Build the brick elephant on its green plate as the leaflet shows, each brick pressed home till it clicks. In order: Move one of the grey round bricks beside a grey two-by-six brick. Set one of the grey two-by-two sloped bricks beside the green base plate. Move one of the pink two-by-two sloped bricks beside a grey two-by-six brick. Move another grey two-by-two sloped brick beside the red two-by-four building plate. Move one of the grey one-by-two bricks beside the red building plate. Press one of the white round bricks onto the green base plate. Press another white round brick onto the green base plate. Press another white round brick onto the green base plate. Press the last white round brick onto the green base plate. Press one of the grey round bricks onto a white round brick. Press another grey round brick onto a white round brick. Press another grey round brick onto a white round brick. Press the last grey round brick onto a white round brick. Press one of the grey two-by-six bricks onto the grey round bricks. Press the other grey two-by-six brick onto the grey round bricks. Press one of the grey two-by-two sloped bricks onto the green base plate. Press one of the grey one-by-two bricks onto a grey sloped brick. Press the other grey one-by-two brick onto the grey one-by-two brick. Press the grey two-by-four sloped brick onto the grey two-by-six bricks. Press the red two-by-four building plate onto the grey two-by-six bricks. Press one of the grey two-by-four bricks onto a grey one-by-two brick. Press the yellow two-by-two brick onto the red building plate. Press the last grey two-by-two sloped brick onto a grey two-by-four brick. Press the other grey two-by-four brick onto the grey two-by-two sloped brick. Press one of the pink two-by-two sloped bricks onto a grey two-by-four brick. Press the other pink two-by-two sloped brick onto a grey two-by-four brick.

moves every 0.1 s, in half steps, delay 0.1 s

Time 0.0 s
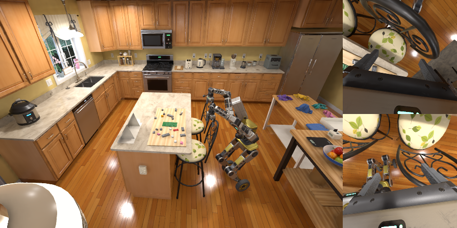C532 R617765724500600500472500596110e677739750 L599767625500600500528500404110e658746601

hold
R500498500 L500496500
R500490500e500490500 L500490500e500490500
R500478500e500476500 L500480500e501476497
R500468500e500466500 L500468500e501464497
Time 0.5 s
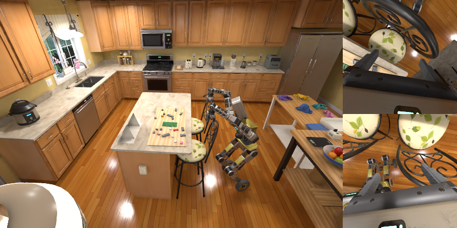C532 R617761724500600500472500596110e677736750 L599763625500600500528500404110e658744601

R500460500e500460500 L500458500e499462503
R500450500e498456497 L500450500e501460513
R500448500e498456497 L500448500e503458517
R500454500e499456498 L500454500e501456506
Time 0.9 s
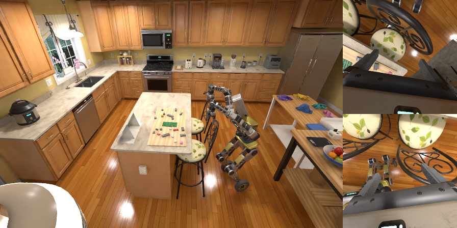C532 R616752724500600500472500596110e677727750 L599754625500600500528500404110e658735603

R500456500e500456500 L500456500e500456500
R500456500e500456500 L497456499e499456498
R500456500e500456500 L500456500e499456498
R500458500e500458500 L500458500e501458497
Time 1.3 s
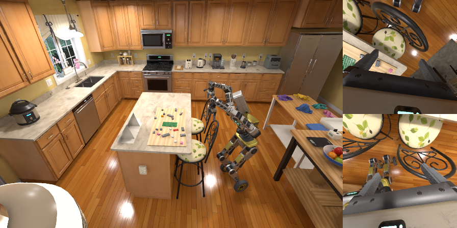C532 R617742724500600500472500596110e677717750 L599744625500600500528500404110e658725603

R500458500e500458500 L500456500e500458500
R500456500e500456500 L500456500e500456500
R500456500e500456500 L500456500e500456500
R500458500e500456500 L500456500e499458498
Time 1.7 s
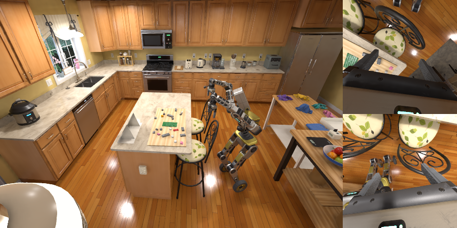C532 R617733724500600500472500596110e677708750 L599735625500600500528500404110e658716603

R500456500e500456500 L498454501e500456500
R500454500e500456500 L500454500e500456500
R500456500e500456500 L500456500e501456497
R500458500e500456500 L500458500e500456496
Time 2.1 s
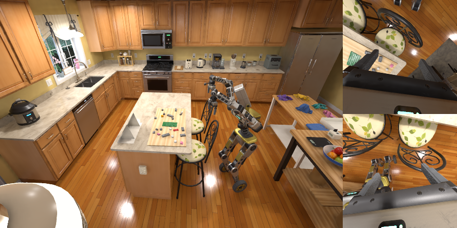C532 R616723724500600500472500596110e677698750 L599725625499600500528500404110e658706603

R500456500e500456500 L500458500e499458498
R500458500e500458500 L500458500e499458498
R500464500e501460502 L500462500e497460490
R500474500e503466505 L500474500e499462482
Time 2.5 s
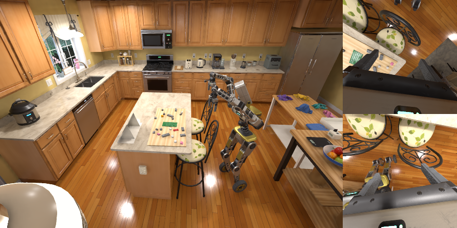C532 R617714724500600500472500596110e677689750 L599716625500600500528500404110e658697602

R500486500e502480503 L500486500e501474490
Le501492497
hold
hold
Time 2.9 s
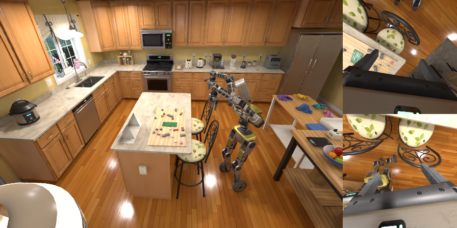C532 R617713724500600500472500596110e677687750 L599714625500600500528500404110e658694600

hold
hold
R500498500 B500500503
B500500509
B501500517
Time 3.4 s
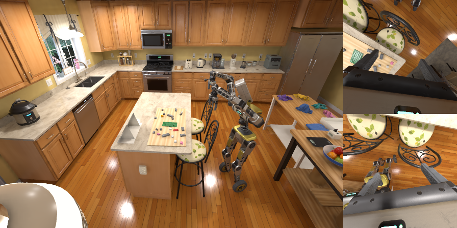C532 R616713723500600500471500596110e676686750 L600714624500600500529500404110e659694600

B501500524
R499500498 L499500498 B501500531
R499500498 B501500538
B502500546
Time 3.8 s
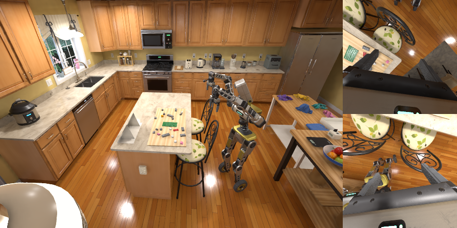C532 R609713714500600500463500593110e667686746 L602714614500600500538500407110e663694595

L501500497 B502500552
B502500557
B503500562
L500498500 B503500568
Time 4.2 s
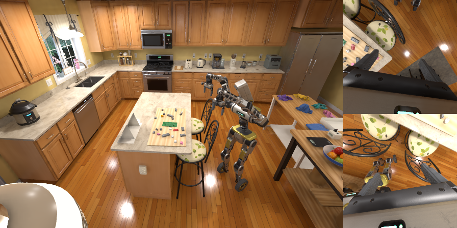C532 R600713696500600500448500585110e651686737 L610714596500600500553500415110e673694587

R499500498 B503500572
B503501576
L502500499 B503501579
B503500581
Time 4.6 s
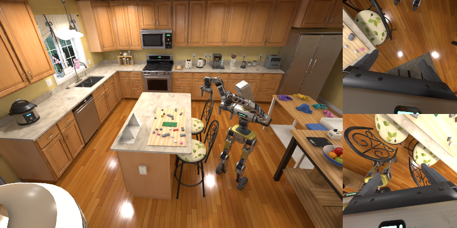C532 R592713669500600500430500571110e632686721 L624714574500600500571500429110e687694581

B503500582
R500500500 B503500584
B503500584
B503500584
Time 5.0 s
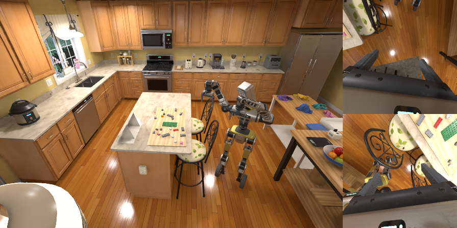C532 R590713638500600500414500551110e616686699 L645714555500600500586500449110e705694577

B503500583
B503500581
B503501578
B503501575
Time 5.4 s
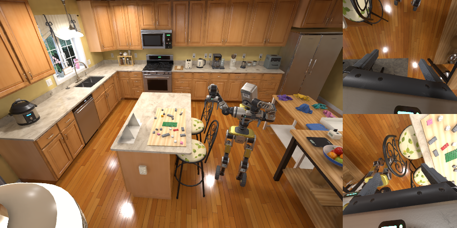C532 R596713609500600500404500529110e607686675 L670714542500600500596500472110e723694578

B503500571
B503500567
B503500563
R498500501 B502500557
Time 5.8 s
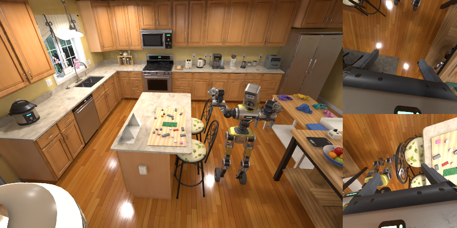C532 R607713587500600500400500509110e604686653 L693714535500600500600500492110e737694581

B502500551
B501500544
L498500501 B501500538
L498500501 B501500531
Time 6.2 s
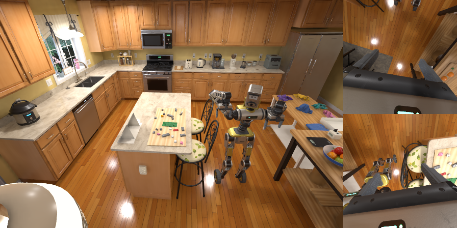C532 R616713573500600500400500495110e604686638 L709714534500600500600500506110e746694586

B501500524
R498500501 B501500516
R498500504 L497500499 B501500508
hold
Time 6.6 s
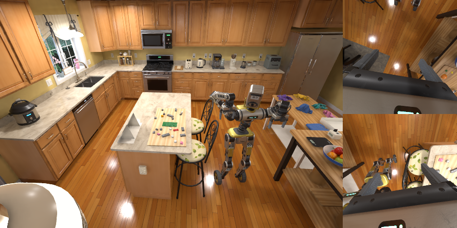C532 R620712568500600500401500489110e604686633 L714714534500600500599500511110e748694588

L498500501 B504500497
B508500492
B513500488
B517500484
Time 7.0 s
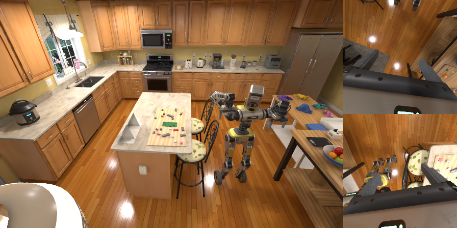C532 R618712567500600500400500492110e604686632 L712714530500600500600500508110e747694584

B522500480
B526499476
B530499473
B534499469
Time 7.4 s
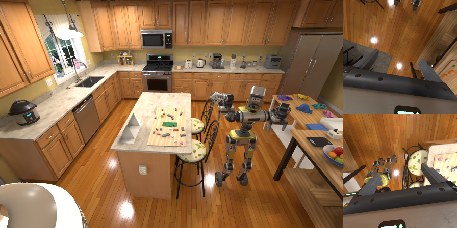C532 R614712563500600500400500499110e604687628 L705714520500600500600500502110e744694570

B538499466
L499500498 B542499462
B545498458
B549498455
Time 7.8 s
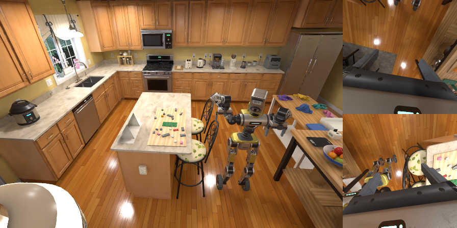C532 R606712556500600500400500510110e604687622 L691714503500600500600500490110e735694548

B552498452
R498500501 B555497450
B558497447
B561497444
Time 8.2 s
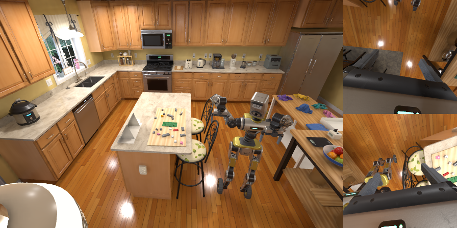C532 R594712548500600500403500525110e601687614 L670714483500600500597500476110e720694521

B564497441
B566496440
L497500499 B568496438
B569496436
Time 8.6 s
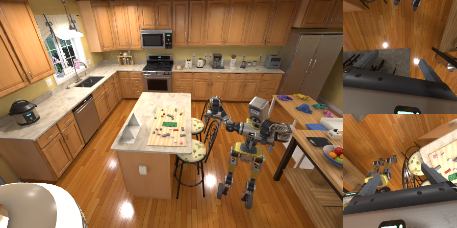C532 R578712542500600500409500542110e597687605 L641714463500600500591500458110e698694492

B571496434
B573495433
B574495432
B575495432
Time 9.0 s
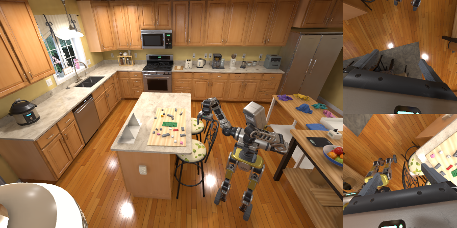C532 R557712538500600500421500561110e591687596 L601714447500600500579500439110e666694466

L499500503 B575496431
B575496431
B576495430
L498500501 B576495431
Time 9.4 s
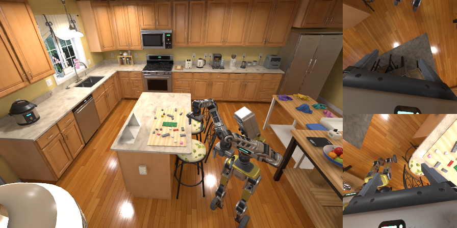C532 R538712538500600500436500577110e583687588 L562714441500600500565500424110e630694445

B575495431
B574495432
B573495432
B572496433
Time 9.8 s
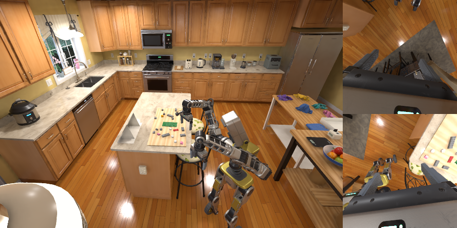C532 R521712542500600500450500587110e573687582 L527714442500600500550500413110e589694432

B571496435
B570496437
B567496438
B565497440
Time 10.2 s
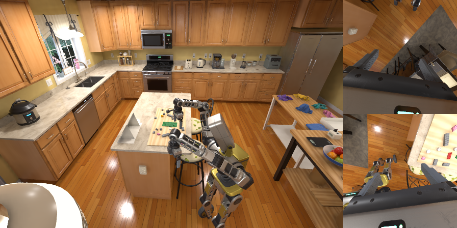C532 R504712549500600500468500595110e564687578 L491714450500600500532500405110e550694429

B563497442
B560497445
L500500500 B557497448
B554498450
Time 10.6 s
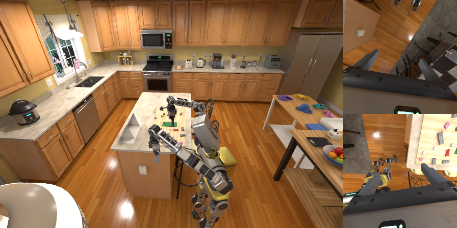C532 R490713559500600500486500599110e554687577 L458714464500600500514500401110e516694431

B551498453
B548498456
R500500500 B544498460
B541499463
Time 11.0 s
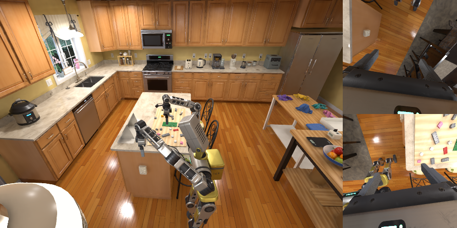C532 R482713567500600500498500600110e547687577 L439714476500600500503500400110e490694437

B537499466
B533499470
B528499474
L502500499 B524499477
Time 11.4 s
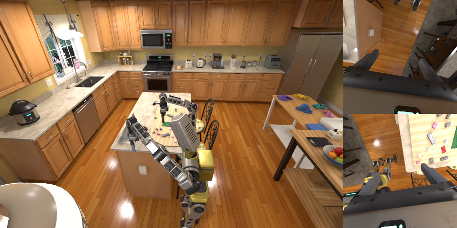C532 R476713573500600500507500600110e542687577 L425714487500600500493500400110e472694444

R502500499 B520500481
B516500485
R499500498 B512500490
B507500494
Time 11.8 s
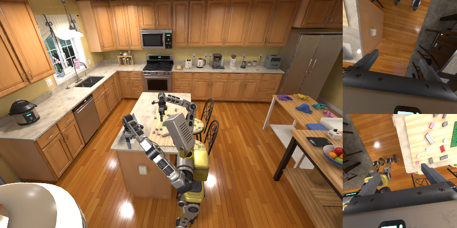C532 R473713577500600500512500599110e539687578 L419714492500600500489500401110e463694447

B503500497
B503500499
B507500500
L497500499 B512500500
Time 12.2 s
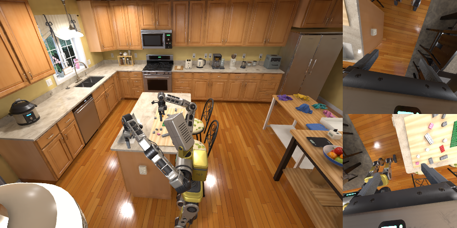C532 R472712577500600500512500599110e538686578 L418714493499600500488500401110e461694448

B517500500
B522500500
B527500500
B532500499
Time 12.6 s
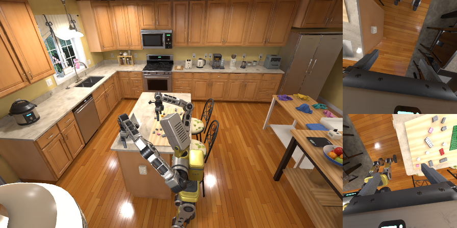C532 R463712578500600500512500599110e529686579 L408714494499600500488500401110e452694449

B536500499
B541500500
B545500500
B548500499
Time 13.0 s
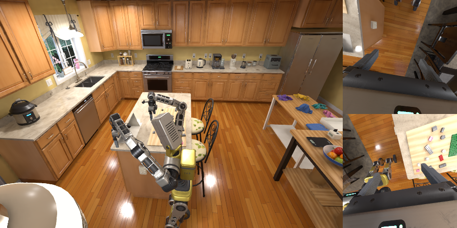C532 R443713581500600500512500599110e512686581 L388714497500600500488500401110e435694451

B552500499
B555500500
B559500500
B562500499
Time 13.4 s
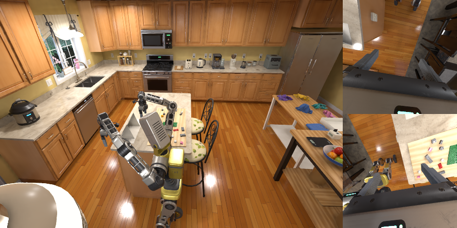C532 R423713584500600500513500599110e489687584 L367714500500600500488500401110e412694454

B565500499
B567500499
B569500499
B571500499
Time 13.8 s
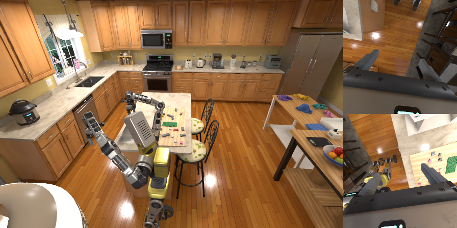C532 R394713587500600500513500599110e460686588 L339714504500600500487500401110e383694458

B572500500
B574500500
B575500499
B575500499
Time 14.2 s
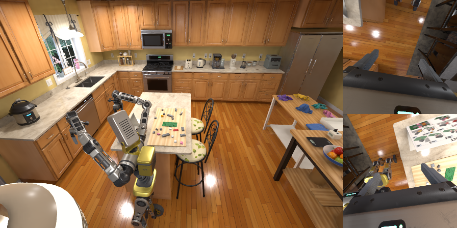C532 R363713592500600500513500599110e429686592 L307714508500600500487500401110e351694462

B575500499
B575500499
B574500499
B573500499
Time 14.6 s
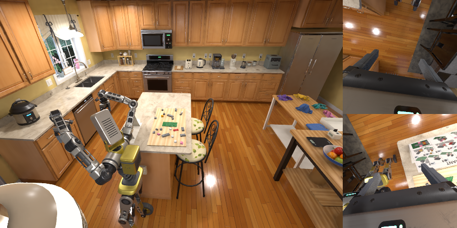C532 R327713597500600500513500599110e397686596 L271714513500600500487500401110e319694467

B573500499
B571500500
B569500500
B567500499
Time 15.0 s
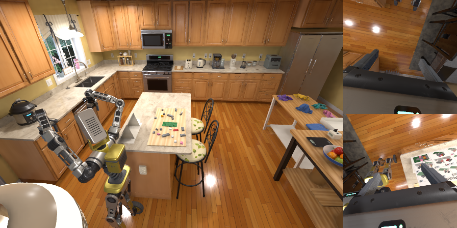C532 R300713600500600500513500599110e366686600 L244714517500600500487500401110e288694471

B565500499
B562500499
B559500499
B555500499
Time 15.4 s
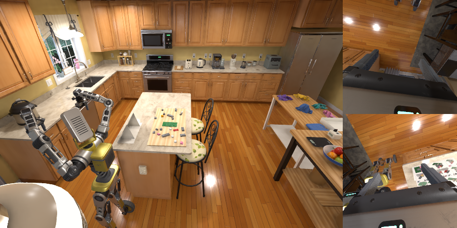C532 R273713604500600500514500599110e340686604 L217714521500600500487500401110e261694475

B552500500
B548500500
B545500500
B540500499
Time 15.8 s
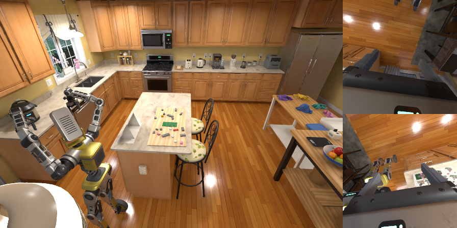C532 R252713607500600500514500599110e319686607 L196714524500600500486500401110e240694478

B536500499
B531500500
B527500500
B522500500
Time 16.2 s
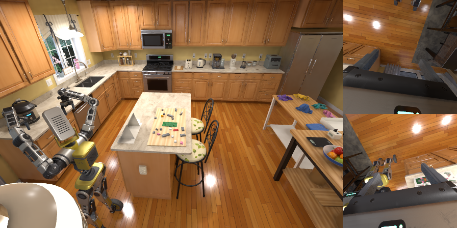C532 R238713609500600500514500599110e305686609 L182714526500600500486500401110e226694480

B517500500
B512500500
B507500500
B503500499
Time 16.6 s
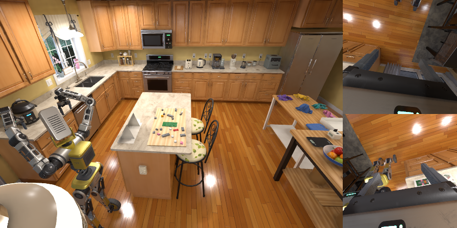C532 R233713610500600500514500599110e299686609 L177714527500600500486500401110e220694481

B503500497
B506500492
B511500487
B516499482
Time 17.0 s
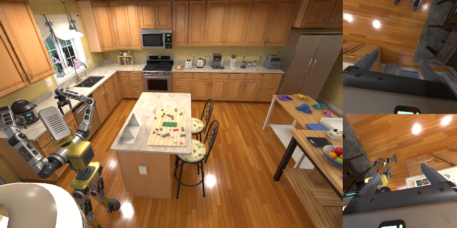C532 R233712611500600500516500599110e299686609 L175714530500600500484500401110e217694483

B520499477
L499500503 B524499472
R501500502 B528500467
B532499463
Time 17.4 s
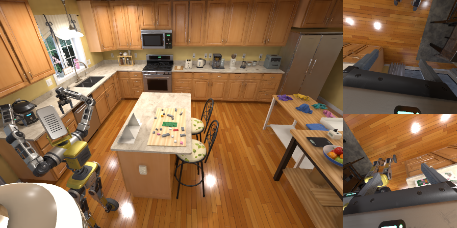C532 R232712618500600500524500597110e297687610 L167714541500600500476500403110e206694491

L498502501 B536499459
B540498454
B543498450
B546498446
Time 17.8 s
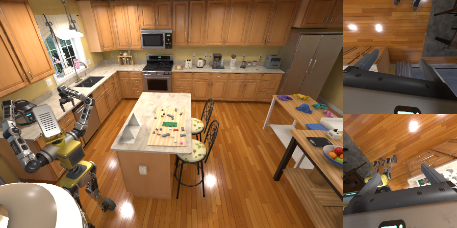C532 R231712628500600500537500593110e295687612 L156714561500600500463500407110e188694506

B549497442
R500500500 B553497438
B556497434
B558496431
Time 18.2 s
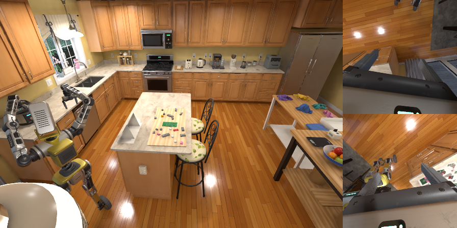C532 R232712644500600500556500583110e292687614 L145714594500600500444500417110e167694530

L501500502 B561496429
B563496426
B565495423
B567495421
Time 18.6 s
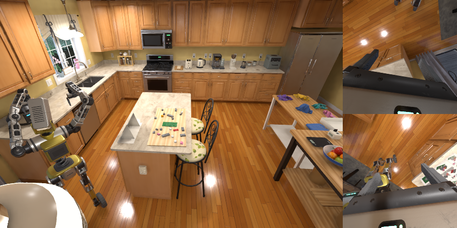C532 R237712658500600500571500570110e289687618 L142714626500600500429500429110e149694563

B569495419
R503500501 B571495417
B572494416
B573494415
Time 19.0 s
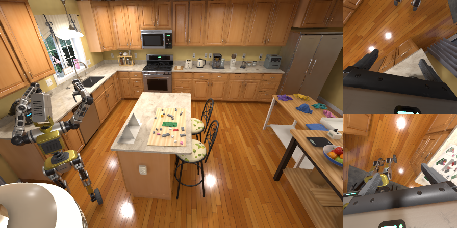C532 R246712674500600500586500551110e287687622 L146714667500600500414500449110e137694604

B573494414
B574494413
B574494413
B574494413
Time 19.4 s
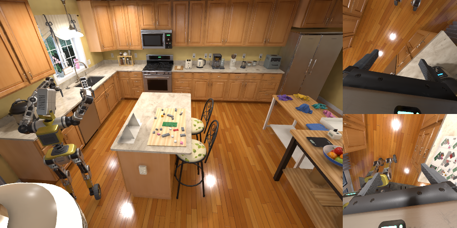C532 R260712688500600500596500526110e286687627 L161714707500600500404500473110e137694649

B574494413
B573495414
B572495415
B571494416
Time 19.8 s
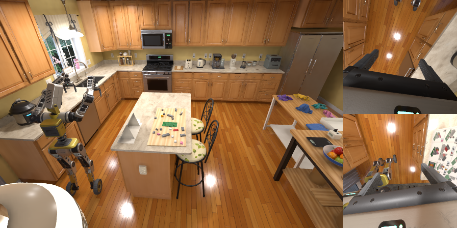C532 R279712699500600500600500497110e286687633 L190714746500600500400500502110e147694692

B571494417
B569495419
B567495421
R499500498 B565496423
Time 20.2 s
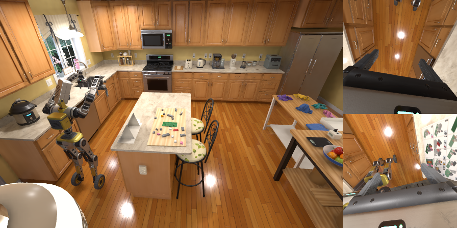C532 R294712704500600500597500476110e287687638 L218714768500600500403500523110e168694729

B564496425
B561496428
B558496432
B555497435
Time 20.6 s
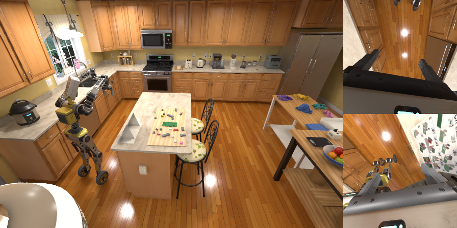C532 R311713704500600500590500456110e290687641 L250714784500600500410500544110e193694757

B553497438
R500500500 B550497442
B546498446
L500500500 B543498450
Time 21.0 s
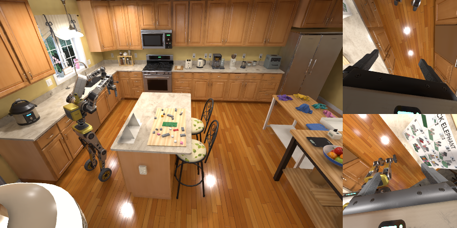C532 R324713702500600500580500441110e292687644 L278714792500600500419500559110e217694775

B539498454
B536499458
R500500500 B532499462
B528499467
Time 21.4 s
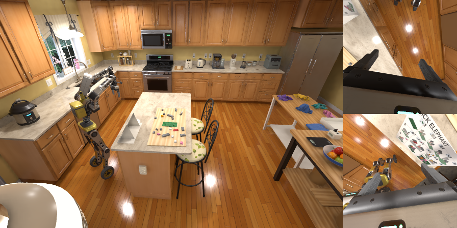C532 R334713699500600500572500431110e294687646 L300714794500600500428500569110e237694785

B523499472
B519500477
R498500501 L497498499 B515500482
L497500502 B512500487
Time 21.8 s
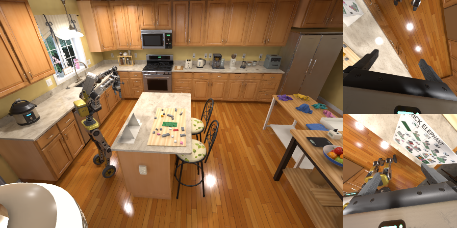C532 R339713697500600500566500425110e295687647 L312714794500600500433500575110e248694790

B507500492
hold
hold
hold
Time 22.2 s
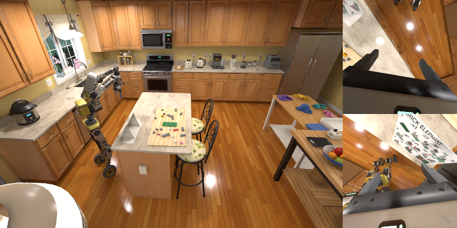C532 R339713697500600500566500425110e296687647 L313714794500600500434500575110e250694791

hold
hold
B502500503
B508500511
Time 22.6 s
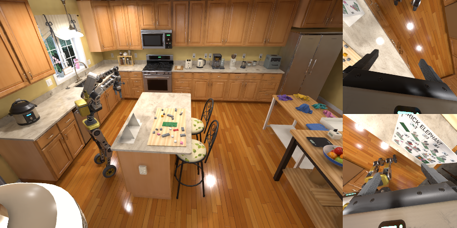C532 R339713697500600500566500425110e296687647 L313714794500600500434500575110e250694791

B517500523
L503502505 B526501536
R504502507 B534502548
B540502557
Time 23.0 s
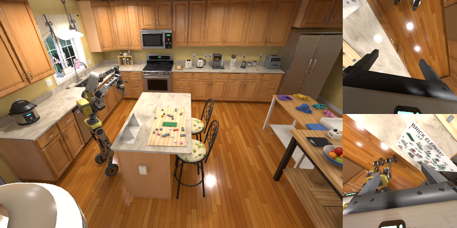C532 R349713716500600500573500432110e310687662 L313714809500600500427500568110e250694800

R500500504 L498500504 B546502564
B550503571
B553504575
L499502503 B555504577
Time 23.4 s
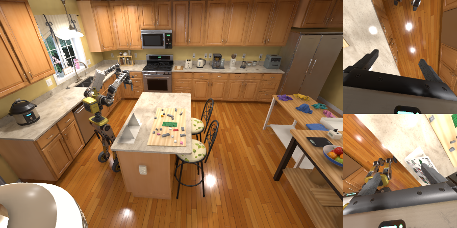C532 R363713763500600500587500451110e335686697 L306714846500600500413500549110e247694820

R497498502 B555504577
B553504575
B549503570
B544503564
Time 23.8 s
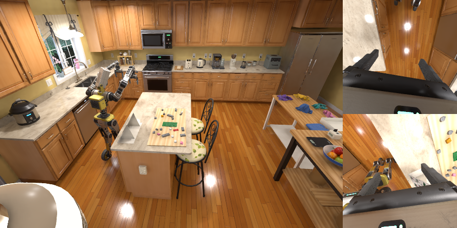C532 R366713804500600500595500469110e354686739 L294715874500600500405500531110e240694839

B539502556
B533502546
R501500497 B525501535
R501500495 B516500523
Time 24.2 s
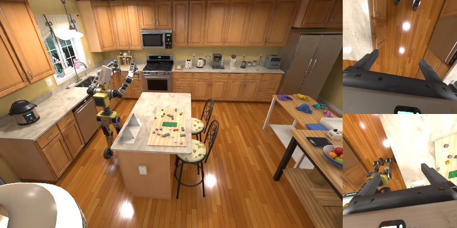C532 R362713834500600500599500483110e360686768 L281715893500600500401500517110e233694850

L501498495 B507500510
hold
hold
L500500500
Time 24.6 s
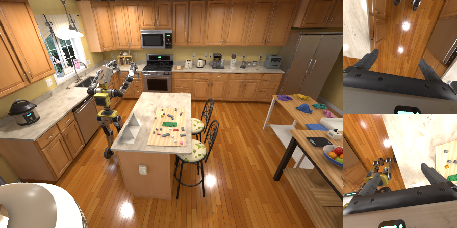C532 R362713837500600500599500485110e360686771 L279714894500600500401500515110e233694851

hold
hold
hold
hold
B500500502
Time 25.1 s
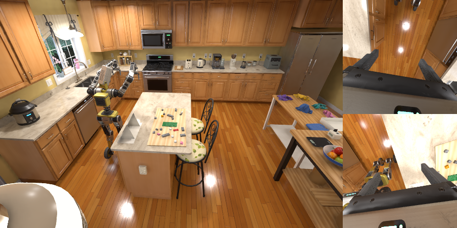C532 R362713837500600500599500485110e361687771 L280714894500600500401500515110e233694851

B500500505
B500500510
B501500514
B501500519
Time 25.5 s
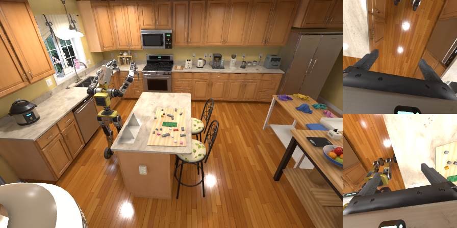C532 R360713840500600500599500487110e361687774 L277714895500600500401500512110e231694851

B502500523
B502500528
R498500501 L498500501 B502500532
B502500536
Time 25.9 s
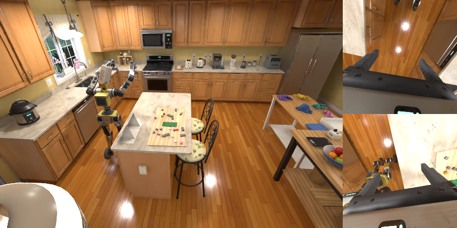C532 R355713849500600500600500495110e361686783 L267714897500600500400500504110e225694849

B502500539
B502500544
B503500548
B503500552
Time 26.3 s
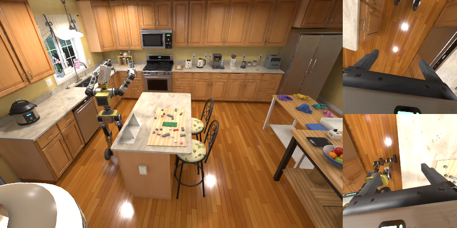C532 R346713862500600500600500509110e360686797 L252714898500600500400500491110e217694845

R499500503 B503500555
L499500498 B503501558
B504501561
B504500565
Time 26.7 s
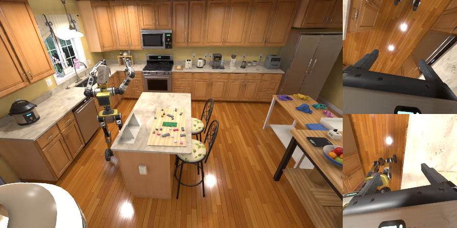C532 R331713877500600500597500526110e356686816 L232714896500600500403500474110e206694838

L498500501 B504500568
B504500571
B504500573
B504500576
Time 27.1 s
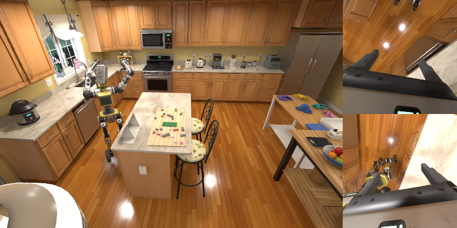C532 R309713892500600500589500546110e347686838 L209714890500600500411500454110e196694828

B505500578
B505501580
B505501581
B505500583
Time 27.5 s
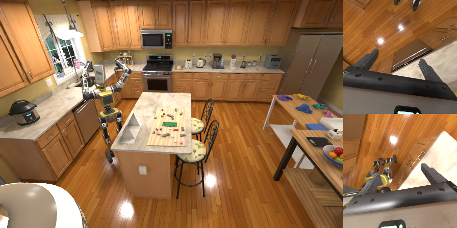C532 R281713903500600500576500565110e331686859 L184714877500600500425500434110e187694813

R499500498 B505500584
R500500500 B505500586
B505501587
L499500498 B505501587
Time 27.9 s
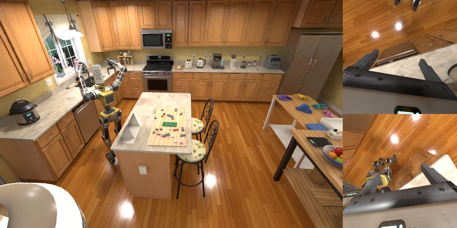C532 R250713907500600500556500583110e309686877 L163714857500600500444500417110e181694796

B505501587
B505500588
B505500588
B505500587
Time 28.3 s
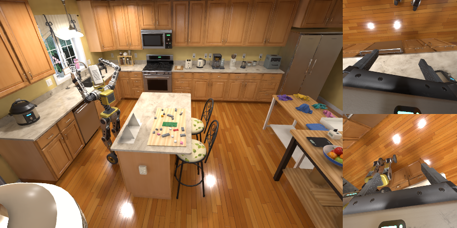C532 R217713902500600500533500595110e282686889 L147714831500600500468500405110e181694777

B505500587
B505500586
B505501585
B505501584
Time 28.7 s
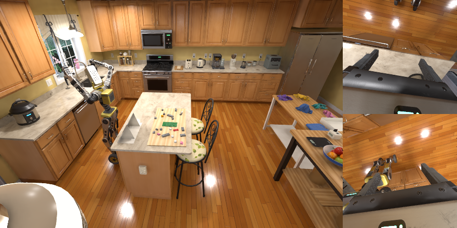C532 R188713890500600500507500600110e254686894 L138714803500600500493500400110e185694759

B505500583
B505500581
B504500579
B504501577
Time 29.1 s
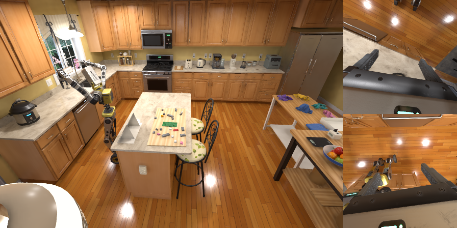C532 R164713871500600500482500598110e227686891 L137714775500600500518500402110e193694744

B504501575
B505500573
B504500570
B504500567
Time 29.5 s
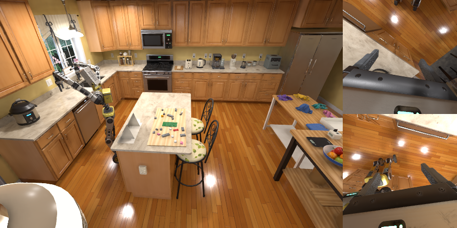C532 R147713850500600500461500592110e204686883 L142714749500600500539500408110e203694732

B504500564
B504500561
B503500558
R501500502 B503500554
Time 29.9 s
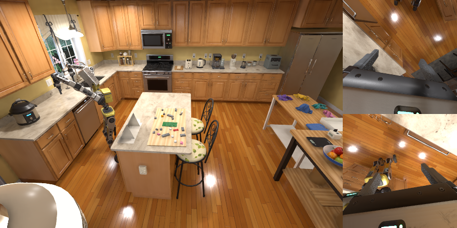C532 R136713829500600500445500583110e186686873 L150714730500600500556500417110e213694724

L501500502 B503500550
B503501547
B502501543
L500500500 B502500539
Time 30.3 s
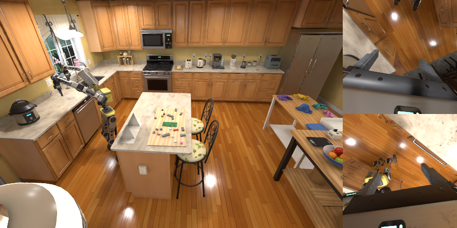C532 R131713812500600500433500575110e174686863 L159715716500600500567500426110e222694719

R501500502 B502500534
B502500530
L498500501 B502500526
B501500522
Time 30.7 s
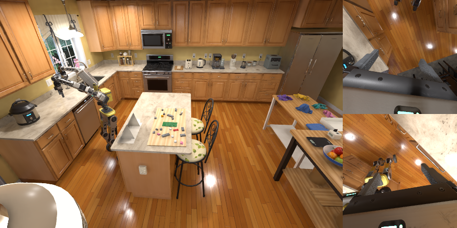C532 R129713801500600500427500568110e167686855 L165714708500600500574500432110e228694717

B501500518
R499500503 B501500513
B501500509
hold
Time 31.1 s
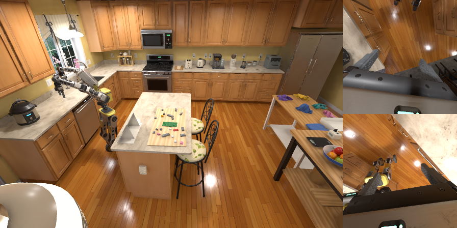C532 R128713796500600500424500565110e164686852 L168714704500600500576500435110e231694716

B495500506
B486499517
B473499533
R505498501 B461499548
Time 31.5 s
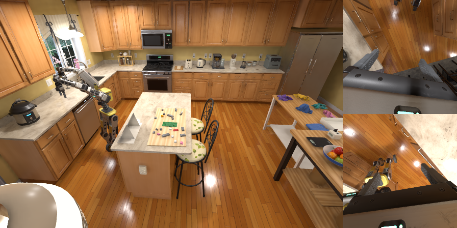C532 R131713794500600500421500561110e164687852 L176715705500600500580500439110e238694720

L505498501 B452498559
L505498501 B446497567
R500500500 B443496570
B443496570
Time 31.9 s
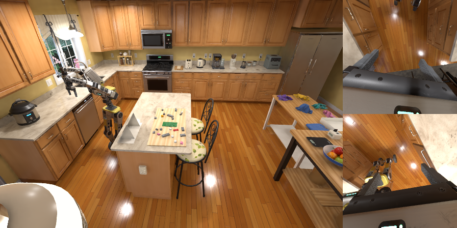C532 R146713791500600500410500544110e167686854 L207714711500600500590500456110e265694738

B447496567
B453497560
B461498549
R497502499 B472499535
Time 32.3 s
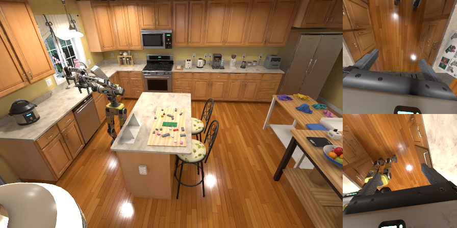C532 R159712791500600500404500528110e168686856 L234714724500600500596500473110e286694760

B485500520
R496502498 L495502496
R495502496
L496502498
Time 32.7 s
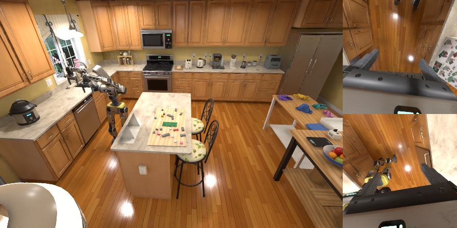C532 R161713790500600500403500524110e169686856 L238715725500600500597500476110e289694764

hold
hold
hold
hold
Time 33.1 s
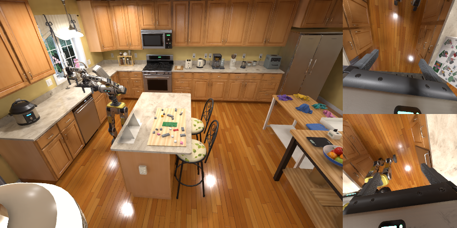C532 R161713790500600500403500524110e168687856 L238714726500600500597500476110e288694764

hold
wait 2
L499502498
L500502496498502501500
L500504493498506501500
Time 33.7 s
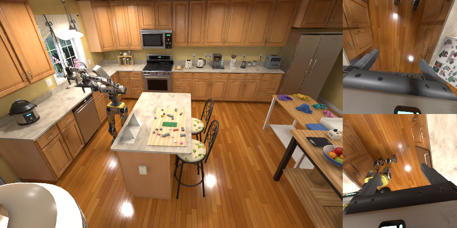C532 R161713791500600500403500524110e169687856 L238715726500600499597500476110e289694764

L503506489497508499500
L501510486496510500500
L501512481496512500500
L501512478494514501500
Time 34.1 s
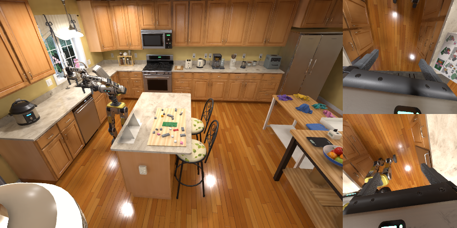C532 R161713791500600500403500524110e169687856 L238716723499600497595500468110e290694763

L502514476492516502500
L503516473491520501500
L502518471491522501500e518510483
L503518468489524502500
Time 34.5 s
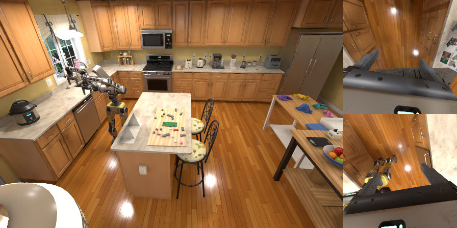C532 R161713791500600500403500524110e169687856 L239719718498600492590498457110e293695760

L503520466487528501500
L502518464485530502500
L500518463482532501500e526510481
L499518462481536499500e528514477
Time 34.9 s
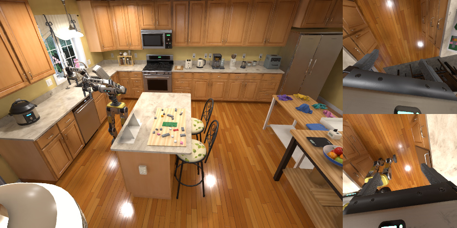C532 R161713791500600500403500524110e169687856 L239723710494598482579494440110e299697757

L499518459479540500500e531512478
L497516458477542500500e535512480
L496512461474544499500e535514480
L493508460469548499500e539516480
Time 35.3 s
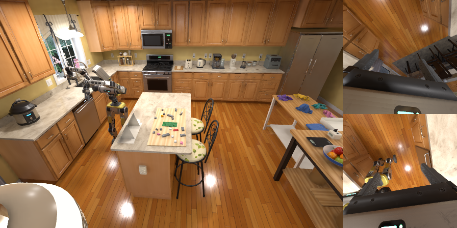C532 R161713790500600500403500524110e168686856 L239727701488594469558481420110e306700752

L491504461467550498500e539518480
L491498464464552498500e539518480
L488490468459554496500e542520481
L486484471454556496500e546524480
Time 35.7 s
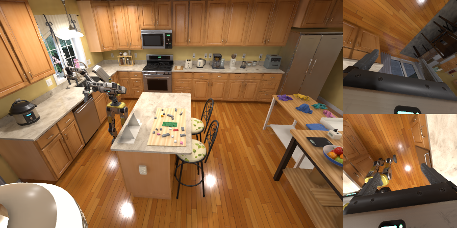C532 R161713790500600500403500524110e169687856 L237727693474584453524459412110e314704748

L486476476450556494500e546524483
L485468481445556492500e547526485
L485458490438556492500e550528487
L488448500432556491500e554530490
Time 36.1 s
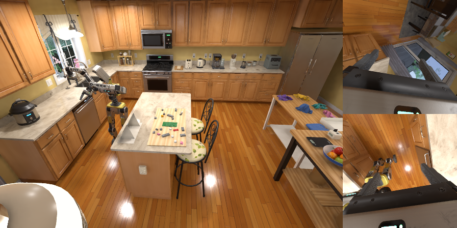C532 R161713790500600500403500524110e168687856 L233722689455565439487427433110e325709744

L491438512427554489500e555532491
L496428525420552489500e556534493
L506414538411548494500e565540497
L527400542413538506500e575540505
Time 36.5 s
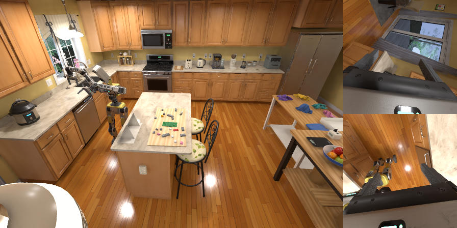C532 R161713791500600500403500524110e168686856 L232705694429525434464407503110e337717743

L555392535432524526500e582536515
L584394521462516547500e586532525
L597408511491514556500e582528531
L599424508505516557500e573524534
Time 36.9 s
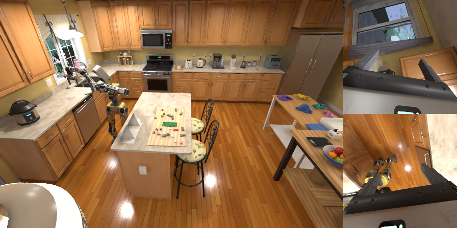C532 R161713791500600500403500524110e168686856 L246685699421486441489408538110e355724748

L598436513509520552500e569522539
L594444522510526545500e562522540
L585450532509530539500e552518539
L571456540507532533500e543516535
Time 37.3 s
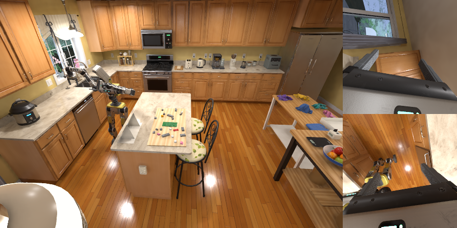C532 R161713791500600500403500524110e168687856 L269670704422458454532410528110e369728757

L556462546508536526500
L544468548509538520500e526510524
L536476551511538512500e522508522
L527484551512540505500e516508516
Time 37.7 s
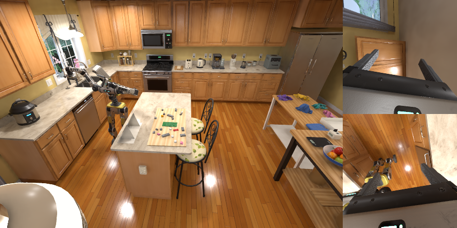C532 R161713791500600500403500524110e169687856 L279663714419448473551415511110e375730763

L521494548515540498500e512504514
L515502547518540492500e512504514
L510508550520540486500e508500509
L502510556524544482500e501498502
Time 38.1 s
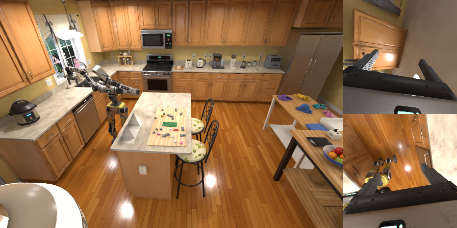C532 R161713790500600500403500524110e168686856 L283663724412454490547413488110e377731765

L492508567527550475500e493496492
L483506579530556471500e481492479
L478504591531560466500e467486466
L482504601532564459500e453484455
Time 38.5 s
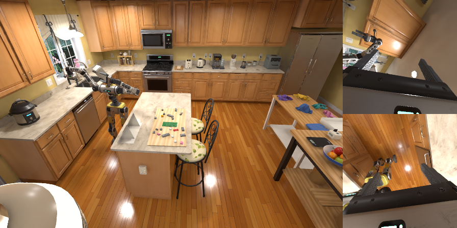C532 R161713791500600500403500524110e168687856 L280665742406473522514413453110e374729761

L490506603530566453500e444482451
L503512597529564446500e440484452
L518520587524558442500e437486455
L529526571520550438500e434490457
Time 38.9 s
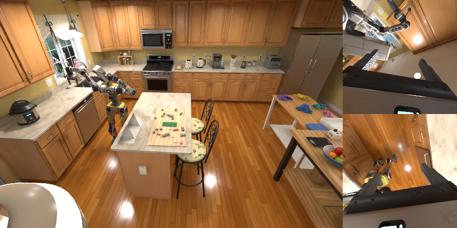C532 R161713791500600500403500524110e169686856 L281667763420499560457430443110e361726751

L538532554515544434500e431492461
L546536540511538431500e431494464
L559538535503538434500e424498465
L588530544490552450500e423500470
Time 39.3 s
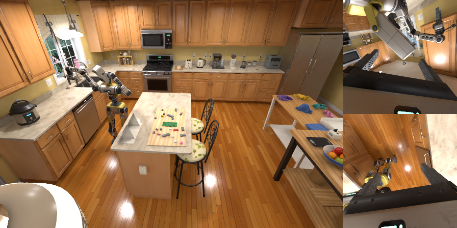C532 R161713791500600500403500524110e168686856 L289674772444524579420462454110e347725744

L624516567474576492500e431500477
L655502584472596539500e450500485
L670500582477604569500e470500492
L676506565487606581500e485496497
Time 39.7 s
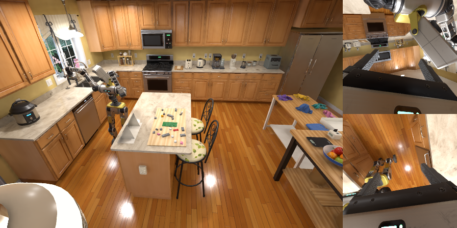C532 R161713791500600500403500524110e168686856 L316676786492540591412454512110e336725740

L667510545493602585500e494492501
L646510529499588583500e506486506
L624508523505574580500e515480510
L609508521507564577500e521476513
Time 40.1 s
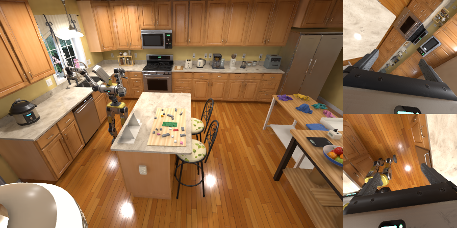C532 R161713791500600500403500524110e168686856 L349679795524551583479420556110e337722741

L596506519511560575500e525476516
L587508519511556572500e529476518
L583512519510554570500e530476520
L580516519507554568500e528476521
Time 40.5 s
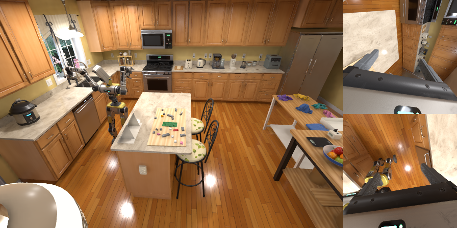C532 R161713791500600500403500524110e169687856 L372681799526562574554427542110e342716745

L577520518505556564500e528478521
L573524515505556562500e527482519
L570528513504558560500e525484520
L569532511502558556500e525484520
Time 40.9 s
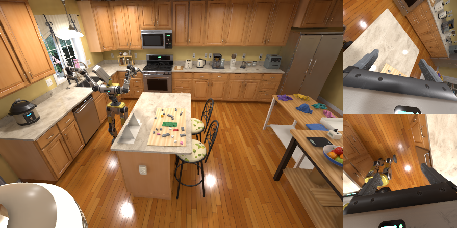C532 R161713791500600500403500524110e168687856 L386685802524570567589457513110e348712749

L566534510500558553500e524486521
L562536508499558551500e524486521
L558538504497560548500e524488521
L555540503497560543500e523490519
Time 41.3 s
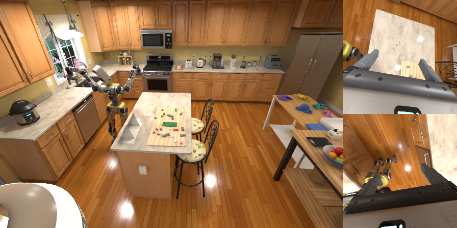C532 R161713791500600500403500524110e168686856 L400693804521580557596495471110e354709754

L551540501496558541500e520492519
L548540500494556538500e521490520
L546540496495556535500e520492519
L543540494493556532500e517494518
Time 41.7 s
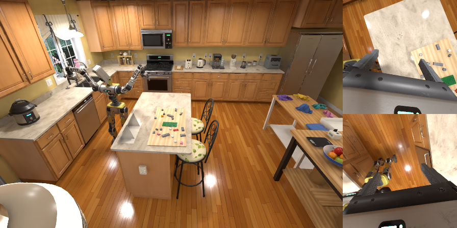C532 R161713790500600500403500524110e168686856 L411702804518588545572520433110e358707758

L538540494492554530500e517494518
L535540493493554527500e517496518
L532538491491552524500e516498516
L531536489490550522500e516498516
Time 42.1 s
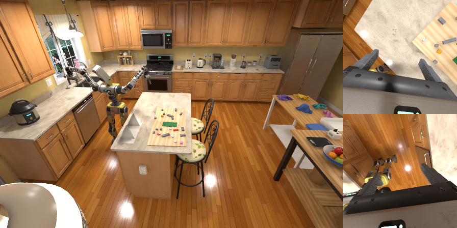C532 R161713791500600500403500524110e169687856 L420711802513594532529527408110e362706762

L528534489490548519500e515496514
L524534489489546518500e512498514
L523532487490544515500e512498514
L520528486490540515500e513500515
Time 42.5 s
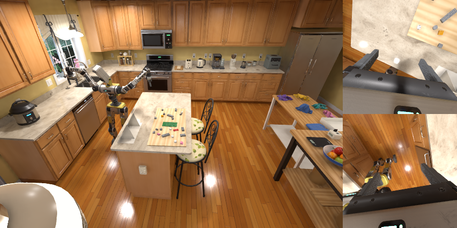C532 R161713791500600500403500524110e168687856 L425718800509597522496523403110e365706765

L518528487491538512500e512500514
L516526488490536510500e509500511
L514522488489534509500e508500509
L512520489491532508500
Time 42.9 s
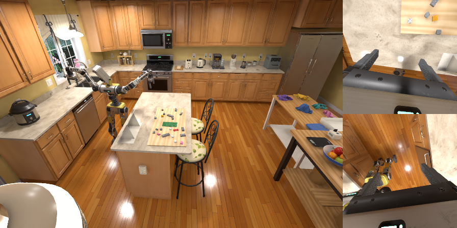C532 R161713790500600500403500524110e169686856 L429724797506599513467514407110e368706768

L510520490492528507500
L509518488492526507500
L507516489493524504500
L507514492493520504500
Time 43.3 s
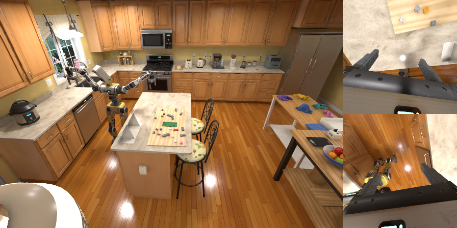C532 R161713791500600500403500524110e168686856 L431728794502600505445506417110e369706770

L507510492495518503500e508504507
L506510494495516503500e507506505
L504508495497512502500
L502506496497508502500
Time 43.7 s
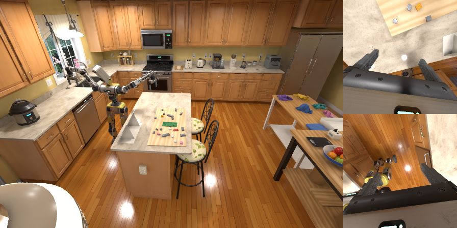C532 R161713791500600500403500524110e168686856 L432730793501600502436502423110e370706771

L502504496497506502500
L501504497498504501500
hold
hold
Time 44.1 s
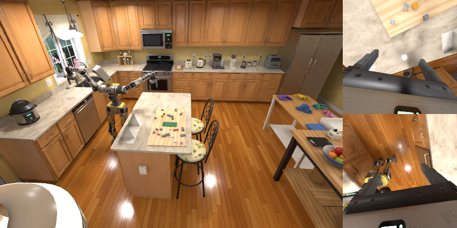C532 R161713791500600500403500524110e168686856 L432731792500600500433500426110e370706771

hold
L507518500499500498460
L514540501495500496460e493500492
L523564500493500492460e489492493
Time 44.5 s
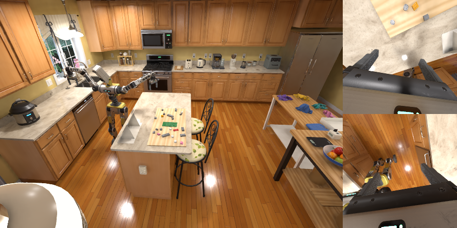C532 R161713791500600500403500524110e168686856 L433734792501600500433500426093e370707770

L527578498492500491475e494502490
L531588498491500489500
L535592496488500486500
L536594498487500485500
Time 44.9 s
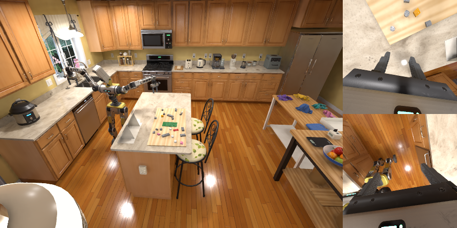C532 R161713791500600500403500524110e168687856 L440751792508599493433500426052e370709768

L534594499486500483500
L534594499485500481500
L536592498485500481500
L536594498486500483500
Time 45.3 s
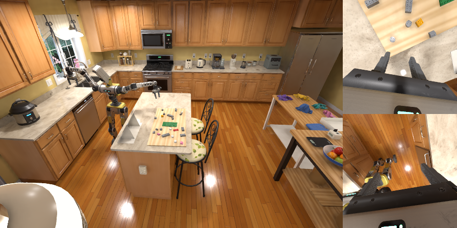C532 R161713791500600500403500524110e168687856 L447772791520596482433500426052e373713768

L535594496486500483500
L534592499487500485500
L534590499488500486500
L531586498489500488500
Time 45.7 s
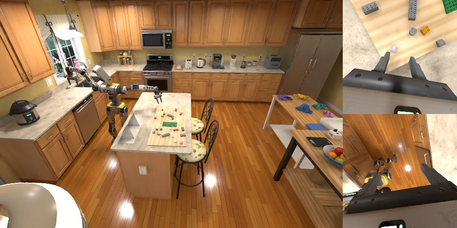C532 R161713791500600500403500524110e168687856 L456795791532590471433500426052e379719774

L527576498491500489500
L521558500493500492500
L515542498
L508526498499500498500
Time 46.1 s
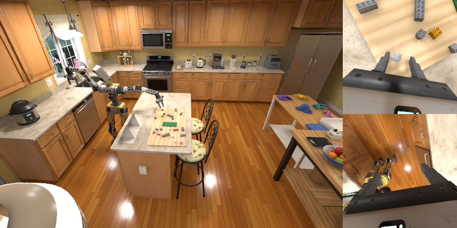C532 R161713791500600500403500524110e168687856 L460807791537587467433500426052e385726779

L503514501
L500506500
hold
hold
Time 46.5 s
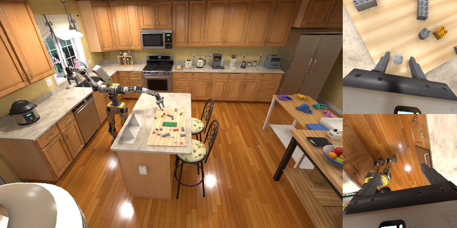C532 R161713791500600500403500524110e168687856 L461810791537587467433500426052e385727780

hold
L499504505
L496510509
L497524506
L499532503
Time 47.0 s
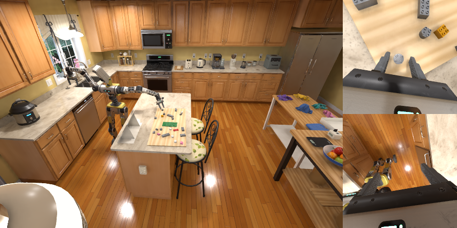C532 R161713791500600500403500524110e168687856 L460812792537587467433500426052e386728780

L501526502
L500512500
L498504501
hold
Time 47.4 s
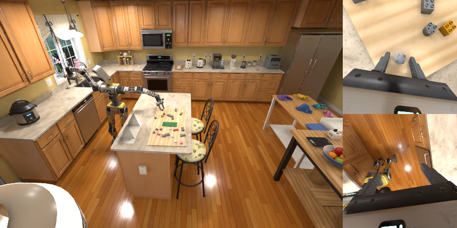C532 R161713791500600500403500524110e169686856 L460816792537587467433500426052e387729782

hold
L500500500500500500460
L500500500500500500460
L500500500500500500460
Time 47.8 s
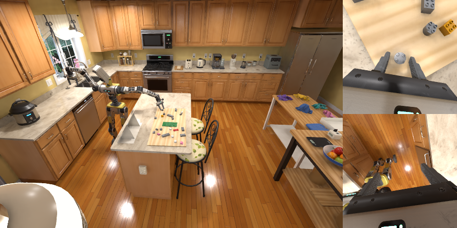C532 R161713791500600500403500524110e168687856 L460816792537587467433500426031e387729782

L500500500500500500469
L503498498500498500500
L514488488499492498500
L526478473499486498500
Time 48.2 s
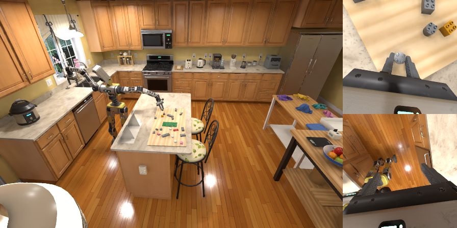C532 R161713791500600500403500524110e168687856 L462815790539586468436500423030e386729781

L539476464500476500500
L546480460500468500500
L548482459500464500500
L548482459500462500500
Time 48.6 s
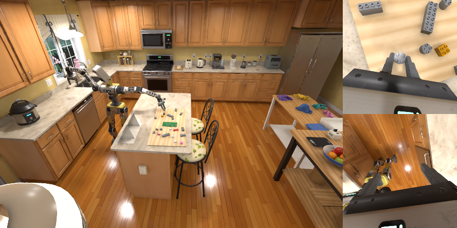C532 R161713791500600500403500524110e168687856 L471811783544586476453500412030e385729778

L546486460500464500500
L543492462500466500500
L540500465499472498500
L531506470499480498500
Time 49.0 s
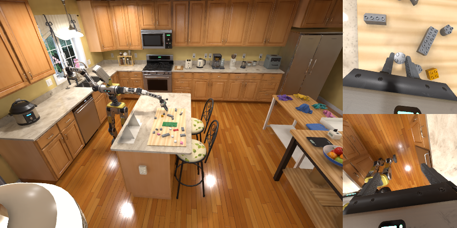C532 R161713790500600500403500524110e168687856 L480809774549586488475500403030e386736777

L519516485
L506522494
L500524500
L500524500
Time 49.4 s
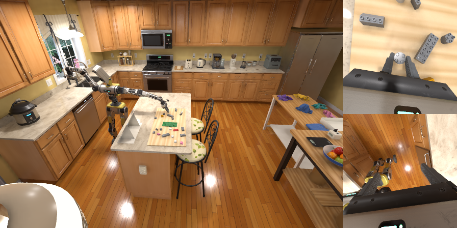C532 R161713791500600500403500524110e168687856 L482813772550586490479500402030e387741780

L500520500
L500514500
L500506500
L500502500
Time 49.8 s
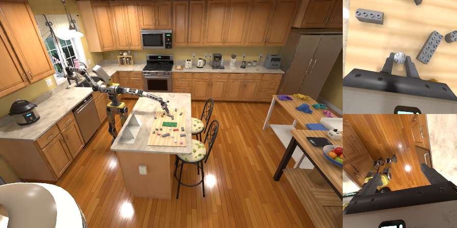C532 R161713791500600500403500524110e168687856 L482816772550586490479500402030e388742781

hold
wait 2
L500500500500500500512
hold
hold
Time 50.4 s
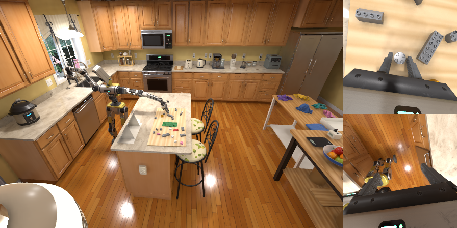C532 R161713791500600500403500524110e168687856 L482816772550586490479500402042e388742781

hold
L499496498500500500518
L499478498
L495460496
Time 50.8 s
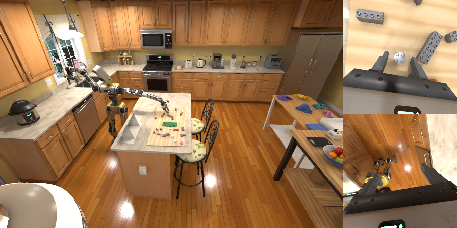C532 R161713791500600500403500524110e168687856 L482814772549586490479500402060e388741780

L476454482499502498500
L453458462498506497500
L435472447498510492500
L424490440498512489500
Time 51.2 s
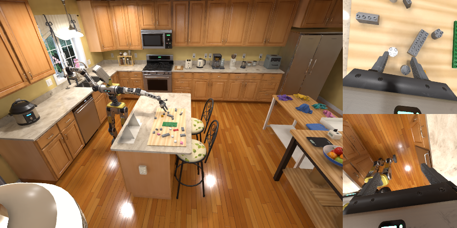C532 R161713790500600500403500524110e169686856 L473806765552584486475499403060e380728770

L419502436498514489500
L419506436497516490500
L432504447497514490500e489440525
L444504458499510494500e490462515
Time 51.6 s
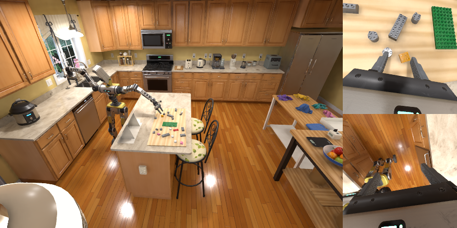C532 R161713790500600500403500524110e169686856 L457806752557579478465499406060e374713770

L451504463500510496500e472486475
L449504460499510494500e448504438
L443504452498510492500e432516422
L441506453496508493500e432520430
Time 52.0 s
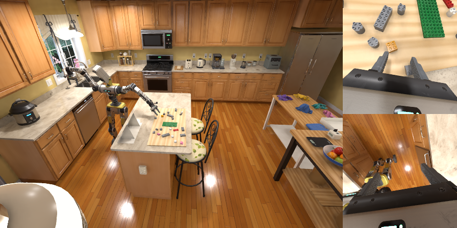C532 R161713790500600500403500524110e169686856 L446807743559576474459500409060e363713759

L451508463497506495500e446518450
L471510478e467514471
L489510488
L498508497
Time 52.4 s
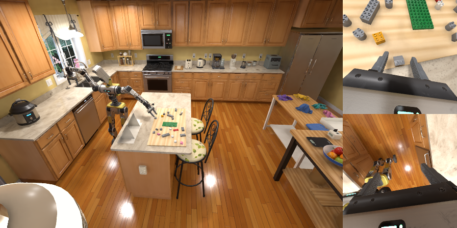C532 R161713790500600500403500524110e169687856 L438809737560575471457500410060e355716751

hold
hold
hold
L500514500498504501500
L500526500
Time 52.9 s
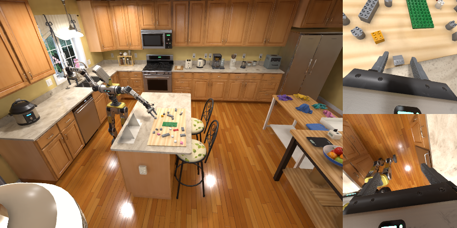C532 R161713791500600500403500524110e169687856 L438810737560575470455500410060e356717751

L500530500499502498500
L499526498
L497516499
L498508501
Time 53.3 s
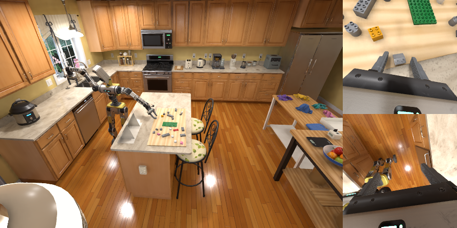C532 R161713790500600500403500524110e169687856 L438815737560574469455499411060e355723748

hold
hold
L500500500500500500460
L500500500500500500460
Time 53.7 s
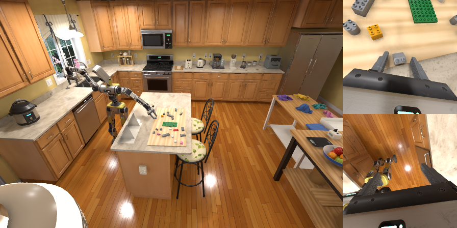C532 R161713790500600500403500524110e169687856 L438816737560574469455500411060e355724748

L500500500500500500460
L500500500501500502466
L504498500
L517490497500504500500
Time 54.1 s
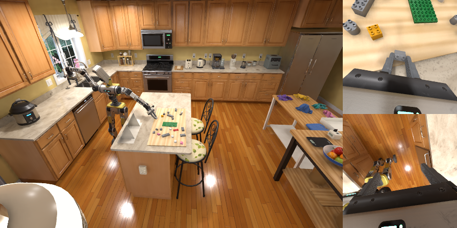C532 R161713790500600500403500524110e169687856 L438816737559574469455500411031e356723749

L530480492500508500500e531484526
L548474486500516500500e551478545
L562474483500524500500e566486559
L570476481498530501500
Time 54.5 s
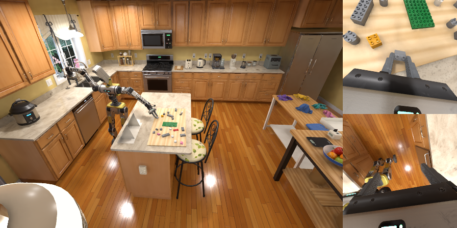C532 R161713790500600500403500524110e169687856 L446812735556575465447500415031e366720758

L571478480497532499500
L568490482499530498500
L564500484502524499500
L552506486500518500500
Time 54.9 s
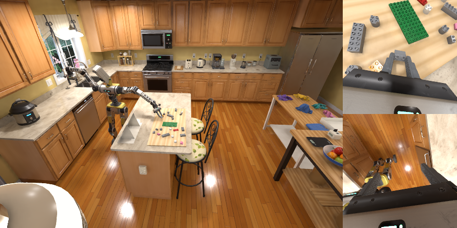C532 R161713791500600500403500524110e169687856 L461808731547574452430499429031e378728766

L538508490500512500500
L520514495
L506520499
L500524500499500498500
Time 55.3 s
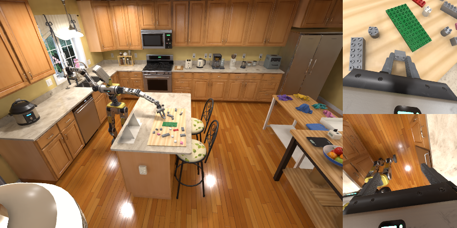C532 R161713791500600500403500524110e169687856 L468811729543575450425499434031e382737770

L500524500
L500520500
L500514500
L500508500
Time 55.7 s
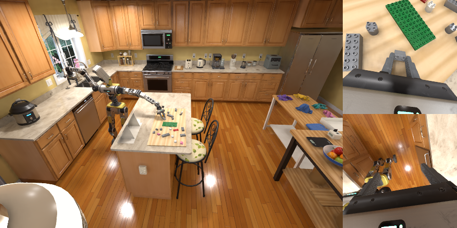C532 R161713791500600500403500524110e169687856 L468816729544574449425500434031e383739771

hold
hold
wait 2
L498502501
hold
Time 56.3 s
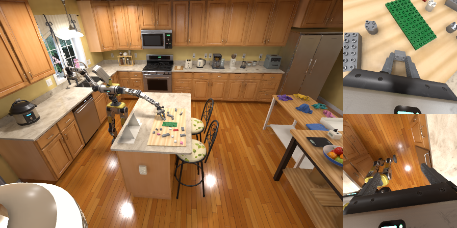C532 R161713791500600500403500524110e169687856 L468816729544574449425499434031e383739771

hold
hold
L500500500
L500496500500494500500
L499494498500482500500
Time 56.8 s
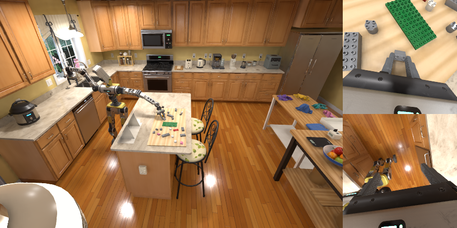C532 R161713791500600500403500524110e169687856 L468816729546574451427499432031e383739771

L498494497500474500500
L499496498500468500500
L500500500502468499500
L499502498502468499500
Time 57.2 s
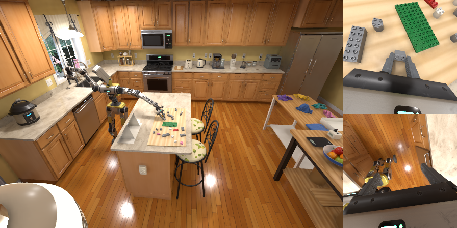C532 R161713791500600500403500524110e169687856 L468815729555574461442500418031e378737764

L499504498500472500500
L499506498500482500500
L500506500500492500500
L500504500
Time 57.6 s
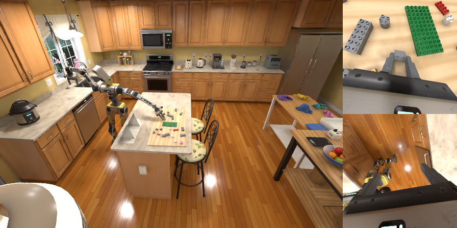C532 R161713790500600500403500524110e169687856 L468816729560574469454500411031e374739760

hold
hold
hold
L500504500500500500511
hold
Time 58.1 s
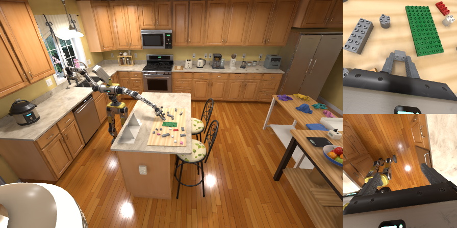C532 R161713791500600500403500524110e169687856 L467816729560574469455499411042e374739760

L500498500
L501474502
L497452506501500502500
L484438528503498505500
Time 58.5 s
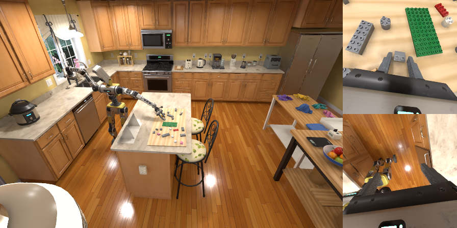C532 R161713790500600500403500524110e169687856 L467810730559575470455500411042e373735759

L471432554505496509500
L462426570505494513500
L459426577507494517500
L460426579511494519500
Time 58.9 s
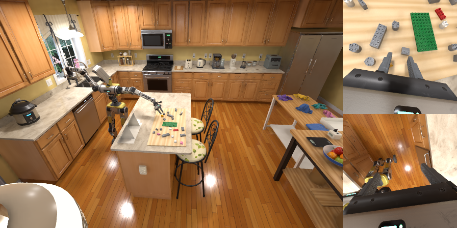C532 R161713791500600500403500524110e169687856 L459794745552582475458499409042e366719758

L460428579509492520500
L457428578510490522500
L455428579511490524500
L455426579512492525500
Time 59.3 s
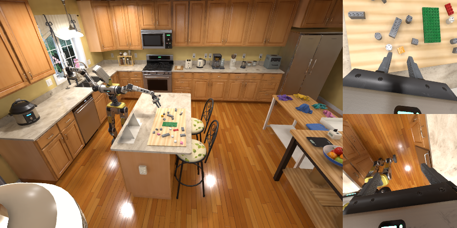C532 R161713791500600500403500524110e169687856 L451780760542589483464499407042e360709758

L457428578510492526500
L457428578510490526500
L455426579509490525500
L454424577508492526500
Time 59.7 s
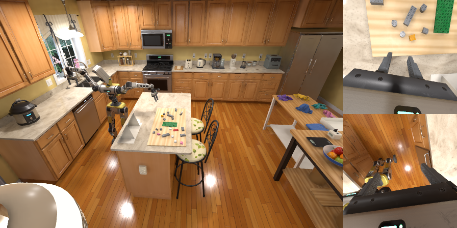C532 R161713790500600500403500524110e169687856 L440762779524597492471500404042e358703762

L456426576508492526500
L457426578509492523500
L456428576508492521500
L457438573507494519500
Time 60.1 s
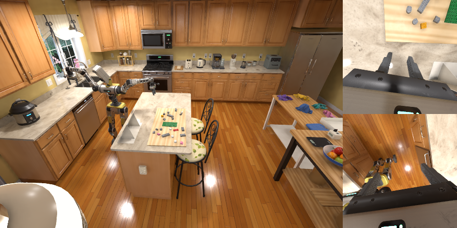C532 R161713790500600500403500524110e169687856 L432748793510599497476500403042e359697768

L461454569505496516500
L468478557503496512500
L477496543503498510500
L488504523
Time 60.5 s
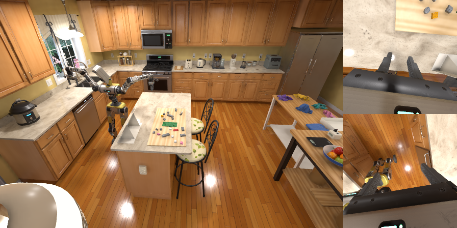C532 R161713791500600500403500524110e169687856 L425742806500600500479500402042e361694773

L497502506
hold
L500500500
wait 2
B502500500
B506500500
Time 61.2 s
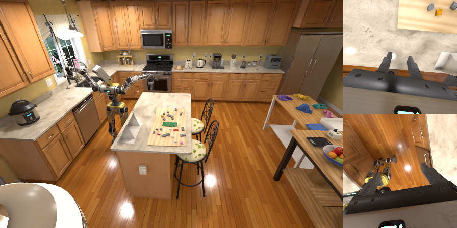C532 R161713790500600500403500524110e169687856 L424742807500600500479500402042e361694773

B511500500
B517500500
B523500500
B529500500
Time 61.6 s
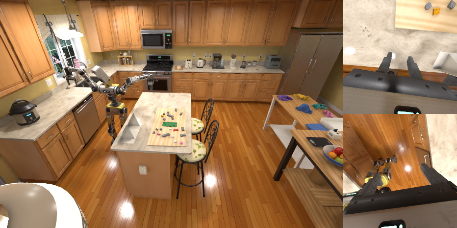C532 R160712784500600500403500524110e167687849 L423742800500600500479500402042e359694767

B535500501
B540500501
L499500498500498500500 B544500501
B549500500
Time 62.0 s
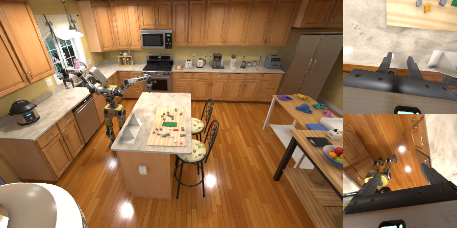C532 R155713765500600500403500524110e163687833 L418742781500600500480500402042e355694751

L500500500500500500500 B553500500
B557500501
B561500501
B565500501
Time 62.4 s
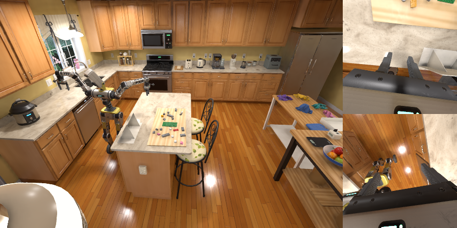C532 R149713740500600500403500524110e157687809 L412742757500600500480500402042e349694727

B567500501
B569500501
B571500500
B573500500
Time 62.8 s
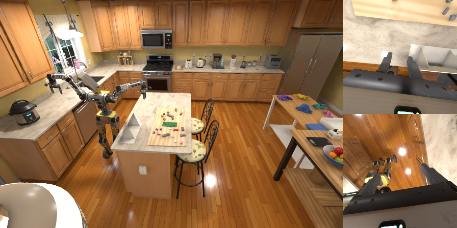C532 R143713714500600500403500524110e150687780 L406742732500600500480500402042e342694698

B574500501
B574500501
B574500501
B573500501
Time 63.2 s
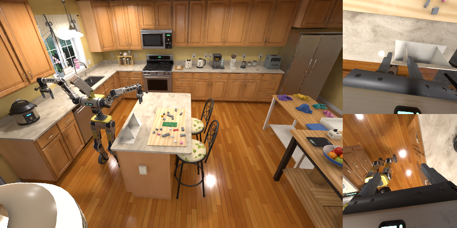C532 R135713678500600500403500523110e142687748 L397742697500600500480500402042e335694667

B572500501
B571500501
B569500501
B567500501
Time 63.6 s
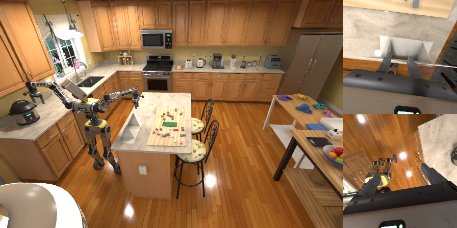C532 R128713652500600500403500523110e135687718 L391742671500600500480500402042e328694637

B564500500
B560500500
B556500501
B553500501
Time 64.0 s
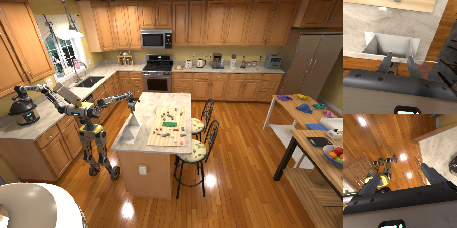C532 R122713623500600500403500523110e129687692 L385742643500600500481500402042e322694612

B549500501
B543500500
B538500500
B533500500
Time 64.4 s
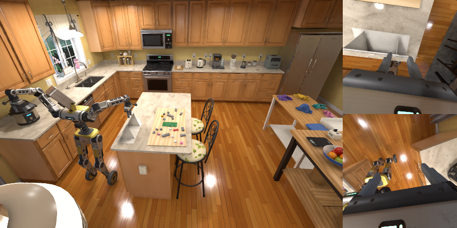C532 R118713607500600500403500523110e124687673 L381742627500600500481500402042e318694593

B528500501
B522500501
B516500500
B510500500
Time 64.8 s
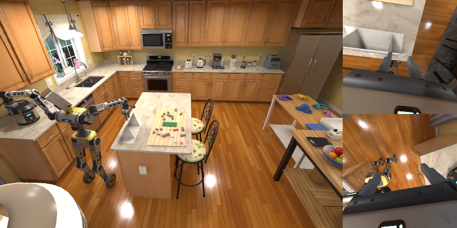C532 R116713597500600500403500523110e122687663 L379742617500600500481500402042e315694583

B505500500
B503500502
B505501506
B511501512
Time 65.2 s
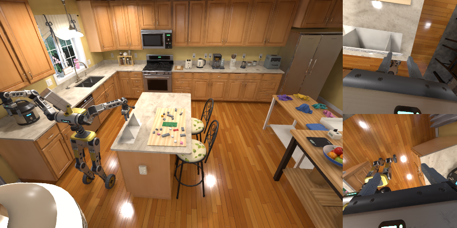C532 R116712594500600500402500521110e122687660 L378742617500600500482500402042e316694582

B516500517
B521500522
B526500527
L501500502 B530501532
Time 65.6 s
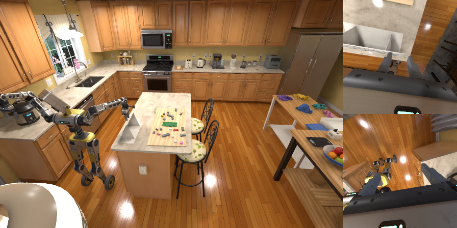C532 R118713577500600500401500514110e119687645 L378742619500600500489500401042e318694580

R502500496 B534501537
B538502541
R501500497 B542502545
B546502549
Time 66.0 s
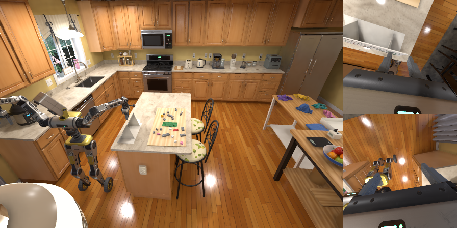C532 R123713551500600500400500503110e117687617 L377742622500600500500500400042e322694576

B550502554
L500500500 B553503558
B556503561
B559504564
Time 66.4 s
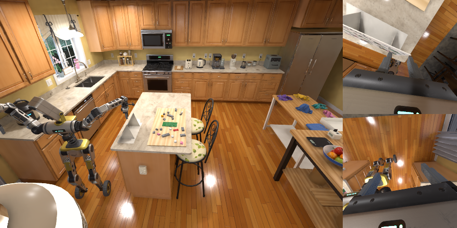C532 R140713508500600500401500484110e120687576 L375742627500600500519500402042e329694572

B562504567
B565504570
B567504573
R502500499 L500500500 B569505575
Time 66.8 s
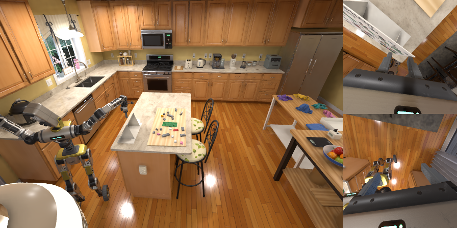C532 R167713465500600500407500463110e133687528 L371742631500600500540500408042e338694568

B571505577
B573505578
B574505580
B574506581
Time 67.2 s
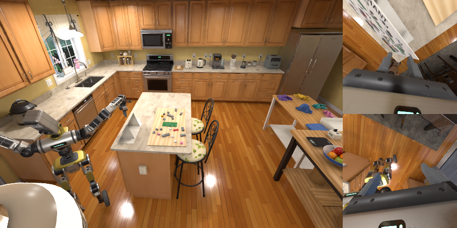C532 R202713429500600500417500445110e159686479 L367742635500600500558500419042e349694566

L501502502 B574506581
B575506581
B575505581
B575505581
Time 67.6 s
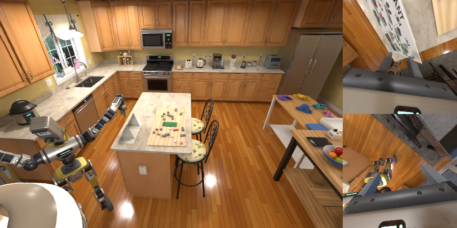C532 R258713396500600500435500424110e197686436 L360742638500600500578500438042e360694567

B574506581
B573506580
B572505578
B571505576
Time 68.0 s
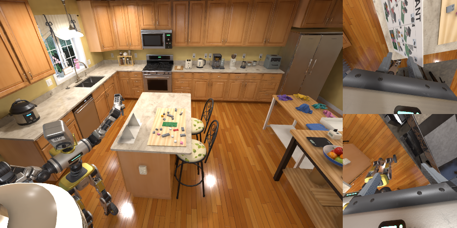C532 R312713380500600500455500411110e244686405 L354742640500600500591500458042e371694570

B569505574
B567504572
B564504570
B561504567
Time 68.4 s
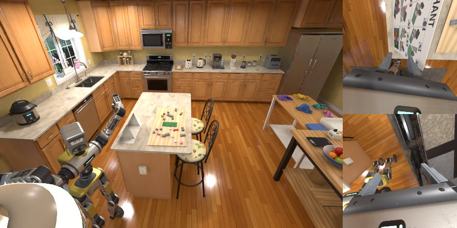C532 R357713377500600500473500404110e292686386 L349742640500600500597500476042e380694576

B559503564
B556503560
B552503557
L501500502 B549502553
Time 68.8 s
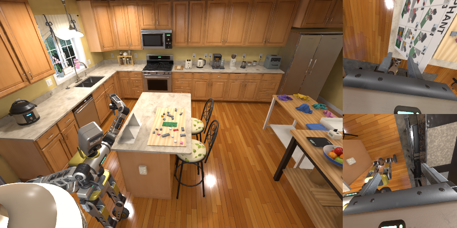C532 R401713382500600500491500400110e335686379 L344742639500600500600500494042e386694582

B545502549
R497500499 B541502544
L500500500 B537501540
B533501536
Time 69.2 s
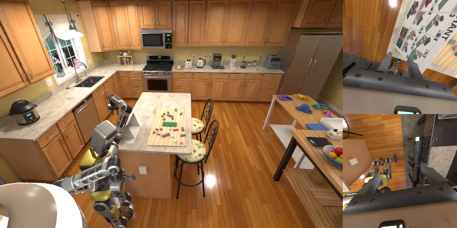C532 R435713392500600500506500400110e367687379 L340742638500600499600500509042e390694587

B529501531
L500500500 B524501526
B519500521
B515500516
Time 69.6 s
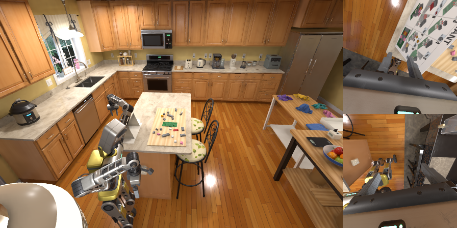C532 R450713398500600500513500401110e386687381 L339742637500600499599500516042e393694590

R496500498 L500500500 B510500511
B505500506
hold
hold
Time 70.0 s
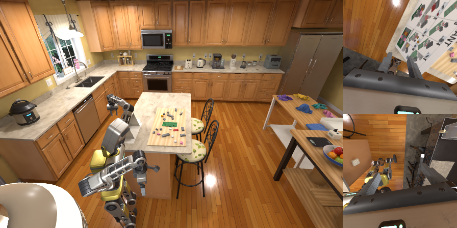C532 R454713400500600500515500401110e390687382 L338742637500600500598500518042e393694591

hold
hold
hold
hold
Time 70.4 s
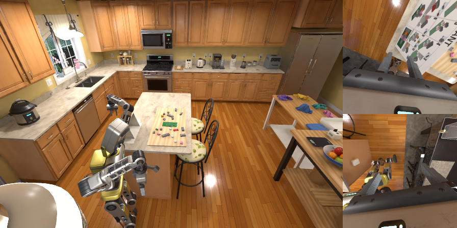C532 R454713400500600500515500401110e390687381 L338742637500600500598500518042e393694591

hold
B505500499
B515500496
B527500493
B537500491
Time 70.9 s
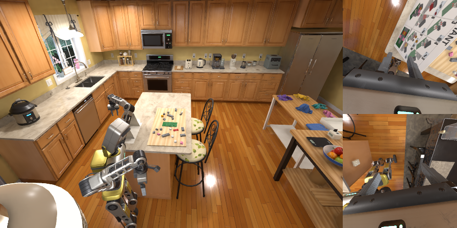C532 R458712400500600500514500401110e395687382 L345742638500600500599500517042e400694591

B546499490
B553499488
B559499486
B564499484
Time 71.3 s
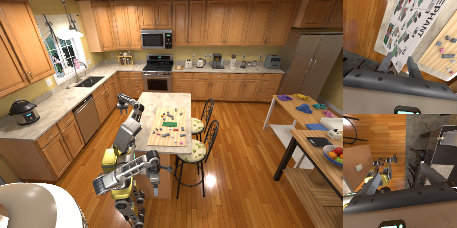C532 R477713400500600500510500401110e413687384 L373742642500600500599500514042e426694593

B567499484
B567499484
B566499484
B564499484
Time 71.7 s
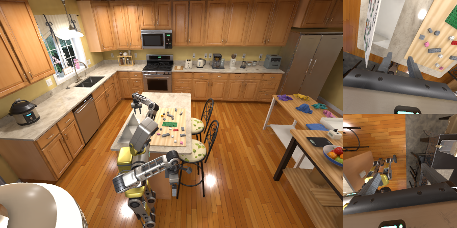C532 R502713398500600500505500400110e437687386 L410742645500600499600500509042e460694594

B560500486
B553500487
B545499489
B537499491
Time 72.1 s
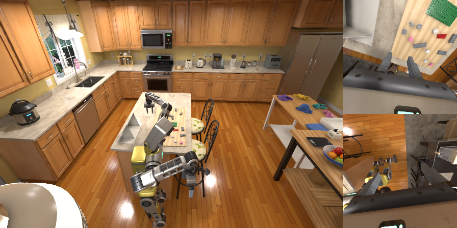C532 R523713396500600500501500400110e457687386 L440742647500600499600500505042e488694593

B527500494
B516500496
B506500498
hold
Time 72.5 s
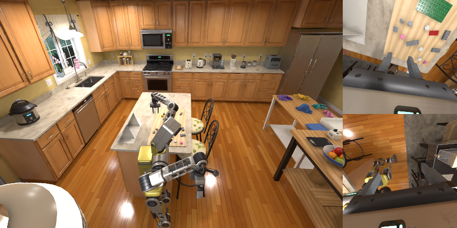C532 R530713395500600500500500400110e464687386 L451742647500600500600500503042e498694593

hold
hold
hold
hold
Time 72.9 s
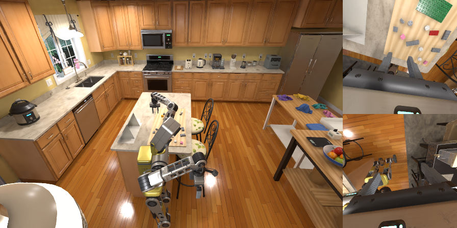C532 R529713395500600500500500400110e463687386 L450742647500600500600500503042e497694593

hold
L500520500500504500510
L503544501500510500500
L504566502500516500500
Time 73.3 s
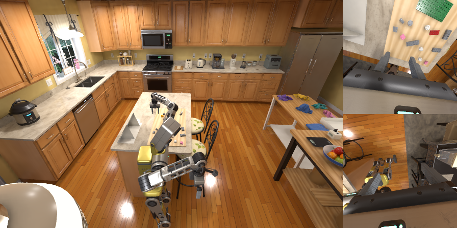C532 R529713395500600500500500400110e464687386 L450748647500600500600500498052e498695593

L504580502500522500500
L505590501500528500500
L505592501500534500500
L505590501500536500500
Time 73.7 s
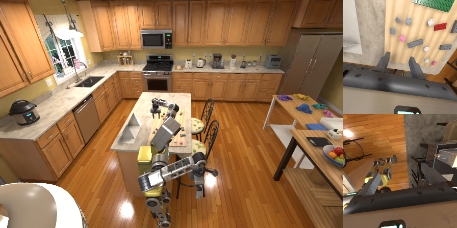C532 R529713395500600500500500400110e464687386 L451765647500600499598500480052e500698595

L504588502502534499500
L504586502502534499500
L505586501500534500500
L505590501500534500500
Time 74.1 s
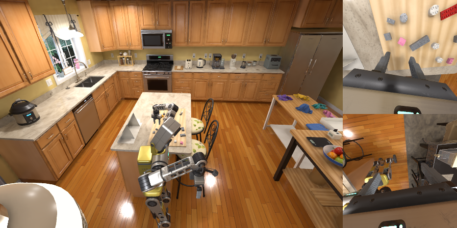C532 R529713395500600500500500400110e464687386 L452784648500600500589500455052e497701599

L506594503500534500500
L506588503500530500500
L504578502502522499500
L503562501502516499500
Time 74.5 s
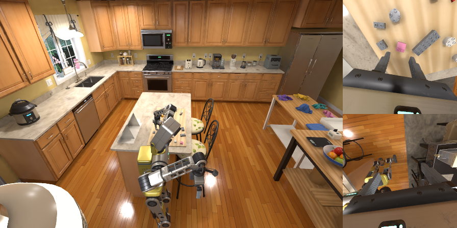C532 R529713395500600500500500400110e464687386 L454804648500600500577500437052e493706605

L503546501500510500500
L503528501
L500514500
hold
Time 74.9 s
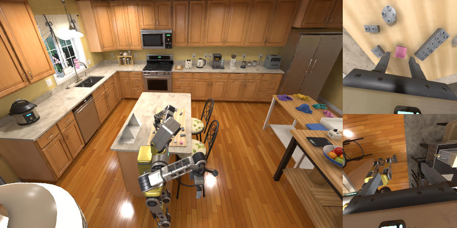C532 R529713395500600500500500400110e464687386 L454811648500600500574500433052e491709607

hold
L500500500
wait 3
L498498501
hold
hold
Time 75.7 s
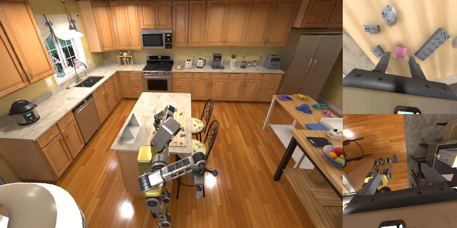C532 R529713395500600500500500400110e464687386 L454811648500600500574500433052e491710607

hold
L501514497
L500530496
L501534497
L500526500
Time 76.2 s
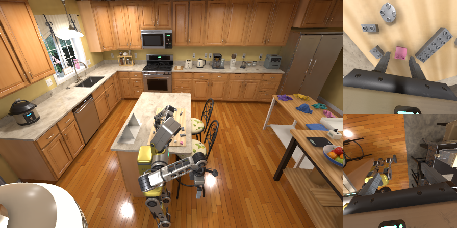C532 R529713395500600500500500400110e464687386 L454815648500600500574499433052e489712609

L500516500
hold
L500502500
L500500500501498502460
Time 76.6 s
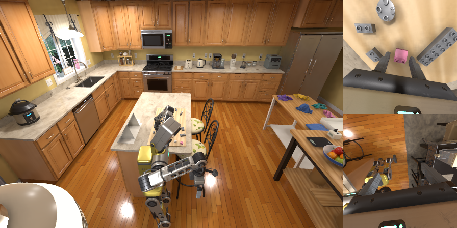C532 R529713395500600500500500400110e464687386 L454818648500600500574500433052e489713609

L500500500501498502460
L500500500500500500460
hold
L503498501
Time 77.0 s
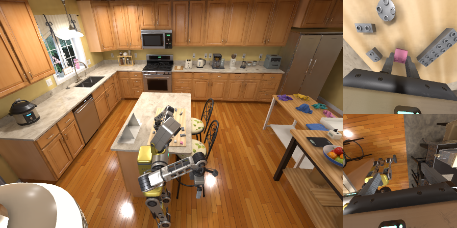C532 R529713395500600500500500400110e464687386 L454818648500600500575500434030e489713609

L510486506500504500500
L520474514500510500500
L530468520500518500500
L539470524500524500500
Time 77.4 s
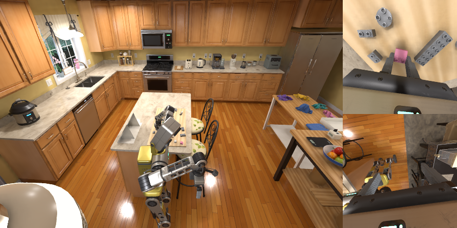C532 R529713395500600500500500400110e464687386 L458813650500600500570500428030e491711607

L540480525500530500500
L541488527500532500500
L540496525502528499500
L539502524502524499500
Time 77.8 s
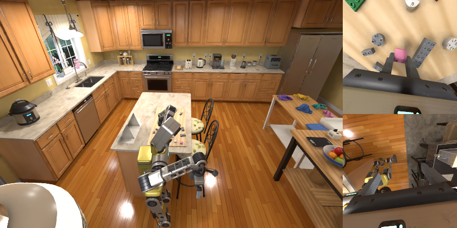C532 R529713395500600500500500400110e464687386 L467810656500600500552500415030e494710606

L533506520500520500500
L526508517500514500500
L515514510
L504520502500502500500
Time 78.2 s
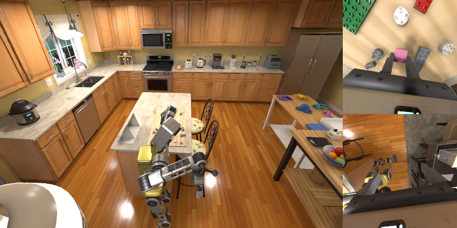C532 R529713395500600500500500400110e464687386 L472812659500600501543500410030e494712607

L500524500
L500526500
L500522500
L500514500
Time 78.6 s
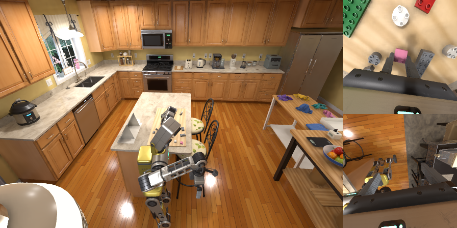C532 R529713395500600500500500400110e464687386 L472817659500600500543500410030e493715609

hold
L500502500
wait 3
L500500500500500500511
hold
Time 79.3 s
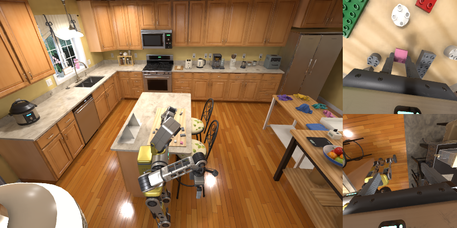C532 R529713395500600500500500400110e464687386 L472818659500600500543500410030e493715609

hold
hold
L500496500500500500511
L498478501
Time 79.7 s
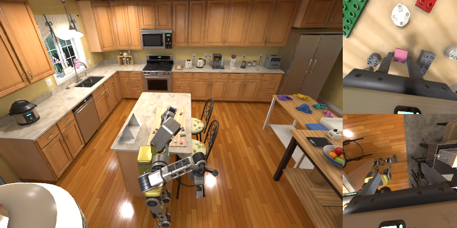C532 R529713395500600500500500400110e464687386 L472818659500600500543500410052e493715609

L490458499500502500500
L460456495500512500500
L429468493500522500500
L411484494497532499500e471504510
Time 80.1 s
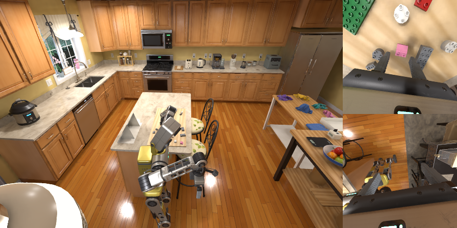C532 R529713395500600500500500400110e464687386 L466810659500600501537501407052e490710608

L411496494497536499500e482524517
L414502494500534500500e480528518
L417504492500530500500e478530517
L432504493500524500500e479528516
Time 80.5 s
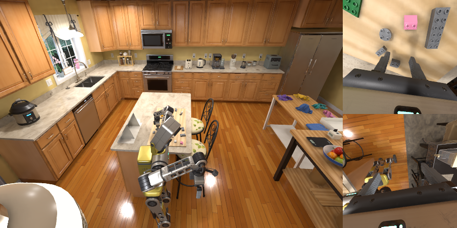C532 R529713395500600500500500400110e464687386 L447809657501600500513500401052e485716611

L450506497501516502500e486524512
L474510499e496522509
L492510498e503516505
L500504500500500500500
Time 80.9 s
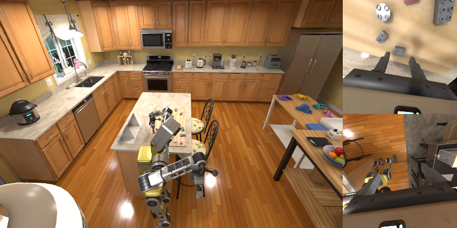C532 R529713395500600500500500400110e464687386 L438811657500600500504500400052e484720613

hold
hold
hold
L504508502500498500500
L507516505500496500500
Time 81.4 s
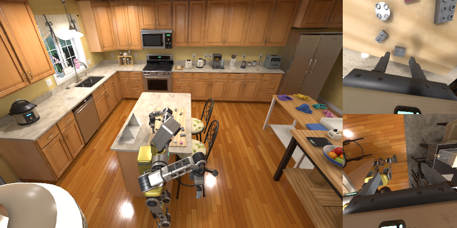C532 R529713395500600500500500400110e464687386 L439811657500600500504500400052e484721613

L505528504
L503534501
L499526498
L500512500
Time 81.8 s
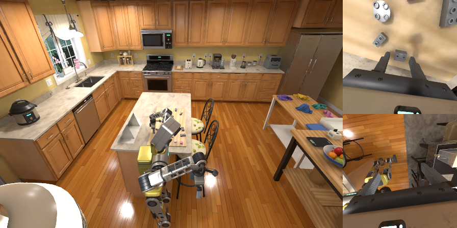C532 R529713395500600500500500400110e464687386 L439817657500600500505500400052e483724615

hold
hold
L500500500500500500460
L500500500500500500460
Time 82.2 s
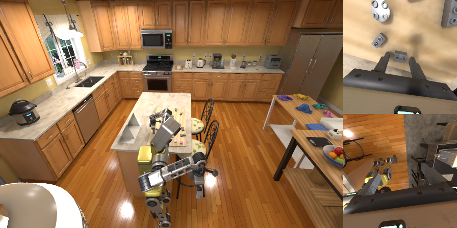C532 R529713395500600500500500400110e464687386 L439818657500600500505500400035e483724615

L500500500500500500465
hold
L502498499
L513486499
L531472498
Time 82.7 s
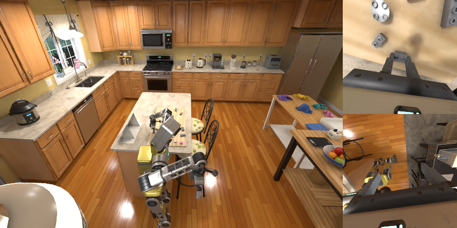C532 R529713395500600500500500400110e464687386 L441817657500600500505500400030e483723614

L553466495
L570466494
L587472494
L595482494
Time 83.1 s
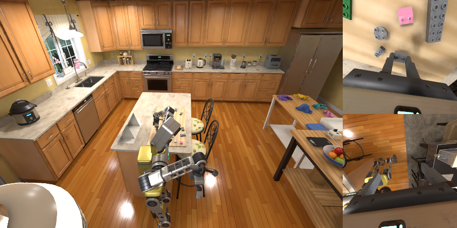C532 R529713395500600500500500400110e464687386 L455810656500600500505500400030e492714609

L600492493498502501500
L600498493
L600500493
L600500493
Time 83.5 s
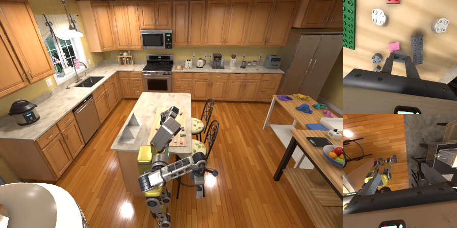C532 R529713395500600500500500400110e464687386 L477809655499600500505500400030e503711603

L600500493
L600502493502502499500
L591506494
L579510494
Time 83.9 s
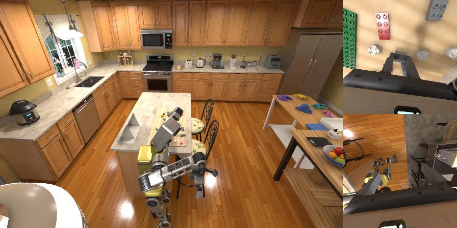C532 R529713395500600500500500400110e464687386 L498809653499600500504500400030e513711597

L563510496
L545510497
L522514499
L507520500
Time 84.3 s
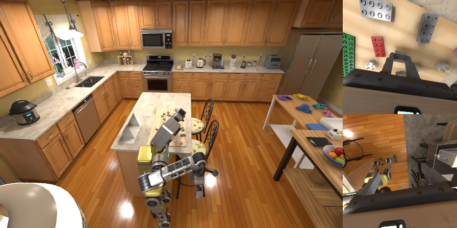C532 R529713395500600500500500400110e464687386 L508812652500600500504500400030e517714595

L500526500
L500526500
L500520500
L500514500
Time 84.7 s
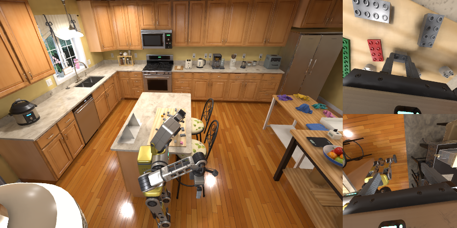C532 R529713395500600500500500400110e464687386 L508817652500600500504500400030e517717597

hold
L500502500
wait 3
L500500500500500500512
hold
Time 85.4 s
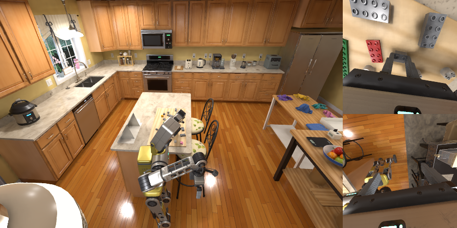C532 R529713395500600500500500400110e464687386 L508818652500600500504500400043e517717597

hold
hold
L500496500500500500504
L497476502
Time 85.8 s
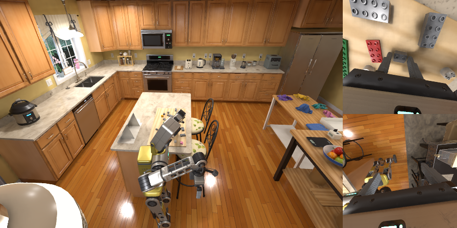C532 R529713395500600500500500400110e464687386 L508817652500600500504500400046e517717597

L489456504500496500500e503482489
L459456512500484500500
L423470523500472500500
L400486530498458501500
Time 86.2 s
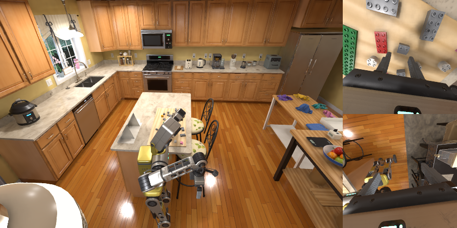C532 R529713395500600500500500400110e464687386 L499809655500600500515500401046e514714597

L394496533500448500500
L393500534500442500500
L393500534500438500500
L393500534500438500500
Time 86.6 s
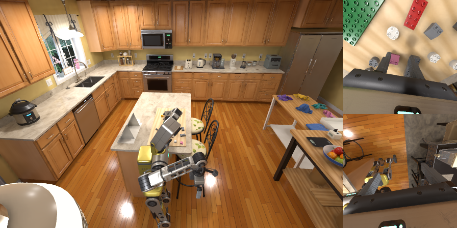C532 R529713395500600500500500400110e464687386 L476809662500600500554499416046e504719606

L394500533500442500500
L398502531500448500500
L408504528501458502500
L428506523501472502500
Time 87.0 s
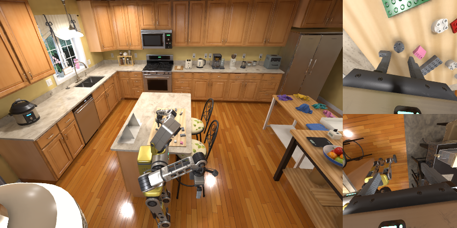C532 R529713395500600500500500400110e463687386 L454809669500600499582499443046e491727614

L450508517502482499500
L473508509
L490508503
L498506501501500502500
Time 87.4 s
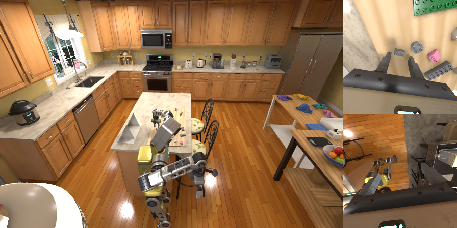C532 R529713395500600500500500400110e464687386 L447811671501600500587499450046e486731616

hold
hold
hold
L500512500500498500500
L500526500500496500500
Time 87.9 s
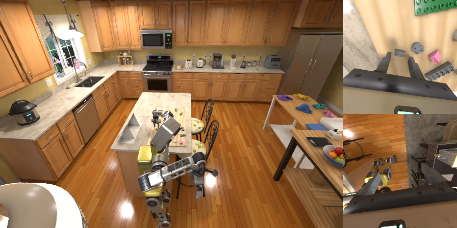C532 R529713395500600500500500400110e464687386 L447811671500600500587500450046e486732616

L500530500
L500526500
L500516500
L500508500
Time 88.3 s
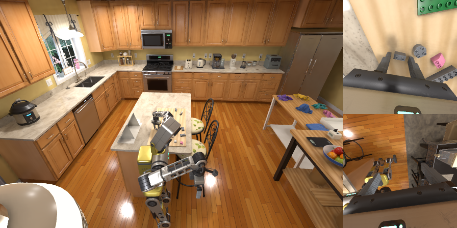C532 R529713395500600500500500400110e464687386 L447817671500600500588500452046e484734617

hold
hold
L500500500500500500460
L500500500500500500460
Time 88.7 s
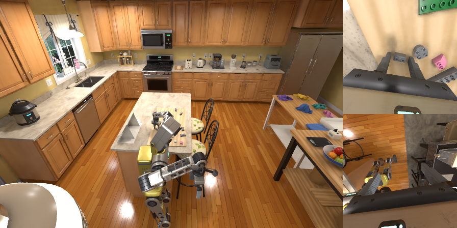C532 R529713395500600500500500400110e464687386 L447818671500600500588500452045e484734617

L500500500500500500460
L500500500500500500490
L500496500500500500490
L503478498500500500490
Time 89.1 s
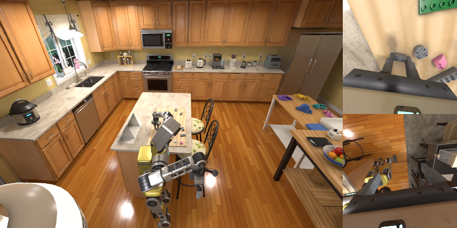C532 R529713395500600500500500400110e464687386 L447818671500600500588500452030e484734617

L512460497500502500500
L540456489500508500500
L570464481500516500500
L592482475498522501500
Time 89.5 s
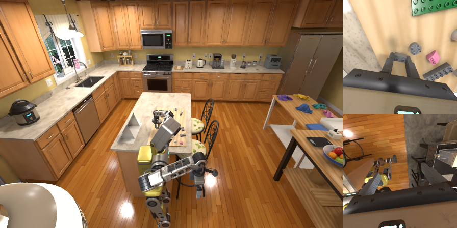C532 R529713395500600500500500400110e463687386 L455809669501600500584500447030e492727613

L599494471498528501500
L603500471500532500500
L603500471500532500500
L595504473500528500500
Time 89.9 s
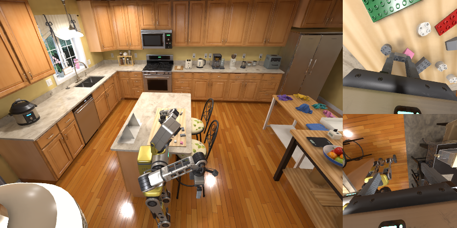C532 R529713395500600500500500400110e463687386 L474809664500600500572500431030e505719606

L586508476499522498500
L567510480497514499500
L546512487500508500500
L524518493500504500500
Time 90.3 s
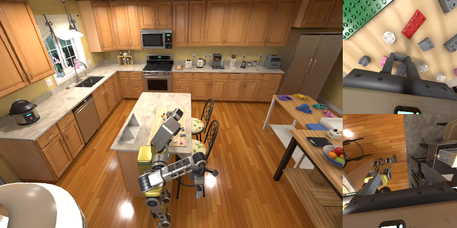C532 R529713395500600500500500400110e463687386 L491810659500600500562500421030e512718601

L508524498
L500526500
L498524501
L500520500
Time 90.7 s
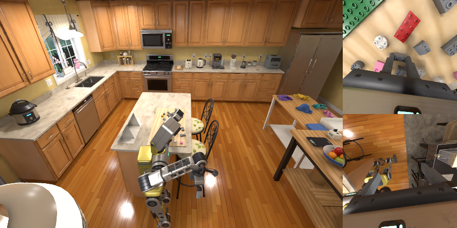C532 R529713395500600500500500400110e463687386 L493816658500600500561500421030e512720602

L500514500
L500508500
hold
hold
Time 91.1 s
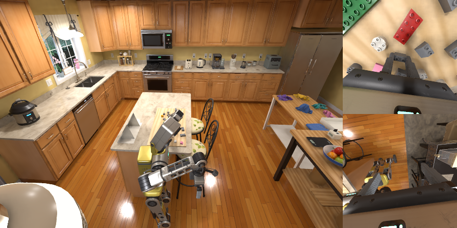C532 R529713395500600500500500400110e464687386 L493818658500600500561500421030e512721603

hold
L500500500500500500512
hold
hold
hold
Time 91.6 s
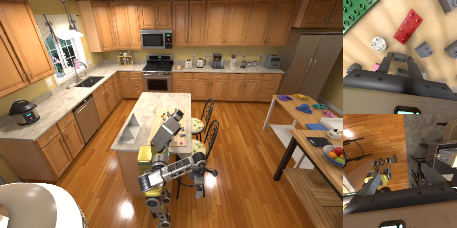C532 R529713395500600500500500400110e464687386 L493818658500600500561500421042e512721603

L500496500
L501476502
L504450500
L512426497500502500500
L523408496500504500500
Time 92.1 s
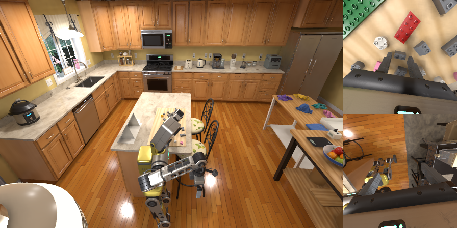C532 R529713395500600500500500400110e464687386 L494810658500600500561500421042e513716599

L528398496500506500500
L528394493500506500500
L529392495500506500500
L528392496500506500500
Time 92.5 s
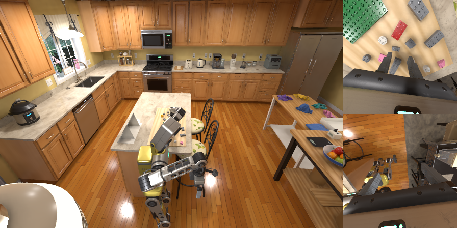C532 R529713395500600500500500400110e464687386 L499788657500600500557500418042e516706590

L528392496500506500500
L529394495498506501500
L528402496498504501500
L525412495500504500500
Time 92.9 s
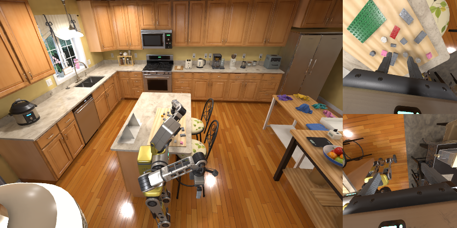C532 R529713395500600500500500400110e463687386 L506762656500600500554500416042e516700585

L519432496
L512452497
L507476500
hold
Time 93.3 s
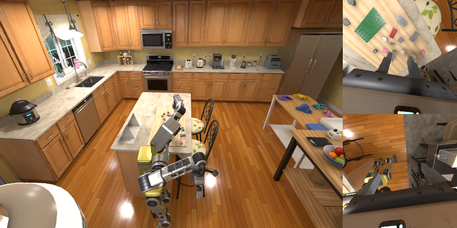C532 R529713395500600500500500400110e464687386 L509751655500600501553500415042e514697583

hold
hold
hold
B505500499
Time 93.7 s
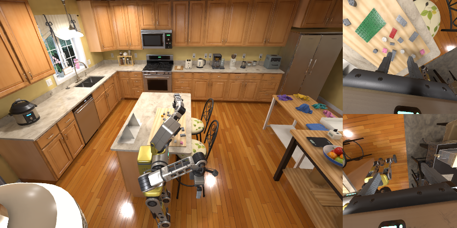C532 R529713395500600500500500400110e464687386 L509751655500600500553500415042e514697583

B514500496
B524500493
B534500491
B544500489
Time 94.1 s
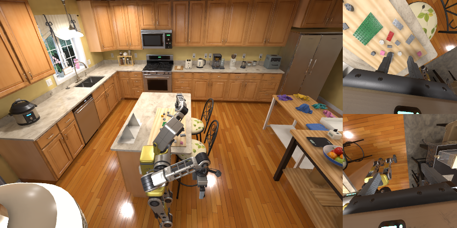C532 R536713394500600500498500400110e471687386 L521751654500600500551500414042e525697582

B551499487
B557499485
B562499483
B566499482
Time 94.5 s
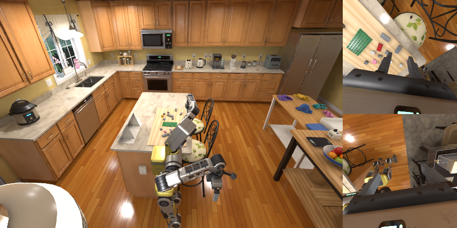C532 R559713389500600500493500400110e491687385 L558751650500600500547500412042e554697578

L500500500 B568499482
B569499482
B567499482
B564499483
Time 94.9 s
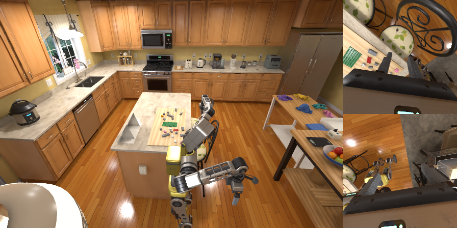C532 R581713384500600500488500401110e515687383 L592751645500600500542500409042e588697572

B560499484
B555499486
B549499487
B540499489
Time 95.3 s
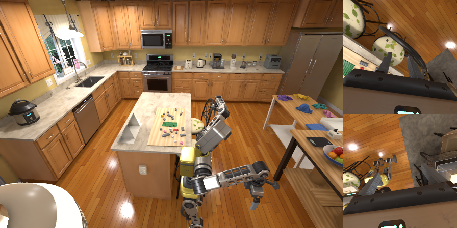C532 R601713378500600500484500401110e534687380 L623751638500600500538500408042e616697566

B531500492
B521500495
B512500497
B504500500
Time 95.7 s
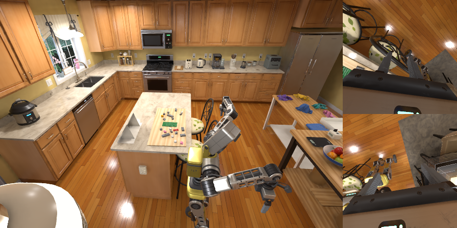C532 R609713375500600500482500402110e542687378 L636751635500600500537500407042e628697563

B504500504
B508500510
B515500516
B520501522
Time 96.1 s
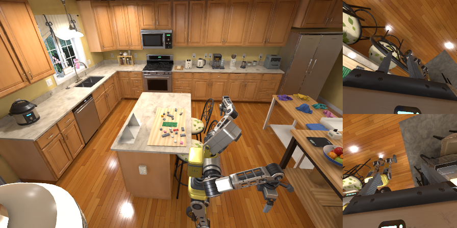C532 R614713376500600500485500401110e548687377 L634751636500600500539500408042e628697564

B524501527
R501500502 B528501531
L498500501 B533501536
B538501542
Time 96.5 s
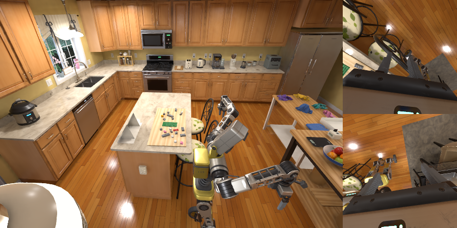C532 R639713381500600500496500400110e570687376 L630751642500600500549500413042e632697569

B542501547
R503500501 L501502502 B545502551
B549503555
B552503559
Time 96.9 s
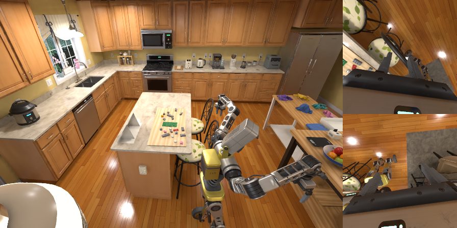C532 R669713391500600500509500400110e605686377 L625751649500600500560500420042e637697577

L501502502 B556503563
R501500502 L500500500 B559504566
B562504570
B565504573
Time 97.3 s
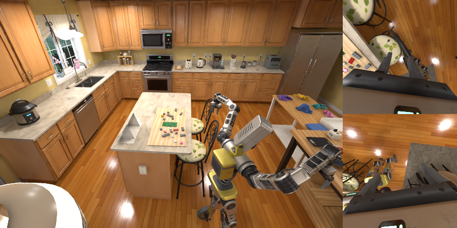C532 R710713414500600500529500404110e649686386 L615751657500600501575500434042e641697589

R501500502 L498502501 B567504575
B569505577
B571506580
B572506582
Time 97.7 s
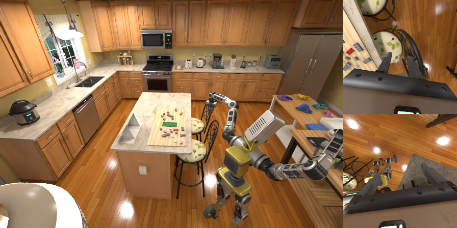C532 R751713449500600500550500413110e698686409 L602751663500600501588500453042e643697604

B573506583
B574505584
B575505585
B575506585
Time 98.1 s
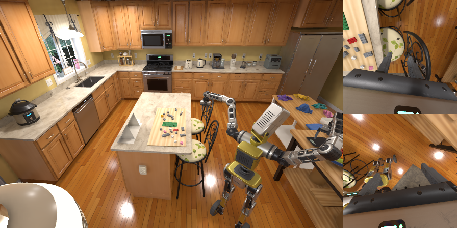C532 R784713497500600500570500429110e744686445 L586751667500600500597500477042e641697620

B575506584
B575506584
B574506584
B573506583
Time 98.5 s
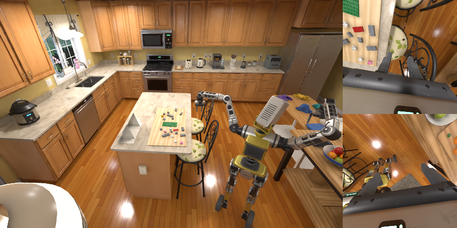C532 R805713553500600500586500449110e779686492 L570751667500600500600500502042e635697635

B572505581
B570505579
B568504577
B566504574
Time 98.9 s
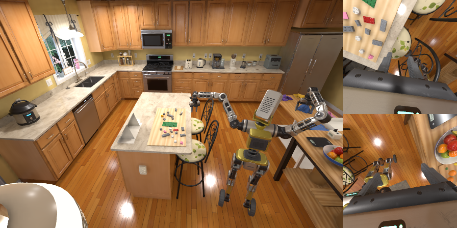C532 R811713608500600500596500471110e800686543 L556751663500600500597500526042e626697648

B564504571
B561504568
B558504565
B555503562
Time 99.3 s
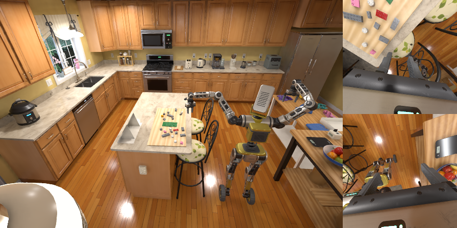C532 R805713656500600500600500491110e808686590 L544751657500600500589500545042e616697657

L500500500 B551503558
B547502554
B543502549
B539501544
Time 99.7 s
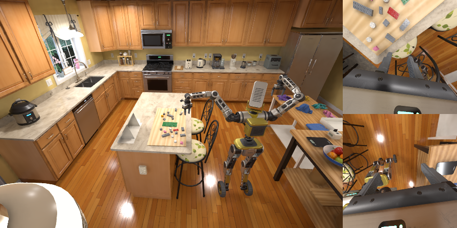C532 R792713696500600500600500510110e808686628 L535751650500600500580500561042e608697662

L500500500 B535501540
R501500497 B531501535
B527501530
B522500524
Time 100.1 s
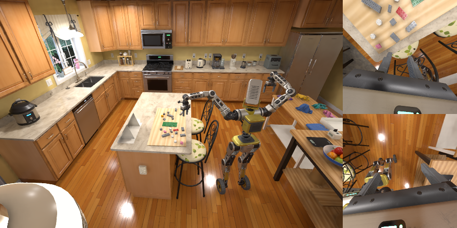C532 R783713715500600500598500519110e804686652 L531751646500600500574500568042e601697665

L500500500 B517500519
B512500514
R502500496 L500500500 B507500508
L500500500
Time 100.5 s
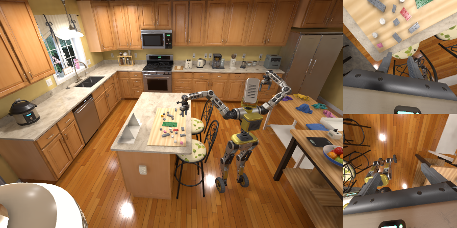C532 R778713724500600500597500523110e802687662 L530751644500600500571500571042e599697666

hold
hold
hold
hold
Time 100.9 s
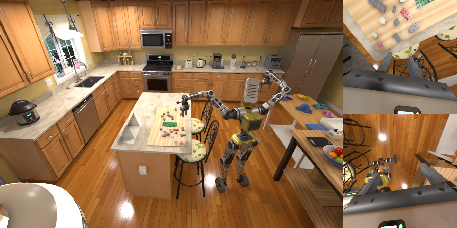C532 R778713723500600500597500523110e802687662 L530751644500600500571500571042e599697666

hold
B507500506
B519500516
B533501527
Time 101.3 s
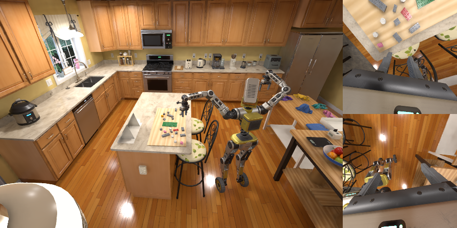C532 R776712727500600501597500525110e801687667 L529751643499600500569500572042e597697667

R496502509 L497502506 B545501536
L498502501 B553502543
B559503548
R498500501 B563503551
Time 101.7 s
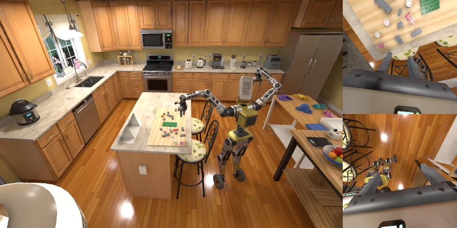C532 R757713757500600500593500537110e790687700 L523751643499600500560500580042e588697674

B564503552
B561503550
B556503546
B548502540
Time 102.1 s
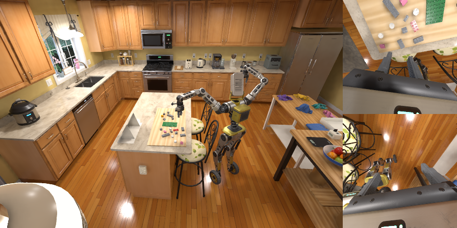C532 R730713790500600500586500550110e770687737 L515751641500600500547500588042e575697682

B538501532
B527500523
L502498499 B515500512
R504500495 B504500500
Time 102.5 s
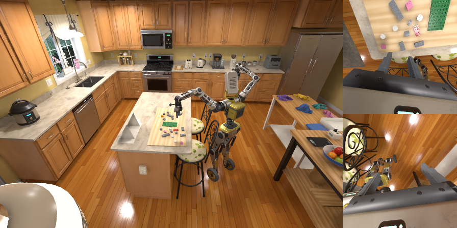C532 R715713804500600500582500557110e759687754 L512751640500600500540500591042e568697685

B499500488
B499500475
R503500501 L500500504 B500500462
B501500450
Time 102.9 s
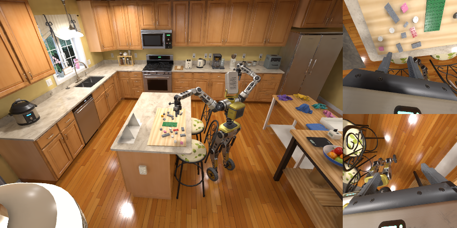C532 R723713800500600500586500551110e764687748 L509751651500600500547500589042e568697692

L499500503 B501500440
B500500433
R502500499 L501500502 B500500428
B500500425
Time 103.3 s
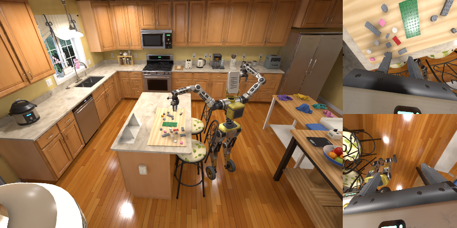C532 R743713789500600500594500533110e773687730 L504751685500600500563500578042e570697714

B500500424
B500500427
B500500432
B500500438
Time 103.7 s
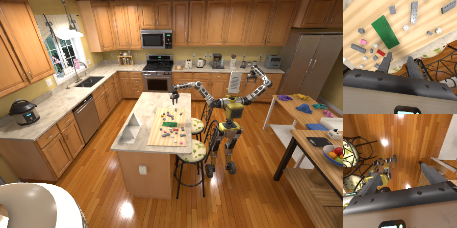C532 R763713772500600500599500511110e779687708 L507751724500600500578500562042e578697737

B500500447
L499500498 B500500458
B500500470
R498500501 B500500483
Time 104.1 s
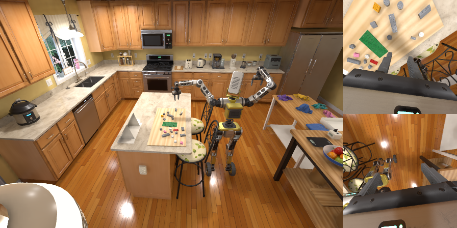C532 R773713760500600500600500498110e780687695 L512751746500600500586501551042e584697750

R497500502 L498500497
hold
hold
hold
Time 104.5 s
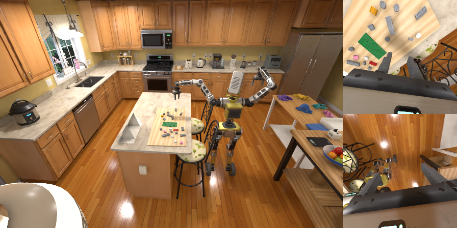C532 R773713760500600500600500497110e780687694 L512751747500600500586500550042e585697750

hold
L507520508500500500510
L513544515
L519564526500498500500
L524578534
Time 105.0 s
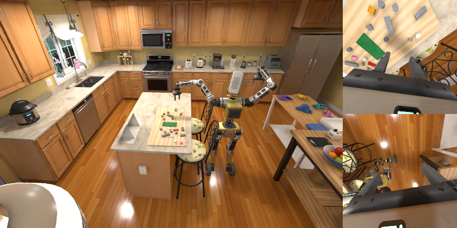C532 R773713760500600500600500497110e780687694 L514757749500600500586500550052e587699754

L528590537500498500500
L530594536500498500500
L530594536500498500500
L531594538500498500500
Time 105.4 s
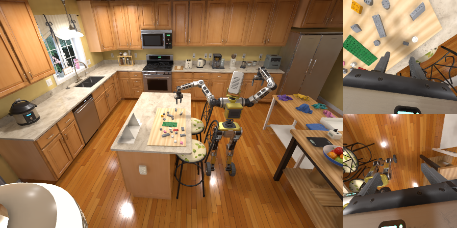C532 R773713760500600500600500497110e780687694 L520777757500600500585500552052e591706762

L529594539500496500500
L529594539
L527588535500498500500
L525580532
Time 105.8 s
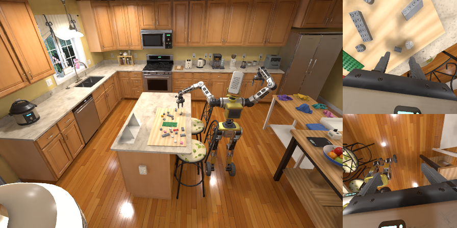C532 R773713760500600500600500497110e780687694 L527797765500600500584500554052e593714768

L521562525
L514544517
L508526509502498499500
L502516503
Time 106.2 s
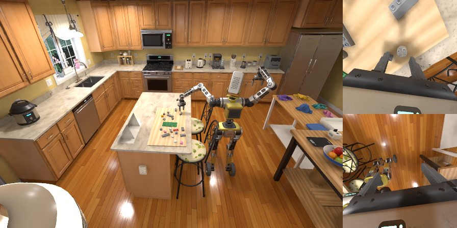C532 R773713760500600500600500497110e780687694 L531810770500600500584500554052e593719771

hold
hold
hold
hold
L501512502
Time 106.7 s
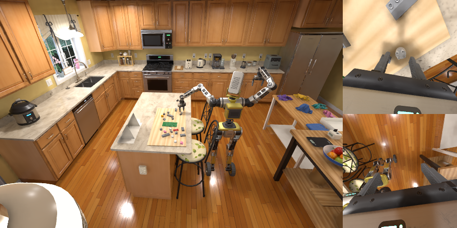C532 R773713760500600500600500497110e780687694 L531811770500600500584500555052e593720771

L502526503
L502530503
L501526502499500503500
L499516498
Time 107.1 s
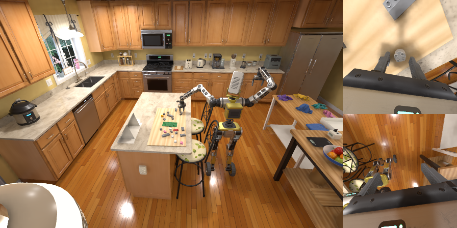C532 R773713760500600500600500497110e780687694 L531817771500600500584500555052e592723772

L502508499500500500500
hold
hold
L500500500500500500460
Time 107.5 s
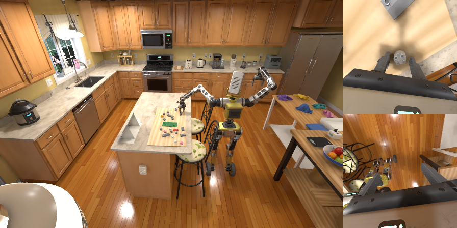C532 R773713760500600500600500497110e780687694 L531818771500600500584500555052e592724772

L500500500500500500460
L500500500500500500460
L500500500500500500490
L499496498500500500490
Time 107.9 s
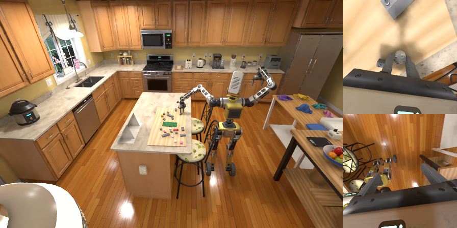C532 R773713760500600500600500497110e780687694 L531818771500600500584500555030e592724772

L496480493500500500490
L491464484
L480458465500496500500
L466462446500494500500
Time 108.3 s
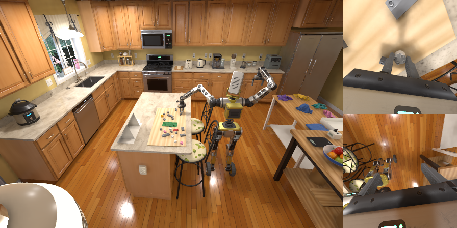C532 R773713760500600500600500497110e780687694 L530812769499600500584501555030e591720770

L455478426500490500500
L449492416500488500500
L447500413500486500500
L449500412500484500500
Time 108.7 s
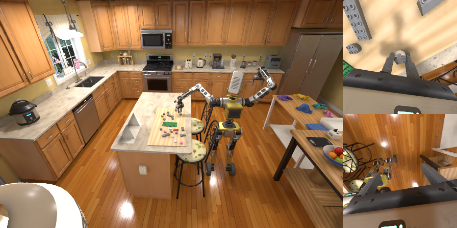C532 R773713760500600500600500497110e780687694 L518808750500600500578500562030e581719763

L449498412500484500500
L447498413500484500500
L447500413498484501500
L448500414498484501500
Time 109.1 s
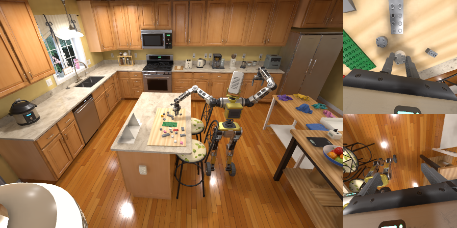C532 R773713760500600500600500497110e780687694 L509808733500600500571500570030e568722753

L448500414500484500500
L448500414500486500500
L453502419501488502500
L459502429501490502500
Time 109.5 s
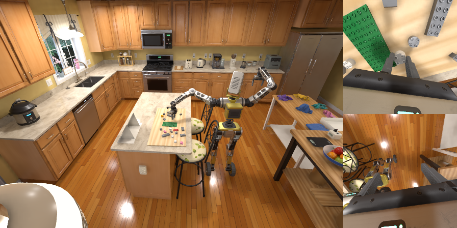C532 R773713760500600500600500497110e780687694 L497808715500600500563500578030e558728740

L466504446498492501500
L475508461498496501500
L488512479
L496516493
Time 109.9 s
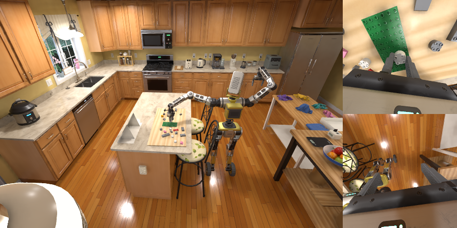C532 R773713760500600500600500497110e780687694 L491810704500600499559500581030e553732732

L500514500
L500510500
hold
hold
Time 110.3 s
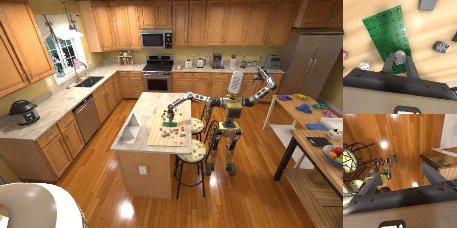C532 R773713760500600500600500497110e780687694 L491812703500600499559501581030e553733731

hold
L504504502502498499500
L506508503
L505512501
L503514501
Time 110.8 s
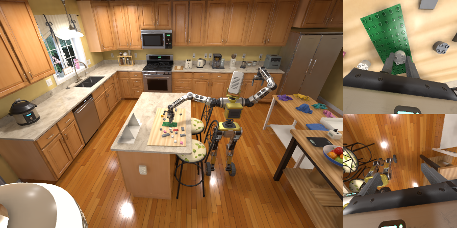C532 R773713760500600500600500497110e780687694 L492813704500600500558500581030e553733732

L500512500
L500508500
L499504503
L499504503500498500500
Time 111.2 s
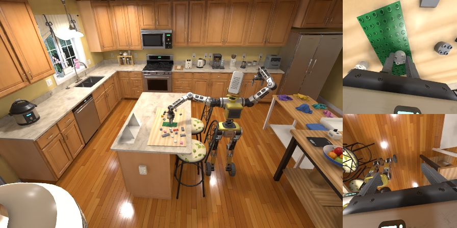C532 R773713760500600500600500497110e780687694 L492815704500600500558500581030e553733731

L498504501
L496504498
L498504497
L501506495
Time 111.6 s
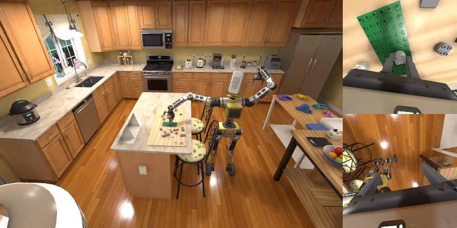C532 R773713760500600500600500497110e780687694 L492815704500600500558500582030e553734731

L505508497
L504514500
L503522501501500497500
L500526500
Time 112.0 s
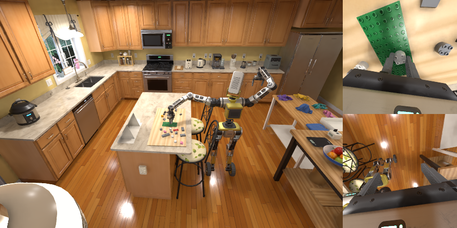C532 R773713760500600500600500497110e780687694 L492816704499600500558500581030e553734731

L500526500
hold
hold
L500514500
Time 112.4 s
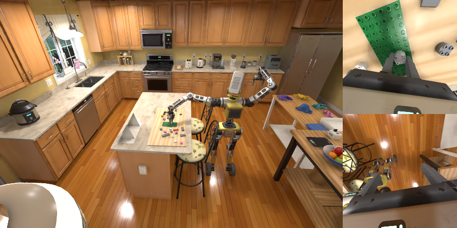C532 R774713760500600500600500497110e780687694 L492816704500600500558500581030e553734730

L502500499502500499500
L509486499502506499500
L521470500500516500500
L537464500500532500500
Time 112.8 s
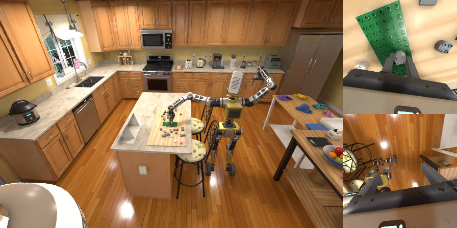C532 R772713760500600500600500497110e780687694 L494813704500600501562500578030e554731733

L549472497500546500500
L551494496499552498500
L548514495499550498500
L539520496499538498500
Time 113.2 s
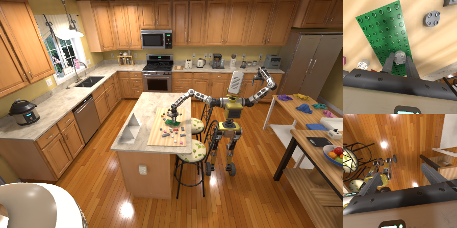C532 R773713760500600500600500497110e780687694 L505812703500600500588500548030e558724738

L530518499500526500500
L516516500
L506514499
L502514499
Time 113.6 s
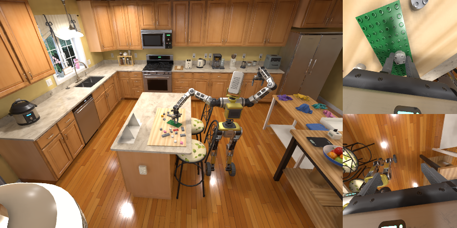C532 R773713760500600500600500497110e780687694 L508815703500600500591500541030e559723739

L500512500
hold
hold
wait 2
L498500501500500500512
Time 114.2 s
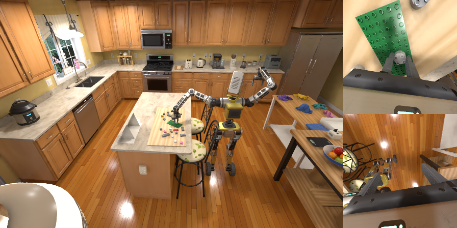C532 R773713760500600500600500497110e780687694 L509816703500600500591500541030e558723738

hold
hold
hold
L501498497500500500510
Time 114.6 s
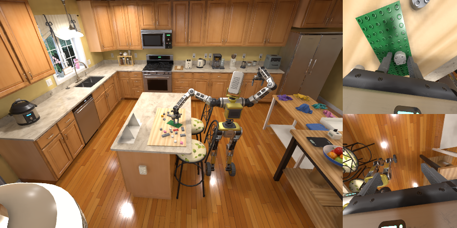C532 R773713760500600500600500497110e780687694 L508816703500600500591500541042e558723738

L501480497
L499462498
L492446491
L482444473500498500500
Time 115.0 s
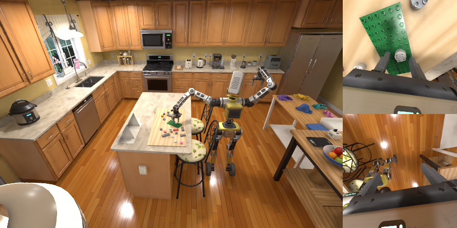C532 R773713760500600500600500497110e780687694 L508811702500600500591500541052e560721739

L467466450500494500500
L456492428500492500500
L449512419500490500500
L449520419500490500500
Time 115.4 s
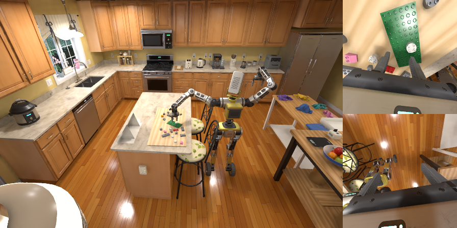C532 R773713760500600500600500497110e780687694 L500805690500600500589500545052e554726729

L454522427500492500500
L459520436500492500500
L467516450
L477512465
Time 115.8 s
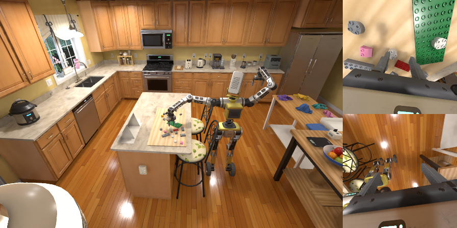C532 R773713760500600500600500497110e780687694 L491809675501600500586499551052e548739713

L487510482499498503500
L496510493
hold
hold
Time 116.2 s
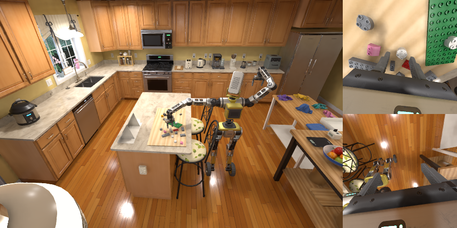C532 R773713760500600500600500497110e780687694 L489811672500600500586500551052e548741710

hold
L505504504500528500500
L508508507500552500500
L505514504500540500500
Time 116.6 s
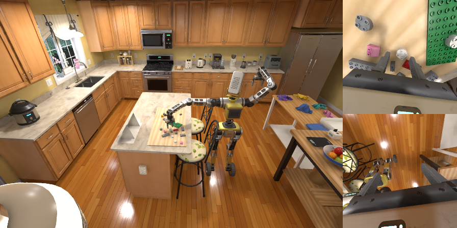C532 R773713760500600500600500497110e780687694 L489812672500600500592500539052e548740711

L501518502
L500524500
L500524500
L500518500
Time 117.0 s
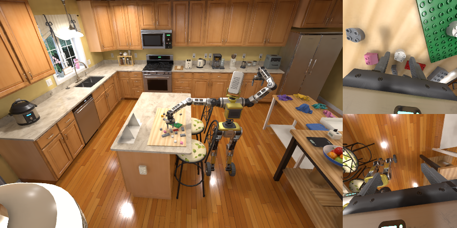C532 R773713760500600500600500497110e780687694 L490816673500600500596500528052e548742710

L500510500500500500460
L500504500500500500460
L500500500500500500460
L500500500500500500490
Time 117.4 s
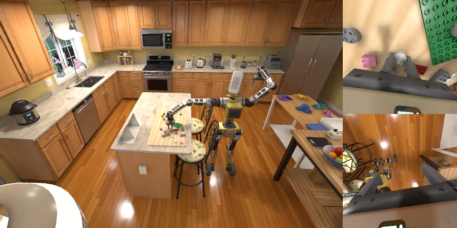C532 R773713760500600500600500497110e780687694 L490818673500600500596500528030e548742709

L503496501500500500490
L511482507500494500490
L526468517500484500500
L548468532500464500500
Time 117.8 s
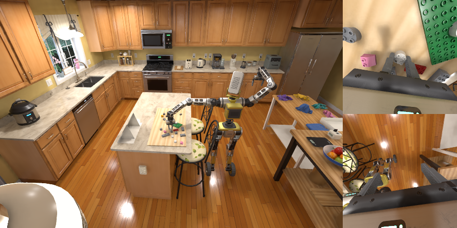C532 R773713759500600500600500497110e780687694 L491815674500600500595500531030e549738714

L567474544500444500500
L575480549500432500500
L577484550499428498500
L576488548501430497500
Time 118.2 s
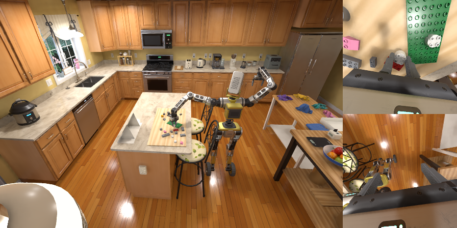C532 R773713760500600500600500497110e780687694 L506810683499600500574501568030e555724730

L571494547501436497500
L557500539500454500500
L541506527500472500500
L522512515501486497500
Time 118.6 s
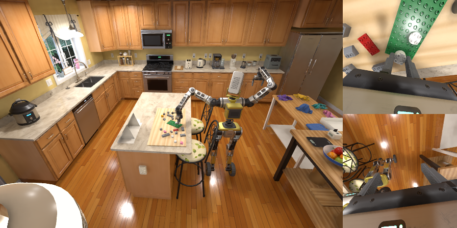C532 R773713760500600500600500497110e780687694 L519809692499600500541500591030e561718740

L507516505
L500516500500500500500
L499512498
hold
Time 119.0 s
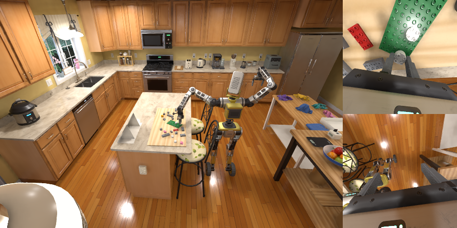C532 R773713760500600500600500497110e780687694 L521812693500600500537500593030e561719740

hold
hold
L501508502
L503516501
L503516501500498500500
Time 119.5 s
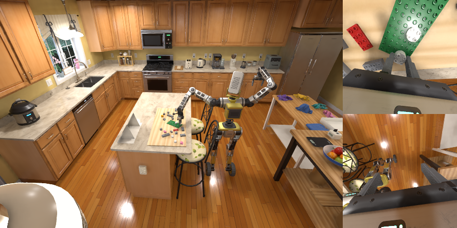C532 R773713760500600500600500497110e780687694 L521814693500600500538500593030e560720739

L501512502
hold
L498502501
L497502499
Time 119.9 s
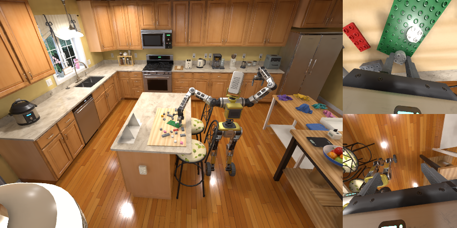C532 R773713760500600500600500497110e780687694 L522816693500600500537500593030e560720739

L496504498
L500504496
L504504495
L506508499
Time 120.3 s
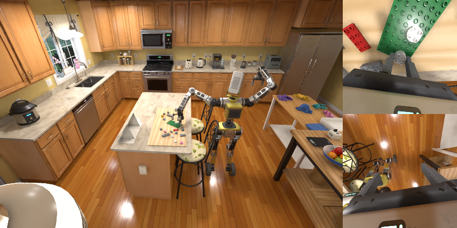C532 R773713760500600500600500497110e780687694 L521816693500600500537500593030e560720739

L504512502
L502518503
L501524502501500497500
L501520502
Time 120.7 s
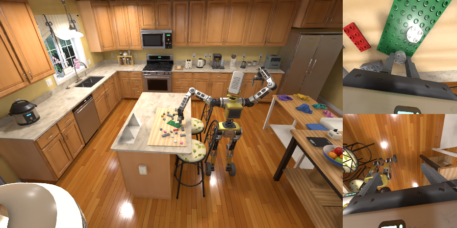C532 R773713760500600500600500497110e780687694 L522816693499600500537500593030e559720739

hold
hold
L501510502
L501502502500500500512
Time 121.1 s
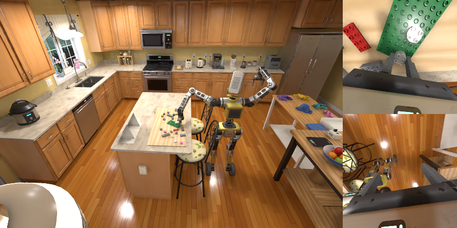C532 R773713760500600500600500497110e780687694 L522816693500600500537500593033e559721739

L501500502
hold
hold
L500496500500500500510
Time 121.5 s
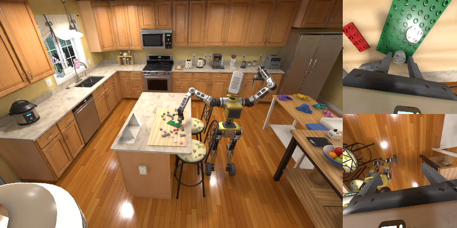C532 R773713760500600500600500497110e780687694 L522816693499600500537500593042e560720739

L498478501
L498458497
L493442483500498500500
L485442462501492502500
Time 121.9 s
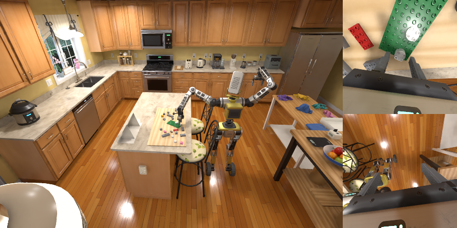C532 R773713760500600500600500497110e780687694 L521808692499600500536500593052e561718740

L470464436503484505500
L462490414504478507500
L457506405502472508500
L457510405502468511500
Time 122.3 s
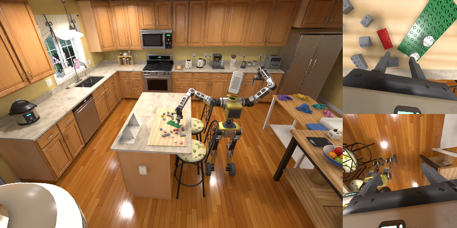C532 R773713760500600500600500497110e780687694 L512804673494600501518500598052e555723729

L457512405501466513500
L457512405501466513500
L457512405500466512500
L456512403498468513500
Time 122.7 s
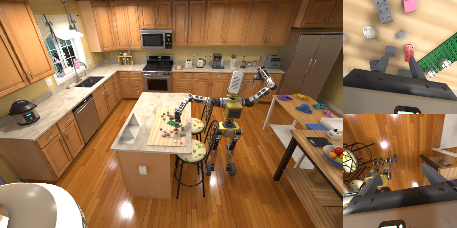C532 R773713760500600500600500497110e780687694 L503807652486599499493500600052e549735714

L459512408498472513500
L462510418499478510500
L470508436500484507500
L480508454499490505500
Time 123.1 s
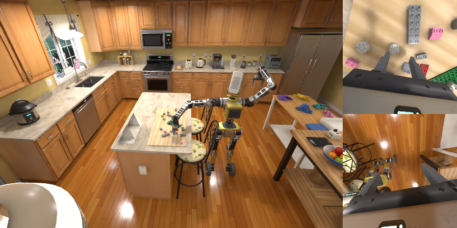C532 R773713760500600500600500497110e780687694 L497809638481598497480499598052e549749698

L488506475
L495506491
L497504499
hold
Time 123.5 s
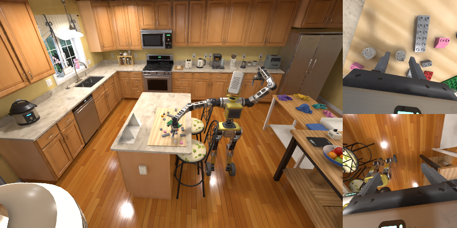C532 R773713760500600500600500497110e780687694 L495810634480598496478500597052e549752694

hold
L500508504
L502518508
L501528506
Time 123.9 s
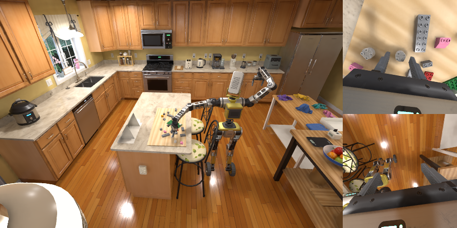C532 R773713760500600500600500497110e780687694 L495812635479598496478500597052e549752695

L499534503
L500526500
L500512500
hold
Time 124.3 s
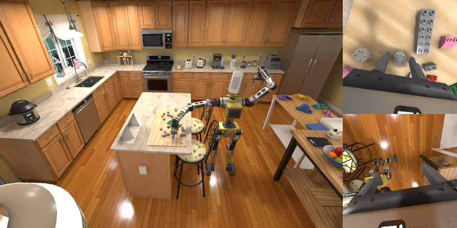C532 R773713760500600500600500497110e780687694 L495817635479598496478500597052e550753695

hold
L500500500499500498460
L500500500499500498460
L500500500500500500460
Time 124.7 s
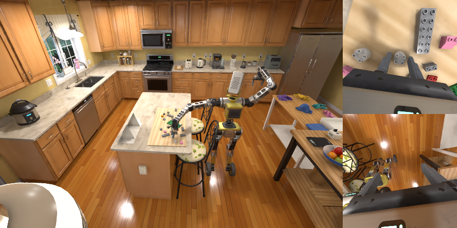C532 R773713760500600500600500497110e780687694 L495817636480598495478500598030e550753695

L500500500500500500490
L501498502500498500490
L505482513500496500490
L510466529500492500500
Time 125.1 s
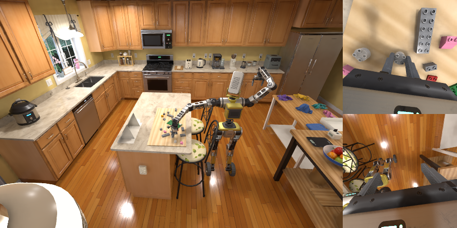C532 R773713759500600500600500497110e780687694 L496816636480598495476500597030e549752697

L519458554500484500500
L529458571500476500500
L534470580500468500500
L535486581501464497500
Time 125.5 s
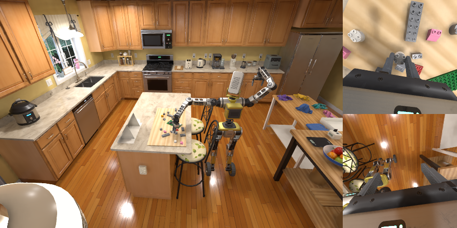C532 R773713760500600500600500497110e780687694 L502808652480598491457500590030e549735714

L533492578501462497500
L532492576499460498500
L533492578499462498500e528462569
L532494581500462500500
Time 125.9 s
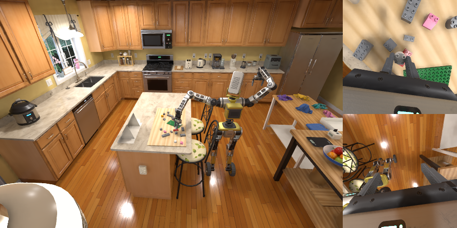C532 R773713760500600500600500497110e780687694 L508806667484598486436500577030e555723729

L532496581500464500500
L533498578502470499500
L528502565502478499500
L520506546502486499500
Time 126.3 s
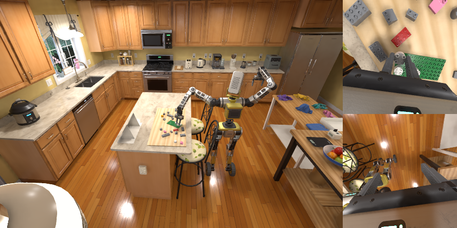C532 R773713760500600500600500497110e780687694 L515806683487598483420500560030e562718742

L509512525500492500500
L502516508
L500516500
L500510500
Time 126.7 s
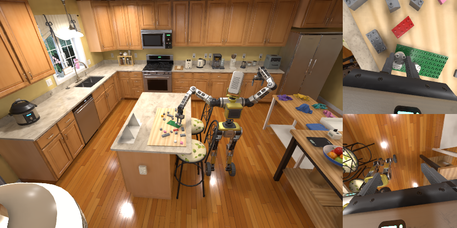C532 R773713760500600500600500497110e780687694 L516809686488598483418500557030e563719744

L498504501
hold
hold
hold
L499502498502500499500
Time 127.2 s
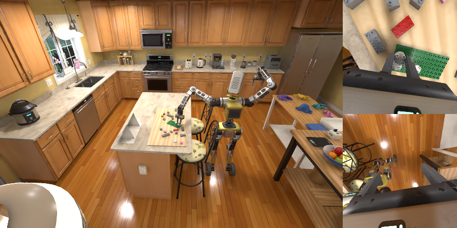C532 R773713760500600500600500497110e780687694 L516809686488598483418500558030e563719743

L499506498
L497514499
L498522501
L501524502
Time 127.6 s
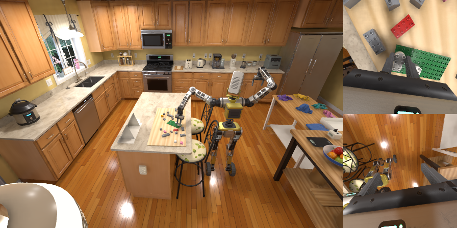C532 R773713760500600500600500497110e780687694 L516812686488598483418500558030e561720742

L502520503
L501514502
L500508500
L498506501
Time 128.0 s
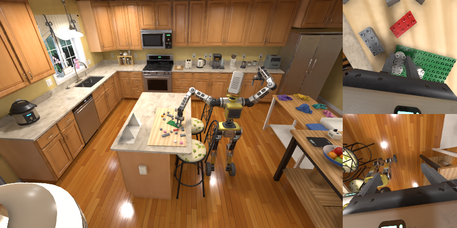C532 R773713760500600500600500497110e780687694 L516815686488598483418500558030e561721741

L497504499
L499504498
L502506496
L504506500
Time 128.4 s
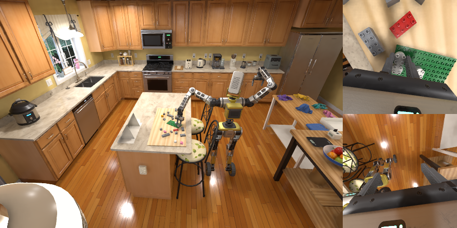C532 R773713760500600500600500497110e780687694 L516815686488598483418500558030e561721741

L505506501
L503510505
L500514504501498497500
L499520503
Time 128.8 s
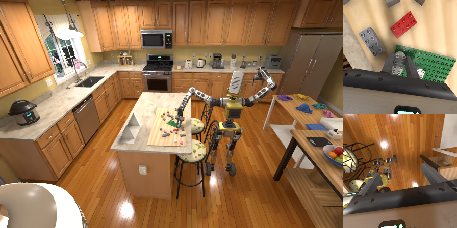C532 R773713760500600500600500497110e780687694 L516815686488598482418500557030e561721742

L501526502502500496500
hold
hold
hold
L501512502
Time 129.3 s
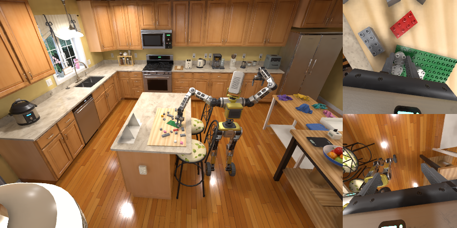C532 R773713760500600500600500497110e780687694 L516816686488598482418501557030e560722741

L501504502502500499512
L501502502
hold
hold
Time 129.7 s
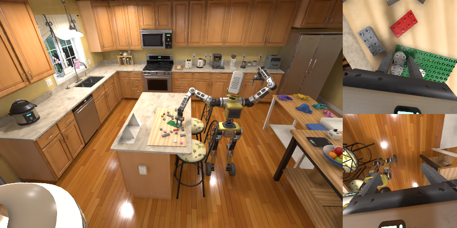C532 R773713760500600500600500497110e780687694 L516816686489598483418500557042e561721741

L500494500500500500510
L499476498
L498458489
L494458457498498501500
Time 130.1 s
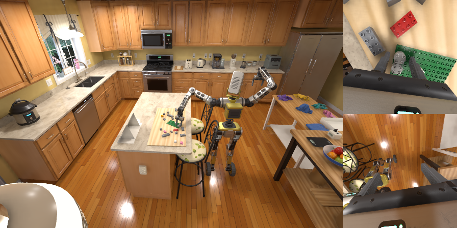C532 R773713760500600500600500497110e780687694 L516813686489598483418500557052e562720742

L487468425497496502500
L482484400495496503500
L479496392494494506500
L480502389492492507500
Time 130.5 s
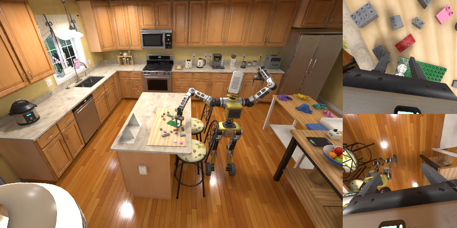C532 R773713760500600500600500497110e780687694 L513807669487597480416501555052e556724733

L479502387490492506500
L479502387490494506500
L479502387490492506500
L480502389490492506500
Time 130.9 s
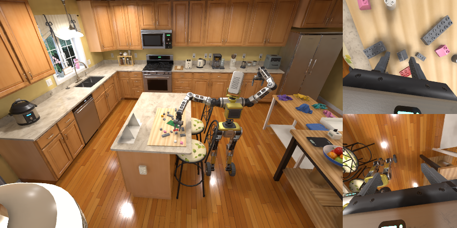C532 R773713760500600500600500497110e780687694 L509807645485595473413501550052e549735718

L480502389490494506500
L481504395492494507500
L483504406494494506500
L487504425495496503500
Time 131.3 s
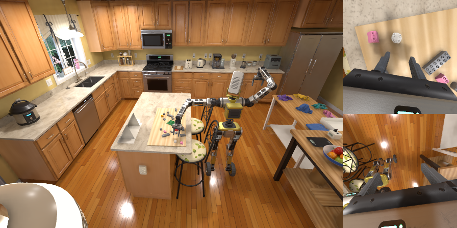C532 R773713760500600500600500497110e780687694 L505808622483593466411501545052e548747701

L490506446
L493508472
L498508492499500503500
L498504501
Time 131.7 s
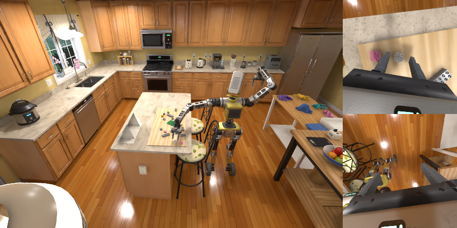C532 R773713759500600500600500497110e780687694 L503810612483592464410501545052e550752693

L498502501498500501500
hold
L500500500
L501502502
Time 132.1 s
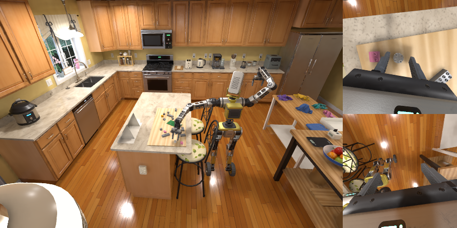C532 R773713760500600500600500497110e780687694 L503810612482591464410500544052e550752693

L502512503
L504524502
L504530502
L501526502
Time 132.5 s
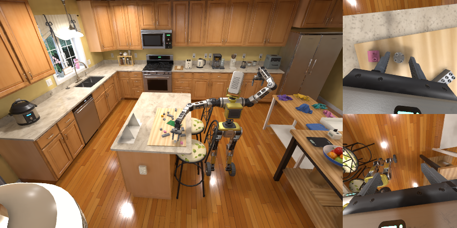C532 R773713760500600500600500497110e780687694 L503815613482592464410500544052e550752694

L500516500
L500508500
hold
hold
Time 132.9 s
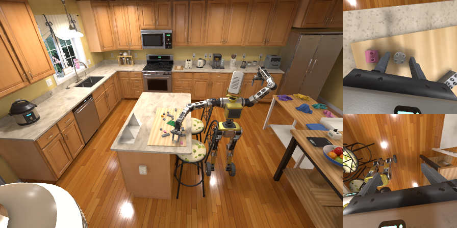C532 R773713760500600500600500497110e780687694 L503817613482592464410500544052e550753693

L500500500500500500460
L500500500500500500460
L500500500500500500465
hold
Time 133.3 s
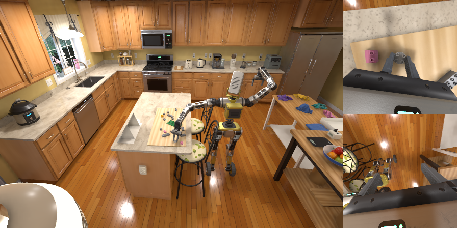C532 R773713760500600500600500497110e780687694 L503817613482592464410500544030e550753693

L499498503
L500488516
L500480537500502500500
L500476560
L500476581500504500500
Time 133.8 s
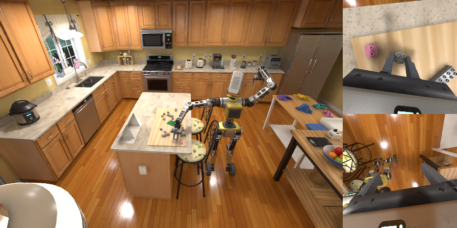C532 R773713760500600500600500497110e780687694 L503813620482591464411500545030e548748701

L500476592500506500500
L500476599500506500500
L501480601500506500500
L501484601502506499500
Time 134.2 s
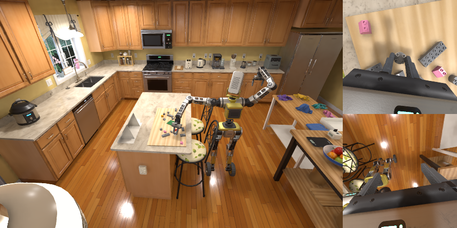C532 R773713760500600500600500497110e780687694 L503808641479591464413499549030e550733718

L499488602501506497500
L499492602499508498500
L499494602500508500500
L501492601502508499500
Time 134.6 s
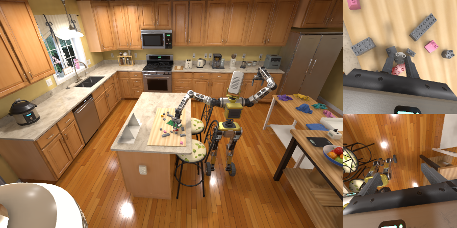C532 R773713760500600500600500497110e780687694 L503806666477591466416500555030e556723732

L501492601502506499500
L499494602500506500500
L499496595500506500500
L499500583
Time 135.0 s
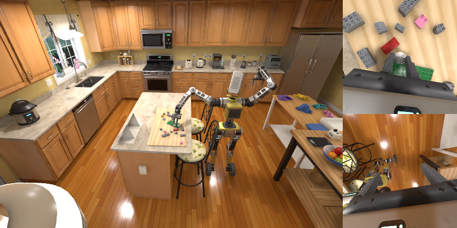C532 R773713760500600500600500497110e780687694 L503805685476591467419500558030e563720745

L500504564502502499500
L499506547
L501512525
L500516507
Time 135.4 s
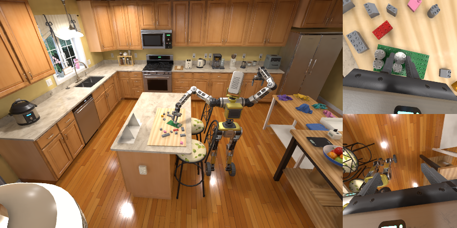C532 R773713760500600500600500497110e780687694 L503807696476591467419500559030e567721751

L499514498
L500510500
L500506500
hold
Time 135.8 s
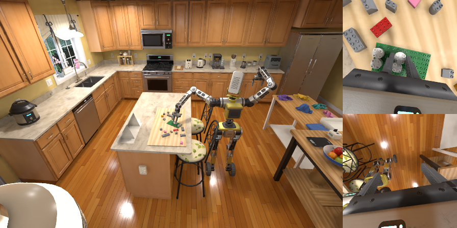C532 R773713760500600500600500497110e780687694 L503809695476591467419500559030e566722751

hold
hold
L500512500
L500526500
L501528502498500501500
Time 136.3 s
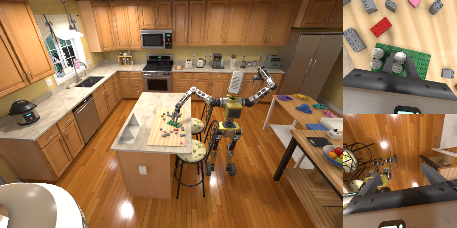C532 R773713760500600500600500497110e780687694 L503810695476591467419500559030e565723750

L502520503
L501514502
L498510501
hold
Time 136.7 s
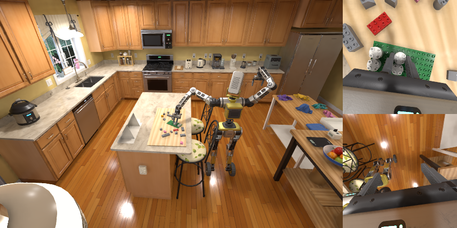C532 R773713760500600500600500497110e780687694 L503814696476591467419500559030e565725750

L497504499
L499504498
L503504498
L504504500
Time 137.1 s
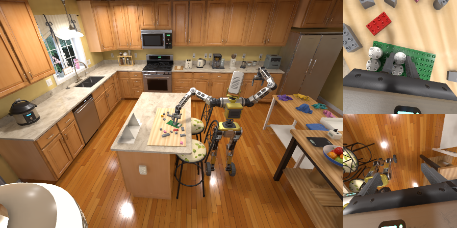C532 R773713760500600500600500497110e780687694 L503814696475591467419500559030e565725750

L504506502
L502508503
L500514504502498496500
L500522504
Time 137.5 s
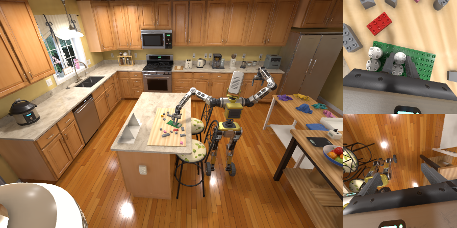C532 R773713760500600500600500497110e780687694 L503815695476591466419500559030e565726750

L501526502502500496500
L501524502
hold
hold
L502514503
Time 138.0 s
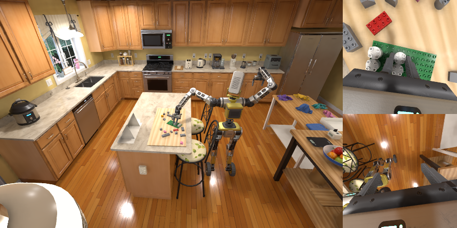C532 R774713760500600500600500497110e780687694 L503815695476591466419500559030e564726750

L501504502502500499512
L501500502
hold
hold
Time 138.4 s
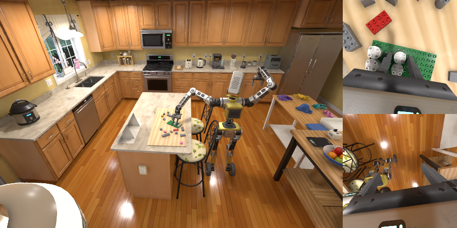C532 R773713760500600500600500497110e780687694 L503815696476591467419500558042e565726750

L500496500502500499510
L500476500
L500456507
L492452539508500493500
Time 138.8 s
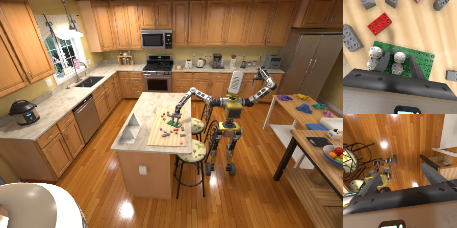C532 R773713760500600500600500497110e780687694 L503810696476591467419500559052e566723751

L486464572518498487500
L483488591526496481500
L483510595529494479500
L484518592530494480500
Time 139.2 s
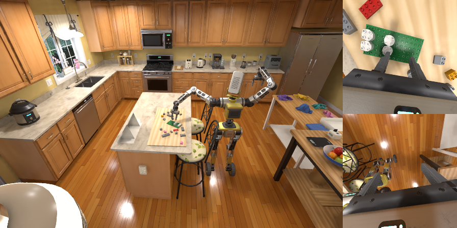C532 R773713760500600500600500497110e780687694 L500807714489598483417500556052e566723751

L485516587528496481500
L487514574522498485500
L490510554514498492500
L494510529
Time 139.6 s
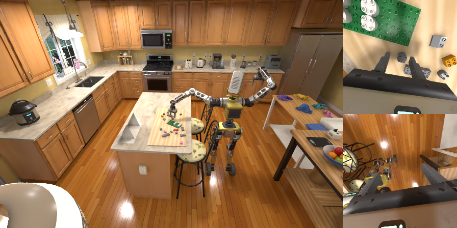C532 R773713760500600500600500497110e780687694 L497810730500600498416501554052e562726746

L499510510
hold
hold
hold
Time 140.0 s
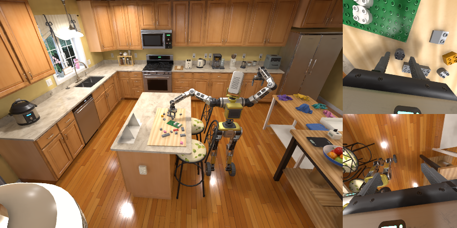C532 R773713760500600500600500497110e780687694 L497811731500600499416500554052e562727746

L500508504502500499500
L504516507
L502528503
L500534500
L500526500
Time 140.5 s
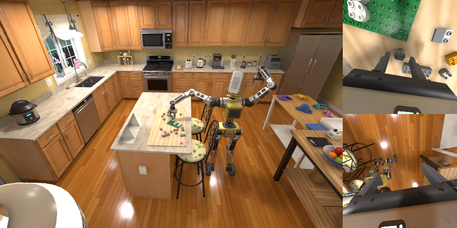C532 R773713760500600500600500497110e780687694 L497816732500600500416500554052e561730746

L500512500
hold
hold
L500500500502500499460
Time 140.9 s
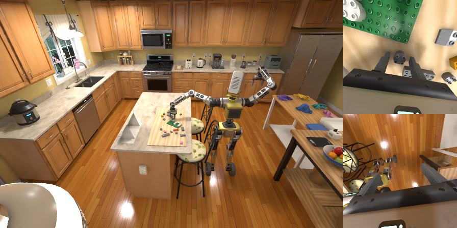C532 R773713760500600500600500497110e780687694 L497818732500600500416500554052e560731746

L500500500500500500460
L500500500500500500460
L501500502500500500490
L502498499500500500490
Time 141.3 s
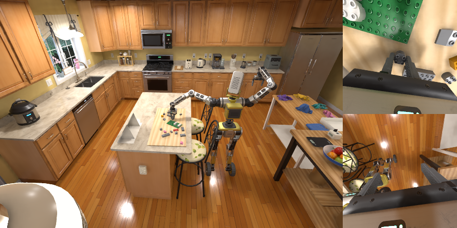C532 R773713760500600500600500497110e780687694 L498818732500600500416500554030e560730745

L507486489500500500490
L516472475
L526462457
L535462441
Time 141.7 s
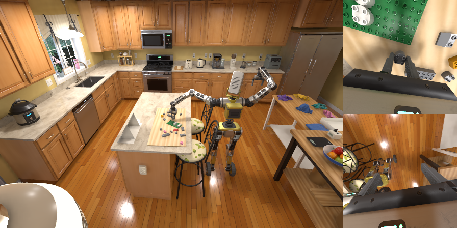C532 R773713760500600500600500497110e780687694 L501813727500600500416500554030e562725746

L543464427
L548468419500502500500
L550474418
L550482418
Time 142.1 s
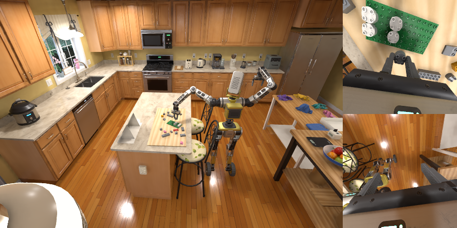C532 R773713760500600500600500497110e780687694 L511806710500600501416499555030e564717744

L546488423499502498500
L541494430
L532500447
L522506462
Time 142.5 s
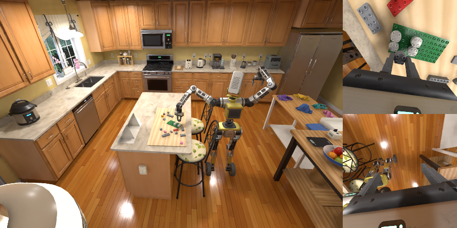C532 R773713760500600500600500497110e780687694 L519804696500600501417500556030e563714740

L511514480
L503518494
L500514500
L500508500
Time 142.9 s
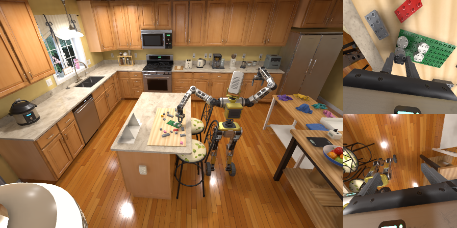C532 R773713760500600500600500497110e780687694 L521807693500600500417500556030e562715739

L500504500
hold
hold
L500510500
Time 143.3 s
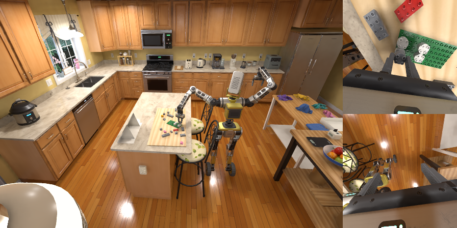C532 R773713760500600500600500497110e780687694 L521808693500600500417500556030e562715738

L500518500498500501500
L500516500
L500510500
L500506500
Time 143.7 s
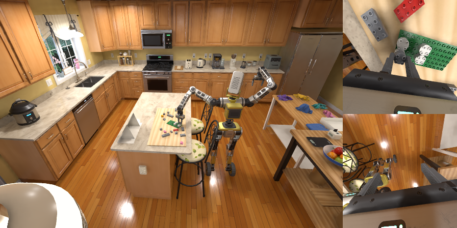C532 R773713760500600500600500497110e780687694 L521811693500600500417500556030e561716738

L497504499
L501504497
L502504496
L503504498
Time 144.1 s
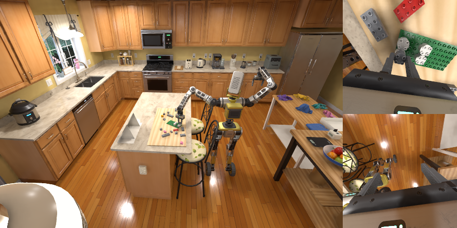C532 R773713760500600500600500497110e780687694 L521811693500600500417500556030e561716738

L505506501
L502508503
L500512504
L499518503
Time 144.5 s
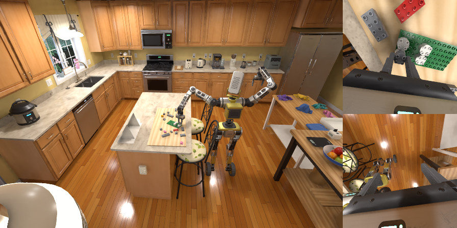C532 R773713760500600500600500497110e780687694 L521811693499600499417500556030e561716738

L500524500
L501520502
hold
L501520502
hold
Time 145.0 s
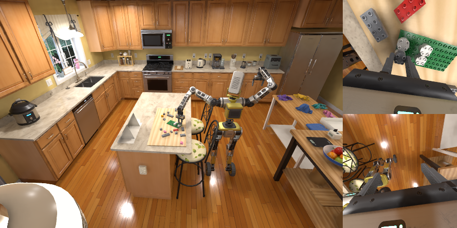C532 R773713760500600500600500497110e780687694 L521812693499600499417500556030e561717738

hold
L501512502
L501504502502500499512
L501502502
hold
L500498500
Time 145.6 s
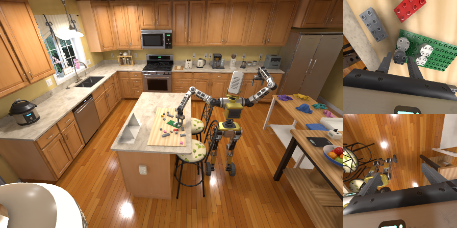C532 R773713760500600500600500497110e780687694 L521812693500600500417500556042e561716738

L500494500500500500510
L498476501
L494458510498502501500e516480512
L481456539497510502500
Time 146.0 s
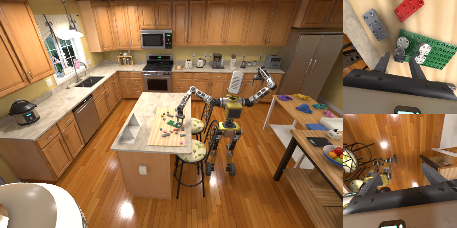C532 R773713760500600500600500497110e780687694 L521807694500600500417500556052e562714739

L466468570493522504500
L453488591491532508500
L448504599490540510500
L448510599491546512500
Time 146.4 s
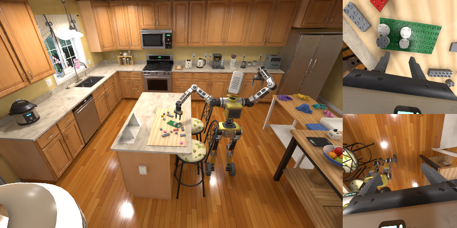C532 R773713760500600500600500497110e780687694 L510804714492599493435500576052e569713748

L448510599491550512500
L448508602490552515500
L447508604492552518500
L447508604495554519500
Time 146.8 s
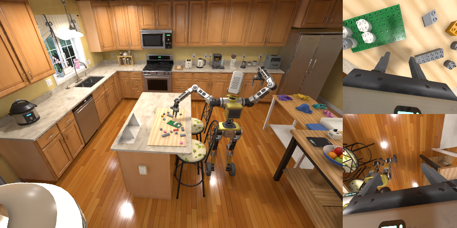C532 R773713760500600500600500497110e780687694 L499806736478597492469500595052e572717755

L446508603497552518500
L447508604498550517500
L447508604500546516500
L451508600502540515500
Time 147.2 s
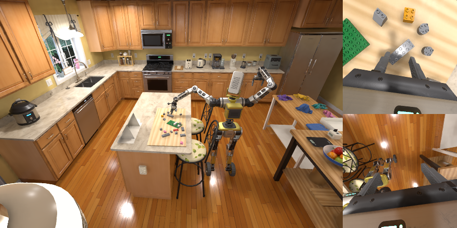C532 R773713760500600500600500497110e780687694 L489807756466594500501500600052e572723757

L457508589503532512500
L465508571503522510500
L474508547501514506500
L486508524
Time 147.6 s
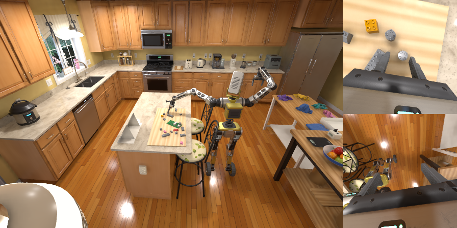C532 R773713760500600500600500497110e780687694 L481809772460591508520500598052e569731757

L495510507
hold
hold
hold
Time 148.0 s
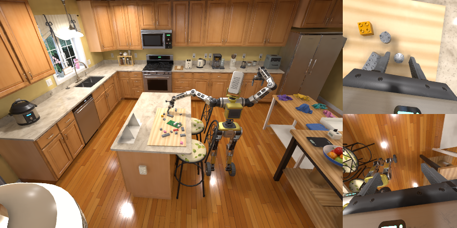C532 R773713760500600500600500497110e780687694 L481810773460591508520500598052e568733757

L502514499
L504526500502500499500
L502530499
L500526500
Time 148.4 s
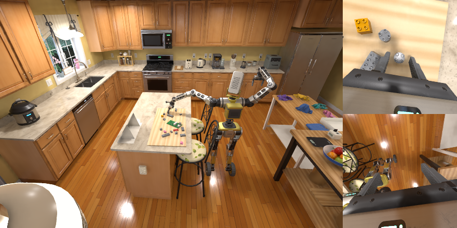C532 R773713760500600500600500497110e780687694 L481814773460591509520499598052e568735757

L500518500
L500508500
hold
hold
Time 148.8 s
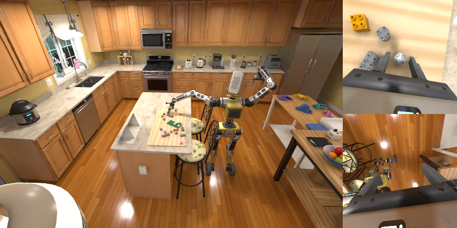C532 R773713760500600500600500497110e780687694 L481817773460591509520499598052e567737757

L500500500500500500460
L500500500500500500460
L500500500500500500460
L500500500500500500469
L502496499
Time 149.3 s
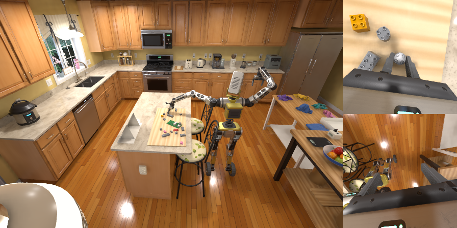C532 R773713760500600500600500497110e780687694 L481817773460591509520499598030e567737757

L506480490500502500500
L509462476500504500500
L518456451500506500500
L527460427500510500500
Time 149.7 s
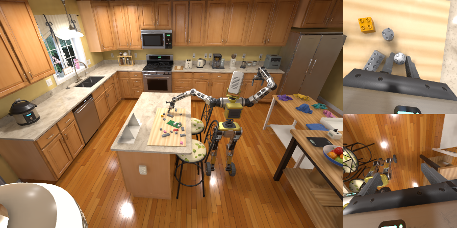C532 R773713760500600500600500497110e780687694 L484809765460591510524499597030e569727755

L532472408500514500500e493408444
L536484398500516500500e486414423
L540492396497520499500e483426410
L539492399497522499500e485436402
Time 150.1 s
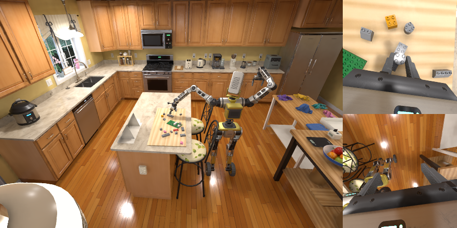C532 R773713760500600500600500497110e780687694 L492806744462591515536500593030e566708740

L539492399499522498500e489450405
L541492398502522499500e497462423
L540492396500520500500e501474446
L539490399500520500500e502484467
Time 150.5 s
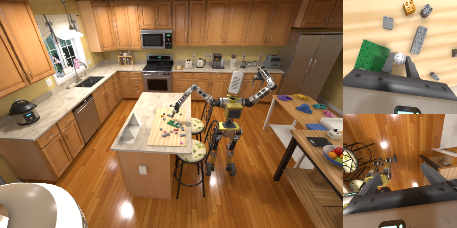C532 R773713760500600500600500497110e780687694 L500804724465591521548499588030e565699723

L536492406499518498500e500496488
L531496413498514501500e495508503
L525502430498510501500e490516510
L518508451500506500500e487520510
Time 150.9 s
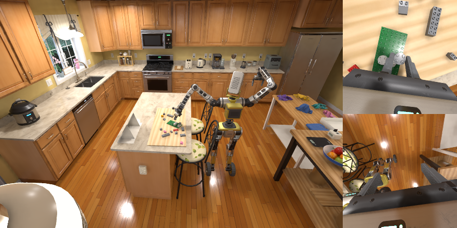C532 R773713760500600500600500497110e780687694 L507803704467591524558499582030e564700722

L510514473e488520507
L502516492e491518508
L500514500e493516511
L500510500e494512510
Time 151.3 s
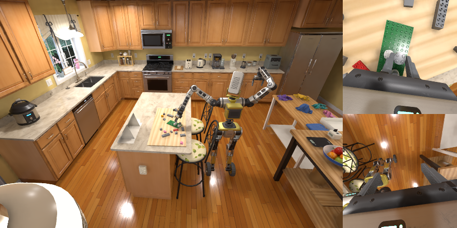C532 R773713760500600500600500497110e780687694 L508806702467591524558499581030e562704723

L500506500
hold
hold
hold
L498502501498506501500
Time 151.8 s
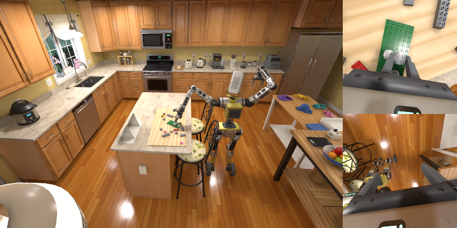C532 R773713760500600500600500497110e780687694 L508807702467591524558499581030e562705724

L496506500498508501500e496512509
L498510501e494518513
L500514500500502500500e493516511
L501512502e493514508
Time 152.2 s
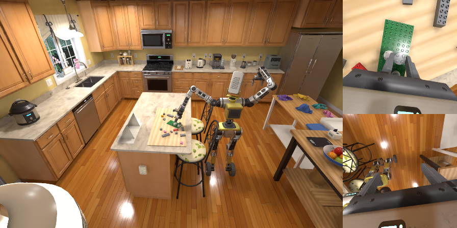C532 R773713760500600500600500497110e780687694 L507808702468591525561500579030e560708726

L500508500e496512509
L498504501e498510513
L499504503e498510513
L498504501
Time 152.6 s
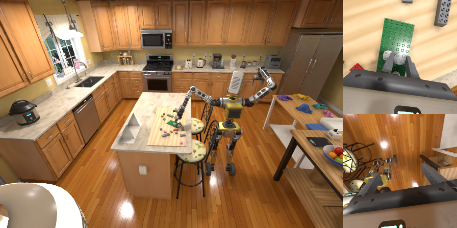C532 R773713760500600500600500497110e780687694 L507810703468591525561500579030e560710728

L496504498
L498506497
L502506496
L506508499
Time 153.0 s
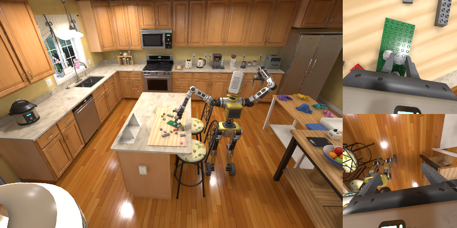C532 R773713760500600500600500497110e780687694 L507810702468591525561500579030e559711728

L505512501498500497500
L504520502
L503526501
L503524501500500496500
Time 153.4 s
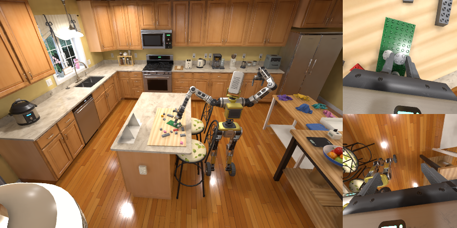C532 R773713760500600500600500497110e780687694 L507811702467591524561501579030e559711728

hold
hold
L503512501499500498500
L503502501499500498512
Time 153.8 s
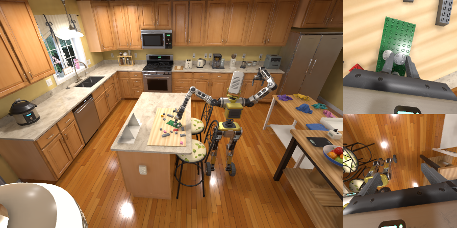C532 R773713760500600500600500497110e780687694 L507811702467591525561501579030e559711728

hold
L500500500500500500500
L500498500
L500494500500500500510
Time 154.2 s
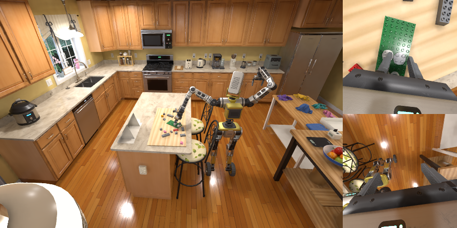C532 R773713760500600500600500497110e780687694 L507811702468591525561501579042e559711728

L500478500
L495458496500498500500
L472450484501490502500
L444458467501480502500
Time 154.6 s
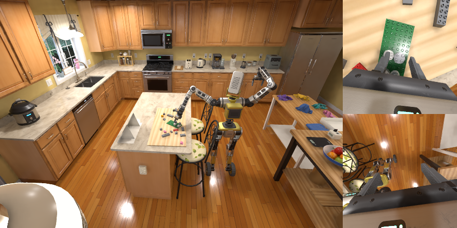C532 R773713760500600500600500497110e780687694 L506805702467591524560500580052e561709730

L429482458502472503500
L427506454502466503500
L430514455503464505500
L434514457503462505500
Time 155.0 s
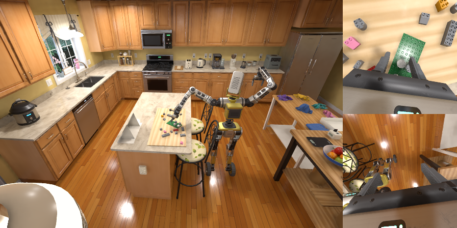C532 R773713760500600500600500497110e780687694 L492802693461590518541500591052e556716726

L437514458501462506500
L437514458500462507500
L435514459500462507500
L434514457500464504500
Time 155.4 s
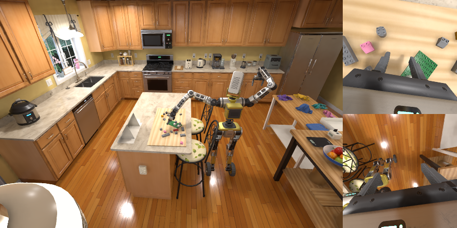C532 R773713760500600500600500497110e780687694 L478805684454589507515500599052e552725721

L433516456500466504500
L433516456499468505500
L444512463499476505500
L458508471500484504500
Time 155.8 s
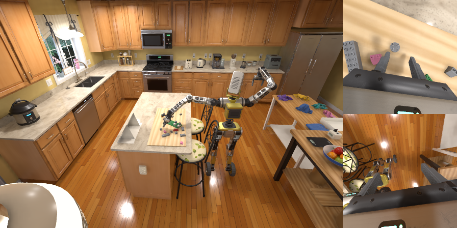C532 R773713760500600500600500497110e780687694 L463808674451587494489500599052e548738712

L478508485
L493510495
hold
hold
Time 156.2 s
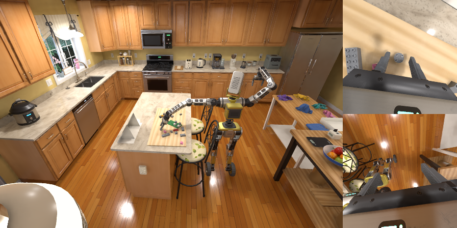C532 R773713760500600500600500497110e780687694 L460810672451587493486500599052e548743708

hold
L497516499
L496528500
L497532499
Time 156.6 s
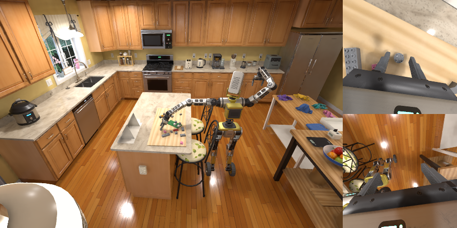C532 R773713760500600500600500497110e780687694 L459812672451587493486500599052e548745707

L500526500
L500518500
L501508502
hold
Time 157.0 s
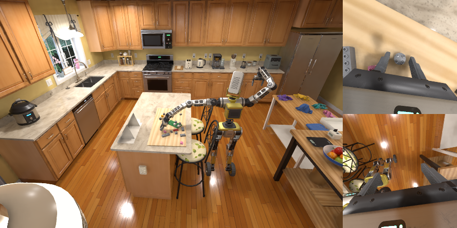C532 R773713760500600500600500497110e780687694 L459817672451587493486500599052e548747705

L500500500
hold
L499500498500500500460
L500500500500500500460
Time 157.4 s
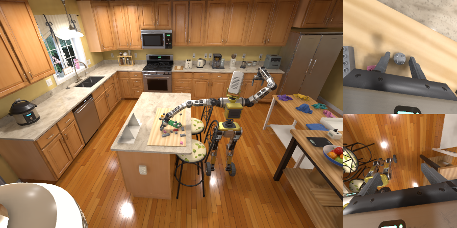C532 R773713760500600500600500497110e780687694 L459817672451587493486500599047e548747705

L500500500500500500460
L500500500500500500490
L507490500500498500490
L521474504500494500490
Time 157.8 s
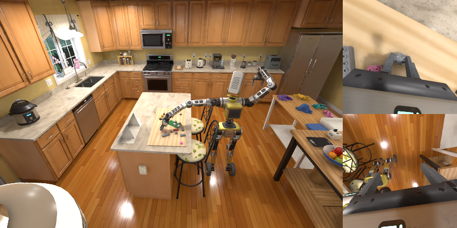C532 R773713760500600500600500497110e780687694 L460816672451587493485500599030e548745706

L539462512500488500500
L564460519500480500500
L581464520500472500500
L590472520499468498500
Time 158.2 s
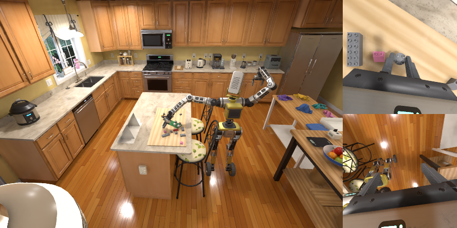C532 R773713760500600500600500497110e780687694 L472808675451586486472500596030e551728720

L590478520499464498500
L587480519499462498500
L586480517501462497500
L587480519501460497500
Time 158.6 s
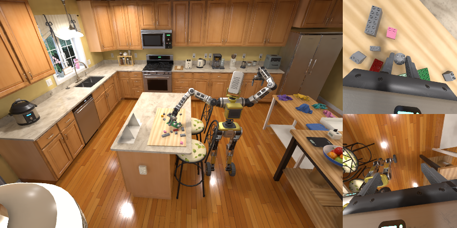C532 R773713760500600500600500497110e780687694 L491803679457586473447500585030e559716734

L588482521499462498500
L590486520499466498500
L582492518500472500500
L564500514500480500500
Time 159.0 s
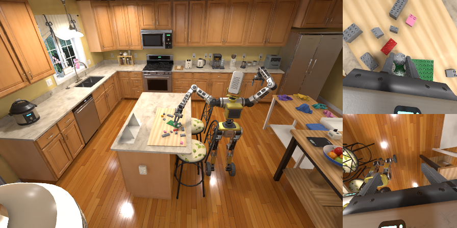C532 R773713760500600500600500497110e780687694 L509800684465586464428500569030e569712747

L539508508500488500500
L518516503
L503516501
L500514500
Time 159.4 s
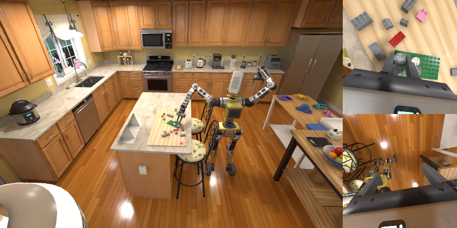C532 R773713760500600500600500497110e780687694 L515803685467586462424500565030e570712749

L500508500
hold
hold
L498514501
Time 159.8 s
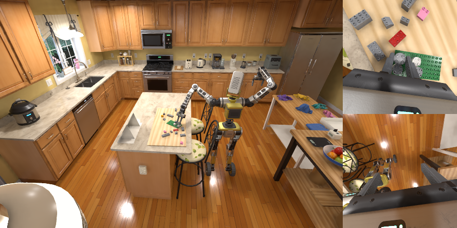C532 R773713760500600500600500497110e780687694 L515804685467586462424500566030e570712749

L498526501
L498526501
L499520503502502499500
L502514503
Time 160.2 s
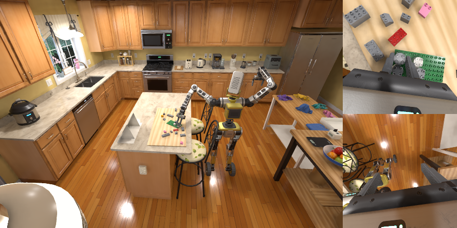C532 R773713760500600500600500497110e780687694 L515809685467587463425500566030e568713746

L501508502500500500500
L498504501
L497504499
L498504497
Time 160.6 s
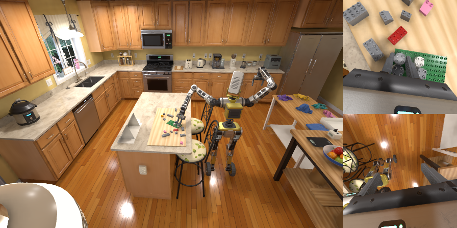C532 R773713760500600500600500497110e780687694 L515810685467587462425500566030e567713746

L502504496
L503504498
L505504501
L504508502
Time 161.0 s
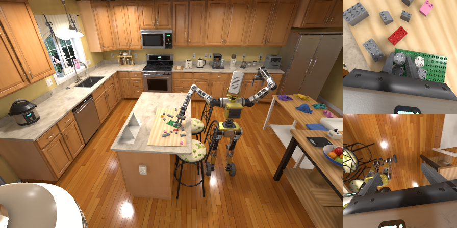C532 R773713760500600500600500497110e780687694 L515810685467586462425500566030e567713745

L500512504501500497500
L499518503502500496500
L500526500
L500522500
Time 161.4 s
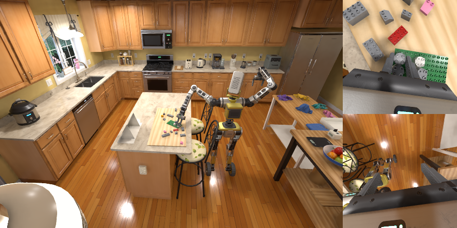C532 R773713760500600500600500497110e780687694 L515811685467586462425500566030e566713745

L501522502502500496500
hold
hold
L500512500
L500504500502500499512
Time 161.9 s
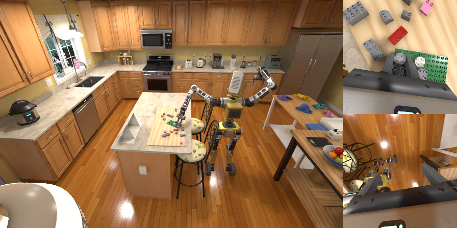C532 R773713760500600500600500497110e780687694 L515811685467586462425500566030e567714745

L500502500
hold
hold
L500496500500500500504
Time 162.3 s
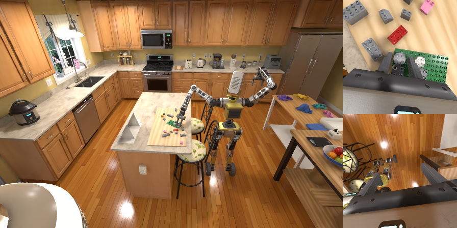C532 R773713760500600500600500497110e780687694 L515811685467587462425500566042e567713745

L500478500
L498460504499502498500
L484452525500510500500
L467456547498518501500
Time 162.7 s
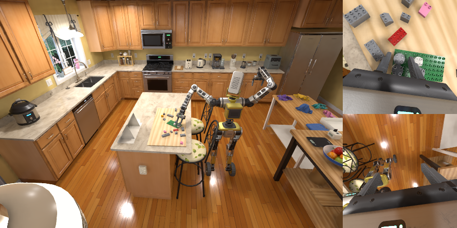C532 R773713760500600500600500497110e780687694 L514805686467587463426501567046e570712749

L452476569498532501500
L442498584498544501500
L439508590499552503500
L440512592499558503500
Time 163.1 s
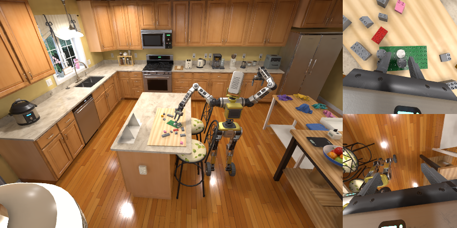C532 R773713760500600500600500497110e780687694 L503801701457586472446501584046e573709750

L440512592500564504500
L439510595500566504500
L441510594500568504500
L440510597500568504500
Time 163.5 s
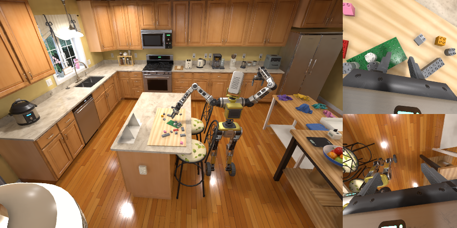C532 R773713760500600500600500497110e780687694 L489804724446584498497500600046e566704734

L442512596501568506500
L444512595501566506500
L445510596503562505500
L447510593504556502500
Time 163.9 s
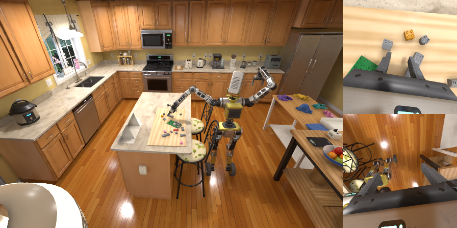C532 R773713759500600500600500497110e780687694 L478806742448582521539501592046e558713728

L452512585503548501500
L457512573501538502500
L466510557501526502500
L476510539503516501500
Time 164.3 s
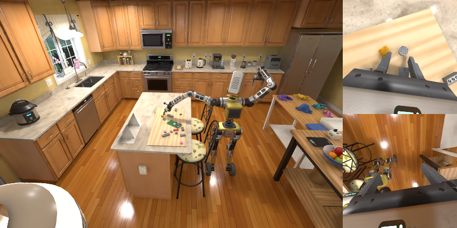C532 R773713760500600500600500497110e780687694 L468808760456581538567501574046e553728730

L488510519
L496510505
hold
hold
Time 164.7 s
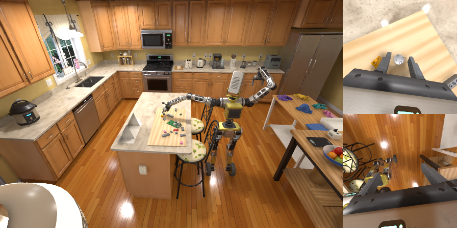C532 R773713760500600500600500497110e780687694 L466810764458581541570500571046e552733729

hold
L502514499
L502528499
L500532500
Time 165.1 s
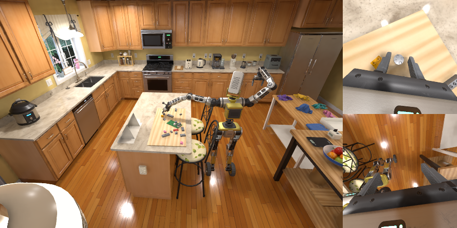C532 R773713760500600500600500497110e780687694 L466812763458581541570500571046e552735729

L498526501
L500516500
L502508499500500500460
L501502502500500500460
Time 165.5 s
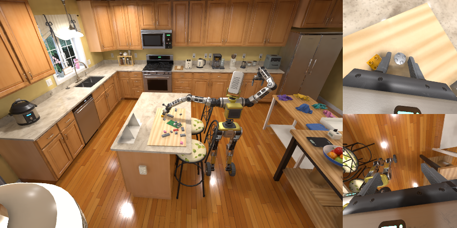C532 R773713760500600500600500497110e780687694 L466817763458581541570500571046e551738728

L500500500500500500462
hold
L500498500
L504482495500498500500
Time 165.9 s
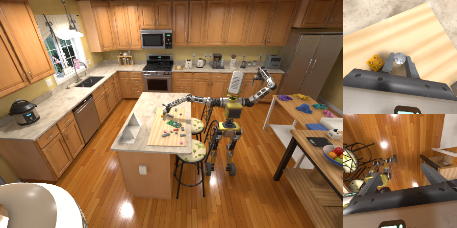C532 R773713760500600500600500497110e780687694 L466817763458581541570500571030e551738728

L512462484500492500500
L523454459500476500500
L530458432500458500500e530406515
L536470415500442500500e536414519
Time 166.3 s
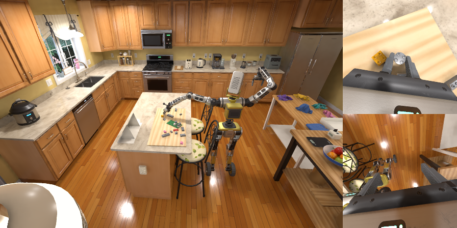C532 R773713760500600500600500497110e780687694 L469809757453581536561500579030e555722729

L539482408497432499500e537432525
L542488409497426499500
L541488414499424498500
L540490417499424498500
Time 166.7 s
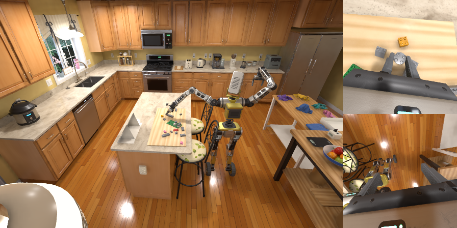C532 R773713759500600500600500497110e780687694 L479804736442581505508499600030e563710737

L541492419497426499500
L544492419498426501500
L545490419500424500500
L549490417499424498500
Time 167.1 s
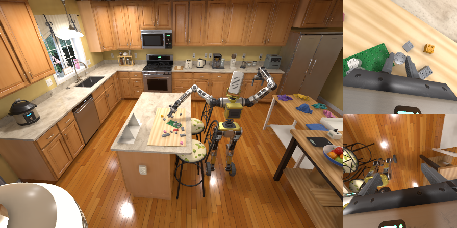C532 R773713760500600500600500497110e780687694 L488802718447581474454499589030e574723759

L550490414499426498500
L551492416499434498500
L549496421500442500500
L539502436500458500500
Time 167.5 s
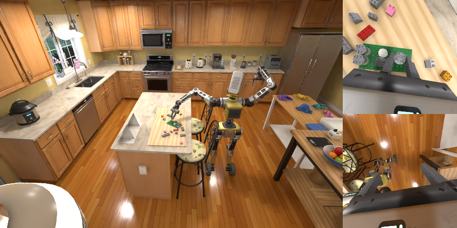C532 R773713760500600500600500497110e780687694 L497800703465581454420500560030e576735764

L527506455500474500500
L514512476500488500500
L505518493
L502516499
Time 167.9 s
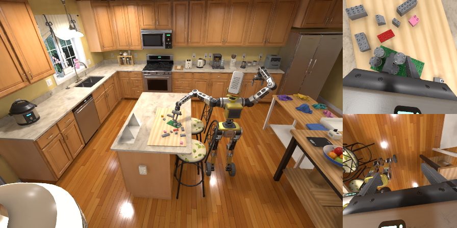C532 R773713760500600500600500497110e780687694 L503802694473581448411500546030e574738763

L500510500
hold
hold
hold
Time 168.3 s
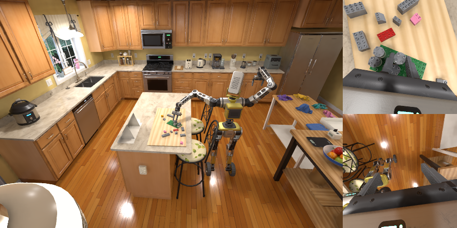C532 R773713760500600500600500497110e780687694 L503803694473581448411500546030e574739763

L498502501497496499500
L498504501497494499500
L498514501
L500522500
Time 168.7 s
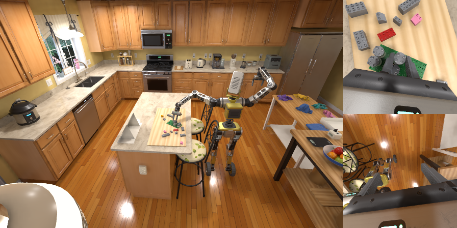C532 R773713760500600500600500497110e780687694 L502805695475581447410501544030e574741763

L501524502
L502520503
L501514502
L499510503
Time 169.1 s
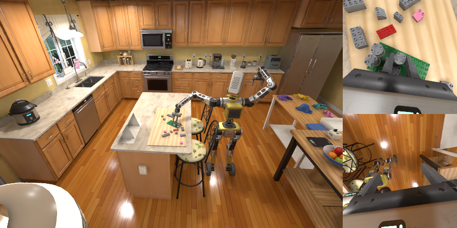C532 R773713760500600500600500497110e780687694 L503809695475581447410501544030e573743763

L498504501
L497502499
L499502498
L502504496
L505504497
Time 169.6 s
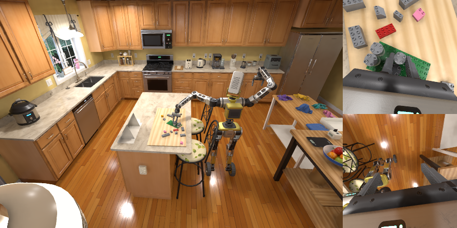C532 R773713760500600500600500497110e780687694 L502810695474581447410500544030e573743763

L505504501
L503508505
L499512505502500499500
L498520504503500498500
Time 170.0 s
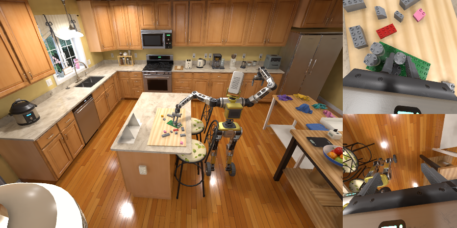C532 R773713760500600500600500497110e780687694 L503810695474580446410500544030e574744763

L499526503505500497500
hold
L499522503
L499522503504500495500
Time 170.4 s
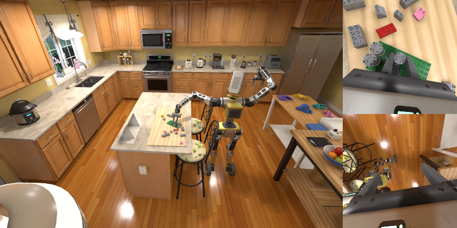C532 R773713760500600500600500497110e780687694 L503810695474580446410500544030e573744763

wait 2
L499512503503500498500
L499504503502500499512
L498502501
L499498498
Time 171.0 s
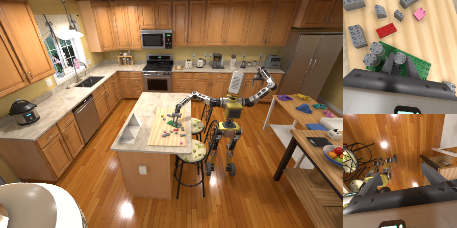C532 R773713760500600500600500497110e780687694 L503811695475581447410501544042e573744763

hold
L500496500500500500510
L499480498
L495464491500502500500
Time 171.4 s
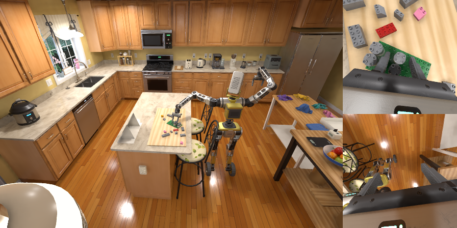C532 R773713760500600500600500497110e780687694 L503810695475581447410501544052e573743763

L482464469502510499500
L468474440505516497500
L459490424507524496500
L456504419509530495500
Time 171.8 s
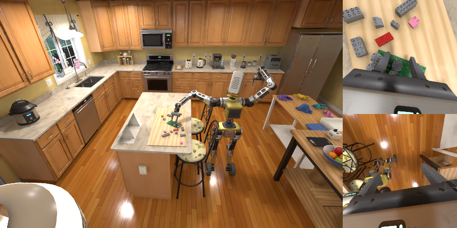C532 R773713760500600500600500497110e780687694 L498803686471582451414501551052e565735754

L460510422509534495500
L462510425506534494500
L462510430506534494500
L462510430508534493500
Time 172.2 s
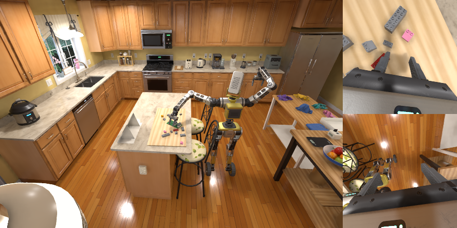C532 R773713760500600500600500497110e780687694 L489805669465586464429501571052e554731734

L462510425507534492500
L461510423505534493500
L461510428504530495500
L464510433504524495500
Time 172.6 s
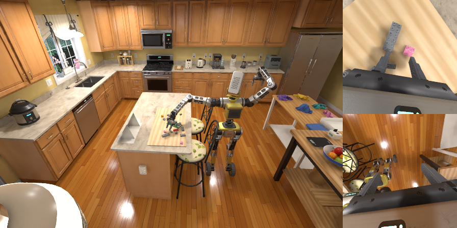C532 R773713760500600500600500497110e780687694 L481807653463590477449501586052e548740714

L473508444502516496500
L482506460502510499500
L489506481
L494508494
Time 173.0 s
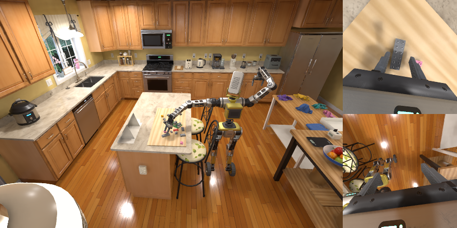C532 R773713760500600500600500497110e780687694 L475810643463591483459500591052e548748700

hold
L500502500
hold
hold
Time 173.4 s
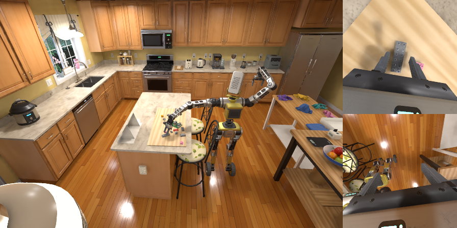C532 R773713760500600500600500497110e780687694 L475810642463591483459500591052e548748699

L502512499
L501526497
L501530497
L502526499
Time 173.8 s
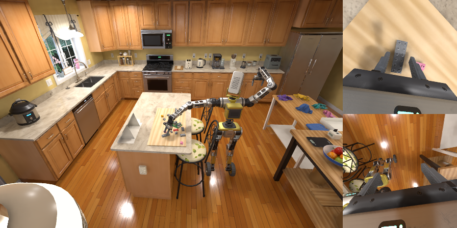C532 R773713760500600500600500497110e780687694 L475814642463591483459500591052e549749698

L500516500499500498500
L500508500499500498460
L500502500500500500460
L500500500500500500460
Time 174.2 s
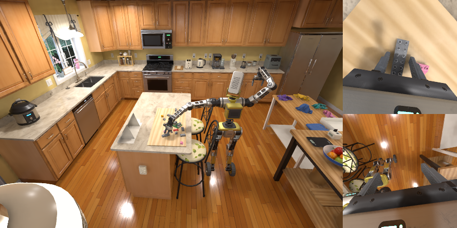C532 R773713760500600500600500497110e780687694 L475817642463591482459501591033e549750697

L500500500500500500490
L503496501500500500490
L508480509500502500490
L516462523500508500500
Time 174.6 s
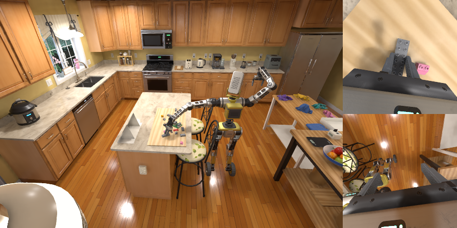C532 R773713760500600500600500497110e780687694 L476816642463591483459501591030e549749699

L531452547500520500500
L546454568500532500500
L556464585501546497500
L563474593501558497500
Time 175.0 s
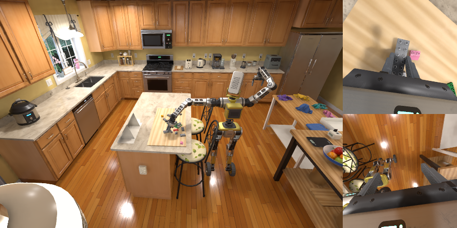C532 R773713760500600500600500497110e780687694 L483807654460591489476501597030e549738717

L566480598502564499500
L566480598502566499500
L568478597501566497500
L568478597501564497500
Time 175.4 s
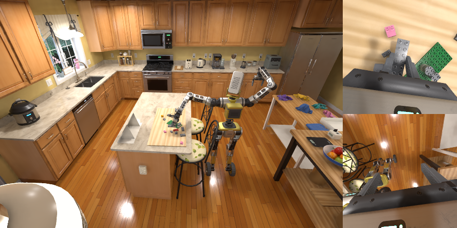C532 R773713760500600500600500497110e780687694 L497802674460591508522501598030e554727731

L565484592502556499500
L560488583502546499500
L547498565501534497500
L533506546499520498500
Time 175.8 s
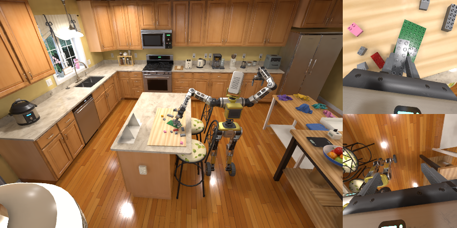C532 R773713760500600500600500497110e780687694 L512798694467591523559501581030e560720741

L518514524500510500500
L507516508
L501516502
L500510500
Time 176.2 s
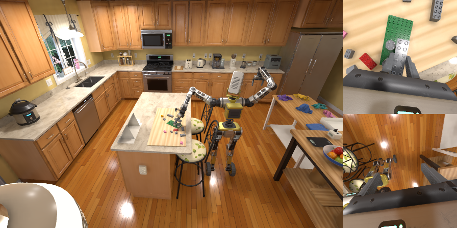C532 R773713760500600500600500497110e780687694 L514801697468591525562501578030e561720742

L500504500
hold
hold
L498504497502500499500
L499508494
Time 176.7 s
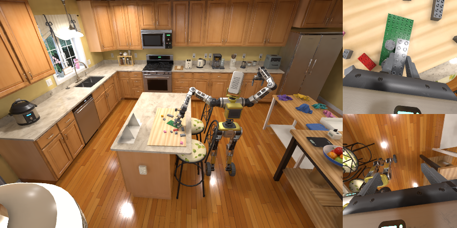C532 R773713760500600500600500497110e780687694 L514802697468591525562501578030e561720741

L500512496
L500514500
L501512502
L500508500
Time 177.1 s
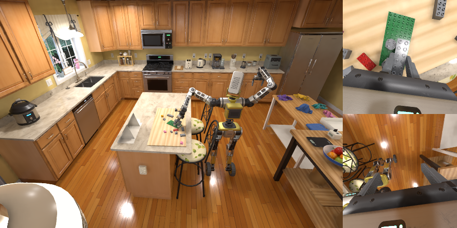C532 R773713760500600500600500497110e780687694 L514805697468591526562500578030e560721740

L500506500
L499506503
L498506501
L496506498
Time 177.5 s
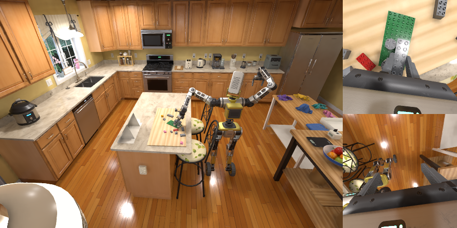C532 R773713760500600500600500497110e780687694 L514805697468591526562500578030e560721740

L498506497
L500508496499498498500
L503512498
L504518500
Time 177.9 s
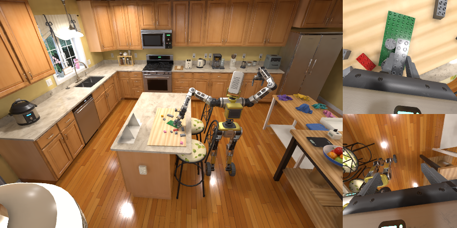C532 R773713760500600500600500497110e780687694 L514805697468591526562500578030e560721740

L503528501499500494500
L502538499
L502536499499498494500
hold
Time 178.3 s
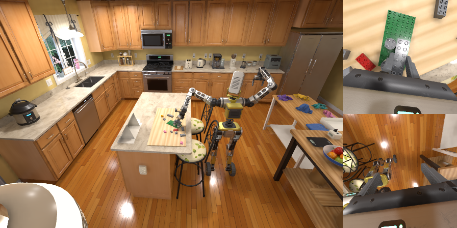C532 R774713760499600500600501497110e780687694 L514806697468591525562500578030e559722739

hold
L502520499500498496500
L502506499501498497512
L502502499
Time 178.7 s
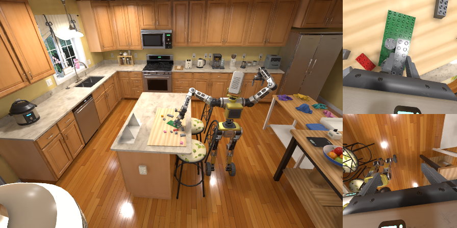C532 R773713760500600500600500497110e780687694 L514806696468591526562500579043e559722739

hold
hold
L498494501
L498478504
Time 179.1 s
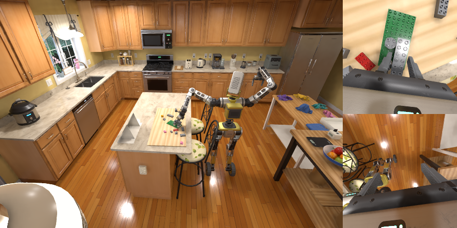C532 R773713760500600500600500497110e780687694 L514806697468591525562499579042e560722740

L496458509499496498500
L483458535496476498500
L468470565494456494540
L462490578494440490540
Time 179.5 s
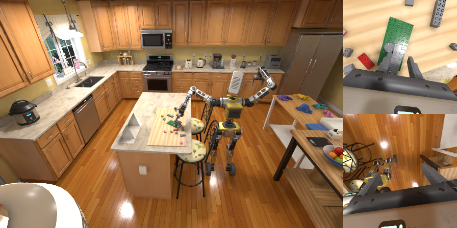C532 R773713760500600500600500497110e780687694 L509797706467593516543500590066e566718748

L462506575495432487540
L465514571497428488529
L467514567499426487500
L470518568502424487500
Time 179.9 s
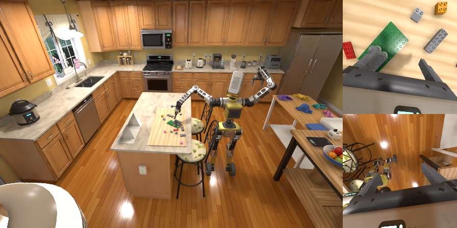C532 R773713760500600500600500497110e780687694 L502800721474596497491500600110e574724759

L472522567504422486500
L469524571506422487500
L468526576507422489500
L469528578508428491500
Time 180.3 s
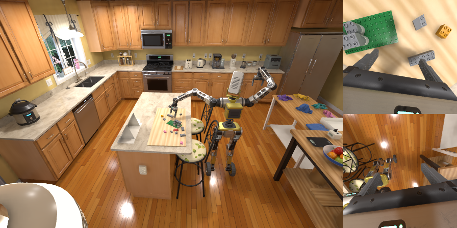C532 R773713760500600500600500497110e780687694 L496805735485598490444500583110e572735761

L467526579508436491500
L470520568508450493500
L477516552505468497500
L487512530504484500500
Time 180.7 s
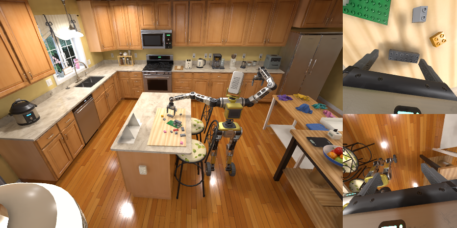C532 R773713760500600500600500497110e780687694 L490810749494599490418501557110e564743754

L495510512
L498506501503498501500
L498502501
hold
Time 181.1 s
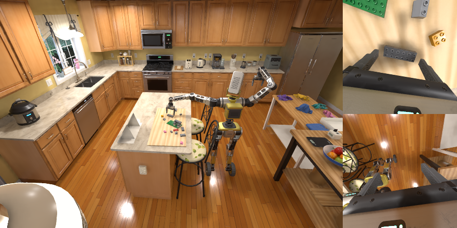C532 R773713760500600500600500497110e780687694 L489811751495599492416500554110e563744752

hold
L499514498
L497526499
L497530499498500501500
L500526500
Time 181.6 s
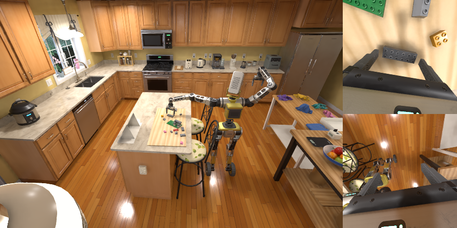C532 R773713760500600500600500497110e780687694 L489815751494599492416500554110e563747751

L502516499
L500506500
L500502500
hold
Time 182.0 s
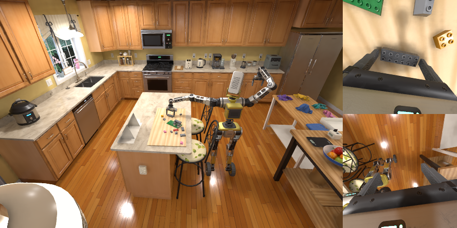C532 R773713760500600500600500497110e780687694 L489818751494599491416500554110e563748751

L500500500500500500460
L500500500500500500460
L500500500500500500460
L499500498500500500490
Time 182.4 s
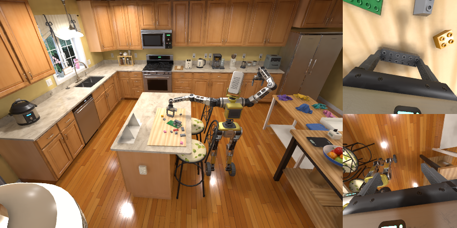C532 R773713760500600500600500497110e780687694 L489818751494599491416500554094e563748751

L501498497500500500490
L505486485500500500490
L509472472
L515462454500502500500
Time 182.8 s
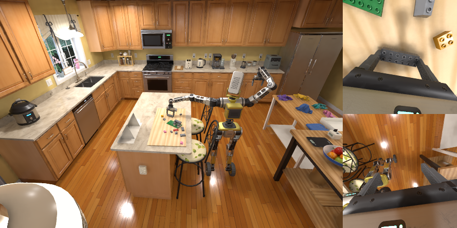C532 R773713760500600500600500497110e780687694 L490816749494599491416500554094e564746753

L521458437
L525452428500504500500
L527448422
L526448421499504498500
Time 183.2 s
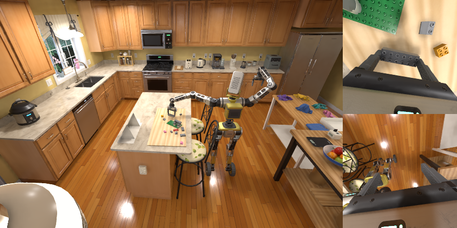C532 R773713760500600500600500497110e780687694 L494806735493599492417499556094e567737756

L527452418499504498500
L528466412499504498500
L529482410500506500500
L529490407
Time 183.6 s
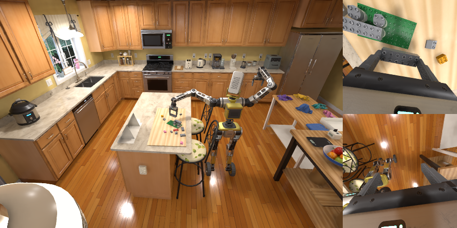C532 R773713760500600500600500497110e780687694 L501797714493599492420499559094e566731754

L529492407500504500500e483498478
L529496414499504498500e482502476
L525500423
L519504441498502501500
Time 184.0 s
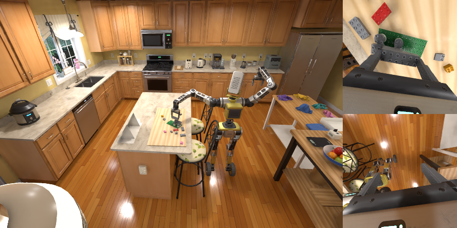C532 R773713760500600500600500497110e780687694 L507796698494599492421500561094e563730749

L513506458
L508512477
L503516494
L500516500
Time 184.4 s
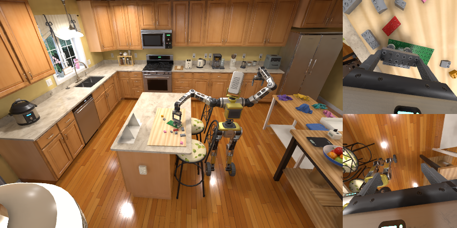C532 R773713760500600500600500497110e780687694 L509798690493599492422499562094e561730746

L500510500
L500504500
hold
hold
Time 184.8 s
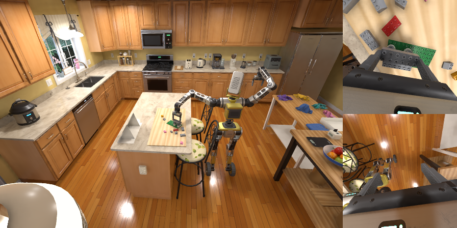C532 R773713760500600500600500497110e780687694 L509800690493599492421499562094e561731746

L499514503499500498500
L499526503501500497500
L501528502
L501520502
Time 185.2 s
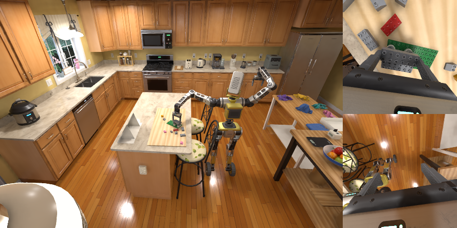C532 R773713760500600500600500497110e780687694 L509804690494600492421500562094e560732746

L501514502
L501508502
L498506501
L497504499
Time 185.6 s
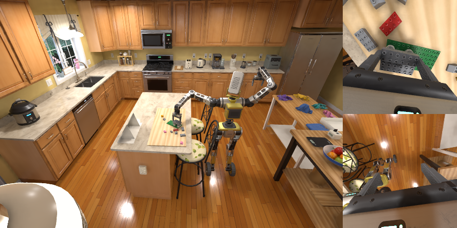C532 R773713760500600500600500497110e780687694 L509806690494599492421500562094e560732745

L499504498
L502504496
L503506498
L505506501
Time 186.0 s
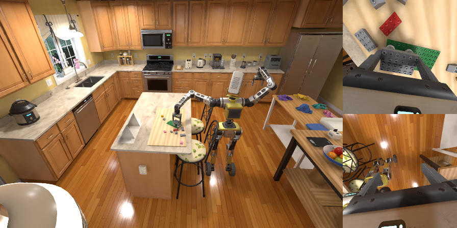C532 R773713760500600500600500497110e780687694 L509806690493599492422500562094e560732745

L502510503
L499516505
L499528503501500497500
L498540501502500496500
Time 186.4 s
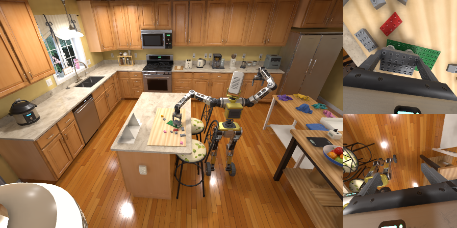C532 R773713760500600500600500497110e780687694 L509806690493599491422500562094e560732746

L498536501
hold
L499536503
hold
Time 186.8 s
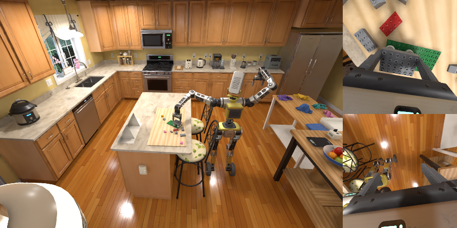C532 R774713760499600500600501497110e780687694 L509807690493599491422500562094e560732745

L499534503
L498520501
L498506501502500499512
L498502501
hold
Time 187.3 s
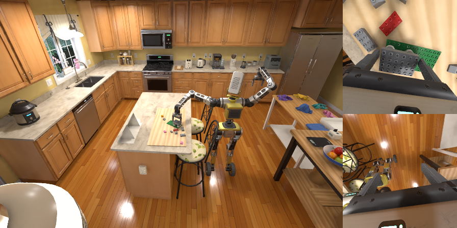C532 R772713760500600500600500497110e780687694 L509807690494599492422500562106e560732745

hold
L500494500
L500480500
L499462494500504500500
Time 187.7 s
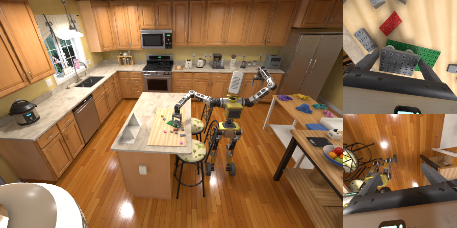C532 R773713760500600500600500497110e780687694 L509805690494599492422500562106e560732746

L500458468501518497500
L499466438502534496460
L497486419504552495460
L498504411506564494460
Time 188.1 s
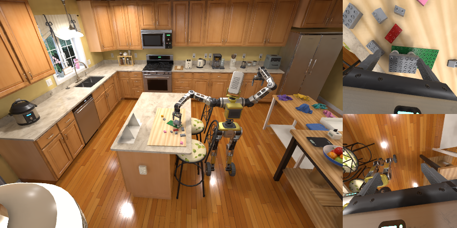C532 R773713760500600500600500497110e780687694 L509798679495600495439501579068e556731737

L498516411505568493484
L498524416503568494500
L498536425501556495500
L500546436500542496500
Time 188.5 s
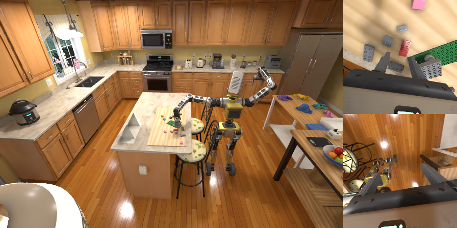C532 R773713760500600500600500497110e780687694 L508803661499600500482500598052e550737720

L499542450501528497500
L499532466501518497500
L499520482500508500500
L500512496
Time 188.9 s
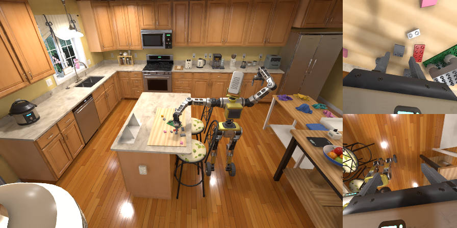C532 R773713760500600500600500497110e780687694 L508811653501600500497500600052e548742711

L500506500
hold
hold
L501514497
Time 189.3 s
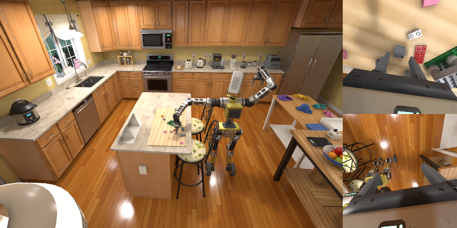C532 R773713760500600500600500497110e780687694 L508811653500600500497500600052e548742711

L500526496500498500500
L499530498
L500526500
L500516500
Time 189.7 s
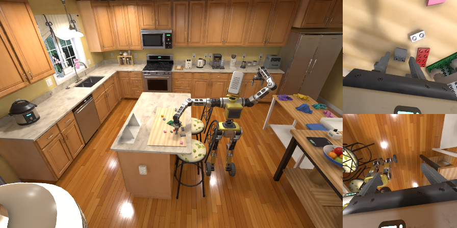C532 R773713760500600500600500497110e780687694 L508817652500600500496500600052e548743709

L500508500
hold
hold
L500500500500500500460
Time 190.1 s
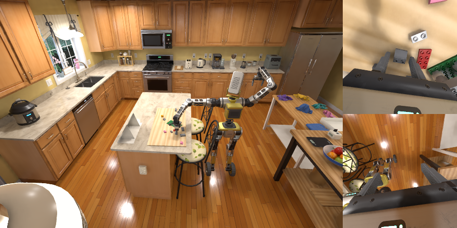C532 R773713760500600500600500497110e780687694 L508818652500600500496500600052e548743709

L500500500500500500460
L500500500500500500466
hold
L498496501
L497482511500502500500
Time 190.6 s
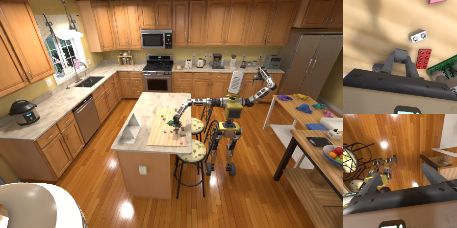C532 R773713760500600500600500497110e780687694 L508818652500600500496500600030e548743709

L493466527498506501500
L488452548498514501500
L484446565500520500500
L479444576502526499500
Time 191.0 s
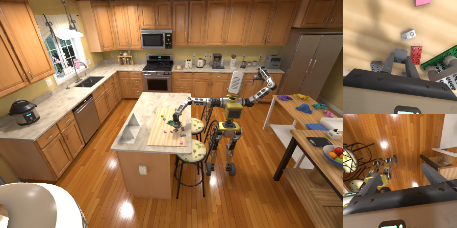C532 R773713760500600500600500497110e780687694 L506810660499600499503501600030e549738718

L478446582501532497500
L477454585499536498500
L479466584500536500500
L478482582502536499500
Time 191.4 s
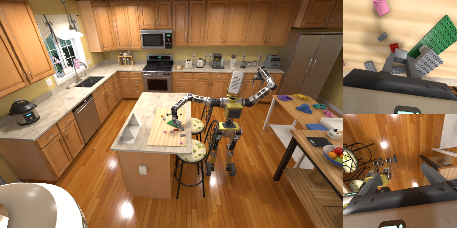C532 R773713760500600500600500497110e780687694 L501799678500600499527501596030e553732729

L478494582502536499500
L476500587500536500500
L476506590501534502500
L479530576501526502500
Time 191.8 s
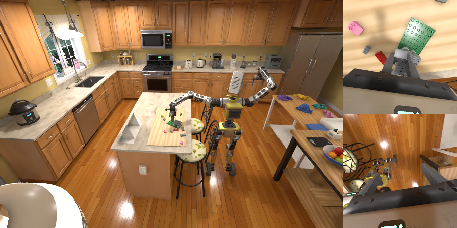C532 R773713760500600500600500497110e780687694 L496798699500600500555500584030e556729736

L485554555500518500500
L489556534500510500500
L494544522
L497530511
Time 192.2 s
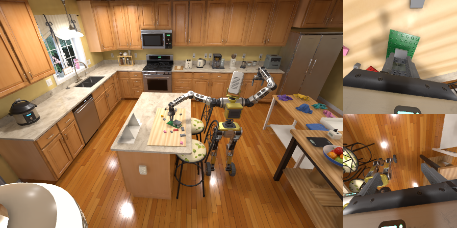C532 R773713760500600500600500497110e780687694 L494808707500600499562500579030e556732737

L499522503500502500500e498516501
L500514500
L500510500
hold
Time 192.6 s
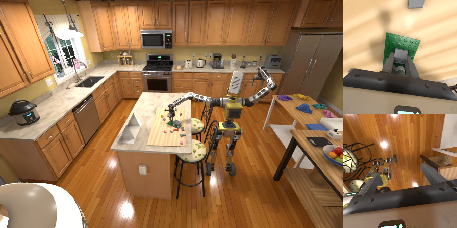C532 R773713760500600500600500497110e780687694 L493812708500600500562500578030e555735737

hold
hold
L502510499
L502518496500498500500
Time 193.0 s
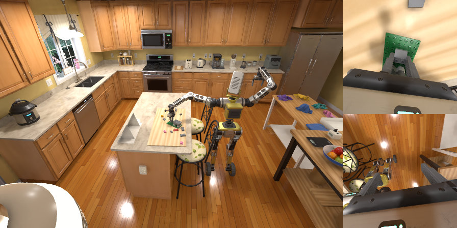C532 R773713760500600500600500497110e780687694 L494813708500600500562500578030e555735737

L502516496
L502510499
L499506503
hold
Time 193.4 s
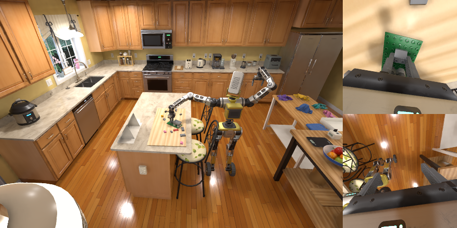C532 R773713760500600500600500497110e780687694 L494816707500600499562501579030e555736737

L497504502
L496504500
L499504498
L501506497
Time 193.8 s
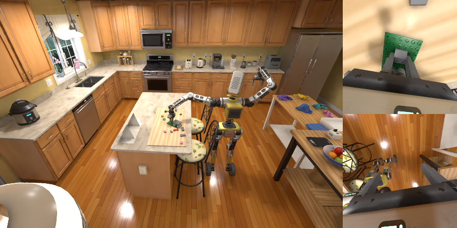C532 R773713760500600500600500497110e780687694 L494816707500600500562500579030e555736736

L503508498
L504514500
L503522501501500497500
L500526500
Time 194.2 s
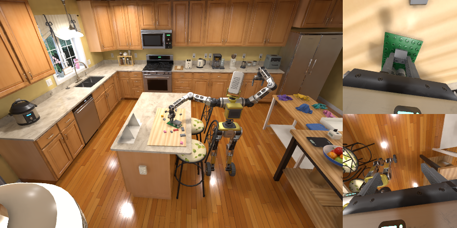C532 R773713760500600500600500497110e780687694 L494816707500600500562501579030e555736736

L500526500
hold
hold
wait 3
L500514500
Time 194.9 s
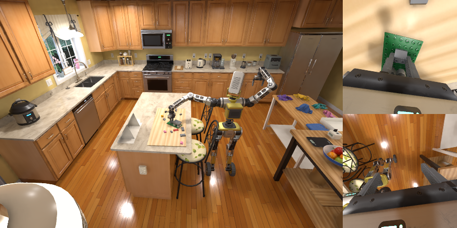C532 R774713760500600500600500497110e780687694 L494816707500600500562500578030e554736736

L500504500500500500512
L500502500
L500500500
hold
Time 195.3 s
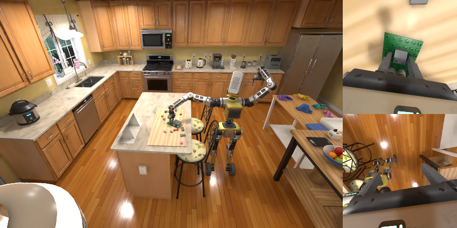C532 R773713760500600500600500497110e780687694 L494816707500600500562500578042e555736737

L500494500
L499476503
L504456507500498500500
L521452532500486500500
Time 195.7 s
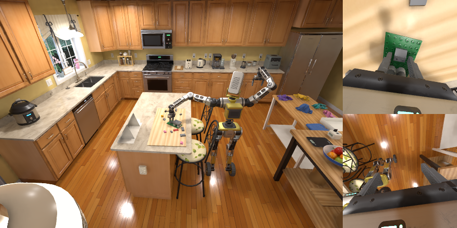C532 R773713760500600500600500497110e780687694 L494811708500600500562500579042e556734738

L538460559500470500494
L550480579500454500500
L558498589500440500500
L560508592500432500500
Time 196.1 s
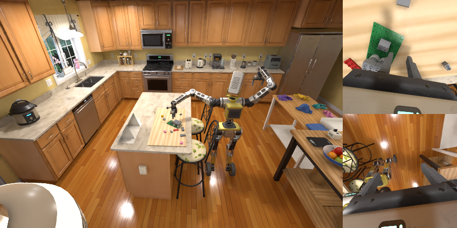C532 R773713760500600500600500497110e780687694 L506807726499600500527500596036e566729753

L561508594502426499500
L561508594501426497500
L560508592499428498500
L557508587500438500500
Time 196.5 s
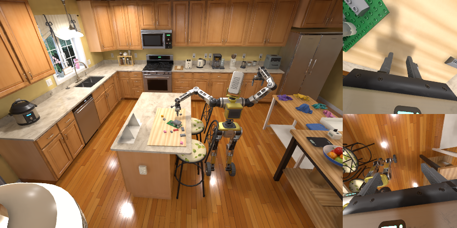C532 R773713760500600500600500497110e780687694 L517808744500600500480500598036e581729767

L552510578500448500500
L540510562500464500500
L528508544501478497500
L514508524501490497500
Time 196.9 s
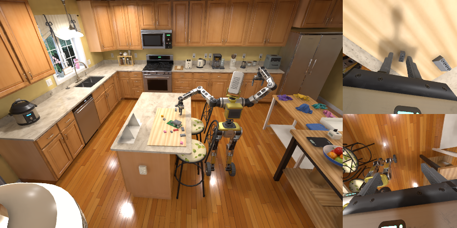C532 R773713760500600500600500497110e780687694 L526810758500600500453500588036e592730774

L504510507
hold
hold
hold
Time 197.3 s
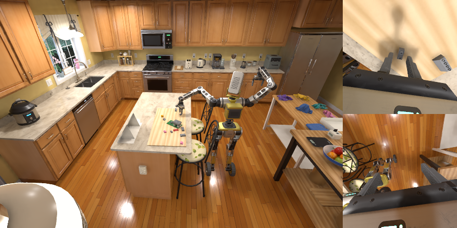C532 R773713760500600500600500497110e780687694 L527811758500600500452500588036e593731774

L500514504501502502500
L501526506501504502500
L502530503
L500526500
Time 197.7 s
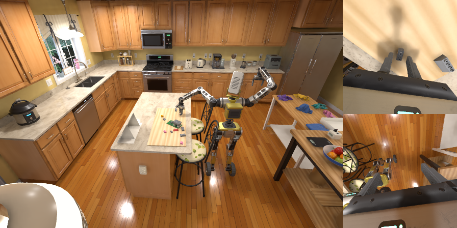C532 R773713760500600500600500497110e780687694 L527815759500600500453500588036e592733774

L500518500
hold
L500502500
L499500498500500500464
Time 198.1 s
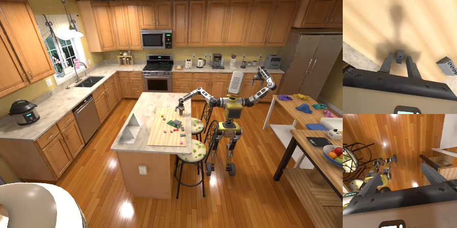C532 R773713760500600500600500497110e780687694 L527818759500600500453500588036e592734774

hold
L500500500
hold
L499498498
L491490484500498500500
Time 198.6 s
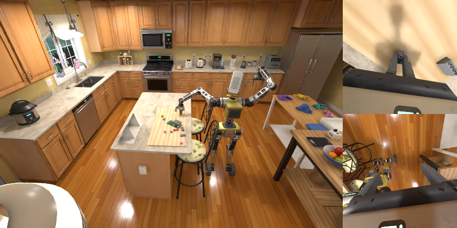C532 R773713760500600500600500497110e780687694 L527817759500600500453500588014e592734774

L481480467500494500500
L467476447500490500500
L456476431500486500500
L449476419500482500500
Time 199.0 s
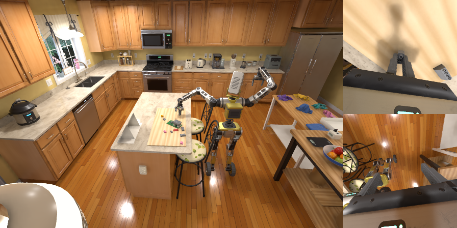C532 R773713760500600500600500497110e780687694 L520813748500600500447500585014e585733770

L448476414500480500500
L447476413500476500500
L446478414500476500500
L446478414500476500500
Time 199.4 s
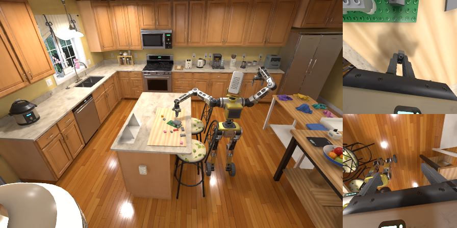C532 R773713760500600500600500497110e780687694 L509808730500600500434500575014e571733760

L447478413501478502500
L450482418499480503500
L456490428498484501500
L465498444500490500500
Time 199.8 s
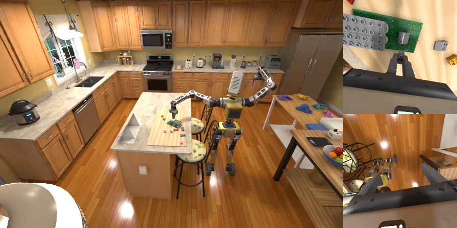C532 R773713760500600500600500497110e780687694 L498804712500600500423500564014e560735747

L474504459500494500500
L485512478
L494516494
L498514501
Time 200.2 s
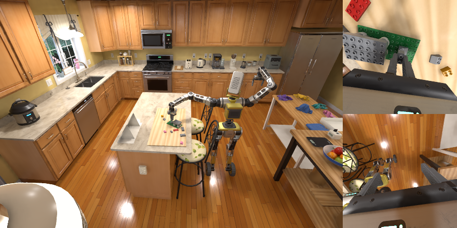C532 R773713760500600500600500497110e780687694 L495806707500600500422500562014e557737741

L501510502
hold
L500502500
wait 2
L501510502
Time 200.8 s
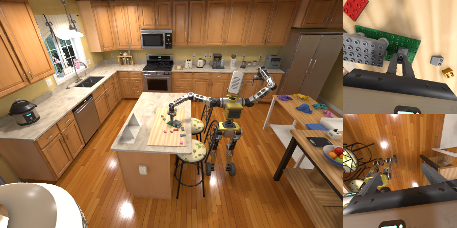C532 R773713760500600500600500497110e780687694 L495808707500600500422500562014e557737741

L502518503
L501516502
L498510501
L497504499
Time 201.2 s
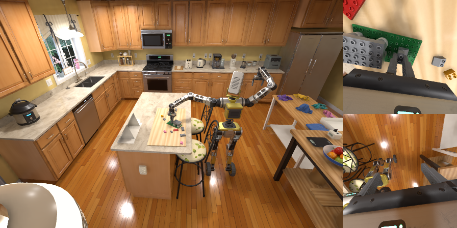C532 R773713760500600500600500497110e780687694 L495811707500600500422500562014e556738740

L497502499
L498504497
L502504496
L503504498
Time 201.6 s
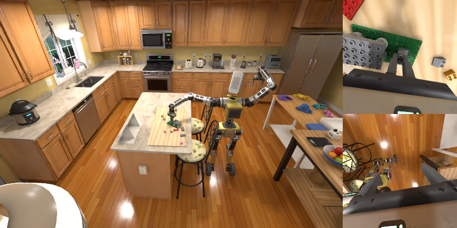C532 R773713760500600500600500497110e780687694 L495811707500600500422500562014e556738740

L504504502
L502506503
L500510504
L499514503
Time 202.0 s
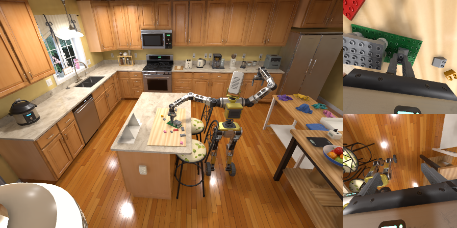C532 R773713760500600500600500497110e780687694 L495811707499600499422500562014e556738741

L500518500
L500516500502500499500
hold
hold
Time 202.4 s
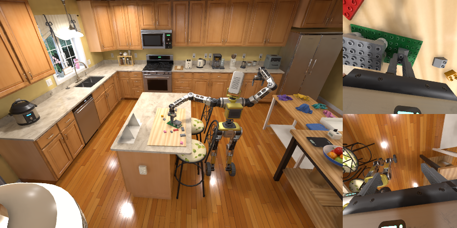C532 R773713760500600500600500497110e780687694 L495812707500600500422500562014e556738740

L500508500
L498502501500498500512
hold
L500500500500500500500
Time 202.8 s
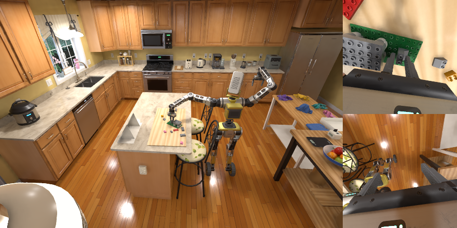C532 R773713760500600500600500497110e780687694 L495812707500600500421500562026e556738740

hold
L500494500
L500476500
L501456495500496500500
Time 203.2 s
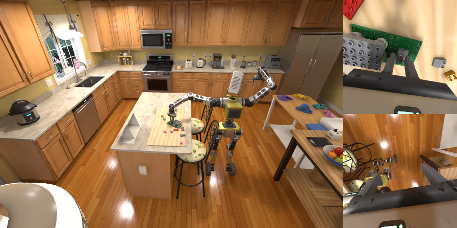C532 R773713760500600500600500497110e780687694 L495810707500600500421500562026e556737741

L500446468500482500500
L498450441500464500500
L498470420500446500500
L497490414500432500510
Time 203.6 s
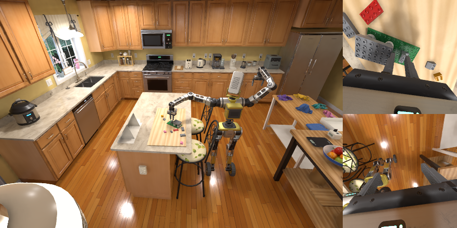C532 R773713760500600500600500497110e780687694 L495800696500600500408500540026e554736736

L497504414500424500500
L497510419500424500500
L498520420501424502500
L498528420500426500500
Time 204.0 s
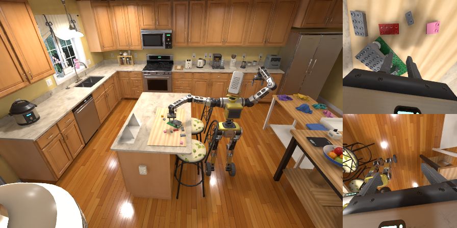C532 R773713760500600500600500497110e780687694 L494802678500600500401500485036e550739723

L497534419500430500500
L498534420500438500500
L499528434501454502500
L498520453499472503500
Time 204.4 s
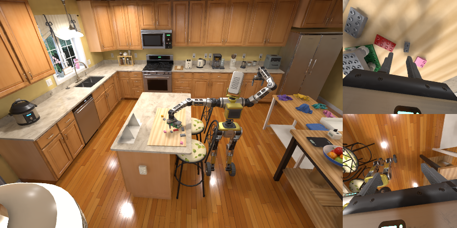C532 R773713759500600500600500497110e780687694 L494809662500600501418500443036e548744708

L498514476498488501500
L499510494
L500506500500500500500
hold
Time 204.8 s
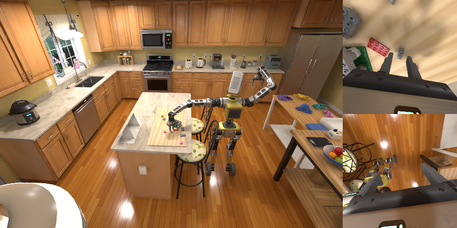C532 R773713760500600500600500497110e780687694 L493811659500600500421500439036e548745705

hold
hold
L496512500
L494526501
L496530500
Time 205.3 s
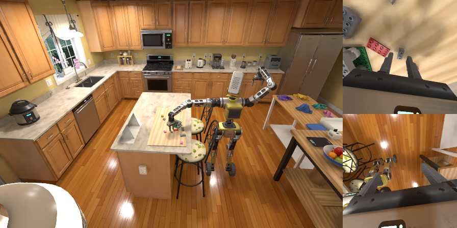C532 R773713760500600500600500497110e780687694 L493813659500600500421500439036e548746703

L498526501
L500516500
L500508500500500500464
hold
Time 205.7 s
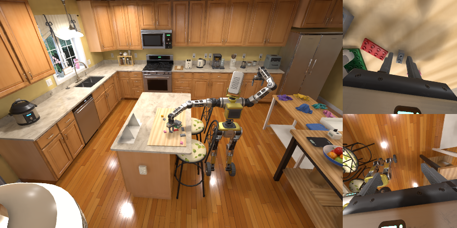C532 R773713760500600500600500497110e780687694 L493818659500600500421500439036e548747702

hold
hold
L501498502
L501484513500506500500
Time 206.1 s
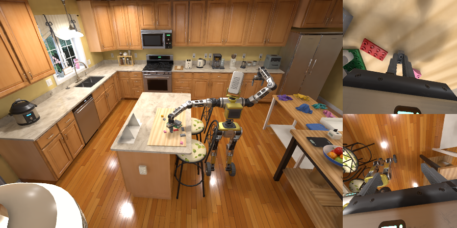C532 R773713760500600500600500497110e780687694 L493818659500600500421500439014e548747702

L501470530499516498500
L503458549499532498500
L504452567500546500500
L503448574500558500500
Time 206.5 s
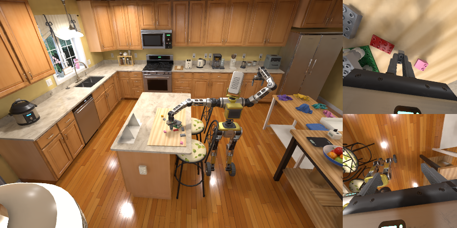C532 R773713760500600500600500497110e780687694 L493809669500600500409499458014e548742714

L503448577499566498500
L503452574499570498500
L503458574502570499500
L503474574502570499500
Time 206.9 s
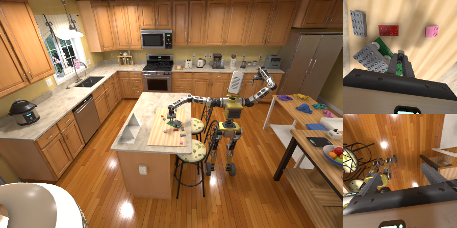C532 R773713760500600500600500497110e780687694 L494799685500600500400500507014e551737728

L503490574500570500500
L503502574500564500500e518494547
L503508574500556500500
L503512561499540498500
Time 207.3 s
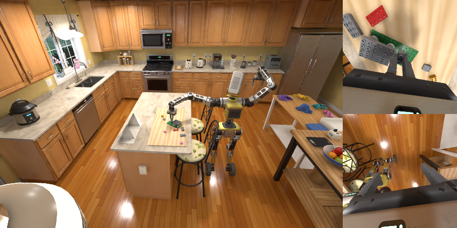C532 R773713760500600500600500497110e780687694 L495799703499600500417500556014e556735739

L502512543500526500500
L501514522502512499500
L501518509
L499516498500500500500
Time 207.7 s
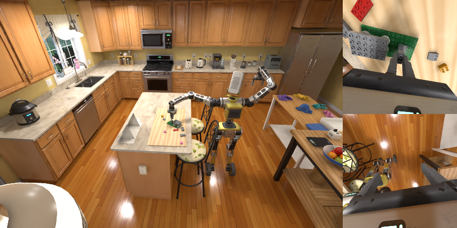C532 R773713760500600500600500497110e780687694 L495802707500600500422500562014e557735741

L499510498
hold
hold
hold
L500510500
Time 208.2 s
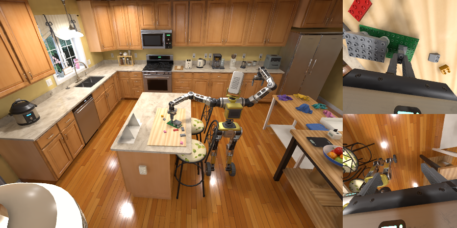C532 R773713760500600500600500497110e780687694 L495803707500600500422500562014e557735741

L501520502
L500518500
L500510500
L498504501
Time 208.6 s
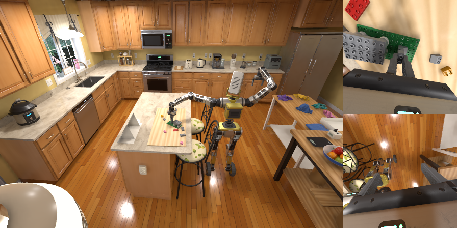C532 R773713760500600500600500497110e780687694 L495806707500600500422500562014e557736741

L497504499
L499506498
L502506496
L503506498
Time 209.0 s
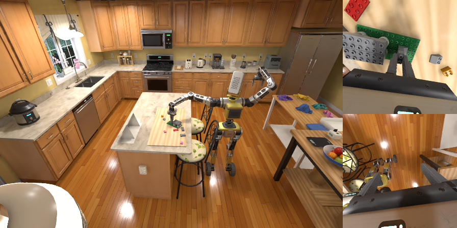C532 R773713760500600500600500497110e780687694 L495806707500600500422500562014e557736741

L503504501
L502506503
L500510504
L499514503
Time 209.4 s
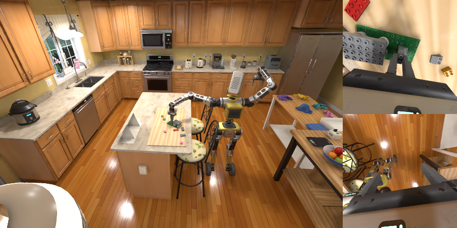C532 R773713760500600500600500497110e780687694 L495807707500600500422500562014e557736741

L498518501
hold
hold
L498518501
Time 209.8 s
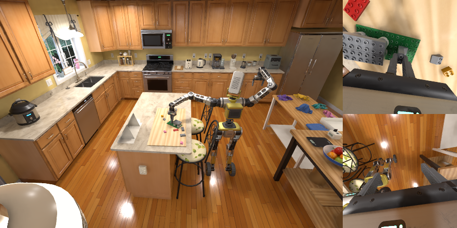C532 R773713760500600500600500497110e780687694 L495807707499600500422500562014e557736741

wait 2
L498510501
L498504501499500498512
L498502501
L500502500500500500500
hold
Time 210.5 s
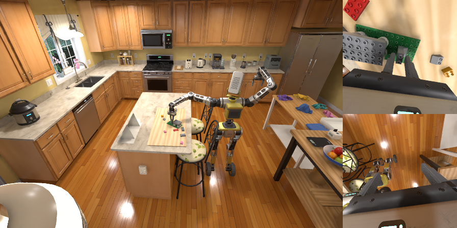C532 R773713760500600500600500497110e780687694 L495807707500600500422500562026e557736741

L500494500
L498478501
L501460509500502500500
L509460539500508500500
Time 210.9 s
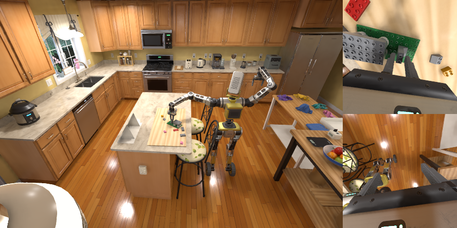C532 R773713760500600500600500497110e780687694 L495802708500600500422500563026e557735742

L513470571498516501540
L516490592498524501540
L517508598498530501540
L518516596497534502522
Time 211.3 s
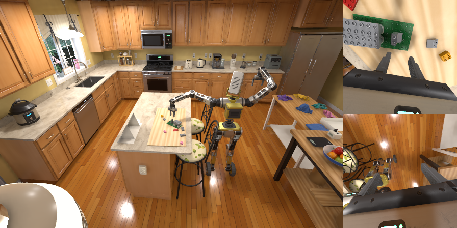C532 R773713760500600500600500497110e780687694 L498799723499600499431500573071e565732753

L517516594498536504500
L516516592499536503500
L515514591499536503500
L516514588498536504500
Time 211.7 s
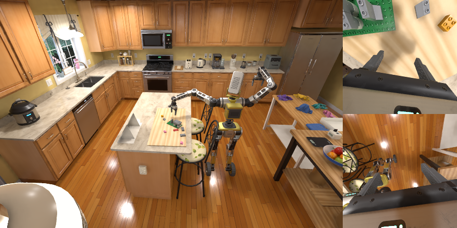C532 R773713760500600500600500497110e780687694 L502803746496600498456500590084e573733761

L515514586498536504500
L514514589499536503500
L515514591500536504500
L516514597500536504500
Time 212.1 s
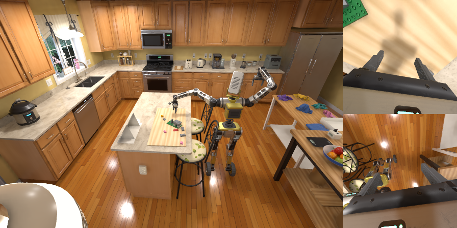C532 R773713760500600500600500497110e780687694 L505805762493600498479501598084e580735767

L518514600502534503500
L517514594501530502500
L514514584501524502500
L511512567499516503500
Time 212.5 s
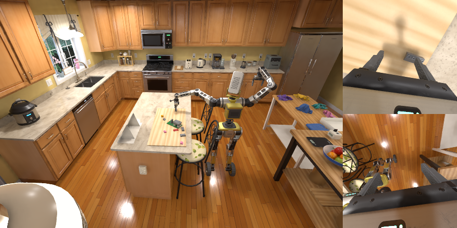C532 R773713760500600500600500497110e780687694 L508808783491600500503500600084e583739770

L509510548501510502500
L505508525
L500508507
L497506499500500500500
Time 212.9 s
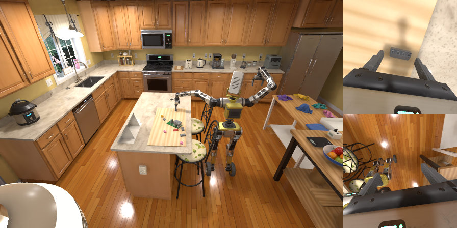C532 R773713760500600500600500497110e780687694 L510810792490599501509500600084e583742770

hold
hold
L503512501500502500500
L503526501
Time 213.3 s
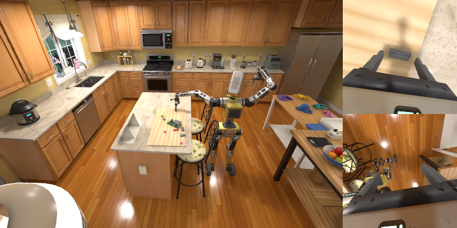C532 R773713760500600500600500497110e780687694 L510812792490599501510500600084e583742770

L503530501
L500526500
L500516500
L500508500
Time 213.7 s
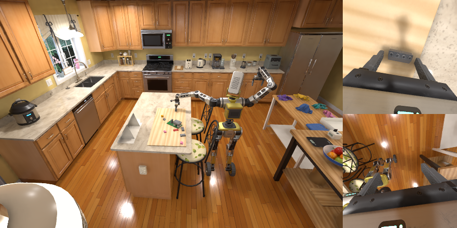C532 R773713760500600500600500497110e780687694 L510817792490599501510500599084e582745770

hold
hold
L500500500500500500460
L500500500500500500460
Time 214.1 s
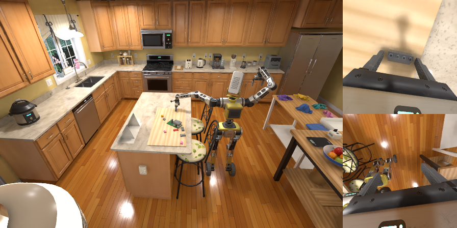C532 R773713760500600500600500497110e780687694 L510818792490599501510500599084e582746770

L500500500500500500460
L500500500500500500490
L501498497500500500490
L501488481500502500490
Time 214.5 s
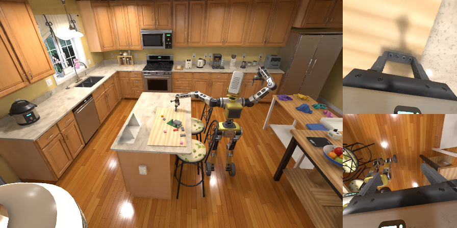C532 R773713760500600500600500497110e780687694 L510818792490599501510500599062e583745770

L502478464500504500500
L505474440500506500500
L507476420500510500500
L507476408500512500500
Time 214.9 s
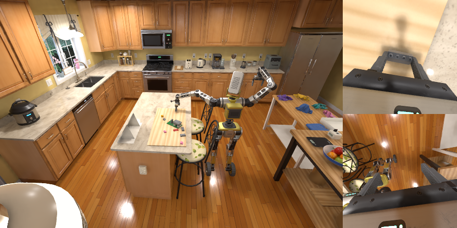C532 R773713760500600500600500497110e780687694 L511813782489599502514500599062e586738771

L509476403500514500500
L508476401500516500500
L507474399497518499500
L508476401497518499500
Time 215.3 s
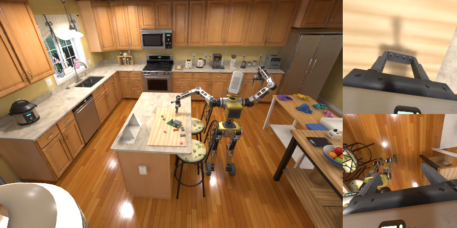C532 R773713760500600500600500497110e780687694 L512808761489599504525499597062e585729770

L508476401499520498500
L507476399500520500500
L507476399500520500500
L508476401500520500500
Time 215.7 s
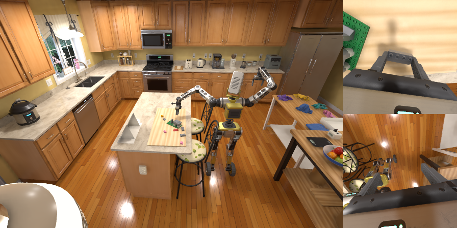C532 R773713760500600500600500497110e780687694 L514803739490599505539500592062e580722764

L508476401499520498500
L508476401499518498500
L508478398498518501500
L508480398498516501500
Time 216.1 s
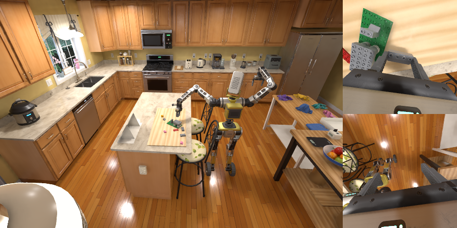C532 R773713760500600500600500497110e780687694 L516797717491599506551500586062e573717755

L508484401500516500500
L507488408500514500500e460508454
L505494416500510500500e464512458
L504500435500506500500
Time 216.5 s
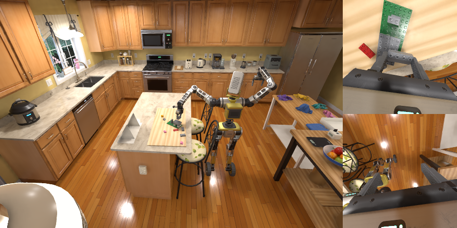C532 R773713760500600500600500497110e780687694 L517794695491599507561500579062e564718745

L504506454499504498500
L502512476
L500516493
L500514500
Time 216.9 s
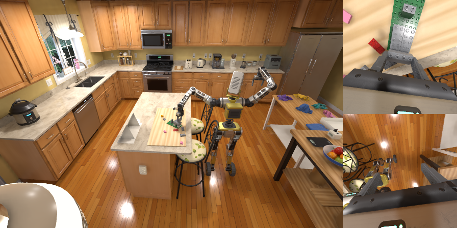C532 R773713760500600500600500497110e780687694 L518796688492599507562499578062e561719741

L500510500
hold
hold
hold
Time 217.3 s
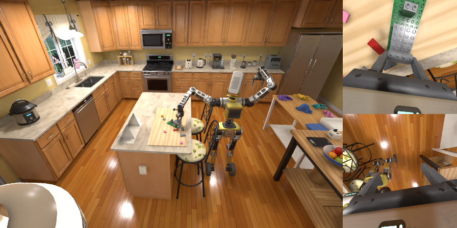C532 R773713760500600500600500497110e780687694 L518798688492599507562500578062e561720741

L499510498
L499518498499502503500
L499518498
L500510500
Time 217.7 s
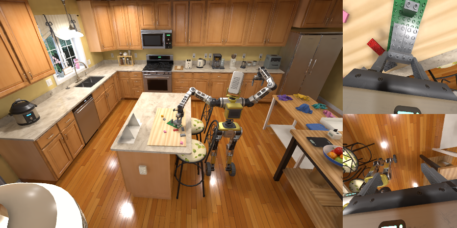C532 R773713760500600500600500497110e780687694 L518800688491599507563500578062e560720740

L501504502
L499504503
L497504502
L497504499
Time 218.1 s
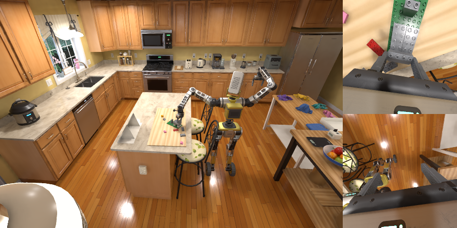C532 R773713760500600500600500497110e780687694 L518801688492599506563500577062e560720740

L499506498
L501506497
L503510498
L504516500
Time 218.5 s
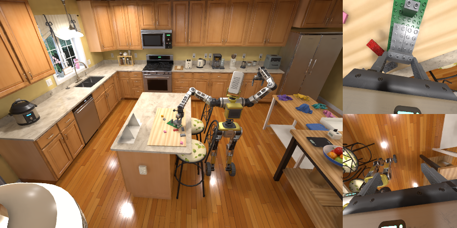C532 R773713760500600500600500497110e780687694 L518801688491599507563500578062e560720740

L503528501499500498500
L500538500
L500540500
L502540499500500496500
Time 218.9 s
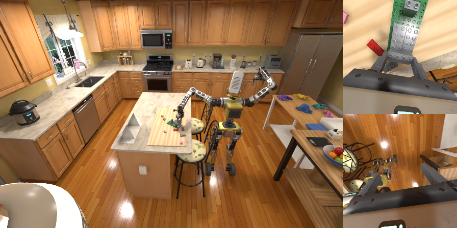C532 R774713760499600500600501497110e780687694 L518801688490599506563501578062e560721740

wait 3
L502542499
L502544499
L501546502
hold
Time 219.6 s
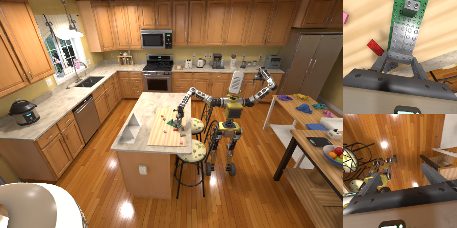C532 R774713760499600500600501497110e780687694 L518801688490599506563501577063e560721740

hold
L502542499
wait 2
L500522500501498497500
L500506500501498497512
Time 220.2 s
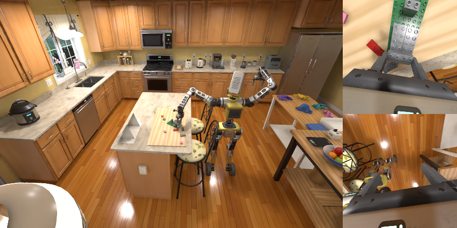C532 R774713760500600500600500497110e780687694 L518801688491599506563501578062e560721740

L500502500
L500500500500500500500
L503496501
L503494501
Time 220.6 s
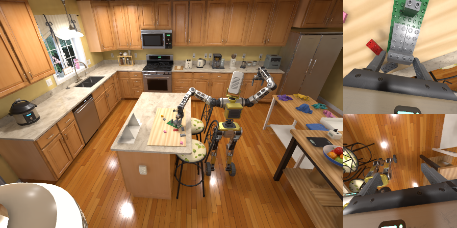C532 R773713760500600500600500497110e780687694 L518801688491599507563500578074e560720740

L500476500
L498458501
L494468506
L489490509
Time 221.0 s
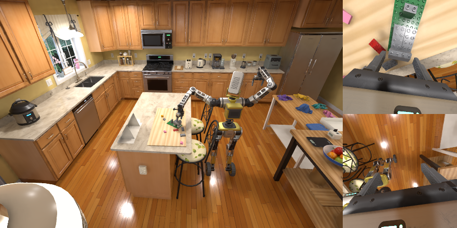C532 R773713760500600500600500497110e780687694 L517795688491599507563501578074e562719741

L491502508
L495502503
hold
L500500500500500500463
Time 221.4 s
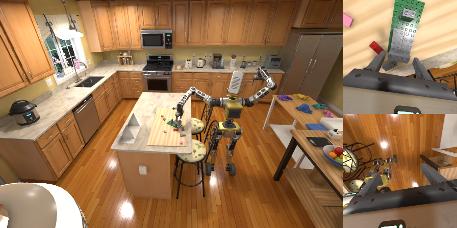C532 R773713760500600500600500497110e780687694 L516795689491599507563500578074e561719741

L500502500
hold
hold
hold
L500506500
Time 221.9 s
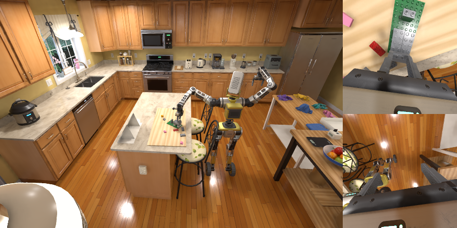C532 R773713760500600500600500497110e780687694 L516795689491599507563500578037e561719741

L500514500
L502524499
L502530499499500498500
L502540499500500496500
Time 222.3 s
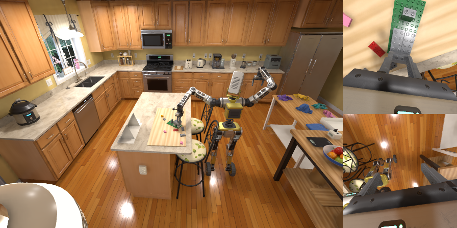C532 R773713760500600500600500497110e780687694 L516797690491599506563501578037e561720741

L502550499
L502552499
hold
hold
L500528500
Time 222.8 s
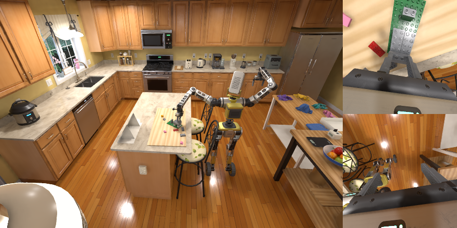C532 R774714760499600500600501497110e780687694 L516797690492599506563500578037e560720740

L500508500500498500500
L500504500
L501504502501500502500
hold
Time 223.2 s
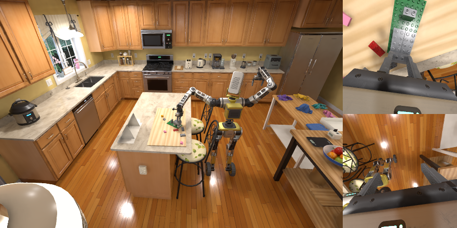C532 R773713760500600500600500497110e780687694 L516797689492599506562500578037e561720741

L501504502
hold
hold
hold
L502504499
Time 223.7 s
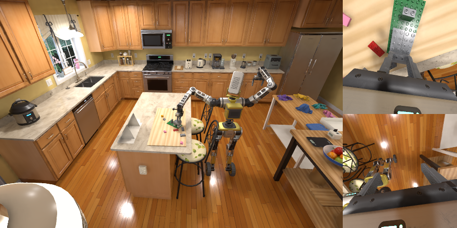C532 R773713760500600500600500497110e780687694 L516797690492599507563500578037e561719741

hold
L500506500
L500514500
L500524500
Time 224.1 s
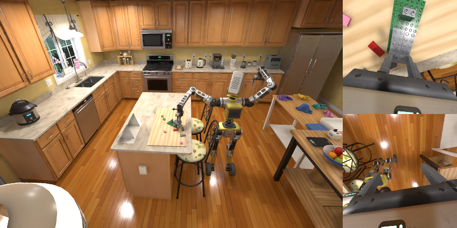C532 R773713760500600500600500497110e780687694 L516797690491599507563500578037e561719741

L500534500501500497500
L502538499500500496500
L500538500
hold
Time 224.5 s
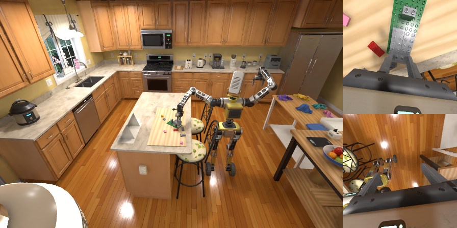C532 R774713760500600500600500497110e780687694 L516798690492599506563500578037e561720741

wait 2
L500518500502500499500
L499500498500502500500
L492488486500510500500
L484478468497522499540
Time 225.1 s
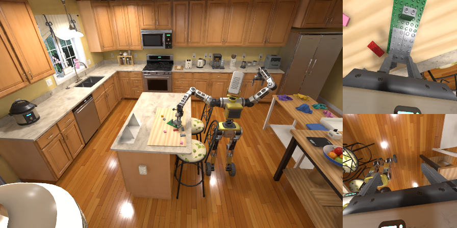C532 R773713760500600500600500497110e780687694 L516798689492599506564500577037e560720740

L478480453495540496540
L473490444493554495540
L471500441493558495517
L472504443493554495500
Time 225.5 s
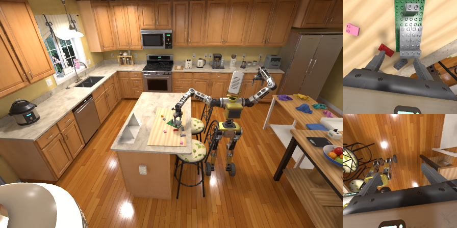C532 R773713760500600500600500497110e780687694 L511794679497600504585500553084e555724731

L477506451494542497500
L481506463496528500500
L488508479498514501500
L496510493
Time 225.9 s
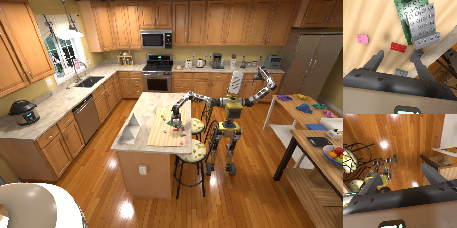C532 R773713760500600500600500497110e780687694 L506796669500600501596500527084e552728723

hold
hold
hold
L500522500
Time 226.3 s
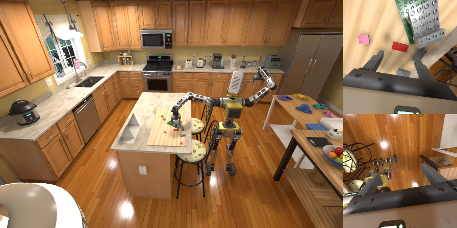C532 R773713760500600500600500497110e780687694 L506797669500600501596500527084e552729723

L502544499497502499500
L501554497
L501552497
L502552499
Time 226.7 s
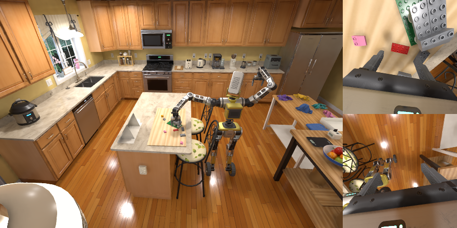C532 R773713760500600500600500497110e780687694 L506806669500600500597500526084e551731721

L502552499
L502552499
L500548500
L498530501
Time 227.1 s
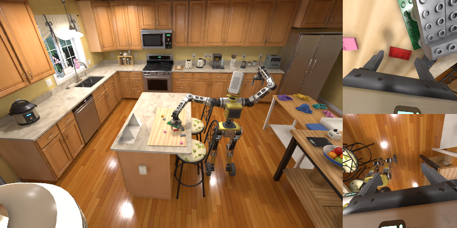C532 R773713760500600500600500497110e780687694 L506817669500600500597500526084e550734719

L500514500500500500460
L500502500500500500460
L500500500500500500460
L500500500500500500490
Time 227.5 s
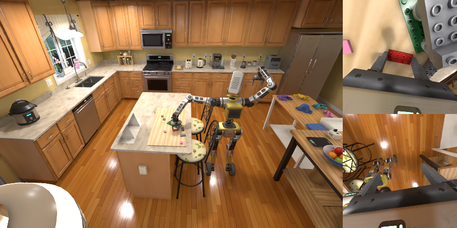C532 R773713760500600500600500497110e780687694 L506820669500600500597500526063e549735718

L500496500500500500490
L500480500500500500490
L500460500
L501438502
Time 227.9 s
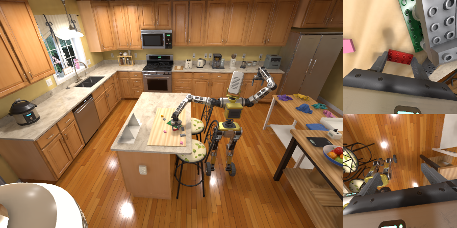C532 R773713760500600500600500497110e780687694 L506815669500600500597500526063e550733719

L501422506500496500500
L504414519500490500500
L508416534500480500500
L513440555500460500500
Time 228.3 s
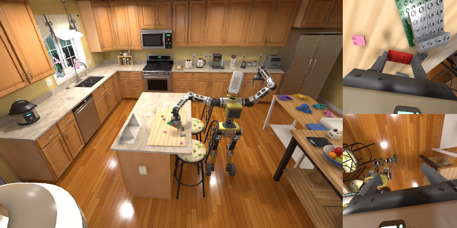C532 R773713760500600500600500497110e780687694 L507798673499600500594501533063e553727727

L517468569499442498500
L516488572501438497500
L515496565502444499500
L512502553500458500500e522498543
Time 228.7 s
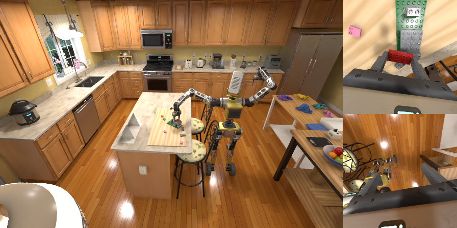C532 R773713760500600500600500497110e780687694 L511793689500600500569500572063e559722738

L510506541500474500500
L504512523500488500500
L500516507
L500516500
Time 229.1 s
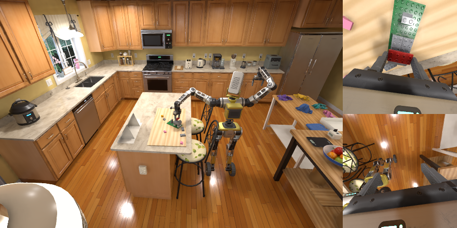C532 R773713760500600500600500497110e780687694 L512796693500600499563500578063e561722743

L500510500
L500504500
hold
hold
L500514500
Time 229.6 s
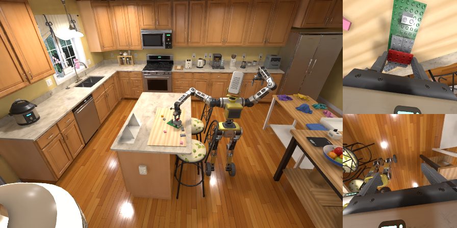C532 R773713760500600500600500497110e780687694 L512797693500600499563500578063e561723742

L500528500502500499500
L502528499
L502520499
L502514499
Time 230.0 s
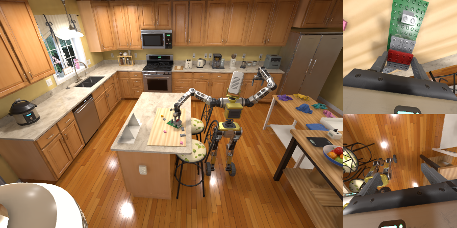C532 R773713760500600500600500497110e780687694 L512802693501600500563499578063e560724741

L503510501
L501506502
L499506503
L498506501
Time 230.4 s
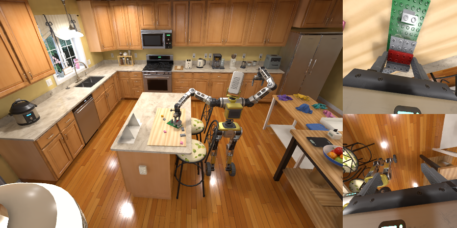C532 R773713760500600500600500497110e780687694 L512803693500600499563500578063e560724741

L497506499
L498506497
L501508497
L503512498
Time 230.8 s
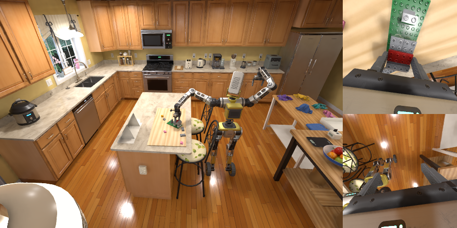C532 R773713760500600500600500497110e780687694 L512803693500600500563500578063e559724741

L504518500
L503530501
L500538500501498497500
L500536500
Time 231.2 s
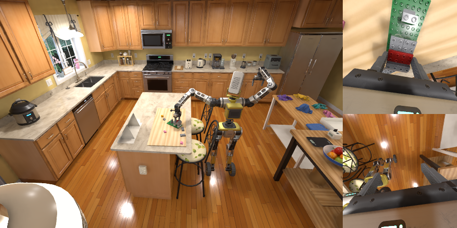C532 R774713760500600500600500497110e780687694 L512804693500600500563501578063e559724741

hold
hold
L500518500
L498506501502498499511
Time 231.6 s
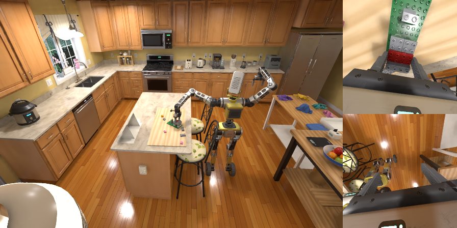C532 R774713760500600500600500497110e780687694 L512804692500600500563500578063e559725741

L500502500
L500500500
hold
L500494500
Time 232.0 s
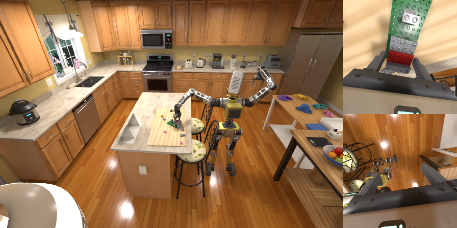C532 R773713760500600500600500497110e780687694 L512804693500600500562500578074e559724741

L500476500
L501456497
L508448470500490500500
L516454440500480500478
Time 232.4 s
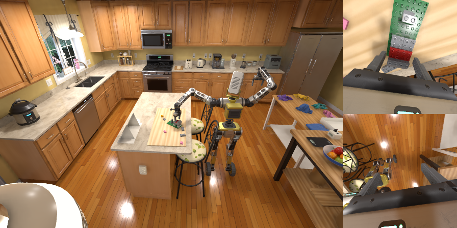C532 R773713760500600500600500497110e780687694 L513796690500600500560500580074e560722741

L522478423500470500500
L523502420500464500500
L520512422500462500500
L518512427500462500500
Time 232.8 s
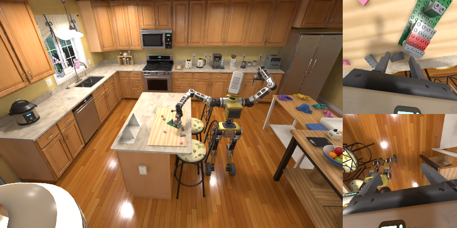C532 R773713760500600500600500497110e780687694 L517794673500600500538500592052e555725733

L520514431500462500500
L520520431500462500500
L519532429500462500500
L520542426498462501500
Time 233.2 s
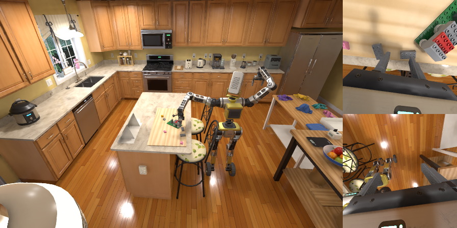C532 R773713760500600500600500497110e780687694 L522799658500600501511499599052e551732722

L521546424498464501500
L520544426500470500500
L516538440500478500500
L512528456498486501500
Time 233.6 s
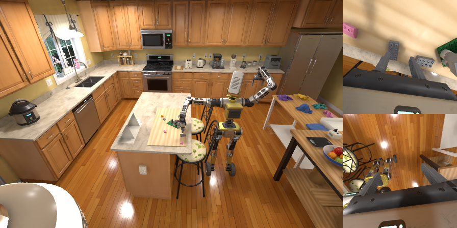C532 R773713759500600500600500497110e780687694 L526808643500600501488499599052e548741710

L507518475
L502512492500498500500
hold
hold
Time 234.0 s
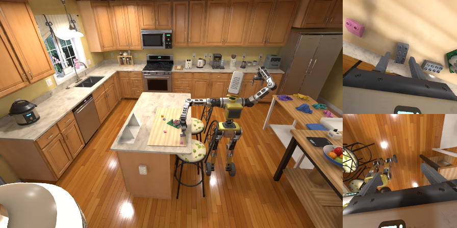C532 R773713760500600500600500497110e780687694 L526811640500600501485499599052e548743707

hold
L502508503497500499500
L503516505497498499500
L503526505
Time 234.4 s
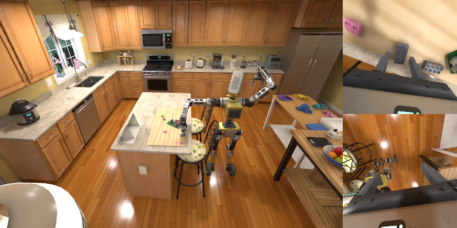C532 R773713760500600500600500497110e780687694 L527813640500600499484501599052e548742708

L501532502
L500526500
L500512500
L500504500
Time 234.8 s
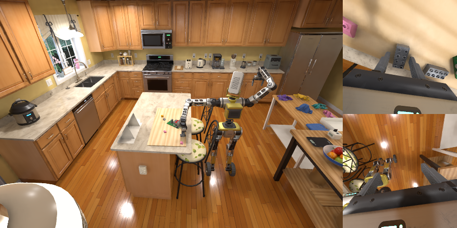C532 R773713760500600500600500497110e780687694 L527818641500600499484501599052e548743707

hold
L500500500500500500460
L500500500500500500460
L500500500500500500466
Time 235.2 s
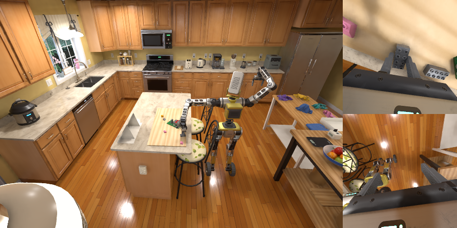C532 R773713760500600500600500497110e780687694 L527818641500600499484501599031e548743707

hold
L496492509500502500500
L491476524500506500500
L481458543500512500500
L475444561500518500500
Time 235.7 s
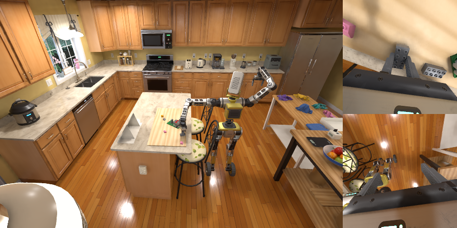C532 R773713760500600500600500497110e780687694 L525813646500600499488501599030e548740712

L468438574500526500500
L465436580500532500500
L464436581502534499500
L464438581502536499500
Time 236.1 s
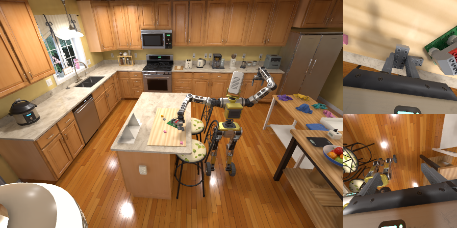C532 R773713760500600500600500497110e780687694 L518799662500600500510501599030e552729724

L464454581500538500500
L465476580500540500500
L464492581500540500500
L461500585502538499500
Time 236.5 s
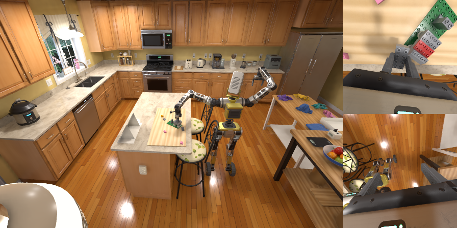C532 R773713760500600500600500497110e780687694 L511793678500600499535501593030e556724734

L460502587500536500500e514498533
L462506586500534500500
L467510579500526500500
L474512559501516502500
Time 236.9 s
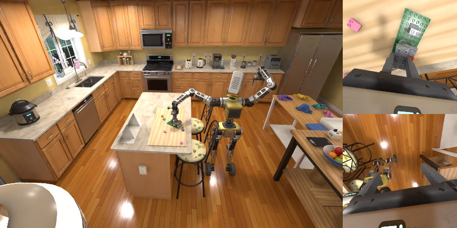C532 R773713760500600500600500497110e780687694 L503794696500600499559501581030e559723740

L483512535501510502500
L493516516
L499516503
L502512499
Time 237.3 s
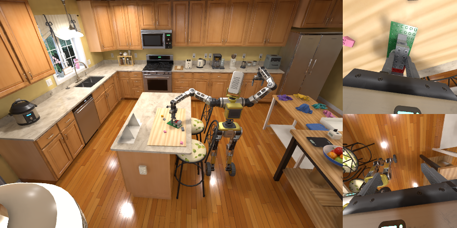C532 R773713760500600500600500497110e780687694 L500797703499600499564501577030e559724740

L500508500
hold
hold
hold
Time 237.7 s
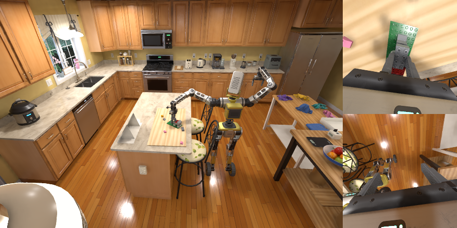C532 R773713760500600500600500497110e780687694 L500798703499600500563501577030e559725740

L501508497
L501516497501498497500
L501516497
L500510500
L499504503
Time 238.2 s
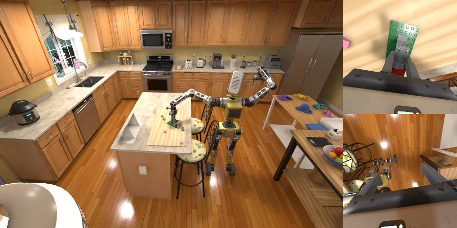C532 R773713760500600500600500497110e780687694 L500801702501600500563500578030e558726739

L499504503
L498504501
L497504499
L498504497
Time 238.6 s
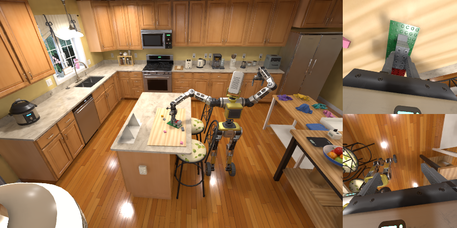C532 R773713760500600500600500497110e780687694 L500801702501600500563500578030e558726739

L501506497
L503508498
L503512501
L503520501
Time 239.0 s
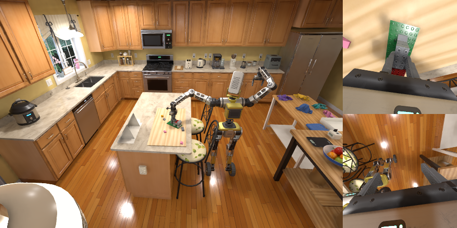C532 R773713760500600500600500497110e780687694 L500802702500600500563500578030e558726739

L500526500501500497500
L500524500
hold
hold
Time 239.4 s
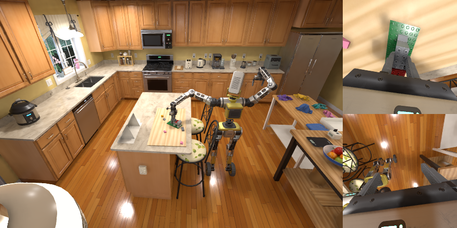C532 R774713760500600500600500497110e780687694 L500802702500600500563500578030e558726739

L500512500
L500502500502500499512
L500500500500500500500
hold
hold
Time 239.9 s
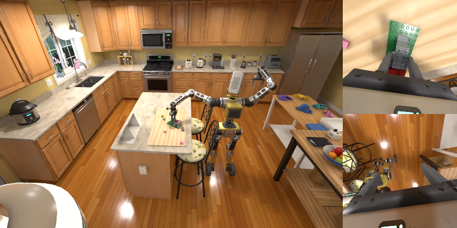C532 R773713760500600500600500497110e780687694 L500802702500600500563500578042e558726739

L501494502500500500510
L499478503
L493460508501496502500
L472460535507486508500
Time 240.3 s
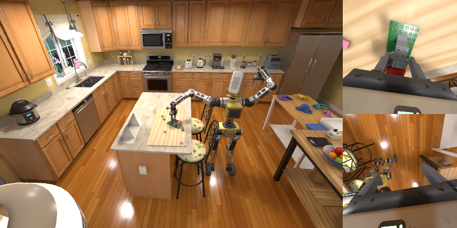C532 R773713760500600500600500497110e780687694 L499799703500600500563500578052e559724740

L449472564512474516500
L434498582515462526500
L427518586516454532500
L426530584515448538500
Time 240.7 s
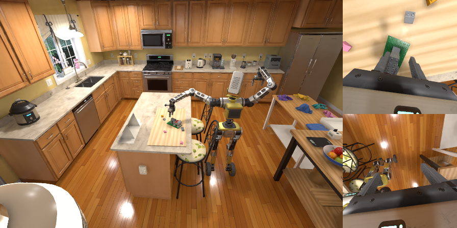C532 R773713760500600500600500497110e780687694 L488795717485599507544500590052e560724743

L427534581512444541500
L428536579509444543500
L427534577503448542500
L432532571499454538500
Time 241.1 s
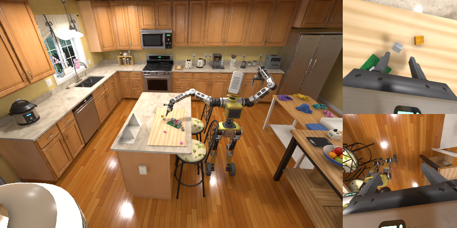C532 R773713760500600500600500497110e780687694 L472802734454589502505500600052e564733752

L439530563497462532500
L453524550499474522500
L467518535498484513500
L482514517
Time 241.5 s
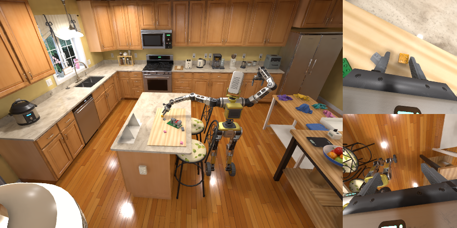C532 R773713760500600500600500497110e780687694 L461808747439579488480500598052e564750753

L494512506499498503500
hold
hold
hold
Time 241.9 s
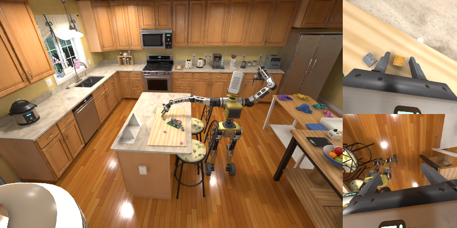C532 R773713760500600500600500497110e780687694 L459810748438577486478500598052e564752752

L505498488501502497494
L508496477502502492500
L507496473502500492500
L507498475500500493500
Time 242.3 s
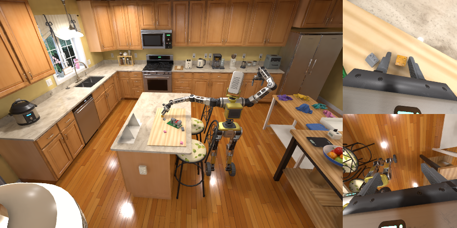C532 R773713760500600500600500497110e780687694 L460809745441580488479500598046e563750752

L505504488
L501506497
L500506500
hold
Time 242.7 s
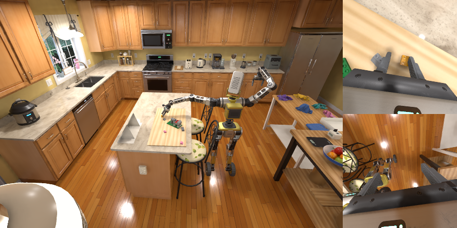C532 R773713760500600500600500497110e780687694 L461810743443581488479500598046e563749751

hold
hold
L500496516497490511506
L499492531493480525500
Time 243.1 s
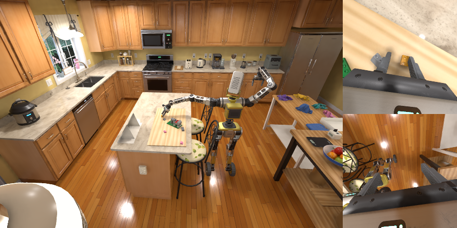C532 R773713759500600500600500497110e780687694 L461810744441579485476500597052e564751753

L500492539493478527500
L498494533492480523500
L499502519495488515500
L500508504
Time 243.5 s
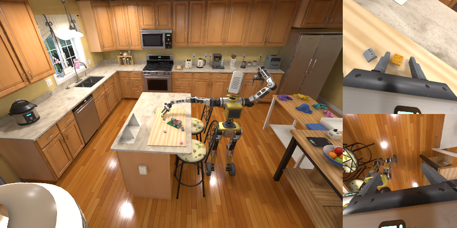C532 R773713760500600500600500497110e780687694 L461809751431567473463500593052e569760757

L500506500
hold
hold
hold
L497506495506522478500
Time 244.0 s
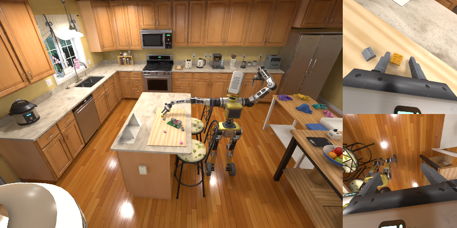C532 R773713760500600500600500497110e780687694 L461810751432568474465501594052e570761757

L494512490511540459500
L494514490510532469500
L499518498
L502522503501502497500
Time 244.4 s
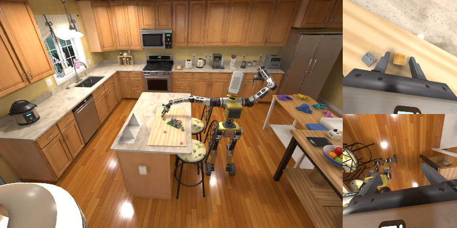C532 R773713759500600500600500497110e780687694 L460813749442581490483500599052e562753750

L501524502
L499518498
L499510498500500500460
L500504500500500500460
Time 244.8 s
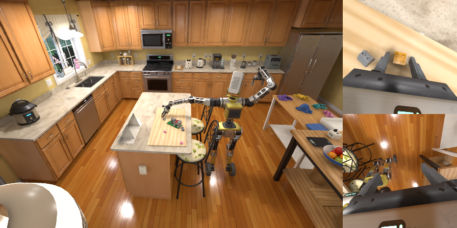C532 R773713760500600500600500497110e780687694 L460816749442581490483500598048e562755749

L501502502500500500460
L500500500500500500490
L502498499500500500490
L508486491500502500490
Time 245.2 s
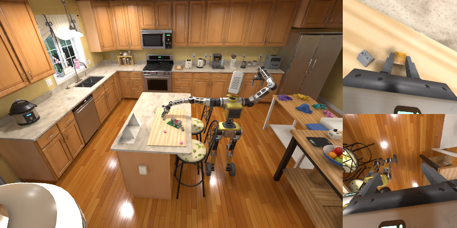C532 R773713760500600500600500497110e780687694 L460816749442581489483500598030e562755749

L519470477500506500500e515448530
L534456462500512500500
L547452450500518500500
L555450439500524500500
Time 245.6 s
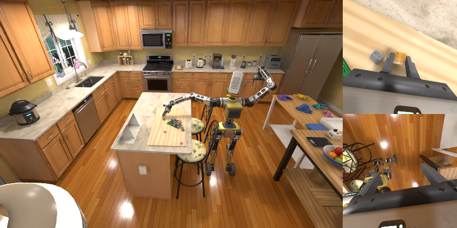C532 R773713760500600500600500497110e780687694 L468807740441581496493500600030e566738755

L558454432500528500500
L561456430499532498500e507398464
L562456432499534498500
L560454436499536498500
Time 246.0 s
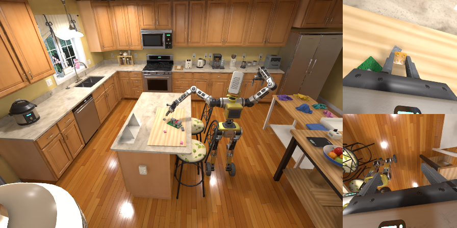C532 R773713760500600500600500497110e780687694 L480798727442581508513499599030e568716748

L560456436498538501500
L561468433500538500500
L561482433500538500500
L563492429500536500500
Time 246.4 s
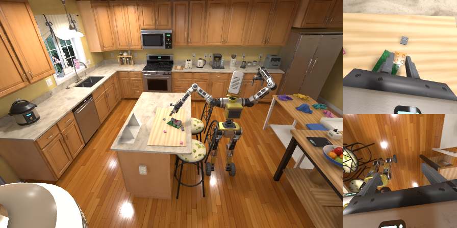C532 R773713760500600500600500497110e780687694 L495791711447581525543500590030e568708742

L567494427500534500500
L564496431499530498500
L556498438499526498500
L544504452500518500500
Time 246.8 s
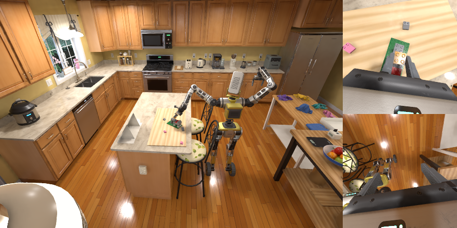C532 R773713760500600500600500497110e780687694 L507790698453581535559500581030e563709734

L531508466500510500500
L517512481
L505516493
L500516500
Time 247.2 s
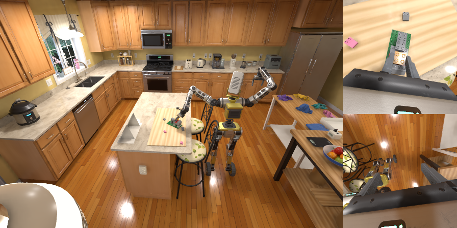C532 R773713760500600500600500497110e780687694 L511792693454581537563500578030e560711730

L498510501
hold
L500502500
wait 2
L499510498
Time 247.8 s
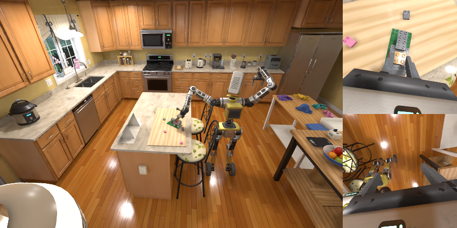C532 R773713760500600500600500497110e780687694 L511794693454581537563500578030e560712730

L499518498
L501518497
L502514499
L502510499
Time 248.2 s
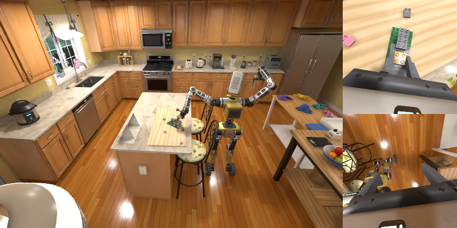C532 R773713760500600500600500497110e780687694 L511797693454581537563500578030e558713729

L502508499
L501506502
L499506503
L497506502
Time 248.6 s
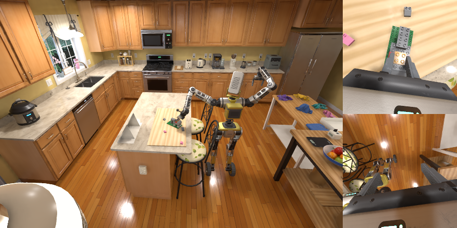C532 R773713760500600500600500497110e780687694 L511798693454581537563501578030e558714729

L496506500
L498506497
L502506496
L503510498
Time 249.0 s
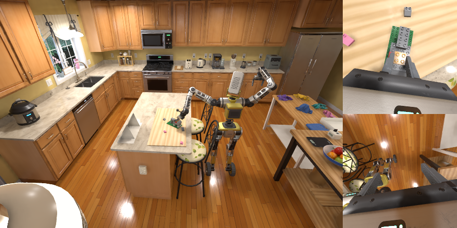C532 R773713760500600500600500497110e780687694 L511798693454581537563500578030e558714728

L504514500
L504520500500500496500
L502526499499500494500
L500524500
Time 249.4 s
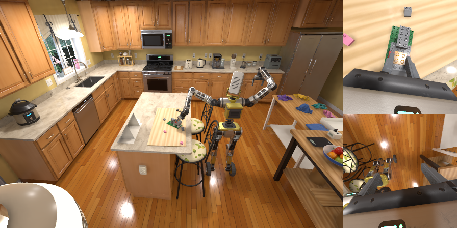C532 R773713760500600500600500497110e780687694 L511799693454581537563501578030e558714728

hold
hold
L500514500
L500504500501500497512
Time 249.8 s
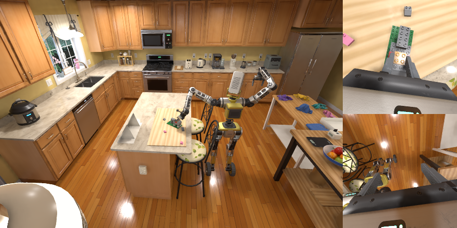C532 R773713760500600500600500497110e780687694 L511799693454581537563500578030e558714728

L500502500
hold
hold
L501496502500500500510
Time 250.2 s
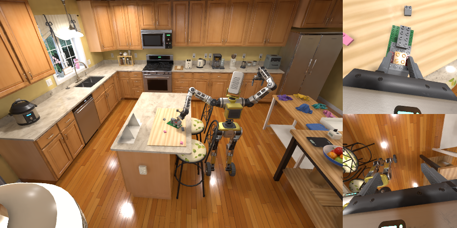C532 R773713760500600500600500497110e780687694 L511799693455581537563500578042e558714728

L498478504
L487462510499500498500
L464464530495496496500
L440478548493492492500
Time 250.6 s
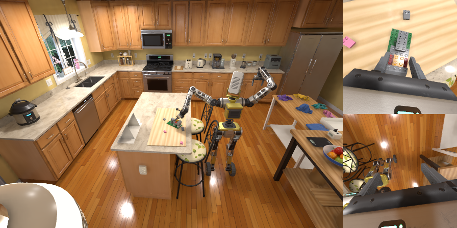C532 R773713759500600500600500497110e780687694 L508793696455582536562500578052e560712732

L425496562491490489500
L421508566489488485500
L421516566489486485500
L423526563489484485500
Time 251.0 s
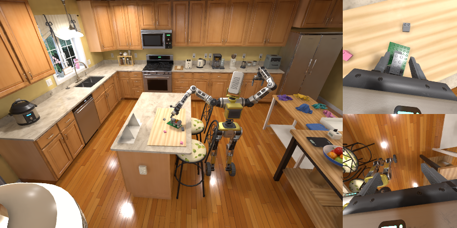C532 R773713760500600500600500497110e780687694 L491794710461588526555500583052e562714738

L426540561491486484500
L430548559492488486500
L434550554493488488500
L440548548494490490500
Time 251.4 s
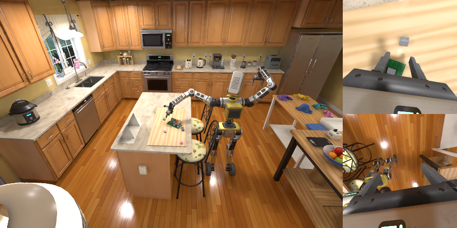C532 R773713760500600500600500497110e780687694 L476803723469594517547500588052e556728737

L453538539496494493500
L467526526498496497500
L482518513
L495512503
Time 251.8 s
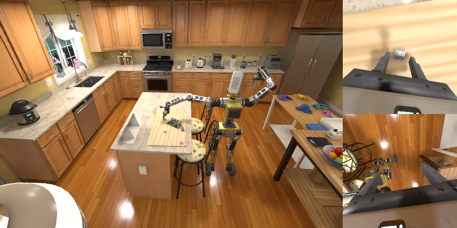C532 R773713760500600500600500497110e780687694 L468810729472595513544500590052e552738731

L500506500
hold
hold
hold
L502514499502496499500
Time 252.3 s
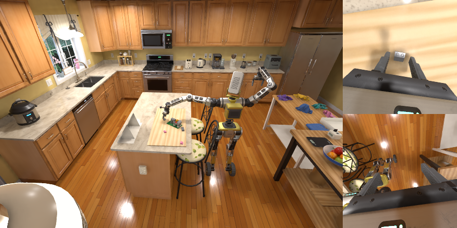C532 R773713760500600500600500497110e780687694 L468811729472595514544500590052e552739731

L503526501502492499500
L502530499500494500500
L500526500
L500516500
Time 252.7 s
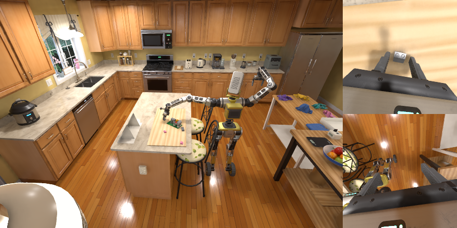C532 R773713760500600500600500497110e780687694 L468816729472595513541500591052e552741730

L500508500500500500460
L500502500500500500460
L500500500500500500468
hold
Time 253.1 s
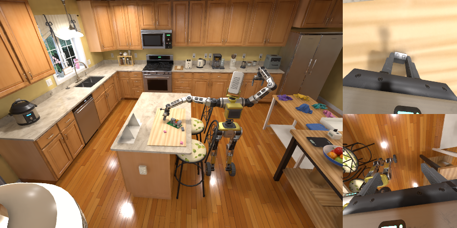C532 R773713760500600500600500497110e780687694 L468817729472595513541500591030e552742730

L502498499500498500500
L506486494500486500500
L514472488500472500500
L519462480500456500500
L520460475500442500500
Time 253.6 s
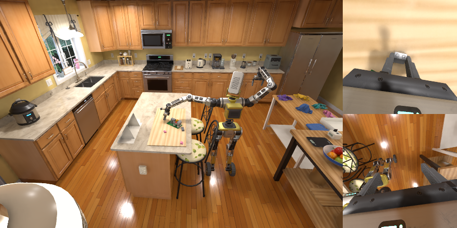C532 R773713760500600500600500497110e780687694 L470813727470595509527499596030e554737736

L522464474500432500500
L523466475499428498500
L521468476499428498500
L521470476498428501500
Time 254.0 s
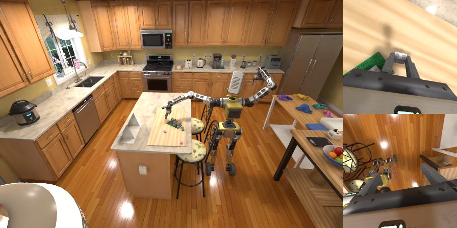C532 R773713760500600500600500497110e780687694 L475805722470595494477499597030e559735745

L521472476498428501500
L522472478500426500500
L520472479502426499500
L521472481500428500500
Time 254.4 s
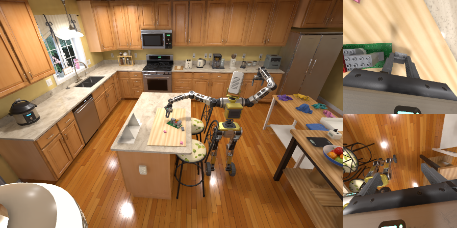C532 R773713760500600500600500497110e780687694 L480798716479595477425499566030e561737748

L521474481499428498500
L522474483500426500500
L523478480500426500500
L524482482500428500500
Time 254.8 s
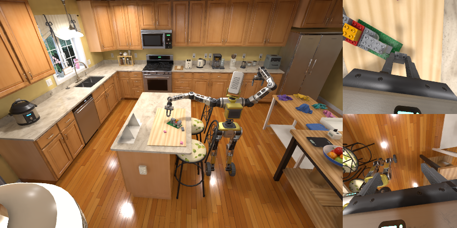C532 R773713760500600500600500497110e780687694 L484793713492595470403499524030e559738745

L527486482500428500500
L529488483500426500500
L531490482502426499500
L534490483500428500500
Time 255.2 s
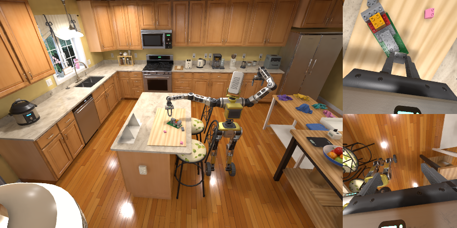C532 R773713760500600500600500497110e780687694 L490790709509595470404499470030e556738739

L529496483500434500500
L525500483500440500500
L517504486500452500500
L510506490500466500500
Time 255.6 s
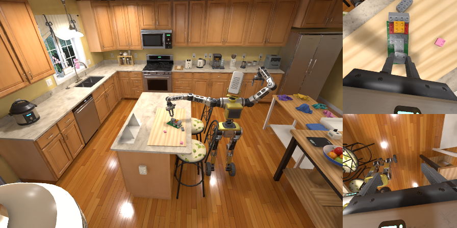C532 R773713760500600500600500497110e780687694 L496789705521595477429499430030e554738736

L503512494500482500500
L501516497
L500514500
L500510500
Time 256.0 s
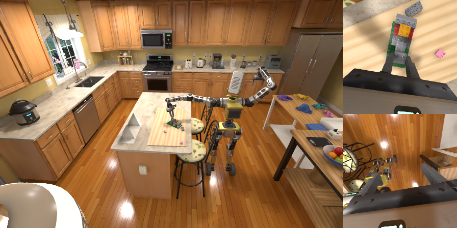C532 R773713760500600500600500497110e780687694 L497792704524595480437499422030e553739734

hold
hold
hold
L499504503502500499500
L499508505
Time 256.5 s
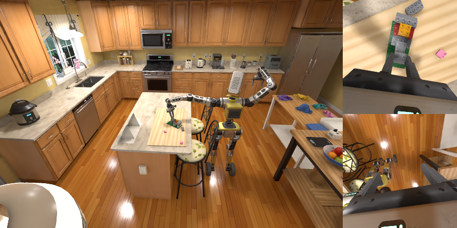C532 R773713760500600500600500497110e780687694 L497793704524595480437499422030e553740734

L498512504
L498514501
L500512500
L500508500
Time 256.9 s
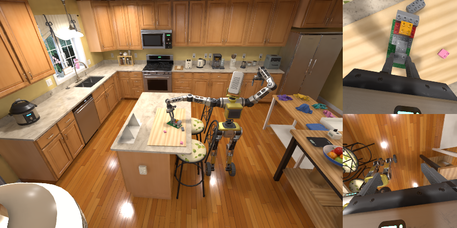C532 R773713760500600500600500497110e780687694 L497795705524595481437500422030e553741734

L499504498
L501504497
L502504499
L504504502
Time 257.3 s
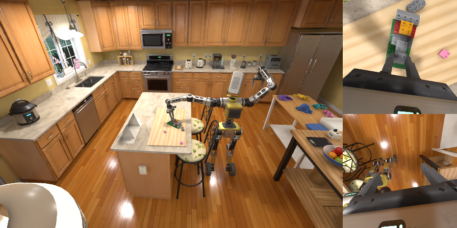C532 R773713760500600500600500497110e780687694 L497796705524595481437500422030e553741734

L502504503
L498506504
L497508502
L496514500503500501500
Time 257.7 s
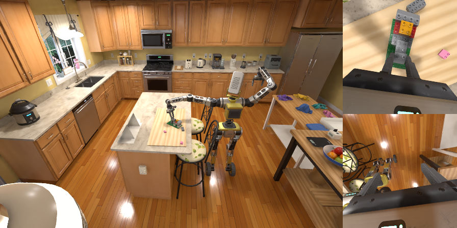C532 R773713760500600500600500497110e780687694 L497796705525595480437500422030e553741734

L497522499
L498526501
L498526501
hold
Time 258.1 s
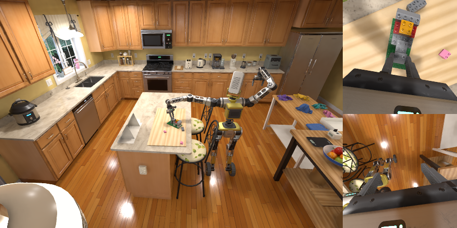C532 R774713760500600500600500497110e780687694 L497797705524595480437500422030e553741733

hold
L498514501
L498504501503500501512
L498502501
L500494500
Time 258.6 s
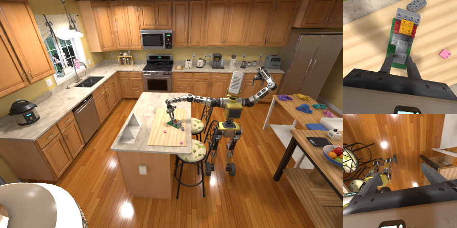C532 R772713760500600500600500497110e780687694 L497797705524595481437500422042e553741734

L504476495500498500500
L511462487501494502500
L532466468503484505500
L552480447506470510540
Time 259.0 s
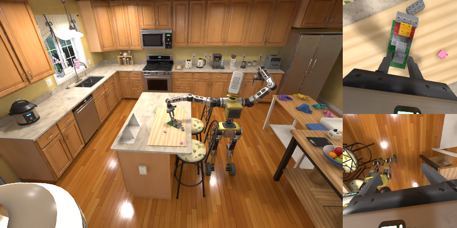C532 R773713760500600500600500497110e780687694 L499792703523596483440500420042e555738737

L565496433509456516540
L568508429509448520527
L568514426508444521500
L568516426505442520500
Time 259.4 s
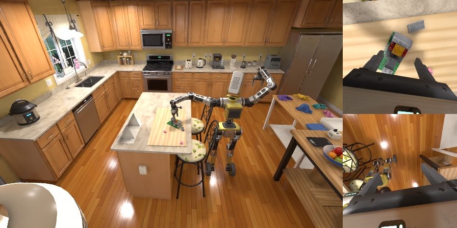C532 R773713760500600500600500497110e780687694 L512791688514599496470500405084e557735741

L563516429504450519500
L555516436502460515500
L545514449499472510500
L532510463499482505500
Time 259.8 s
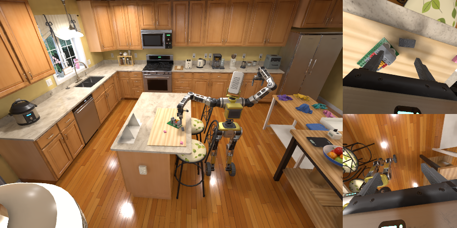C532 R773713760500600500600500497110e780687694 L525795674502600501504501400084e555735738

L517510481499492503500
L506510494
hold
hold
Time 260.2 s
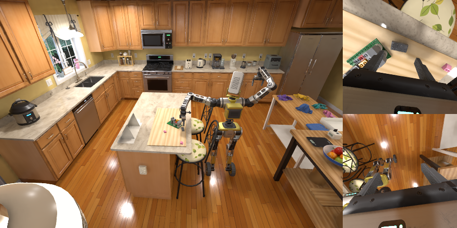C532 R773713760500600500600500497110e780687694 L528797670499600501509501400084e555735737

L500500500
hold
L500504500
L500522500
L499540503
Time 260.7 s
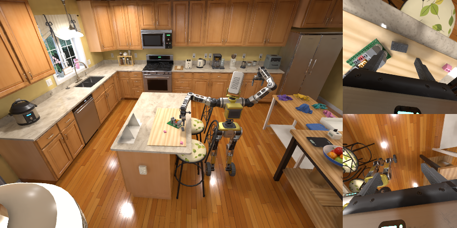C532 R773713760500600500600500497110e780687694 L528799670500600500509501400084e555735737

L499550503
L499550503
L499550503499500498500
L498548501
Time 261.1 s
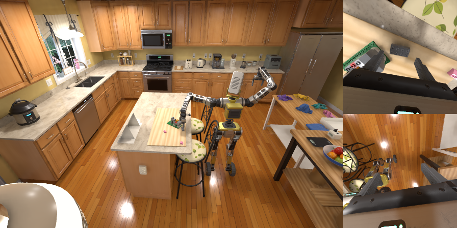C532 R773713760500600500600500497110e780687694 L528808671500600500509500400084e554736735

L498544501
L500540500
L500526500
L500512500500500500460
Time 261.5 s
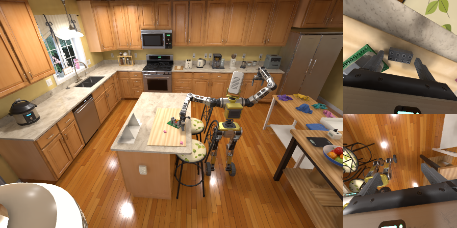C532 R773713760500600500600500497110e780687694 L528817671501600500509500400084e553737733

L500504500498500501460
L501500502500500500460
L501500502500500500490
L500496500500500500490
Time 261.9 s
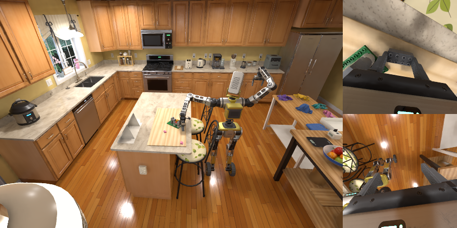C532 R773713760500600500600500497110e780687694 L528818671500600500509500400062e553737733

L500480500500500500490
L500460500
L497436502
L494420506500504500500
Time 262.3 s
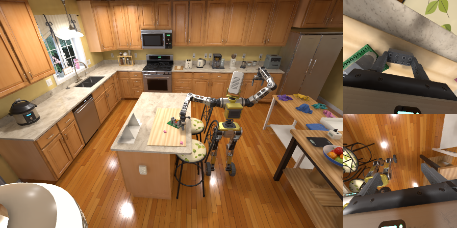C532 R773713760500600500600500497110e780687694 L528812671500600500509500400062e554736736

L486414515500508500500
L477416527500516500500
L460434546500534500500
L445456561500550500500
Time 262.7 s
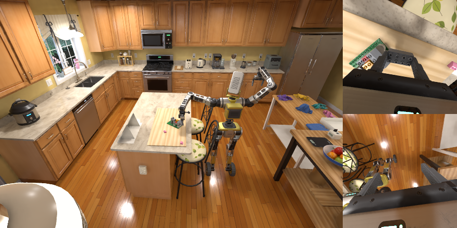C532 R773713760500600500600500497110e780687694 L523793677500600500495500400062e557734741

L439470570502560499500
L437478571500564500500e510498517
L441484566500560500500
L449492559500548500500
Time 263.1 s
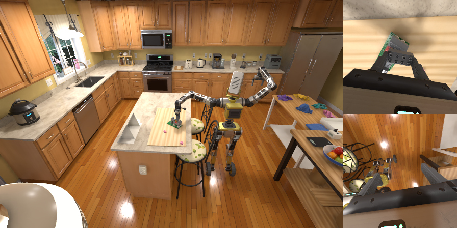C532 R773713760500600500600500497110e780687694 L511788691500600499456499410062e559733745

L459500549501534502500
L471506533501520502500
L484512516501510502500
L496516505500502500500
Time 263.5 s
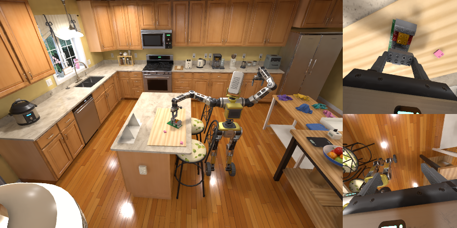C532 R773713760500600500600500497110e780687694 L503788700500600499437500422062e559733745

L500514500
L500510500
hold
hold
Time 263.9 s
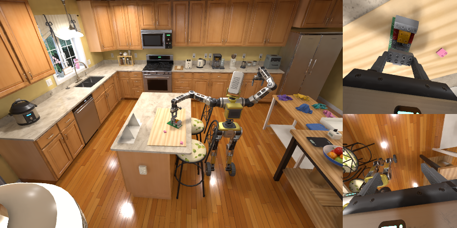C532 R773713760500600500600500497110e780687694 L503790700500600499437500422062e559733745

hold
L500514500
L500526500503500501500
L500526500
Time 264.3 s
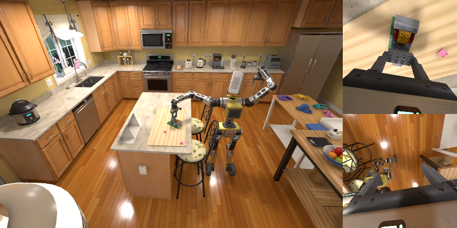C532 R773713760500600500600500497110e780687694 L503794700500600501437500422062e559734745

L498520501500500500500
L498514501
L500510500
L501504497
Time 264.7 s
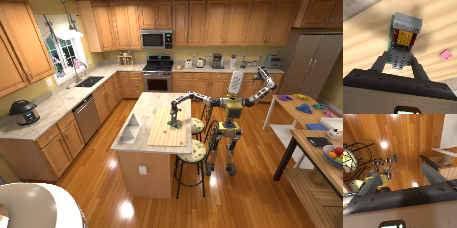C532 R773713760500600500600500497110e780687694 L503796700500600500437500422062e559735745

L501504497
L502504499
L503504501
L501504502
L498506504
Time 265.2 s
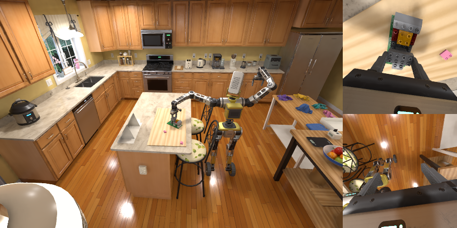C532 R773713760500600500600500497110e780687694 L503796700500600500437500422062e559735745

L497508502
L496512500
L497520499
L500524500
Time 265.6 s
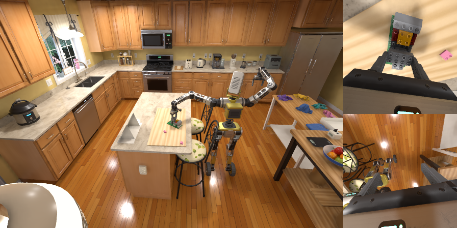C532 R773713760500600500600500497110e780687694 L503797700500600500437500422062e559735744

L500524500502500499500
hold
hold
L500512500
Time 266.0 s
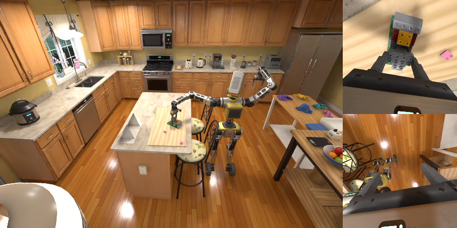C532 R773713760500600500600500497110e780687694 L503797700500600500437500422062e559735744

L500504500500500500512
L500502500
hold
hold
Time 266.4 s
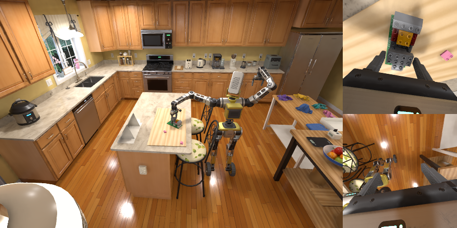C532 R773713760500600500600500497110e780687694 L503797700500600500437500422074e559735745

L500494500
L498476501
L500456496
L508452465501496502500
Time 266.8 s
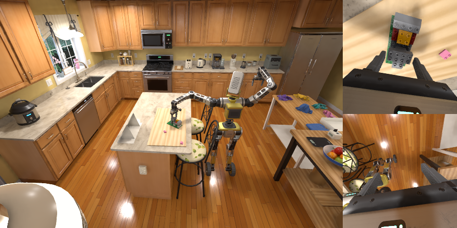C532 R773713760500600500600500497110e780687694 L503791699500600500437500422074e559734745

L513464430503492501478
L517492405503490501500
L517516398502486503500
L520528394502484503500
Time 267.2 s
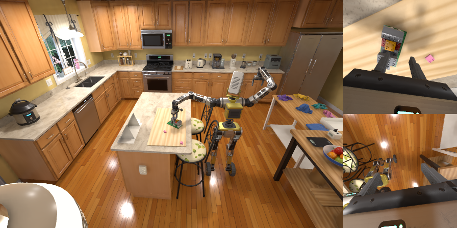C532 R773713760500600500600500497110e780687694 L506790682499600501443500418052e554734735

L520530394502482503500
L520530394502480503500
L518528395500480504500
L518528395500480504500
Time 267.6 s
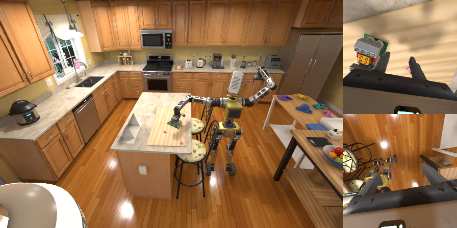C532 R773713760500600500600500497110e780687694 L510796659496600503456500410052e549739719

L520528394502480503500
L519528392502480503500
L519528392500480504500
L520528394499480505500
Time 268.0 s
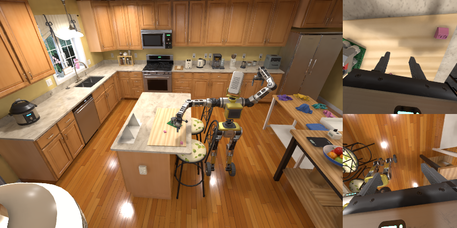C532 R773713760500600500600500497110e780687694 L514802636493600503469501405052e548746699

L519528397500482504500
L517526400500486504500
L516524408499488503500
L514520428499492503500
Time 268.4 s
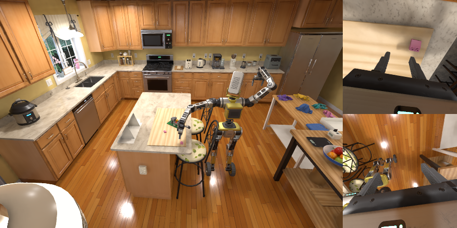C532 R773713760500600500600500497110e780687694 L518808614491600502481501402052e554752678

L508514449499494503500
L503510473
L500510493
hold
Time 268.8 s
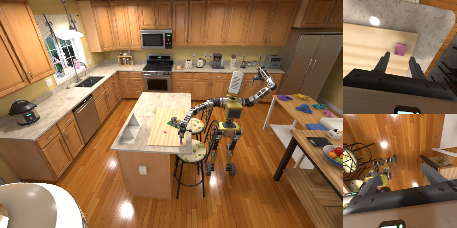C532 R773713760500600500600500497110e780687694 L520811607490599502483500401052e558753670

L498502501
hold
hold
L497508502500504500500
L491516505500506500500
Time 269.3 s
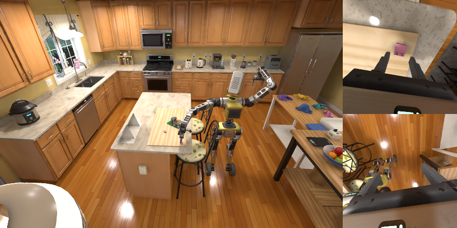C532 R773713760500600500600500497110e780687694 L519811607490599502483500401052e558753670

L493526504
L498532501
L500526500
L500514500500500500460
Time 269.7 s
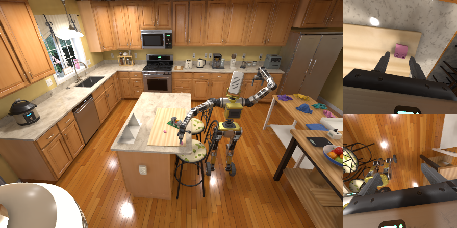C532 R773713760500600500600500497110e780687694 L518817608490599502481500402052e559756669

L500504500500500500460
L500500500500500500460
L500500500500500500490
L499498503500502500490
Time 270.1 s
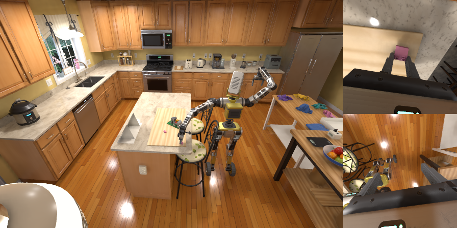C532 R773713760500600500600500497110e780687694 L518818608490599502480500402030e559756669

L497488518500508500490
L491476537500514500500
L485468562499528498500
L483466579499542498500
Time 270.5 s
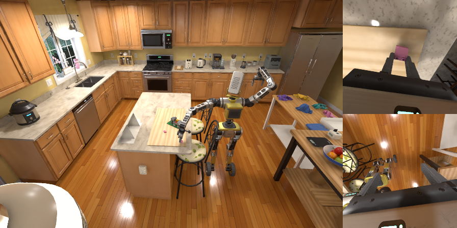C532 R773713760500600500600500497110e780687694 L517813615490599503469500405030e554754678

L478464591500554500500
L479462595502562499500
L480462597501568497500
L481464596499572498500
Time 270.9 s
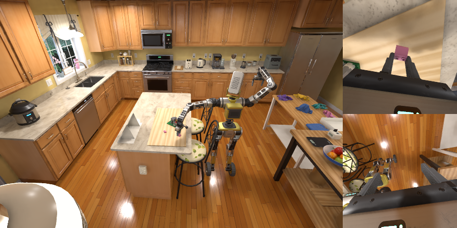C532 R773713760500600500600500497110e780687694 L512805636492599507431500428030e549748696

L479464593500574500500
L480464590502574499500
L481466587502572499500
L482466589500572500500
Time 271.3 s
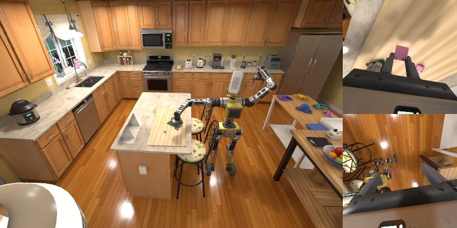C532 R773713760500600500600500497110e780687694 L508798655497599510403500475030e548742711

L481464592500574500500
L481462592500574500500
L479462593500570500500
L479464593502564499500
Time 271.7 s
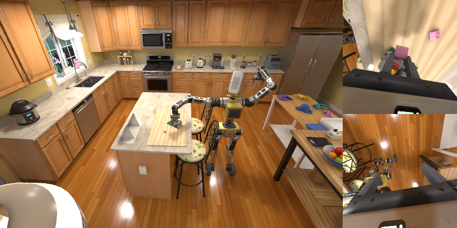C532 R773713760500600500600500497110e780687694 L504790675502600510404500529030e550736724

L480470590502556499500
L482478582500546500500
L484492565500532500500
L487504546500520500500
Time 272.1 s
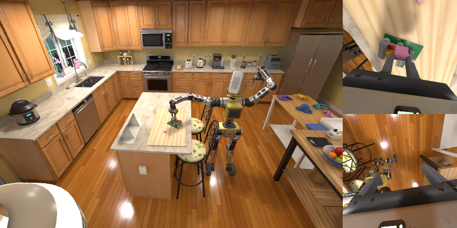C532 R773713760500600500600500497110e780687694 L500785694506599508421500561030e553733732

L493512525500510500500
L500516507
L500514500
L500510500
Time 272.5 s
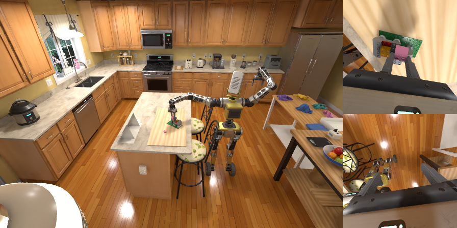C532 R773713760500600500600500497110e780687694 L499788696506599508423500563030e554734734

L500506500
hold
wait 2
L504502502
L506504503
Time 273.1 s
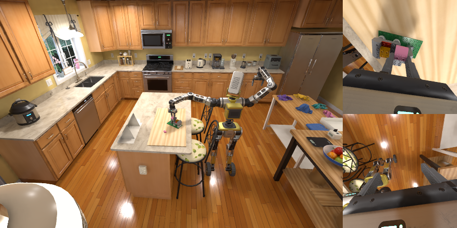C532 R773713760500600500600500497110e780687694 L499789696506599508422500563030e554734734

L504510502
L501514502
L500512500
L500508500
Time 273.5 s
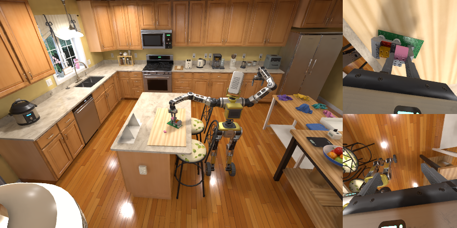C532 R773713760500600500600500497110e780687694 L500791696506599508422500563030e554734735

L497504499
hold
L501502497
L502504496
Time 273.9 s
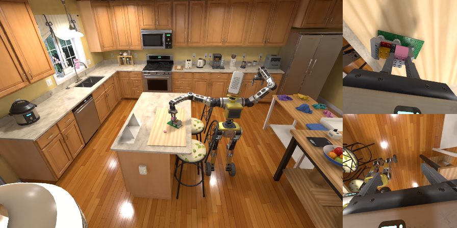C532 R773713760500600500600500497110e780687694 L500791696507599508422500563030e554734735

L503504498
L504504502
L502506503
L498508504
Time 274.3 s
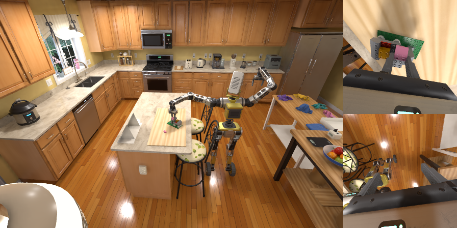C532 R773713760500600500600500497110e780687694 L500792696506600508422500563030e554734735

L498510501
L500512500502500499500
L500512500
hold
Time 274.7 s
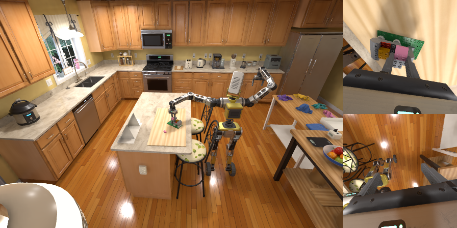C532 R773713760500600500600500497110e780687694 L500792696506599508422500563030e554734735

hold
L500506500
L500502500500500500512
L500500500
hold
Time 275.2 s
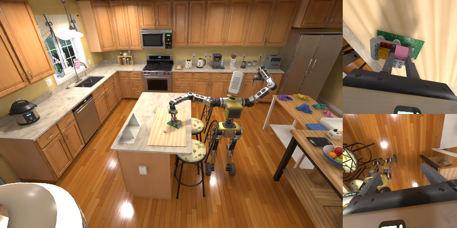C532 R773713760500600500600500497110e780687694 L500792696506599508422500563042e554734735

hold
L500496500500500500510
L495480496e497506495
L490464487498504501500
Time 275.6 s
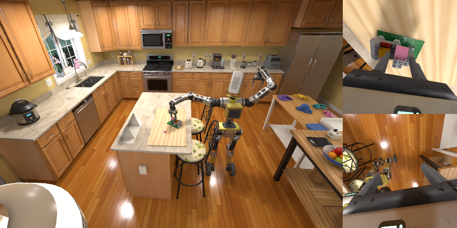C532 R773713760500600500600500497110e780687694 L500791696506599508422500563052e554734735

L475466464492510507500
L457482442486518512500
L449508432482522517500
L451528436481524520500
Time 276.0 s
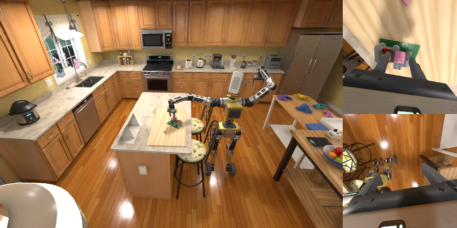C532 R773713760500600500600500497110e780687694 L493786687501600500429500570052e551736727

L453540439481526523500
L454548441482526524500
L453552442483524523500
L453554442484524525500
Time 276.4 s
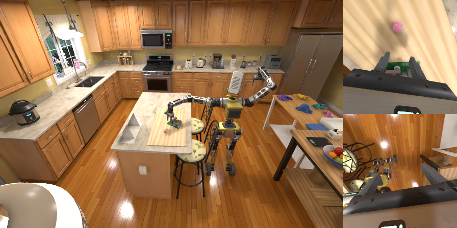C532 R773713760500600500600500497110e780687694 L483795674483598489443500582052e550739722

L453554442486524524500
L455552445489520520500
L462544455493514516500
L474532467495510512500
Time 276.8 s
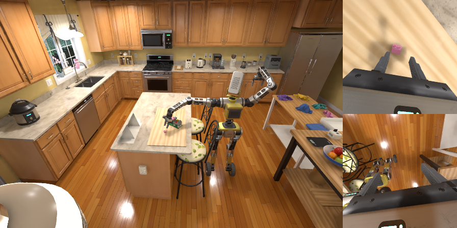C532 R773713760500600500600500497110e780687694 L473806662467593484457500590052e548743712

L487520485
L495514496
hold
hold
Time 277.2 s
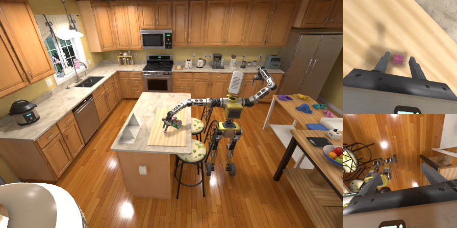C532 R773713760500600500600500497110e780687694 L471810659463591484460500592052e548744709

hold
L501514502
L501526502500498500500
L500530500
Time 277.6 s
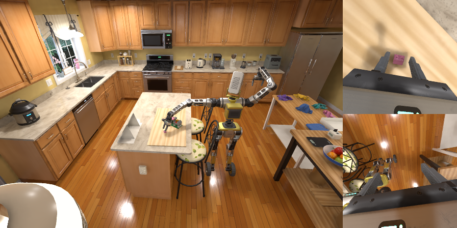C532 R773713760500600500600500497110e780687694 L471812659463591484459500591052e548745709

L500526500
L500518500
L500508500
hold
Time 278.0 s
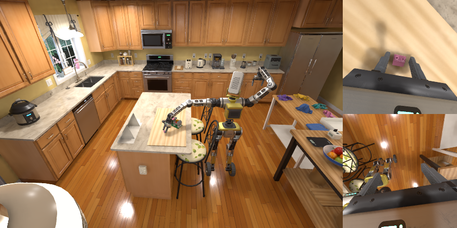C532 R773713760500600500600500497110e780687694 L471817659463591483459500591052e548746707

hold
L500500500500500500460
L500500500500500500460
L500500500500500500460
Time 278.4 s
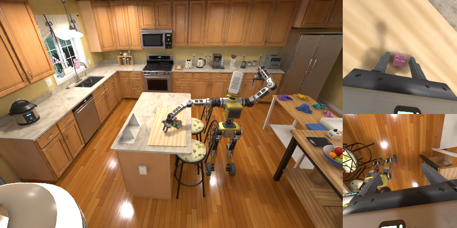C532 R773713760500600500600500497110e780687694 L471817659463591483459500591031e548746707

L500500500500500500490
L501496502500500500490
L507482508500498500490
L513464518
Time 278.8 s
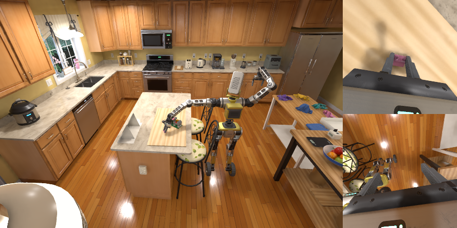C532 R773713760500600500600500497110e780687694 L471816659463591483458500591030e548745709

L523444533499494498500
L534434543499490498500
L540426549500488500500
L541422550500486500500
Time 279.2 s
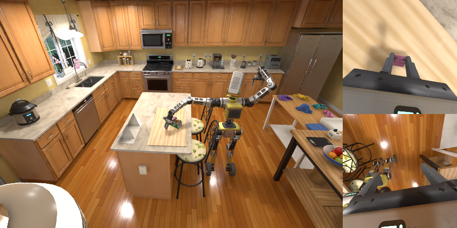C532 R773713760500600500600500497110e780687694 L477804667464591481454500589030e551738726

L542420552499482498500
L543424554499480498500
L546436559502478499500
L551450565502476499500
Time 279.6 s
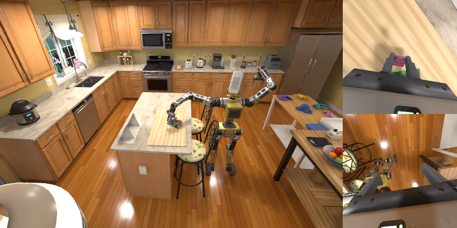C532 R773713760500600500600500497110e780687694 L486787678466591476443500582030e558732742

L558472573499474498500
L563492577499472498500
L562504575499476498500
L555510568501480497500e555520560
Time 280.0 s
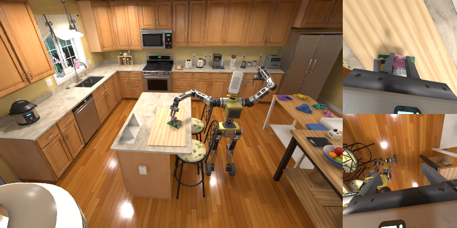C532 R773713760500600500600500497110e780687694 L498782694471591471428499570030e571732759

L542512552501486497500e543516542
L528514537499492498500e529514527
L515518519e514508513
L506518506e505504504
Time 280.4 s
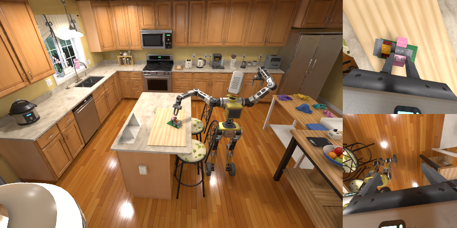C532 R773713760500600500600500497110e780687694 L506785704474591468423500563030e578735766

L500514500e496504498
L498510501
hold
L500502500
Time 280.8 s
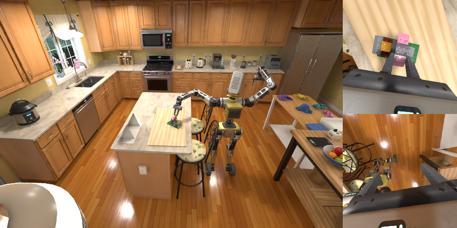C532 R773713760500600500600500497110e780687694 L507788704475591468423501563030e578736766

hold
hold
L499510498
L497518499503500501500
L497516499
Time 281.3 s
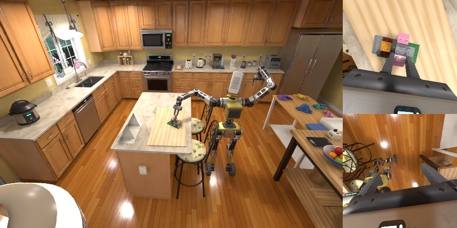C532 R773713760500600500600500497110e780687694 L507789704475591468423500563030e577736766

L500510500
L500506500
L497506499
L499506498
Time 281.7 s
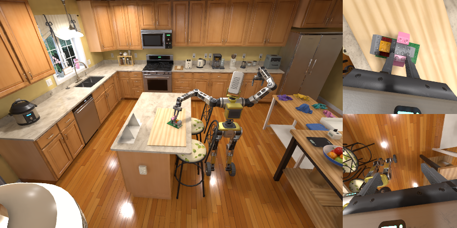C532 R773713760500600500600500497110e780687694 L506790704474591469423499563030e577737765

L502506496
L503506498
L503506501
L502506503
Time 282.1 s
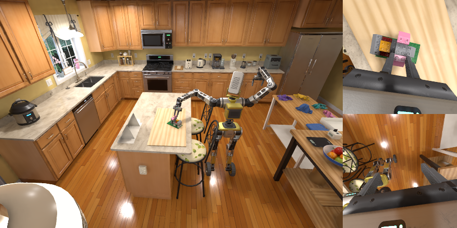C532 R773713760500600500600500497110e780687694 L506791704474591469423499563030e577736766

L500508504
L499512503
L498512501501500497500
L499512498
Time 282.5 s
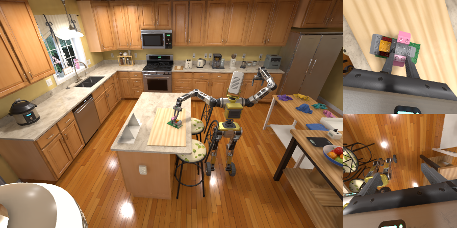C532 R773713760500600500600500497110e780687694 L507791704474591469422500563030e577737766

hold
hold
L498506501
L498502501500500500512
hold
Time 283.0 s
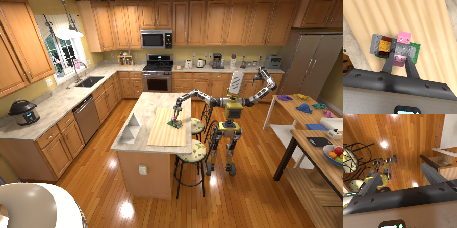C532 R773713760500600500600500497110e780687694 L506791704474591469422500563041e577737766

L499500498
hold
L500496500
L503480501
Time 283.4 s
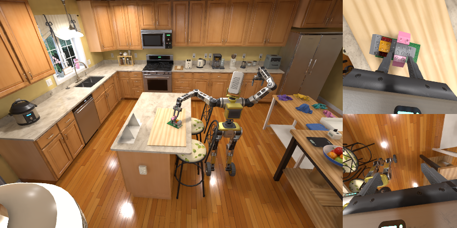C532 R773713760500600500600500497110e780687694 L506791704474591469422500563042e577737766

L508460502502500499500
L529446502506500494500
L549438502511500491538
L565434504517500486500
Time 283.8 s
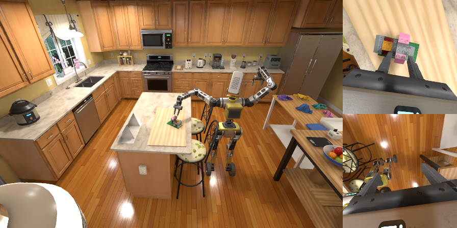C532 R773713760500600500600500497110e780687694 L511782704476593471422500563042e580731766

L570436506521500484500
L570450506521500484500
L567468505518500483500
L556486505514500488500
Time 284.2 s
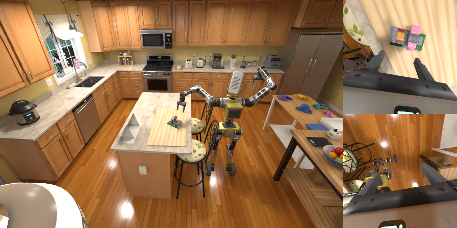C532 R773713760500600500600500497110e780687694 L525770705487598485423499563080e583720765

L540500502509500492500
L523504500
L507502500501500497500
hold
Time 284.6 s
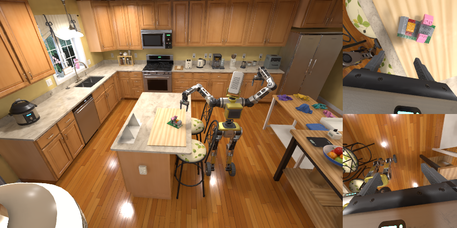C532 R773713760500600500600500497110e780687694 L533769706492599491423499563080e585718765

hold
hold
hold
hold
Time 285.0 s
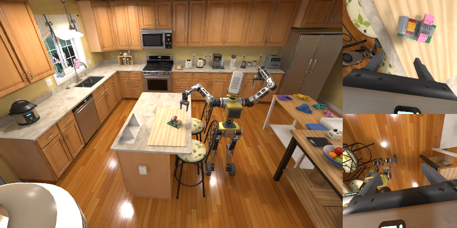C532 R773713760500600500600500497110e780687694 L533770706492599491423500563080e584719765

hold
hold
hold
hold
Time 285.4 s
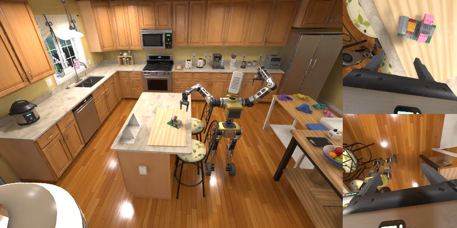C532 R773713760500600500600500497110e780687694 L533770706492599491423500563080e584719765

hold
hold
hold
hold
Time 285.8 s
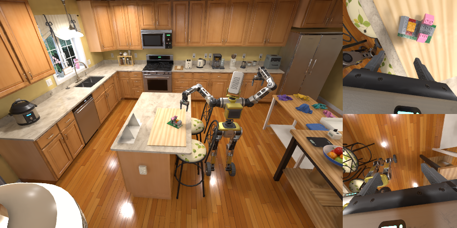C532 R773713760500600500600500497110e780687694 L533770706492599491423500563080e584719765

done
